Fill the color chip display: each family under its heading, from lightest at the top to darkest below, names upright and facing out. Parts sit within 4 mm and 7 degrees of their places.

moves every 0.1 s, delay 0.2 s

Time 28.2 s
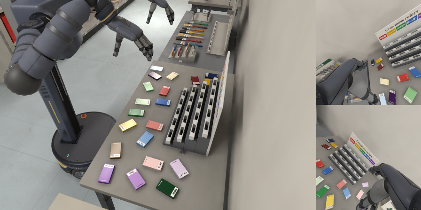C544 R480596413500600500600500495096t515488623i521606624m504606625r487607622l472604602e404595375 L504609514500600500400500505096t515512623i521394624m504394625r487393622l472396602e462588590

hold
B503500495
B511500482
B522499464
R503502497 L503502497 B532499448
R503503496 B538498439
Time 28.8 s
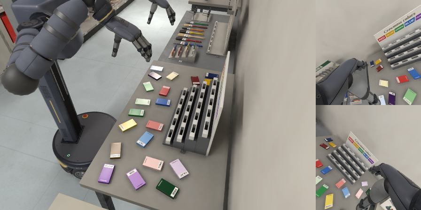C544 R478595409500600500600500491096t515488623i521606624m504606625r487607622l472604602e403595374 L507609510500600500400500509096t515512623i521394624m504394625r487393622l472396602e466588588

R502502497 B541498435
B540498436
L498498500 B536498443
B528499454
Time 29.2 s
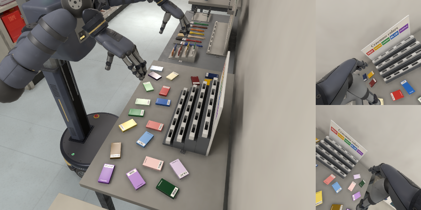C544 R475596386500600500596500473096t515488623i521606624m504606625r487607622l472604602e393595367 L522610480500600500404500527096t515512623i521394624m504394625r487393622l472396602e493588567

B518499470
L498499503 B508500487
R499498504 L498498505
hold
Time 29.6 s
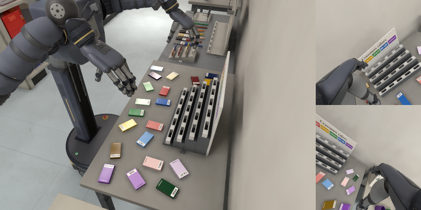C544 R470596372500600500592500462096t515488623i521606624m504606625r487607622l472604602e385595363 L527610459500600500408499538096t515512623i521394624m504394625r487393622l472396602e512588546

hold
hold
hold
hold
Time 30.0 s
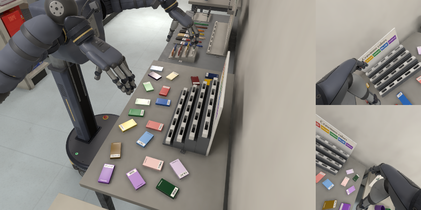C544 R470596374500600500592500462096t515488623i521606624m504606625r487607622l472604602e386595363 L527609461500600500408500538096t515512623i521394624m504394625r487393622l472396602e513588546

hold
R499499502
hold
hold
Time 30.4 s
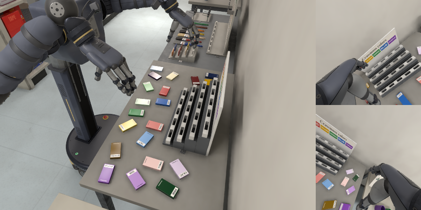C544 R470596373500600500592500462096t515488623i521606624m504606625r487607622l472604602e386595363 L527609461500600500408500538096t515512623i521394624m504394625r487393622l472396602e513588546

R500500499 Lr500502500
Li501500500m501500500r500520501l501508504
Li502500500m502500500r501551487l503537506
Li502500500r502562458l507561486
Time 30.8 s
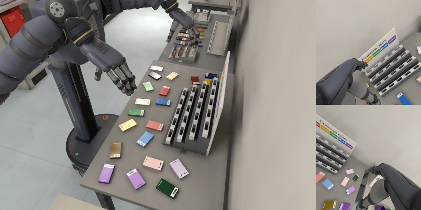C544 R470596373500600500592500462096t515488623i521606624m504606625r487607622l472604602e386595363 L527609460500600500408500538096t515512623i521394624m504394625r487395622l472396602e513588546

Lr502542447l506553460
Lr502515462l505526456
Lr501501486
hold
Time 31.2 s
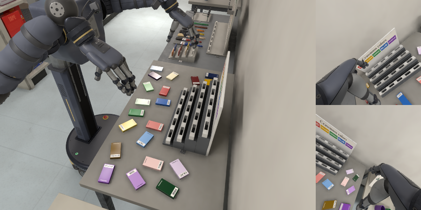C544 R470596373500600500592500462096t515488623i521606624m504606625r487607622l472604602e386595363 L527609461500600500408500538096t515512623i523394624m506394625r489460576l479461579e513588546

Lr500500498
L499501500499500501500l500500498
L497504498497500503500r500500498
L494508495495500506500r500500498l500500498
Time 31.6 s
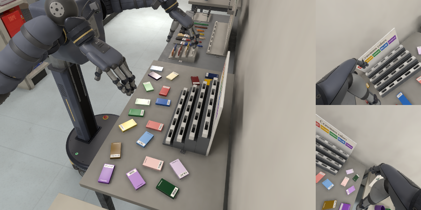C544 R470596373500600500592500462096t515488623i521606624m504606625r487607622l472604602e385595363 L527609461500600500408500538096t515512623i523394624m506394625r490460569l479461563e513588546

L490512492492500510500l500500498e501509505
L486515490489499514500e501511507
L481516488487498518500e501515508
L477516487484498523500l500500499e501521511
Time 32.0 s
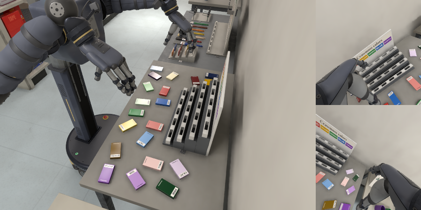C544 R470596373500600500592500462096t515488623i521606624m504606625r487607622l472604602e386595363 L523613457488599491408493538096t515512623i523394624m506394625r490460566l479461561e513591547

L473514486482496527500e501522513
L471511486480493531500e499525515
L469506487479491536500e498528518
Re500500500 L470498489479489541500e496529518
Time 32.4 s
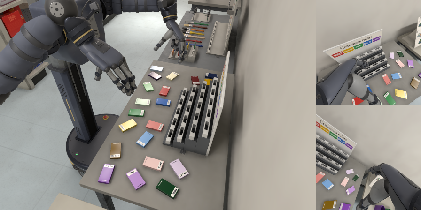C544 R470596373500600500592500462096t515488623i521606624m504606625r487607622l472604602e386595363 L511619451455583467413469538096t515512623i523394624m506394625r490460566l479461560e514599552

L473492491480487545500e494532519
L480484495480485550500e491533522
L489480499481483555500e488535526
L501476504483481559500e486533526
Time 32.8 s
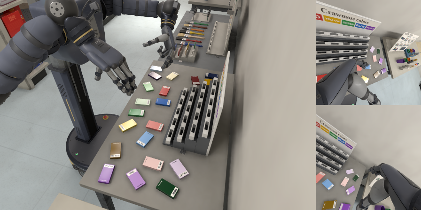C544 R470596373500600500592500462096t515488623i521606624m504606625r487607622l472604602e386595363 L498616445427530438439431539096t515512623i523394624m506394625r490460566l479461560e512612559

L514476510485480563500e484530527
L527481516486479567500e481529528
L540490522487479569500e478529529
L550502529487479571500e475527530
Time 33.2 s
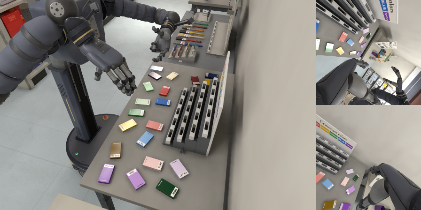C544 R470596373500600500592500462096t515488623i521606624m504606625r487607622l472604602e385595363 L501603447457456421501413549096t515512623i523394624m506394625r490460566l479461560e507625570

L556517535488479573500
L558534541488478573500
L554550546488477573500
L545564550488476572500
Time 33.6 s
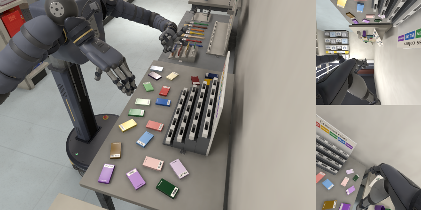C544 R470596373500600500592500462096t515488623i521606624m504606625r487607622l472604602e386595363 L527606460545444430558459570096t515512623i523394624m506394625r490460566l479461560e497636584

R500500500 L533575554489475569500
L521578557490474565500
L511570557491473558500
L504557554492473550500e480498519
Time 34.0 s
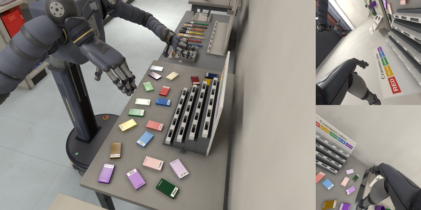C544 R470596373500600500592500462096t515488623i521606624m504606625r487607622l472604602e385595363 L547637483591516461534527590096t515512623i523394624m506394625r490460566l479461560e485641597

L499543548494475542500e484498515
L496531542495479535500e488496513
L495521538496482530500e490494512
L492515533497484527500e492493510
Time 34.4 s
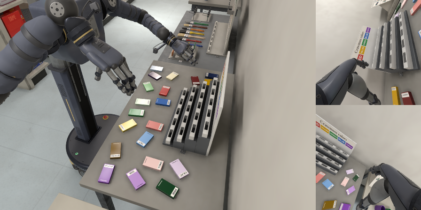C544 R470596373500600500592500462096t515488623i521606624m504606625r487607622l472604602e385595363 L548662506567573488473540588096t515512623i523394624m506394625r490460566l479461560e477639606

L488511528497486525500e493493508
L485509524498488523500e494494507
L484507520498490521500e495494507
L484505516498492519500e496495506
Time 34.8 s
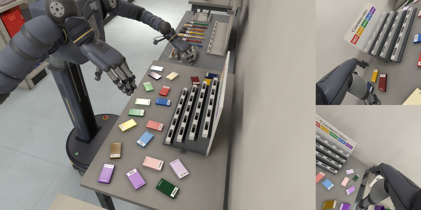C544 R470596373500600500592500462096t515488623i521606624m504606625r487607622l472604602e386595363 L543670521535594496441526576096t515512623i523394624m506394625r490460566l479461560e473636611

L485503514499493516500e496495505
L486501511499495514500e497496503
L488500509499496511500e498495503
L491500507500497509500e498497503
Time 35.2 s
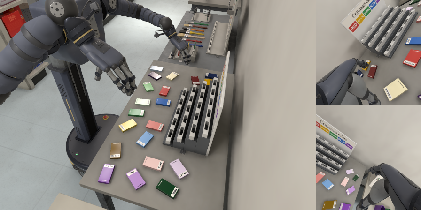C544 R470596373500600500592500462096t515488623i521606624m504606625r487607622l472604602e386595363 L535672528509599496427509568096t515512623i523394624m506394625r490460566l479461560e470634614

L493500504500498506500e499498501
L496500502500499504500e500499501
L498500501e500500501
hold
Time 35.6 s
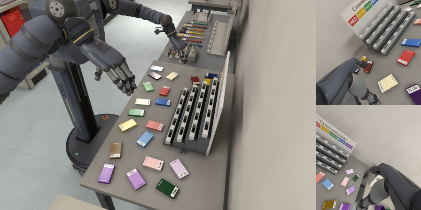C544 R470596373500600500592500462096t515488623i521606624m504606625r487607622l472604602e385595363 L531672530498600496424501565096t515512623i523394624m506394625r490460566l479461560e469632615

hold
L500510500t500498501i500503501m500502500
L500520500t500490501i500513501m500510500
L499526499t500489501i500515501m500512500
L500527500t500486501i501511500m500512500
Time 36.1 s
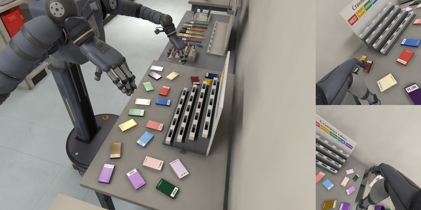C544 R470596373500600500592500462096t515488623i521606624m504606625r487607622l472604602e386595363 L530674530497600496424500565096t515512623i523395624m506394625r490460566l479461560e469633615

L500526500i501500500
L500522499t500488501i500505500m500506500r500499499l500500499
L500513499t500498500i500503500m500503500r500499500l501500500
Lt500499500m500504500
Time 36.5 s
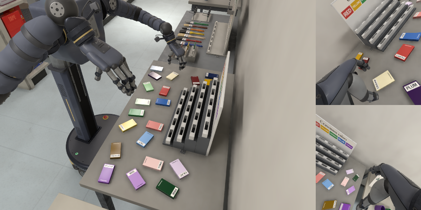C544 R470596373500600500592500462096t515488623i521606624m504606625r487607622l472604602e386595363 L530685530496600496424500565073t515497625i524409626m506408625r490460566l479461560e467638613

Lt500494499i500503500m500505499r499500500
Lt501475497i499511500m500513498r500500497l500500498
L500502501t500498499i500504499m501505500r500501500l499500500
L500513500t500498500i500504500m501504501r500500501l500500501
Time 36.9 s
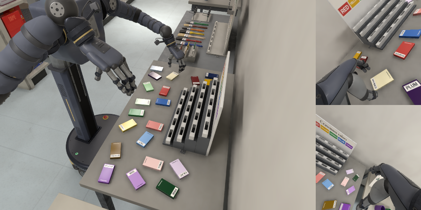C544 R470596373500600500592500462096t515488623i521606624m504606625r487607622l472604602e386595363 L530688530497600496424500565064t515492625i524413626m506413625r490459566l479461559e466639613

L500525500t499500501i501505500m500504501
L500525500t500497500i500505500
L500518500t500497500i500505500m500505500
L499511499t500496500i500505500m500505500
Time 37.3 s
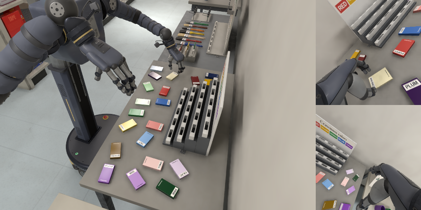C544 R470596373500600500592500462096t515488623i521606624m504606625r487607622l472604602e386595363 L530694530496600496424500565047t515482624i524421625m507421625r490460566l479461560e465642612

L499507500t500501500i500505500m500505500
Lt500494499i500502499m500502499l500500499
Lt501482497i499507499m500507498r500500497l500500498
Lt503471492i499511497m500511496l501500497
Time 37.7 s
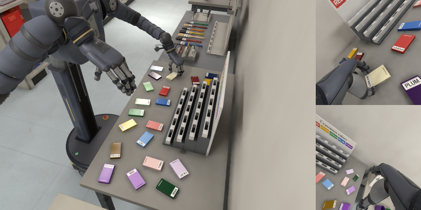C544 R470596373500600500592500462096t515488623i521606624m504606625r487607622l472604602e386595363 L530699530497600496424500565042t515482625i524425626m506425626r490460566l479461560e464644611

Lt503470491i499513497m499512496r500500497
Lt503470491i498514497m499514496r500500497l501499497
Lr500500497
Lr500500497l500500498
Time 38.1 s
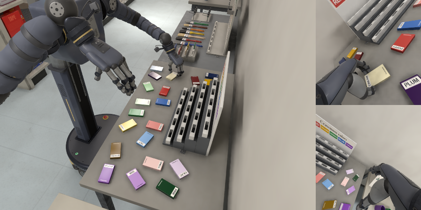C544 R470596373500600500592500462096t515488623i521606624m504606625r487607622l472604602e386595363 L530700530497600496424500565039t515480624i524426625m506426625r490460563l479461557e464644611

Lr500500497l500500498
hold
L501499500t502471492r500499497l500499498
L501493499500500499500
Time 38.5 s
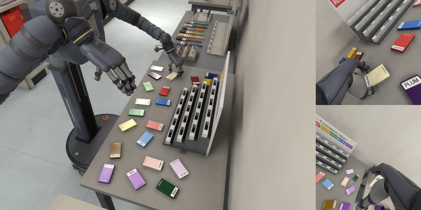C544 R470596373500600500592500462096t515488623i521606624m504606625r487607622l472604602e386595363 L530700530497600496424500565039t515480624i523426625m506426625r490460560l479460554e464644611

L501485497501502497500
L502476491502505494500i499515497r500499499l500499499
L504469484504508491500
L506467477505510488500
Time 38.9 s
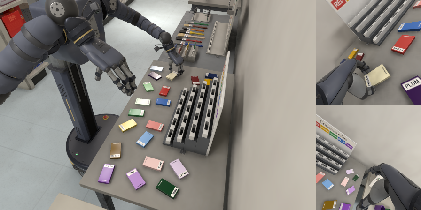C544 R470596373500600500592500462096t515488623i521606624m504606625r487607622l472604602e386595363 L530697529499600497425501566039t515480624i523426625m506426625r490459557l478460552e465643611

L508469473505511486500r499499499l500499499
L509472471505511486500
L509473470505512486500
L510475469505512485500
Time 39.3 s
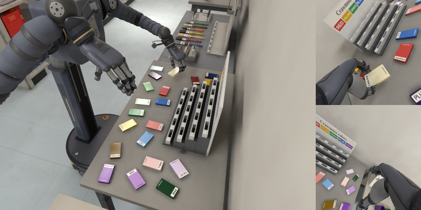C544 R470596373500600500592500462096t515488623i521606624m504606625r487607622l472604602e386595363 L533683521516599502436509576039t515480624i523426625m506426625r490458557l478458551e470644607

L510476468505511485500
L510477468505511486500
L511479467505512486500
L512480467505512486500
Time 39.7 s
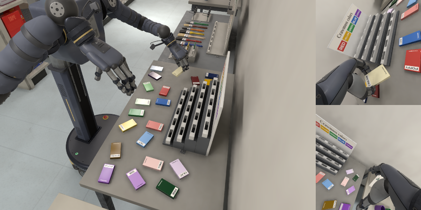C544 R470596373500600500592500462096t515488623i521606624m504606625r487607622l472604602e386595363 L538672507538593505452515587039t515480624i523426625m506426625r490458556l478458551e478648597

L512481467505512486500
L512481467505511485500
L512482467505511485500
L513483467505512486500
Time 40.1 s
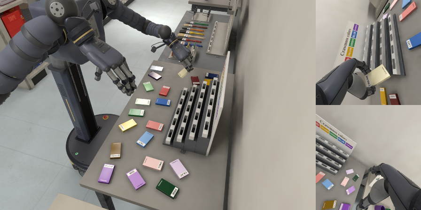C544 R470596373500600500592500462096t515488623i521606624m504606625r487607622l472604602e386595363 L544663492557582503472516595039t515480624i523426625m506426625r490458556l478458551e486649586

L514484467505512486500
L515485466505512486500
L515486466505512485500
L516487467505511485500
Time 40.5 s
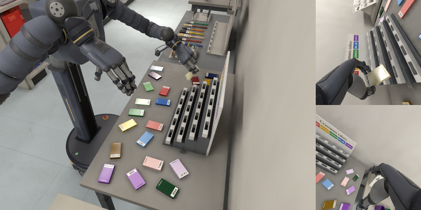C544 R470596373500600500592500462096t515488623i521606624m504606625r487607622l472604602e386595363 L550655478574568498492512599039t515480624i523426625m506426625r490458556l478458551e493648575

L517489467505511486500
L518491467505512486500
L519493468505512486500
L520497472505512486500
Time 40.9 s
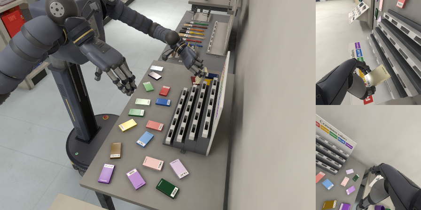C544 R470596373500600500592500462096t515488623i521606624m504606625r487607622l472604602e386595363 L557649462586550489511504599039t515480624i523426625m506426625r490458556l478458551e499644565

L519502478504511486500
L515506486503509489500
L510506493503507492500
L505503498
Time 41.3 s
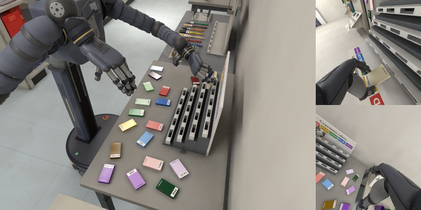C544 R470596373500600500592500462096t515488623i521606624m504606625r487607622l472604602e386595363 L566647449591533476527493596039t515480624i523426625m506426625r490458556l478458551e503639557

hold
L500500500
L500500500
L500501500
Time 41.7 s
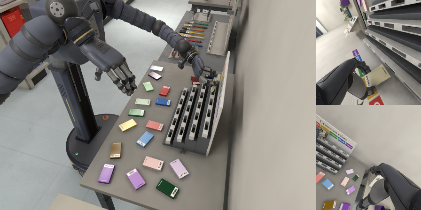C544 R470596373500600500592500462096t515488623i521606624m504606625r487607622l472604602e386595363 L569648447592527471533488594039t515480624i523426625m506426625r490458556l478458551e505637556

L501505499
L502509497501501499500
L502508496
L502505497
L502503497
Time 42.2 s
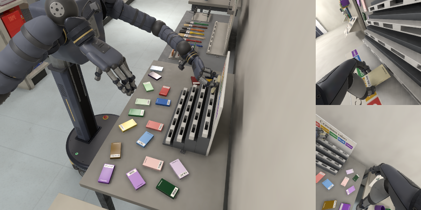C544 R470596373500600500592500462096t515488623i521606624m504606625r487607622l472604602e386595363 L569650446592526471533488594039t515480624i523426625m506426625r490458556l478458551e504637556

L503503498
L501503499500500499500
L499505500499500497500
L498505502495499495500
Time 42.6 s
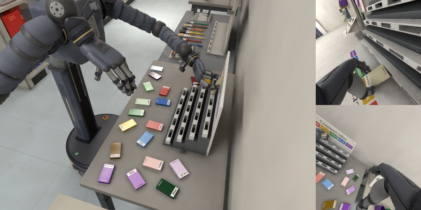C544 R470596373500600500592500462096t515488623i521606624m504606625r487607622l472604602e386595363 L570652445592526471533487593039t514480624i523426625m506426625r490458556l478458551e504637554

L496507505491499494500
L495509506490499494500
L496511506491499495500
L497510504494499496500
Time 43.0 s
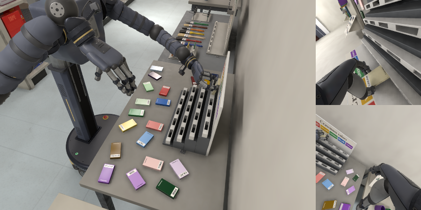C544 R470596373500600500592500462096t515488623i521606624m504606625r487607622l472604602e386595363 L570654446594518470532492594039t514480624i523426625m506426625r490458556l478458551e500645555

L498509502497500497500
L499505501499500498500
hold
hold
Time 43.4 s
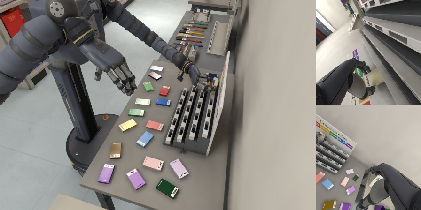C544 R470596373500600500592500462096t515488623i521606624m504606625r487607622l472604602e386595363 L568658448595510469531499595039t514480624i523426625m506426625r490458556l478458551e493654555

hold
Lt502478495i499511498m500511497
L499500501t501492499i500504500m500504499
L497499501t500501500i500499500m500499500
L495498503t500502500i500498500m500498500
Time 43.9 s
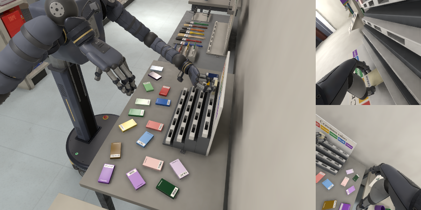C544 R470596373500600500592500462096t515488623i521606624m504606625r487607622l472604602e386595363 L568658448595509469531499595039t514480624i523426625m506426625r490458556l478458551e492655555

L490496507500500502500t500503500i500497500m500497500
L484495513501500505500t500503500i500496500m500496500
L478496522502500509500t500511500i500489500m500489500r500500503l501502503
L474498530504500513500t500509500i500492500m500491500r500501504l501503504
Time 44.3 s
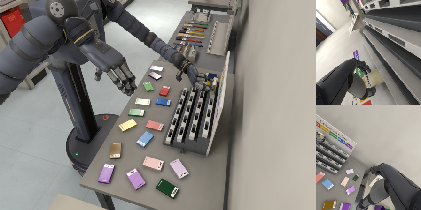C544 R470596373500600500592500462096t515488623i521606624m504606625r487607622l472604602e386595363 L566657449595511469531499595045t514483624i523423625m506423625r490458556l478458551e492655557

L471500537505499516500r500500505l500501504
L470502541505499518500i500499500m500499500r500500504l500501502
L470505542505500519500r500500504l500500502
L472506543505500519500t501500500r500500502
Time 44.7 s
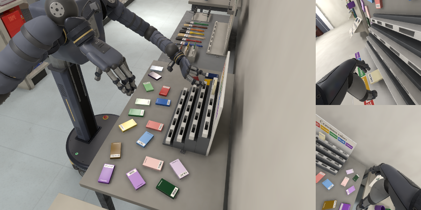C544 R470596373500600500592500462096t515488623i521606624m504606625r487607622l472604602e386595363 L555657462591529471530499595063t514492624i523414625m506414625r490458560l478460555e492651572

L473507544505499518500r500500502l501500502
L474508544505499518500
L474509544505499519500l501500502
L475510544505499519500r500501501
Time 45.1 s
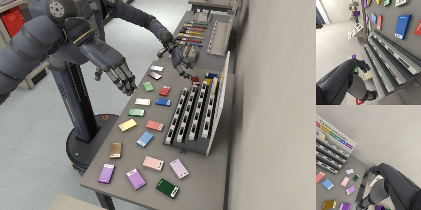C544 R470596373500600500592500462096t515488623i521606624m504606625r487607622l472604602e386595363 L542660481580554475530500595064t515493624i524414626m506414625r490458564l478460557e490640591

L476511544505500519500
L476512543505500519500r500501501l500500501
L477512543505499518500r500501501
L477514544505499519500
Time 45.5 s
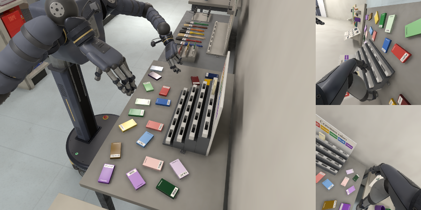C544 R470596373500600500592500462096t515488623i521606624m504606625r487607622l472604602e386595363 L531666500563576481529500596064t515493624i524414626m506414625r490459565l479460559e484627607

L478515544505499519500
L479516544505499519500
L479518543505500518500
L480520541505500518500
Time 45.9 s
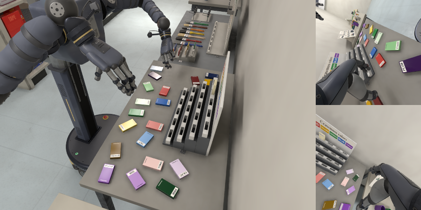C544 R470596373500600500592500462096t515488623i521606624m504606625r487607622l472604602e386595363 L520672520540591488528500596064t515493624i524414626m506414625r490460566l478460559e475614618

L482521538505499518500
L485522532505499518500
L490521523505500517500
L495518513504500514500
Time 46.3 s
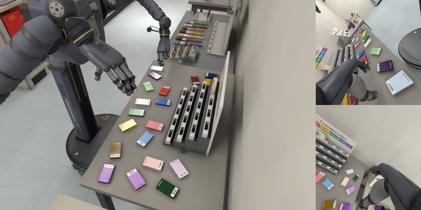C544 R470596373500600500592500462096t515488623i521606624m504606625r487607622l472604602e386595363 L510681538514599495527500596064t515493624i524414626m506414625r490460566l478460559e469607622

L498511506
L499504501501500502500
hold
hold
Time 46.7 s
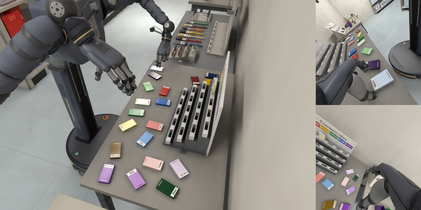C544 R470596373500600500592500462096t515488623i521606624m504606625r487607622l472604602e386595363 L507688545495600501527500596064t515493624i524414626m506414625r490460566l478460559e471610621

L500513500t500496500i500504500m500504500
L501526499500500501500t500495500m500505500
L500526500t500495500i500505500m500505500
L500518500500501500500t500496500i500505500m500505500
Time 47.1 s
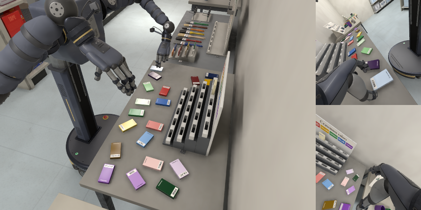C544 R470596373500600500592500462096t515488623i521606624m504606625r487607622l472604602e386595363 L507690545495600501527500596063t515492624i523415626m506415625r490460566l478460559e471611621

L500511500t500496500i500505500m500505500
L500506500t500496500i500505500m500505500
L500503500t500496500i500505500m500505500
L500501500t500496500i500505500m500505500
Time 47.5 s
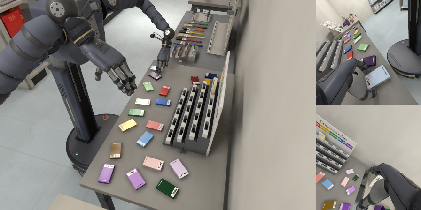C544 R470596373500600500592500462096t515488623i521606624m504606625r487607622l472604602e386595363 L507699545494600501528500596050t515486624i523421626m506421625r490460566l478460559e473617619

Lt500496500i500505500m500505500
Lt500501500i500501500m500505500
Lt500494499i500503499m500502499
Lt501482497i499508498m500506498r500500497l501500498
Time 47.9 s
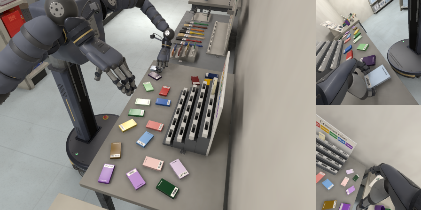C544 R470596373500600500592500462096t515488623i521606624m504606625r487607622l472604602e386595363 L507700545494600501528501596043t515484625i524426626m506426625r490460566l478460559e473617619

Lt502471493i499513497m500511496
Lt502471492i499514497m500512496r500500497l501500497
Lt502471492i499515497m500514496r500500497
L500499500l500500498
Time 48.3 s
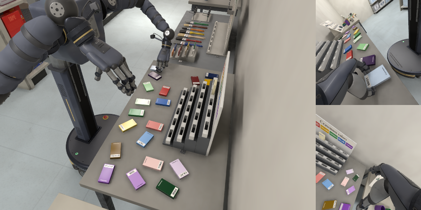C544 R470596373500600500592500462096t515488623i521606624m504606625r487607622l472604602e386595363 L507700545494600501528500596040t515481624i524427625m506427625r490460564l479460557e473617619

L500493498500500498500i498516496r500500497l500500498
L501485495499500496500l500500498
L503477488498500493500t503472492r500499497l500499498
L505473479498501490500
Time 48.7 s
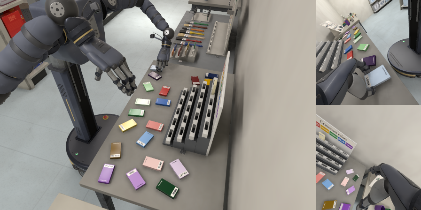C544 R470596373500600500592500462096t515488623i521606624m504606625r487607622l472604602e386595363 L507698544496600501528500596039t515481624i524427625m507427625r490460560l479460555e472616619

L508471469498501489500t503471492r500499498l500499498
L511470461497501488500
L512472458497501488500r500499498l500499498
L513475457497501489500
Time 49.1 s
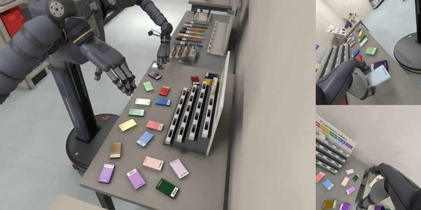C544 R470596373500600500592500462096t515488623i521606624m504606625r487607622l472604602e386595363 L510686533511599498529499596039t515481624i524427625m507427625r490459558l478459552e473613620

L513477455497501489500
L513478454497502488500r500498499
L514479455498501488500
L514480455498501488500
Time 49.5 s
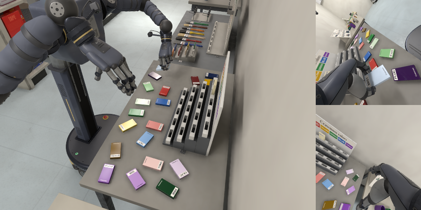C544 R470596373500600500592500462096t515488623i521606624m504606625r487607622l472604602e386595363 L516675514528596493530498595039t515481624i524427625m507427625r490458556l478458551e480621613

L514482454497501488500
L514483454497501488500
L514483454497501488500e523511462
L515483454497501488500
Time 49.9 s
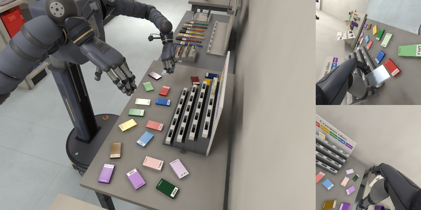C544 R470596373500600500592500462096t515488623i521606624m504606625r487607622l472604602e386595363 L523667494544589489531496595039t515481624i524427625m507427625r490457556l478458551e490630599

L515484453497501489500
L515485453497502489500
L515486454498502488500
L516486454498501488500t504471492
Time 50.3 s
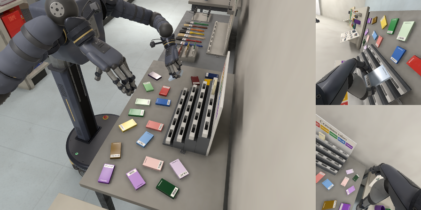C544 R470596373500600500592500462096t515488623i521606624m504606625r487607622l472604602e386595363 L529659473558580484532495595039t515481624i524427625m507427625r490457556l478458551e499634581

L517487453497501488500
L517488453497501488500
L517489454497501488500
L518490454497501488500
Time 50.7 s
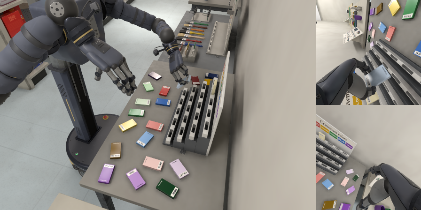C544 R470596373500600500592500462096t515488623i521606624m504606625r487607622l472604602e386595363 L537653452571568480533493594039t516482624i524427625m507427625r490457556l478458551e504636562

L519491453497502488500
L520492454497502488500
L520495456497501488500
L521497459497501488500
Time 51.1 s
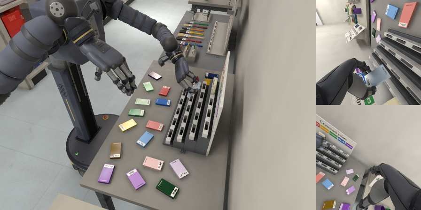C544 R470596373500600500592500462096t515488623i521606624m504606625r487607622l472604602e386595363 L545648431581554476533491594039t517482624i524427625m507427625r490457556l478458551e505635543

L519501466497502488500
L517504475497502488500
L514506485497501489500
L511507492498501490500
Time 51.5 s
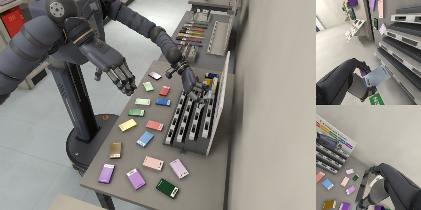C544 R470596373500600500592500462096t515488623i521606624m504606625r487607622l472604602e386595363 L553646414589538473533489594039t517482624i524427625m507427625r490457556l478458551e503634527

L506506497
hold
hold
hold
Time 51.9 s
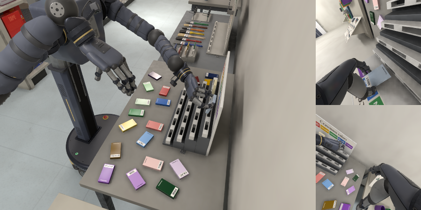C544 R470596373500600500592500462096t515488623i521606624m504606625r487607622l472604602e386595363 L557648411592527471533488594039t517482624i524427625m507427625r490457556l478458551e500636523

hold
hold
L500499501
Lt501471492m499513496
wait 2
L502504499500500499500
L504508496
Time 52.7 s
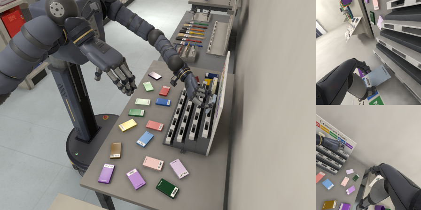C544 R470596373500600500592500462096t515488623i521606624m504606625r487607622l472604602e386595363 L557648411592527471533488594039t516481624i524427625m506427625r490457556l478458551e500636523

L504508496
L502505497
L502504498
L503503498
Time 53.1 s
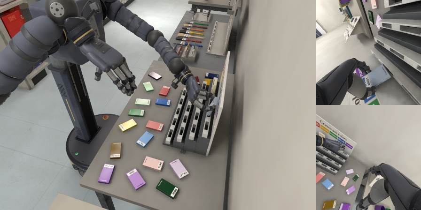C544 R470596373500600500592500462096t515488623i521606624m504606625r487607622l472604602e386595363 L558651409592526471533488594039t516481624i524427625m506427625r490457556l478458551e500636521

L502502498500500498500
L499503499499500497500
L497506502495500495500
L496508505491499494500
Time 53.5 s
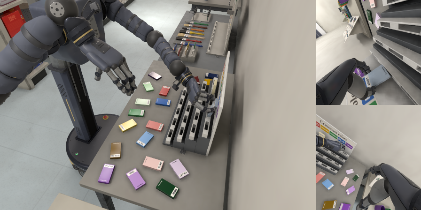C544 R470596373500600500592500462096t515488623i521606624m504606625r487607622l472604602e386595363 L559652408593525471533487594039t516481624i524427625m506427625r490457556l478458551e499636520

L495509507491499494500
L496509507492499494500
L497509504494499495500
L498509502497500497500
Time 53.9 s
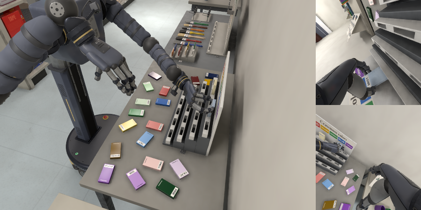C544 R470596373500600500592500462096t515488623i521606624m504606625r487607622l472604602e386595363 L557655411594514470531496595039t515481624i524427625m506427625r490457556l478458551e493647522

L499505501499500498500
L500501501
hold
hold
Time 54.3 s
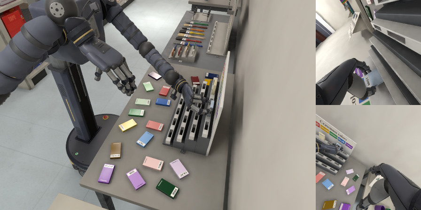C544 R470596373500600500592500462096t515488623i521606624m504606625r487607622l472604602e386595363 L557658411595509470531499595039t515481624i524427625m506427625r490457556l478458551e487653522

hold
Rr500499500
Ri501500500m501500500r500480501l501492504
Ri502500500m502500500r501448487l503463506
Ri502500500r502438457l507439486
Rr502458447l506447460
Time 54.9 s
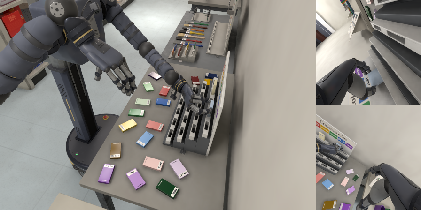C544 R470596373500600500592500462096t515488623i521606624m504606625r487601622l472603603e386595363 L557658411595509470531499595039t516481624i524427625m506427625r490457556l478458551e487654522

Rr502486461l505474456
Rr501499487
Rr500500498
R501501501t500504501i501493501m500496500r500500497l500500495 Lt502478495i499511498m499510497
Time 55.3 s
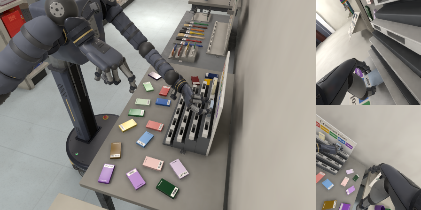C544 R470596373500600500592500462096t515488623i523606624m506606625r490540571l479538572e386595363 L557658411595509470530499595039t516481624i524427625m506427625r490457556l478458551e487654522

R503508505500501500500t500512501i500485501m500488500 Lt500492499i500504499m500504499
R505517510501502500500i500486501m500488500 L499499501t500501500i500499500m500499500
R507529513501503500500t500513500i500489500m500488500 L497498501t500502500i500498500m500498500
R509538515500503499500t500505500i500496500m500494500 L495496503500500501500t500503500i500497500m500497500
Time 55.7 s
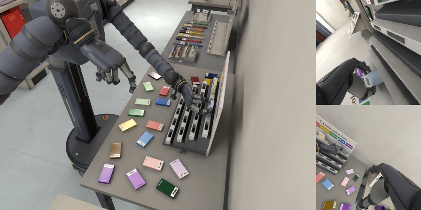C544 R471597374500600500592500461092t515493624i524597626m506601625r490540567l479539561e386595363 L557658411595509470530499595040t516482624i524427625m506427625r490457556l478458551e487654522

R509544516500503499500t500506500i500497500m500495500 L491492507500500502500t500504500i500496500m500496500
R508547516501503500500t500502500i500501500m501500500 L488488513501500504500t499510500i500489500m500489500r500502504l501502504
R508548515501503500500t500512500i500496500m500496500r500501499l500501499 L485486524502500506500t499508500l500501503
R508549514t500502500i500499500m500497500r500501500 L483484533502500508500r500502507l501502506
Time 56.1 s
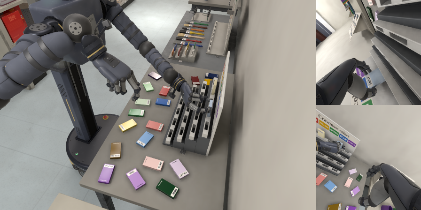C544 R474613380501600501590500457070t515504624i523588626m506590625r490540566l479539560e384599363 L555656413595510470530499595047t516485624i524423625m506423625r490457556l478458551e488654524

R508549514501502499500t500511500i500495500m500494500r500500499l500500499 L484484541502500509500t500501500r500500504l500500503
R507549514501503499500t500496500i500501500m500499500r500500501l500499500 L486484545502500508500r500500504l500500503
R507549513500503499500 L488485548503500508500l500500502
R507549512500503500500e508513501 L489486549503500509500r500500502
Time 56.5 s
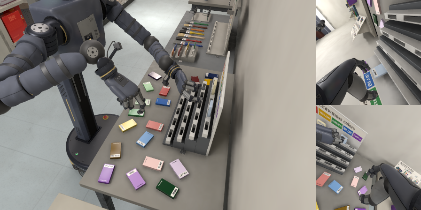C544 R478634386501600502589500454060t515511624i523585626m506586625r490540566l479539559e384605363 L548650426593521470531499595064t515493624i524414625m506414625r490459562l479460556e494652540

R507550511501503500500e510514502 L491487549502500509500r500500502
R506550511501503499500l501501500e510517503 L492488550502499508500l501500501
R505550510500503499500 L493488550503499508500r500501501
R505549509500503500500 L494488550503500509500
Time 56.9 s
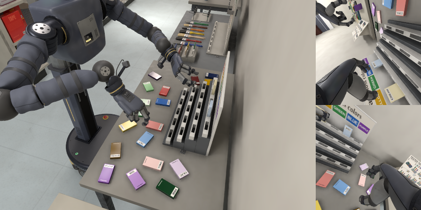C544 R481656391501600503587500450064t515507624i523586626m506586625r490540566l478538559e387611364 L543645447589534471531499595064t515493625i524414625m506414625r490459565l478460558e498647560

R505547508501503500500 L495489550502500509500
R504543506501503499500 L495490551502499508500
R502534504500502499500 L495490551502499508500
R500524502500502499500 L495490551502500509500
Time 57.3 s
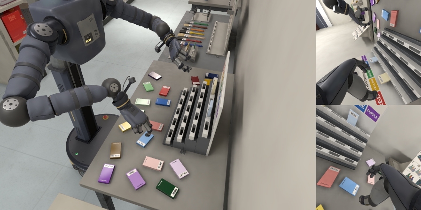C544 R484677395502600504584501446064t515507624i523586626m506586625r490540566l479539559e392620365 L540640469585546473531499595064t515493625i524414625m506414625r490460566l479460559e498638580

R499513501 L495490551502500509500
R500504500500501500500 L496490550503500508500
L496491550503499508500
L496492551502499509500
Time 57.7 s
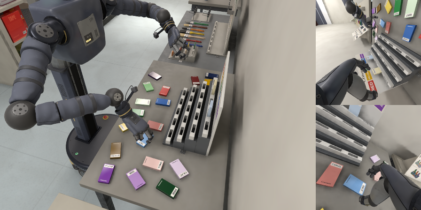C544 R484689396503600504583500444064t515507624i523586626m506586625r490540566l479539559e393625367 L537637491578557475531499595064t515493625i524414625m506414625r490460566l479460559e491624601

L495492551502500509500
L495492551502500508500
L495493550503500508500
L494494549503500509500
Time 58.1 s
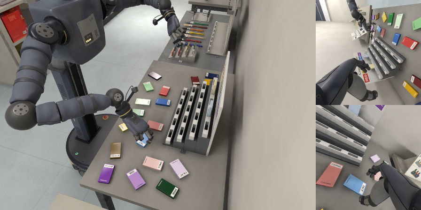C544 R484689396503600504582500443064t515507624i523586626m506586625r490540566l479539559e394625367 L535634513571567477531499595064t515493625i524414625m506414625r490460566l479460559e477609617

L494495546502500509500
L494495542502500508500
L495497534503500509500
L496497524502500508500
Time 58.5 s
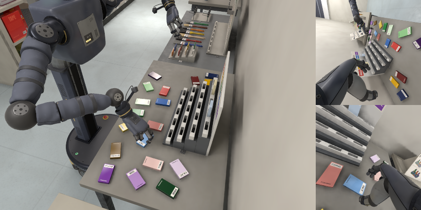C544 R484689396503600504582500443064t515507624i523586626m506586625r490540566l479539559e394625367 L533632535562576480531499595064t515493625i524414625m506414625r490460566l479460559e461594626

L498499512501500505500
L500500504
hold
hold
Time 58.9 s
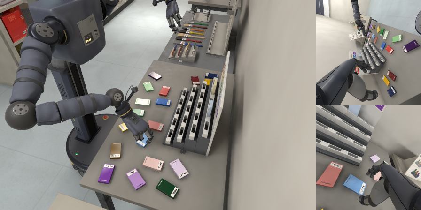C544 R484689396503600504582500443064t515507624i523586626m506586625r490540566l479539559e394625367 L531631546554582482531500595064t515493625i524414625m506414625r490460566l479460559e456589628

hold
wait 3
R500514500t500505500i500496500m500495500
R500526500
R499526500t500505500i500496500m500495500 L500501499
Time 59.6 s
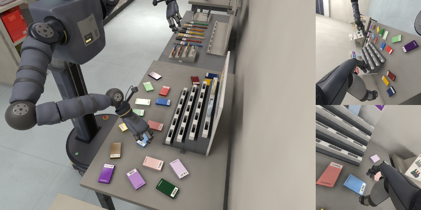C544 R484689396503600504582500443064t515507624i523586626m506586625r490540566l479539559e394625367 L531631546554582482531500595064t515493625i524414625m506414625r490460566l479460559e456589628

R499519500t500504500i500495500m500495500
R500512500t500504500m500495500
R500506500t500504500i500495500m500495500
R500502500t500504500i500495500m500495500
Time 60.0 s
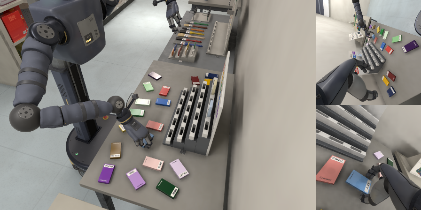C544 R484699396503600504582500443051t515513624i523580626m506579625r490540566l479539559e394629369 L531631546554582482531500595064t515493625i524414625m506414625r490460566l479460559e456589628

Rt500504500i500495500m500495500
Rt500504500i500494500m500495500
Rt500499500i500494500m501500500
Rt500510499i500495499m500496499r500500499l500500499
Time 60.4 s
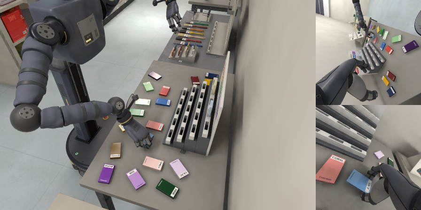C544 R484700396503600504582500443043t515517625i523575626m506575625r490540566l479539559e394630369 L531631546554582482531500595064t515493625i524414625m506414625r490460566l479460559e456589628

Rt501522496i499491498m500491498r500500497l500500497
Rt502531492i499488497m499487496
Ri498487497r500500497
Rt503530491i498484496m499485495r500500497l501500498
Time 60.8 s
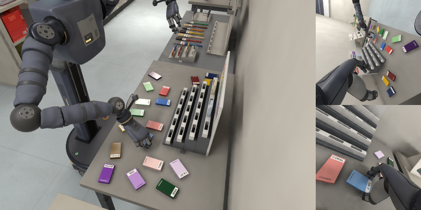C544 R484700396503600504582500443040t515518625i524573626m506573625r490540565l479539558e394630369 L531631546554582482531500595064t515493625i524414625m506414625r490460566l479460559e456589628

Rt503529492l501501498
Rr500500497l500501498
Rr500500497l500500498
hold
Rm500485496r500501497l500501498
R500500500
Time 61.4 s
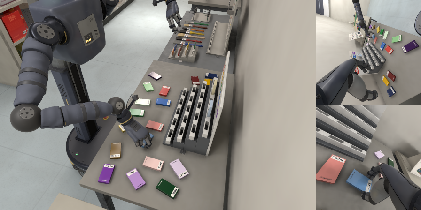C544 R484700396503600504582500443039t515519624i523573626m506573625r490540560l479540554e394630369 L531631546554582482531500595064t515493625i524414625m506414625r490460566l479460559e456589628

R500494500501501500500
R501489500503503500500r499501499l500501499
R503486500506506500500
R503486500509509500500
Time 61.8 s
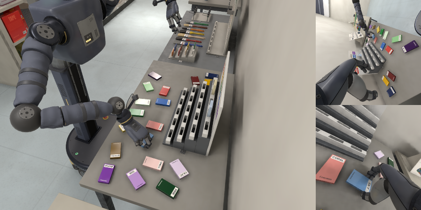C544 R484699396503600505582500443039t515519624i523573626m506573625r491541557l479541552e394630369 L531631546554582482531500595064t515493625i524414625m506414625r490460566l479460559e456589628

R503487500512512500500r500501499
R504488500513513500500
R505488500513514500500
R505488501513514500500
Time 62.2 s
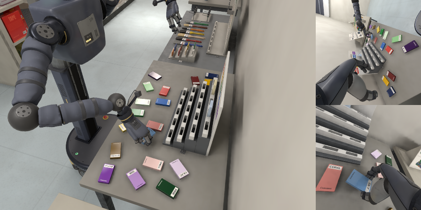C544 R485693397505598517574508433039t515519624i523573626m506573625r490542557l478542551e394628368 L531631546554582482531500595064t515493625i524414625m506414625r490460566l479460559e456589628

R506489501512514499500
R506490501512514499500
R506490502512514500500
R506490502512515500500
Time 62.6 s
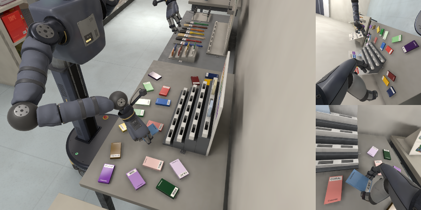C544 R488688398511593534559521422039t515519624i523573626m506573625r490543556l478542551e394627368 L531631546554582482531500595064t515493625i524414625m506414625r490460566l479460559e456589628

R506490502512515500500
R506491502512515501500
R507491503511515501500
R508491503511515501500
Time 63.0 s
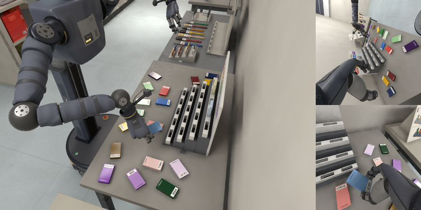C544 R491684399521586547541536416039t515519624i523573626m506573625r490543556l478542551e395627368 L531631546554582482531500595064t515493625i524414625m506414625r490460566l479460559e456589628

R507491503511515501500e505499500
R507492503511515501500e505498500
R507492503511515501500
R508492504511515501500
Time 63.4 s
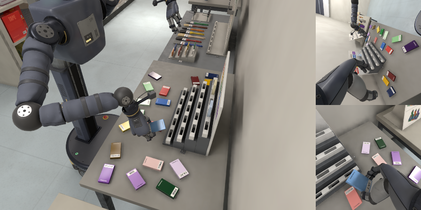C544 R495679401531577555521551416039t515519624i523573626m506573625r490543556l478542551e398627368 L531631546554582482531500595064t515493625i524414625m506414625r490460566l479460559e456589628

R508492504511515502500
R508492504511515502500
R508492504511515502500
R508493504511515503500
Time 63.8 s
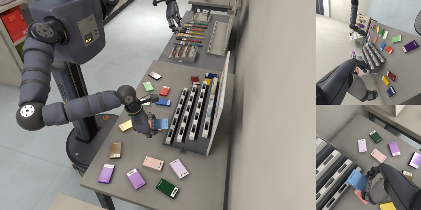C544 R498676402543569559501565424039t515519624i523573626m506573625r490543556l478542551e400628369 L531631546554582482531500595064t515493625i524414625m506414625r490460566l479460559e456589628

R508493504511515503500
R509492504511515503500
R509493505512514503500
R509493504512514503500
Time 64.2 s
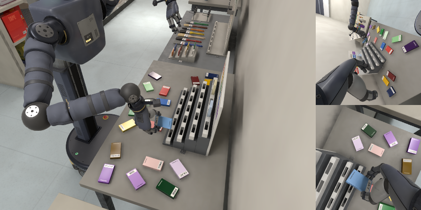C544 R502672404555560558482576437039t515519624i523573626m506573625r490543556l478542551e404629370 L531631546554582482531500595064t515493625i524414625m506414625r490460566l479460559e456589628

R508493504512514504500
R509493504512515504500
R509493505512514503500
R509494505512514503500
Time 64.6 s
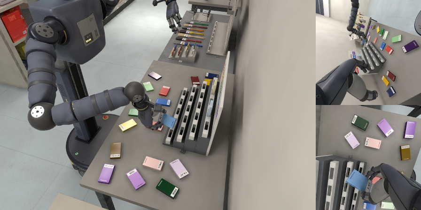C544 R507669405564553555467584458039t515519624i523573626m506573625r490543556l478542551e407631371 L531631546554582482531500595064t515493625i524414625m506414625r490460566l479460559e456589628

R509494505512514503500
R510494505512514504500
R510494505513513504500
R510493505513513503500
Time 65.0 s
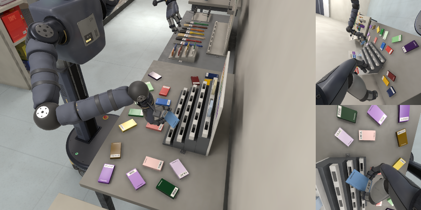C544 R511666407573547550456588482039t515519624i523573626m506573625r490543556l478542551e411632373 L531631546554582482531500595064t515493625i524414625m506414625r490460566l479460559e456589628

R510494505513513503500
R510494504513513503500
R510495505513513502500
R510495505513513502500
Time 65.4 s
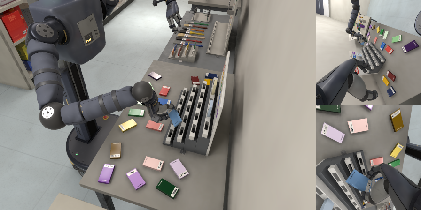C544 R516663409580542543450586509039t516519624i523573626m506573625r490543556l478542551e414634375 L531631546554582482531500595064t515493625i524414625m506414625r490460566l479460559e456589628

R510494505513513502500
R510494505513513502500
R510495505514513502500
R511496505514513501500
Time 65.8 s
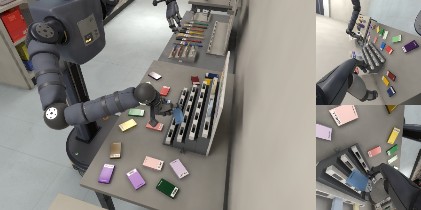C544 R521660411587537534452580535039t516519624i523573626m506573625r490543556l478542551e416637377 L531631546554582482531500595064t515493625i524414625m506414625r490460566l479460559e456589628

R511496505513513501500
R511495505513514501500
R511496505513514501500
R511496505513513500500
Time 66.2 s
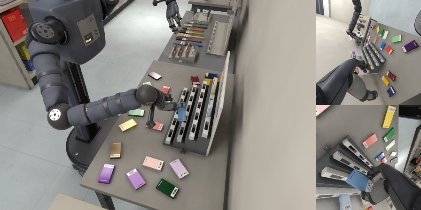C544 R526658413592533523460569560039t516519624i523573626m506573625r490543556l478542551e417639379 L531631546554582482531500595064t515493625i524414625m506414625r490460566l479460559e456589628

R512496505513513500500
R512497505513514500500
R512497505513514500500
R512497504513514499500
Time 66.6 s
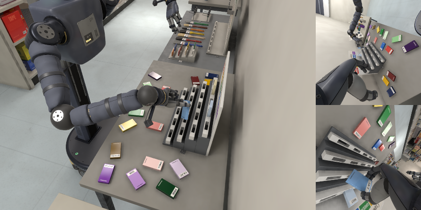C544 R531657414595530510474555579039t516519624i523573626m506573625r490543556l478542551e418643382 L531631546554582482531500595064t515493625i524414625m506414625r490460566l479460559e456589628

R512498505513514499500
R512498505512514499500
R512498504512514500500
R513500504512515500500
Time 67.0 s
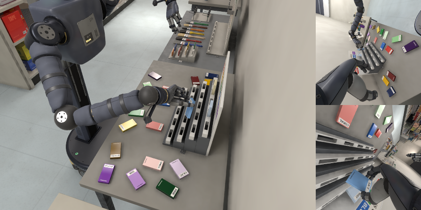C544 R537656416596529496493538592039t516519624i523573626m506573625r490543556l478542551e418647385 L531631546554582482531500595064t515493625i524414625m506414625r490460566l479460559e456589628

R513502503511515499500
R512502502511514499500
R512504501509512500500
R511506500506509500500
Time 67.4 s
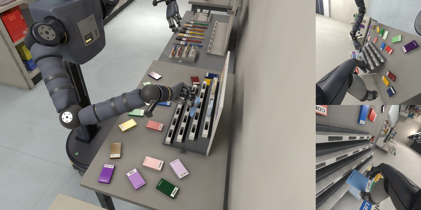C544 R542656416593530480514521597039t516519624i523573626m506573625r490543556l478542551e420651390 L531631546554582482531500595064t515493625i524414625m506414625r490460566l479460559e456589628

hold
hold
R500500500500500500500 L499499500
R500500500
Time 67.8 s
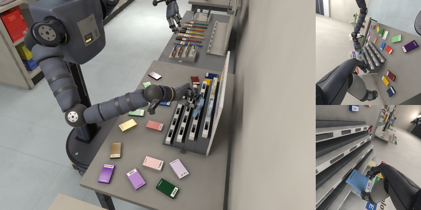C544 R547658416590533471527512596039t516519624i523573626m506573625r490543556l478542551e423654394 L531631546554582482531500595064t515493625i524414625m506414625r490460566l479460559e456589628

R500500500
R502504500499500499500
R505508501498499499500
R505508501499499499500
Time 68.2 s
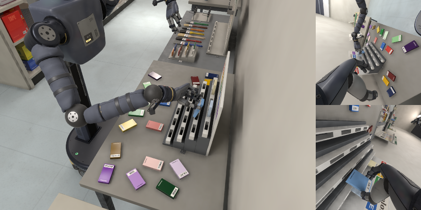C544 R547658416590533471527512596039t516519624i523573626m506573625r490543556l478542551e423654394 L531631546554582482531500595064t515493625i524414625m506414625r490460566l479460559e456589628

R504504500
R503503501 L500500500
R503503501
R502503501499500498500
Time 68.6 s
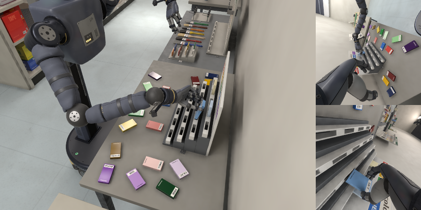C544 R549660416591531471526513596039t516519624i523573626m506573625r490543556l478542551e424655395 L531631546554582482531500595064t515493625i524414625m506414625r490460566l479460559e456589628

R499503501499500496500
R495506500501501492500
R492508499503501488500
R491510498504501487500
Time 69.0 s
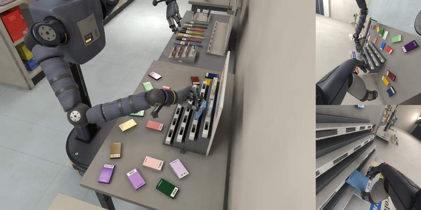C544 R549662417591528471527513596039t516519624i523573625m506573625r490543556l478542551e423656396 L531631546554582482531500595064t515493625i524414625m506414625r490460566l479460559e456589628

R491511497503501488500
R494510498502501491500
R497509499501500495500
R499505500500500497500
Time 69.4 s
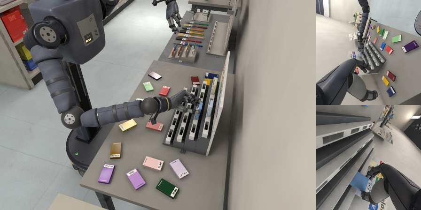C544 R546664416595513470529503595039t515519624i523573625m506573625r490543556l478542551e416660396 L531631546554582482531500595064t515493625i524414625m506414625r490460566l479460559e456589628

hold
hold
hold
R499500500t501515497i500492499m500492498
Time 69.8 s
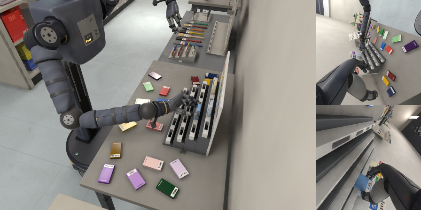C544 R545667416595508470530501595039t516519624i523573625m506573625r490543556l478542551e414662398 L531631546554582482531500595064t515493625i524414625m506414625r490460566l479460559e456589628

R498499500t501500500i500499500m500499500
R497498501t500499500i500502500m500501500
R495498502t500498500i500503500m500503500
R489496506501500502500t499497500i500504500m500504500
R484494512502499505500t499493500i500507500m500508500r500499502l500499501
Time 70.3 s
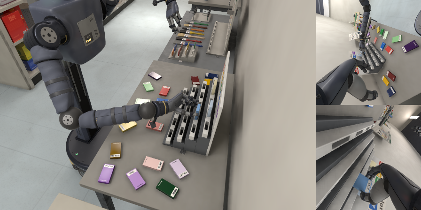C544 R545666416595508470530501595042t516516625i523574626m506574626r490543556l478542551e413662397 L531631546554582482531500595064t515493625i524414625m506414625r490460566l479460559e456589628

R482494516502499509500t499490500i500510500m500511500r500497503l500498505
R482497517503500514500t499493500r500498506l500499503
R484498517504500517500t500497500r500499504l501498504e500510513
R486500518505500518500m500501500l501498503e506504508
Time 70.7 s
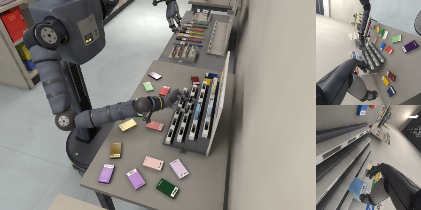C544 R539665421595515471529502596057t515510625i523582626m507582626r490541558l478541553e410663397 L531631546554582482531500595064t515493625i524414625m506414625r490460566l479460559e456589628

R487501519505500518500r500500502
R488502519505500519500r500500502l500500502
R488502520505499519500r500500502
R489504521505499518500r500500502l500500501
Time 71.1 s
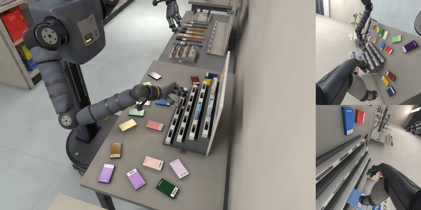C544 R532666429587541473528502596064t515507625i524586626m507587626r490540562l479538557e411666401 L531631546554582482531500595064t515493625i524414625m506414625r490460566l479460559e456589628

R490505521505499518500r500500502l500500501
R490506521505499519500
R491506520505499519500
R492507520505500518500
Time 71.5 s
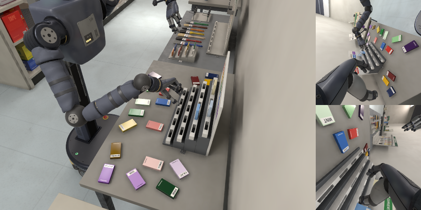C544 R527668438573565478527502596064t515507625i524586626m507586626r490540565l478539559e418664404 L531631546554582482531500595064t515493625i524414625m506414625r490460566l479460559e456589628

R492508520505500518500
R492510520505499519500
R493510520505499519500
R494511519505499518500
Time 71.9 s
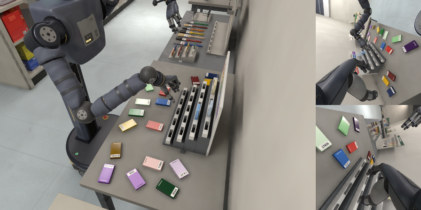C544 R522672447552584485526502597064t515507625i524586626m507586626r490540566l478539559e426662408 L531631546554582482531500595064t515493625i524414625m506414625r490460566l479460559e456589628

R494512519504499518500e517488503
R494514518504499518500e518483496
R496516515505500518500e517484498
R497518514505500518500
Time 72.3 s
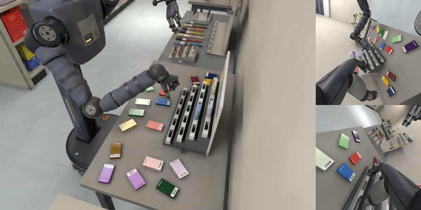C544 R518678456527596492524501597064t515507625i524586626m507586626r490540566l478539559e434659411 L531631546554582482531500595064t515493625i524414625m506414625r490460566l479460559e456589628

R497519512505500516500
R498519509504499513500
R499512504502499507500
hold
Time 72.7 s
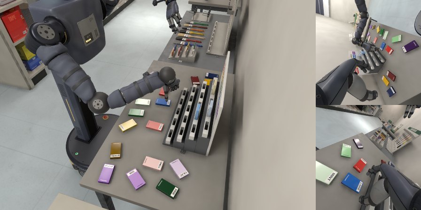C544 R516686463501600499523500597064t515507625i524586626m507586626r490540566l478539559e441654413 L531631546554582482531500595064t515493625i524414625m506414625r490460566l479460559e456589628

hold
hold
R501513499t500503500i500497500m500496500
R501526499t500504500i500496500m500495500
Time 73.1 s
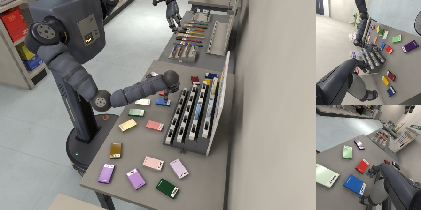C544 R516689464495600501522500598064t515507625i524586626m507586626r490540566l478539559e443654415 L531631546554582482531500595064t515493625i524414625m506414625r490460566l479460559e456589628

R500526500m500495500
R500518501t500504500i500496500m500495500
R500511500i500496500m500494500
R500506500t500504500i500495500m500494500
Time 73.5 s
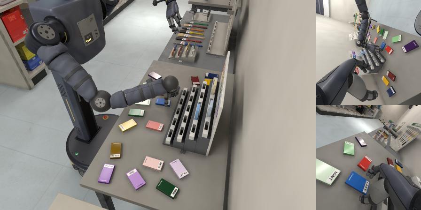C544 R516697464495600501522500598057t515510625i523583626m507582626r490540566l478539559e441656417 L531631546554582482531500595064t515493625i524414625m506414625r490460566l479460559e456589628

R500503500t500504500i500495500m500494500
Rt500504500i500494500m500494500
Rt500504500i500494500m500494500
Rt499500500i500494500m500497500
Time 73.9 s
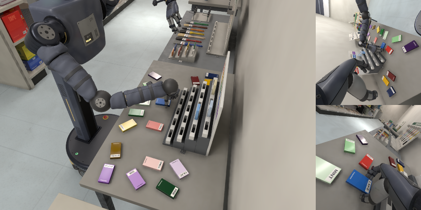C544 R516700464495600501522500598047t515514625i523577626m507575626r490540566l478539559e441656417 L531631546554582482531500595064t515493625i524414625m506414625r490460566l479460559e456589628

Ri500497500m500500499
Rt500512498i500495499m500494498r500500499
Rt502524495i499491497m499490496r500500497l501501498
Rt503532492i499486496m499486495l501501497
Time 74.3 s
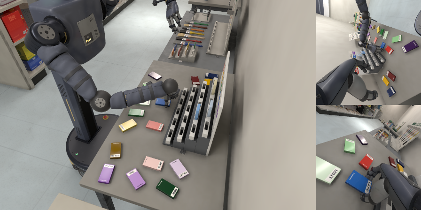C544 R516700464495600501522500598043t515514625i524572626m507572626r490540566l478539559e441656417 L531631546554582482531500595064t515493625i524414625m506414625r490460566l479460559e456589628

Rt503530492r500500497
R500499499i498485496m500485495r500500497l501500498
R500493499500500499500r500500497l501500498
R500485498501499496500r500500497l500500498
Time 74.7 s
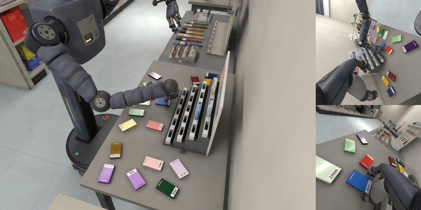C544 R516700464495600501522500597039t515517624i524571625m506571625r490540563l479540557e441656417 L531631546554582482531500595064t515493625i524414625m506414625r490460566l479460559e456589628

R499477495502498492500
R499474492503497488500m499485496r500501497l500500498
R500474489504496486500
R500476486504495484500
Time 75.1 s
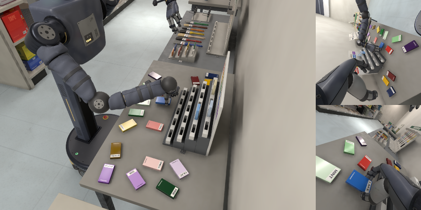C544 R516694463501600502521497598039t515517624i523572625m507571625r490540559l479540554e439656415 L531631546554582482531500595064t515493625i524414625m506414625r490460566l479460559e456589628

R501477484503495483500r499501499l500501498
R502478483502495483500
R502480482501495483500
R503481481500495483500r500502499l500501499
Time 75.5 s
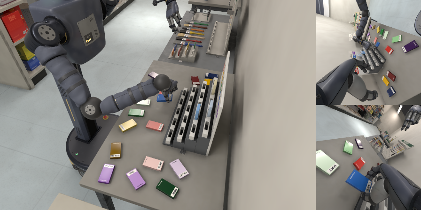C544 R517683457525597508513489599039t515517624i523572625m507571625r490541557l479540552e433658407 L531631546554582482531500595064t515493625i524414625m506414625r490460566l479460559e456589628

R503483479498496483500
R504484479497497483500
R505485479495499483500
R505486479494500483500e486503492
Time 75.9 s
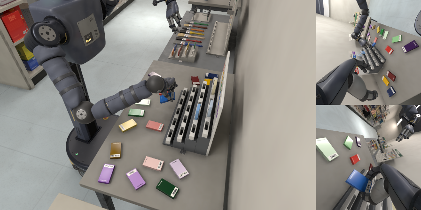C544 R519675449548587510502488599039t516517624i523572625m507571625r490543556l478541551e426658401 L531631546554582482531500595064t515493625i524414625m506414625r490460566l479460559e456589628

R506488478494502484500
R507489478493503484500
R508490477492505484500
R509492477493506485500
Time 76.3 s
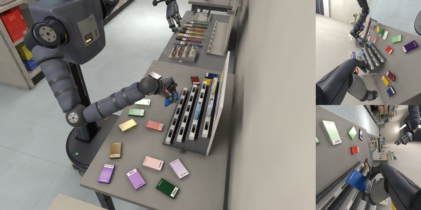C544 R522668439568573503500496600039t516517624i523572625m507571625r490543556l478542551e420659397 L531631546554582482531500595064t515493625i524414625m506414625r490460566l479460559e456589628

R511495477494507485500
R513498478494509485500
R515503480494510486500
R517506483494509486500
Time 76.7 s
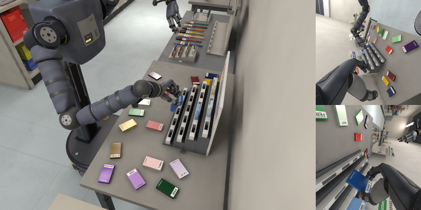C544 R527664429583555489509506599039t516517624i523572625m507571625r490543556l478542551e414660395 L531631546554582482531500595064t515493625i524414625m506414625r490460566l479460559e456589628

R514508488495507488500
R510508494497506492500
R505505498499503496500
hold
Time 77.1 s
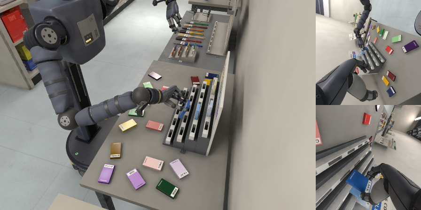C544 R533665420589536474524512597039t516517624i523572625m507571625r490543556l478542551e411664399 L531631546554582482531500595064t515493625i524414625m506414625r490460566l479460559e456589628

R500500500
hold
R500501500
R502505502498500499500
R505508503497499498500
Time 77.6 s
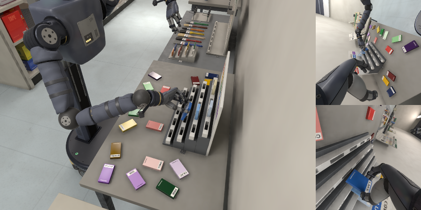C544 R535666420590533471527512596039t516517624i523572625m507571625r490543556l478542551e411665400 L531631546554582482531500595064t515493625i524414625m506414625r490460566l479460559e456589628

R505508502498499498500
R504505501
R503503501
R504502500
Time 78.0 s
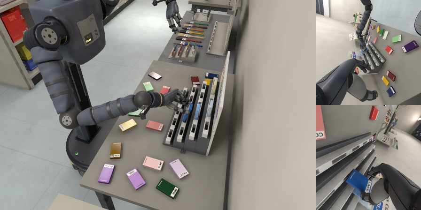C544 R536669420591530471526514596039t516517624i523572625m507571625r490543556l478542551e412665401 L531631546554582482531500595064t515493625i524414625m506414625r490460566l479460559e456589628

R502503500499500498500
R499504501499500496500
R495506500501500492500
R492507499503501488500
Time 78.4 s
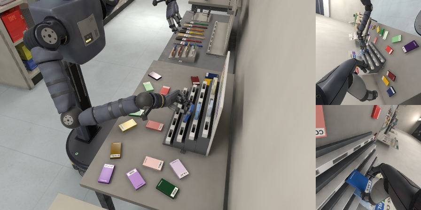C544 R538670421591529471526514595039t516517624i523572625m507571625r490543556l478542551e412666402 L531631546554582482531500595064t515493625i524414625m506414625r490460566l479460559e456589628

R490509498504501487500
R491511498504501488500
R495510498502501491500
R497509499501501495500e495499497
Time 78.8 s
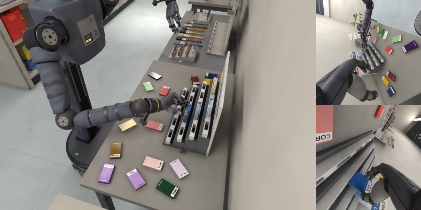C544 R535673421594515471529507596039t515517624i523571625m507571625r490543556l478542551e405667401 L531631546554582482531500595064t515493625i524414625m506414625r490460566l479460559e456589628

R498505499500500497500e497500500
Re499500501
R500501500
hold
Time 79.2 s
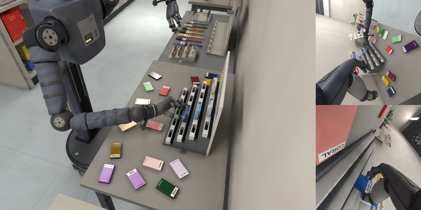C544 R533676420595507470530502595039t515517624i523571625m507571625r490543556l478542551e402667399 L531631546554582482531500595064t515493625i524414625m506414625r490460566l479460559e456589628

R500500500
hold
Rt502523495i499489498m499489496
R499500500t500508499i500496499m500496499
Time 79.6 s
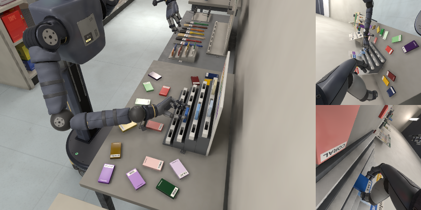C544 R533676420595507470530502595039t515517624i523571625m507571625r490543556l478542551e402667400 L531631546554582482531500595064t515493625i524414625m506414625r490460566l479460559e456589628

Rt500499500i500501500m500501500
R497499501t500498500i500502500m500502500
R495497502t500497500i500503500m500503500
R489495505501499502500t500496500i500504500m500504500e492497492
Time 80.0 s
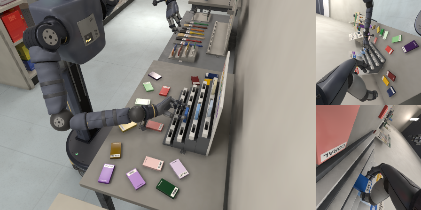C544 R533676420595507470530502595041t515516624i523572625m506572626r490543556l478542551e402667400 L531631546554582482531500595064t515493625i524414625m506414625r490460566l479460559e456589628

R483493508502497504500t500490500i500511500m500513500r500498503l500499503e487499495
R481494510505494506500t500493500i500511500r500497504
R481494510507492509500t500496500r500499505l501498506
R482495511508490511500r500499503l501499503
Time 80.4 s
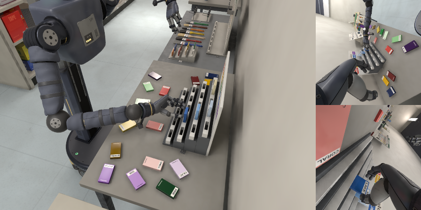C544 R529674422596510472528502596053t515510624i523578625m506578626r490543557l478541551e399666397 L531631546554582482531500595064t515493625i524414625m506414625r490460566l479460559e456589628

R483496512509489511500t500501500
R484497513510490512500r500500502l500500502
R484497513510491513500r500500502
R484498513510492513500r500500502
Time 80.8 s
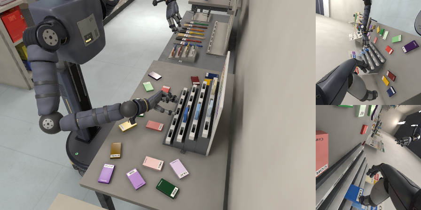C544 R521673428596526488515493599065t515506624i523586625m506586626r490540562l478539556e395662392 L531631546554582482531500595064t515493625i524414625m506414625r490460566l479460559e456589628

R485499513510492514500r500500502l500500502
R485500514510493515500r500500502
R485500514510495515500r500500502l501500501
R486500514509496516500l501500501
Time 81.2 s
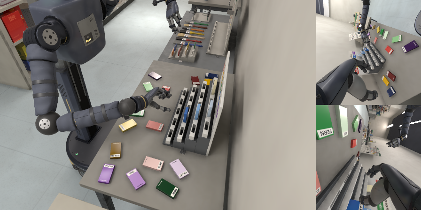C544 R514673434589545505505480598064t515507624i523586625m506586626r490540564l478539558e395658388 L531631546554582482531500595064t515493625i524414625m506414625r490460566l479460559e456589628

R486501514507497517500
R487502515505498517500
R487502516503499518500
R487502516502499518500
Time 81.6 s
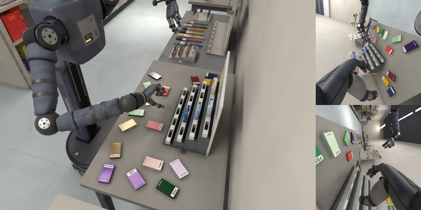C544 R507674441575564518505468594064t515507624i523586625m506586626r490540566l479539560e397655385 L531631546554582482531500595064t515493625i524414625m506414625r490460566l479460559e456589628

R487503516500499518500
R487504516498499519500
R488505516496499519500
R488506517495499518500
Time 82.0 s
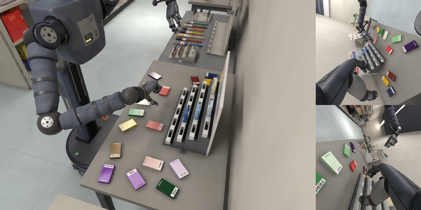C544 R501676448556580521513467594064t515507624i523586625m506586626r490540566l479539560e402652383 L531631546554582482531500595064t515493625i524414625m506414625r490460566l479460559e456589628

R489506517494498517500
R489507516493498517500
R489509516493497517500
R490511515492496517500
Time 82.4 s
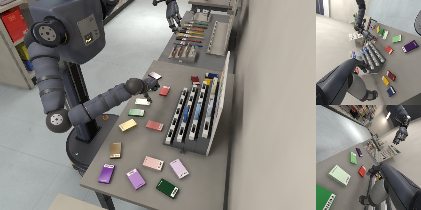C544 R495679456531594516519478596064t515507624i523586625m506586626r490540566l479539560e411650384 L531631546554582482531500595064t515493625i524414625m506414625r490460566l479460559e456589628

R491513514492495516500
R494516512493496514500
R495517509495496511500
R497511504497498506500
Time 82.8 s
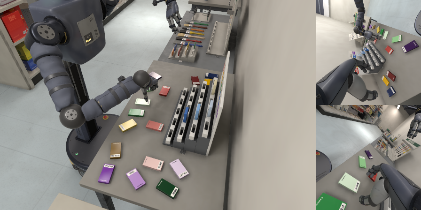C544 R489684462506600506517494598064t515507624i523586625m506586626r490540566l479539560e423648389 L531631546554582482531500595064t515493625i524414625m506414625r490460566l479460559e456589628

R499504501499499502500
hold
hold
R500513500t500504500i500496500m500496500
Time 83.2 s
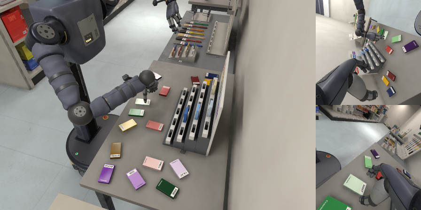C544 R488689464495600501514500599064t515507624i523586625m506586626r490540566l479539560e428649392 L531631546554582482531500595064t515493625i524414625m506414625r490460566l479460559e456589628

R500526500t500505500i500495500m500495500
R500526500t500505500i500495500m500495500
R501518500500500500500t500504500i500495500m500495500
R500511500t500504500i500495500m500495500
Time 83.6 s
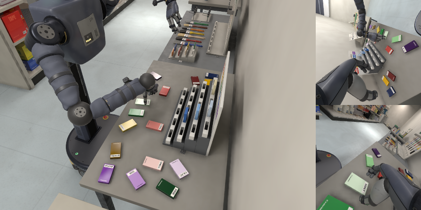C544 R488694464495600501513500599058t515510624i523583625m506583626r490540566l479539560e426651393 L531631546554582482531500595064t515493625i524414625m506414625r490460566l479460559e456589628

R500506500t500504500i500495500m500494500
Rt500504500i500495500m500494500
Rt500504500i500495500m500494500
Rt500504500i500495500m500494500
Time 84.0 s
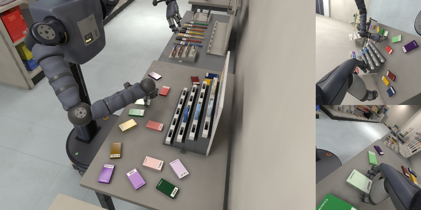C544 R488700464495600501513500599047t515515624i523577625m506577626r490540566l479539560e426652394 L531631546554582482531500595064t515493625i524414625m506414625r490460566l479460559e456589628

Rt500501500i500499500m500499500
Rt500512498i500496499m500495498r500500499l500500499
Rt501523495i499491498m500490496r500500497l500500497
Rt502530492i499487497m499487495
Rt502528493m499487496r500500497l501500497
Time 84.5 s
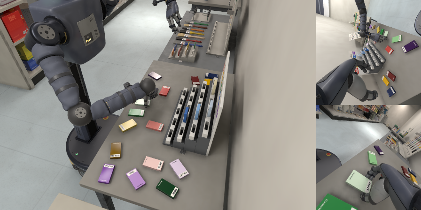C544 R488700464495600501513500599042t515517625i524573625m506573626r490540566l479539560e426652394 L531631546554582482531500595064t515493625i524414625m506414625r490460566l479460559e456589628

Rt503529493i499485497m499485496r500500497l501501498
R500499500l501501498
R500493500500500499500t503529492r500500497l500500498
R502485499499500496500
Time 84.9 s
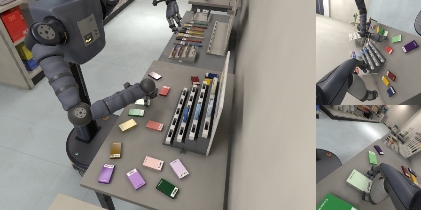C544 R488700464495600501513500599039t515519624i524573625m506573625r490540562l479540556e426652394 L531631546554582482531500595064t515493625i524414625m506414625r490460566l479460559e456589628

R507475497498500492500r500501497l500500498
R512468494497500488500
R520463490496501485500
R528460487495501482500r499501498l500501498
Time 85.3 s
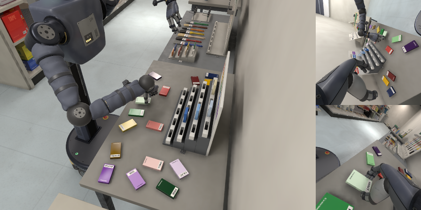C544 R489694463501600499513501599039t515518624i524573625m506573625r490540559l479540554e426650393 L531631546554582482531500595064t515493625i524414625m506414625r490460566l479460559e456589628

R533461486495501482500
R535463485495501482500
R537466483495500482500i498485496r500502499l500501499
R539468482495500481500
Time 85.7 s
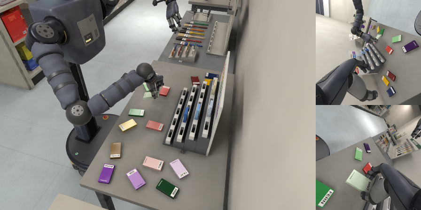C544 R501677458525596492515505599039t516519624i524573625m506573625r490542557l478541551e428644389 L531631546554582482531500595064t515493625i524414625m506414625r490460566l479460559e456589628

R540471482495501481500
R541473482495501482500
R542474482495501481500
R543476482495500481500
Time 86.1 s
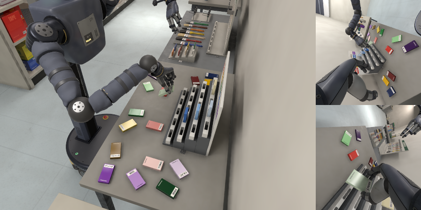C544 R519663450550585484518508598039t516518624i524573625m506572625r490543556l478542551e432639388 L531631546554582482531500595064t515493625i524414625m506414625r490460566l479460559e456589628

R544479481495500481500
R545482481495501481500
R544487482495501481500
R541491483495501482500e508500507
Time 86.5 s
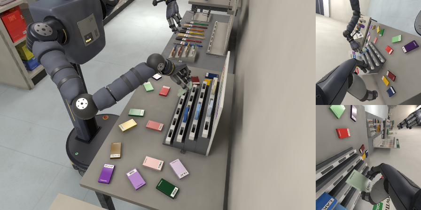C544 R539652441571566478521510597039t516518624i523573625m506572625r490543556l478542551e436636389 L531631546554582482531500595064t515493625i524414625m506414625r490460566l479460559e456589628

R535497486495500482500e505503507
R528503489495500482500e501509508
R519508493496500485500e499510507
R512508496497501489500e499508505
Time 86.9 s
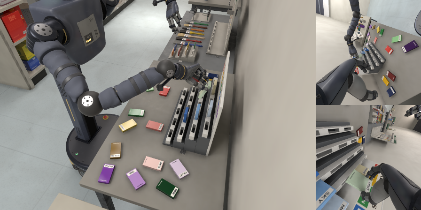C544 R557646433586543472525512596039t516518624i523573625m506572625r490543556l478542551e440636393 L531631546554582482531500595064t515493625i524414625m506414625r490460566l479460559e456589628

R506505498e499505503
R501502500500500498500
hold
hold
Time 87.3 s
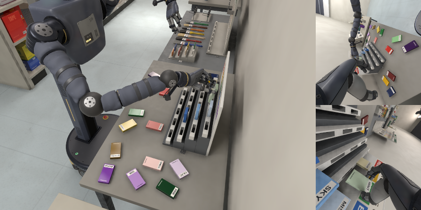C544 R563648430591527470528512595039t516518624i523573625m506572625r490543556l478542551e440639395 L531631546554582482531500595064t515493625i524414625m506414625r490460566l479460559e456589628

R502504501499500500500
R505508502
R505508503499500500500
R504505502
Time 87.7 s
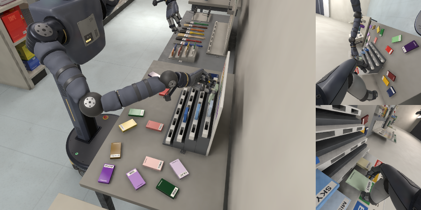C544 R564649431592526470528512595039t516518624i523573625m506572625r490543556l478542551e440640395 L531631546554582482531500595064t515493625i524414625m506414625r490460566l479460559e456589628

R504503500
R503502500500500499500
R502503501499500498500
R500504501500500497500
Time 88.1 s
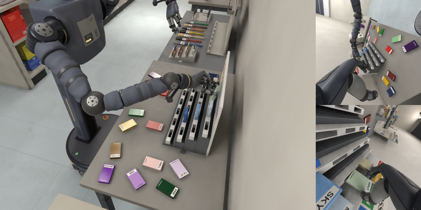C544 R566652431592526470528513595039t516518624i523573625m506572625r490543556l478542551e442640397 L531631546554582482531500595064t515493625i524414625m506414625r490460566l479460559e456589628

R496505499502501494500
R493508498504501491500
R493510497504501490500
R494510497504501490500
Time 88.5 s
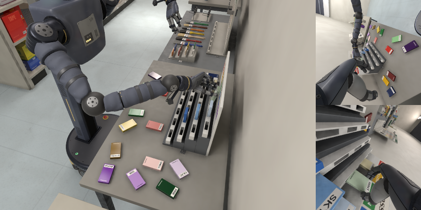C544 R566653431593521469529511595039t515518624i523572625m506572626r490543556l478542551e440643398 L531631546554582482531500595064t515493625i524414625m506414625r490460566l479460559e456589628

R495510498503500493500
R497509499501500496500
hold
R500501500500500499500
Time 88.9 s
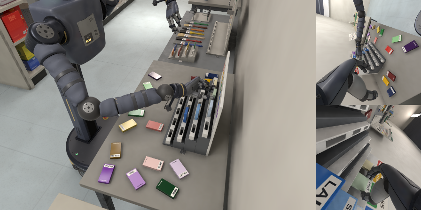C544 R563657430595511469531502595039t515518624i523572625m506572625r490543556l478542551e435649398 L531631546554582482531500595064t515493625i524414625m506414625r490460566l479460559e456589628

hold
hold
R499500500t501523495i499489498m500489497
R498499500t500508499i500496499m500496499
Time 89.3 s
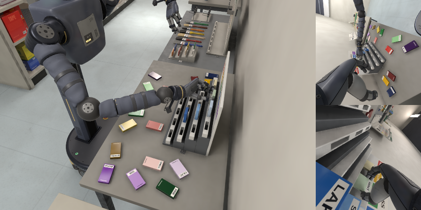C544 R563658430595509469531501595039t515518624i523572625m506572626r490543556l478542551e435649398 L531631546554582482531500595064t515493625i524414625m506414625r490460566l479460559e456589628

R497498501t500499500i500501500m500501500
R495496501t500498500i500502500m500502500
R490493504501500502500t500497500i500503500m500503500
R483489506502500505500t500497500i500504500m500504500
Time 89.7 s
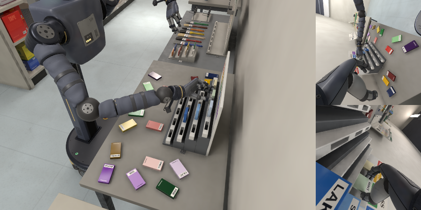C544 R562658430595509469531501595041t515517625i524573625m506573626r490543556l478542551e434650398 L531631546554582482531500595064t515493625i524414625m506414625r490460566l479460559e456589628

R473486510503500509500t500490500i500511500m500512500r500498504l500498504e485515504
R466485512504500513500t500492500r500499503l500499503e485512501
R463489514504500515500t500495500r500498507l501498505e488509501
R463495516504500516500r500499504l501499502e490507501
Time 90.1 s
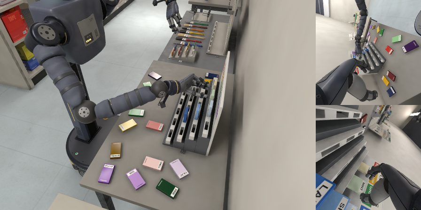C544 R555654433594517470530501595052t515512625i524579625m506579626r490543556l478541551e429655400 L531631546554582482531500595064t515493625i524414625m506414625r490460566l479460559e456589628

R465504517505501516500i500501500r500500504l500500502e492506501
R467511518505501516500r500500502l500500502
R470517519505500516500r500500502
R472520519505500516500r500500502
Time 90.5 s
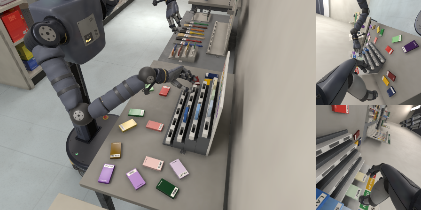C544 R539652440587540472531501595064t515507625i524586625m506587626r490541562l478540556e424659400 L531631546554582482531500595064t515493625i524414625m506414625r490460566l479460559e456589628

R473523518505500516500r500500502l501500502
R474523518505500516500r500499501e497504504
R474522519505499516500r500499501
R473519518505499516500
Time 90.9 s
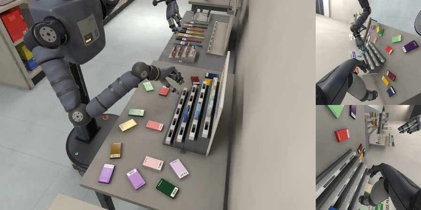C544 R526661449575561475531501595064t515507625i524586625m506587626r490541565l478539558e421662403 L531631546554582482531500595064t515493625i524414625m506414625r490460566l479460559e456589628

R476513515505500515500
R481507512504500513500
R490503506502500508500
hold
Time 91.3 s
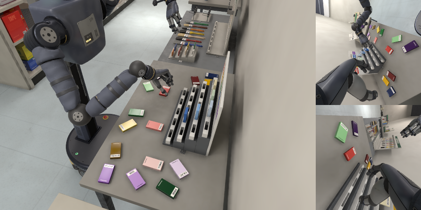C544 R514670457559578481530500595064t515507625i524586625m506587626r490540566l479539559e420664405 L531631546554582482531500595064t515493625i524414625m506414625r490460566l479460559e456589628

hold
hold
B500500504
B500500514
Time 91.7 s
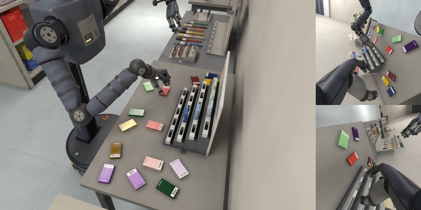C544 R511671458554583483530501595064t515507625i524586625m506587626r490540566l479539559e421664405 L531631546554582482531500595064t515493625i524414625m506414625r490460566l479460559e456589628

B500500528
R500499502 L499500502 B500500541
B500500553
B500500562
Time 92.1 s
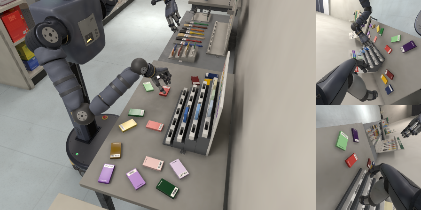C544 R513671463554583485526500597064t515507625i524586625m506587626r490540566l479539559e425664407 L529631551555582485527500596064t515493625i524414625m506414625r490460566l479460559e451589630

R500500501 B500500569
B500500573
B500500575
L499500501 B500500574
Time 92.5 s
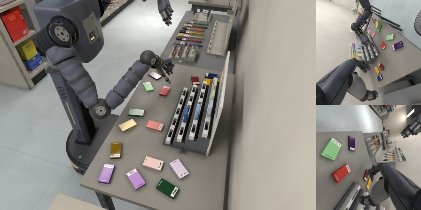C544 R519671486556583495508501600064t515507625i524586625m506587626r490540566l479539559e442664414 L518631575557582495510500600064t515493625i524414625m506414625r490460566l479460559e427589638

B500500570
B500500564
B499500556
L501500499 B499500545
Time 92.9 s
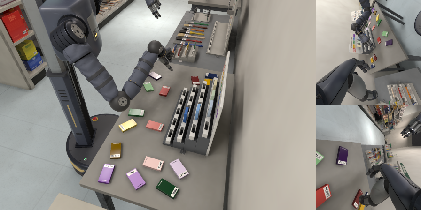C544 R520671514556583507486501599064t515507625i524586625m506587626r490540566l479539559e461664427 L499631601556582507487500599064t515493625i524414625m506414625r490460566l479460559e396589642

R500500499 B500500533
R500500498 L501499498 B500500520
hold
R501500498 L502500498
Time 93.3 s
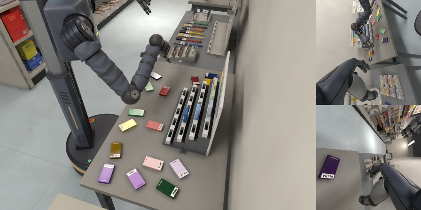C544 R517671532554583515472501596064t515507625i524586625m506587626r490540566l479539559e471664438 L484631615555582515473500596064t515493625i524414625m506414625r490460566l479460559e377589641

hold
L500500500
hold
hold
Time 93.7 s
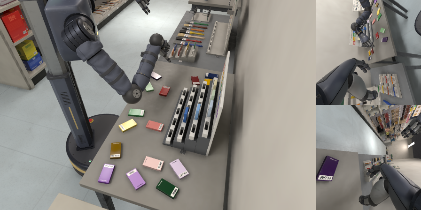C544 R517671533554583516471501596064t515507625i524586625m506587626r490540566l479539559e472664438 L484631616555582516472500596064t515493625i524414625m506414625r490460566l479460559e375589641

hold
R499497490503502504500
R498493479506504507500
R497490468507505509500
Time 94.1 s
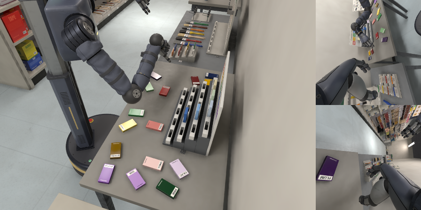C544 R516671533554583516471500596064t515507625i524586625m506587626r490540566l479539559e472664438 L484631616555582516472500596064t515493625i524414625m506414625r490460566l479460559e375589641

R496489459508505510500
R496489451508505510500
R497490446508505509500
R498491444508506509500
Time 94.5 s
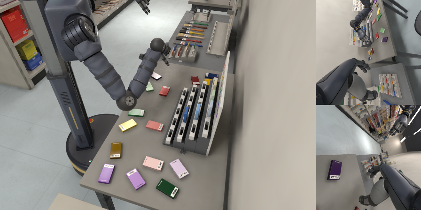C544 R514667518543587523479485597064t515507625i524586625m506587626r490540566l479539559e466664427 L484631616555582516472500596064t515493625i524414625m506414625r490460566l479460559e375589641

R498493444508507509500
R498494445508507509500
R499495445508507508500
R499496444508508508500
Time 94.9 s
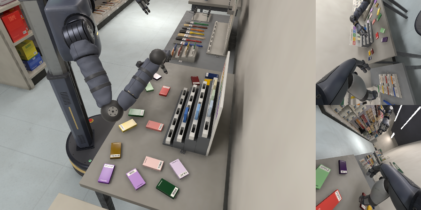C544 R512663494534589530491471595064t515507625i524586625m506587626r490540566l479539559e454660407 L484631616555582516472500596064t515493625i524414625m506414625r490460566l479460559e375589641

R500498444507508507500
R500499444507509507500
R501500444506510507500e465496489
R501501444505510507500e470499495
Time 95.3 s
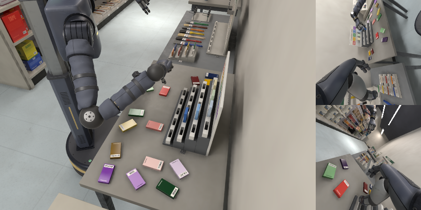C544 R511661470529588538506459591064t515507625i524586625m506587626r490540566l479539559e437654392 L484631616555582516472500596064t515493625i524414625m506414625r490460566l479460559e375589641

R502502444505511507500e474499497
R502503444504512507500e477498498
R502504444502512507500e482497498
R503505444500512507500
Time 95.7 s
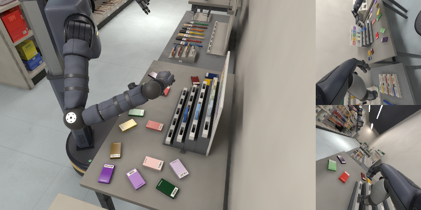C544 R511661446526587541524453585064t515507625i524586625m506587626r490540566l479539559e423652389 L484631616555582516472500596064t515493625i524414625m506414625r490460566l479460559e375589641

R504506445500512507500
R504507445499513507500
R504508445497512506500
R505508446496512506500
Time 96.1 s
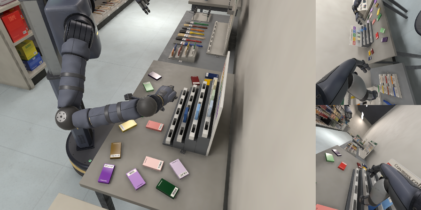C544 R512663421525589538543454578064t515507625i524586625m506587626r490540566l479539559e417650388 L484631616555582516472500596064t515493625i524414625m506414625r490460566l479460559e375589641

R507509447496512507500
R508511447495511508500
R509512448494510508500e512487491
R510514449494510507500
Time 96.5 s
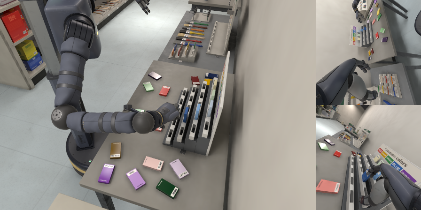C544 R514666398522593530561463570064t515507625i524586625m506587626r490540566l479539559e416646384 L483631616555582516472500596064t515493625i524414625m506414625r490460566l479460559e375589641

R512517450493510507500
R514521452493510508500
R517524456493509508500
R519527464493509508500
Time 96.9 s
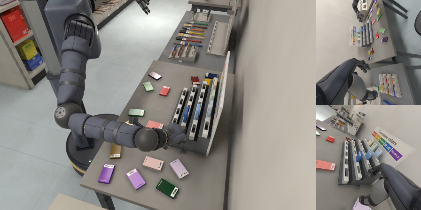C544 R518673375515597519574476563064t515507625i524586625m506587626r490540566l479539559e422639380 L483631616555582516472500596064t515493625i524414625m506414625r490460566l479460559e375589641

R519527472493509509500
R517524482494508509500
R514518491494507508500
R508510497496505505500
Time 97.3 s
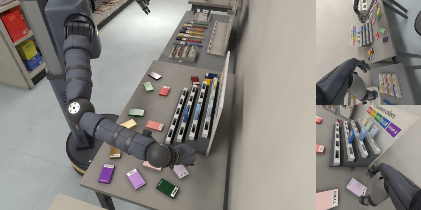C544 R525685360503600509584493554064t515507625i524586625m506587626r490540566l479539559e435632378 L484631616555582516472500596064t515493625i524414625m506414625r490460566l479460559e375589641

hold
R500501500
hold
hold
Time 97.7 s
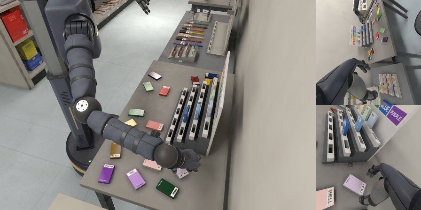C544 R527688358497600505587500549064t515507625i524586625m506587626r490540566l479539559e441631379 L484631616555582516472500596064t515493625i524414625m506414625r490460566l479460559e375589641

R500514500t500503500i500496500m500496500
R500527500t500504500i500495500m500495500
R500527500t500504500i500495500m500495500
R501518500t500504500i500495500m500495500
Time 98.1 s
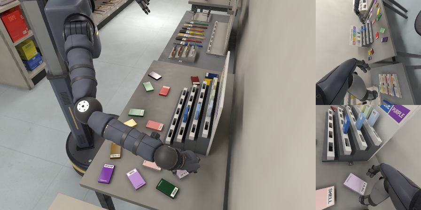C544 R527693358497600505587500549061t515508625i524584625m506585626r490540566l479539559e442632379 L483631616555582516472500596064t515493625i524414625m506414625r490460566l479460559e375589641

R500511500499500500500t500504500i500495500m500494500
R500506500t500504500i500495500m500494500
Rt500504500i500495500m500494500
Rt500504500i500495500m500494500
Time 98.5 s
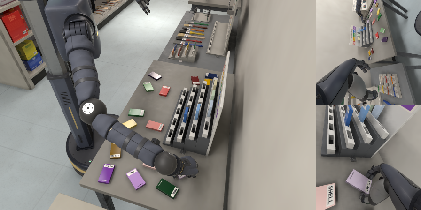C544 R527700358497600504587500549050t515513625i524578625m506578626r490540566l479539559e444636382 L484631616555582516472500596064t515493625i524414625m506414625r490460566l479460559e375589641

Rt499504500i500495500m500494500
Rt499500500i500495500m500494500
Rt500507499i500497500m500497499
Rt502519496i499493498m500493497r500500497l500500498
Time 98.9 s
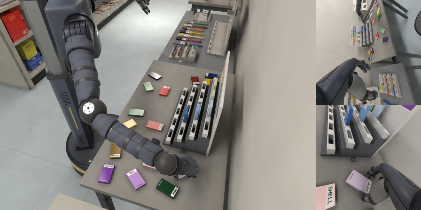C544 R528700358498600504587500549042t515515625i524573626m506573626r490540566l479539559e444636382 L483631616555582516472500596064t515493625i524414625m506414625r490460566l479460559e375589641

Rt503530493i499489497m500489496
Rt503530492i498487496m499487495r500500497l501500497
Rt502530492i498485496m499485495r500500497
R499500500r500500497l501501498
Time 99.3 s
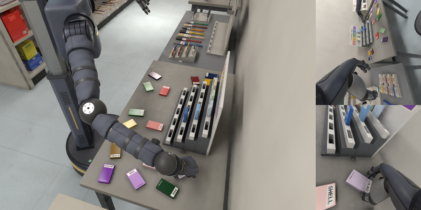C544 R527700358497600504587500549039t515518624i524572625m507572625r490540563l479540557e444636382 L483631616555582516472500596064t515493625i524414625m506414625r490460566l479460559e375589641

R498493501499499499500r500500497l500500498
R498485502498498497500r500500497l500500498e487497494
R497475504495496494500e479495491
R496469506493494492500r500501497l500501498
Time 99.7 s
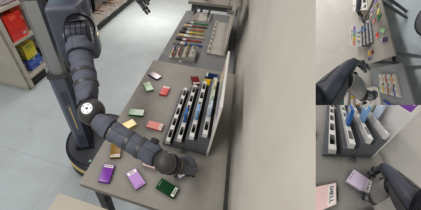C544 R527698358498600503587500550039t515518624i523572625m506572625r490540560l479540554e443635381 L484631616555582516472500596064t515493625i524414625m506414625r490460566l479460559e375589641

R496467509491492490500
R497468512490492488500
R497469514490492488500r499501499l500501499
R498469514490492488500
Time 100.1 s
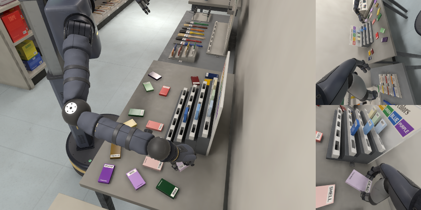C544 R526685361511599492581496558039t515518624i523572625m506572625r490541557l479541552e432632378 L483631616555582516472500596064t515493625i524414625m506414625r490460566l479460559e375589641

R499470515490491488500
R500472517490491489500r500502499
R501473519490492489500
R502473519490492488500
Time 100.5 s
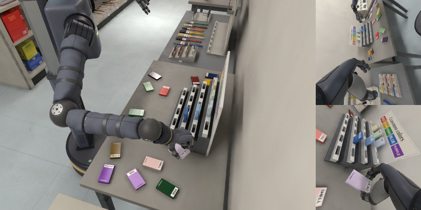C544 R526672367531593479572492569039t515518624i523572625m506572625r490542557l478542551e421634377 L484631616555582516472500596064t515493625i524414625m506414625r490460566l479460559e375589641

R503474520490491488500
R504476520490491488500
R505477521489492488500
R507478522489492488500
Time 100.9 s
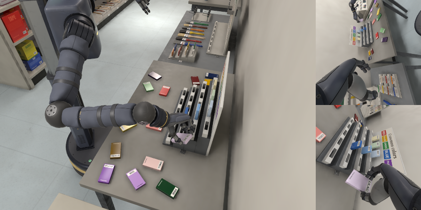C544 R528660375549581470561492579039t515518624i523572625m506572625r490543556l478542551e416636379 L484631616555582516472500596064t515493625i524414625m506414625r490460566l479460559e375589641

R509479523490491488500
R511480523490491488500
R513483523490492488500
R517486522490492488500
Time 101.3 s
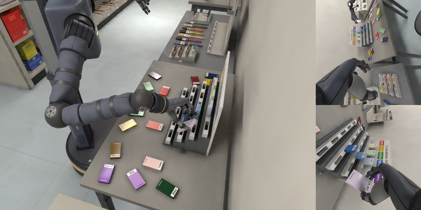C544 R532650384567566465549496587039t515518624i523572625m506572625r490543556l478542551e414638380 L484631616555582516472500596064t515493625i524414625m506414625r490460566l479460559e375589641

R521492520490491488500
R525498517490491488500
R526506510490491488500
R525512503490492489500
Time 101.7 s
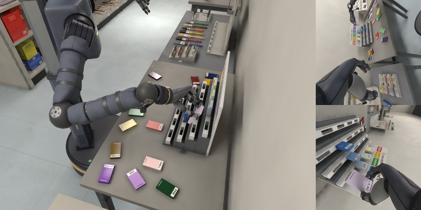C544 R541644393581547465538503592039t515518624i523572625m506572625r490543556l478542551e418639380 L483631616555582516472500596064t515493625i524414625m506414625r490460566l479460559e375589641

R519512499491494491500
R512509498494495493500
R505505499497497496500
R501502500
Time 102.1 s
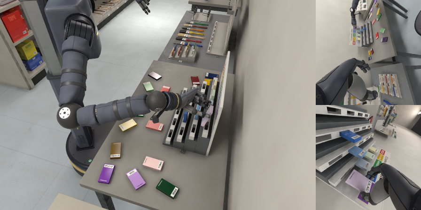C544 R551648394590529469529511595039t515518624i523572625m506572625r490543556l478542551e424640381 L484631616555582516472500596064t515493625i524414625m506414625r490460566l479460559e375589641

hold
hold
R503504501
R505508502499500500500
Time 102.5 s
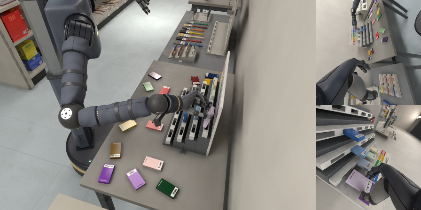C544 R552648394592527470528512595039t515518624i523572625m506572625r490543556l478542551e425642382 L484631616555582516472500596064t515493625i524414625m506414625r490460566l479460559e375589641

R505507501
R504504501
R504503501
R503503501
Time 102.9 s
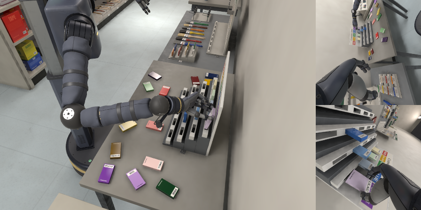C544 R554651395592527470528513595039t515518624i523572625m506572625r490543556l478542551e426642382 L484631616555582516472500596064t515493625i524414625m506414625r490460566l479460559e375589641

R502502501500499499500
R500503501500500497500
R496506499501501493500
R493508498503501490500
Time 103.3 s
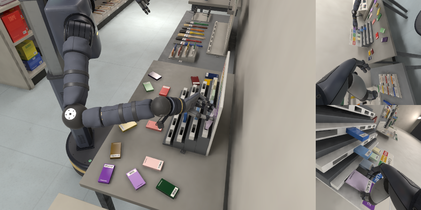C544 R555652395592525470527513595039t515518624i523572625m506572625r490543556l478542551e427643382 L484631616555582516472500596064t515493625i524414625m506414625r490460566l479460559e375589641

R493509497505501490500
R494510497505501491500
R496510498502500493500
R498508499501500496500
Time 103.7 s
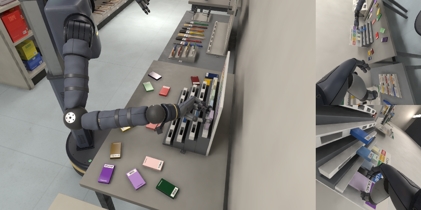C544 R552655394594515470530504595039t515518624i523572625m506572625r490543556l478542551e423653390 L483631616555582516472500596064t515493625i524414625m506414625r490460566l479460559e375589641

R499504500500500498500
hold
hold
R500500500t501522495i500489498m500489497
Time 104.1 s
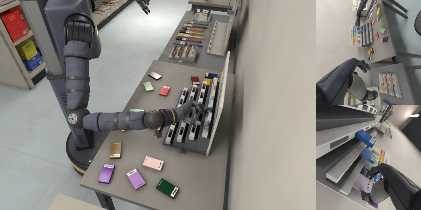C544 R551658394595509470530501595039t515518624i523572625m506572625r490543556l478542551e422660396 L483631616555582516472500596064t515493625i524414625m506414625r490460566l479460559e375589641

R499499500t500508499i500496499m500496499
R497498500t500499500i500501500m500501500
R495497501t500498500i499502500m500502500
R489493503501500502500t500497500i499503500m500503500
R483488505502500505500t500496500i500504500m500504500
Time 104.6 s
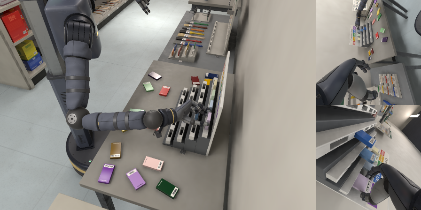C544 R551657394595509470530501595042t515516624i523573625m506573625r490543556l478542551e421660396 L484631616555582516472500596064t515493625i524414625m506414625r490460566l479460559e375589641

R478484507503500509500t500490500i500511500m500512500r500498503l500499501
R475484509504500513500t500493500i501510500r500497504l501498505
R475484511504500515500r500499505l500499504
R475485511505500516500r500499503l500499503
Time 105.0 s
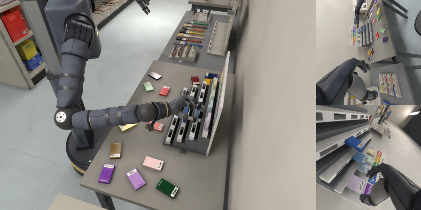C544 R543652397593520470530501595058t515509624i523582625m506582625r490542557l478541552e414652390 L484631616555582516472500596064t515493625i524414625m506414625r490460566l479460559e375589641

R475486511505500516500i500501500r500500502l500500502
R474488511505500516500r500500502
R474489511505500516500r500500502l501500502
R474489511505500516500r500500502
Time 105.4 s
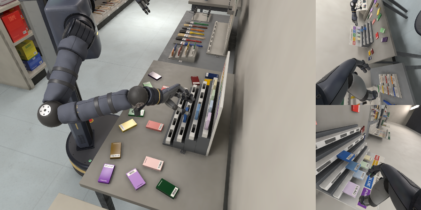C544 R531647402586543473530501595064t515507624i524586625m506586625r490541562l478540556e408638381 L484631616555582516472500596064t515493625i524414625m506414625r490460566l479460559e375589641

R474490511505500516500r500500502l500500502
R474492512505500516500t500501500r500500502
R474493512505500516500r500500502e501499499
R474493511504500515500l501499501e503503500
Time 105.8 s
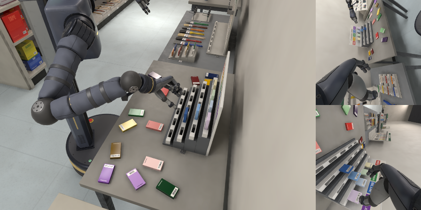C544 R519643407573564477530501596064t515507624i524586625m506586625r490541564l478540559e406633379 L484631616555582516472500596064t515493625i524414625m506414625r490460566l479460559e375589641

R477494510504500514500
R481496508504500513500
R489498505502500508500
hold
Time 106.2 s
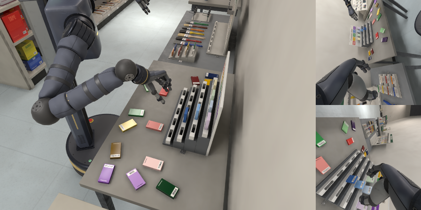C544 R508641412558580482529501596064t515507624i524586625m506586625r490541566l479539560e406632378 L483631616555582516472500596064t515493625i524414625m506414625r490460566l479460559e375589641

R500500500
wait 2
R500500501
R501501505501498500500
R502503510501495501500
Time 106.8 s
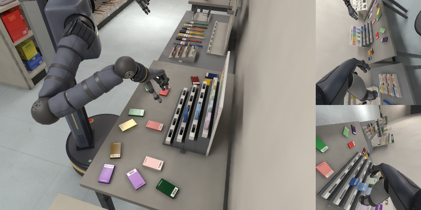C544 R506641413554582483529501596064t515507624i524586625m506586625r490541566l479539560e407631377 L484631616555582516472500596064t515493625i524414625m506414625r490460566l479460559e375589641

R503505515500493501500
R503506519500491501500e512499498
R502506524500489501500e515500498
R502507528500487501500e518498498
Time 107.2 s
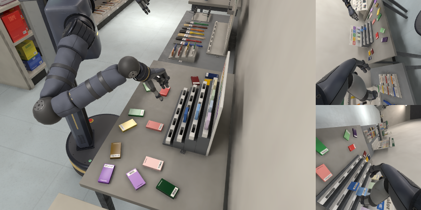C544 R507643418554583487522501598064t515507624i524586625m506586625r490541566l479539560e409630377 L484631616555582516472500596064t515493625i524414625m506414625r490460566l479460559e375589641

R501509532500484502500e520495496
R499510534500483502500e522492496
R496511534500482502500e522491496
R493512534500481503500e524489497
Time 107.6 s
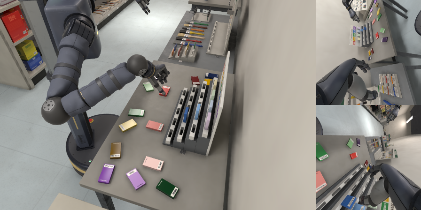C544 R508646432554584499500501600064t515507624i524586625m506586625r490541566l479539560e417628375 L484631616555582516472500596064t515493625i524414625m506414625r490460566l479460559e375589641

R490514533499481504500e525487497
R487515531499481504500e524485498
R484516527498480504500e523482498
R482516522498481505500e523477498
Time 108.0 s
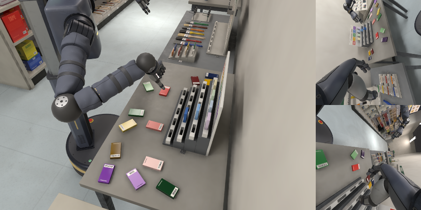C544 R505652447548587512473502596064t515507624i524586625m506586625r490541566l479539560e428623374 L484631616555582516472500596064t515493625i524414625m506414625r490460566l479460559e375589641

R480517517497482506500e521477498
R479517511497484506500
R478517504497485506500
R477518498496487507500e512470500
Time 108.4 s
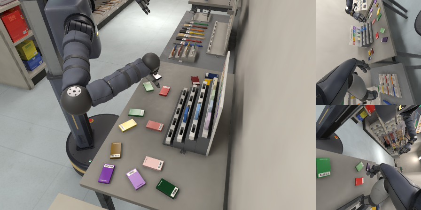C544 R496659456536591520447503585064t515507624i524586625m506586625r490541566l479539560e438614373 L484631616555582516472500596064t515493625i524414625m506414625r490460566l479460559e375589641

R477517492495490507500e512470501
R478515486495492507500e507468502 Le500498499
R479513481495494507500e503468502
R481511477495496507500
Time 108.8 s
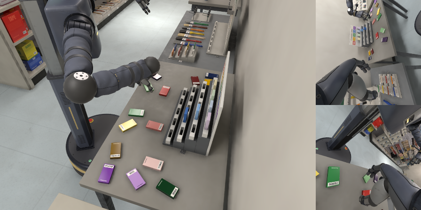C544 R486667455523595519433502574064t515507624i524586625m506586625r490541566l479539560e444601373 L484631616555582516472500596064t515493625i524414625m506414625r490460566l479460559e375589641

R480510475496498507500e498467503
R481507473496500506500e494470503
R482505472495502506500e492472503
R483504472496503505500e491474504
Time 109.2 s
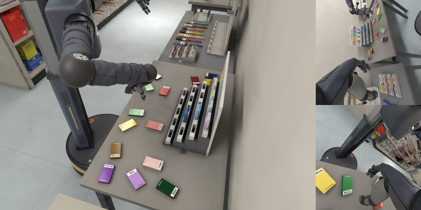C544 R477672445513598514429499570064t515507624i524586625m506586625r490541566l479539560e444587374 L484631616555582516472500596064t515493625i524414625m506414625r490460566l479460559e375589641

R484502472496504504500e489475504
R485500474497505503500e488478504
R486500476497505503500e489480504
R487500478497505502500e489483504
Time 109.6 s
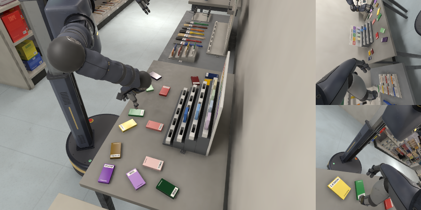C544 R469673432507599508433499574064t515507624i524586625m506586625r490541566l479539560e440575376 L484631616555582516472500596064t515493625i524414625m506414625r490460566l479460559e375589641

R488499481498505502500e489484504
R490498484499505501500e489488503
R491498486499504501500e490490503
R493499489499504501500e492492502
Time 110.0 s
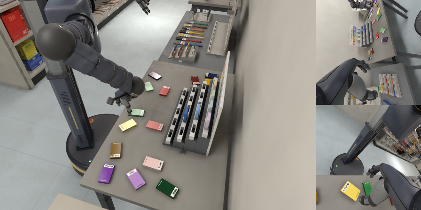C544 R463673423505600505439499579064t515507624i524586625m506586625r490541566l479539560e435567378 L484631616555582516472500596064t515493625i524414625m506414625r490460566l479460559e375589641

R495499493499503500500e494495502
R497499496
hold
hold
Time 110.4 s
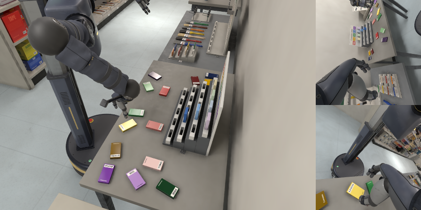C544 R461672419505600503443500582064t515507624i524586625m506586625r490541566l479539560e431564379 L484631616555582516472500596064t515493625i524414625m506414625r490460566l479460559e375589641

R500510500
R500520500
R500526500
R500527500
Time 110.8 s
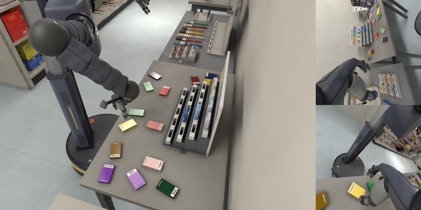C544 R460675419505600503443500582064t515507624i524586625m506586625r490541566l479539560e432564378 L483631616555582516472500596064t515493625i524414625m506414625r490460566l479460559e375589641

R500526500
R499522500
R499513500
hold
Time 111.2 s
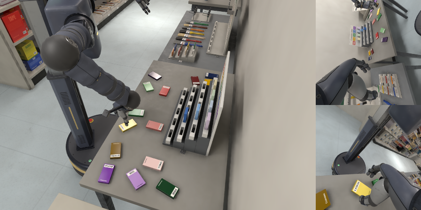C544 R461687419504600504443500582064t515507624i524586625m506586625r490541566l479539560e436574375 L484631616555582516472500596064t515493625i524414625m506414625r490460566l479460559e375589641

hold
hold
hold
R501514500t500504500i500496500m500496500
R501526500500499500500t500505500i500495500m500495500
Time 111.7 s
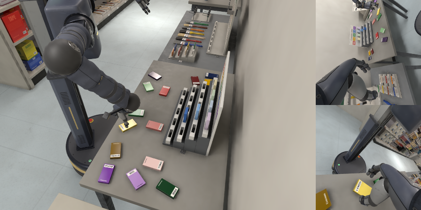C544 R460689419505600503443500582064t515507624i524586625m506586625r490541566l479539560e438576375 L484631616555582516472500596064t515493625i524414625m506414625r490460566l479460559e375589641

R500526500t500505500i500495500m500495500
R500518500t500504500i500495500m500495500
R500511500499500500500t500504500i500495500m500495500
R500506501t500504500i500495500m500495500
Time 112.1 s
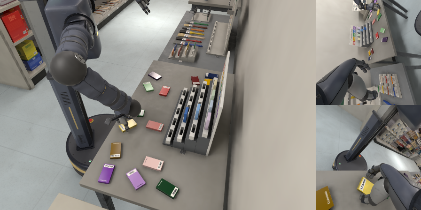C544 R461698419504600504442500582054t515512624i523581625m506581625r490541566l479539560e440584373 L484631616555582516472500596064t515493625i524414625m506414625r490460566l479460559e375589641

Rt500504500i500495500m500495500
R500501500t500504500i500495500m500495500
Rt500504500i500495500m500495500
Rt500499500i500495500m501500500
Rt500501500i500499500m500499500
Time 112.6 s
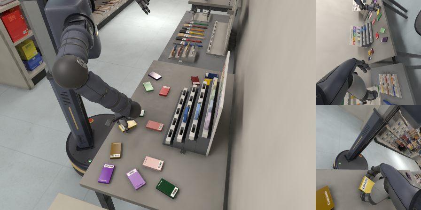C544 R460700419504600503442500582043t515517624i524575625m506575625r490541566l479539560e440587373 L483631616555582516472500596064t515493625i524414625m506414625r490460566l479460559e375589641

Rt500512498i500496499m500495498r500500499l500500499
Rt501523495i499491498m500489497r500500497l500500497
Rt502530492i499486497m500486495l501500497
Rt502528493m499485495r500500497
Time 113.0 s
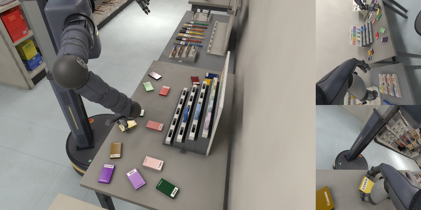C544 R460700420504600503442500582042t515517624i524574625m506574625r490540566l479539560e440587373 L483631616555582516472500596064t515493625i524414625m506414625r490460566l479460559e375589641

R500499499500500500500t502528493i498484497m499484495r500500497l501501497
R500493499501501500500
R499488500503501501500t502529492i498485497r500500497l500500498
R499490501i499486497r500500497l500500498
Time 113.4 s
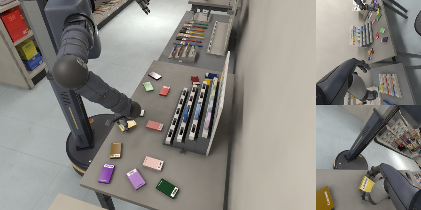C544 R460700419504600503442500582039t515519624i524573625m506573625r490540562l479539556e440587373 L483631616555582516472500596064t515493625i524414625m506414625r490460566l479460559e375589641

R499496501
hold
Rr500501498l500501498
R500499499501500500500
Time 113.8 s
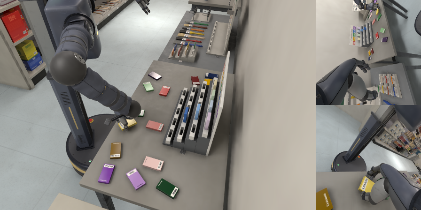C544 R460696420503600506443497582039t515519624i523573625m506573625r490540559l479540553e440584373 L483631616555582516472500596064t515493625i524414625m506414625r490460566l479460559e375589641

R499491500505502502500
R499482500510504505500r499501499l500501499
R501479500514505506500
R502479500517506506500
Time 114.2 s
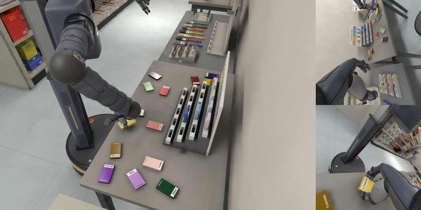C544 R460694420501599511445492583039t515519624i524573625m506573625r490541557l479541551e439583373 L484631616555582516472500596064t515493625i524414625m506414625r490460566l479460559e375589641

R503480500518506506500r500502499
R504480501518506505500
R505480502518506504500
R506481502518506504500
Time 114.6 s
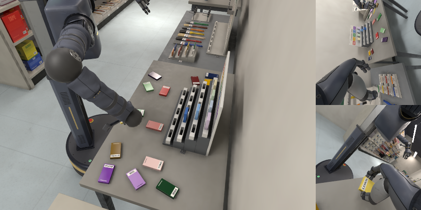C544 R460684421495593535454466582039t515519624i524573625m506573625r490543556l478541551e437582373 L484631616555582516472500596064t515493625i524414625m506414625r490460566l479460559e375589641

R506482502518506504500
R507483503518507503500
R508483503518507502500
R508483503518507502500
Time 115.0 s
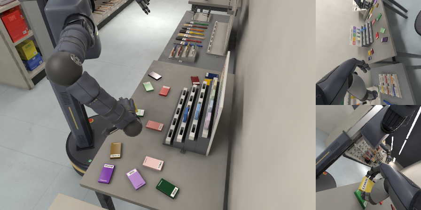C544 R463675422495580560464443574039t515519624i524573625m506573625r490543556l478541551e437585373 L484631616555582516472500596064t515493625i524414625m506414625r490460566l479460559e375589641

R509484504518508501500
R510485505517508501500
R511486505517508500500
R512487505517509500500
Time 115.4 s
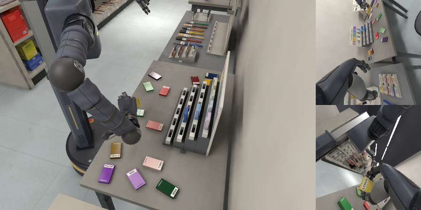C544 R467667425502561579472424559039t515519624i524573625m506573625r490543556l478541551e438589372 L484631616555582516472500596064t515493625i524414625m506414625r490460566l479460559e375589641

R512487506517509500500
R512487507517510499500
R512488507517511499500
R513489506516511499500
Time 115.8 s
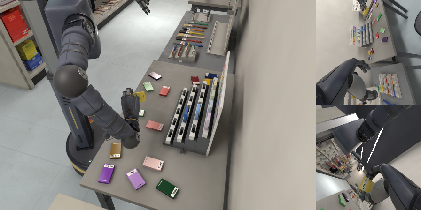C544 R473660427514539591478411541039t515519624i524573625m506573625r490543556l478541551e439594372 L484631616555582516472500596064t515493625i524414625m506414625r490460566l479460559e375589641

R514489507515511499500
R514490508515512499500
R514490508515513499500
R515490508515513499500
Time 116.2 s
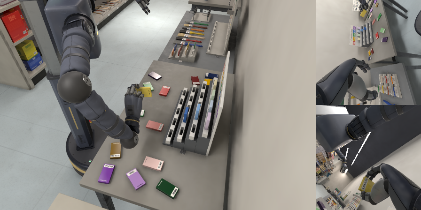C544 R480655430530516594482404522039t515519624i524573625m506573625r490543556l478541551e440600372 L484631616555582516472500596064t515493625i524414625m506414625r490460566l479460559e375589641

R515491508514513499500
R515492508513514500500
R516492509513514501500
R516492509513514501500
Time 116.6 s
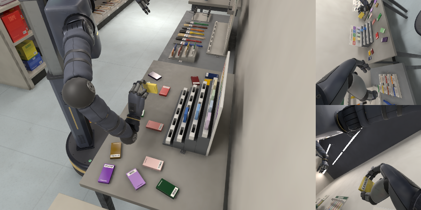C544 R487650433548496588483402505039t515519624i524573625m506573625r490543556l478541551e442606373 L484631616555582516472500596064t515493625i524414625m506414625r490460566l479460559e375589641

R517492509513515502500
R517493509513515502500
R517494509512515503500
R517494509512515504500
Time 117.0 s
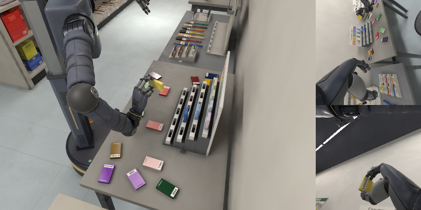C544 R495646437566481573485402489039t515519624i524573625m506573625r490543556l478541551e443612374 L484631616555582516472500596064t515493625i524414625m506414625r490460566l479460559e375589641

R517494510512514505500
R518494510512514505500
R519494510512514505500m500486496
R519495509512514506500
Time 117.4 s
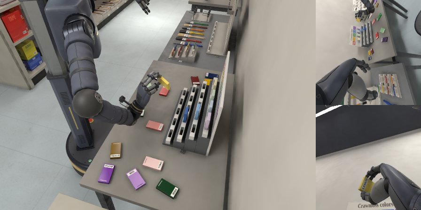C544 R503643440581474552486405474039t515519624i524573625m506573625r490543556l478541551e444620376 L484631616555582516472500596064t515493625i524414625m506414625r490460566l479460559e375589641

R519496509512513507500e510519511
R519496509513512507500
R519496510513512508500
R519497509513512508500e502529515
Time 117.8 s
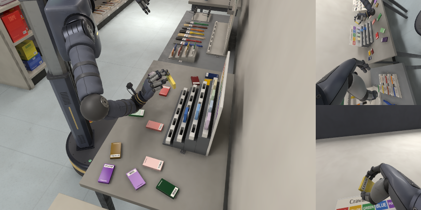C544 R512641443592474530488410459039t515519624i524573625m507573625r490543556l478541551e448629380 L484631616555582516472500596064t515493625i524414625m506414625r490460566l479460559e375589641

R519498509514511508500e498533518
R520499508514510508500e496535521
R520499508514510508500e496536525
R520500508515509508500e496537529
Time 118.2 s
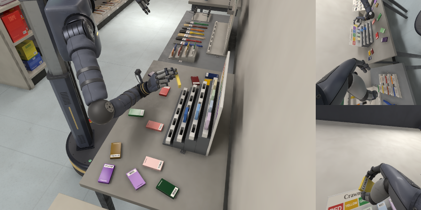C544 R521640446598481508489419443039t515519624i524573625m507573625r490543556l478541551e449641386 L484631616555582516472500596064t515493625i524414625m506414625r490460566l479460559e375589641

R520500508515509508500e499534532
R521501507515509508500e501533535
R521502506516508507500e505528536
R520503506517507506500e505525539
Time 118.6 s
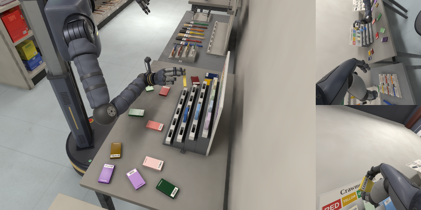C544 R531641448599493491489432427039t515519624i524573625m507573625r490543556l478541551e449656399 L484631616555582516472500596064t515493625i524414625m506414625r490460566l479460559e375589641

R520504506517507506500e505523541
R520505505517507507500e508517540
R520506504517507506500e510513539
R519508504517506505500e507513542
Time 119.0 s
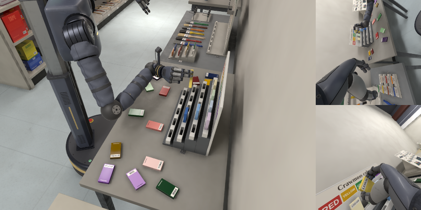C544 R540643450598506480485452414039t515519624i524573625m507573625r490543556l478541551e451668416 L484631616555582516472500596064t515493625i524414625m506414625r490460566l479460559e375589641

R519509503517506504500e507510540
R518510502518506504500
R517511501518506503500
R516513501518506503500
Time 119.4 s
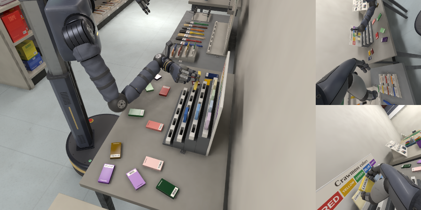C544 R548647451595518474479474406039t515519624i524573625m507573625r490543556l478541551e455673433 L484631616555582516472500596064t515493625i524414625m506414625r490460566l479460559e375589641

R515515500518506502500
R513515499517506501500e512496515
R510514498514505501500e510495508
R507511498510503501500
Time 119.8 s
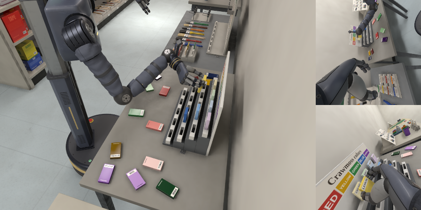C544 R555654451592529472471500404039t515519624i524573625m507573625r490543556l478541551e460673445 L484631616555582516472500596064t515493625i524414625m506414625r490460566l479460559e375589641

R503506499
R501501500501500500500
hold
hold
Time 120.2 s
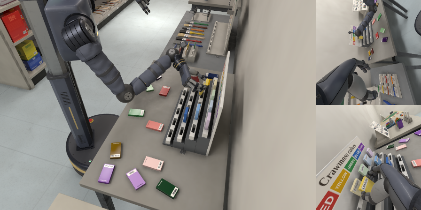C544 R558657451590532472467511406039t515519624i524573625m507573626r490543556l478541551e462671448 L484631616555582516472500596064t515493625i524414625m506414625r490460566l479460559e375589641

R502504497
R503508495501500500500
R503508496
R503505498
R503503498
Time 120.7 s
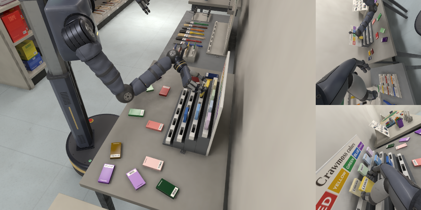C544 R559660449590533472467512406039t515519624i524573625m507573626r490543556l478541551e462672448 L484631616555582516472500596064t515493625i524414625m506414625r490460566l479460559e375589641

R503502497
R501502498499500498500
R499503500498500496500
R496506503495499494500t504529492i498485496
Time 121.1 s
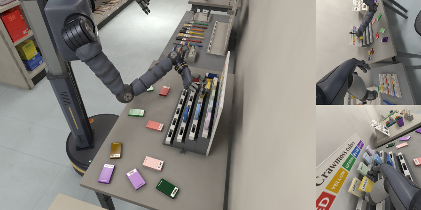C544 R560661448590532472467512406039t515519624i524573625m507573625r490543556l478541551e462672448 L484631616555582516472500596064t515493625i524414625m506414625r490460566l479460559e375589641

R494508506491499492500
R494510507490499491500
R494511506491499492500
R496511504494499494500
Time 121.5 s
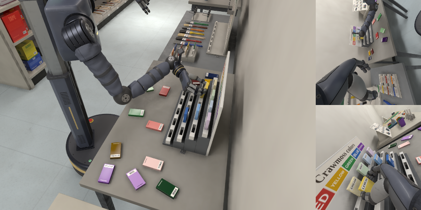C544 R558663450593520470469506405039t516519624i523573625m507573625r490543556l478541551e459673446 L483631616555582516472500596064t515493625i524414625m506414625r490460566l479460559e375589641

R498508502496500495500
R499505501
hold
hold
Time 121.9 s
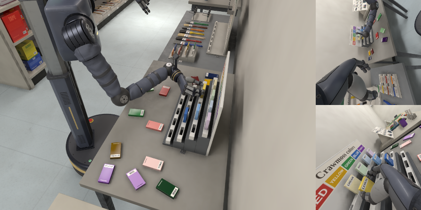C544 R557667451595510470469500405039t516519624i523573625m507573625r490543556l478541551e456674445 L483631616555582516472500596064t515493625i524414625m506414625r490460566l479460559e375589641

R499500500t502522495i499489498m499489497
R498499501t501508499i500496499m500496499
R497498501t500499500i500501500m500501500
R495497501t500498500i500502500m500502500e499500495
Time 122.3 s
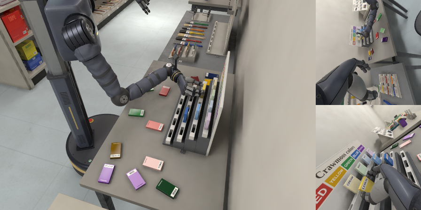C544 R556667451595510470469500405039t516518624i523573625m506573626r490543556l478541551e456674445 L484631616555582516472500596064t515493625i524414625m506414625r490460566l479460559e375589641

R489496500498498500500t500497500i500503500m500503500
R483494498496497500500t501497500i500504500m500504500
R479494495493495499500t500490500i500511500m500511500r500498504l500500503
R480494492489492498500t500492500l500499503
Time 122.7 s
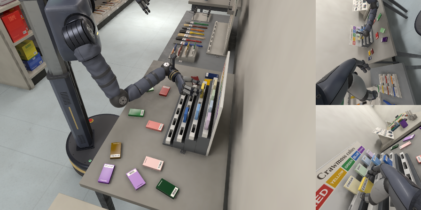C544 R553665452595509471471498404046t516515624i524576625m507576626r490543556l478541551e455675443 L484631616555582516472500596064t515493625i524414625m506414625r490460566l479460559e375589641

R481496489486490498500r500498507l501498506
R482497486486489497500r500499504l500499503
R483499484486488497500r500500504
R484499483486487497500r500500502l500500502e483483451
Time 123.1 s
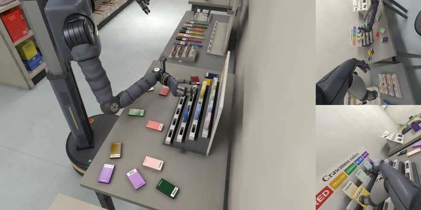C544 R544663449598504482483482403064t516507625i524586625m507586626r490541561l479540555e446675431 L484631616555582516472500596064t515493625i524414625m506414625r490460566l479460559e375589641

R485499483486487497500t499500500r500500502e485478451
R486500482486487497500r500500502e486474454
R487500481487487497500l501500502
R487500480488486497500r500499501
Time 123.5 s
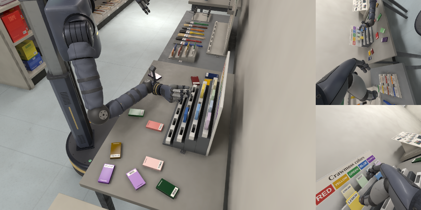C544 R537662442600498501500462407064t515507624i524586625m507586626r490541564l478540558e437669410 L484631616555582516472500596064t515493625i524414625m506414625r490460566l479460559e375589641

R487501480488486497500
R488501480488486498500
R489501479488486498500
R490501479488486498500
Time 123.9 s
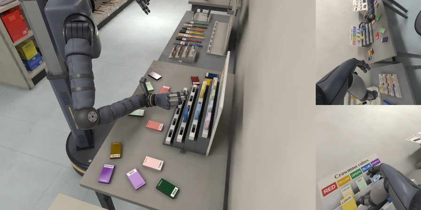C544 R531662435597496523517445418064t515507624i524586625m507586626r490540566l479540559e432654392 L484631616555582516472500596064t515493625i524414625m506414625r490460566l479460559e375589641

R491502479489485499500
R491502479489485500500
R491501479489485500500
R491501479489485500500
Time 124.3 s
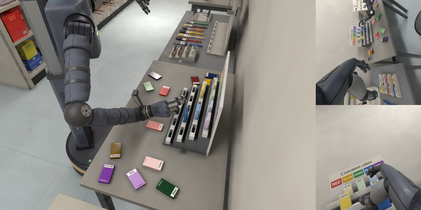C544 R526663427590501544533432435064t515507624i524586625m507586626r490540566l479540559e432636379 L484631616555582516472500596064t515493625i524414625m506414625r490460566l479460559e375589641

R491502479489485501500
R492502480489485502500
R493502480489485502500
R493502479489486503500
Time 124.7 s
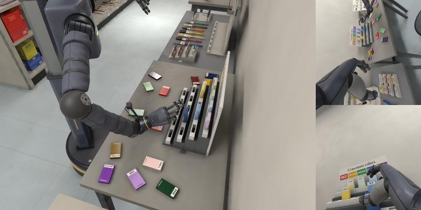C544 R522664418577511563547423456064t515507624i524586625m507586626r490540566l479540559e435619374 L484631616555582516472500596064t515493625i524414625m506414625r490460566l479460559e375589641

R493502479489486503500
R493502480488486504500
R493502481488486504500
R494502481488486504500
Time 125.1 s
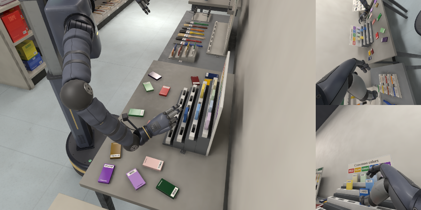C544 R518666410561526575557420481064t515507624i524586625m507586626r490540566l479540559e440608372 L484631616555582516472500596064t515493625i524414625m506414625r490460566l479460559e375589641

R494503480487487504500
R494503480487488505500
R493503481487488505500
R494503482486488505500
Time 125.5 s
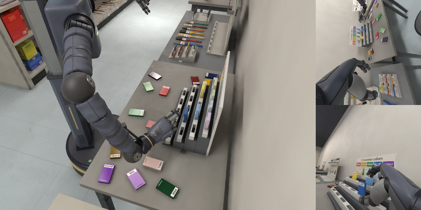C544 R514668401543545578564424509064t515507624i524586625m507586626r490540566l479540559e442601373 L484631616555582516472500596064t515493625i524414625m506414625r490460566l479460559e375589641

R495504482486488504500
R495504482486489504500
R494505482485489504500
R495505482484489504500
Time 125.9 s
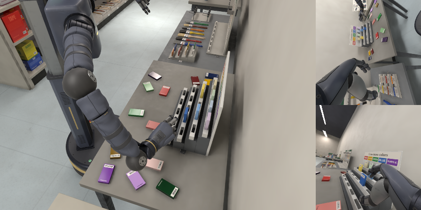C544 R511670393525563573565433535064t515507624i524586625m507586626r490540566l479540559e444598373 L484631616555582516472500596064t515493625i524414625m506414625r490460566l479460559e375589641

R495505482484490504500
R495506483485490503500
R495507483485490502500
R495507483484491502500
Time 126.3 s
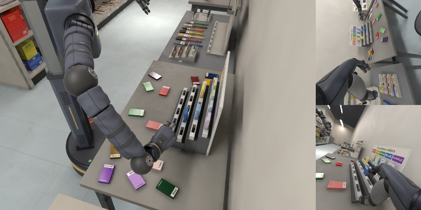C544 R507673385510580559562448559064t515507624i524586625m507586626r490540566l479540559e445596373 L484631616555582516472500596064t515493625i524414625m506414625r490460566l479460559e375589641

R495507484483491502500
R496509485483490501500
R496510485484490501500
R496511485484490501500
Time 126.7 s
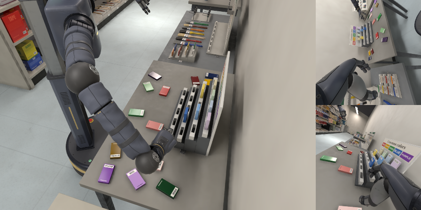C544 R505677377500592539553467578064t515507624i524586625m507586626r490540566l479540559e447593374 L484631616555582516472500596064t515493625i524414625m506414625r490460566l479460559e375589641

R496513487484490500500
R497515489484490499500
R499517492486491499500
R500517494489493499500
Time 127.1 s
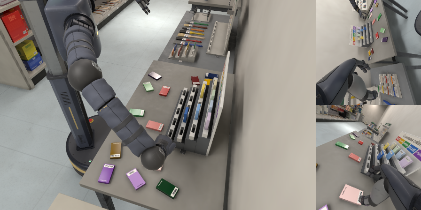C544 R503683370495599516541488591064t515507624i524586625m507586626r490540566l479540559e449592375 L484631616555582516472500596064t515493625i524414625m506414625r490460566l479460559e375589641

R500512497494496499500
hold
hold
hold
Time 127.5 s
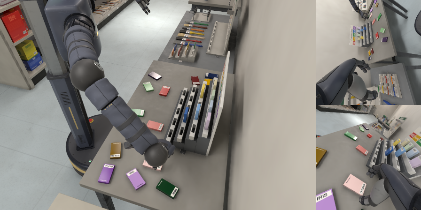C544 R503689367495600502532500595064t515507624i524586625m507586626r490540566l479540559e450592375 L484631616555582516472500596064t515493625i524414625m506414625r490460566l479460559e375589641

hold
Re496503498
Re490507496
R500500499e489511495
Re490511496
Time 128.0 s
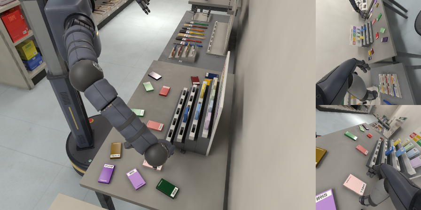C544 R503689367495600502532500595064t515507624i524586625m507586626r490540566l479540559e450592375 L484631616555582516472500596064t515493625i524414625m506414625r490460566l479460559e375589641

Re492509497
Re494506498
Re495505499
hold
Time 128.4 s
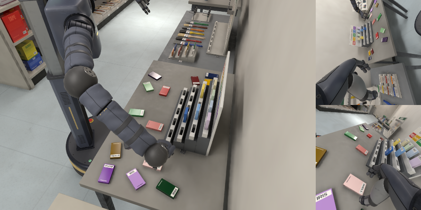C544 R503689367495600502532500595064t515507624i524586625m507586626r490540566l479540559e445596373 L484631616555582516472500596064t515493625i524414625m506414625r490460566l479460559e375589641

Re495503498
Re496504499 Le500500499
Le501503500
R500499501500500500500
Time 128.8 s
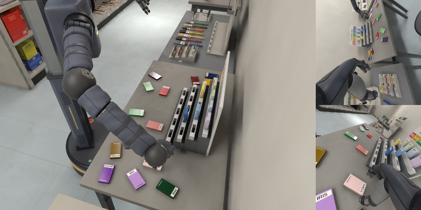C544 R503689367495600502532500595064t515507624i524586625m507586626r490540566l479540559e444598373 L484631616555582516472500596064t515493625i524414625m506414625r490460566l479460559e375588641

R499499500
hold
hold
R501502500i500499500m500499500
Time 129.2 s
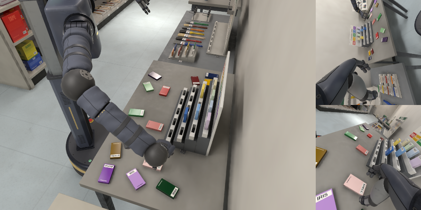C544 R503689367495600502532500595064t515507624i524586625m507586626r490540566l479540559e443599373 L484631616555582516472500596064t515493625i524414625m506414625r490460566l479460559e375589641

R501513500t500505500i500495500m500495500
R500525500
R500526500i500495500m500494500
R500519500t500504500i500495500m500494500
R500511500t500504500i500495500m500494500
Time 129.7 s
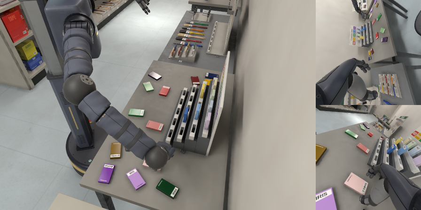C544 R503694367495600502532500595057t515510625i524582625m507582626r490540566l479540559e443605373 L483631616555582516472500596064t515493625i524414625m506414625r490460566l479460559e375589641

R500506500t500504500i500495500m500494500
Rt500504500i500495500m500494500
Rt500504500i500495500m500494500
Rt500504500i500495500m500497500
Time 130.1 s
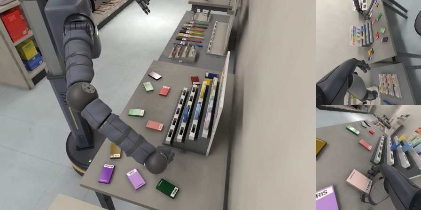C544 R503700367495600502532500595047t515514624i524577625m507576626r490540566l479540559e443611374 L484631616555582516472500596064t515493625i524414625m506414625r490460566l479460559e375589641

Rt500501500i500499500
Rt501512498i500496499m499494498r500501499l500500499
Rt502523495i499491498m499489496r500500497l500500497
Rt502530493i498486497m499485495
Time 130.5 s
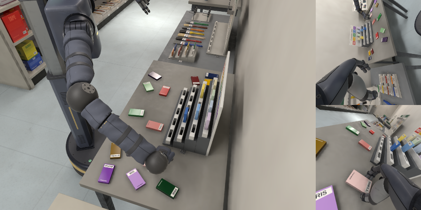C544 R503700367495600502532500595043t515515625i524573626m507573626r490540566l479540559e443611374 L483631616555582516472500596064t515493625i524414625m506414625r490460566l479460559e375589641

Rr500500497
Rt502529492i499485496m500484495r500500497l501501498
R499500500l501501498
R496494501500501499500r500500497l501501498
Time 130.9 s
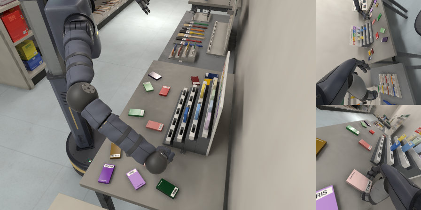C544 R503700367495600502532500595039t515518624i523572625m506572625r490540562l479540556e443611374 L483631616555582516472500596064t515493625i524414625m506414625r490460566l479460559e375589641

R493487503501501497500i498486497m499485495l500500498
R490479508503501493500r500501497l500500498
R488474513504502490500e504445502
R489469518504502488500r500501498l500501498
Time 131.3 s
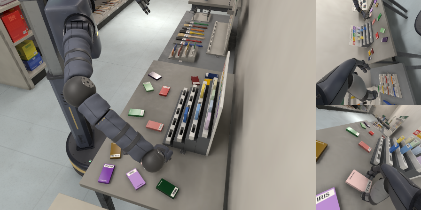C544 R501696368499600503533498594039t515518624i524572625m507572625r490540559l479541554e442605373 L484631616555582516472500596064t515493625i524414625m506414625r490460566l479460559e375589641

R492464526505502487500
R496463532505502487500
R501464537505502486500r499501499
R506468540505501486500
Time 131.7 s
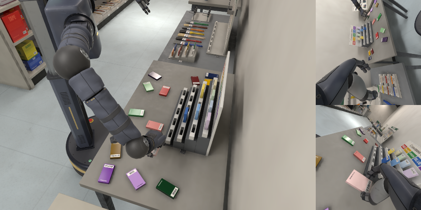C544 R498682378517598508534486593039t515518624i524572625m507572625r490541557l479541552e442581375 L484631616555582516472500596064t515493625i524414625m506414625r490460566l479460559e375589641

R510471541505500486500
R514474542505500486500r500502499l500500499
R516476542504499486500
R518478542502499486500
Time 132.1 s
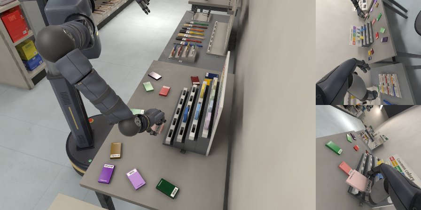C544 R502669395537592514532474591039t515518624i524572625m507572625r490542556l478542551e435568377 L484631616555582516472500596064t515493625i524414625m506414625r490460566l479460559e375589641

R519479542501499486500
R521481543500498486500
R523483542499498485500
R525484542497498486500
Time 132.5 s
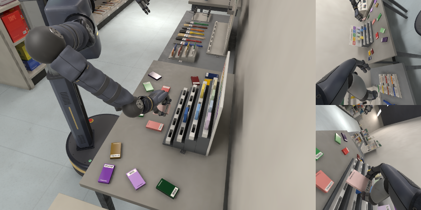C544 R511659414555582516524466591039t515518624i524572625m507572625r490543556l478542551e429568376 L484631616555582516472500596064t515493625i524414625m506414625r490460566l479460559e375589641

R526485542495498487500
R527486541494499487500
R529487541493500487500
R529489539492501489500
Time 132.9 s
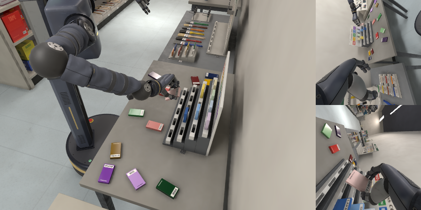C544 R523652432570570513514468594039t515518624i524572625m507572625r490543556l478542551e429578373 L484631616555582516472500596064t515493625i524414625m506414625r490460566l479460559e375589641

R529492536491501490500
R530493535491501491500
R534492535490502491500
R538494535490504491500e547532518
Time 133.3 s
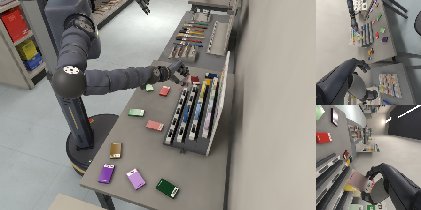C544 R536647448581559504511479597039t515518624i524572625m507572625r490543556l478542551e438595372 L483631616555582516472500596064t515493625i524414625m506414625r490460566l479460559e375589641

R541497533489505491500e549530524
R542499530489505491500e547526528
R543504524489505491500
R541506517490505491500
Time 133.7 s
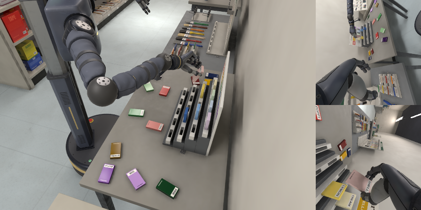C544 R554645462587548491515493599039t515518624i524572625m507572625r490543556l478542551e458610379 L484631616555582516472500596064t515493625i524414625m506414625r490460566l479460559e375589641

R535509509490506492500
R527510503490506492500
R519509499492505493500
R512507497494504495500
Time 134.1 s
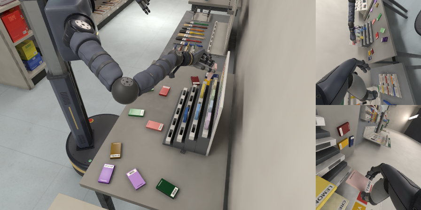C544 R571646468591534477522506597039t515518624i524572625m507572625r490543556l478542551e473619391 L484631616555582516472500596064t515493625i524414625m506414625r490460566l479460559e375589641

hold
R501501499
hold
hold
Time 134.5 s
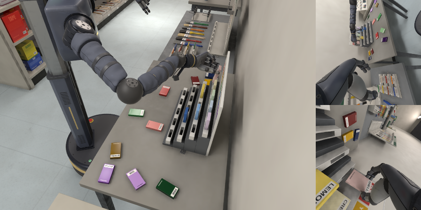C544 R575648467592527470527512595039t515518624i524572625m507572625r490543556l478542551e477623395 L484631616555582516472500596064t515493625i524414625m506414625r490460566l479460559e375589641

R502505501499500500500
R505508502
R505508502499500500500t501529492i499485496
R504505501
R504503500
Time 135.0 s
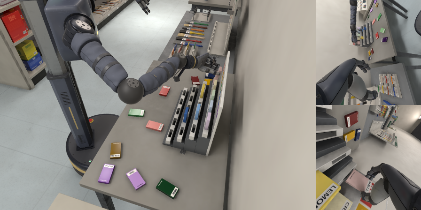C544 R576651467592526470527513595039t515518624i524572625m507572625r490543556l478542551e477624396 L484631616555582516472500596064t515493625i524414625m506414625r490460566l479460559e375589641

R504502501
R502503501500500499500
R500504501500500496500
R496505499501501493500
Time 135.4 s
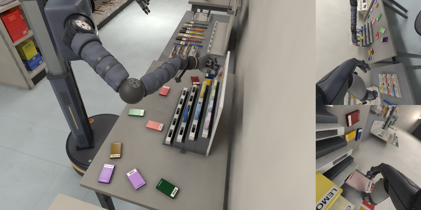C544 R578652468592526470527513595039t514518624i524572625m507572625r490543556l478542551e478625398 L483631616555582516472500596064t515493625i524414625m506414625r490460566l479460559e375589641

R493507497503501491500
R493509496504501490500
R494510497504500490500
R495510498503500493500
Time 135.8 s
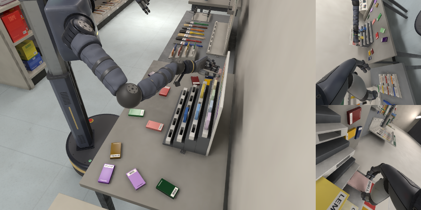C544 R576654467594517470530508595039t514518624i524572625m507572625r490543556l478542551e475631398 L483631616555582516472500596064t515493625i524414625m506414625r490460566l479460559e375589641

R497509499501500496500
R499505499t503530492
hold
hold
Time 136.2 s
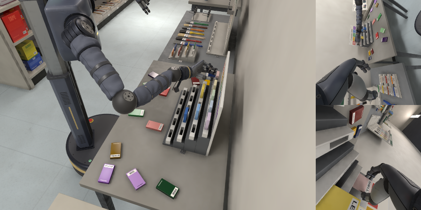C544 R575658467595509470530502595039t514518624i524572625m507572625r490543556l478542551e470639398 L484631616555582516472500596064t515493625i524414625m506414625r490460566l479460559e375589641

hold
Rt501515497i499493498m500492498
R499500500t499500500i500499500m500499500
R497499501t500499500i500501500m500501500
R494498502t500498500i500503500m500503500
R487497504499499501500t500497500i500504500m500504500
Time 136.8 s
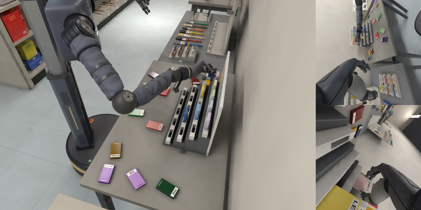C544 R574658467595509470530502595041t515516624i524572625m507572626r490543556l478542551e470640398 L484631616555582516472500596064t515493625i524414625m506414625r490460566l479460559e375589641

R481496506498497502500t500494500i500508500m500509500r500499502l500499501e499488490
R477496507495494504500t500491500i500511500m500512500r500496504l501498505e499481486
R476498508492490507500t500494500r500499505l500499504
R475500508491488509500r500499503l501498504
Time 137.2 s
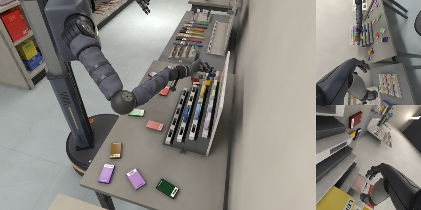C544 R569657468595510472528504596050t515512624i524577625m507577626r490543556l478541551e469637396 L484631616555582516472500596064t515493625i524414625m506414625r490460566l479460559e375589641

R475501507490487510500r500501504l501499504
R476502507490487510500t501500500l501499504
R476502508490487510500r500501503l500501503
R476503509490487511500t500501500r500500502l500500501
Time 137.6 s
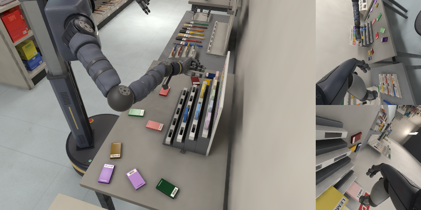C544 R558657473597519486510519598065t514507624i524586625m507587626r490541561l479539556e469626390 L484631616555582516472500596064t515493625i524414625m506414625r490460566l479460559e375589641

R476503508490487511500l500500501
R476504508490486510500r500499501
R477504508489486510500r500499501
R477505509489487511500
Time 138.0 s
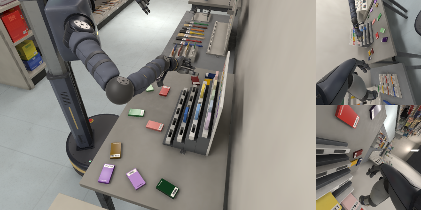C544 R548659477594533501488533594064t515507624i524586625m507587626r490541565l479539559e470614387 L484631616555582516472500596064t515493625i524414625m506414625r490460566l479460559e375589641

R477505510490487511500r500499501
R477506510490487510500
R477506509490487510500
R477506509489486511500
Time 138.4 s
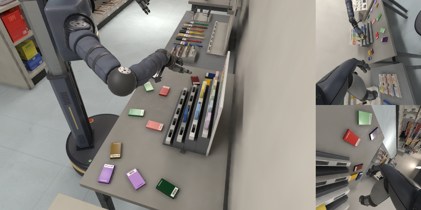C544 R538661481587548513464543583064t515507624i524586625m507587626r490540566l479539560e473606388 L484631616555582516472500596064t515493625i524414625m506414625r490460566l479460559e375589641

R478506509489486511500
R478506510490487510500
R478507510490487510500
R478508510489487510500
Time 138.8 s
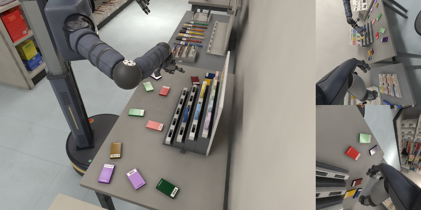C544 R527664486575563521441548565064t515507624i524586625m507587626r490540566l479539560e478602391 L483631616555582516472500596064t515493625i524414625m506414625r490460566l479460559e375589641

R479507510489487510500
R479508510490487511500e518495521
R479508510490487511500
R479508510489487510500
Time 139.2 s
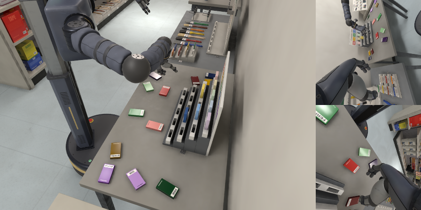C544 R517668490560577523423546544064t515507624i524586625m507587626r490540566l479539560e485601399 L484631616555582516472500596064t515493625i524414625m506414625r490460566l479460559e375589641

R479509510489487510500
R479510510490487510500
R480511510490487510500
R480511510489487510500
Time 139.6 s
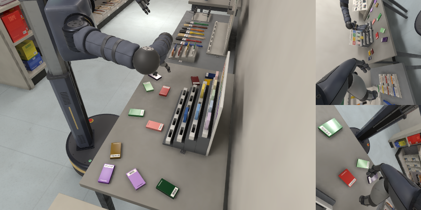C544 R507672495542588521410538521064t515507624i524586625m507587626r490540566l479539560e493600410 L484631616555582516472500596064t515493625i524414625m506414625r490460566l479460559e375589641

R480511510489487510500
R480512511490487510500
R480513511490487510500e511506538
R481515510490487509500
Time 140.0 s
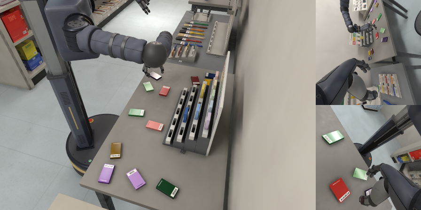C544 R498677499524596513403525497064t515507624i524586625m507587626r490540566l479539560e499602423 L484631616555582516472500596064t515493625i524414625m506414625r490460566l479460559e375589641

R484516509490487509500
R486518507491489509500
R490518505493491507500
R495511503496495504500
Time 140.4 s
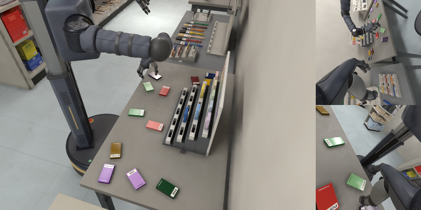C544 R489684503508600501403508475064t515507624i524586625m507587626r490540566l479539560e503606440 L483631616555582516472500596064t515493625i524414625m506414625r490460566l479460559e375589641

hold
hold
R500500499
hold
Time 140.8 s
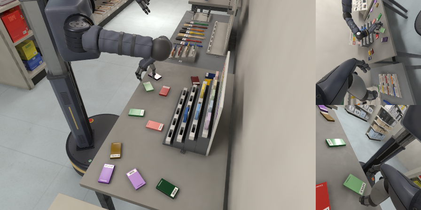C544 R486689505501600495406499467064t515507624i524586625m507587626r490540566l479539560e504611447 L484631616555582516472500596064t515493625i524414625m506414625r490460566l479460559e375589641

hold
R500514500t500505500i500494500m499495500
R499526499
R499526499t500505500i500495500m500495500e498511507
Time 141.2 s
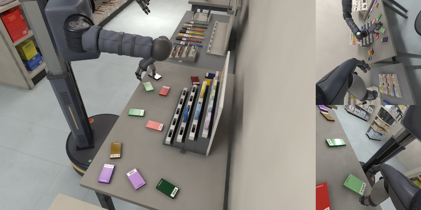C544 R487689505501600495406500467064t515507624i524586625m507587626r490540566l479539560e504611447 L484631616555582516472500596064t515493625i524414625m506414625r490460566l479460559e375589641

R500518500500500499500t500504500i500495500m500495500e498508505
R500511500t500504500i500495500m500495500e499505504
R499507500t500504500i500495500m500494500e499505500
Rt500504500i500495500m500494500e500501501
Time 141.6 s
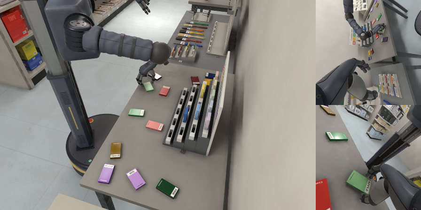C544 R486699504502600495406500467051t515513624i524578625m506580626r490540566l479539560e503616449 L484631616555582516472500596064t515493625i524414625m506414625r490460566l479460559e375589641

Rt500504500i500495500
Rt500499500i500499500m500495500
Rt500499500i499501500m500495500
Rt500501500i499500500m500499500
Rt501513498i499494499m500496499r500500499l500500499
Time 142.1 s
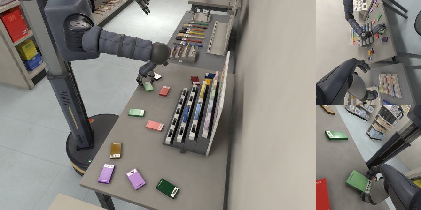C544 R486700504501600495406500467043t515516625i524573625m506574625r490540566l479539560e503617450 L483631616555582516472500596064t515493625i524414625m506414625r490460566l479460559e375589641

Rt502524495i499489498m499491497r500500497l501500497
Rt502530493i499485497m499487496
Rt502528493r500500497l501501497
R501500500t502528493i499484497m500486496r500500497l501501497
R502494499500501498500r500500497
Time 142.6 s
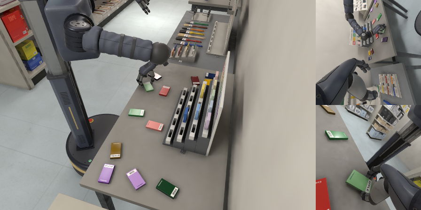C544 R486700504502600495406500467040t515518624i523573625m506573625r490540564l479539557e503617450 L483631616555582516472500596064t515493625i524414625m506414625r490460566l479460559e375589641

R503486497501502497500i498485496r500500497l500500498
R504478493502505494500
R507475489502509491500t503529492r500501497l500500498
R510476486503512489500
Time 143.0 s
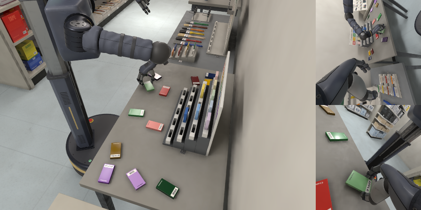C544 R487697504504600495405502468039t515518624i524572626m507573625r491540560l479540554e503615448 L484631616555582516472500596064t515493625i524414625m506414625r490460566l479460559e375589641

R511478484503513488500
R512479483503514487500r499501499l500501499e495477467
R514481482503515488500e494477469
R515482482503515488500e492482468
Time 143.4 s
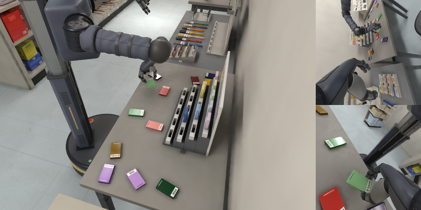C544 R491687498519598497403518484039t515518624i523572625m507573625r491541558l479540552e503606435 L484631616555582516472500596064t515493625i524414625m506414625r490460566l479460559e375589641

R514483481503515489500r500501499l500501499e489487469
R515484481504515489500e487487467
R516486480504515489500e486489470
R517485481505515489500e484490470
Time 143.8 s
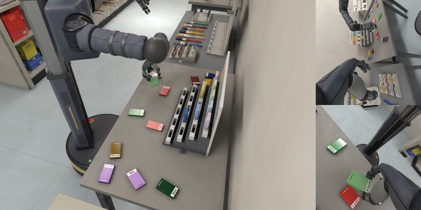C544 R498679490536593495407536507039t515518624i523572625m507573625r490541557l478541551e499598421 L484631616555582516472500596064t515493625i524414625m506414625r490460566l479460559e375589641

R517487480505516490500e482494469
R517487480505516491500e481494469
R517487480506515490500
R517488480507515490500
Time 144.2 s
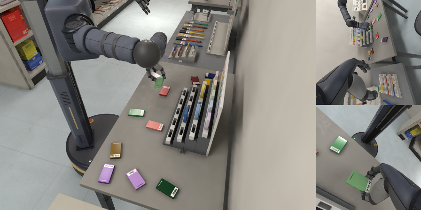C544 R506673481549587491419549531039t515518624i523572625m507573625r490542556l478542551e491594408 L483631616555582516472500596064t515493625i524414625m506414625r490460566l479460559e375589641

R517489480508515491500
R518489480508515491500
R518489479508514491500
R519490479509514490500
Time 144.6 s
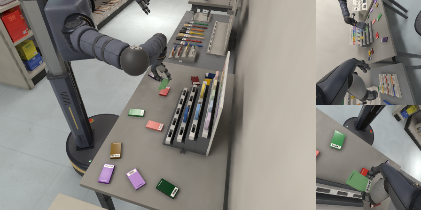C544 R513667472559580487436555554039t515518624i523572625m507573625r490542556l478542551e481593396 L484631616555582516472500596064t515493625i524414625m506414625r490460566l479460559e375589641

R519490479510513490500
R518491479510513490500
R519491479511512490500
R519492480511512489500
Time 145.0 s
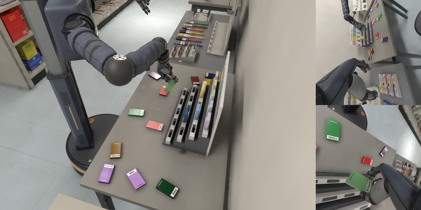C544 R522662463567573484457554572039t515518624i523572625m507573625r490542556l478542551e470595385 L484631616555582516472500596064t515493625i524414625m506414625r490460566l479460559e375589641

R519493479511512489500
R520493479511511488500
R520494479511510488500
R520495480510510488500
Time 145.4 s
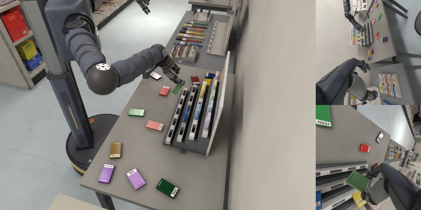C544 R530658454575564482481546587039t515518624i523572625m507573625r490542556l478542551e458598378 L484631616555582516472500596064t515493625i524414625m506414625r490460566l479460559e375589641

R521497480510510487500
R522498480510510486500
R522499480510510486500
R521501482509509487500
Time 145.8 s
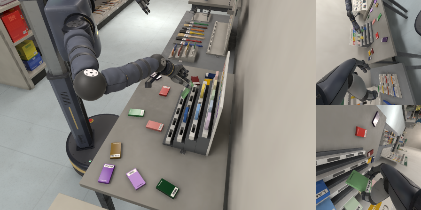C544 R539656444583552479502534594039t515518624i523572625m507573625r490542556l478542551e450600375 L484631616555582516472500596064t515493625i524414625m506414625r490460566l479460559e375589641

R520504485508508488500
R517505489506507489500
R513506493505505491500
R508504497503503494500
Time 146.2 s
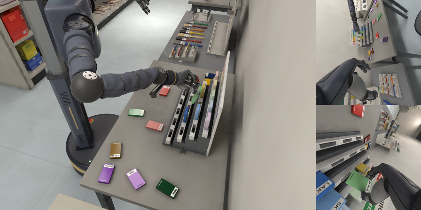C544 R549656436588539473521519596039t515518624i523572625m507573625r490542556l478542551e449602374 L483631616555582516472500596064t515493625i524414625m506414625r490460566l479460559e375589641

hold
hold
hold
hold
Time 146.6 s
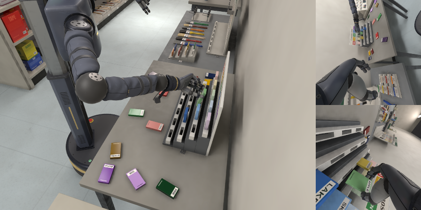C544 R552658434590532471527512596039t515518624i523572625m507573625r490542556l478542551e451603375 L484631616555582516472500596064t515493625i524414625m506414625r490460566l479460559e375589641

R503503501501500500500
R505507502502501500500
R505507502
R504505501
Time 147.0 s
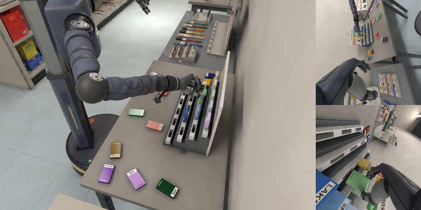C544 R553659434590533471527511596039t515518624i523572625m507573625r490542556l478542551e451604375 L483631616555582516472500596064t515493625i524414625m506414625r490460566l479460559e375589641

R504503501
R503502501
R502503500499500498500
R499504500499500496500
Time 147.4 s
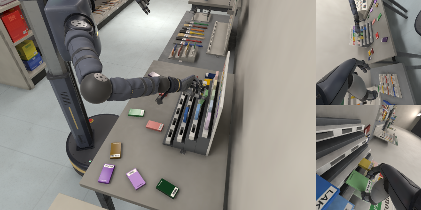C544 R555661435590533470528510596039t515518624i523572625m507573625r490542556l478542551e454605377 L484631616555582516472500596064t515493625i524414625m506414625r490460566l479460559e375589641

R495506499501501492500
R492508498503502488500
R491509498504501487500
R492511498503500488500
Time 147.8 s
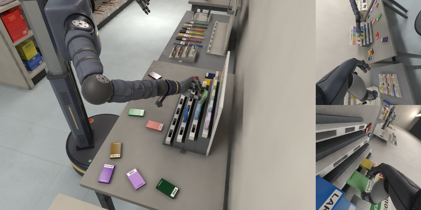C544 R554662435592525469530508595039t515518624i523572625m507573625r490542556l478542551e454606377 L484631616555582516472500596064t515493625i524414625m506414625r490460566l479460559e375589641

R495511498502500491500
R496510499501500495500
R498505500
R500501501500500499500
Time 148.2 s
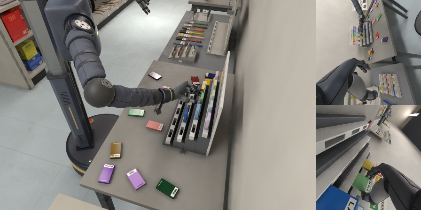C544 R551666434595511470530499595039t515518624i523572625m507573625r490542556l478542551e455610378 L484631616555582516472500596064t515493625i524414625m506414625r490460566l479460559e375589641

R500500500
hold
Rt501522495i499489497m499490497r500501500
Rt500508499i500496499m500497499
R499499501t500499500i500501500m500501500r500499500
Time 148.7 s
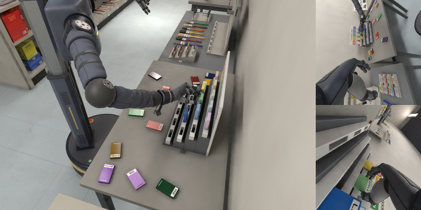C544 R551667434595510470530498595039t515518624i523572625m507573625r490542556l478542551e456611378 L484631616555582516472500596064t515493625i524414625m506414625r490460566l479460559e375589641

R498497501t500498500i500502500m500502500r500499500
R496494502t500497500i500503500m500503500
R492490504501502501500t500496500i500504500m500504500
R489485508503503502500t500490500i500511500m500511500r500500503l500499504
R489480514507505504500t500492500r500499504l500499503
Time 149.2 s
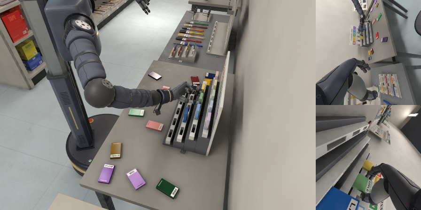C544 R550665434595510470530499595045t515515624i523575625m506575625r490542556l478542551e455610378 L484631616555582516472500596064t515493625i524414625m506414625r490460566l479460559e375589641

R490478520510508507500t500495500r500499507l501498506
R494481526511509508500t500499500l500499503
R499485530512510509500r500500504l500500503
R505489531513510509500l500500502
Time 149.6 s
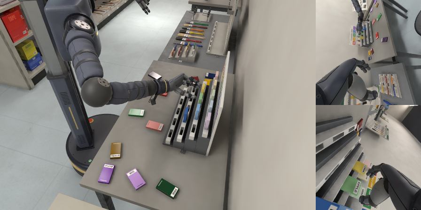C544 R546658440591519464538491592064t515507624i523585625m507586625r490541561l478540555e454609377 L483631616555582516472500596064t515493625i524414625m506414625r490460566l479460559e375589641

R507493531513510509500r500500502l501499502
R509496531513510509500l500500501
R511498530512510509500l500500501
R513500529512510509500
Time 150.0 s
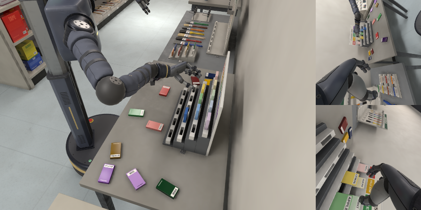C544 R547654453582538457553481583064t515507624i523586625m507586625r490541565l478539558e465612383 L484631616555582516472500596064t515493625i524414625m506414625r490460566l479460559e375589641

R514502529513510509500
R515503528513510509500
R516504527513510508500
R517506526513510508500
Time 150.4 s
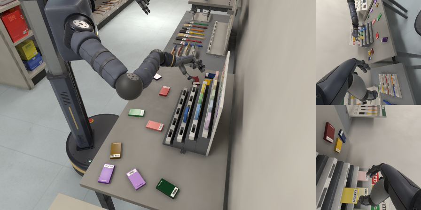C544 R552654466568557454568474569064t515507624i523586625m507586625r490540566l478539559e478617395 L484631616555582516472500596064t515493625i524414625m506414625r490460566l479460559e375589641

R517508526512510509500
R517509524512510509500
R517510524513510508500
R518512523513510508500e513505528
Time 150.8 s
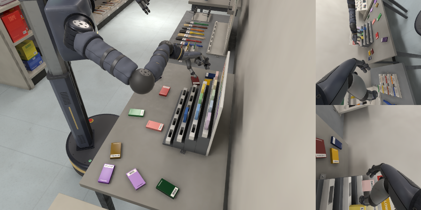C544 R559658477553573457581472552064t515507624i523586625m507586625r490540566l478539559e488621408 L484631616555582516472500596064t515493625i524414625m506414625r490460566l479460559e375589641

R518513522513509508500
R518514520512509508500
R517516519512510509500
R517517518513510509500
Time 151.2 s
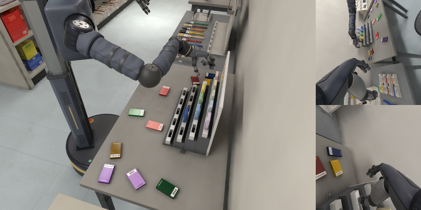C544 R566663487537587466591475534064t515507624i523586625m507586625r490540566l478539559e494624420 L484631616555582516472500596064t515493625i524414625m506414625r490460566l479460559e375589641

R517519516513510508500
R516522514513510508500
R515524512513510508500
R514526509513510508500
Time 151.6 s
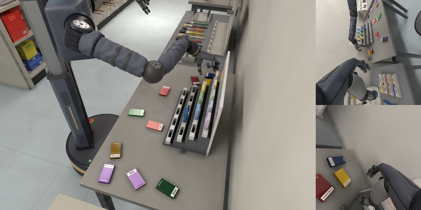C544 R573671496520596479597483515064t515507624i523586625m507586625r490540566l478539559e497628432 L484631616555582516472500596064t515493625i524414625m506414625r490460566l479460559e375589641

R512527507512510508500
R510525503511508507500
R507521500509507506500
R503513499505504503500
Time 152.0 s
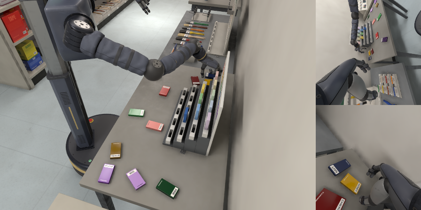C544 R579683501506600496600494498064t515507624i523586625m507586625r490540566l478539559e497632442 L484631616555582516472500596064t515493625i524414625m506414625r490460566l479460559e375589641

R501504500502501501500
hold
hold
hold
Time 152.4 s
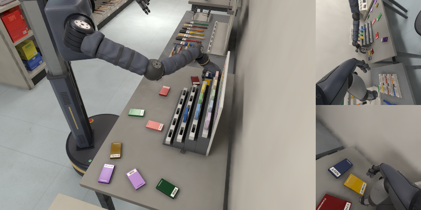C544 R580689501500600505600500491064t515507624i523586625m507586625r490540566l478539559e497634445 L484631616555582516472500596064t515493625i524414625m506414625r490460566l479460559e375589641

hold
hold
R500499499
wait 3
R500513500t500505500i500494500m500495500
R500526500e498506506
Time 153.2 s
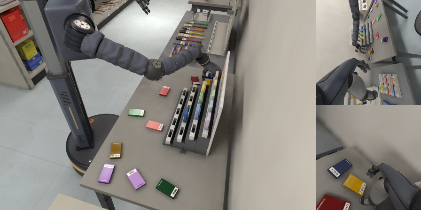C544 R581689501500600505600500491064t515507624i523586625m507586625r490540566l478539559e497634445 L484631616555582516472500596064t515493625i524414625m506414625r490460566l479460559e375589641

R499527500m500495500
R500518500t500504500i500495500m500495500
R499511500t500504500i500495500m500495500
R499506500t500504500i500495500m500495500
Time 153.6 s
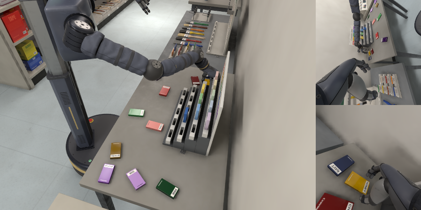C544 R581697501500600505600500491055t515511625i523580625m506581625r490540566l478539559e496636447 L484631616555582516472500596064t515493625i524414625m506414625r490460566l479460559e375589641

R500503499t500504500i500495500m500495500
Rt500504500i500496500m500495500
Rt500504500i500496500m500495500
Rt500499500i500501500m500495500
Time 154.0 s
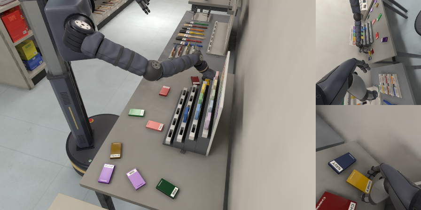C544 R580700501500600505600500491045t515515625i523574625m506576625r490540566l478539559e495638448 L483631616555582516472500596064t515493625i524414625m506414625r490460566l479460559e375589641

Rt501507499i500498499m500498499
Rt501518497i499492499m499494498r500500498l501500498
Rt502529493i499487497m499489496r500500497
Rt502529492i499486497m499487496l501501497
Rt502529492i499485496m500486495r500500497
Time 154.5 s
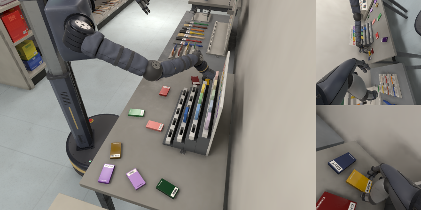C544 R580700501500600505600500491040t515517624i523573625m506573625r490540565l479539558e495638448 L484631616555582516472500596064t515493625i524414625m506414625r490460566l479460559e375589641

R499499500r500500497l500500498
R496494501498500500500l500500498
R492487502496499499500r500500497l500500498
R487479504493497497500
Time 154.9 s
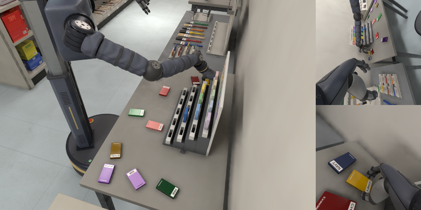C544 R580700501500600505600500491039t515518624i524572625m507573625r490540561l479540555e495638448 L484631616555582516472500596064t515493625i524414625m506414625r490460566l479460559e375589641

R482475504489495497500m499486496r500501497l500501498
R480475502485494496500
R479476501483494495500
R478477499483493494500t503529492r499501498l500501498
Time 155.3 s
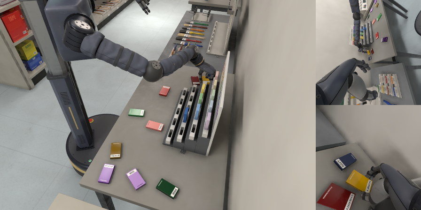C544 R574691502504600492600495497039t515518624i524572625m507573625r490541558l479541553e496636444 L484631616555582516472500596064t515493625i524414625m506414625r490460566l479460559e375589641

R477477497483493494500e504489492
R476479495483493493500e504489492
R476480494484492493500
R476482492484492493500
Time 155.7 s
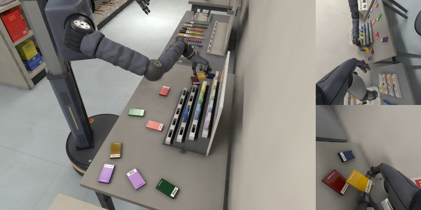C544 R565680500515593468599487509039t515518624i524572625m506573625r490542556l478542551e497632441 L484631616555582516472500596064t515493625i524414625m506414625r490460566l479460559e375589641

R476482490484491492500
R476483487485490492500
R476485485486490492500
R476486484487489492500
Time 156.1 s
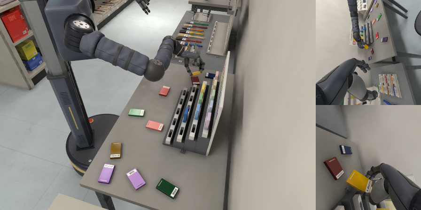C544 R555672496532580450594479526039t515518624i524572625m506573625r490542556l478542551e498629436 L484631616555582516472500596064t515493625i524414625m506414625r490460566l479460559e375589641

R477487483487488493500e497488477
R478488480488487493500e495487473
R478489478488486494500e493486470
R480491476488486495500
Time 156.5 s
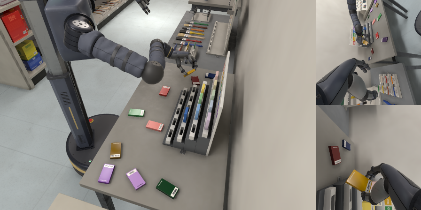C544 R545665489550565442585476547039t515518624i524572625m506573625r490542556l478542551e496625427 L484631616555582516472500596064t515493625i524414625m506414625r490460566l479460559e375589641

R482492474489485495500
R485494471489485496500
R488497469489485497500
R494500469489484498500
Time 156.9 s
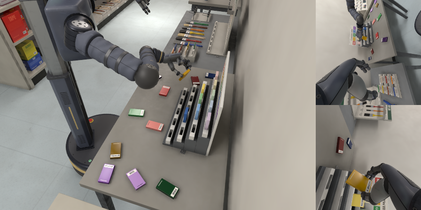C544 R537661478567550446570480568039t515518624i524572625m506573625r490542556l478542551e491620412 L484631616555582516472500596064t515493625i524414625m506414625r490460566l479460559e375589641

R500503468489484499500
R507506470489485499500e468481464
R514509474488485500500
R520511479488485500500
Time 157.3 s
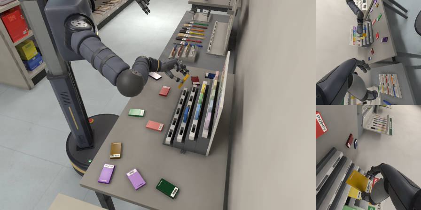C544 R535661465580540455552491585039t515518624i524572625m506572625r490542556l478542551e478613393 L484631616555582516472500596064t515493625i524414625m506414625r490460566l479460559e375589641

R521512484489486501500t504529492i498485496r500501500
R518509489491488501500
R513507494493492501500
R507503497497496500500
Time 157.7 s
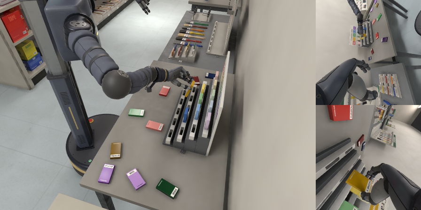C544 R544665457588533467532507594039t515518624i524572625m506572625r490542556l478542551e468607385 L484631616555582516472500596064t515493625i524414625m506414625r490460566l479460559e375589641

hold
R500500500500500500500
hold
hold
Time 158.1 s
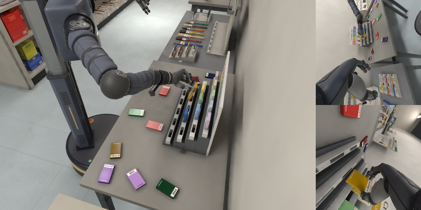C544 R546666456590532471527512596039t516518624i524572625m506572625r490543556l478542551e467607384 L484631616555582516472500596064t515493625i524414625m506414625r490460566l479460559e375589641

R503504501499499500500
R505507502498499500500
R505507502
R504505501
R504503501
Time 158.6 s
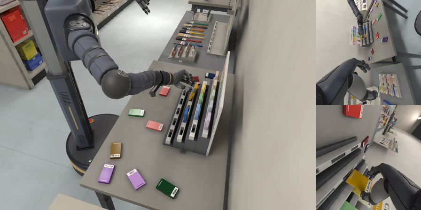C544 R547668456590532471526513596039t516518624i524572625m506572625r490543556l478542551e468607385 L483631616555582516472500596064t515493625i524414625m506414625r490460566l479460559e375589641

R504502501
R502503501499500498500t501529492
R499504501499500495500
R495506499501500491500
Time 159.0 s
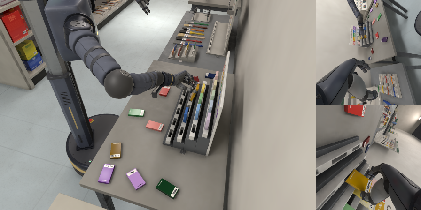C544 R549670457590532471526513596039t516518624i524572625m506572625r490543556l478542551e470608386 L484631616555582516472500596064t515493625i524414625m506414625r490460566l479460559e375589641

R492508497503501488500
R491509497503501487500
R492511498503501488500e504512505
R495511498502501491500e505510506
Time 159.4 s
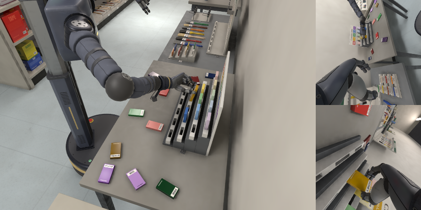C544 R548671456593521471528509596039t515518624i524572625m506572625r490543556l478542551e470612387 L483631616555582516472500596064t515493625i524414625m506414625r490460566l479460559e375589641

R497509499501500495500
R498505499500500498500
hold
R500500500
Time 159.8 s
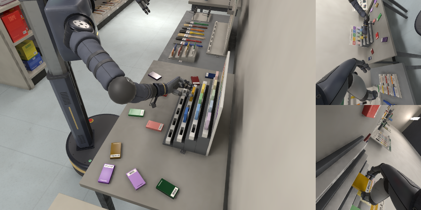C544 R545675456595509470529502596039t515518624i524572625m506572625r490543556l478542551e471617389 L484631616555582516472500596064t515493625i524414625m506414625r490460566l479460559e375589641

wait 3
Rt501515498i499492499m500493498
R499499500t500501500i500499500m500499500
R497498501t500499500i500501500m500501500
R495496501t500498500i500503500m500503500
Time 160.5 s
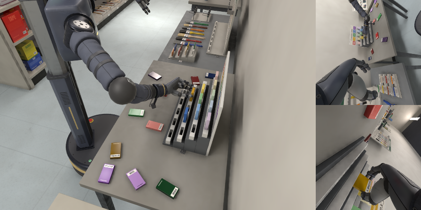C544 R545676456595509470530502595039t515518624i524573625m506572625r490543556l478542551e471618389 L484631616555582516472500596064t515493625i524414625m506414625r490460566l479460559e375589641

R491494502501500502500t500497500i500504500m500504500
R487491504502500505500t500493500i500508500m500508500r500499502l500499501
R486490504503500509500t500491500i500510500m500511500r500497503l501497503
R485490505504500513500t500494500r500498506l500499504
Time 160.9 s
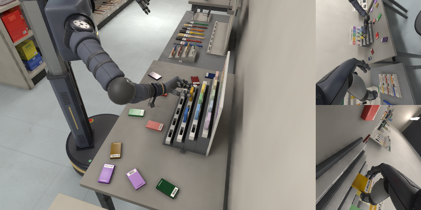C544 R543674456595510470530502595046t515515625i524576625m506575625r490543556l478542551e470617388 L484631616555582516472500596064t515493625i524414625m506414625r490460566l479460559e375589641

R485490505504500515500r500499504l500499503
R485492505504500516500r500500503l501500505
R485493505505500516500i500501500r500500502
R484494505505500516500r500500502l501500504
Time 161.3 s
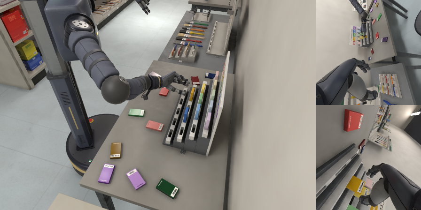C544 R536671459592528471529502596063t515507625i524585625m506586625r490540561l478540555e466612384 L484631616555582516472500596064t515493625i524414625m506414625r490460566l479460559e375589641

R484496506504500516500r500500502l500500502
R485499506504500516500r500500502
R486501505505500516500r500500502
R486502505505500516500
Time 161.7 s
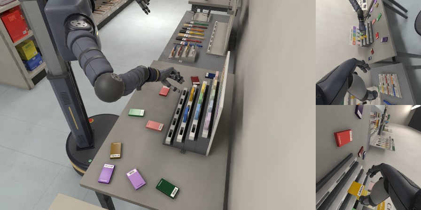C544 R529669461582551474529502596064t515507625i524586625m506586625r490540564l479539559e463607381 L484631616555582516472500596064t515493625i524414625m506414625r490460566l479460559e375589641

R485502506505500516500
R485502506505500516500
R485501506504500515500e501492500
R486500505504500513500e500493500
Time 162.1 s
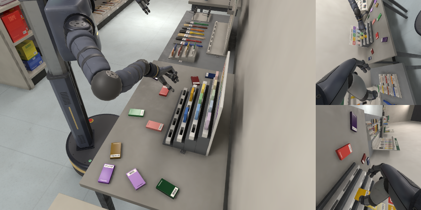C544 R522670464568570479528501596064t515507625i524586625m506586625r490540566l479539559e461605380 L484631616555582516472500596064t515493625i524414625m506414625r490460566l479460559e375589641

R492500503502500508500e501495500
R497500501
hold
hold
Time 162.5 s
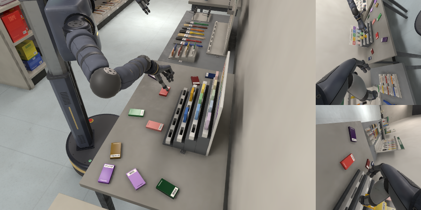C544 R516671466554582483528501596064t515507625i524586625m506586625r490540566l479539559e461602380 L484631616555582516472500596064t515493625i524414625m506414625r490460566l479460559e375589641

hold
B500500496
B500500484
B500500467
R500500498 L501500498 B500500452
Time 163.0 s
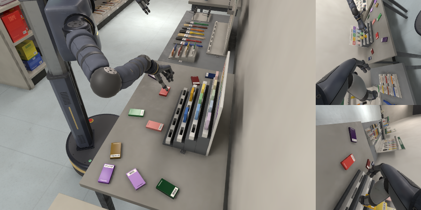C544 R516671466554583483528502596064t515507625i524586625m506586625r490540566l479539559e461602380 L484631616555582516472500596064t515493625i524414625m506414625r490460566l479460559e376589641

B500500441
B500500434
R499500499 B500500430
L500500500 B500500430
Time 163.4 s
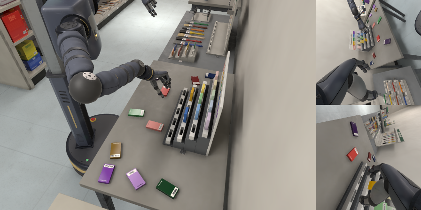C544 R510671450551583476541502591064t515507625i524586625m506586625r490540566l479539559e444602372 L498631603556582508485500599064t515493625i524414625m506414625r490460566l479460559e394589642

R500500500500501500500 B500500433
B500500441
B500500452
R500500501 B500500466
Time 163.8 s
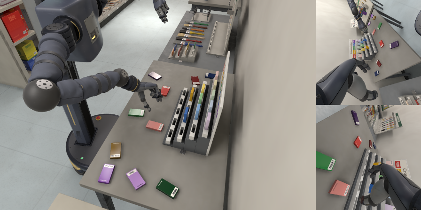C544 R496671427545583466559501581064t515507625i524586625m506586625r490540566l479539559e415602364 L516631579557582497506500600064t515493625i524414625m506414625r490460566l479460559e423589639

B500500482
L499500502
R501500502500499500500
hold
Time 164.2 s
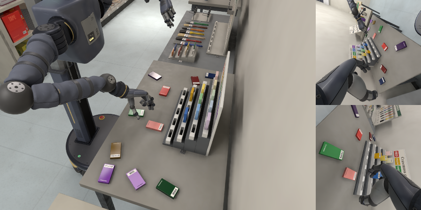C544 R487671416541583461568501573064t515507625i524586625m506586625r490540566l479539559e400602363 L524631565556582491517500599064t515493625i524414625m506414625r490460566l479460559e438589635

R500500500
hold
hold
hold
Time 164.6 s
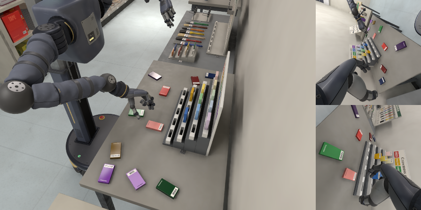C544 R487671417541583461567501574064t515507625i524586625m506586625r490540566l479539559e400602363 L523631565556582490517500599064t515493625i524414625m506414625r490460566l479460559e437589635

R498494507501497503500
R496489515503493507500
R495489521505490510500
R494494524506489512500
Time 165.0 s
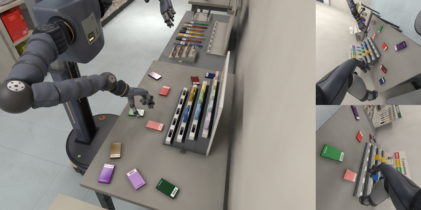C544 R487670419540584464565502576064t515507625i524586625m506586625r490540566l479539559e401601363 L523631565556582491517500599064t515493625i524414625m506414625r490460566l479460559e437589635

R494500526506488513500
R493505526506488513500
R494511524506488513500
R495515522506488513500
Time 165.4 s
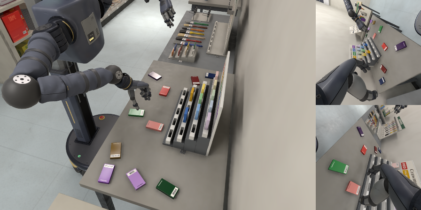C544 R484668430529593477550506587064t515507625i524586625m506586625r490540566l479539559e407597363 L523631565556582491517500599064t515493625i524414625m506414625r490460566l479460559e437589635

R495519519506488513500
R496522516506488512500
R497524513506488512500
R498526510506488513500
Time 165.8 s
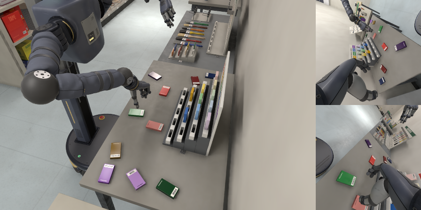C544 R481676439514599490532505595064t515507625i524586625m506586625r490540566l479539559e419595366 L523631565556582491517500599064t515493625i524414625m506414625r490460566l479460559e437589635

R500525506505489511500e523516510
R500522503505491509500e518516509
R500512501503495505500
R499504501501498502500
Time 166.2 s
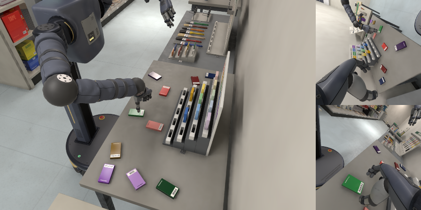C544 R481686443498600499515502599064t515507625i524586625m506586625r490540566l479539559e430601370 L523631565556582491517500599064t515493625i524414625m506414625r490460566l479460559e437589635

hold
hold
R500514500t500504500i500496500m500496500
R499526500i500495500m500495500
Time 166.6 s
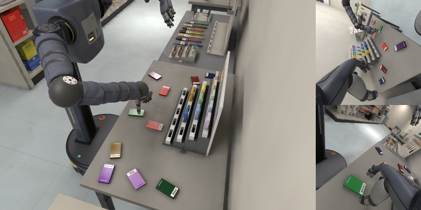C544 R480689444494600501512500599064t515507625i524586625m506586625r490540566l479539559e433604371 L523631565556582490517500599064t515493625i524414625m506414625r490460566l479460559e437589635

R499526500t500504500i500495500m500495500
R500518500t500504500i500495500m500495500
R500511500t500504500i500495500m500495500
R499506501t500504500i500495500m500495500
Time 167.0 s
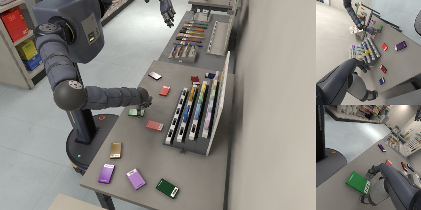C544 R480698444494600501512500599055t515511625i524581625m506581625r490540566l479539559e434608372 L523631565556582491517500599064t515493625i524414625m506414625r490460566l479460559e437589635

R500503500t500504500i500495500m500495500
Rt500504500i500495500m500495500
Rt500504500i500495500m500495500
Rt499500500i500501500m500495500
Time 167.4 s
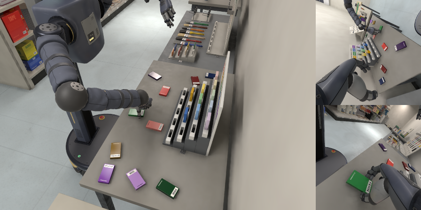C544 R480700444494600501512500599045t515516625i524575625m506576625r490540566l479539559e435610373 L523631565556582490517500599064t515493625i524414625m506414625r490460566l479460559e437589635

Rt500505499i500498499m500498499
Rt501516497i499493498m500494498r500500498l500500498
Rt502527494i499487498m499489497r500500497
Rt502529492i499486497m499487496l501500497
Ri499485497m499486496r500500497
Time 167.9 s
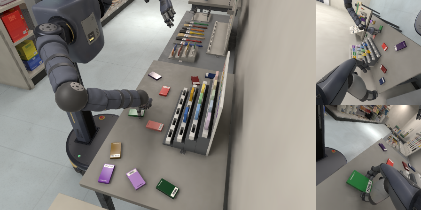C544 R480700444494600501512500599040t515518624i524573625m507573625r490540565l479539558e435610373 L523631565556582490517500599064t515493625i524414625m506414625r490460566l479460559e437589635

R500499500t503528493r500500497l501501498
R500493500499500499500m500485496l500500498
R502485500499500496500r500500497l500500498e497488497
R506475500498500492500e495479495
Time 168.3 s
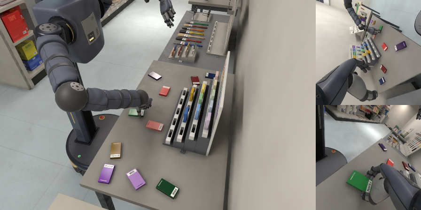C544 R480700444494600501512500599039t515518624i524573625m506573625r490540561l479540556e435610373 L523631565556582490517500599064t515493625i524414625m506414625r490460566l479460559e437589635

R511469500497500488500t502529492r500501497l500501498
R516468500496500485500
R519470500496501483500
R522473500496501483500m499486495r500501499l500501498
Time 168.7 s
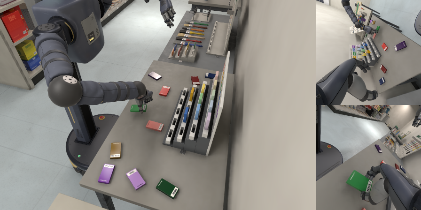C544 R484689444509600497512502599039t515518624i524572625m507573625r490540558l479540553e433603371 L523631565556582490517500599064t515493625i524414625m506414625r490460566l479460559e437589635

R525475500496501483500
R527478500495501483500e502486501
R528480499495500482500t503529492r499501499
R530482499495500482500
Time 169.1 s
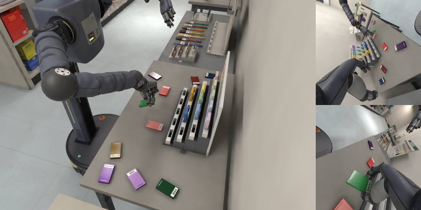C544 R495677443533594490515506599039t515518624i524572625m507573625r490541557l478541551e431596370 L523631565556582490517500599064t515493625i524414625m506414625r490460566l479460559e437589635

R531484499496501483500
R531486498496501483500
R532487497495501482500
R533489498495501482500
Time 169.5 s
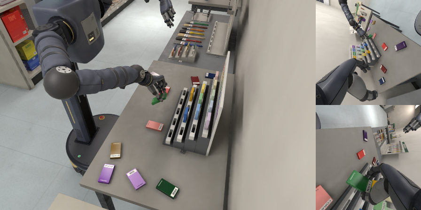C544 R509669442556581483518509598039t516518624i524572625m507572625r490542556l478542551e432595371 L523631565556582490517500599064t515493625i524414625m506414625r490460566l479460559e437589635

R534492498495501482500
R535496497496500482500
R535499496496500482500
R532503495495501482500
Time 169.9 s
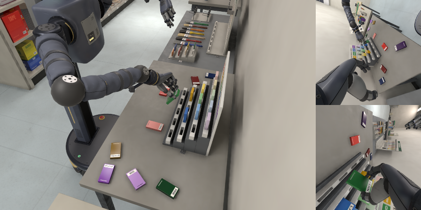C544 R524664441574562476522511597039t516518624i524572625m507572625r490542556l478542551e434603372 L523631565556582490517500599064t515493625i524414625m506414625r490460566l479460559e437589635

R528507496495501482500
R520509497496500485500
R512508497497500489500
R505505498
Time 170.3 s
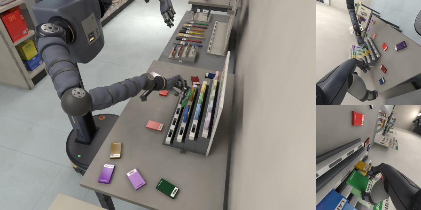C544 R538665439587540472526512596039t516518624i524572625m507572625r490542556l478542551e436618375 L523631565556582490517500599064t515493625i524414625m506414625r490460566l479460559e437589635

R501502499
R500500500500500499500
hold
hold
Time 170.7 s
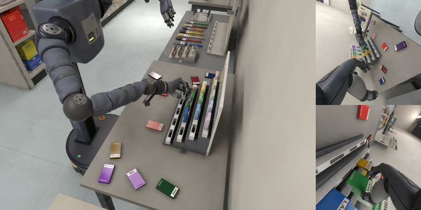C544 R540667438590533471526512596039t516518624i524572625m507572625r490542556l478542551e435625377 L523631565556582490517500599064t515493625i524414625m506414625r490460566l479460559e437589635

R503504501500500499500
R505509502
R505509502
R504505501
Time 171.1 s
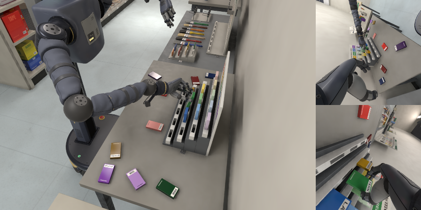C544 R541668438590532471527511596039t516518624i524572625m507572625r490542556l478542551e435627377 L523631565556582490517500599064t515493625i524414625m506414625r490460566l479460559e437589635

R503504501
R503503501
R502503501500500498500
R500503501499500495500
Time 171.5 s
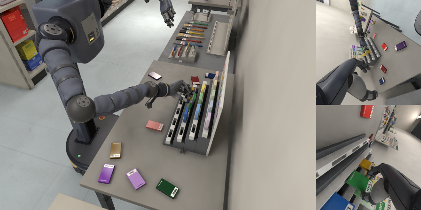C544 R543670439590532471527511596039t516518624i524572625m507572625r490542556l478542551e436629379 L523631565556582490517500599064t515493625i524414625m506414625r490460566l479460559e437589635

R495505501501501491500
R492508499503501488500
R491511498504501487500
R492512498504501488500
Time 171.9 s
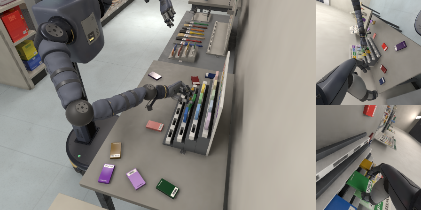C544 R542671439593523470528508596039t514518624i524572625m506572625r490542556l478542551e433636381 L523631565556582490517500599064t515493625i524414625m506414625r490460566l479460559e437589635

R494513499502501491500
R496509499500500494500
R498505499
hold
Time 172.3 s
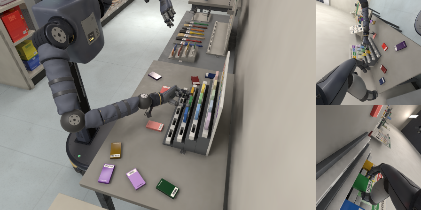C544 R540675438595510470530500595039t515518624i524572625m507572625r490542556l478542551e420656389 L523631565556582490517500599064t515493625i524414625m506414625r490460566l479460559e437589635

hold
hold
Rt504529492i498485496r500501500
Rt504525494i498487497m499488496
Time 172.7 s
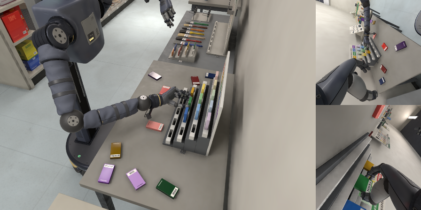C544 R539676438595509471530500596039t515518624i524572625m507572625r490542556l478542551e417659392 L523631565556582490517500599064t515493625i524414625m506414625r490460566l479460559e437589635

Rt501511499i499495499m500495499
R499500500t500499500i500501500m500501500r500499500
R497499501t500498500i501502500m500502500e500497497
R495498501t500498500i501503500m500503500e499496495
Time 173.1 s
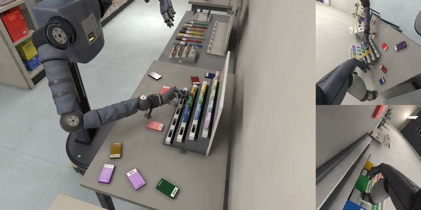C544 R539676438595509470530500596040t515517625i524572625m506572625r490543556l478542551e417659392 L523631565556582490517500599064t515493625i524414625m506414625r490460566l479460559e437589635

R490494502501500501500t500497500i500504500m500504500
R485491503501501504500t500492500i500510500m500510500r500500503l500499503
R482490503502500508500t500492500i499510500m500510500r500499504
R481490501504500512500r500497504l501498506
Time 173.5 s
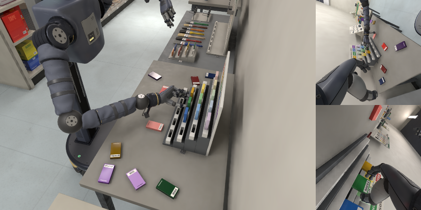C544 R536675439595511470530499595048t515514625i524577625m507577625r490542556l478542551e416657389 L523631565556582490517500599064t515493625i524414625m506414625r490460566l479460559e437589635

R480491500505500516500t500498500r500499506
R480491498506500518500i500501500l500500503
R481492496506500519500i500501500m500501500l500500502
R481493495506500519500r500500502l500500502
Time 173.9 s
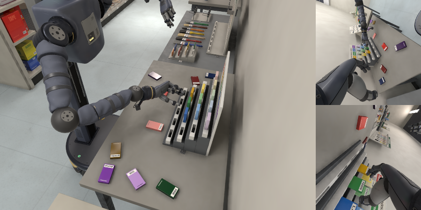C544 R527671440591530471530499595064t515507625i524585625m507586625r490540563l479539557e419642378 L523631565556582490517500599064t515493625i524414625m506414625r490460566l479460559e437589635

R481494493505501518500
R482495491505501518500r500500501
R483497490506500519500
R484499488506500519500
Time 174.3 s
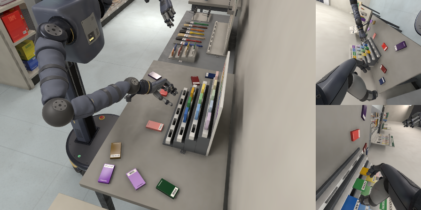C544 R518669437579556474531500595064t515507625i524586625m507586625r490540566l478539559e421625370 L523631565556582490517500599064t515493625i524414625m506414625r490460566l479460559e437589635

R485501487506500518500
R487503486506501518500
R489506485506501519500
R490508485506500519500
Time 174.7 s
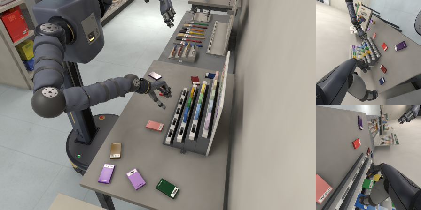C544 R511670432561576480531500595064t515507625i524586625m507586625r490540566l478539559e420610367 L523631565556582490517500599064t515493625i524414625m506414625r490460566l479460559e437589635

R492510486506500519500
R493512486506501519500
R495514487506501518500
R497516488506500518500
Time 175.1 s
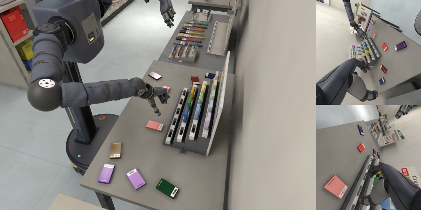C544 R506674426538592487532500595064t515507625i524586625m507586625r490540566l478539559e420603366 L523631565556582490517500599064t515493625i524414625m506414625r490460566l479460559e437589635

R499518491506500518500
R501519493506500518500e521508509
R503520494505500517500
R504519496504501514500
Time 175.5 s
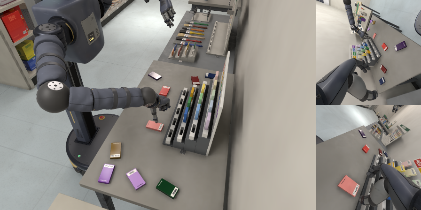C544 R504682421512599496533500595064t515507625i524586625m507586625r490540566l478539559e425606368 L523631565556582490517500599064t515493625i524414625m506414625r490460566l479460559e437589635

R502514498502501509500
R501505499501500503500
hold
hold
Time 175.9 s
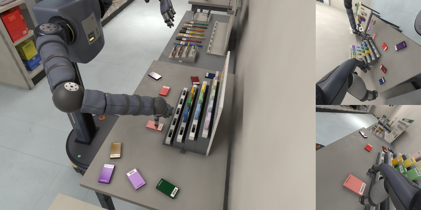C544 R504689420494600502533500594064t515507625i524586625m507586625r490540566l478539559e433610372 L524631565556582491517500599064t515493625i524414625m506414625r490460566l479460559e437589635

R500513500t500502500i500497500m500498500
R500526500t500504500i500495500m500495500
R499527500t500504500i500495500
R500518500t500504500i500495500m500495500
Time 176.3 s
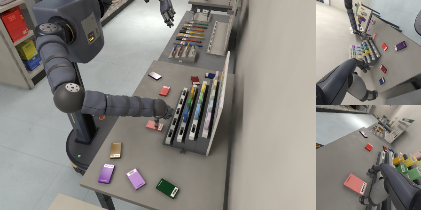C544 R504692420495600502533500594062t515508625i524585625m507585625r490540566l478539559e434611372 L523631565556582490517500599064t515493625i524414625m506414625r490460566l479460559e437589635

R500511500t500504500i500495500m500495500
R500506500t500504500i500495500m500495500
Rt500504500i500495500m500495500
Rt500504500i500495500m500495500
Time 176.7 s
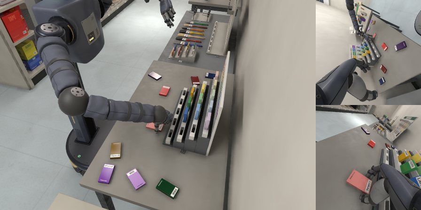C544 R504700420495600502533500594051t515513625i524578625m507579625r490540566l478539559e435616374 L523631565556582490517500599064t515493625i524414625m506414625r490460566l479460559e437589635

Rt499504500i500495500m500495500
Rt499504500i500495500m500495500
Rt500501500i500499500m499500500
Rt501512498i499496499m500496499r500500499l501500499
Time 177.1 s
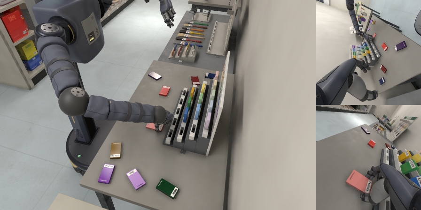C544 R504700420495600502533500594043t515516625i524573626m507573625r490540566l478539559e435616374 L523631565556582490517500599064t515493625i524414625m506414625r490460566l479460559e437589635

Rt502523495i499491498m500491497r500500497l501500497
Rt503530492i499486496m500487495
Rr500500497
Rt502529492i498484496m499485495r500500497l500500498
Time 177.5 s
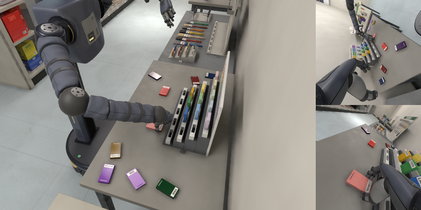C544 R504700420495600502533500594040t515518624i524573625m507573625r490540564l479539557e435616374 L523631565556582490517500599064t515493625i524414625m506414625r490460566l479460559e437589635

R499493501499500498500l501500498e498492497
R498484502498500496500r500500497l501501498e495485494
R499473506497499492500t503529492r500501497l500501498
R500465510496499489500
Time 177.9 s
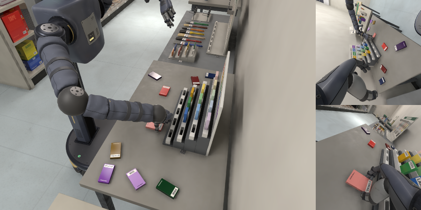C544 R504698420497600501533500594039t515518624i523572625m506572625r490540561l479540555e435615374 L524631565556582491517500599064t515493625i524414625m506414625r490460566l479460559e437589635

R504460516495498486500r500501498l500500498
R508459521495498485500
R512462526495498486500e503478500
R516465528495498486500t502529492r500501499l500501499e511478504
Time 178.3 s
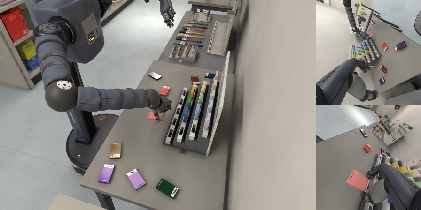C544 R506683425515599494531501595039t515518624i523572625m506572625r490541558l479540553e430607370 L523631565556582490517500599064t515493625i524414625m506414625r490460566l479460559e437589635

R519468530494498485500
R521471532494499485500
R524474533495499485500r499501499l500501499
R526476533495498485500
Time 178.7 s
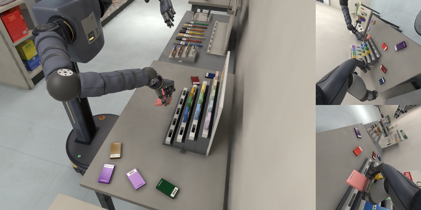C544 R514668437536592486529503596039t515518624i523572625m506572625r490542557l478541551e433598371 L523631565556582491517500599064t515493625i524414625m506414625r490460566l479460559e437588635

R527479532494498485500
R529482532494499485500
R531485532495499485500
R533488532495498485500
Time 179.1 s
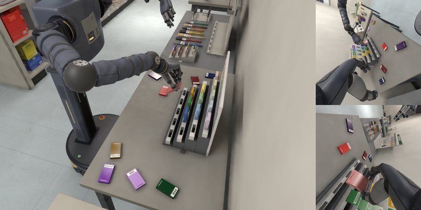C544 R527657451555581479527506596039t515518624i523572625m506572625r490542556l478542551e444594378 L523631565556582491517500599064t515493625i524414625m506414625r490460566l479460559e437588635

R535492530494498484500
R537495528494498484500e525515528 Le499500500
R539501524494498485500e524518530
R540506520494498485500e519524527
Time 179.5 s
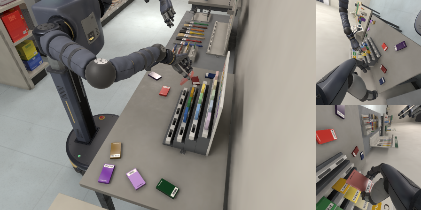C544 R542652464572564475527508596039t515518624i523572625m506572625r490542556l478542551e456599388 L523631565556582491517500599064t515493625i524414625m506414625r490460566l479460559e437588635

R535511512495499484500e513531523
R528515504495499485500e505534515
R519513499495498487500e500530509
R512511496496499490500
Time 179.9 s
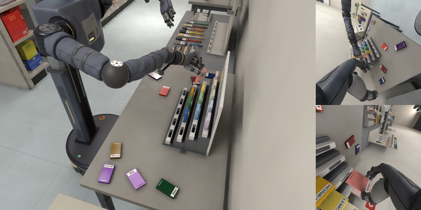C544 R559654472585545472527510596039t515518624i523572625m506572625r490542556l478542551e465609400 L524631565556582490517500599064t515493625i524414625m506414625r490460566l479460559e437589635

R506506497498499494500
hold
hold
hold
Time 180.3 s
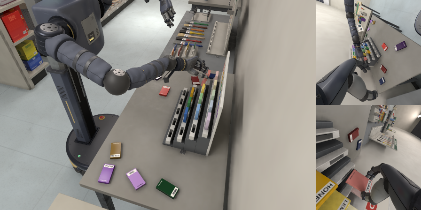C544 R564658471590533471526511596039t515518624i523572625m506572625r490542556l478542551e465619402 L523631565556582490517500599064t515493625i524414625m506414625r490460566l479460559e437588635

hold
R503504501
R506508501
R505507501
R504505501500501500500
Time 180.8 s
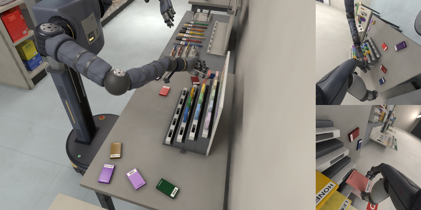C544 R565659471590533472526511596039t515518624i523572625m506572625r490542556l478542551e465619403 L523631565556582490517500599064t515493625i524414625m506414625r490460566l479460559e437588635

R503503501
R503502501
R502502501499500498500
R499503501499500496500
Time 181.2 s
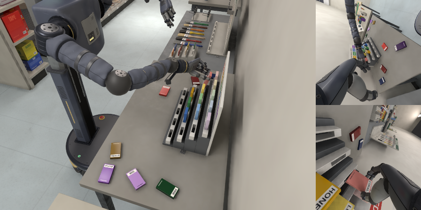C544 R567661471590533471527511596039t515518624i523572625m506572625r490542556l478542551e465621405 L523631565556582490517500599064t515493625i524414625m506414625r490460566l479460559e437588635

R495506500501500491500
R492508498503501487500
R491510497504501487500
R492511497504501488500
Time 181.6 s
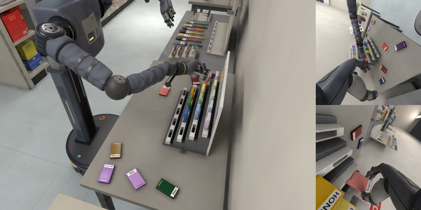C544 R566662471592524471528509596039t514518624i523572625m506572625r490542556l478542551e463627405 L523631565556582490517500599064t515493625i524414625m506414625r490460566l479460559e437588635

R494510498502501491500
R496509499500501494500
R499505500500500497500
hold
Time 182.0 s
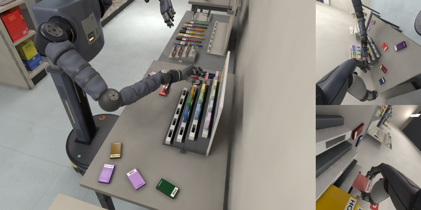C544 R563666470595512470530501595039t515518624i523572625m506572625r490542556l478542551e454645407 L523631565556582490517500599064t515493625i524414625m506414625r490460566l479460559e437588635

hold
hold
R499500500t501515497i500492498m500493498 L505504495498495500500
R498499500t499500500i500499500m500499500 L510508490496490501500
R497498500t500499500i500502500m500501500 L512510488495487501500
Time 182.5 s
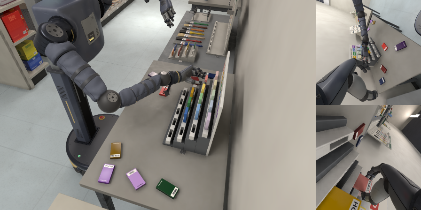C544 R563667470595510470530500595039t515518624i523572625m506572625r490542556l478542551e453647408 L523631565556582490517500599064t515493625i524414625m506414625r490460566l479460559e437588635

R495496500t500498500i499503500m500503500 L512509488494484501500
R489492499501500502500t500497500i500504500m500504500 L512509489493483501500
R483487497501500504500t500493500i500507500m500508500r500499502l500499501 L512509489493483501500
R476483490502500507500t500491500i500511500m500511500r501497503l501497503e498475472 L513509489494482501500
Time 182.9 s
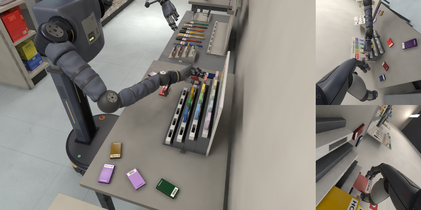C544 R561666471595510470530500595044t515515624i523574625m506574625r490542556l478542551e452647407 L528635561556583495498507600064t515493625i524414625m506414625r490460566l479460559e441591635

R469480483503500509500t500494500i500509500r500499506l500499504e494469464 L513510489493482502500
R465479475503500510500r500499504l501498504 L513509490493482502500
R463478469502500510500r500500503l501499506 L513509490493482501500
R464478465503500510500t501500500r500500502l501499504 L514509490493482501500
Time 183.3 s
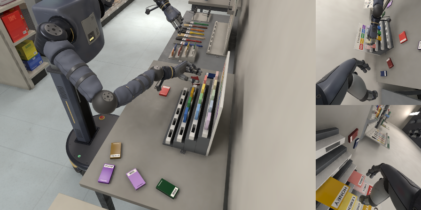C544 R551659467593520471530500595062t514507624i523585625m506585625r490540559l478540553e451638395 L534639556554584501472517595064t515493625i524414625m506414625r490460566l479460559e446596634

R465480463503500510500r500500502 L514510490494483501500
R466481462503500510500r500500502l500500501 L514509491494482501500e519523491
R467482461503500510500r500500502l500500501 L514509491493482501500
R467482460503501510500r500500502 L514509491493482501500
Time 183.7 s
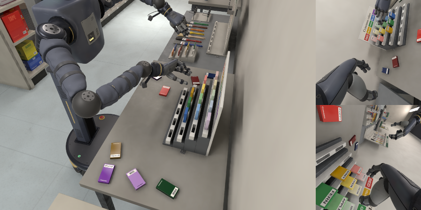C544 R535651453590534472530500595064t515507624i523586625m506586625r490540563l479539559e439623379 L540644552551586507448524582064t515493625i524414625m506414625r490460566l479460559e453607631

R467483460503501510500 L513510492494482501500
R468483459503500510500 L514510492494482501500
R469484459503500510500 L514511491493483501500
R470485459503500509500 L513511491494483501500
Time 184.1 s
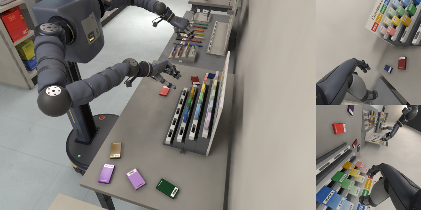C544 R520644436583548473530500595064t515507624i523586625m506586625r490540566l479539559e421608367 L545648548546588511428530562064t515493625i524414625m506414625r490460566l479460559e462618626

R470486459503500509500 L512511492494483501500
R470486458503501510500 L513510492494483501500
R469487458503501510500 L514511492494483501500
R468487458503500510500 L514511492494483501500
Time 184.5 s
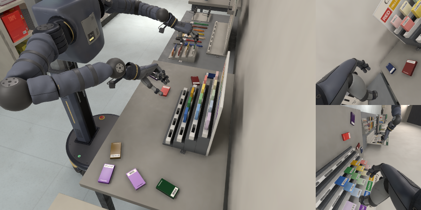C544 R506638419576560476530500595064t515507624i523586625m506586625r490540566l479539559e398598363 L551653545541590513414534538064t515493625i524414625m506414625r490460566l479460559e469630617

R468488459503500510500 L513511492494483502500
R470489462503500510500 L513511493493483502500
R473491465503500510500 L514512493493483501500
R478493471502500510500e486505505 L514512493494482501500
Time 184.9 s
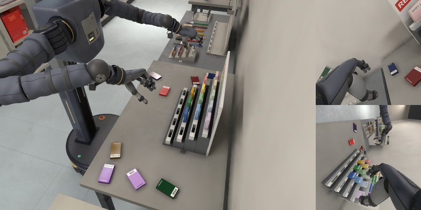C544 R491634402566572479530500595064t515507624i523586625m506586625r490540566l479539559e379600365 L557658541535592514407534512064t515493625i524414625m506414625r490460566l479460559e476640605

R484495478502500509500e494504502 L513512493494482501500
R492497487502500506500e499503501 L513512493494483501500
L514512494494483501500
L513512494493483501500
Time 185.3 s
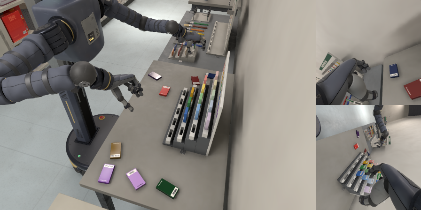C544 R480631391556581483530500595064t515507624i523586625m506586625r490540566l479539559e372602367 L562663538529595513407531483064t515493625i524414625m506414625r490460566l479460559e481646592

R500500500 L513512494493483501500e511503473
L513513495494483502500
L512513495494482502500
L512513495494482501500
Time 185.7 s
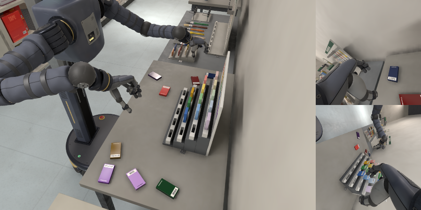C544 R479631390554583483530500595064t515507624i523586625m506586625r490540566l479539559e372602366 L568668535524596510414526457064t515493625i524414625m506414625r490460566l479460559e485649580

L512514494494483501500
L512513495493483501500
L512513496493483501500
L512514496494483501500
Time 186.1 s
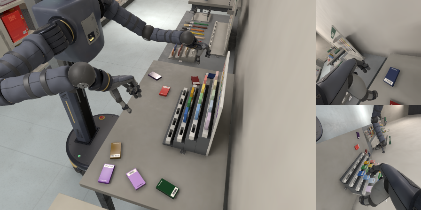C544 R479631390554582483530500595064t515507624i523586625m506586625r490540566l479539559e372602366 L573675532519598507428519433064t515493625i524414625m506414625r490460566l479460559e488650567

L512514496494483501500
L512514496493483501500
L511515497493483501500
L511515497494484501500
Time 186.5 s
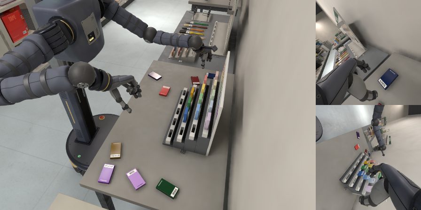C544 R479631390554582483530500595064t515507624i523586625m506586625r490540566l479539559e372602366 L578681530516599502447510416064t515493625i524414625m506414625r490460566l479460559e492647555

L510514497495487501500
L506509498498493501500
hold
L500500501500500500500
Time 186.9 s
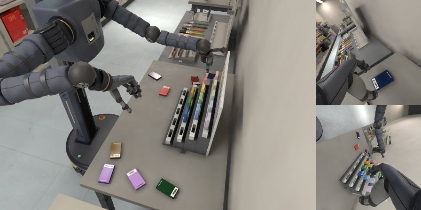C544 R479631390554582483530500595064t515507624i523586625m506586625r490540566l479539559e372602366 L583687528514599496468500405064t515493625i524414625m506414625r490460566l479460559e496639543

hold
hold
hold
L499514500t500495500i500505500m500505500
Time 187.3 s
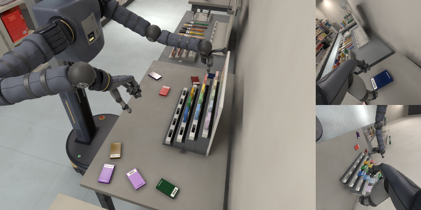C544 R479631390554582483530500595064t515507624i523586625m506586625r490540566l479539559e372602366 L583688528513599496470500405064t515493625i524414625m506414625r490460566l479460559e496638541

L498526500
L498526500i500505500m500505500
L500518501t500496500i500505500m500505500
L500511500t500496500i500505500m500505500
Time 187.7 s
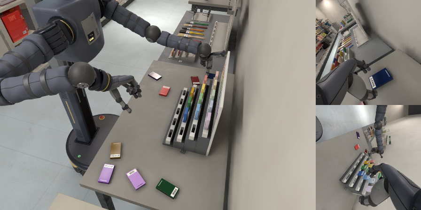C544 R479631390554582483530500595064t515507624i523586625m506586625r490540566l479539559e372602366 L583694528513599496470500405057t515490625i524417625m506418625r490460566l479460559e496638540

L500506500t500496500i500505500m500505500
Lt500496500i500505500m500505500
Lt500496500i500505500m500505500
Lt500496500i500505500m500505500
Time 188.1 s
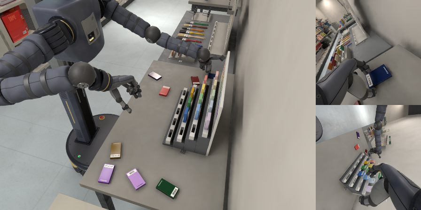C544 R479631390554582483530500595064t515507624i523586625m506586625r490540566l479539559e372602366 L583700528513599496470500405047t515485625i524423625m506423625r490460566l479460559e495638538

Lt500499500i500501500m501500500
Lt500488498i499505499m500504499r500500499l500500499
Lt501477495i499510498m500509497r500500497l500500497
Lt502470492i498514497m499513496
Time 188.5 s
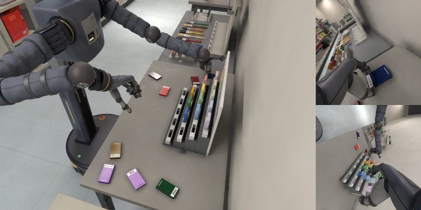C544 R479631390554582483530500595064t515507624i523586625m506586625r490540566l479539559e372602366 L583700529513599496470500405043t515484625i524426626m506427625r490460566l479460559e495638538

Lt503472493r500500497
Lt503471492i498516496m499515495r500500497l500500498
Ll501499498
Lr500500497l501499498
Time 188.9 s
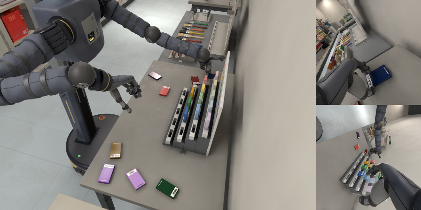C544 R479631390554582483530500595064t515507624i523586625m506586625r490540566l479539559e372602366 L583700529513599496470500405039t515481624i523427625m506427625r491460562l479460556e495638538

Lr500500497l500499498
hold
Lr499499498l500500498
L500499500
L497494500501501499500
L492488501502502498500r500499499l500499499
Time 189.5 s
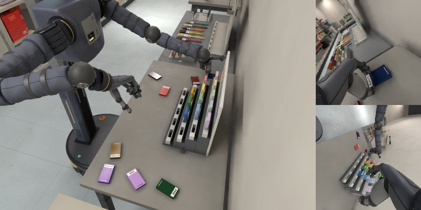C544 R479631390554582483530500595064t515507624i523586625m506586625r490540566l479539559e372602366 L583700529513599496470500405039t515481624i523427625m506427625r490460558l479459553e495638538

L486482500504506497500
L482478498506510495500e486526531
L479478494508513493500r500499499e485523531
L478480491509515493500
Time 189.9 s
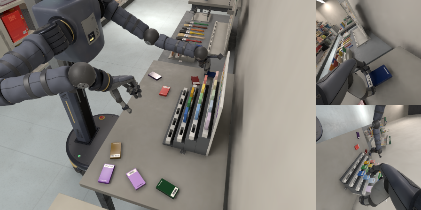C544 R479631389554583483530500595064t515507624i523586625m506586625r490540566l479539559e372602366 L580695529516599498466504406039t515481624i523427625m506427625r490459557l478458551e492645545

L478482488510515493500
L478483486510515493500
L478484485509516494500
L478485484508516494500
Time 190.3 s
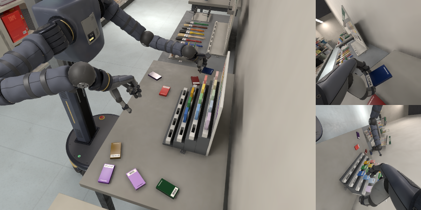C544 R479631390554582483530500595064t515507624i523586625m506586625r490540566l479539559e372602366 L571686526527596507449520417039t515481624i523427625m506427625r490458556l478458551e486654557

L478487482508516494500
L479489481509517494500
L480489481509517495500e497500514
L479490480509516495500e499499512
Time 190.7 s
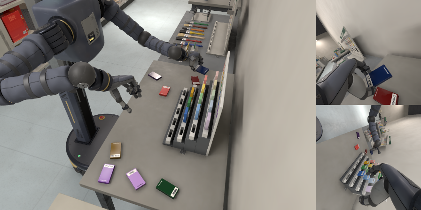C544 R479631390554582483530500595064t515507624i523586625m506586625r490540566l479539559e372602366 L561679519539592511433536435039t515481624i523427625m506427625r490458556l478458551e482658564

L480490479509516495500
L480492478509517496500
L481492479509517496500
L481493478509517497500
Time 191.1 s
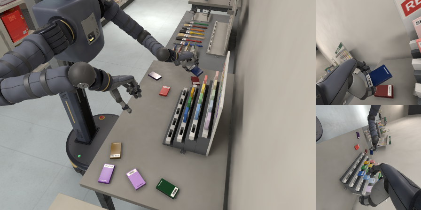C544 R479631390554583483530500595064t515507624i523586625m506586625r490540566l479539559e372602366 L553674510549586512423550459039t515481624i523427625m506427625r490458556l478458551e481658569

L482493477509517497500
L482493477509516497500e504494503
L482494477509516497500e505493502
L483495476510516497500e505495500
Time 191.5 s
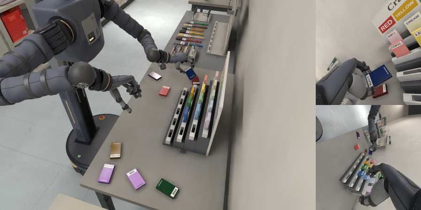C544 R479631390554582483530500595064t515507624i523586625m506586625r490540566l479539559e372602366 L544671501557582511419558487039t515481624i523427625m506427625r490458556l478458551e481657571

L483496476511516497500e506496498
L483495475511516498500e506495497
L484495475511516498500e507494496
L484496475511516498500e507493494
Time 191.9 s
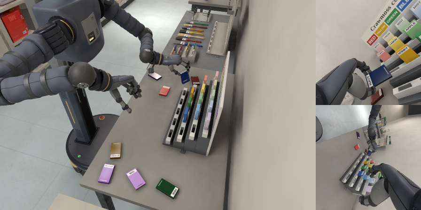C544 R479631390554582483530500595064t515507624i523586625m506586625r490540566l479539559e372602366 L537669490563577508423562515039t515481624i523427625m506427625r490458556l478458551e483655571

L484497475511515497500e508493492
L485498474512515497500
L486498474512515497500
L486498474512515497500
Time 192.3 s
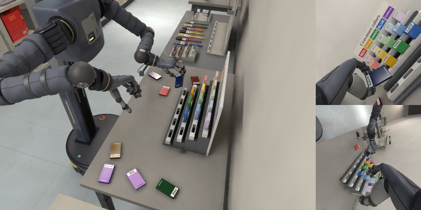C544 R479631390554582483530500595064t515507624i523586625m506586625r490540566l479539559e372602366 L530667479568573506432559543039t515481624i523427625m506427625r490458556l478458551e486652568

L486498474512514497500
L486499473513514497500e510489484
L487500473513514496500e511488483
L488500473513514496500e509489483
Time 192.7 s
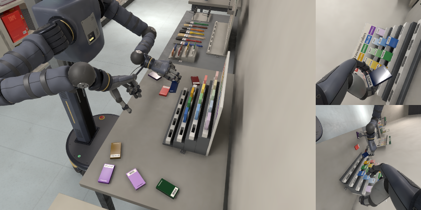C544 R479631390554582483530500595064t515507624i523586625m506586625r490540566l479539559e372602366 L523666468573568504447552567039t515481624i523427625m506427625r490458556l478458551e490649563

L489500472512514495500e508489482
L490500472512514495500
L491502472513514495500
L492502472512514494500
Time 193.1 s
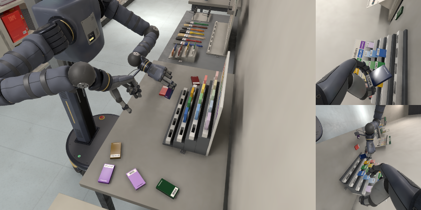C544 R479631390554582483530500595064t515507624i523586625m506586625r490540566l479539559e372602366 L518666456578562501467540585039t515481624i523427625m506427625r490458556l478458551e493644555

L493503472512514494500
L495504472512513494500e506485479
L497505472512514494500e506483479
L500506472511514493500e505483480
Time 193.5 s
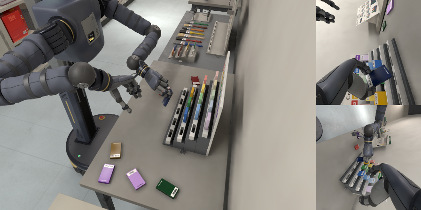C544 R479631390554582483530500595064t515507624i523586625m506586625r490540566l479539559e372602366 L514667443583555495489525596039t515481624i523427625m506427625r490458556l478458551e496639546

L504507473511514493500
L508509475511514493500
L513511478510514493500
L517511483510514494500
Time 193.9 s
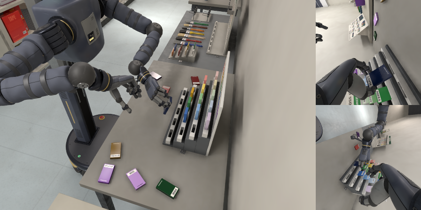C544 R479631389554582483530500595064t515507624i523586625m506586625r490540566l479539559e372602366 L514669431587547487511507599039t515481624i523427625m506427625r490458556l478458551e498632537

L516509489508512495500
L513506494505508496500
L507503498502504498500
hold
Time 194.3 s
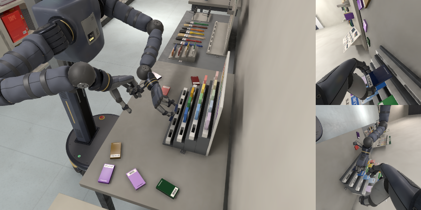C544 R479631389554582483530500595064t515507624i523586625m506586625r490540566l479539559e372602366 L521673422588541476530491595039t515481624i523427625m506427625r490458556l478458551e499626532

hold
hold
L500504499501501500500
L501508497
L502508497501501500500
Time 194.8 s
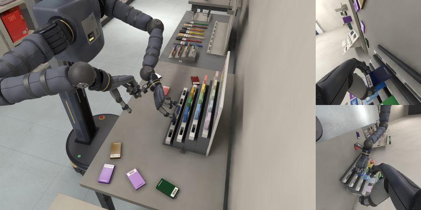C544 R479631390554582483530500595064t515507624i523586625m506586625r490540566l479539559e372602366 L523674421588540474533489594039t515481624i523427625m506427625r490458556l478458551e499625531

L502505498
L503503498
L503502497
L501502498499500498500
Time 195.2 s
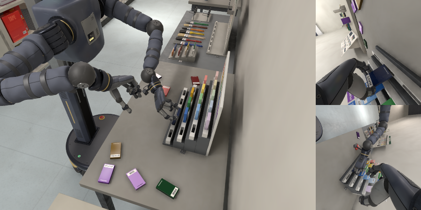C544 R479631389554582483530500595064t515507624i523586625m506586625r490540566l479539559e372602366 L523677420588540473534487593039t515481624i523427625m506427625r490458556l478458551e498626530

L499503500498500496500
L496506504495499494500
L494508507491499492500e491528511
L494509508490499491500
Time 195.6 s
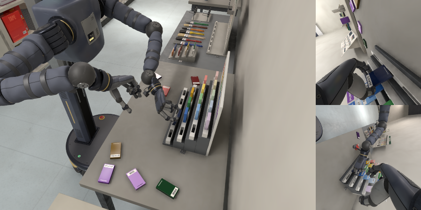C544 R479631390554582483530500595064t515507624i523586625m506586625r490540566l479539559e372602366 L524678419589537473534487593039t515481624i523427625m506427625r490458556l478458551e497629530

L494511507491499492500
L496510504493499494500
L498508502496500496500
L499505501
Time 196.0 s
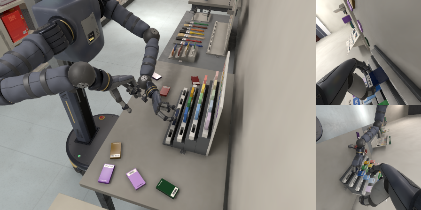C544 R479631390554582483530500595064t515507624i523586625m506586625r490540566l479539559e372602366 L522681422593523470531496595039t515481624i523427625m506427625r490458556l478458551e493641534

hold
hold
hold
L499500501t501485497i500508498m500508498
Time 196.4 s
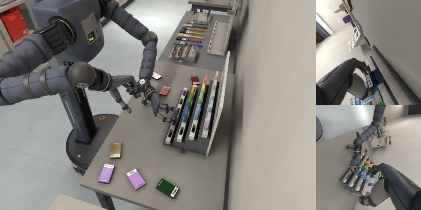C544 R479631390554582483530500595064t515507624i523586625m506586625r490540566l479539559e372602366 L521683423593519470531498595039t515481624i523427625m506427625r490458556l478458551e491644535

L498499501t501500500i500501500m500501500
L497498502t500501500i500498500m500499500
L495497503t500502500i500497500m500497500
L492495508499498502500t500502500i500496500m500496500
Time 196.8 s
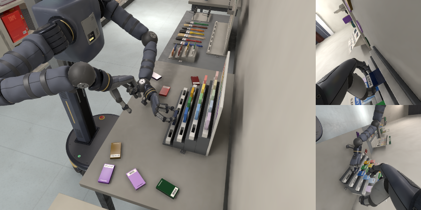C544 R479631389554582483530500595064t515507624i523586625m506586625r490540566l479539559e372602366 L520683423593519470531498595042t515484624i524427625m506427625r490458556l478458551e491644535

L488492513498496504500t500507500i500493500m500492500r500501502l500501501
L489492518496494506500t500509500i500490500m500490500r500503503l500502504
L491493520495492509500m500492500r500501506l500501503
L493494521494489512500t500503500r500501504l501501505e499505512
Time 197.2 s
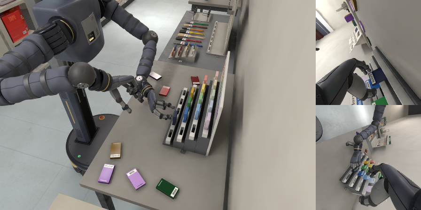C544 R479631389554582483530500595064t515507624i523586625m506586625r490540566l479539559e372602366 L517681427594522473528502596053t515488624i524420625m506420625r490459557l478459552e491645538

L494494520493488513500r500501503
L496495521493488513500r500500502l501501504
L497496522493488513500r500500502l500500502
L497497523493487513500r500500502l500500502
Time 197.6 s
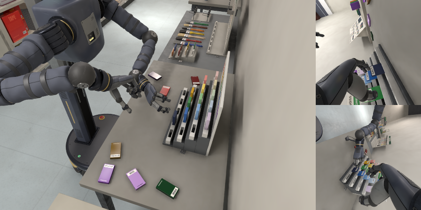C544 R479631389554583483530500595064t515507624i523586625m506586625r490540566l479539559e372602366 L514679437591537485511514598064t515493624i524414625m506414625r490461562l479460557e491647544

L498497522493487513500r500500502
L499497522493488513500e496505511
L500497522493488513500r500499501
L500498523494488513500
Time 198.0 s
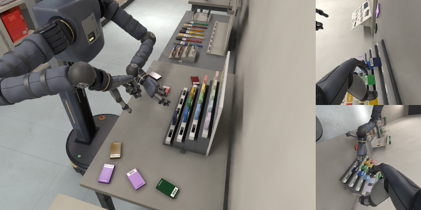C544 R479631390554582483530500595064t515507624i523586625m506586625r490540566l479539559e372602366 L513678447584554496489524596064t515493624i524414625m506414625r490460565l479461559e488652550

L500498523494488513500
L501499523493488513500
L501499523493488513500
L502500524494487513500
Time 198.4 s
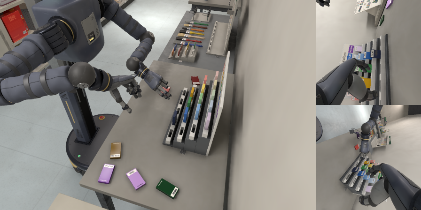C544 R479631390554582483530500595064t515507624i523586625m506586625r490540566l479539559e372602366 L512678457571570504467529590064t515493624i524414625m506414625r490460566l479461560e486654556

L502500523493487513500e496503513
L502500523493488513500
L503500523493488513500
L503502524494488513500
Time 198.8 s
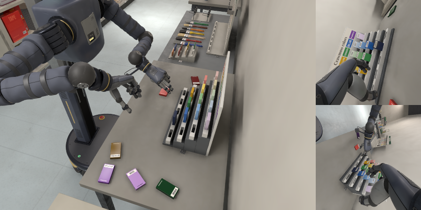C544 R479631390554582483530500595064t515507624i523586625m506586625r490540566l479539559e372602366 L513678468554584508445529578064t515493624i524414625m506414625r490460566l479461560e484656562

L503503524494488513500
L503503524493488513500
L503503523493488513500
L503505523493488513500
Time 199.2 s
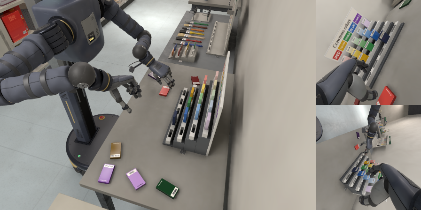C544 R479631390554582483530500595064t515507624i523586625m506586625r490540566l479539559e372602366 L513680478535593507427522564064t515493624i524414625m506414625r490460566l479461560e481658568

L504507523494488513500
L504508523494488513500e493500517
L504510522493488513500e493500517
L503514518494489511500e491502514
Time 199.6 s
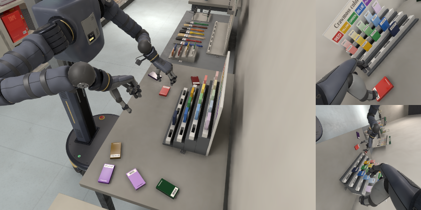C544 R479631390554582483530500595064t515507624i523586625m506586625r490540566l479539559e372602366 L514682488515599502413512548064t515493624i524414625m506414625r490460566l479461560e477659575

L502516513495492509500
L501510507497495505500
L501504502
hold
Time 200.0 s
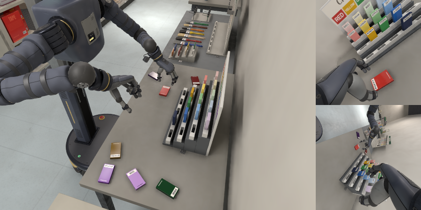C544 R479631390554582483530500595064t515507624i523586625m506586625r490540566l479539559e372602366 L515688495499600495406501534064t515493624i524414625m506414625r490460566l479461560e474660582

hold
hold
hold
L499513500t500495500i500505500m500505500
L499526500
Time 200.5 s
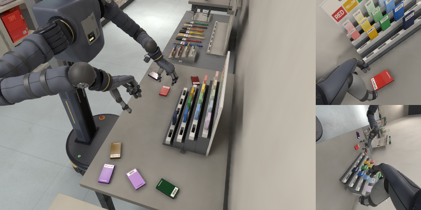C544 R479631390554582483530500595064t515507624i523586625m506586625r490540566l479539559e372602366 L515689495499600494406501533064t515493624i524414625m506414625r490460566l479461560e473660582

L499526501t500495500i500505500m500505500
L500519500500500500500t500496500i500505500m500505500
L500512500t500496500i500505500m500505500
L500506500t500496500i500505500m500505500
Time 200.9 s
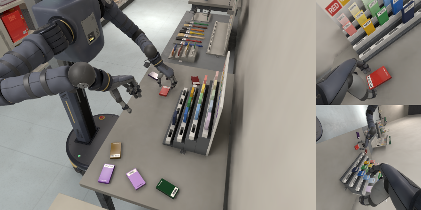C544 R479631390554582483530500595064t515507624i523586625m506586625r490540566l479539559e372602366 L515697495499600495406501533054t515488624i524419625m506419625r490460566l479461560e470662583

L500502500t500496500i500505500m500505500
Lt500496500i500505500m500505500
Lt500496500i500505500m500505500
Li500502500m500502500
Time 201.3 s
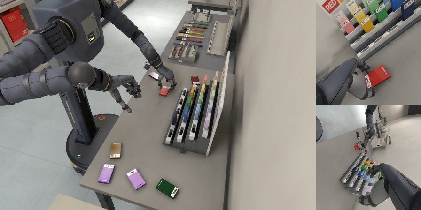C544 R479631390554582483530500595064t515507624i523586625m506586625r490540566l479539559e372602366 L515700494499600495406501533044t515484625i524425625m506425625r490460566l479461560e469663583

Lt501484497i499506498m500506498r500500498l500500498
Lt502473493i499511497m500510496r500500497
L500501501t502471492i499513497m500513496l501500497
Lt502471492i499516497m500514496r500500497
Lr500500497l501499498
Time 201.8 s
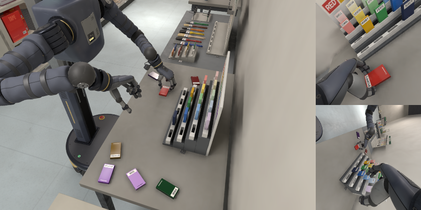C544 R479631390554582483530500595064t515507624i523586625m506586625r490540566l479539559e372602366 L515700495499600495406501534039t516481624i524427625m506427625r490460563l479461557e469663583

L500499500m499515496l500500498
L500493500501502500500r500500497l500500498
L501486499501504499500
L502482498502508498500r500499497l500499498
L502481497503512497500
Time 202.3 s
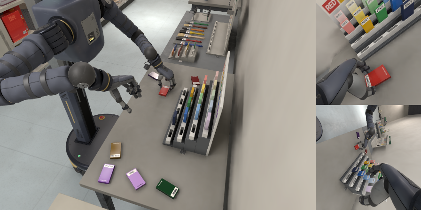C544 R479631390554582483530500595064t515507624i523586625m506586625r490540566l479539559e372602366 L515699495499600495406500535039t515481624i524427625m506427625r491460560l479460555e470662583

L504481497505515495500
L505482496505516494500r499499499l500499498
L505482495506517495500
L505483495506517495500
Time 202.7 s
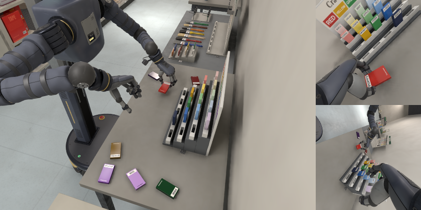C544 R479631390554582483530500595064t515507624i523586625m506586625r490540566l479539559e372602366 L516691494504600500413503550039t515481624i524427625m506427625r491459558l479459553e474658584

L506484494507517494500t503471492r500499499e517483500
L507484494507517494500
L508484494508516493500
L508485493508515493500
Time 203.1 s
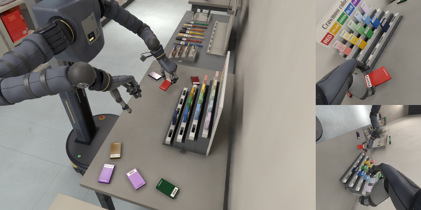C544 R479631390554582483530500595064t515507624i523586625m506586625r490540566l479539559e372602366 L519684492513599507429504570039t515481624i524427625m506427625r490458557l478458551e481652584

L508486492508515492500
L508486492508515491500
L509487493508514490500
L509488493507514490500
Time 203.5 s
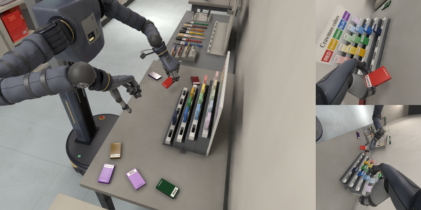C544 R479631390554582483530500595064t515507624i523586625m506586625r490540566l479539559e372602366 L523677489527595514448502585039t516481624i524427625m506427625r490458556l478458551e487646581

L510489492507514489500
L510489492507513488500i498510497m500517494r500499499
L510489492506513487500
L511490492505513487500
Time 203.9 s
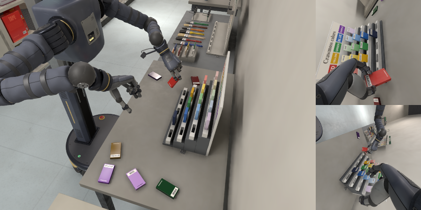C544 R479631390554582483530500595064t515507624i523586625m506586625r490540566l479539559e372602366 L528671485545588517468498595037t516480624i524431625m506426626r490458556l478458551e491641579

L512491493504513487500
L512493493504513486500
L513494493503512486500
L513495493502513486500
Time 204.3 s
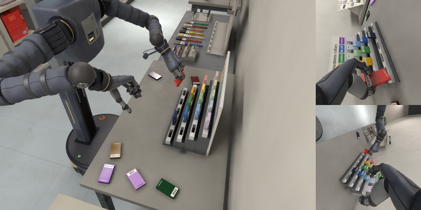C544 R479631389554582483530500595064t515507624i523586625m506586625r490540566l479539559e372602366 L533667482564576513486495599036t517480624i524431625m506426626r490457556l478458551e493638578

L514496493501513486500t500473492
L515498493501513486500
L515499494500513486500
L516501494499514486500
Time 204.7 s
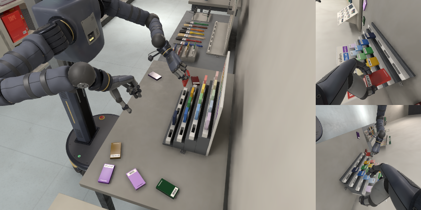C544 R479631390554582483530500595064t515507624i523586625m506586625r490540566l479539559e372602366 L539664478580560501504493600036t517480624i524431625m506426626r490457556l478458551e494636580

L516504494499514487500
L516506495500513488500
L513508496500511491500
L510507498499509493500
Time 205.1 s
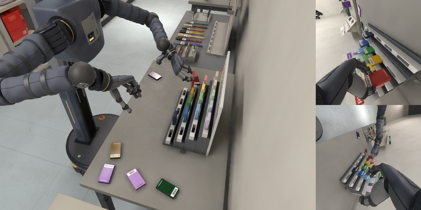C544 R479631390554582483530500595064t515507624i523586625m506586625r490540566l479539559e372602366 L547664474589542483522491597036t516480624i524431625m506426626r490457556l478458551e493635583

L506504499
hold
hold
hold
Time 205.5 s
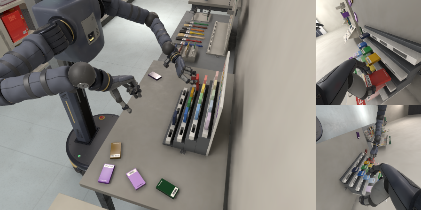C544 R479631390554582483530500595064t515507624i523586625m506586625r490540566l479539559e372602366 L551666472590532472533489594036t516480624i524431625m506426626r490457556l478458551e493635583

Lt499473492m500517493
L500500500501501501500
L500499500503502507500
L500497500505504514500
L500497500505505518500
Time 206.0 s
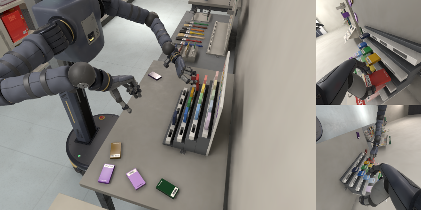C544 R479631390554582483530500595064t515507624i523586625m506586625r490540566l479539559e372602366 L551666472590533471534488593036t515480624i524431625m506426626r490457556l478458551e493634583

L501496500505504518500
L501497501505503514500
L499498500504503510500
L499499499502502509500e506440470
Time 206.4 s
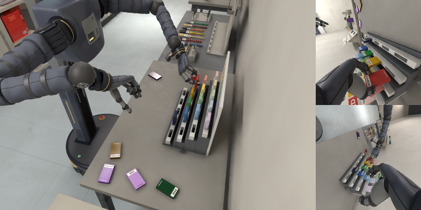C544 R479631390554582483530500595064t515507624i523586625m506586625r490540566l479539559e372602366 L551666472578554469542490590036t515480624i524431625m506426626r490457556l478458551e502611580

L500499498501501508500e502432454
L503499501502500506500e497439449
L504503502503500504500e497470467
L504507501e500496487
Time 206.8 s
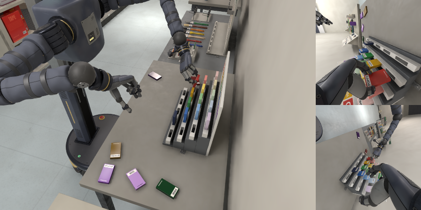C544 R479631390554582483530500595064t515507624i523586625m506586625r490540566l479539559e372602366 L551666471569565469547493588036t515480624i524431625m506426626r490457556l478458551e504585566

L503508500t502474493i499509498m500518493e502506496
L503505499e502506498
L502504497e501505498
L502503496500500499500e501506501
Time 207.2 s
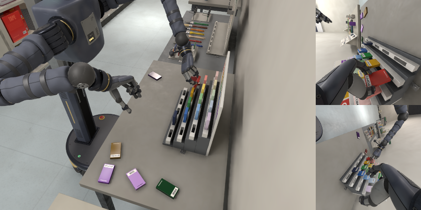C544 R479631390554582483530500595064t515507624i523586625m506586625r490540566l479539559e372602366 L552668471567568470547492588036t515480624i524431625m506426626r490457556l478458551e504578557

L500503497499500498500e503516511
L496505499498500496500
L494507503495500495500
L494507506492500494500
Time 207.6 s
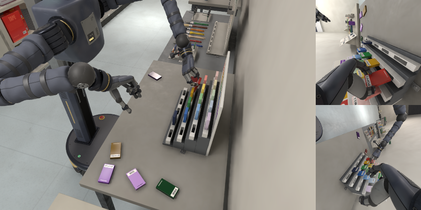C544 R479631389554582483530500595064t515507624i523586625m506586625r490540566l479539559e372602366 L553669470568567470547492588036t515480624i524431625m506426626r490457556l478458551e505582558

L495509508492499493500t505473493
L495511508491499492500
R500500499 L496511507492500492500
L497509505494500494500
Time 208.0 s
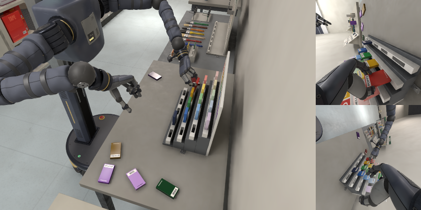C544 R479631390554582483530500595064t515507624i523586625m506586625r490540566l479539559e372602366 L551671472574558466545496589036t514480624i523431625m506426626r490457556l478458551e503608577

L498507502
L499504501499500498500
L500501500499500499500
hold
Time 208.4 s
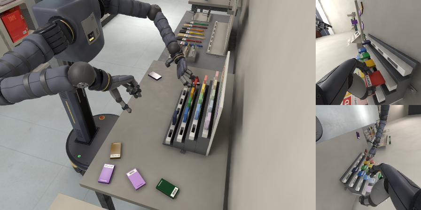C544 R479631390554582483530500595064t515507624i523586625m506586625r490540566l479539559e372602366 L550675474578549461544500590036t516480624i524431625m506426625r490457556l478458551e497625584

hold
R494507497502505502500 L500500500t500485497i499505499m500510497
R489514494504509504500 L499499500t500499500i500501500m500501500
R486518494506512505500 L498497501t500501500i500499500m500499500
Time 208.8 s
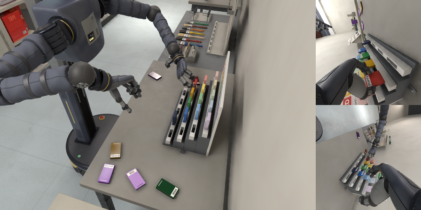C544 R479631390554582483530500595064t515507624i523586625m506586625r490540566l479539559e372602366 L550675474579548461544500590036t516480624i524431625m506426625r490457556l478458551e496626584

R486520494507513506500 L496494502t500502500i500497500m500498500
R486522493508514506500 L492489504501500502500t500503500i500495500m500497500
R487523494508514506500 L488484508502500504500t500507500i500491500m500493500r500501502l500501501
R488523494508514507500 L483477514502500505500t499511500i500486500m500489499r500502504l500501503
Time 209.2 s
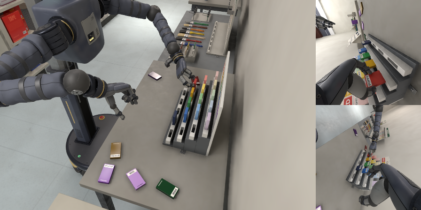C544 R474638387545587482545495589064t515507624i523586625m506586625r490540566l479539559e366604369 L549674474579548461544500590040t516482624i524430625m506424626r490457556l478458551e496626585

R489523494507515507500 L478473520502500505500m500492499l500501503
R489524494507515506500 L475471528502500505500t499505500r500501506l501501505
R489524495507514506500 L474471534502500505500r500501505l500501503
R490524495508514506500 L475473539503500505500r500500504l500500503
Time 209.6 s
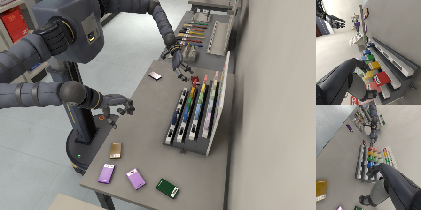C544 R468649384533593485564490576064t515507624i523586625m506586625r490540566l479539559e360604371 L542665480576554463544500590062t515492624i524416625m506414625r490459559l478460553e495617593

R491524494508514506500e493502503 L476476543503500505500m501500500r500500502l500500502
R491525495507514506500 L478480546502500505500r500500502
R491524495507514506500 L480483548502500505500l500500502
R491525495507515507500 L482486549503500505500
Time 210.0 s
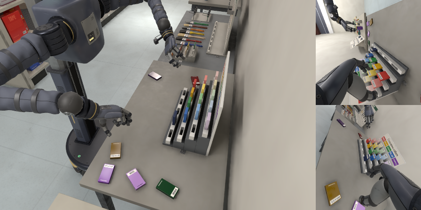C544 R463660382521597491580488559064t515507624i523586625m506586625r490540566l479539559e357604373 L531653497572560465544500590065t515493624i524414625m506413625r490459564l478460557e486602608

R493525495507515506500 L482488550503500505500r500500501l501500501
R494526496507514506500 L483490550502501505500l501501501
R494526496508514506500 L484491551502501505500
R495526496508514506500 L484493552502500505500
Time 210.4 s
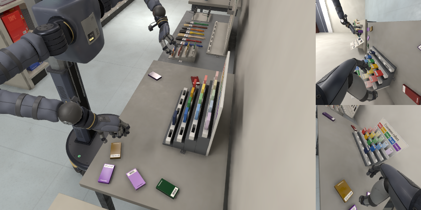C544 R459671380511599498592491539064t515507624i523586625m506586625r490540566l479539559e357603373 L523647518567566467544500590065t515493624i524414625m507413625r490460566l478460559e468596624

R495527496507514506500 L484494552503500505500
R497525497506513506500 L485495552503500505500
R498522498505511505500 L486496553503500505500e454513508
R500513499503506503500 L485496553502500505500e458516504
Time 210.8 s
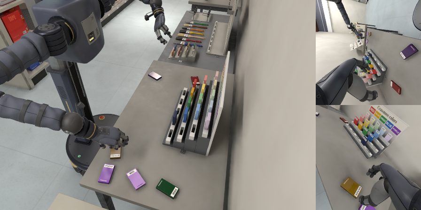C544 R456682379502600509598496518064t515507624i523586625m506586625r490540566l479539559e360601371 L515644541562572469544500590065t515493624i524414625m507413625r490460566l479461560e446601634

R500504500e501503500 L484496552502500505500
L485497549503499505500
L486497543503499505500
L489497533503500505500
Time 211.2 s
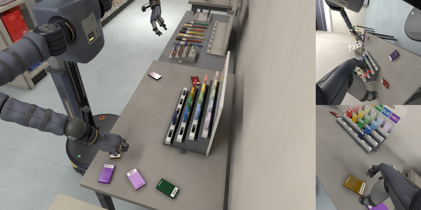C544 R456689379499599514600500507064t515507624i523586625m506586625r490540566l479539559e364601370 L509642563557577471545501589065t515493624i524414625m507413625r490460566l479461560e427607637

L492498524503500505500
L496499514
L499500505501500502500
hold
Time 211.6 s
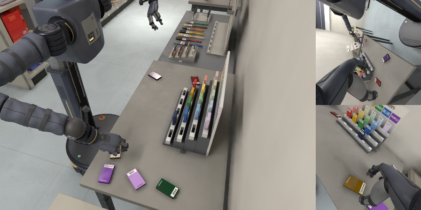C544 R456688379499599514600500507064t515507624i523586625m506586625r490540566l479539559e363602370 L503641578552581474545500590065t515493624i524414625m507413625r490460566l479461560e419609636

hold
hold
R500514500t500504500i500495500m500496500
R501526500t500505500m500495500
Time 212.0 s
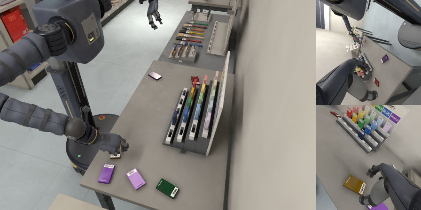C544 R456688379499599514600500507064t515507624i523586625m506586625r490540566l479539559e363602370 L503641579551582475545500590065t515493624i524414625m507413625r490460566l479461560e419609636

R501526499t500505500i500495500m500495500
R500519499t500505500i500495500m500495500
R499511500t500504500i500495500m500495500
R499506501t500504500i500495500m500495500
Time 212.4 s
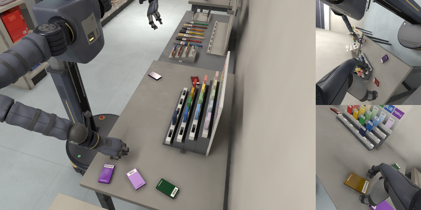C544 R456697379499599514600500508056t515511624i523581625m506582625r490540566l479539559e369602367 L503641579551582475545500590065t515493624i524414625m507413625r490460566l479461560e419609636

Rt500504500i500495500m500495500
R500501500t500504500i500495500m500496500
Rt500504500i500495500m500496500
Rt500499500i500501500m500496500 L500500500
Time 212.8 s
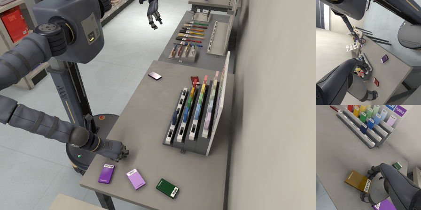C544 R456700379499599513600500508045t515516624i523575625m506576625r490540566l479539559e371602367 L503641579551582475545500590065t515493624i524414625m507413625r490460566l479461560e419609636

Rt500501500i500499500m500501500
Rt500512498i500495499m500496499r500500499l500500499
Rt501523495i499489498m500492498r500500497l501500497
Rt502530492i499485496m499487496
Rt503528493r500500497l501501497
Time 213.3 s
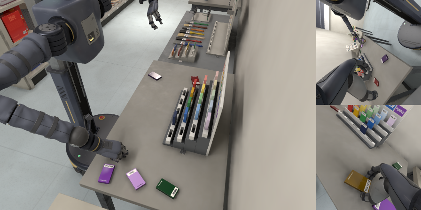C544 R456700379499599513600500508041t515518624i524573625m507574625r490540565l478539559e371602367 L503641579551582475545500590065t515493624i524414625m507413625r490460566l479461560e419609636

R500500500t503528493i498484496m499485496r500500497l501500497
R501494501500499500500l500500498
R503486504499497500500t503529492r500500497l500500498
R508477511496492499500
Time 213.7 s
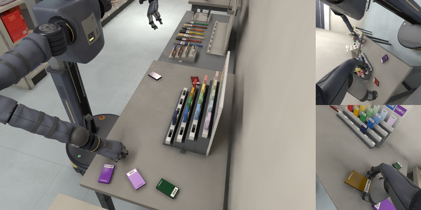C544 R456700379499599514600500508039t515518624i523572625m506573625r490540561l479539555e371602367 L503641579551582475545500590065t515493624i524414625m507413625r490460566l479461560e419609636

R514473519494488498500i499485497m500487496r500501497l500501498
R519474526492486498500
R522478530491485498500
R524481531491485498500r500501499l500501499
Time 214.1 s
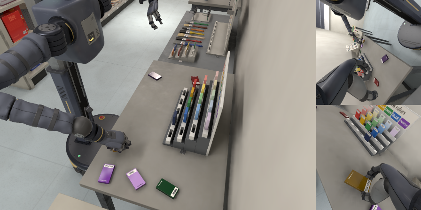C544 R460690384499600507598499521039t515518624i523573625m506573625r490540558l479540553e369602367 L503641579551582475545500590065t515493624i524414625m507413625r490460566l479461560e419609636

R524483532491485498500
R524485533490485498500
R525487534489485497500r499501499l500501499
R525489534489486496500
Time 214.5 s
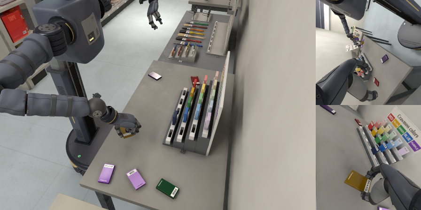C544 R471682397502600492591502542039t515518624i524572625m507573625r490541557l478541552e378602365 L503641579551582475544500590065t515493624i524414625m507413625r490460566l479461560e419609636

R525490534489487496500
R525490534489487495500
R525491534488487494500e546499503
R524492534488488493500e548498507
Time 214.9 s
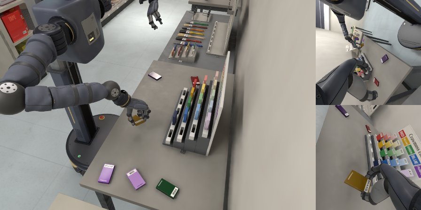C544 R483677411510597476580506560039t515518624i524572625m507573625r490542556l478542551e396603363 L503641579551582475544500590065t515493624i524414625m507413625r490460566l479461560e419609636

R525493533488488492500e545502509
R525494533489488491500e543505512
R525495532490489491500e543506516
R526496532490489490500e541506517
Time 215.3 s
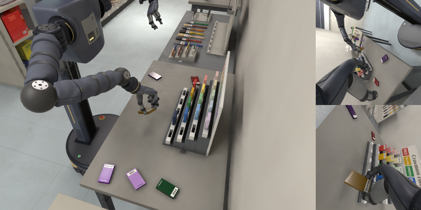C544 R494673425526589462568511572039t515518624i524572625m507573625r490542556l478542551e416603365 L503641579551582475545500590065t515493624i524414625m507413625r490460566l479461560e419608636

R526497532491489488500e538507519
R526497531492489488500
R526498530492489488500
R527499530493489487500
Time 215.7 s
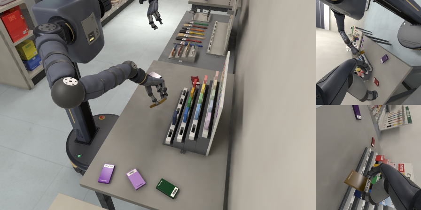C544 R507671439546577456558512581039t515518624i524572625m507573625r490542556l478542551e434605372 L503641579551582475544500590065t515493624i524414625m507413625r490460566l479461560e419609636

R527501529493488487500
R528502528494488487500
R529504526495488487500
R527507521496487487500e512513514
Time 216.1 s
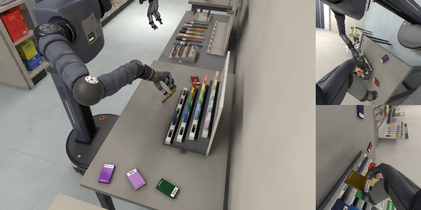C544 R520671451566562457545512588039t515518624i524572625m507573625r490542556l478542551e446610380 L503641579551582475544500590065t515493624i524414625m507413625r490460566l479461560e419609636

R523508514496487487500
R517509506497490490500
R512508501498492493500
R506504499499496496500
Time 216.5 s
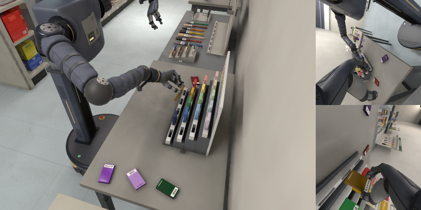C544 R532673460583545467531512594039t515519624i524572625m507573625r490542556l478542551e452616386 L503641579551582475545500590065t515493624i524414625m507413625r490460566l479461560e419609636

R501502499
R500500500
R500500500500500500500
hold
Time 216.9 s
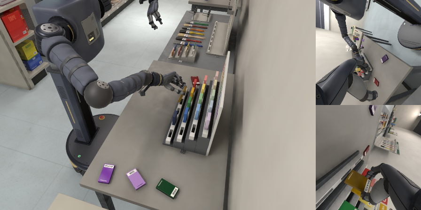C544 R534675460587541471527512596039t515518624i524572625m507573625r490542556l478542551e451620386 L503641579551582475545500590065t515493624i524414625m507413625r490460566l479461560e419609636

R503504500t504529492r500501500
R505507501
R505507502501499500500
R504505501
R504503500
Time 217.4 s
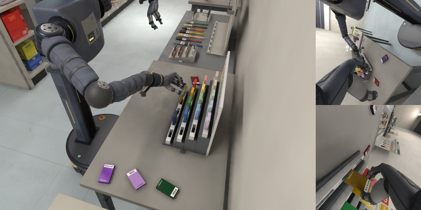C544 R536676460587541471527512596039t516518624i524573625m507573625r490543556l478542551e452621387 L503641579551582475545500590065t515493624i524414625m507413625r490460566l479461560e419609636

R503502501
R501503502499500498500
R499504501499500496500
R495507500501501492500
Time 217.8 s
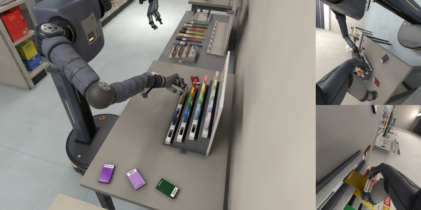C544 R537678460587541472526511596039t516518624i524573625m507573625r490543556l478542551e452622388 L503641579551582475545500590065t515493624i524414625m507413625r490460566l479461560e419609636

R491510498503502489500
R489513497504501488500
R489516497504501489500e480530500
R491516499502500493500e486522502
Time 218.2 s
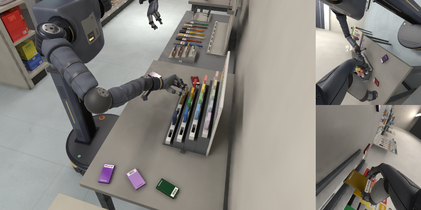C544 R536678460591531471529507596039t514518624i523572625m506573625r490543556l478542551e448630388 L503641579551582475545500590065t515493624i524414625m507413625r490460566l479461560e419609636

R497507500501500495500e492512502
R498505500
R499503500500500499500
R500501500
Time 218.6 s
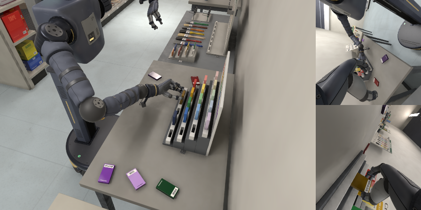C544 R533683460594521471529500596039t514518624i524572626m507572625r490543556l478542551e441640388 L503641579551582475545500590065t515493624i524414625m507413625r490460566l479461560e419609636

hold
Rt504523495i499488497m499490497
Rt501508499i500496499m500497499
R499499500t500499500i500501500m500501500
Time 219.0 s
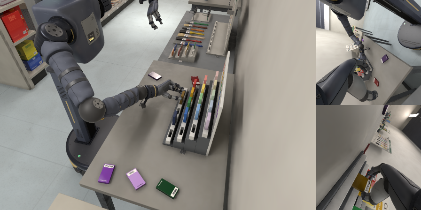C544 R533684460594519471529500596039t515518624i524572626m507572625r490543556l478542551e441640389 L503641579551582475545500590065t515493624i524414625m507413625r490460566l479461560e419609636

R498497500t500498500i500502500m500502500
R496495501t500497500i500503500m500503500
R492489504502501501500t500497500i500504500m500504500
R489483507504503503500t500491500i500511500m500511501r500499502l501498502
R490479510506506505500i500510500r500498506l500499502
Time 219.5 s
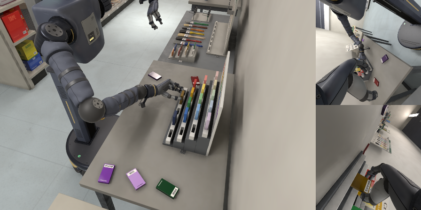C544 R532683460594520471529500596045t515515624i524575626m507575625r490543556l478542551e441640388 L503641579551582475545500590065t515493624i524414625m507413625r490460566l479461560e419609636

R491478514509508507500t501495500r500499504l501498506
R494478518511509509500m499503500l500499503
R498478521512509510500r500500502l501498503e519496514
R503481523513510510500l501499503e522497519
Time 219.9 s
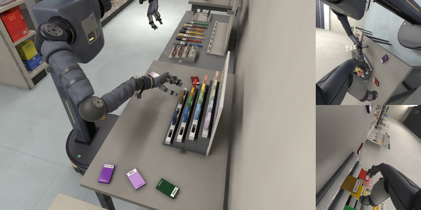C544 R528675464590529467537493593063t515507624i524585626m507585626r490541561l478540554e443638388 L503641579551582475545500590065t515493624i524414625m507413625r490460566l479461560e419609636

R506483524513510510500r500500502
R510487524513510511500r500500502
R513489524513510511500r500500502l500500501
R515491524513510510500r500500502
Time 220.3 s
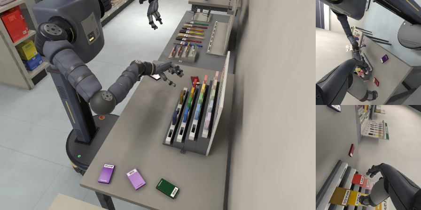C544 R528667474579549462552482584064t515507624i524586626m506586626r490541563l479538558e451637396 L503641579551582475544500590065t515493624i524414625m507413625r490460566l479461560e419609636

R516494523513510510500
R517497522513510510500r500499501l500501501e516501531
R518498522512510510500r500499501e515500531
R519500521512510510500e513500531
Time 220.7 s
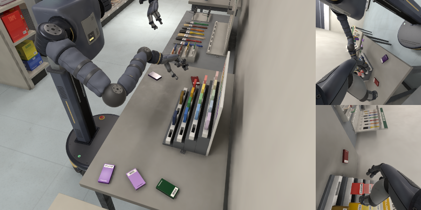C544 R534664484563568463567476571064t515507624i524586626m506586626r490541565l479538559e460639409 L503641579551582475544500590065t515493624i524414625m507413625r490460566l479461560e419609636

R520503520513510510500
R520505519513510510500
R520507518513510510500
R520508517513510509500
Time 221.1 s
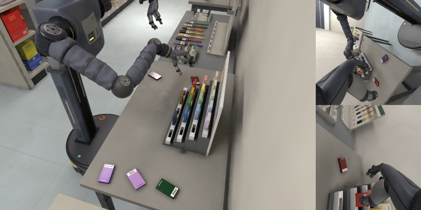C544 R542665493546583469580476554064t515507624i524586626m506586626r490540566l479539560e466639422 L503641579551582475544500590065t515493624i524414625m507413625r490460566l479461560e419609636

R520511516513510509500e508493525
R519514515513510510500e510485521
R519515512513510510500e511482519
R518518510513510510500e509483518
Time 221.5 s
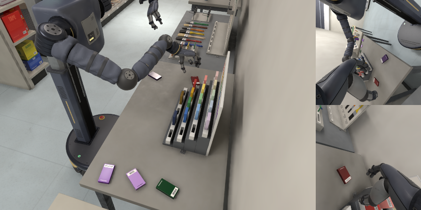C544 R550669501529594481591480537064t515507624i524586626m506586626r490540566l479539560e469638435 L503641579551582475544500590065t515493624i524414625m507413625r490460566l479461560e419609636

R516520508513510510500e507486518
R514522506513510510500e505488518
R513524504512510509500e502490518
R510524501511509508500e501494517
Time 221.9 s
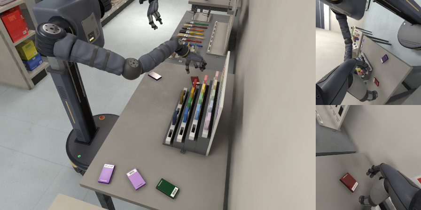C544 R557678507512599496598489519064t515507624i524586626m506586626r490540566l479539560e473631443 L503641579551582475544500590065t515493624i524414625m507413625r490460566l479461560e419609636

R507521499509507507500e499498514
R504512498505504504500e500499508
R501504499502501501500
hold
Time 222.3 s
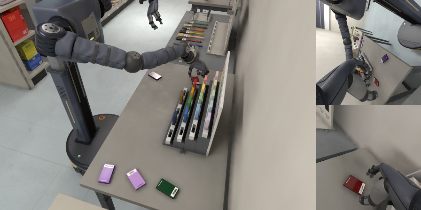C544 R561688508500599512600500505064t515507624i524586626m506586626r490540566l479539560e474628451 L503641579551582475545500590065t515493624i524414625m507413625r490460566l479461560e419609636

hold
hold
R500513500t500504500i500497500m500496500
R500525499t500505500i500496500m500495500
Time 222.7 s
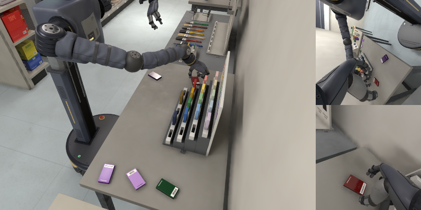C544 R562689508499599514600500504064t515507624i524586626m506586626r490540566l479539560e474628451 L503641579551582475545500590065t515493624i524414625m507413625r490460566l479461560e419609636

R499526500i500495500m500495500
R500518500t500504500i500495500m500495500
R500511500t500504500i500495500m500494500
R500506499t499504500i500495500m500494500
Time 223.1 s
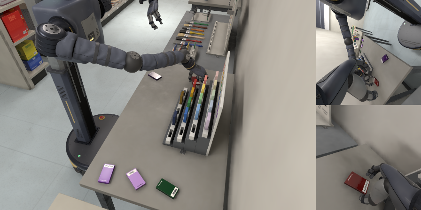C544 R562697508499599514600501504056t515511624i524582626m506582626r490540566l479539560e473631455 L503641579551582475544500590065t515493624i524414625m507413625r490460566l479461560e419609636

Rt499504500i500495500m500494500
R499502500t500504500i500494500m500494500
R499502500t500504500i500494500m500494500
Rt500499500i500499500m500497500
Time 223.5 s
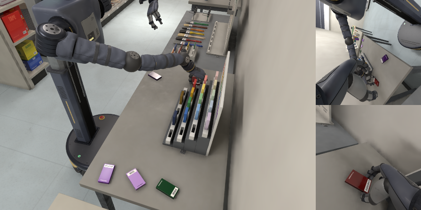C544 R562700508499599514600500504045t515515624i524576626m506576626r490540566l479539560e472632457 L503641579551582475545500590065t515493624i524414625m507413625r490460566l479461560e419609636

Rt501511499i499495499m500496499r500500499l500500499
Rt502522496i499490498m500491497r500500497l500500497
Rt503531492i498486496m500487495l501500497
Rt502529492r500500497
Rt502530492i498484496m499485495r500500497l501501498
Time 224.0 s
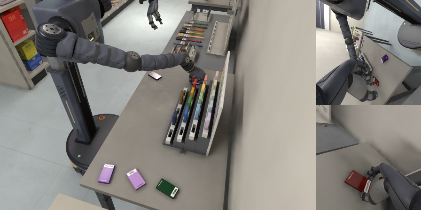C544 R562700508500599514600500504040t515517625i524573626m506572625r490540565l478539559e472632457 L503641579551582475545500590065t515493624i524414625m507413625r490460566l479461560e419609636

R499500500l501500498
R499494499499499499500r500500497l500500498
R499486499497498498500r500500497l500500498
R498481498495495496500
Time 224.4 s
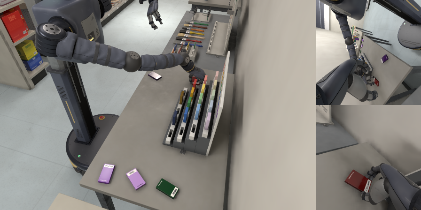C544 R562700508499599514600500504039t515518624i523572625m506572625r490540561l479540556e472632457 L503641579551582475545500590065t515493624i524414625m507413625r490460566l479461560e419609636

R495481498492492495500m500486496r500501497l500501498
R493482496490490493500
R492482496489488492500e505492479
R491484495488488492500r500501499l500501498e504489479
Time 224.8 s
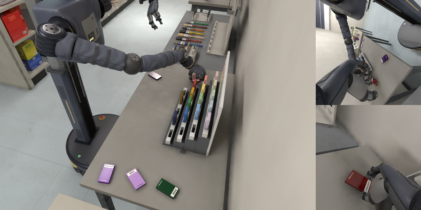C544 R561693507504600506599495511039t515518624i523572625m506572625r490540558l479540553e473631450 L503641579551582475545500590065t515493624i524414625m507413625r490460566l479461560e419609636

R490485494488488492500
R489486494488487492500
R489486493488487492500r499502499
R488487492488488492500e498499480
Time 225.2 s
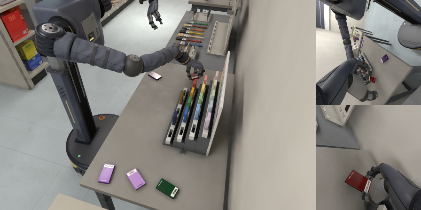C544 R557686504516598490594487530039t515518624i523572625m506572625r490541556l478541551e475627441 L503641579551582475545500590065t515493624i524414625m507413625r490460566l479461560e419609636

R488488491488488492500e497502481
R488489490488488492500
R488489490488488492500
R487491490488488492500
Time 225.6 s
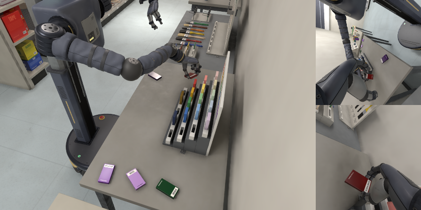C544 R553680501531592477585484550039t515518624i523572625m506572625r490543556l478542551e474626432 L503641579551582475545500590065t515493624i524414625m507413625r490460566l479461560e419609636

R487492489488488492500
R487492488488488492500
R486493487488488492500
R487493487488488492500
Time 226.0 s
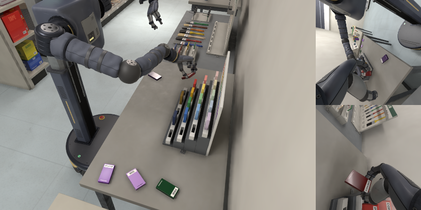C544 R548675496547582468572485568039t515518624i523572625m506572625r490543556l478542551e473622423 L503641579551582475545500590065t515493624i524414625m507413625r490460566l479461560e419609636

R487495487488488492500
R488495486488488492500
R488496485488488492500e495488481
R489499483488488492500e494488481
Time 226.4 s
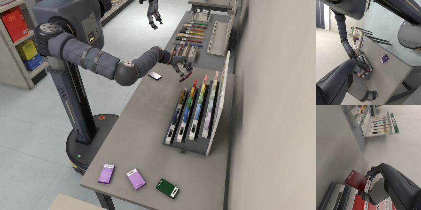C544 R542672490563569464557491582039t515518624i524572625m506572625r490543556l478542551e471619415 L503641579551582475545500590065t515493624i524414625m507413625r490460566l479461560e419609636

R491501482488488492500
R495505482488488492500
R500508484489489493500
R504510488491491494500
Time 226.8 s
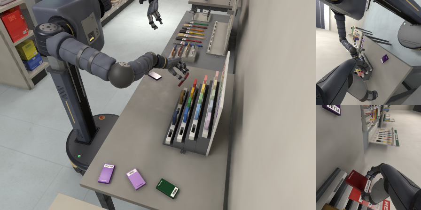C544 R538671483577553466540501592039t515518624i524572625m506572625r490543556l478542551e468614406 L503641579551582475545500590065t515493624i524414625m507413625r490460566l479461560e419608636

R507509493494493496500
R505506497497496498500
hold
hold
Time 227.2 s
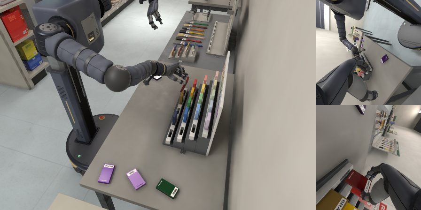C544 R540674478586542471527511596039t515518624i524572625m506572625r490543556l478542551e466615402 L503641579551582475545500590065t515493624i524414625m507413625r490460566l479461560e419608636

hold
R502505500499500500500
R505509501498499499500
R505508502498499499500
R503505502
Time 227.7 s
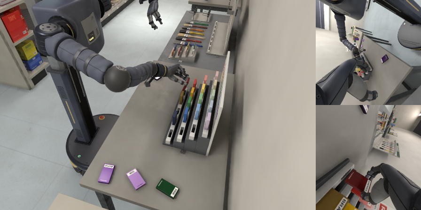C544 R540675478587541471526512596039t515518624i524572625m506572625r490543556l478542551e466615403 L503641579551582475545500590065t515493624i524414625m507413625r490460566l479461560e419608636

R503503501
R503502501
R502503501500500498500
R499504500499500496500
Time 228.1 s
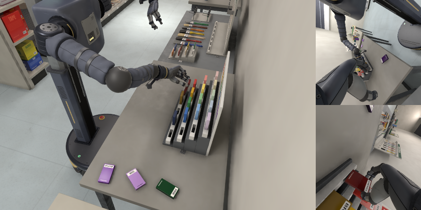C544 R542678479587539471526514596039t515518624i524572625m506572625r490543556l478542551e466617404 L503641579551582475545500590065t515493624i524414625m507413625r490460566l479461560e419608636

R495506499501500492500
R492507498503501489500e489526495
R491509497504501488500e487528496
R491511497504501489500e487527498
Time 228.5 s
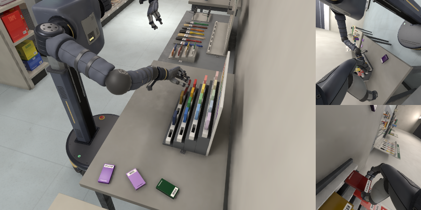C544 R542679479590534471526512596039t514518624i524572625m506572625r490543556l478542551e465622404 L503641579551582475545500590065t515493624i524414625m507413625r490460566l479461560e419608636

R494511497503501492500
R496510499501500495500
R498505500500500497500
hold
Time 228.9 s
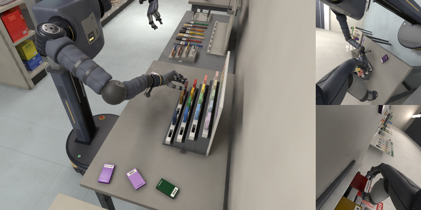C544 R539683478593521471529503596039t514518624i523572625m506572625r490543556l478542551e460632403 L503641579551582475545500590065t515493624i524414625m507413625r490460566l479461560e419609636

hold
Rt502523495i499489498m500489497
R499499500t501508499i500496499m500496499
R498498500t500499500i500501500m500501500
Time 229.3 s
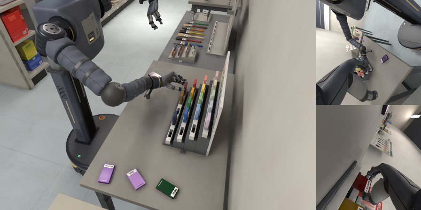C544 R538684478594519471529502596039t514518624i523572625m506572625r490543556l478542551e459634404 L503641579551582475545500590065t515493624i524414625m507413625r490460566l479461560e419609636

R496496501t500498500i500502500m500502500
R490491503501500502500t500497500i500503500m500503500
R485485504501500505500t500496500i500504500m500504500
R484480504502500509500t500490500i500511500m500511500r500498504l500499504
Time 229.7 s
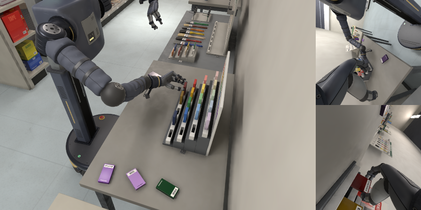C544 R537683478594519471529502596044t514516625i524575625m506574626r490543556l478542551e459634403 L503641579551582475545500590065t515493624i524414625m507413625r490460566l479461560e419609636

R485478504504500513500t500492500m500511500r500499504l500499503e506474491
R486477504505500516500t501495500r500498507l501498505
R487476504505500517500t501499500r500500504l500500503
R488475504505500517500r500500503l500501503
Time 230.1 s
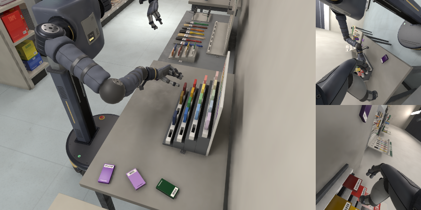C544 R530675480590535472529502596063t514507625i524585626m506585626r490542559l478541554e460627400 L503641579551582475544500590065t515493624i524414625m507413625r490460566l479461560e419609636

R488475503505500517500r500500502l500500502
R490474503505500517500t500501500r500500502
R491474503504500517500r500500502
R491475502504500517500r500500502l501500501e502457500 Le500500500
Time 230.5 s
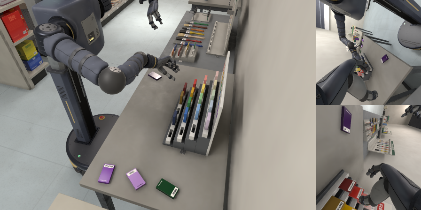C544 R524665482578558476528502596065t515507625i524586625m506587626r490541564l478540557e462613396 L503641579551582475545500590065t515493624i524414625m507413625r490460566l479461560e419609636

R490475502505501517500r500499501l501500501
R488478503505501516500r500499501
R487483504504500513500l500499501
R492490502502500508500
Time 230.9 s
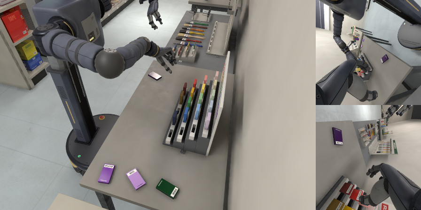C544 R520654484562576481528501596064t515507625i524586625m506587626r490541566l479540559e463595396 L503641579551582475545500590065t515493624i524414625m507413625r490460566l479461560e419609636

hold
R500500500
hold
hold
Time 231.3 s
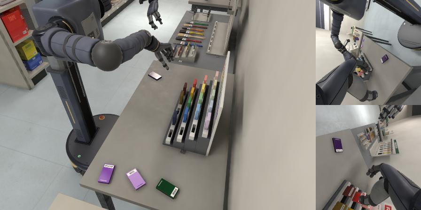C544 R517651485554583483528502596064t515507625i524586625m506587626r490540566l478539559e462588396 L503641579551582475545500590065t515493624i524414625m507413625r490460566l479461560e419609636

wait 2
B501500495
B501500487
B502500477
R500500498 B503500469
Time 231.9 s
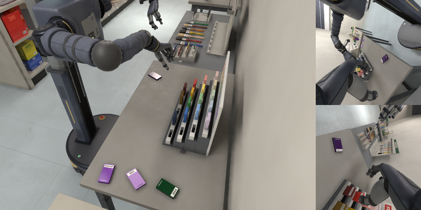C544 R517651484554583482529502596064t515507625i524586625m506587626r490540566l478539559e462588396 L504641578550582474545500589065t515493624i524414625m507413625r490460566l479461560e420609636

B504500461
L501500498 B504500453
B505500446
B506500440
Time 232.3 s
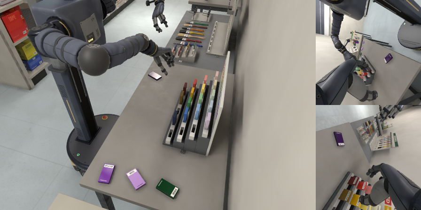C544 R515651471552583477538502592064t515507625i524586625m506587626r490540566l478539559e453588390 L512641566548582469554500584065t515493624i524414625m507413625r490460566l479461560e433609633

R500500499 B507500434
B507500429
B507499425
R499500499 B508499422
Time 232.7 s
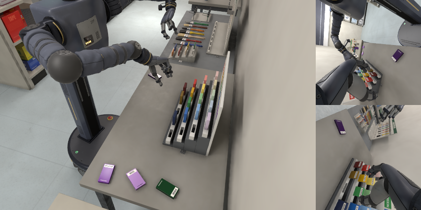C544 R509651448546583468555502584064t515507625i524586625m506587626r490540566l478539559e434588380 L524641542541582461569500573065t515493624i524414625m507413625r490460566l479461560e458609623

L499499499 B508499420
B508499418
B508499417
B508499418
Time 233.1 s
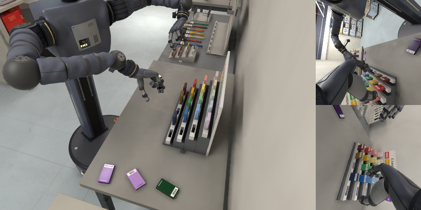C544 R496651420538583458573502568064t515507625i524586625m506587626r490540566l478539559e407588373 L533641508530583452584500554065t515493624i524414625m507413625r490460566l479461560e487609604

B508499420
B508499422
B508499425
B507499430
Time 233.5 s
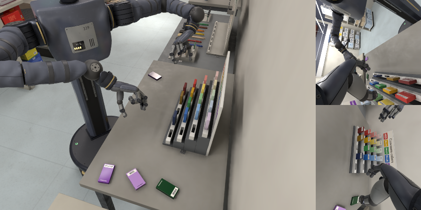C544 R475651396526583450588502548064t515507625i524586625m506587626r490540566l478539559e377588372 L533641473518583446595500532065t515493624i524414625m507413625r490460566l479461560e512609576

B506500435
L500500501 B505500441
B505500447
B505500454
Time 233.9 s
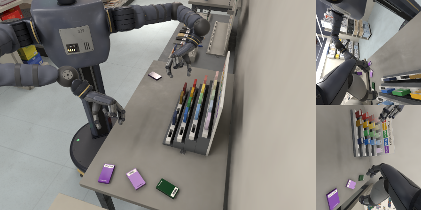C544 R454651381515583446596502529064t515507625i524586625m506587626r490540566l478539559e352588378 L526641443506583444599500512065t515493624i524414625m507413625r490460566l479461560e528609548

R501500501 B504500461
L501500501 B503500469
B502500478
B501500487
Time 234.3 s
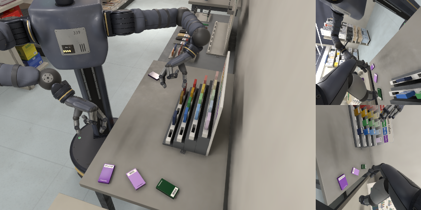C544 R439651373508583444599502516064t515507625i524586625m506587626r490540566l478539559e337588384 L518641426499583444600500498065t515493624i524414625m507413625r490460566l479461560e534609528

R501500501
L500500501 B501500505
B502500515
B503500525
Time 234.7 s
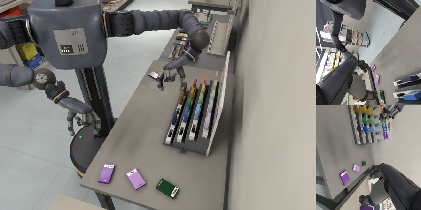C544 R435651372506583444599502513064t515507625i524586625m506587626r490540566l478539559e332588387 L516641422497583444600500495065t515493624i524414625m507413625r490460566l479461560e536609521

R501500500 L501500501 B503500534
B504500542
B506500550
B507500557
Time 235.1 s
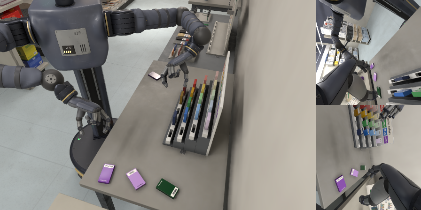C544 R445651374511583445598501521064t515507625i524586625m506587626r490540566l478539559e340588381 L522641430502583444600500503065t515493624i524414625m507413625r490460566l479461560e534609529

R501500500 L501500500 B507500564
L501500500500499500500 B507500569
B508500574
L499500502 B509500578
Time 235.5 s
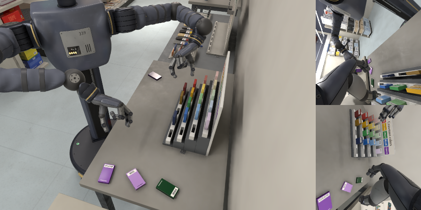C544 R467651380520583447593502538064t515507625i524586625m506587626r490540566l478539559e360588369 L532641449512583445598500521065t515493624i524414625m507413625r490460566l479461560e526609548

B509501581
L500500500 B509501582
B509501582
B509501580
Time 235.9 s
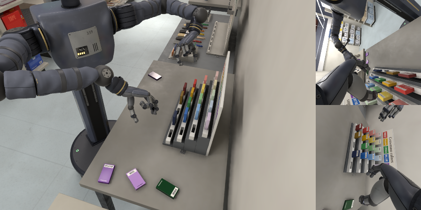C544 R492651395532583454581502559064t515507625i524586625m506587626r490540566l478539559e391588359 L540641478525582449590500544065t515493624i524414625m507413625r490460566l479461560e511609571

B509501579
B508501576
B508501571
B507500565
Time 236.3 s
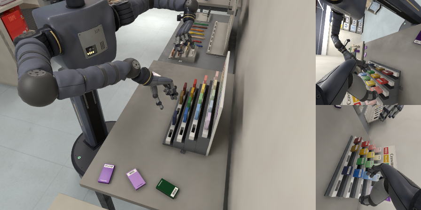C544 R514651415542583463565502576064t515507625i524586625m506587626r490540566l478539559e425588356 L540641507536582456577500564065t515493624i524414625m507413625r490460566l479461560e490609591

B507500559
L500499499 B506500553
B505500545
R500500499 L500500499 B504500536
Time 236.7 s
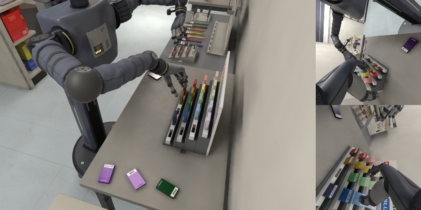C544 R528651435549583471549502587064t515507625i524586625m506587626r490540566l478539559e452588360 L536641530544582464563500578065t515493624i524414625m507413625r490460566l479461560e469609603

B503500527
B502500518
R499500498 L500500498 B501500509
L500500498500501500500
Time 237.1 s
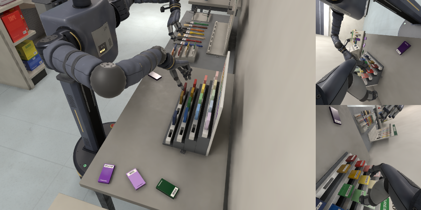C544 R534651446551583476540502592064t515507625i524586625m506587626r490540566l478539559e468588365 L532641542547582469555500584065t515493624i524414625m507413625r490460566l479461560e456609608

hold
L500499500
hold
hold
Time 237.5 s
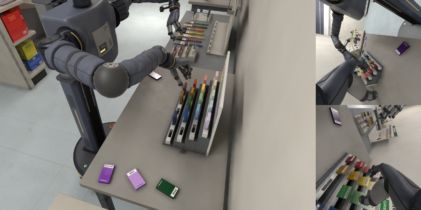C544 R534651447551583477539502592064t515507625i524586625m506587626r490540566l478539559e470588365 L532641542547582469555500584065t515493624i524414625m507413625r490460566l479461560e455609609

R499501490502501503500
R498502479503502506500
R497503467504502507500
R495505458504501507500
R494506452504501507500
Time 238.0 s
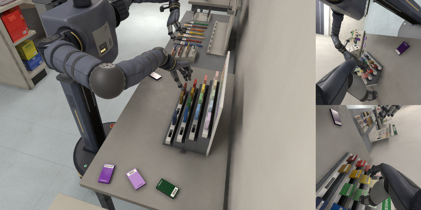C544 R533652443547585478540501592064t515507625i524586625m506587626r490540566l478539559e467587362 L532641542547582469555500584065t515493624i524414625m507413625r490460566l479461560e455609609

R494507450504502508500
R494509450503502508500e470497481
R495509450503502507500e470503482
R494510450504502507500e471512483
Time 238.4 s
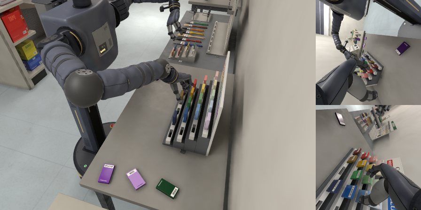C544 R530655423537591483542500591064t515507625i524586625m506587626r490540566l478539559e453586352 L532641542547582469555500584065t515493624i524414625m507413625r490460566l479461560e455609609

R493510450504502508500
R494511450503502508500
R494512450503501508500
R494512450504501507500e483514493
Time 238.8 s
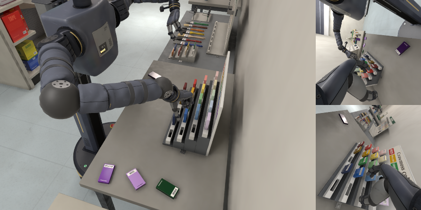C544 R527659401527595487545499589064t515507625i524586625m506587626r490540566l478539559e440590345 L532641542547582469555500584065t515493624i524414625m507413625r490460566l479461560e455609609

R495513451504502507500e487511495
R495514451503502507500e494510498
R494515451503502507500
R494517451503502508500
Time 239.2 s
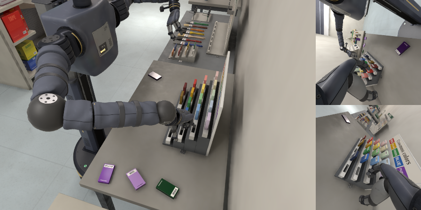C544 R524664380516598493548499588064t515507625i524586625m506587626r490540566l478539559e433597342 L532641542547582469555500584065t515493624i524414625m507413625r490460566l479461560e455608609

R495518452503502508500
R495520454503501507500
R495522455503502507500e519513506
R496525460503502507500e525514509
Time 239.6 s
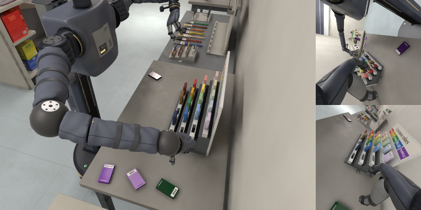C544 R520672359505600498550499587064t515507625i524586625m506587626r490540566l478539559e433602342 L532641542547582469555500584065t515493624i524414625m507413625r490460566l479461560e455609609

R497527466503502507500
R498526476503502508500
R500521486503502507500
R500513495
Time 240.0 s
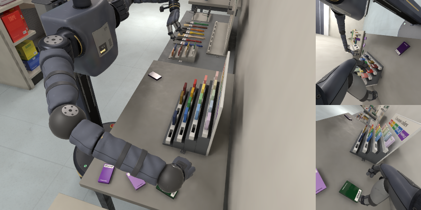C544 R517682342495600504552499585064t515507625i524586625m506587626r490540566l478539559e443609346 L532641542547582469555500584065t515493624i524414625m507413625r490460566l479461560e455609609

R500504499500501502500
hold
hold
R500514499t500503500i500496500m500496500
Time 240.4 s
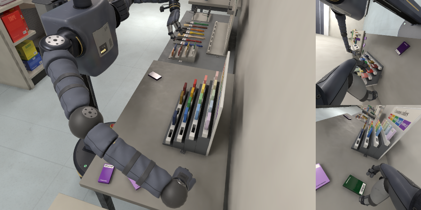C544 R517688339488599508554500584064t515507625i524586625m506587626r490540566l478539559e450615351 L532641542547582469555500584065t515493624i524414625m507413625r490460566l479461560e455609609

R500526499t500504500i500495500m500495500
R500526500t500504500i500495500m500495500
R500519500t500504500i500495500m500495500
R500512500t500504500i500495500m500494500
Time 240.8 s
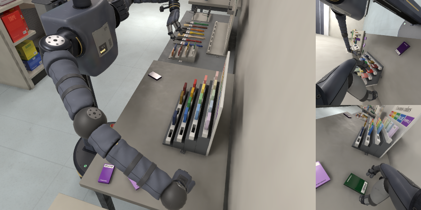C544 R517694338488599508554500584059t515509625i524583625m506584626r490540566l478539559e453619353 L532641542547582469555500584065t515493624i524414625m507413625r490460566l479461560e455609609

R500506500t500504500i500495500m500494500
Rt500504500i500495500m500494500
Rt500504500i500495500m500494500
R499501499t500504500i500495500m500494500
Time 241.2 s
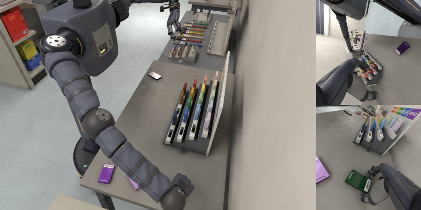C544 R517699338488599508554500584048t515514625i524577625m506577626r490540566l478539559e457624357 L532641542547582469555500584065t515493624i524414625m507413625r490460566l479461560e455609609

Rt499500500i500499500m500494500
Rt500511498i499495499m500496498r500500499l501500499
Rt501522496i499491498m500492497r500500497l501500497
Rt503531492i499486497m499488495
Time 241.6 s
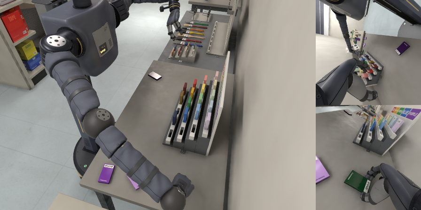C544 R517699338488599507554500584043t515515625i524573626m506572626r490540566l478539559e456624357 L532641542547582469555500584065t515493624i524414625m507413625r490460566l479461560e455609609

Rm499487496r500500497l501501497
Rt503530492i498484496m499485495r500500497l501501498
R500499500l501501498
R500493501498500500500r500500497l500500498
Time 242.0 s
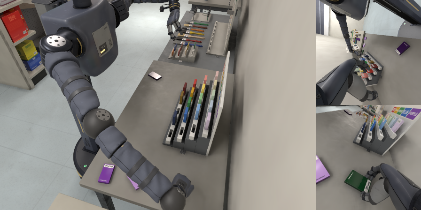C544 R517700338488599507554500584039t515518624i524572625m506572625r490540563l479540556e456624357 L532641542547582469555500584065t515493624i524414625m507413625r490460566l479461560e455609609

R499485503497499499500
R496478508494497498500r500501497l500500498
R495474513492495497500
R495471521490494497500
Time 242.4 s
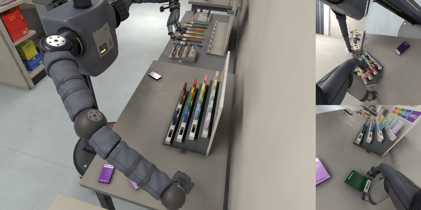C544 R517696339488599504553503585039t515518624i523572625m506572625r490540560l479540554e452620353 L532641542547582469555500584065t515493624i524414625m507413625r490460566l479461560e455609609

R494470530488493496500t502530492r500501498l500501499
R494470538487492495500
R494473546486492494500
R494476551485493494500r500501499l500501499
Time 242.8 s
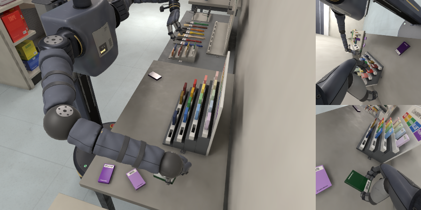C544 R515683348494599486545516588039t515518624i523572625m506572625r490541557l478541552e438607344 L532641542547582469555500584065t515493624i524414625m507413625r490460566l479461560e455609609

R494479553485494493500
R495482553485494492500
R496486554486494490500
R497488555487495488500
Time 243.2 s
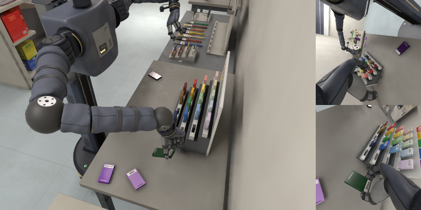C544 R513673369506593463539532586039t515518624i523572625m506572625r490542556l478542551e432598342 L532641542547582469555500584065t515493624i524414625m507413625r490460566l479461560e455609609

R497490555489496487500
R498492554491496485500
R499494553493495484500
R500496553496494483500
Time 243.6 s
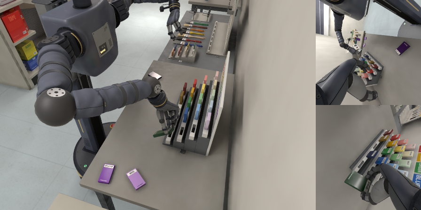C544 R513668392525581447539541582039t515518624i523572625m506572625r490542556l478542551e438593344 L532641542547582469555500584065t515493624i524414625m507413625r490460566l479461560e455609609

R502498552498494482500
R503500552500493482500e534519520
R506502552502492483500
R509505550503491483500
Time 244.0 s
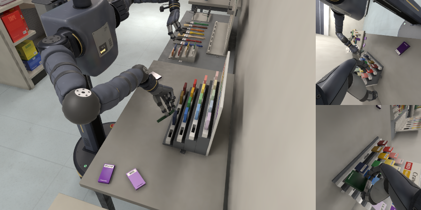C544 R515666415549568446542536583039t515518624i523572625m506572625r490542556l478542551e451598350 L532641542547582469555500584065t515493624i524414625m507413625r490460566l479461560e455609609

R513509545503491484500
R516513537503490484500
R518516525504489484500
R518517513504489486500e493523501
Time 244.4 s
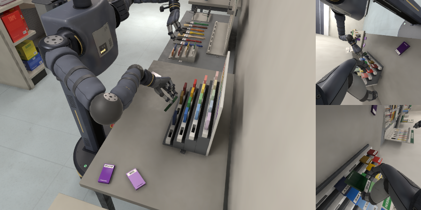C544 R520668436571555456538523590039t515518624i523572625m506572625r490542556l478542551e464610359 L532641542547582469555500584065t515493624i524414625m507413625r490460566l479461560e455609609

R515514502502491489500
R510510497501493493500
R504506497
R501502499500499499500
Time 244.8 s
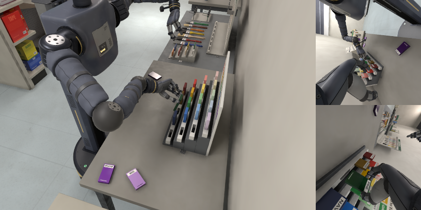C544 R528674442585542469529513595039t515518624i523572625m506572625r490542556l478542551e463620362 L532641542547582469555500584065t515493624i524414625m507413625r490460566l479461560e455608609

hold
hold
R503504500499499500500
R505508501
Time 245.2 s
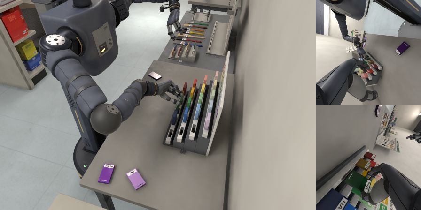C544 R529675442586541471527512596039t515518624i523572625m506572625r490542556l478542551e462622361 L532641542547582469555500584065t515493624i524414625m507413625r490460566l479461560e455609609

R505507502499499500500
R504504502
R504503501
R503503501
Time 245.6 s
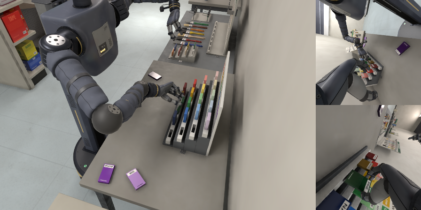C544 R530677442587541471526513596039t515518624i523572625m506572625r490542556l478542551e462623362 L532641542547582469555500584065t515493624i524414625m507413625r490460566l479461560e455609609

R501503501500500498500
R499503500499500496500
R496505499501501492500
R492508497503502488500
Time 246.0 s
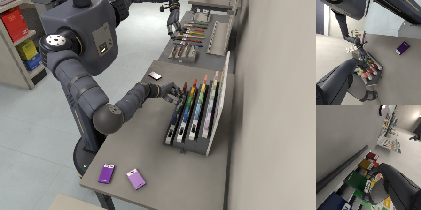C544 R531679443587539471526513596039t515518624i523572625m506572625r490542556l478542551e463624363 L532641542547582469555500584065t515493624i524414625m507413625r490460566l479461560e455609609

R490510497504501488500
R491511497504501489500e484523500
R495511498502500491500
R497509499501500495500
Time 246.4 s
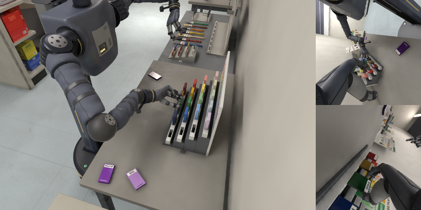C544 R528681442592526471529505596039t514518624i523572625m506572625r490542556l478542551e456634362 L531641542547582469555500584065t515493624i524414625m507413625r490460566l479461560e455608609

R498506499500500498500
hold
hold
R500500500t502523495i499488497m500489497r500501500
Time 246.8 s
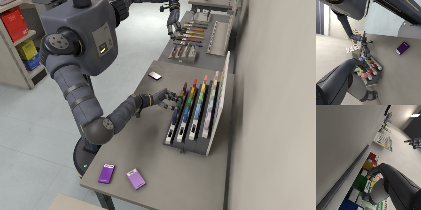C544 R527684442594520471530502595039t515518624i523572625m506572625r490542556l478542551e453639363 L532641542547582469555500584065t515493624i524414625m507413625r490460566l479461560e455609609

R499500500t500508499i500496499m500496499
R497499500t500499500i500501500m500501500r500499500
R495497500t500498500i500502500m500502500r500499500
R489494496500498501500t500497500i500503500m500503500
R483493491499496502500t499496500i500504500m500504500
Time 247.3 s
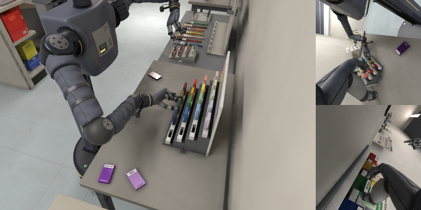C544 R526684442594520471530502595041t515517625i523573625m506573625r490543556l478542551e453639363 L532641542547582469555500584065t515493624i524414625m507413625r490460566l479461560e455609609

R482493486497492504500t500490500i500511500m500511500r500500503l500498504
R483494483496488506500t500492500m500511500r500499504l500499503
R485494480496485508500t500495500m500508500r500499507l501498506e481462473
R485495479496485509500t500499500l500500503
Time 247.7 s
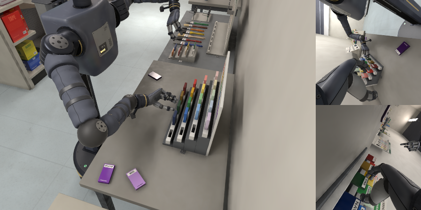C544 R520681439595523476523505597053t515511625i523579626m506579625r490542557l478541552e448635357 L532641542547582469555500584065t515493624i524414625m507413625r490460566l479461560e455609609

R486496479495485510500r500499504l500500503
R487496479494484511500l500500502
R489496478494484510500t500501500r500500502l501499503
R489497478494485510500
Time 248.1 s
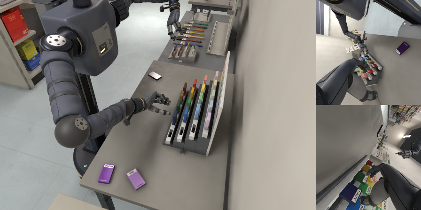C544 R513680431594534496500513599065t515506625i523586625m506587625r491540564l478540557e439619346 L532641542547582469555500584065t515493624i524414625m507413625r490460566l479461560e455609609

R490497477494486511500
R491497478493486511500
R491498478492486511500
R491498478492486511500e499477500
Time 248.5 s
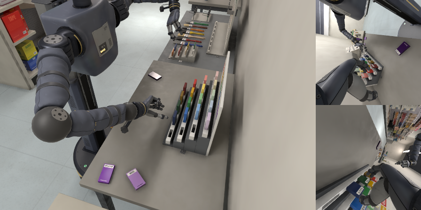C544 R508678422587548513475519595064t515507625i523586625m506587625r491540566l479539560e431605342 L532641542547582469555500584065t515493624i524414625m507413625r490460566l479461560e455609609

R491498478492486510500e497486500
R491498478491486510500e496492499
R492498478491486510500e499497500
R492499478490487510500e500500500
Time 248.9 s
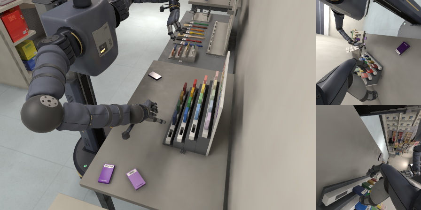C544 R503678413574563524452523585064t515507625i523586625m506587625r491540566l479539560e430596341 L532641542547582469555500584065t515493624i524414625m507413625r490460566l479461560e455609609

R493500478489487509500e502500500
R493500478489486508500e507499502
R492500479490486508500
R492500480489486508500
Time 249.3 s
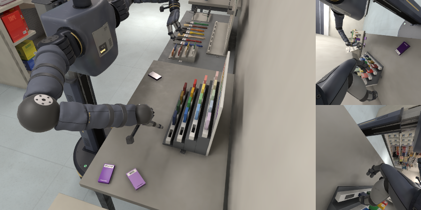C544 R498678404558576528433526569064t515507625i523586625m506587625r491540566l479539560e429595341 L532641542547582469555500584065t515493624i524414625m507413625r490460566l479461560e455609609

R492500480489486507500e510496503
R492500479489486507500e507500502
R492501479489485506500
R493501479489485505500
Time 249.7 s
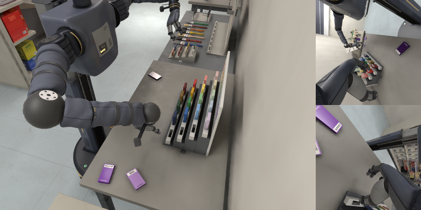C544 R493678395543586526417527549064t515507625i523586625m506587625r491540566l479539560e432593342 L532641542547582469555500584065t515493624i524414625m507413625r490460566l479461560e455609609

R492501480490485505500
R491501480490485505500
R491502480490485505500e506502502
R492502479490484504500e504503501
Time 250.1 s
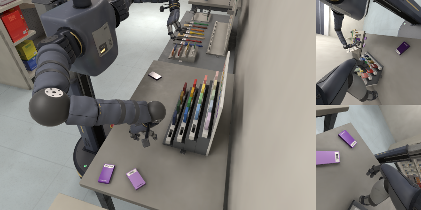C544 R489679385530593520406525525064t515507625i523586625m506587625r491540566l479539560e436592343 L532641542547582469555500584065t515493624i524414625m507413625r490460566l479461560e455609609

R492503479490484504500
R492503480491484504500e503501501
R492504480492483504500e499506499
R491504480492483504500e499506499
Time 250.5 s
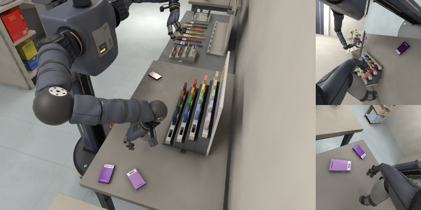C544 R485680376520597512402520499064t515507625i523586625m506587625r491540566l479539560e438592344 L532641542547582469555500584065t515493624i524414625m507413625r490460566l479461560e455609609

R491505480492483504500e501501500
R492506480492483504500
R492508480493483504500
R493509481494484505500e500506500
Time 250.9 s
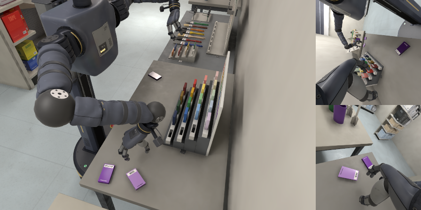C544 R481682367512599505405512472064t515507625i523586625m506587625r491540566l479539560e438594344 L532641542547582469555500584065t515493624i524414625m507413625r490460566l479461560e455608609

R494512484494485504500e499510499
R495514488495488504500e500511499
R497510493497493502500e503506501
hold
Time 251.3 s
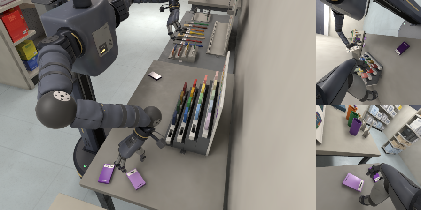C544 R477686358504600498414503448064t515507625i523586625m506587625r491540566l479539560e438596344 L532641542547582469555500584065t515493624i524414625m507413625r490460566l479461560e455609609

hold
hold
hold
hold
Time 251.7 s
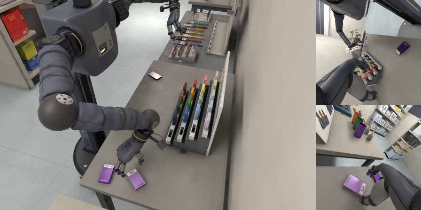C544 R476688357503600495418500443064t515507625i523586625m506587625r491540566l479539560e439597344 L532641542547582469555500584065t515493624i524414625m507413625r490460566l479461560e455609609

hold
hold
R500500501
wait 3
R500514500t500504500i500495500m501495500
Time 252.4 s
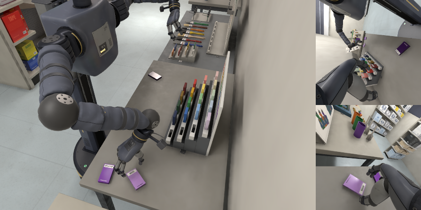C544 R476688357503600495418500443064t515507625i523586625m506587625r491540566l479539560e439597344 L532641542547582469555500584065t515493624i524414625m507413625r490460566l479461560e455609609

R500527499e505517503
R500526499t500504500i500495500m500495500e502520501
R500519500t500504500i500495500m500495500e501515501
R500511500t500504500i500495500m500495500
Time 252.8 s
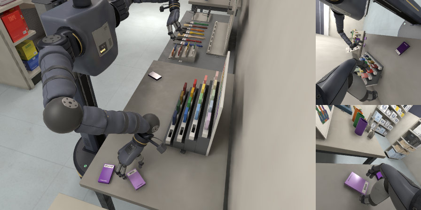C544 R476696357503600495418499443057t515510625i523582625m507582626r491540566l479539560e440601345 L532641542547582469555500584065t515493624i524414625m507413625r490460566l479461560e455609609

R500506500t500504500i500495500m500495500
R500502500t500504500i500495500m500495500
Rt500504500i500495500m500495500
Rt500504500i500495500m500495500
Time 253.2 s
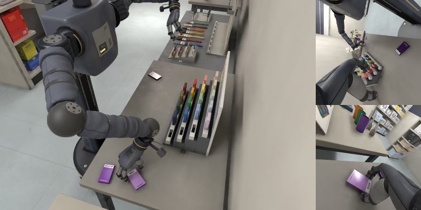C544 R476700357503600495418499443047t515515625i523576625m506577625r491540566l479539560e441605345 L532641542547582469555500584065t515493624i524414625m507413625r490460566l479461560e455608609

Rt500499500i501500500m500495500
Ri500501500m500495500
Rt501511498i500494499m500496499r499500499l500500499
Rt502524495i499488497m499492497r499500497l500500497
Rt503532492i498485497m499488496
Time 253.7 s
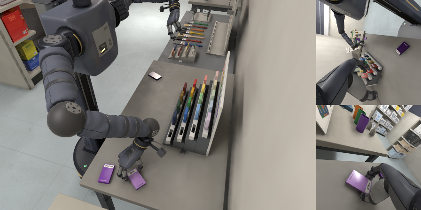C544 R476700357503600495418499443044t515514625i524574626m507573625r491540566l479539560e441605345 L532641542547582469555500584065t515493624i524414625m507413625r490460566l479461560e455609609

Rr500500497l501500497
R500499500i498485496m500487496r500500497l501501497
R501493501501502500500t502529492i499484496
R502486501502504500500r500500497l500501498
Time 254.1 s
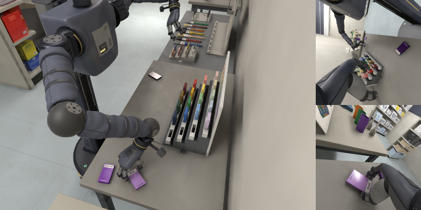C544 R476700357503600495418499443039t515518624i523572626m506572625r490540563l479539557e441605345 L532641542547582469555500584065t515493624i524414625m507413625r490460566l479461560e455609609

R504481503503508500500
R506480505505511500500r500501497l500500498
R508480506507515501500
R509481506508517501500r500501498l500501498
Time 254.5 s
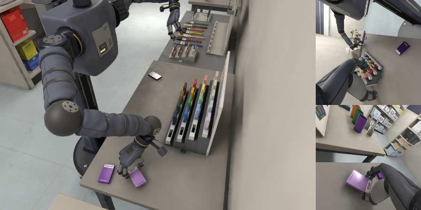C544 R477695358503600498414501449039t514518624i524572625m507572625r490540559l479540554e440603344 L532641542547582469555500584065t515493624i524414625m507413625r490460566l479461560e455609609

R510482507508517501500e501494500
R512484508509517501500e503493501
R513484509510517500500t503529492r500501499l500501499e503496500
R512485509510516500500e501498500
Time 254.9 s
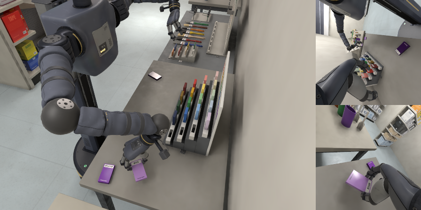C544 R481687361502600508404505471039t514518624i524572625m507572625r490541557l478541552e439601344 L532641542547582469555500584065t515493624i524414625m507413625r490460566l479461560e455609609

R512486509511516500500
R513486510511516499500
R512487510511515499500
R513487510512515498500
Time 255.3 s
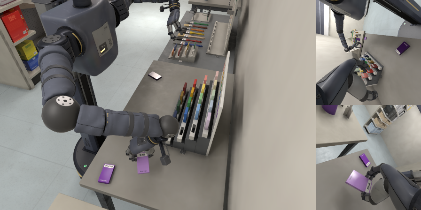C544 R487680365506597522400507496039t514518624i524572625m507572625r490542556l478542551e440600344 L532641542547582469555500584065t515493624i524414625m507413625r490460566l479461560e455608609

R513488510512515497500
R513488510512515496500
R513489510511515496500
R513489511511515495500
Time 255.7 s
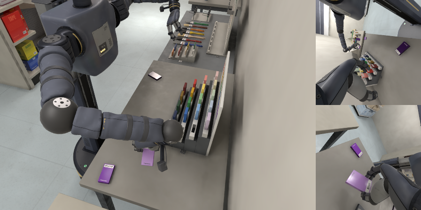C544 R493674370516592536403509521039t514518624i524572625m507572625r490542556l478542551e438601344 L532641542547582469555500584065t515493624i524414625m507413625r490460566l479461560e455608609

R513490511511515494500
R513490511511514493500
R514490512510514492500
R514491512509515492500
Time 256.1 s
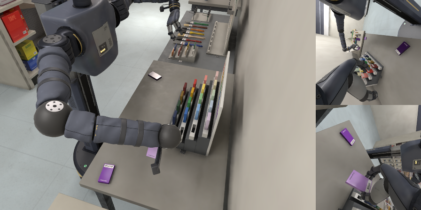C544 R500669375532583545411510544039t514518624i524572625m507572625r490542556l478542551e434602343 L532641542547582469555500584065t515493624i524414625m507413625r490460566l479461560e455608609

R513491512509515492500
R514491512508515491500
R514492513507516490500
R514492514506516490500
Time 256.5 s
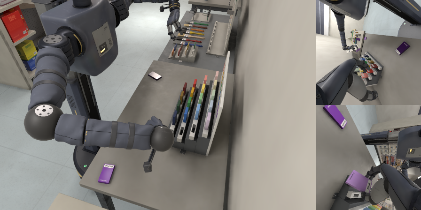C544 R507665380551572547424513564039t514518624i524572625m507572625r490542556l478542551e428604341 L532641542547582469555500584065t515493624i524414625m507413625r490460566l479461560e455608609

R514493513506516491500
R515493513505516491500t504529492r500501500
R516494514504517491500
R516493514504517491500
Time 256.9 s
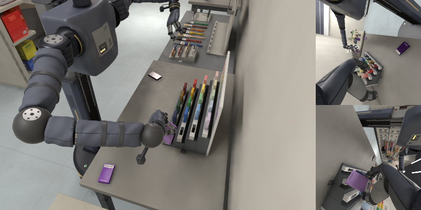C544 R514661386571559538444516581039t515518624i524572625m507572625r490542556l478542551e421606340 L532641542547582469555500584065t515493624i524414625m507413625r490460566l479461560e455608609

R516494514503517492500
R517495514502518492500
R517496514502518493500
R518497514502518494500
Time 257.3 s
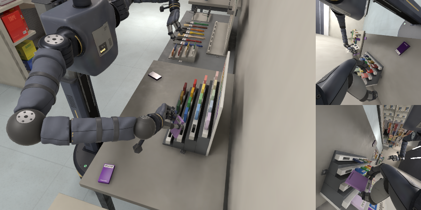C544 R522657391586548521468517593039t516518624i524572625m507572625r490543556l478542551e417607340 L532641542547582469555500584065t515493624i524414625m507413625r490460566l479461560e455608609

R520498514502518494500
R521498514502518494500
R521500512502518495500e540467509
R520502508502518495500e540474512
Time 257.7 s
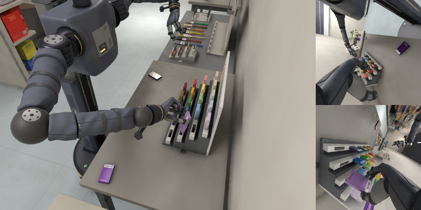C544 R531656396592539497497516599039t516518624i524572625m507572625r490543556l478542551e422605340 L532641542547582469555500584065t515493624i524414625m507413625r490460566l479461560e455608609

R517506502501515497500e533487512
R513505500501510498500e521498508
R506504499500506499500
hold
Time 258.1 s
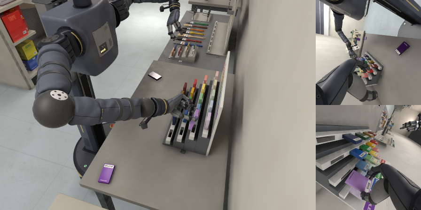C544 R539657398591533475522512597039t516518624i524572625m507572625r490543556l478542551e438594344 L532641542547582469555500584065t515493624i524414625m507413625r490460566l479461560e455609609

hold
hold
hold
hold
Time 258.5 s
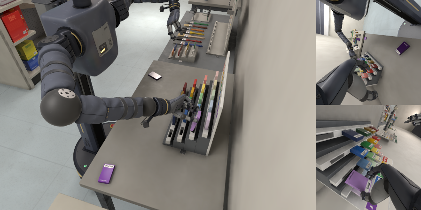C544 R541658398590532470527512595039t516518624i524572625m507572625r490543556l478542551e441594345 L532641542547582469555500584065t515493624i524414625m507413625r490460566l479461560e455609609

R503503501501499502500
R506506502501499503500
R506506502
R504504501500500501500t502529492
R503503500
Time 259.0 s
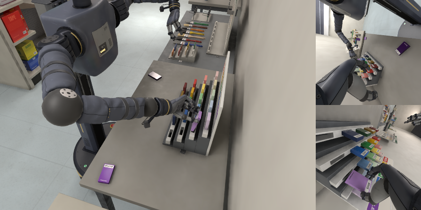C544 R542659398589535471526512596039t516518624i524572625m507572625r490543556l478542551e442594346 L532641542547582469555500584065t515493624i524414625m507413625r490460566l479461560e455609609

R503503500
R501503501500500498500
R499504501499500496500
R495506500501501491500
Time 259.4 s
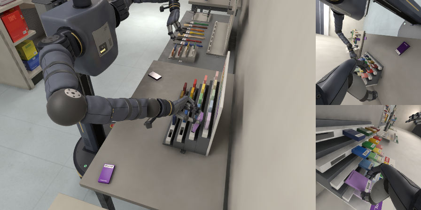C544 R544661399589535471526512596039t515518624i524572625m507572625r490543556l478542551e444595346 L532641542547582469555500584065t515493624i524414625m507413625r490460566l479461560e455609609

R492508498503501488500
R490510496504501487500
R491512497503501488500
R495510498502501491500
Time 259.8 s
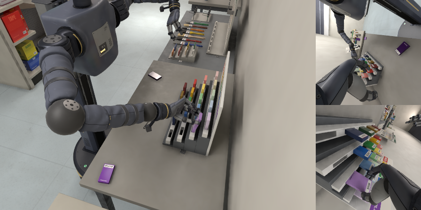C544 R542662399592525471528508596039t514518624i524572625m507572625r490543556l478542551e440605345 L532641542547582469555500584065t515493624i524414625m507413625r490460566l479461560e455609609

R497508499501500494500
R498505500e501503501
hold
hold
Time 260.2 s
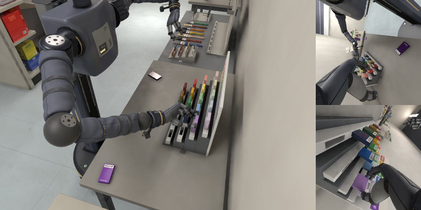C544 R540666398595514471529501596039t515518624i524572625m507572625r490543556l478542551e435615344 L532641542547582469555500584065t515493624i524414625m507413625r490460566l479461560e455609609

hold
R499500500t502522495i498488497m499490497
R498500500t501508499i499496499m500496499
R497499500t500499500i500501500m500501500
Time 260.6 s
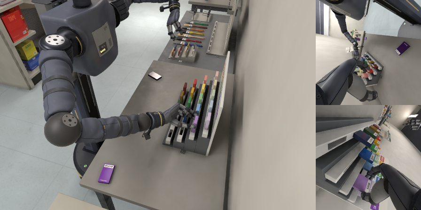C544 R539666398595513471529500596039t515518624i524572625m507572625r490543556l478542551e436615344 L532641542547582469555500584065t515493624i524414625m507413625r490460566l479461560e455609609

R495498501t500498500i501502500m500502500
R488495502499499501500t500497500i500503500m500503500
R480492502498497503500t500497500i500504500m500504500
R474492500496494506500t500491500i500512500m500511500r500499502l501498502
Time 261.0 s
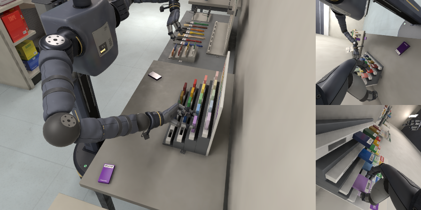C544 R538666398595513471529500596043t515516624i524574625m507574625r490543556l478542551e435615344 L532641542547582469555500584065t515493624i524414625m507413625r490460566l479461560e455609609

R471492497494491509500m500510500r500498506l500499503
R469493495493489511500t500495500i500507500r500499504l500499504
R469494493492488512500m500503500r500499503l500499503
R470496492492488513500r500500502l501498504
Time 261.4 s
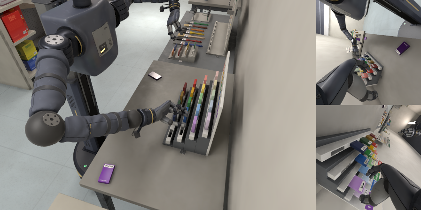C544 R528663399595520478521508597061t515508624i524584626m507584625r490542558l478541553e425609341 L532641542547582469555500584065t515493624i524414625m507413625r490460566l479461560e455609609

R471497491492488513500
R471498489492488513500r500500502l501499503
R471499488492488513500r500500502
R472500487492488513500
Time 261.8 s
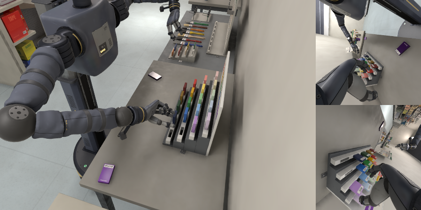C544 R514662396593535492501522598064t515507624i524586626m507586625r490541562l479539557e411601339 L532641542547582469555500584065t515493624i524414625m507413625r490460566l479461560e455609609

R472501487492488513500r500500502l500500501
R473502486492488513500
R474502486492488513500
R474503485492488513500r500499501
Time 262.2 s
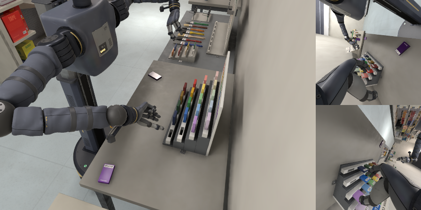C544 R501662392585552503478531593064t515507624i524586626m507586625r490541564l479539559e400599340 L532641542547582469555500584065t515493624i524414625m507413625r490460566l479461560e455609609

R474504485491489513500
R474504485491489513500
R475505485491488514500
R476506484492488514500
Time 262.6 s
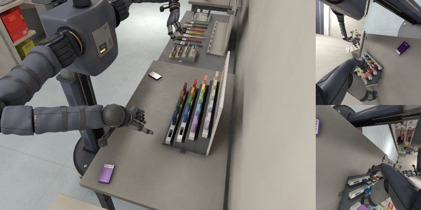C544 R488664386573568510456535583064t515507624i524586626m507586625r490540566l479539559e395598340 L532641542547582469555500584065t515493624i524414625m507413625r490460566l479461560e455609609

R476507484492488513500
R476508484491488513500
R477508485491488513500
R477509485492488513500
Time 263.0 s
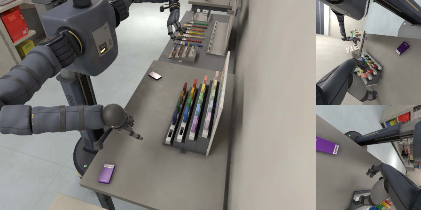C544 R477667380556582513436533569064t515507624i524586626m507586625r490540566l479539559e395598340 L532641542547582469555500584065t515493624i524414625m507413625r490460566l479461560e455609609

R477511485492488513500
R478512485491489513500
R478513485491489513500
R479515486492488513500
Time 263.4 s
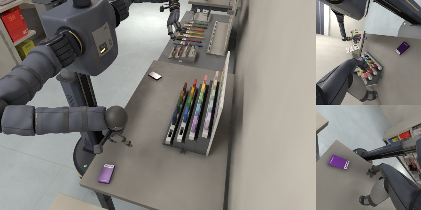C544 R465671374537592511419526552064t515507624i524586626m507586625r490540566l479539559e398597340 L532641542547582469555500584065t515493624i524414625m507413625r490460566l479461560e455609609

R481517487492488513500
R484520487492488512500e519505498
R486522489492488512500e521509498
R491523492493490511500
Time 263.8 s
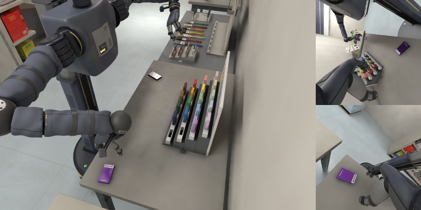C544 R455678368517598504407514534064t515507624i524586626m507586625r490540566l479539559e404597339 L532641542547582469555500584065t515493624i524414625m507413625r490460566l479461560e455609609

R497520495494492509500
R500512498496495505500
R500504500
hold
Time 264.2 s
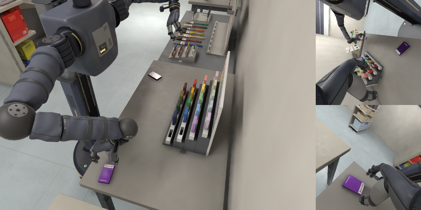C544 R451688364501600496402501518064t515507624i524586626m507586625r490540566l479539559e414600339 L532641542547582469555500584065t515493624i524414625m507413625r490460566l479461560e455609609

hold
hold
R500514500t500504500i500496500m500496500
R500526501t500505500m500495500
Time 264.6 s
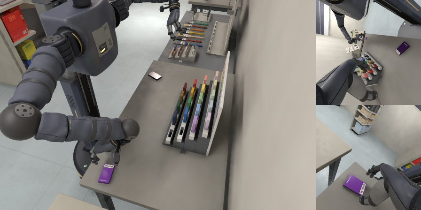C544 R450689363499600494401500517064t515507624i524586626m507586625r490540566l479539559e416601339 L531641542547582469555500584065t515493624i524414625m507413625r490460566l479461560e455609609

R499526500i500495500m500495500e506514501
R500518500t500504500i500495500m500495500e502514501
R499511500t500504500i500495500m500495500e503507501
R500506500t500504500i500495500m500495500e504502501
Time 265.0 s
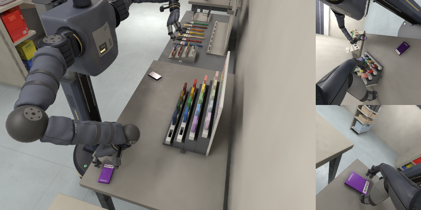C544 R451697364499600494401500517056t515511624i524582626m507582625r490540566l479539559e419604340 L532641542547582469555500584065t515493624i524414625m507413625r490460566l479461560e455609609

R500502500500500500500t500504500i500494500m500495500
R500501500t500504500i500494500m500495500
Rt500504500i500494500m500495500
Rt500499500i500499500m500495500
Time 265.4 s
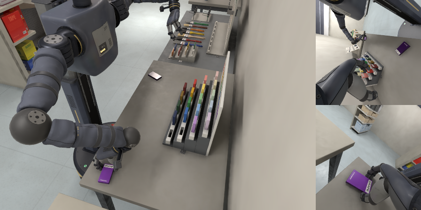C544 R450700364499600495401500517046t515515624i524575626m507576625r490540566l479539559e420606340 L532641542547582469555500584065t515493624i524414625m507413625r490460566l479461560e455608609

Rt500501500i499498500m500500501
Rt501512498i499494498m499496499r500500499l500501499
Rt502524495i499488497m499492497r500500497l501501498
Rt502531492i499485496m499487496l501500497
Rr500500497l501500497
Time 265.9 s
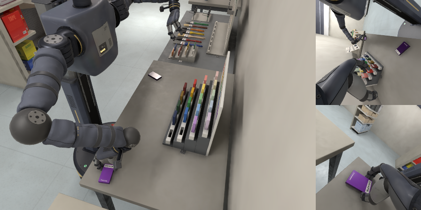C544 R450700364499600495401500517041t515517624i524572625m506573625r491540566l479539559e420606340 L532641542547582469555500584065t515493624i524414625m507413625r490460566l479461560e455609609

R500499500i498484496m500487496r500500497
R501493500501501500500l500500498
R503486501502503500500r500500497l500500498
R506480504504507499500
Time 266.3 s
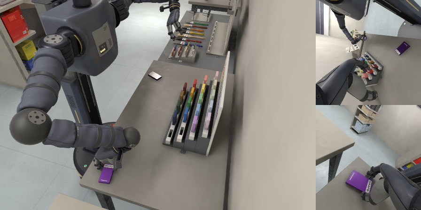C544 R450700364499600495401500517039t514518624i524572625m507573625r491540562l479539556e420606340 L532641542547582469555500584065t515493624i524414625m507413625r490460566l479461560e455609609

R510477506507511498500t503529492r499500497l500501498
R514477507509513498500
R517479509510514498500
R519481510511515497500r500501499l500501498
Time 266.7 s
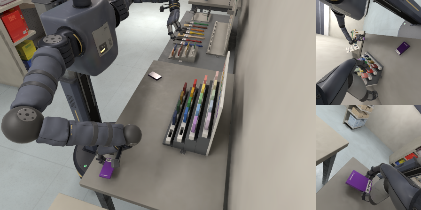C544 R454691366501600503404500529039t514518624i524572625m507573625r490540559l479540553e416604339 L532641542547582469555500584065t515493624i524414625m507413625r490460566l479461560e455609609

R519483510511515497500
R519484511512514496500
R520485512512513496500t504529492r500501499l500501499
R520487512512513495500
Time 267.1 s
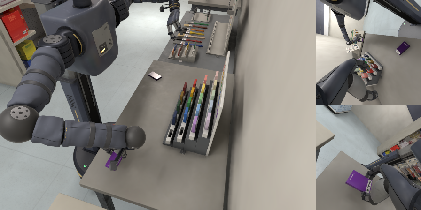C544 R462683371508598518413498549039t514518624i524572625m507573625r490540557l478541551e414603339 L532641542547582469555500584065t515493624i524414625m507413625r490460566l479461560e455609609

R520488512512513494500
R520488512511513493500r500502499
R520489512511512492500
R521490512510512491500
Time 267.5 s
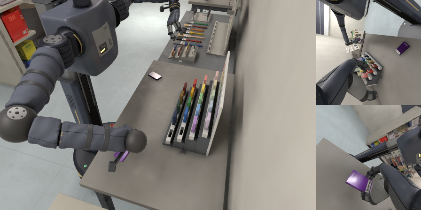C544 R472677376520592532424494564039t515518624i524572625m507573625r490541556l478542551e413603339 L532641542547582469555500584065t515493624i524414625m507413625r490460566l479461560e455609609

R521490513509513490500
R521491514509513489500
R521492513508512488500
R521492514506512487500
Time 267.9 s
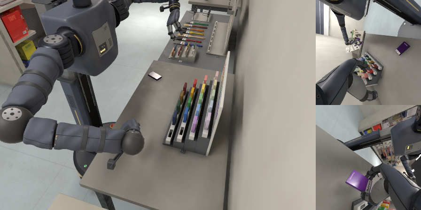C544 R482672382540583539437494577039t515518624i524572625m507573625r490543556l478542550e410604339 L532641542547582469555500584065t515493624i524414625m507413625r490460566l479461560e455609609

R521492514505513487500
R522493514504513488500
R522494515502513488500
R523494515501514488500
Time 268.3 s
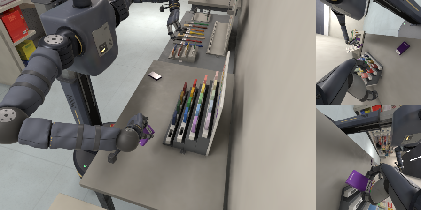C544 R493668388561570536451498587039t515518624i524572625m507573625r490543556l478542550e406605339 L532641542547582469555500584065t515493624i524414625m507413625r490460566l479461560e455609609

R523495515500515488500
R523496515500515488500e503501500
R523496515499515489500
R524497515498515490500
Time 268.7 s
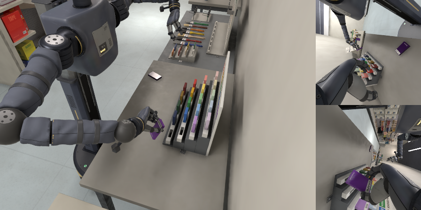C544 R504665393579558521471504596039t515518624i524572625m507573625r490543556l478542550e405606339 L532641542547582469555500584065t515493624i524414625m507413625r490460566l479461560e455609609

R525498515498515490500
R526500515498516491500
R527500514498516491500
R527502512498516491500e541492504
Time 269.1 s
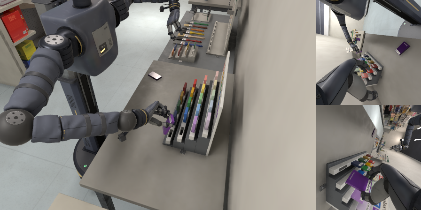C544 R515664398589546500495509599039t515518624i524572625m507573625r490543556l478542550e410606339 L532641542547582469555500584065t515493624i524414625m507413625r490460566l479461560e455609609

R526506509498516493500e541500507
R520508505498514495500t502529492e532506507
R513508502498510496500
R506504501499505498500
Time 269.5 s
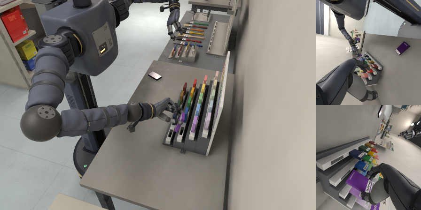C544 R527665402591535477520511597039t515518624i524572625m507573625r490543556l478542550e426604341 L532641542547582469555500584065t515493624i524414625m507413625r490460566l479461560e455609609

hold
hold
hold
R503504501500500499500
R505508501501500499500
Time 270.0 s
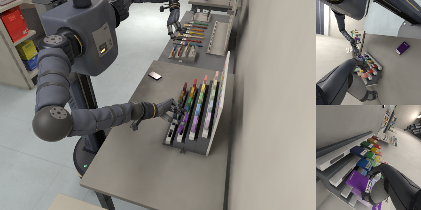C544 R529667402590533471527512596039t515518624i524572625m507573625r490543556l478542550e432606342 L532641542547582469555500584065t515493624i524414625m507413625r490460566l479461560e455609609

R505508501
R504505501
R503503501
R504502501
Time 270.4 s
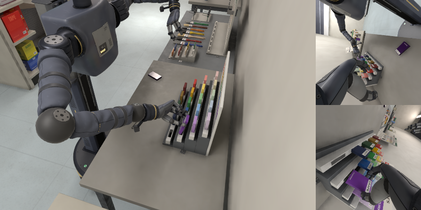C544 R531669402590532471527511596039t515518624i524572625m507573625r490543556l478542550e434609343 L532641542547582469555500584065t515493624i524414625m507413625r490460566l479461560e455609609

R502503501499500498500
R499504501499501495500
R495506499501501491500
R492508497503501488500
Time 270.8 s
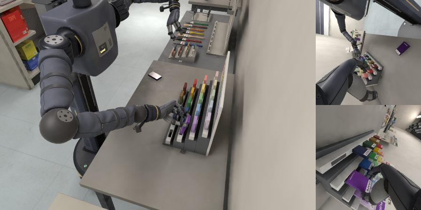C544 R532670403591531471527511596039t515518624i524572625m507573625r490543556l478542550e435611343 L532641542547582469555500584065t515493624i524414625m507413625r490460566l479461560e455609609

R490510496504501487500
R491511497504501488500e490521503
R495510499502500491500
R497509500500500495500
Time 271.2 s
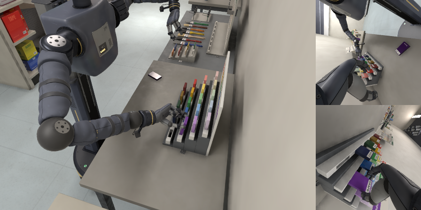C544 R529673402594517470530504595039t515518624i524572625m507573625r490543556l478542550e429621344 L531641542547582469555500584065t515493624i524414625m507413625r490460566l479461560e455609609

hold
R499501500500500499500
hold
hold
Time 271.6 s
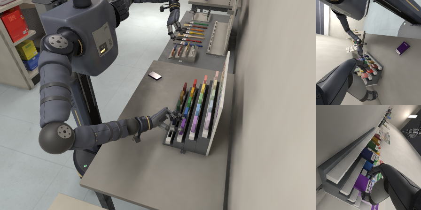C544 R528676402595509470530499595039t515518624i524572625m507573625r490543556l478542550e428625345 L532641542547582469555500584065t515493624i524414625m507413625r490460566l479461560e455609609

hold
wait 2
Rt502525494i498486497m499488496
R499500500t501511498i499494499m500495499
R497498501t500499500i500501500m500501500
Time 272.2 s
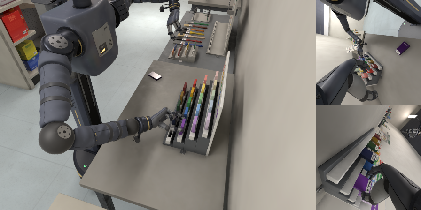C544 R527676402595509470530499595039t515518624i524572625m507573625r490543556l478542550e428625345 L532641542547582469555500584065t515493624i524414625m507413625r490460566l479461560e455609609

R495496501t500498500i500502500m500502500
R490491500502501501500t500498500i500503500m500503500
R484486498504502503500t500497500i500504500m500504500
R478478492507504505500t500492500i500510500m500510500r500499504l500499503
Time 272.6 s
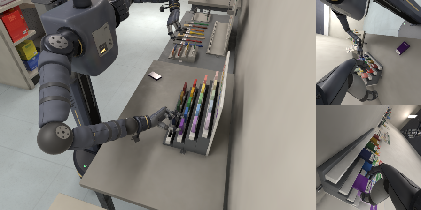C544 R526675402595509470530499595044t515516624i524574625m507575625r490543556l478542550e427625345 L532641542547582469555500584065t515493624i524414625m507413625r490460566l479461560e455609609

R474472485511505507500t500491500i500510500m500510500 L498501499
R473470479513505508500t500494500r500498507l501498506 L493504495503501504500
R475470474513506508500i500503500l500499503 L487509490506502508500
R477470470513506508500r499500503l501498503 L481517483508503510500
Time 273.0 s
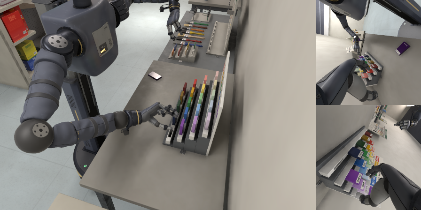C544 R516665398592522466537489592062t515508624i524584626m507585625r490542559l478541553e416618341 L531641542547583469555500584065t515493624i524414625m507413625r490460566l479461560e455609609

R478471467514506508500r500500502l501499503 L476525479509504511500
R478472466514506509500t500501500r500500502 L474530479509504512500
R479473465513506509500 L474533480509504512500
R481474464513507509500r500500502l500500501 L476535481509504512500
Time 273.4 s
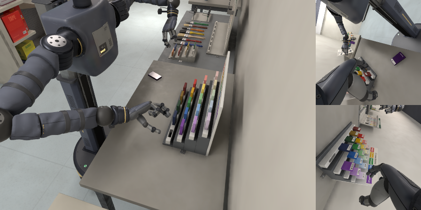C544 R505653384585540465547476585064t515507624i524586626m507586625r490541564l479539558e394607341 L522650535532592478559498581065t515493624i524414625m507413625r490460566l479461560e460606609

R482476463513507509500 L478536481508503511500
R481477462513506508500 L480538482508503511500
R480477462514506508500 L482540484509504512500
R480477461514506509500 L486541487509504512500
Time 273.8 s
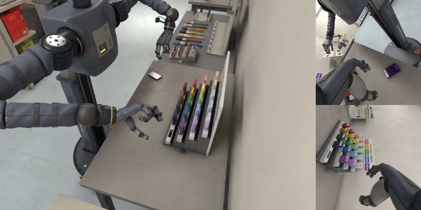C544 R496643369575557467558467574064t515507624i524586626m507586625r490541566l479539559e375598347 L510666527515598490563498577065t515493624i524414625m507413625r490460566l479461560e470602607

R481479462513506509500 L490539490509504511500
R481482463513507509500 L494533493508503511500e541503480
R481484464513507508500 L498524496507503510500e534503480
R483488471512506508500 L500512498504502505500e519502488
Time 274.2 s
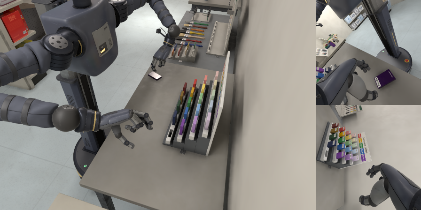C544 R486634353564572474569461561064t515507624i524586626m507586625r490541566l479539559e364588354 L504684522497600504568499573065t515493624i524414625m507413625r490460566l479461560e489603600

R487492479510504507500 L499504500e505500497
R492496489506503504500
hold
hold
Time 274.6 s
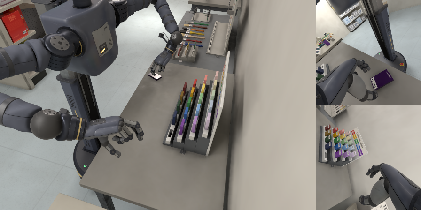C544 R479629342554582483578459548064t515507624i524586626m507586625r490541566l479539559e362581358 L503688522490599509570500572065t515493624i524414625m507413625r490460566l479461560e498603594

hold
hold
hold
L500513500t500495500i500506500m500505500
L500526499
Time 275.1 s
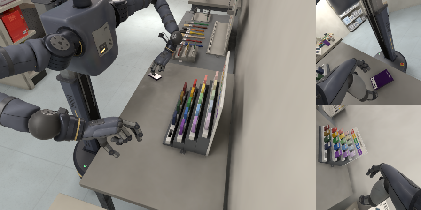C544 R479629342554583483578459547064t515507624i524586626m507586625r490541566l479539559e361581358 L503688522490599509570500572065t515493624i524414625m507413625r490460566l479461560e498603594

L500526499t500495500m500505500
L500519500t500496500i500505500m500505500
R500500500 L500511500t500496500i500505500m500505500
L500506500500500500500t500496500i500505500m500505500
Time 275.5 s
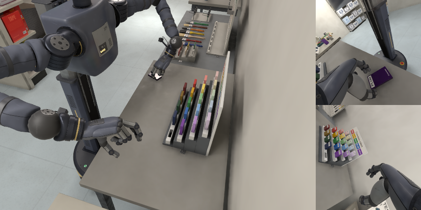C544 R479629342554583483578459547064t515507624i524586626m507586625r490541566l479539559e361581358 L504696522490599509570500572055t515489624i524420625m507418625r490460566l479461560e501605592

Lt500496500i500504500m500505500
Lt500496500i500504500m500505500
Lt500496500i500504500
Lt500501500i500499500m500504500
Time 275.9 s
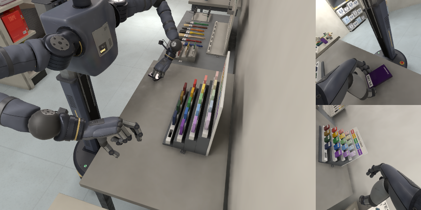C544 R479629342554583483578459547064t515507624i524586626m507586625r490541566l479539559e361581358 L503700522490599509570500572045t515484624i524425625m507424625r490460566l479461560e503607590

Lt500495500i500502500m500501500
Lt501484497i499507498m499506498r500500498l500500498
Lt502473494i499513498m499510497r500500497
Lt502471492i499514497m499513496l501500497
Lt503471492i499516497m500514496r500500497l501499497
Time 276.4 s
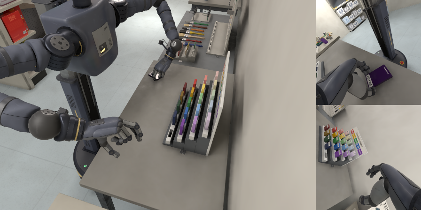C544 R479629342554583483578459547064t515507624i524586626m507586625r490541566l479539559e361581358 L504700522490599509570500572041t515482624i524427625m506427625r490460565l479461559e503607590

L499499500r500500497
L499493498500501499500i498516496l500500498
L500486495499502497500r500500497l500500498
L500479487497504493500
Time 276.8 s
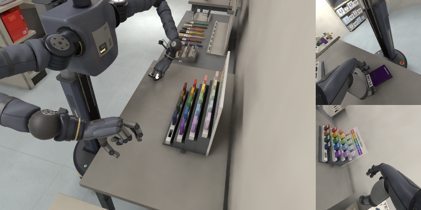C544 R479629342554583483578459547064t515507624i524586626m507586625r490541566l479539559e361581358 L503699522490599509570500572039t515481624i524427626m507427625r491460561l479460556e502607590

L499474477496506490500r499500497l500499498
L499473464495508487500
L500474455495509485500e521493483
L500477450495509485500r500499498l500499498e530491473
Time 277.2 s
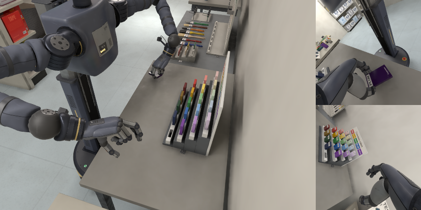C544 R479629342554583483578459547064t515507624i524586626m507586625r490541566l479539559e361581358 L504690514503600505574495567039t515481624i524427625m507427625r490460559l479460553e501605592

L500481448496508484500
L500484448496507484500
L501485447495506483500r500498499l500499499
L501487447495504483500
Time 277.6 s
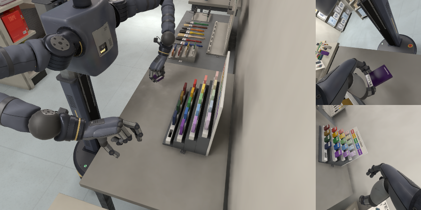C544 R479629342554583483578459547064t515507624i524586626m507586625r490541566l479539559e361581358 L504680492526596497580481557039t515481624i524427625m507427625r490459556l478459551e513601581

L501489447495502483500
L502491447494500483500
L502492446492498483500
L503493446491495484500
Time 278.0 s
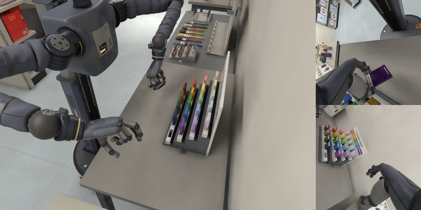C544 R479629342554583483578459547064t515507624i524586626m507586625r490541566l479539559e361581358 L505675468549586488576465555039t515481624i524427625m507427625r490457556l478458551e526600559

L504494446490493485500
L505496446488492487500
L506497446487492489500e499522452
L508498446486491491500e496521456
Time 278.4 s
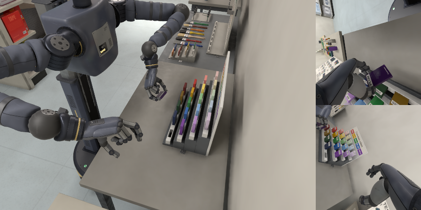C544 R479629342554583483578459547064t515507624i524586626m507586625r490541566l479539559e361581358 L506671444568571481562458566039t515481624i524427625m507427625r490457556l478458551e532607535

L509500447485491491500
L510503450485491492500
L512505455485492493500
L513507464484493494500
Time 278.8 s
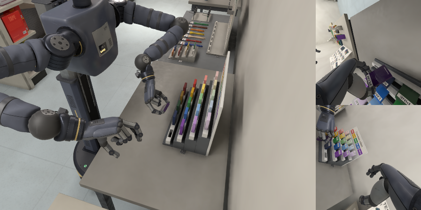C544 R479630342554583483578459547064t515507624i524586626m507586625r490541566l479539559e361580358 L509670420579557477548466581039t515481624i524427625m507427625r490457556l478458551e530616515

L513510474484493494500
L512511484487495495500
L511510492491497496500
L507507498495498498500
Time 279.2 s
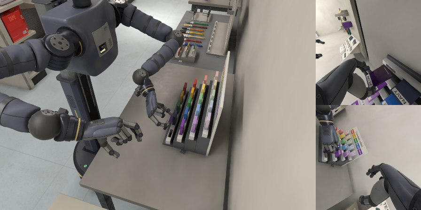C544 R479630342554583483578459547064t515507624i524586626m507586625r490541566l479539559e361581358 L514672405586544474536484592039t515481624i524427625m507427625r490457556l478458551e524629505

hold
hold
hold
hold
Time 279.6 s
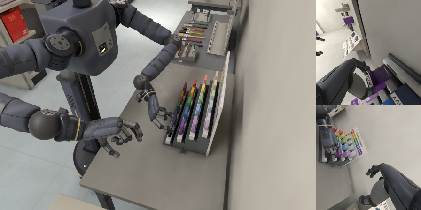C544 R479629342554583483578459547064t515507624i524586626m507586625r490541566l479539559e361581358 L516674403587541473534489593039t515481624i524427625m507427625r490457556l478458551e522634506

hold
L501500501
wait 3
L502504498
L504508497
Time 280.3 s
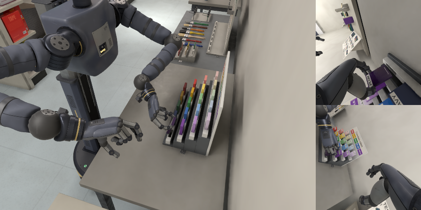C544 R479629342554583483578459547064t515507624i524586626m507586625r490541566l479539559e361581358 L516674404587541473534489593039t515481624i524427625m507427625r490457556l478458551e522634506

L504508497
L503505497e500498497
L502503497
L502502497
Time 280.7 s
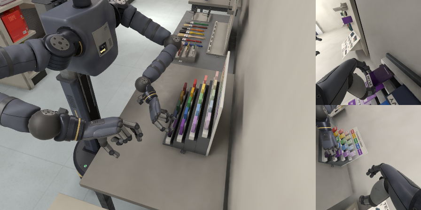C544 R479629342554583483578459547064t515507624i524586626m507586625r490541566l479539559e361581358 L518677402587541473534489593039t515481624i524427625m507427625r490457556l478458551e522635506

L501503499500500498500
L499504501499500496500
L496506504495500494500
L494508506491499492500
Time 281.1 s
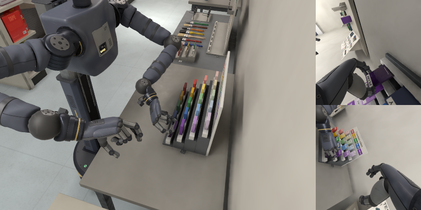C544 R479630342554583483578459547064t515507624i524586626m507586625r490541566l479539559e361581358 L518678401588539473534488593039t515481624i524427625m507427625r490457556l478458551e522635505

L494509508490499492500
L494510507491499493500
L496509504493499494500
L497509503496500496500
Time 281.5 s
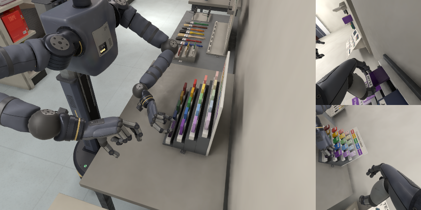C544 R479629342554583483578459547064t515507624i524586626m507586625r490541566l479539559e361581358 L516681404592526470532496595039t515482624i524428625m507428625r490457556l478458551e518642507

L498505501
L500501500500500499500
L500500500
hold
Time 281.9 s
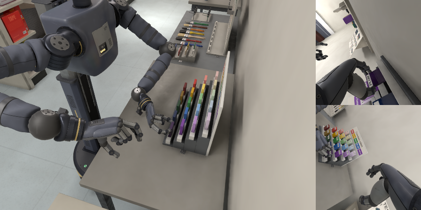C544 R479629342554583483578459547064t515507624i524586626m507586625r490541566l479539559e361581358 L515683405593520469531500595039t515482624i524428625m507427625r490457556l478458551e516647509

Lt502478495i499511498m499511497
L499500501t501492499i500504499m500504499
L499499501t500501500i500499500m500499500
L497499501t500502500i500498500m500498500
L495497502t500503500i500497500m500497500
L489493503t500503500i500496500m500496500
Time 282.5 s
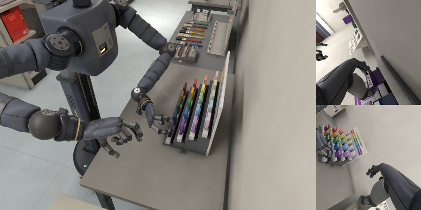C544 R479629342554583483578459547064t515507624i524586626m507586625r490541566l479539559e361581358 L515683405593520469531500595042t515483625i524427625m507427625r490457556l478458551e516647509

L484487505t500510500i500489500m500489500r500500503l501502504e501498498
L481478506t500508500r500501504l500501503e503495496
L481469506r500502507l501502506e504493496
L484464505t500501500r500501504l500501503e505491495
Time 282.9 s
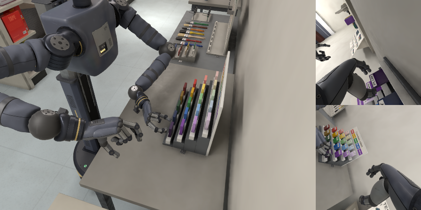C544 R479629342554583483578459547064t515507624i524586626m507586625r490541566l479539559e361581358 L511680406593520469531500595052t515488625i524421625m507421625r490457556l478459551e516647508

L487462504r500499504l500500503e505489494
L488461503r500500502l500500502e505489492
L489462503r500500502e504489491
L490469504e503491492
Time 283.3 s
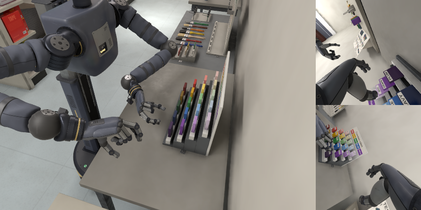C544 R479629342554583483578459547064t515507624i524586626m507586625r490541566l479539559e361581358 L503666409593520469532500595064t515493625i524414625m507414625r490459563l478460557e518643506

L491476503r500501501l501500501e501493493
L495487501r500501501e500497495
Lr500501501e500499498
Ll500501501
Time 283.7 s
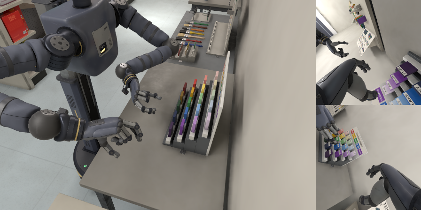C544 R479629342554583483578459547064t515507624i524586626m507586625r490541566l479539559e361581358 L499652410593520469531500595064t515493625i524414625m507414625r490459565l478460558e519639503

L500500501
hold
hold
hold
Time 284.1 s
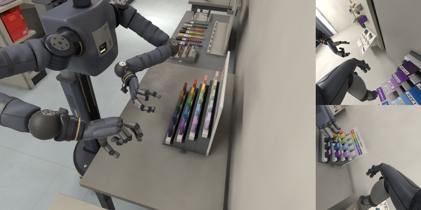C544 R479629342554583483578459547064t515507624i524586626m507586625r490541566l479539559e361581358 L499651410593520469531500595064t515493625i524414625m507414625r490460566l479461560e519639503

hold
hold
hold
L500500500
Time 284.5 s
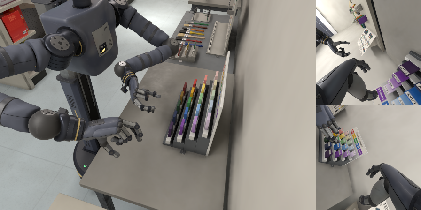C544 R479629342554583483578459547064t515507624i524586626m507586625r490541566l479539559e361581358 L499651410593520469531500595064t515493625i524414625m507414625r490460566l479461560e519639503

hold
hold
hold
hold
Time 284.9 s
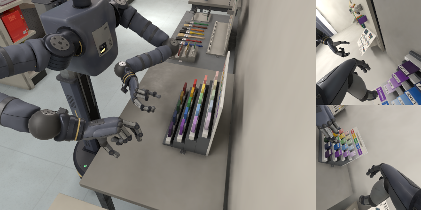C544 R479629342554583483578459547064t515507624i524586626m507586625r490541566l479539559e361581358 L499651410593520469531500595064t515493625i524414625m507414625r490460566l479461560e519639503

hold
hold
hold
hold
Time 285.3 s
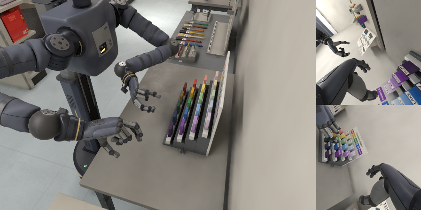C544 R479629342554583483578459547064t515507624i524586626m507586625r490541566l479539559e361581358 L499651410593520469531500595064t515493625i524414625m507414625r490460566l479461560e519639503

done
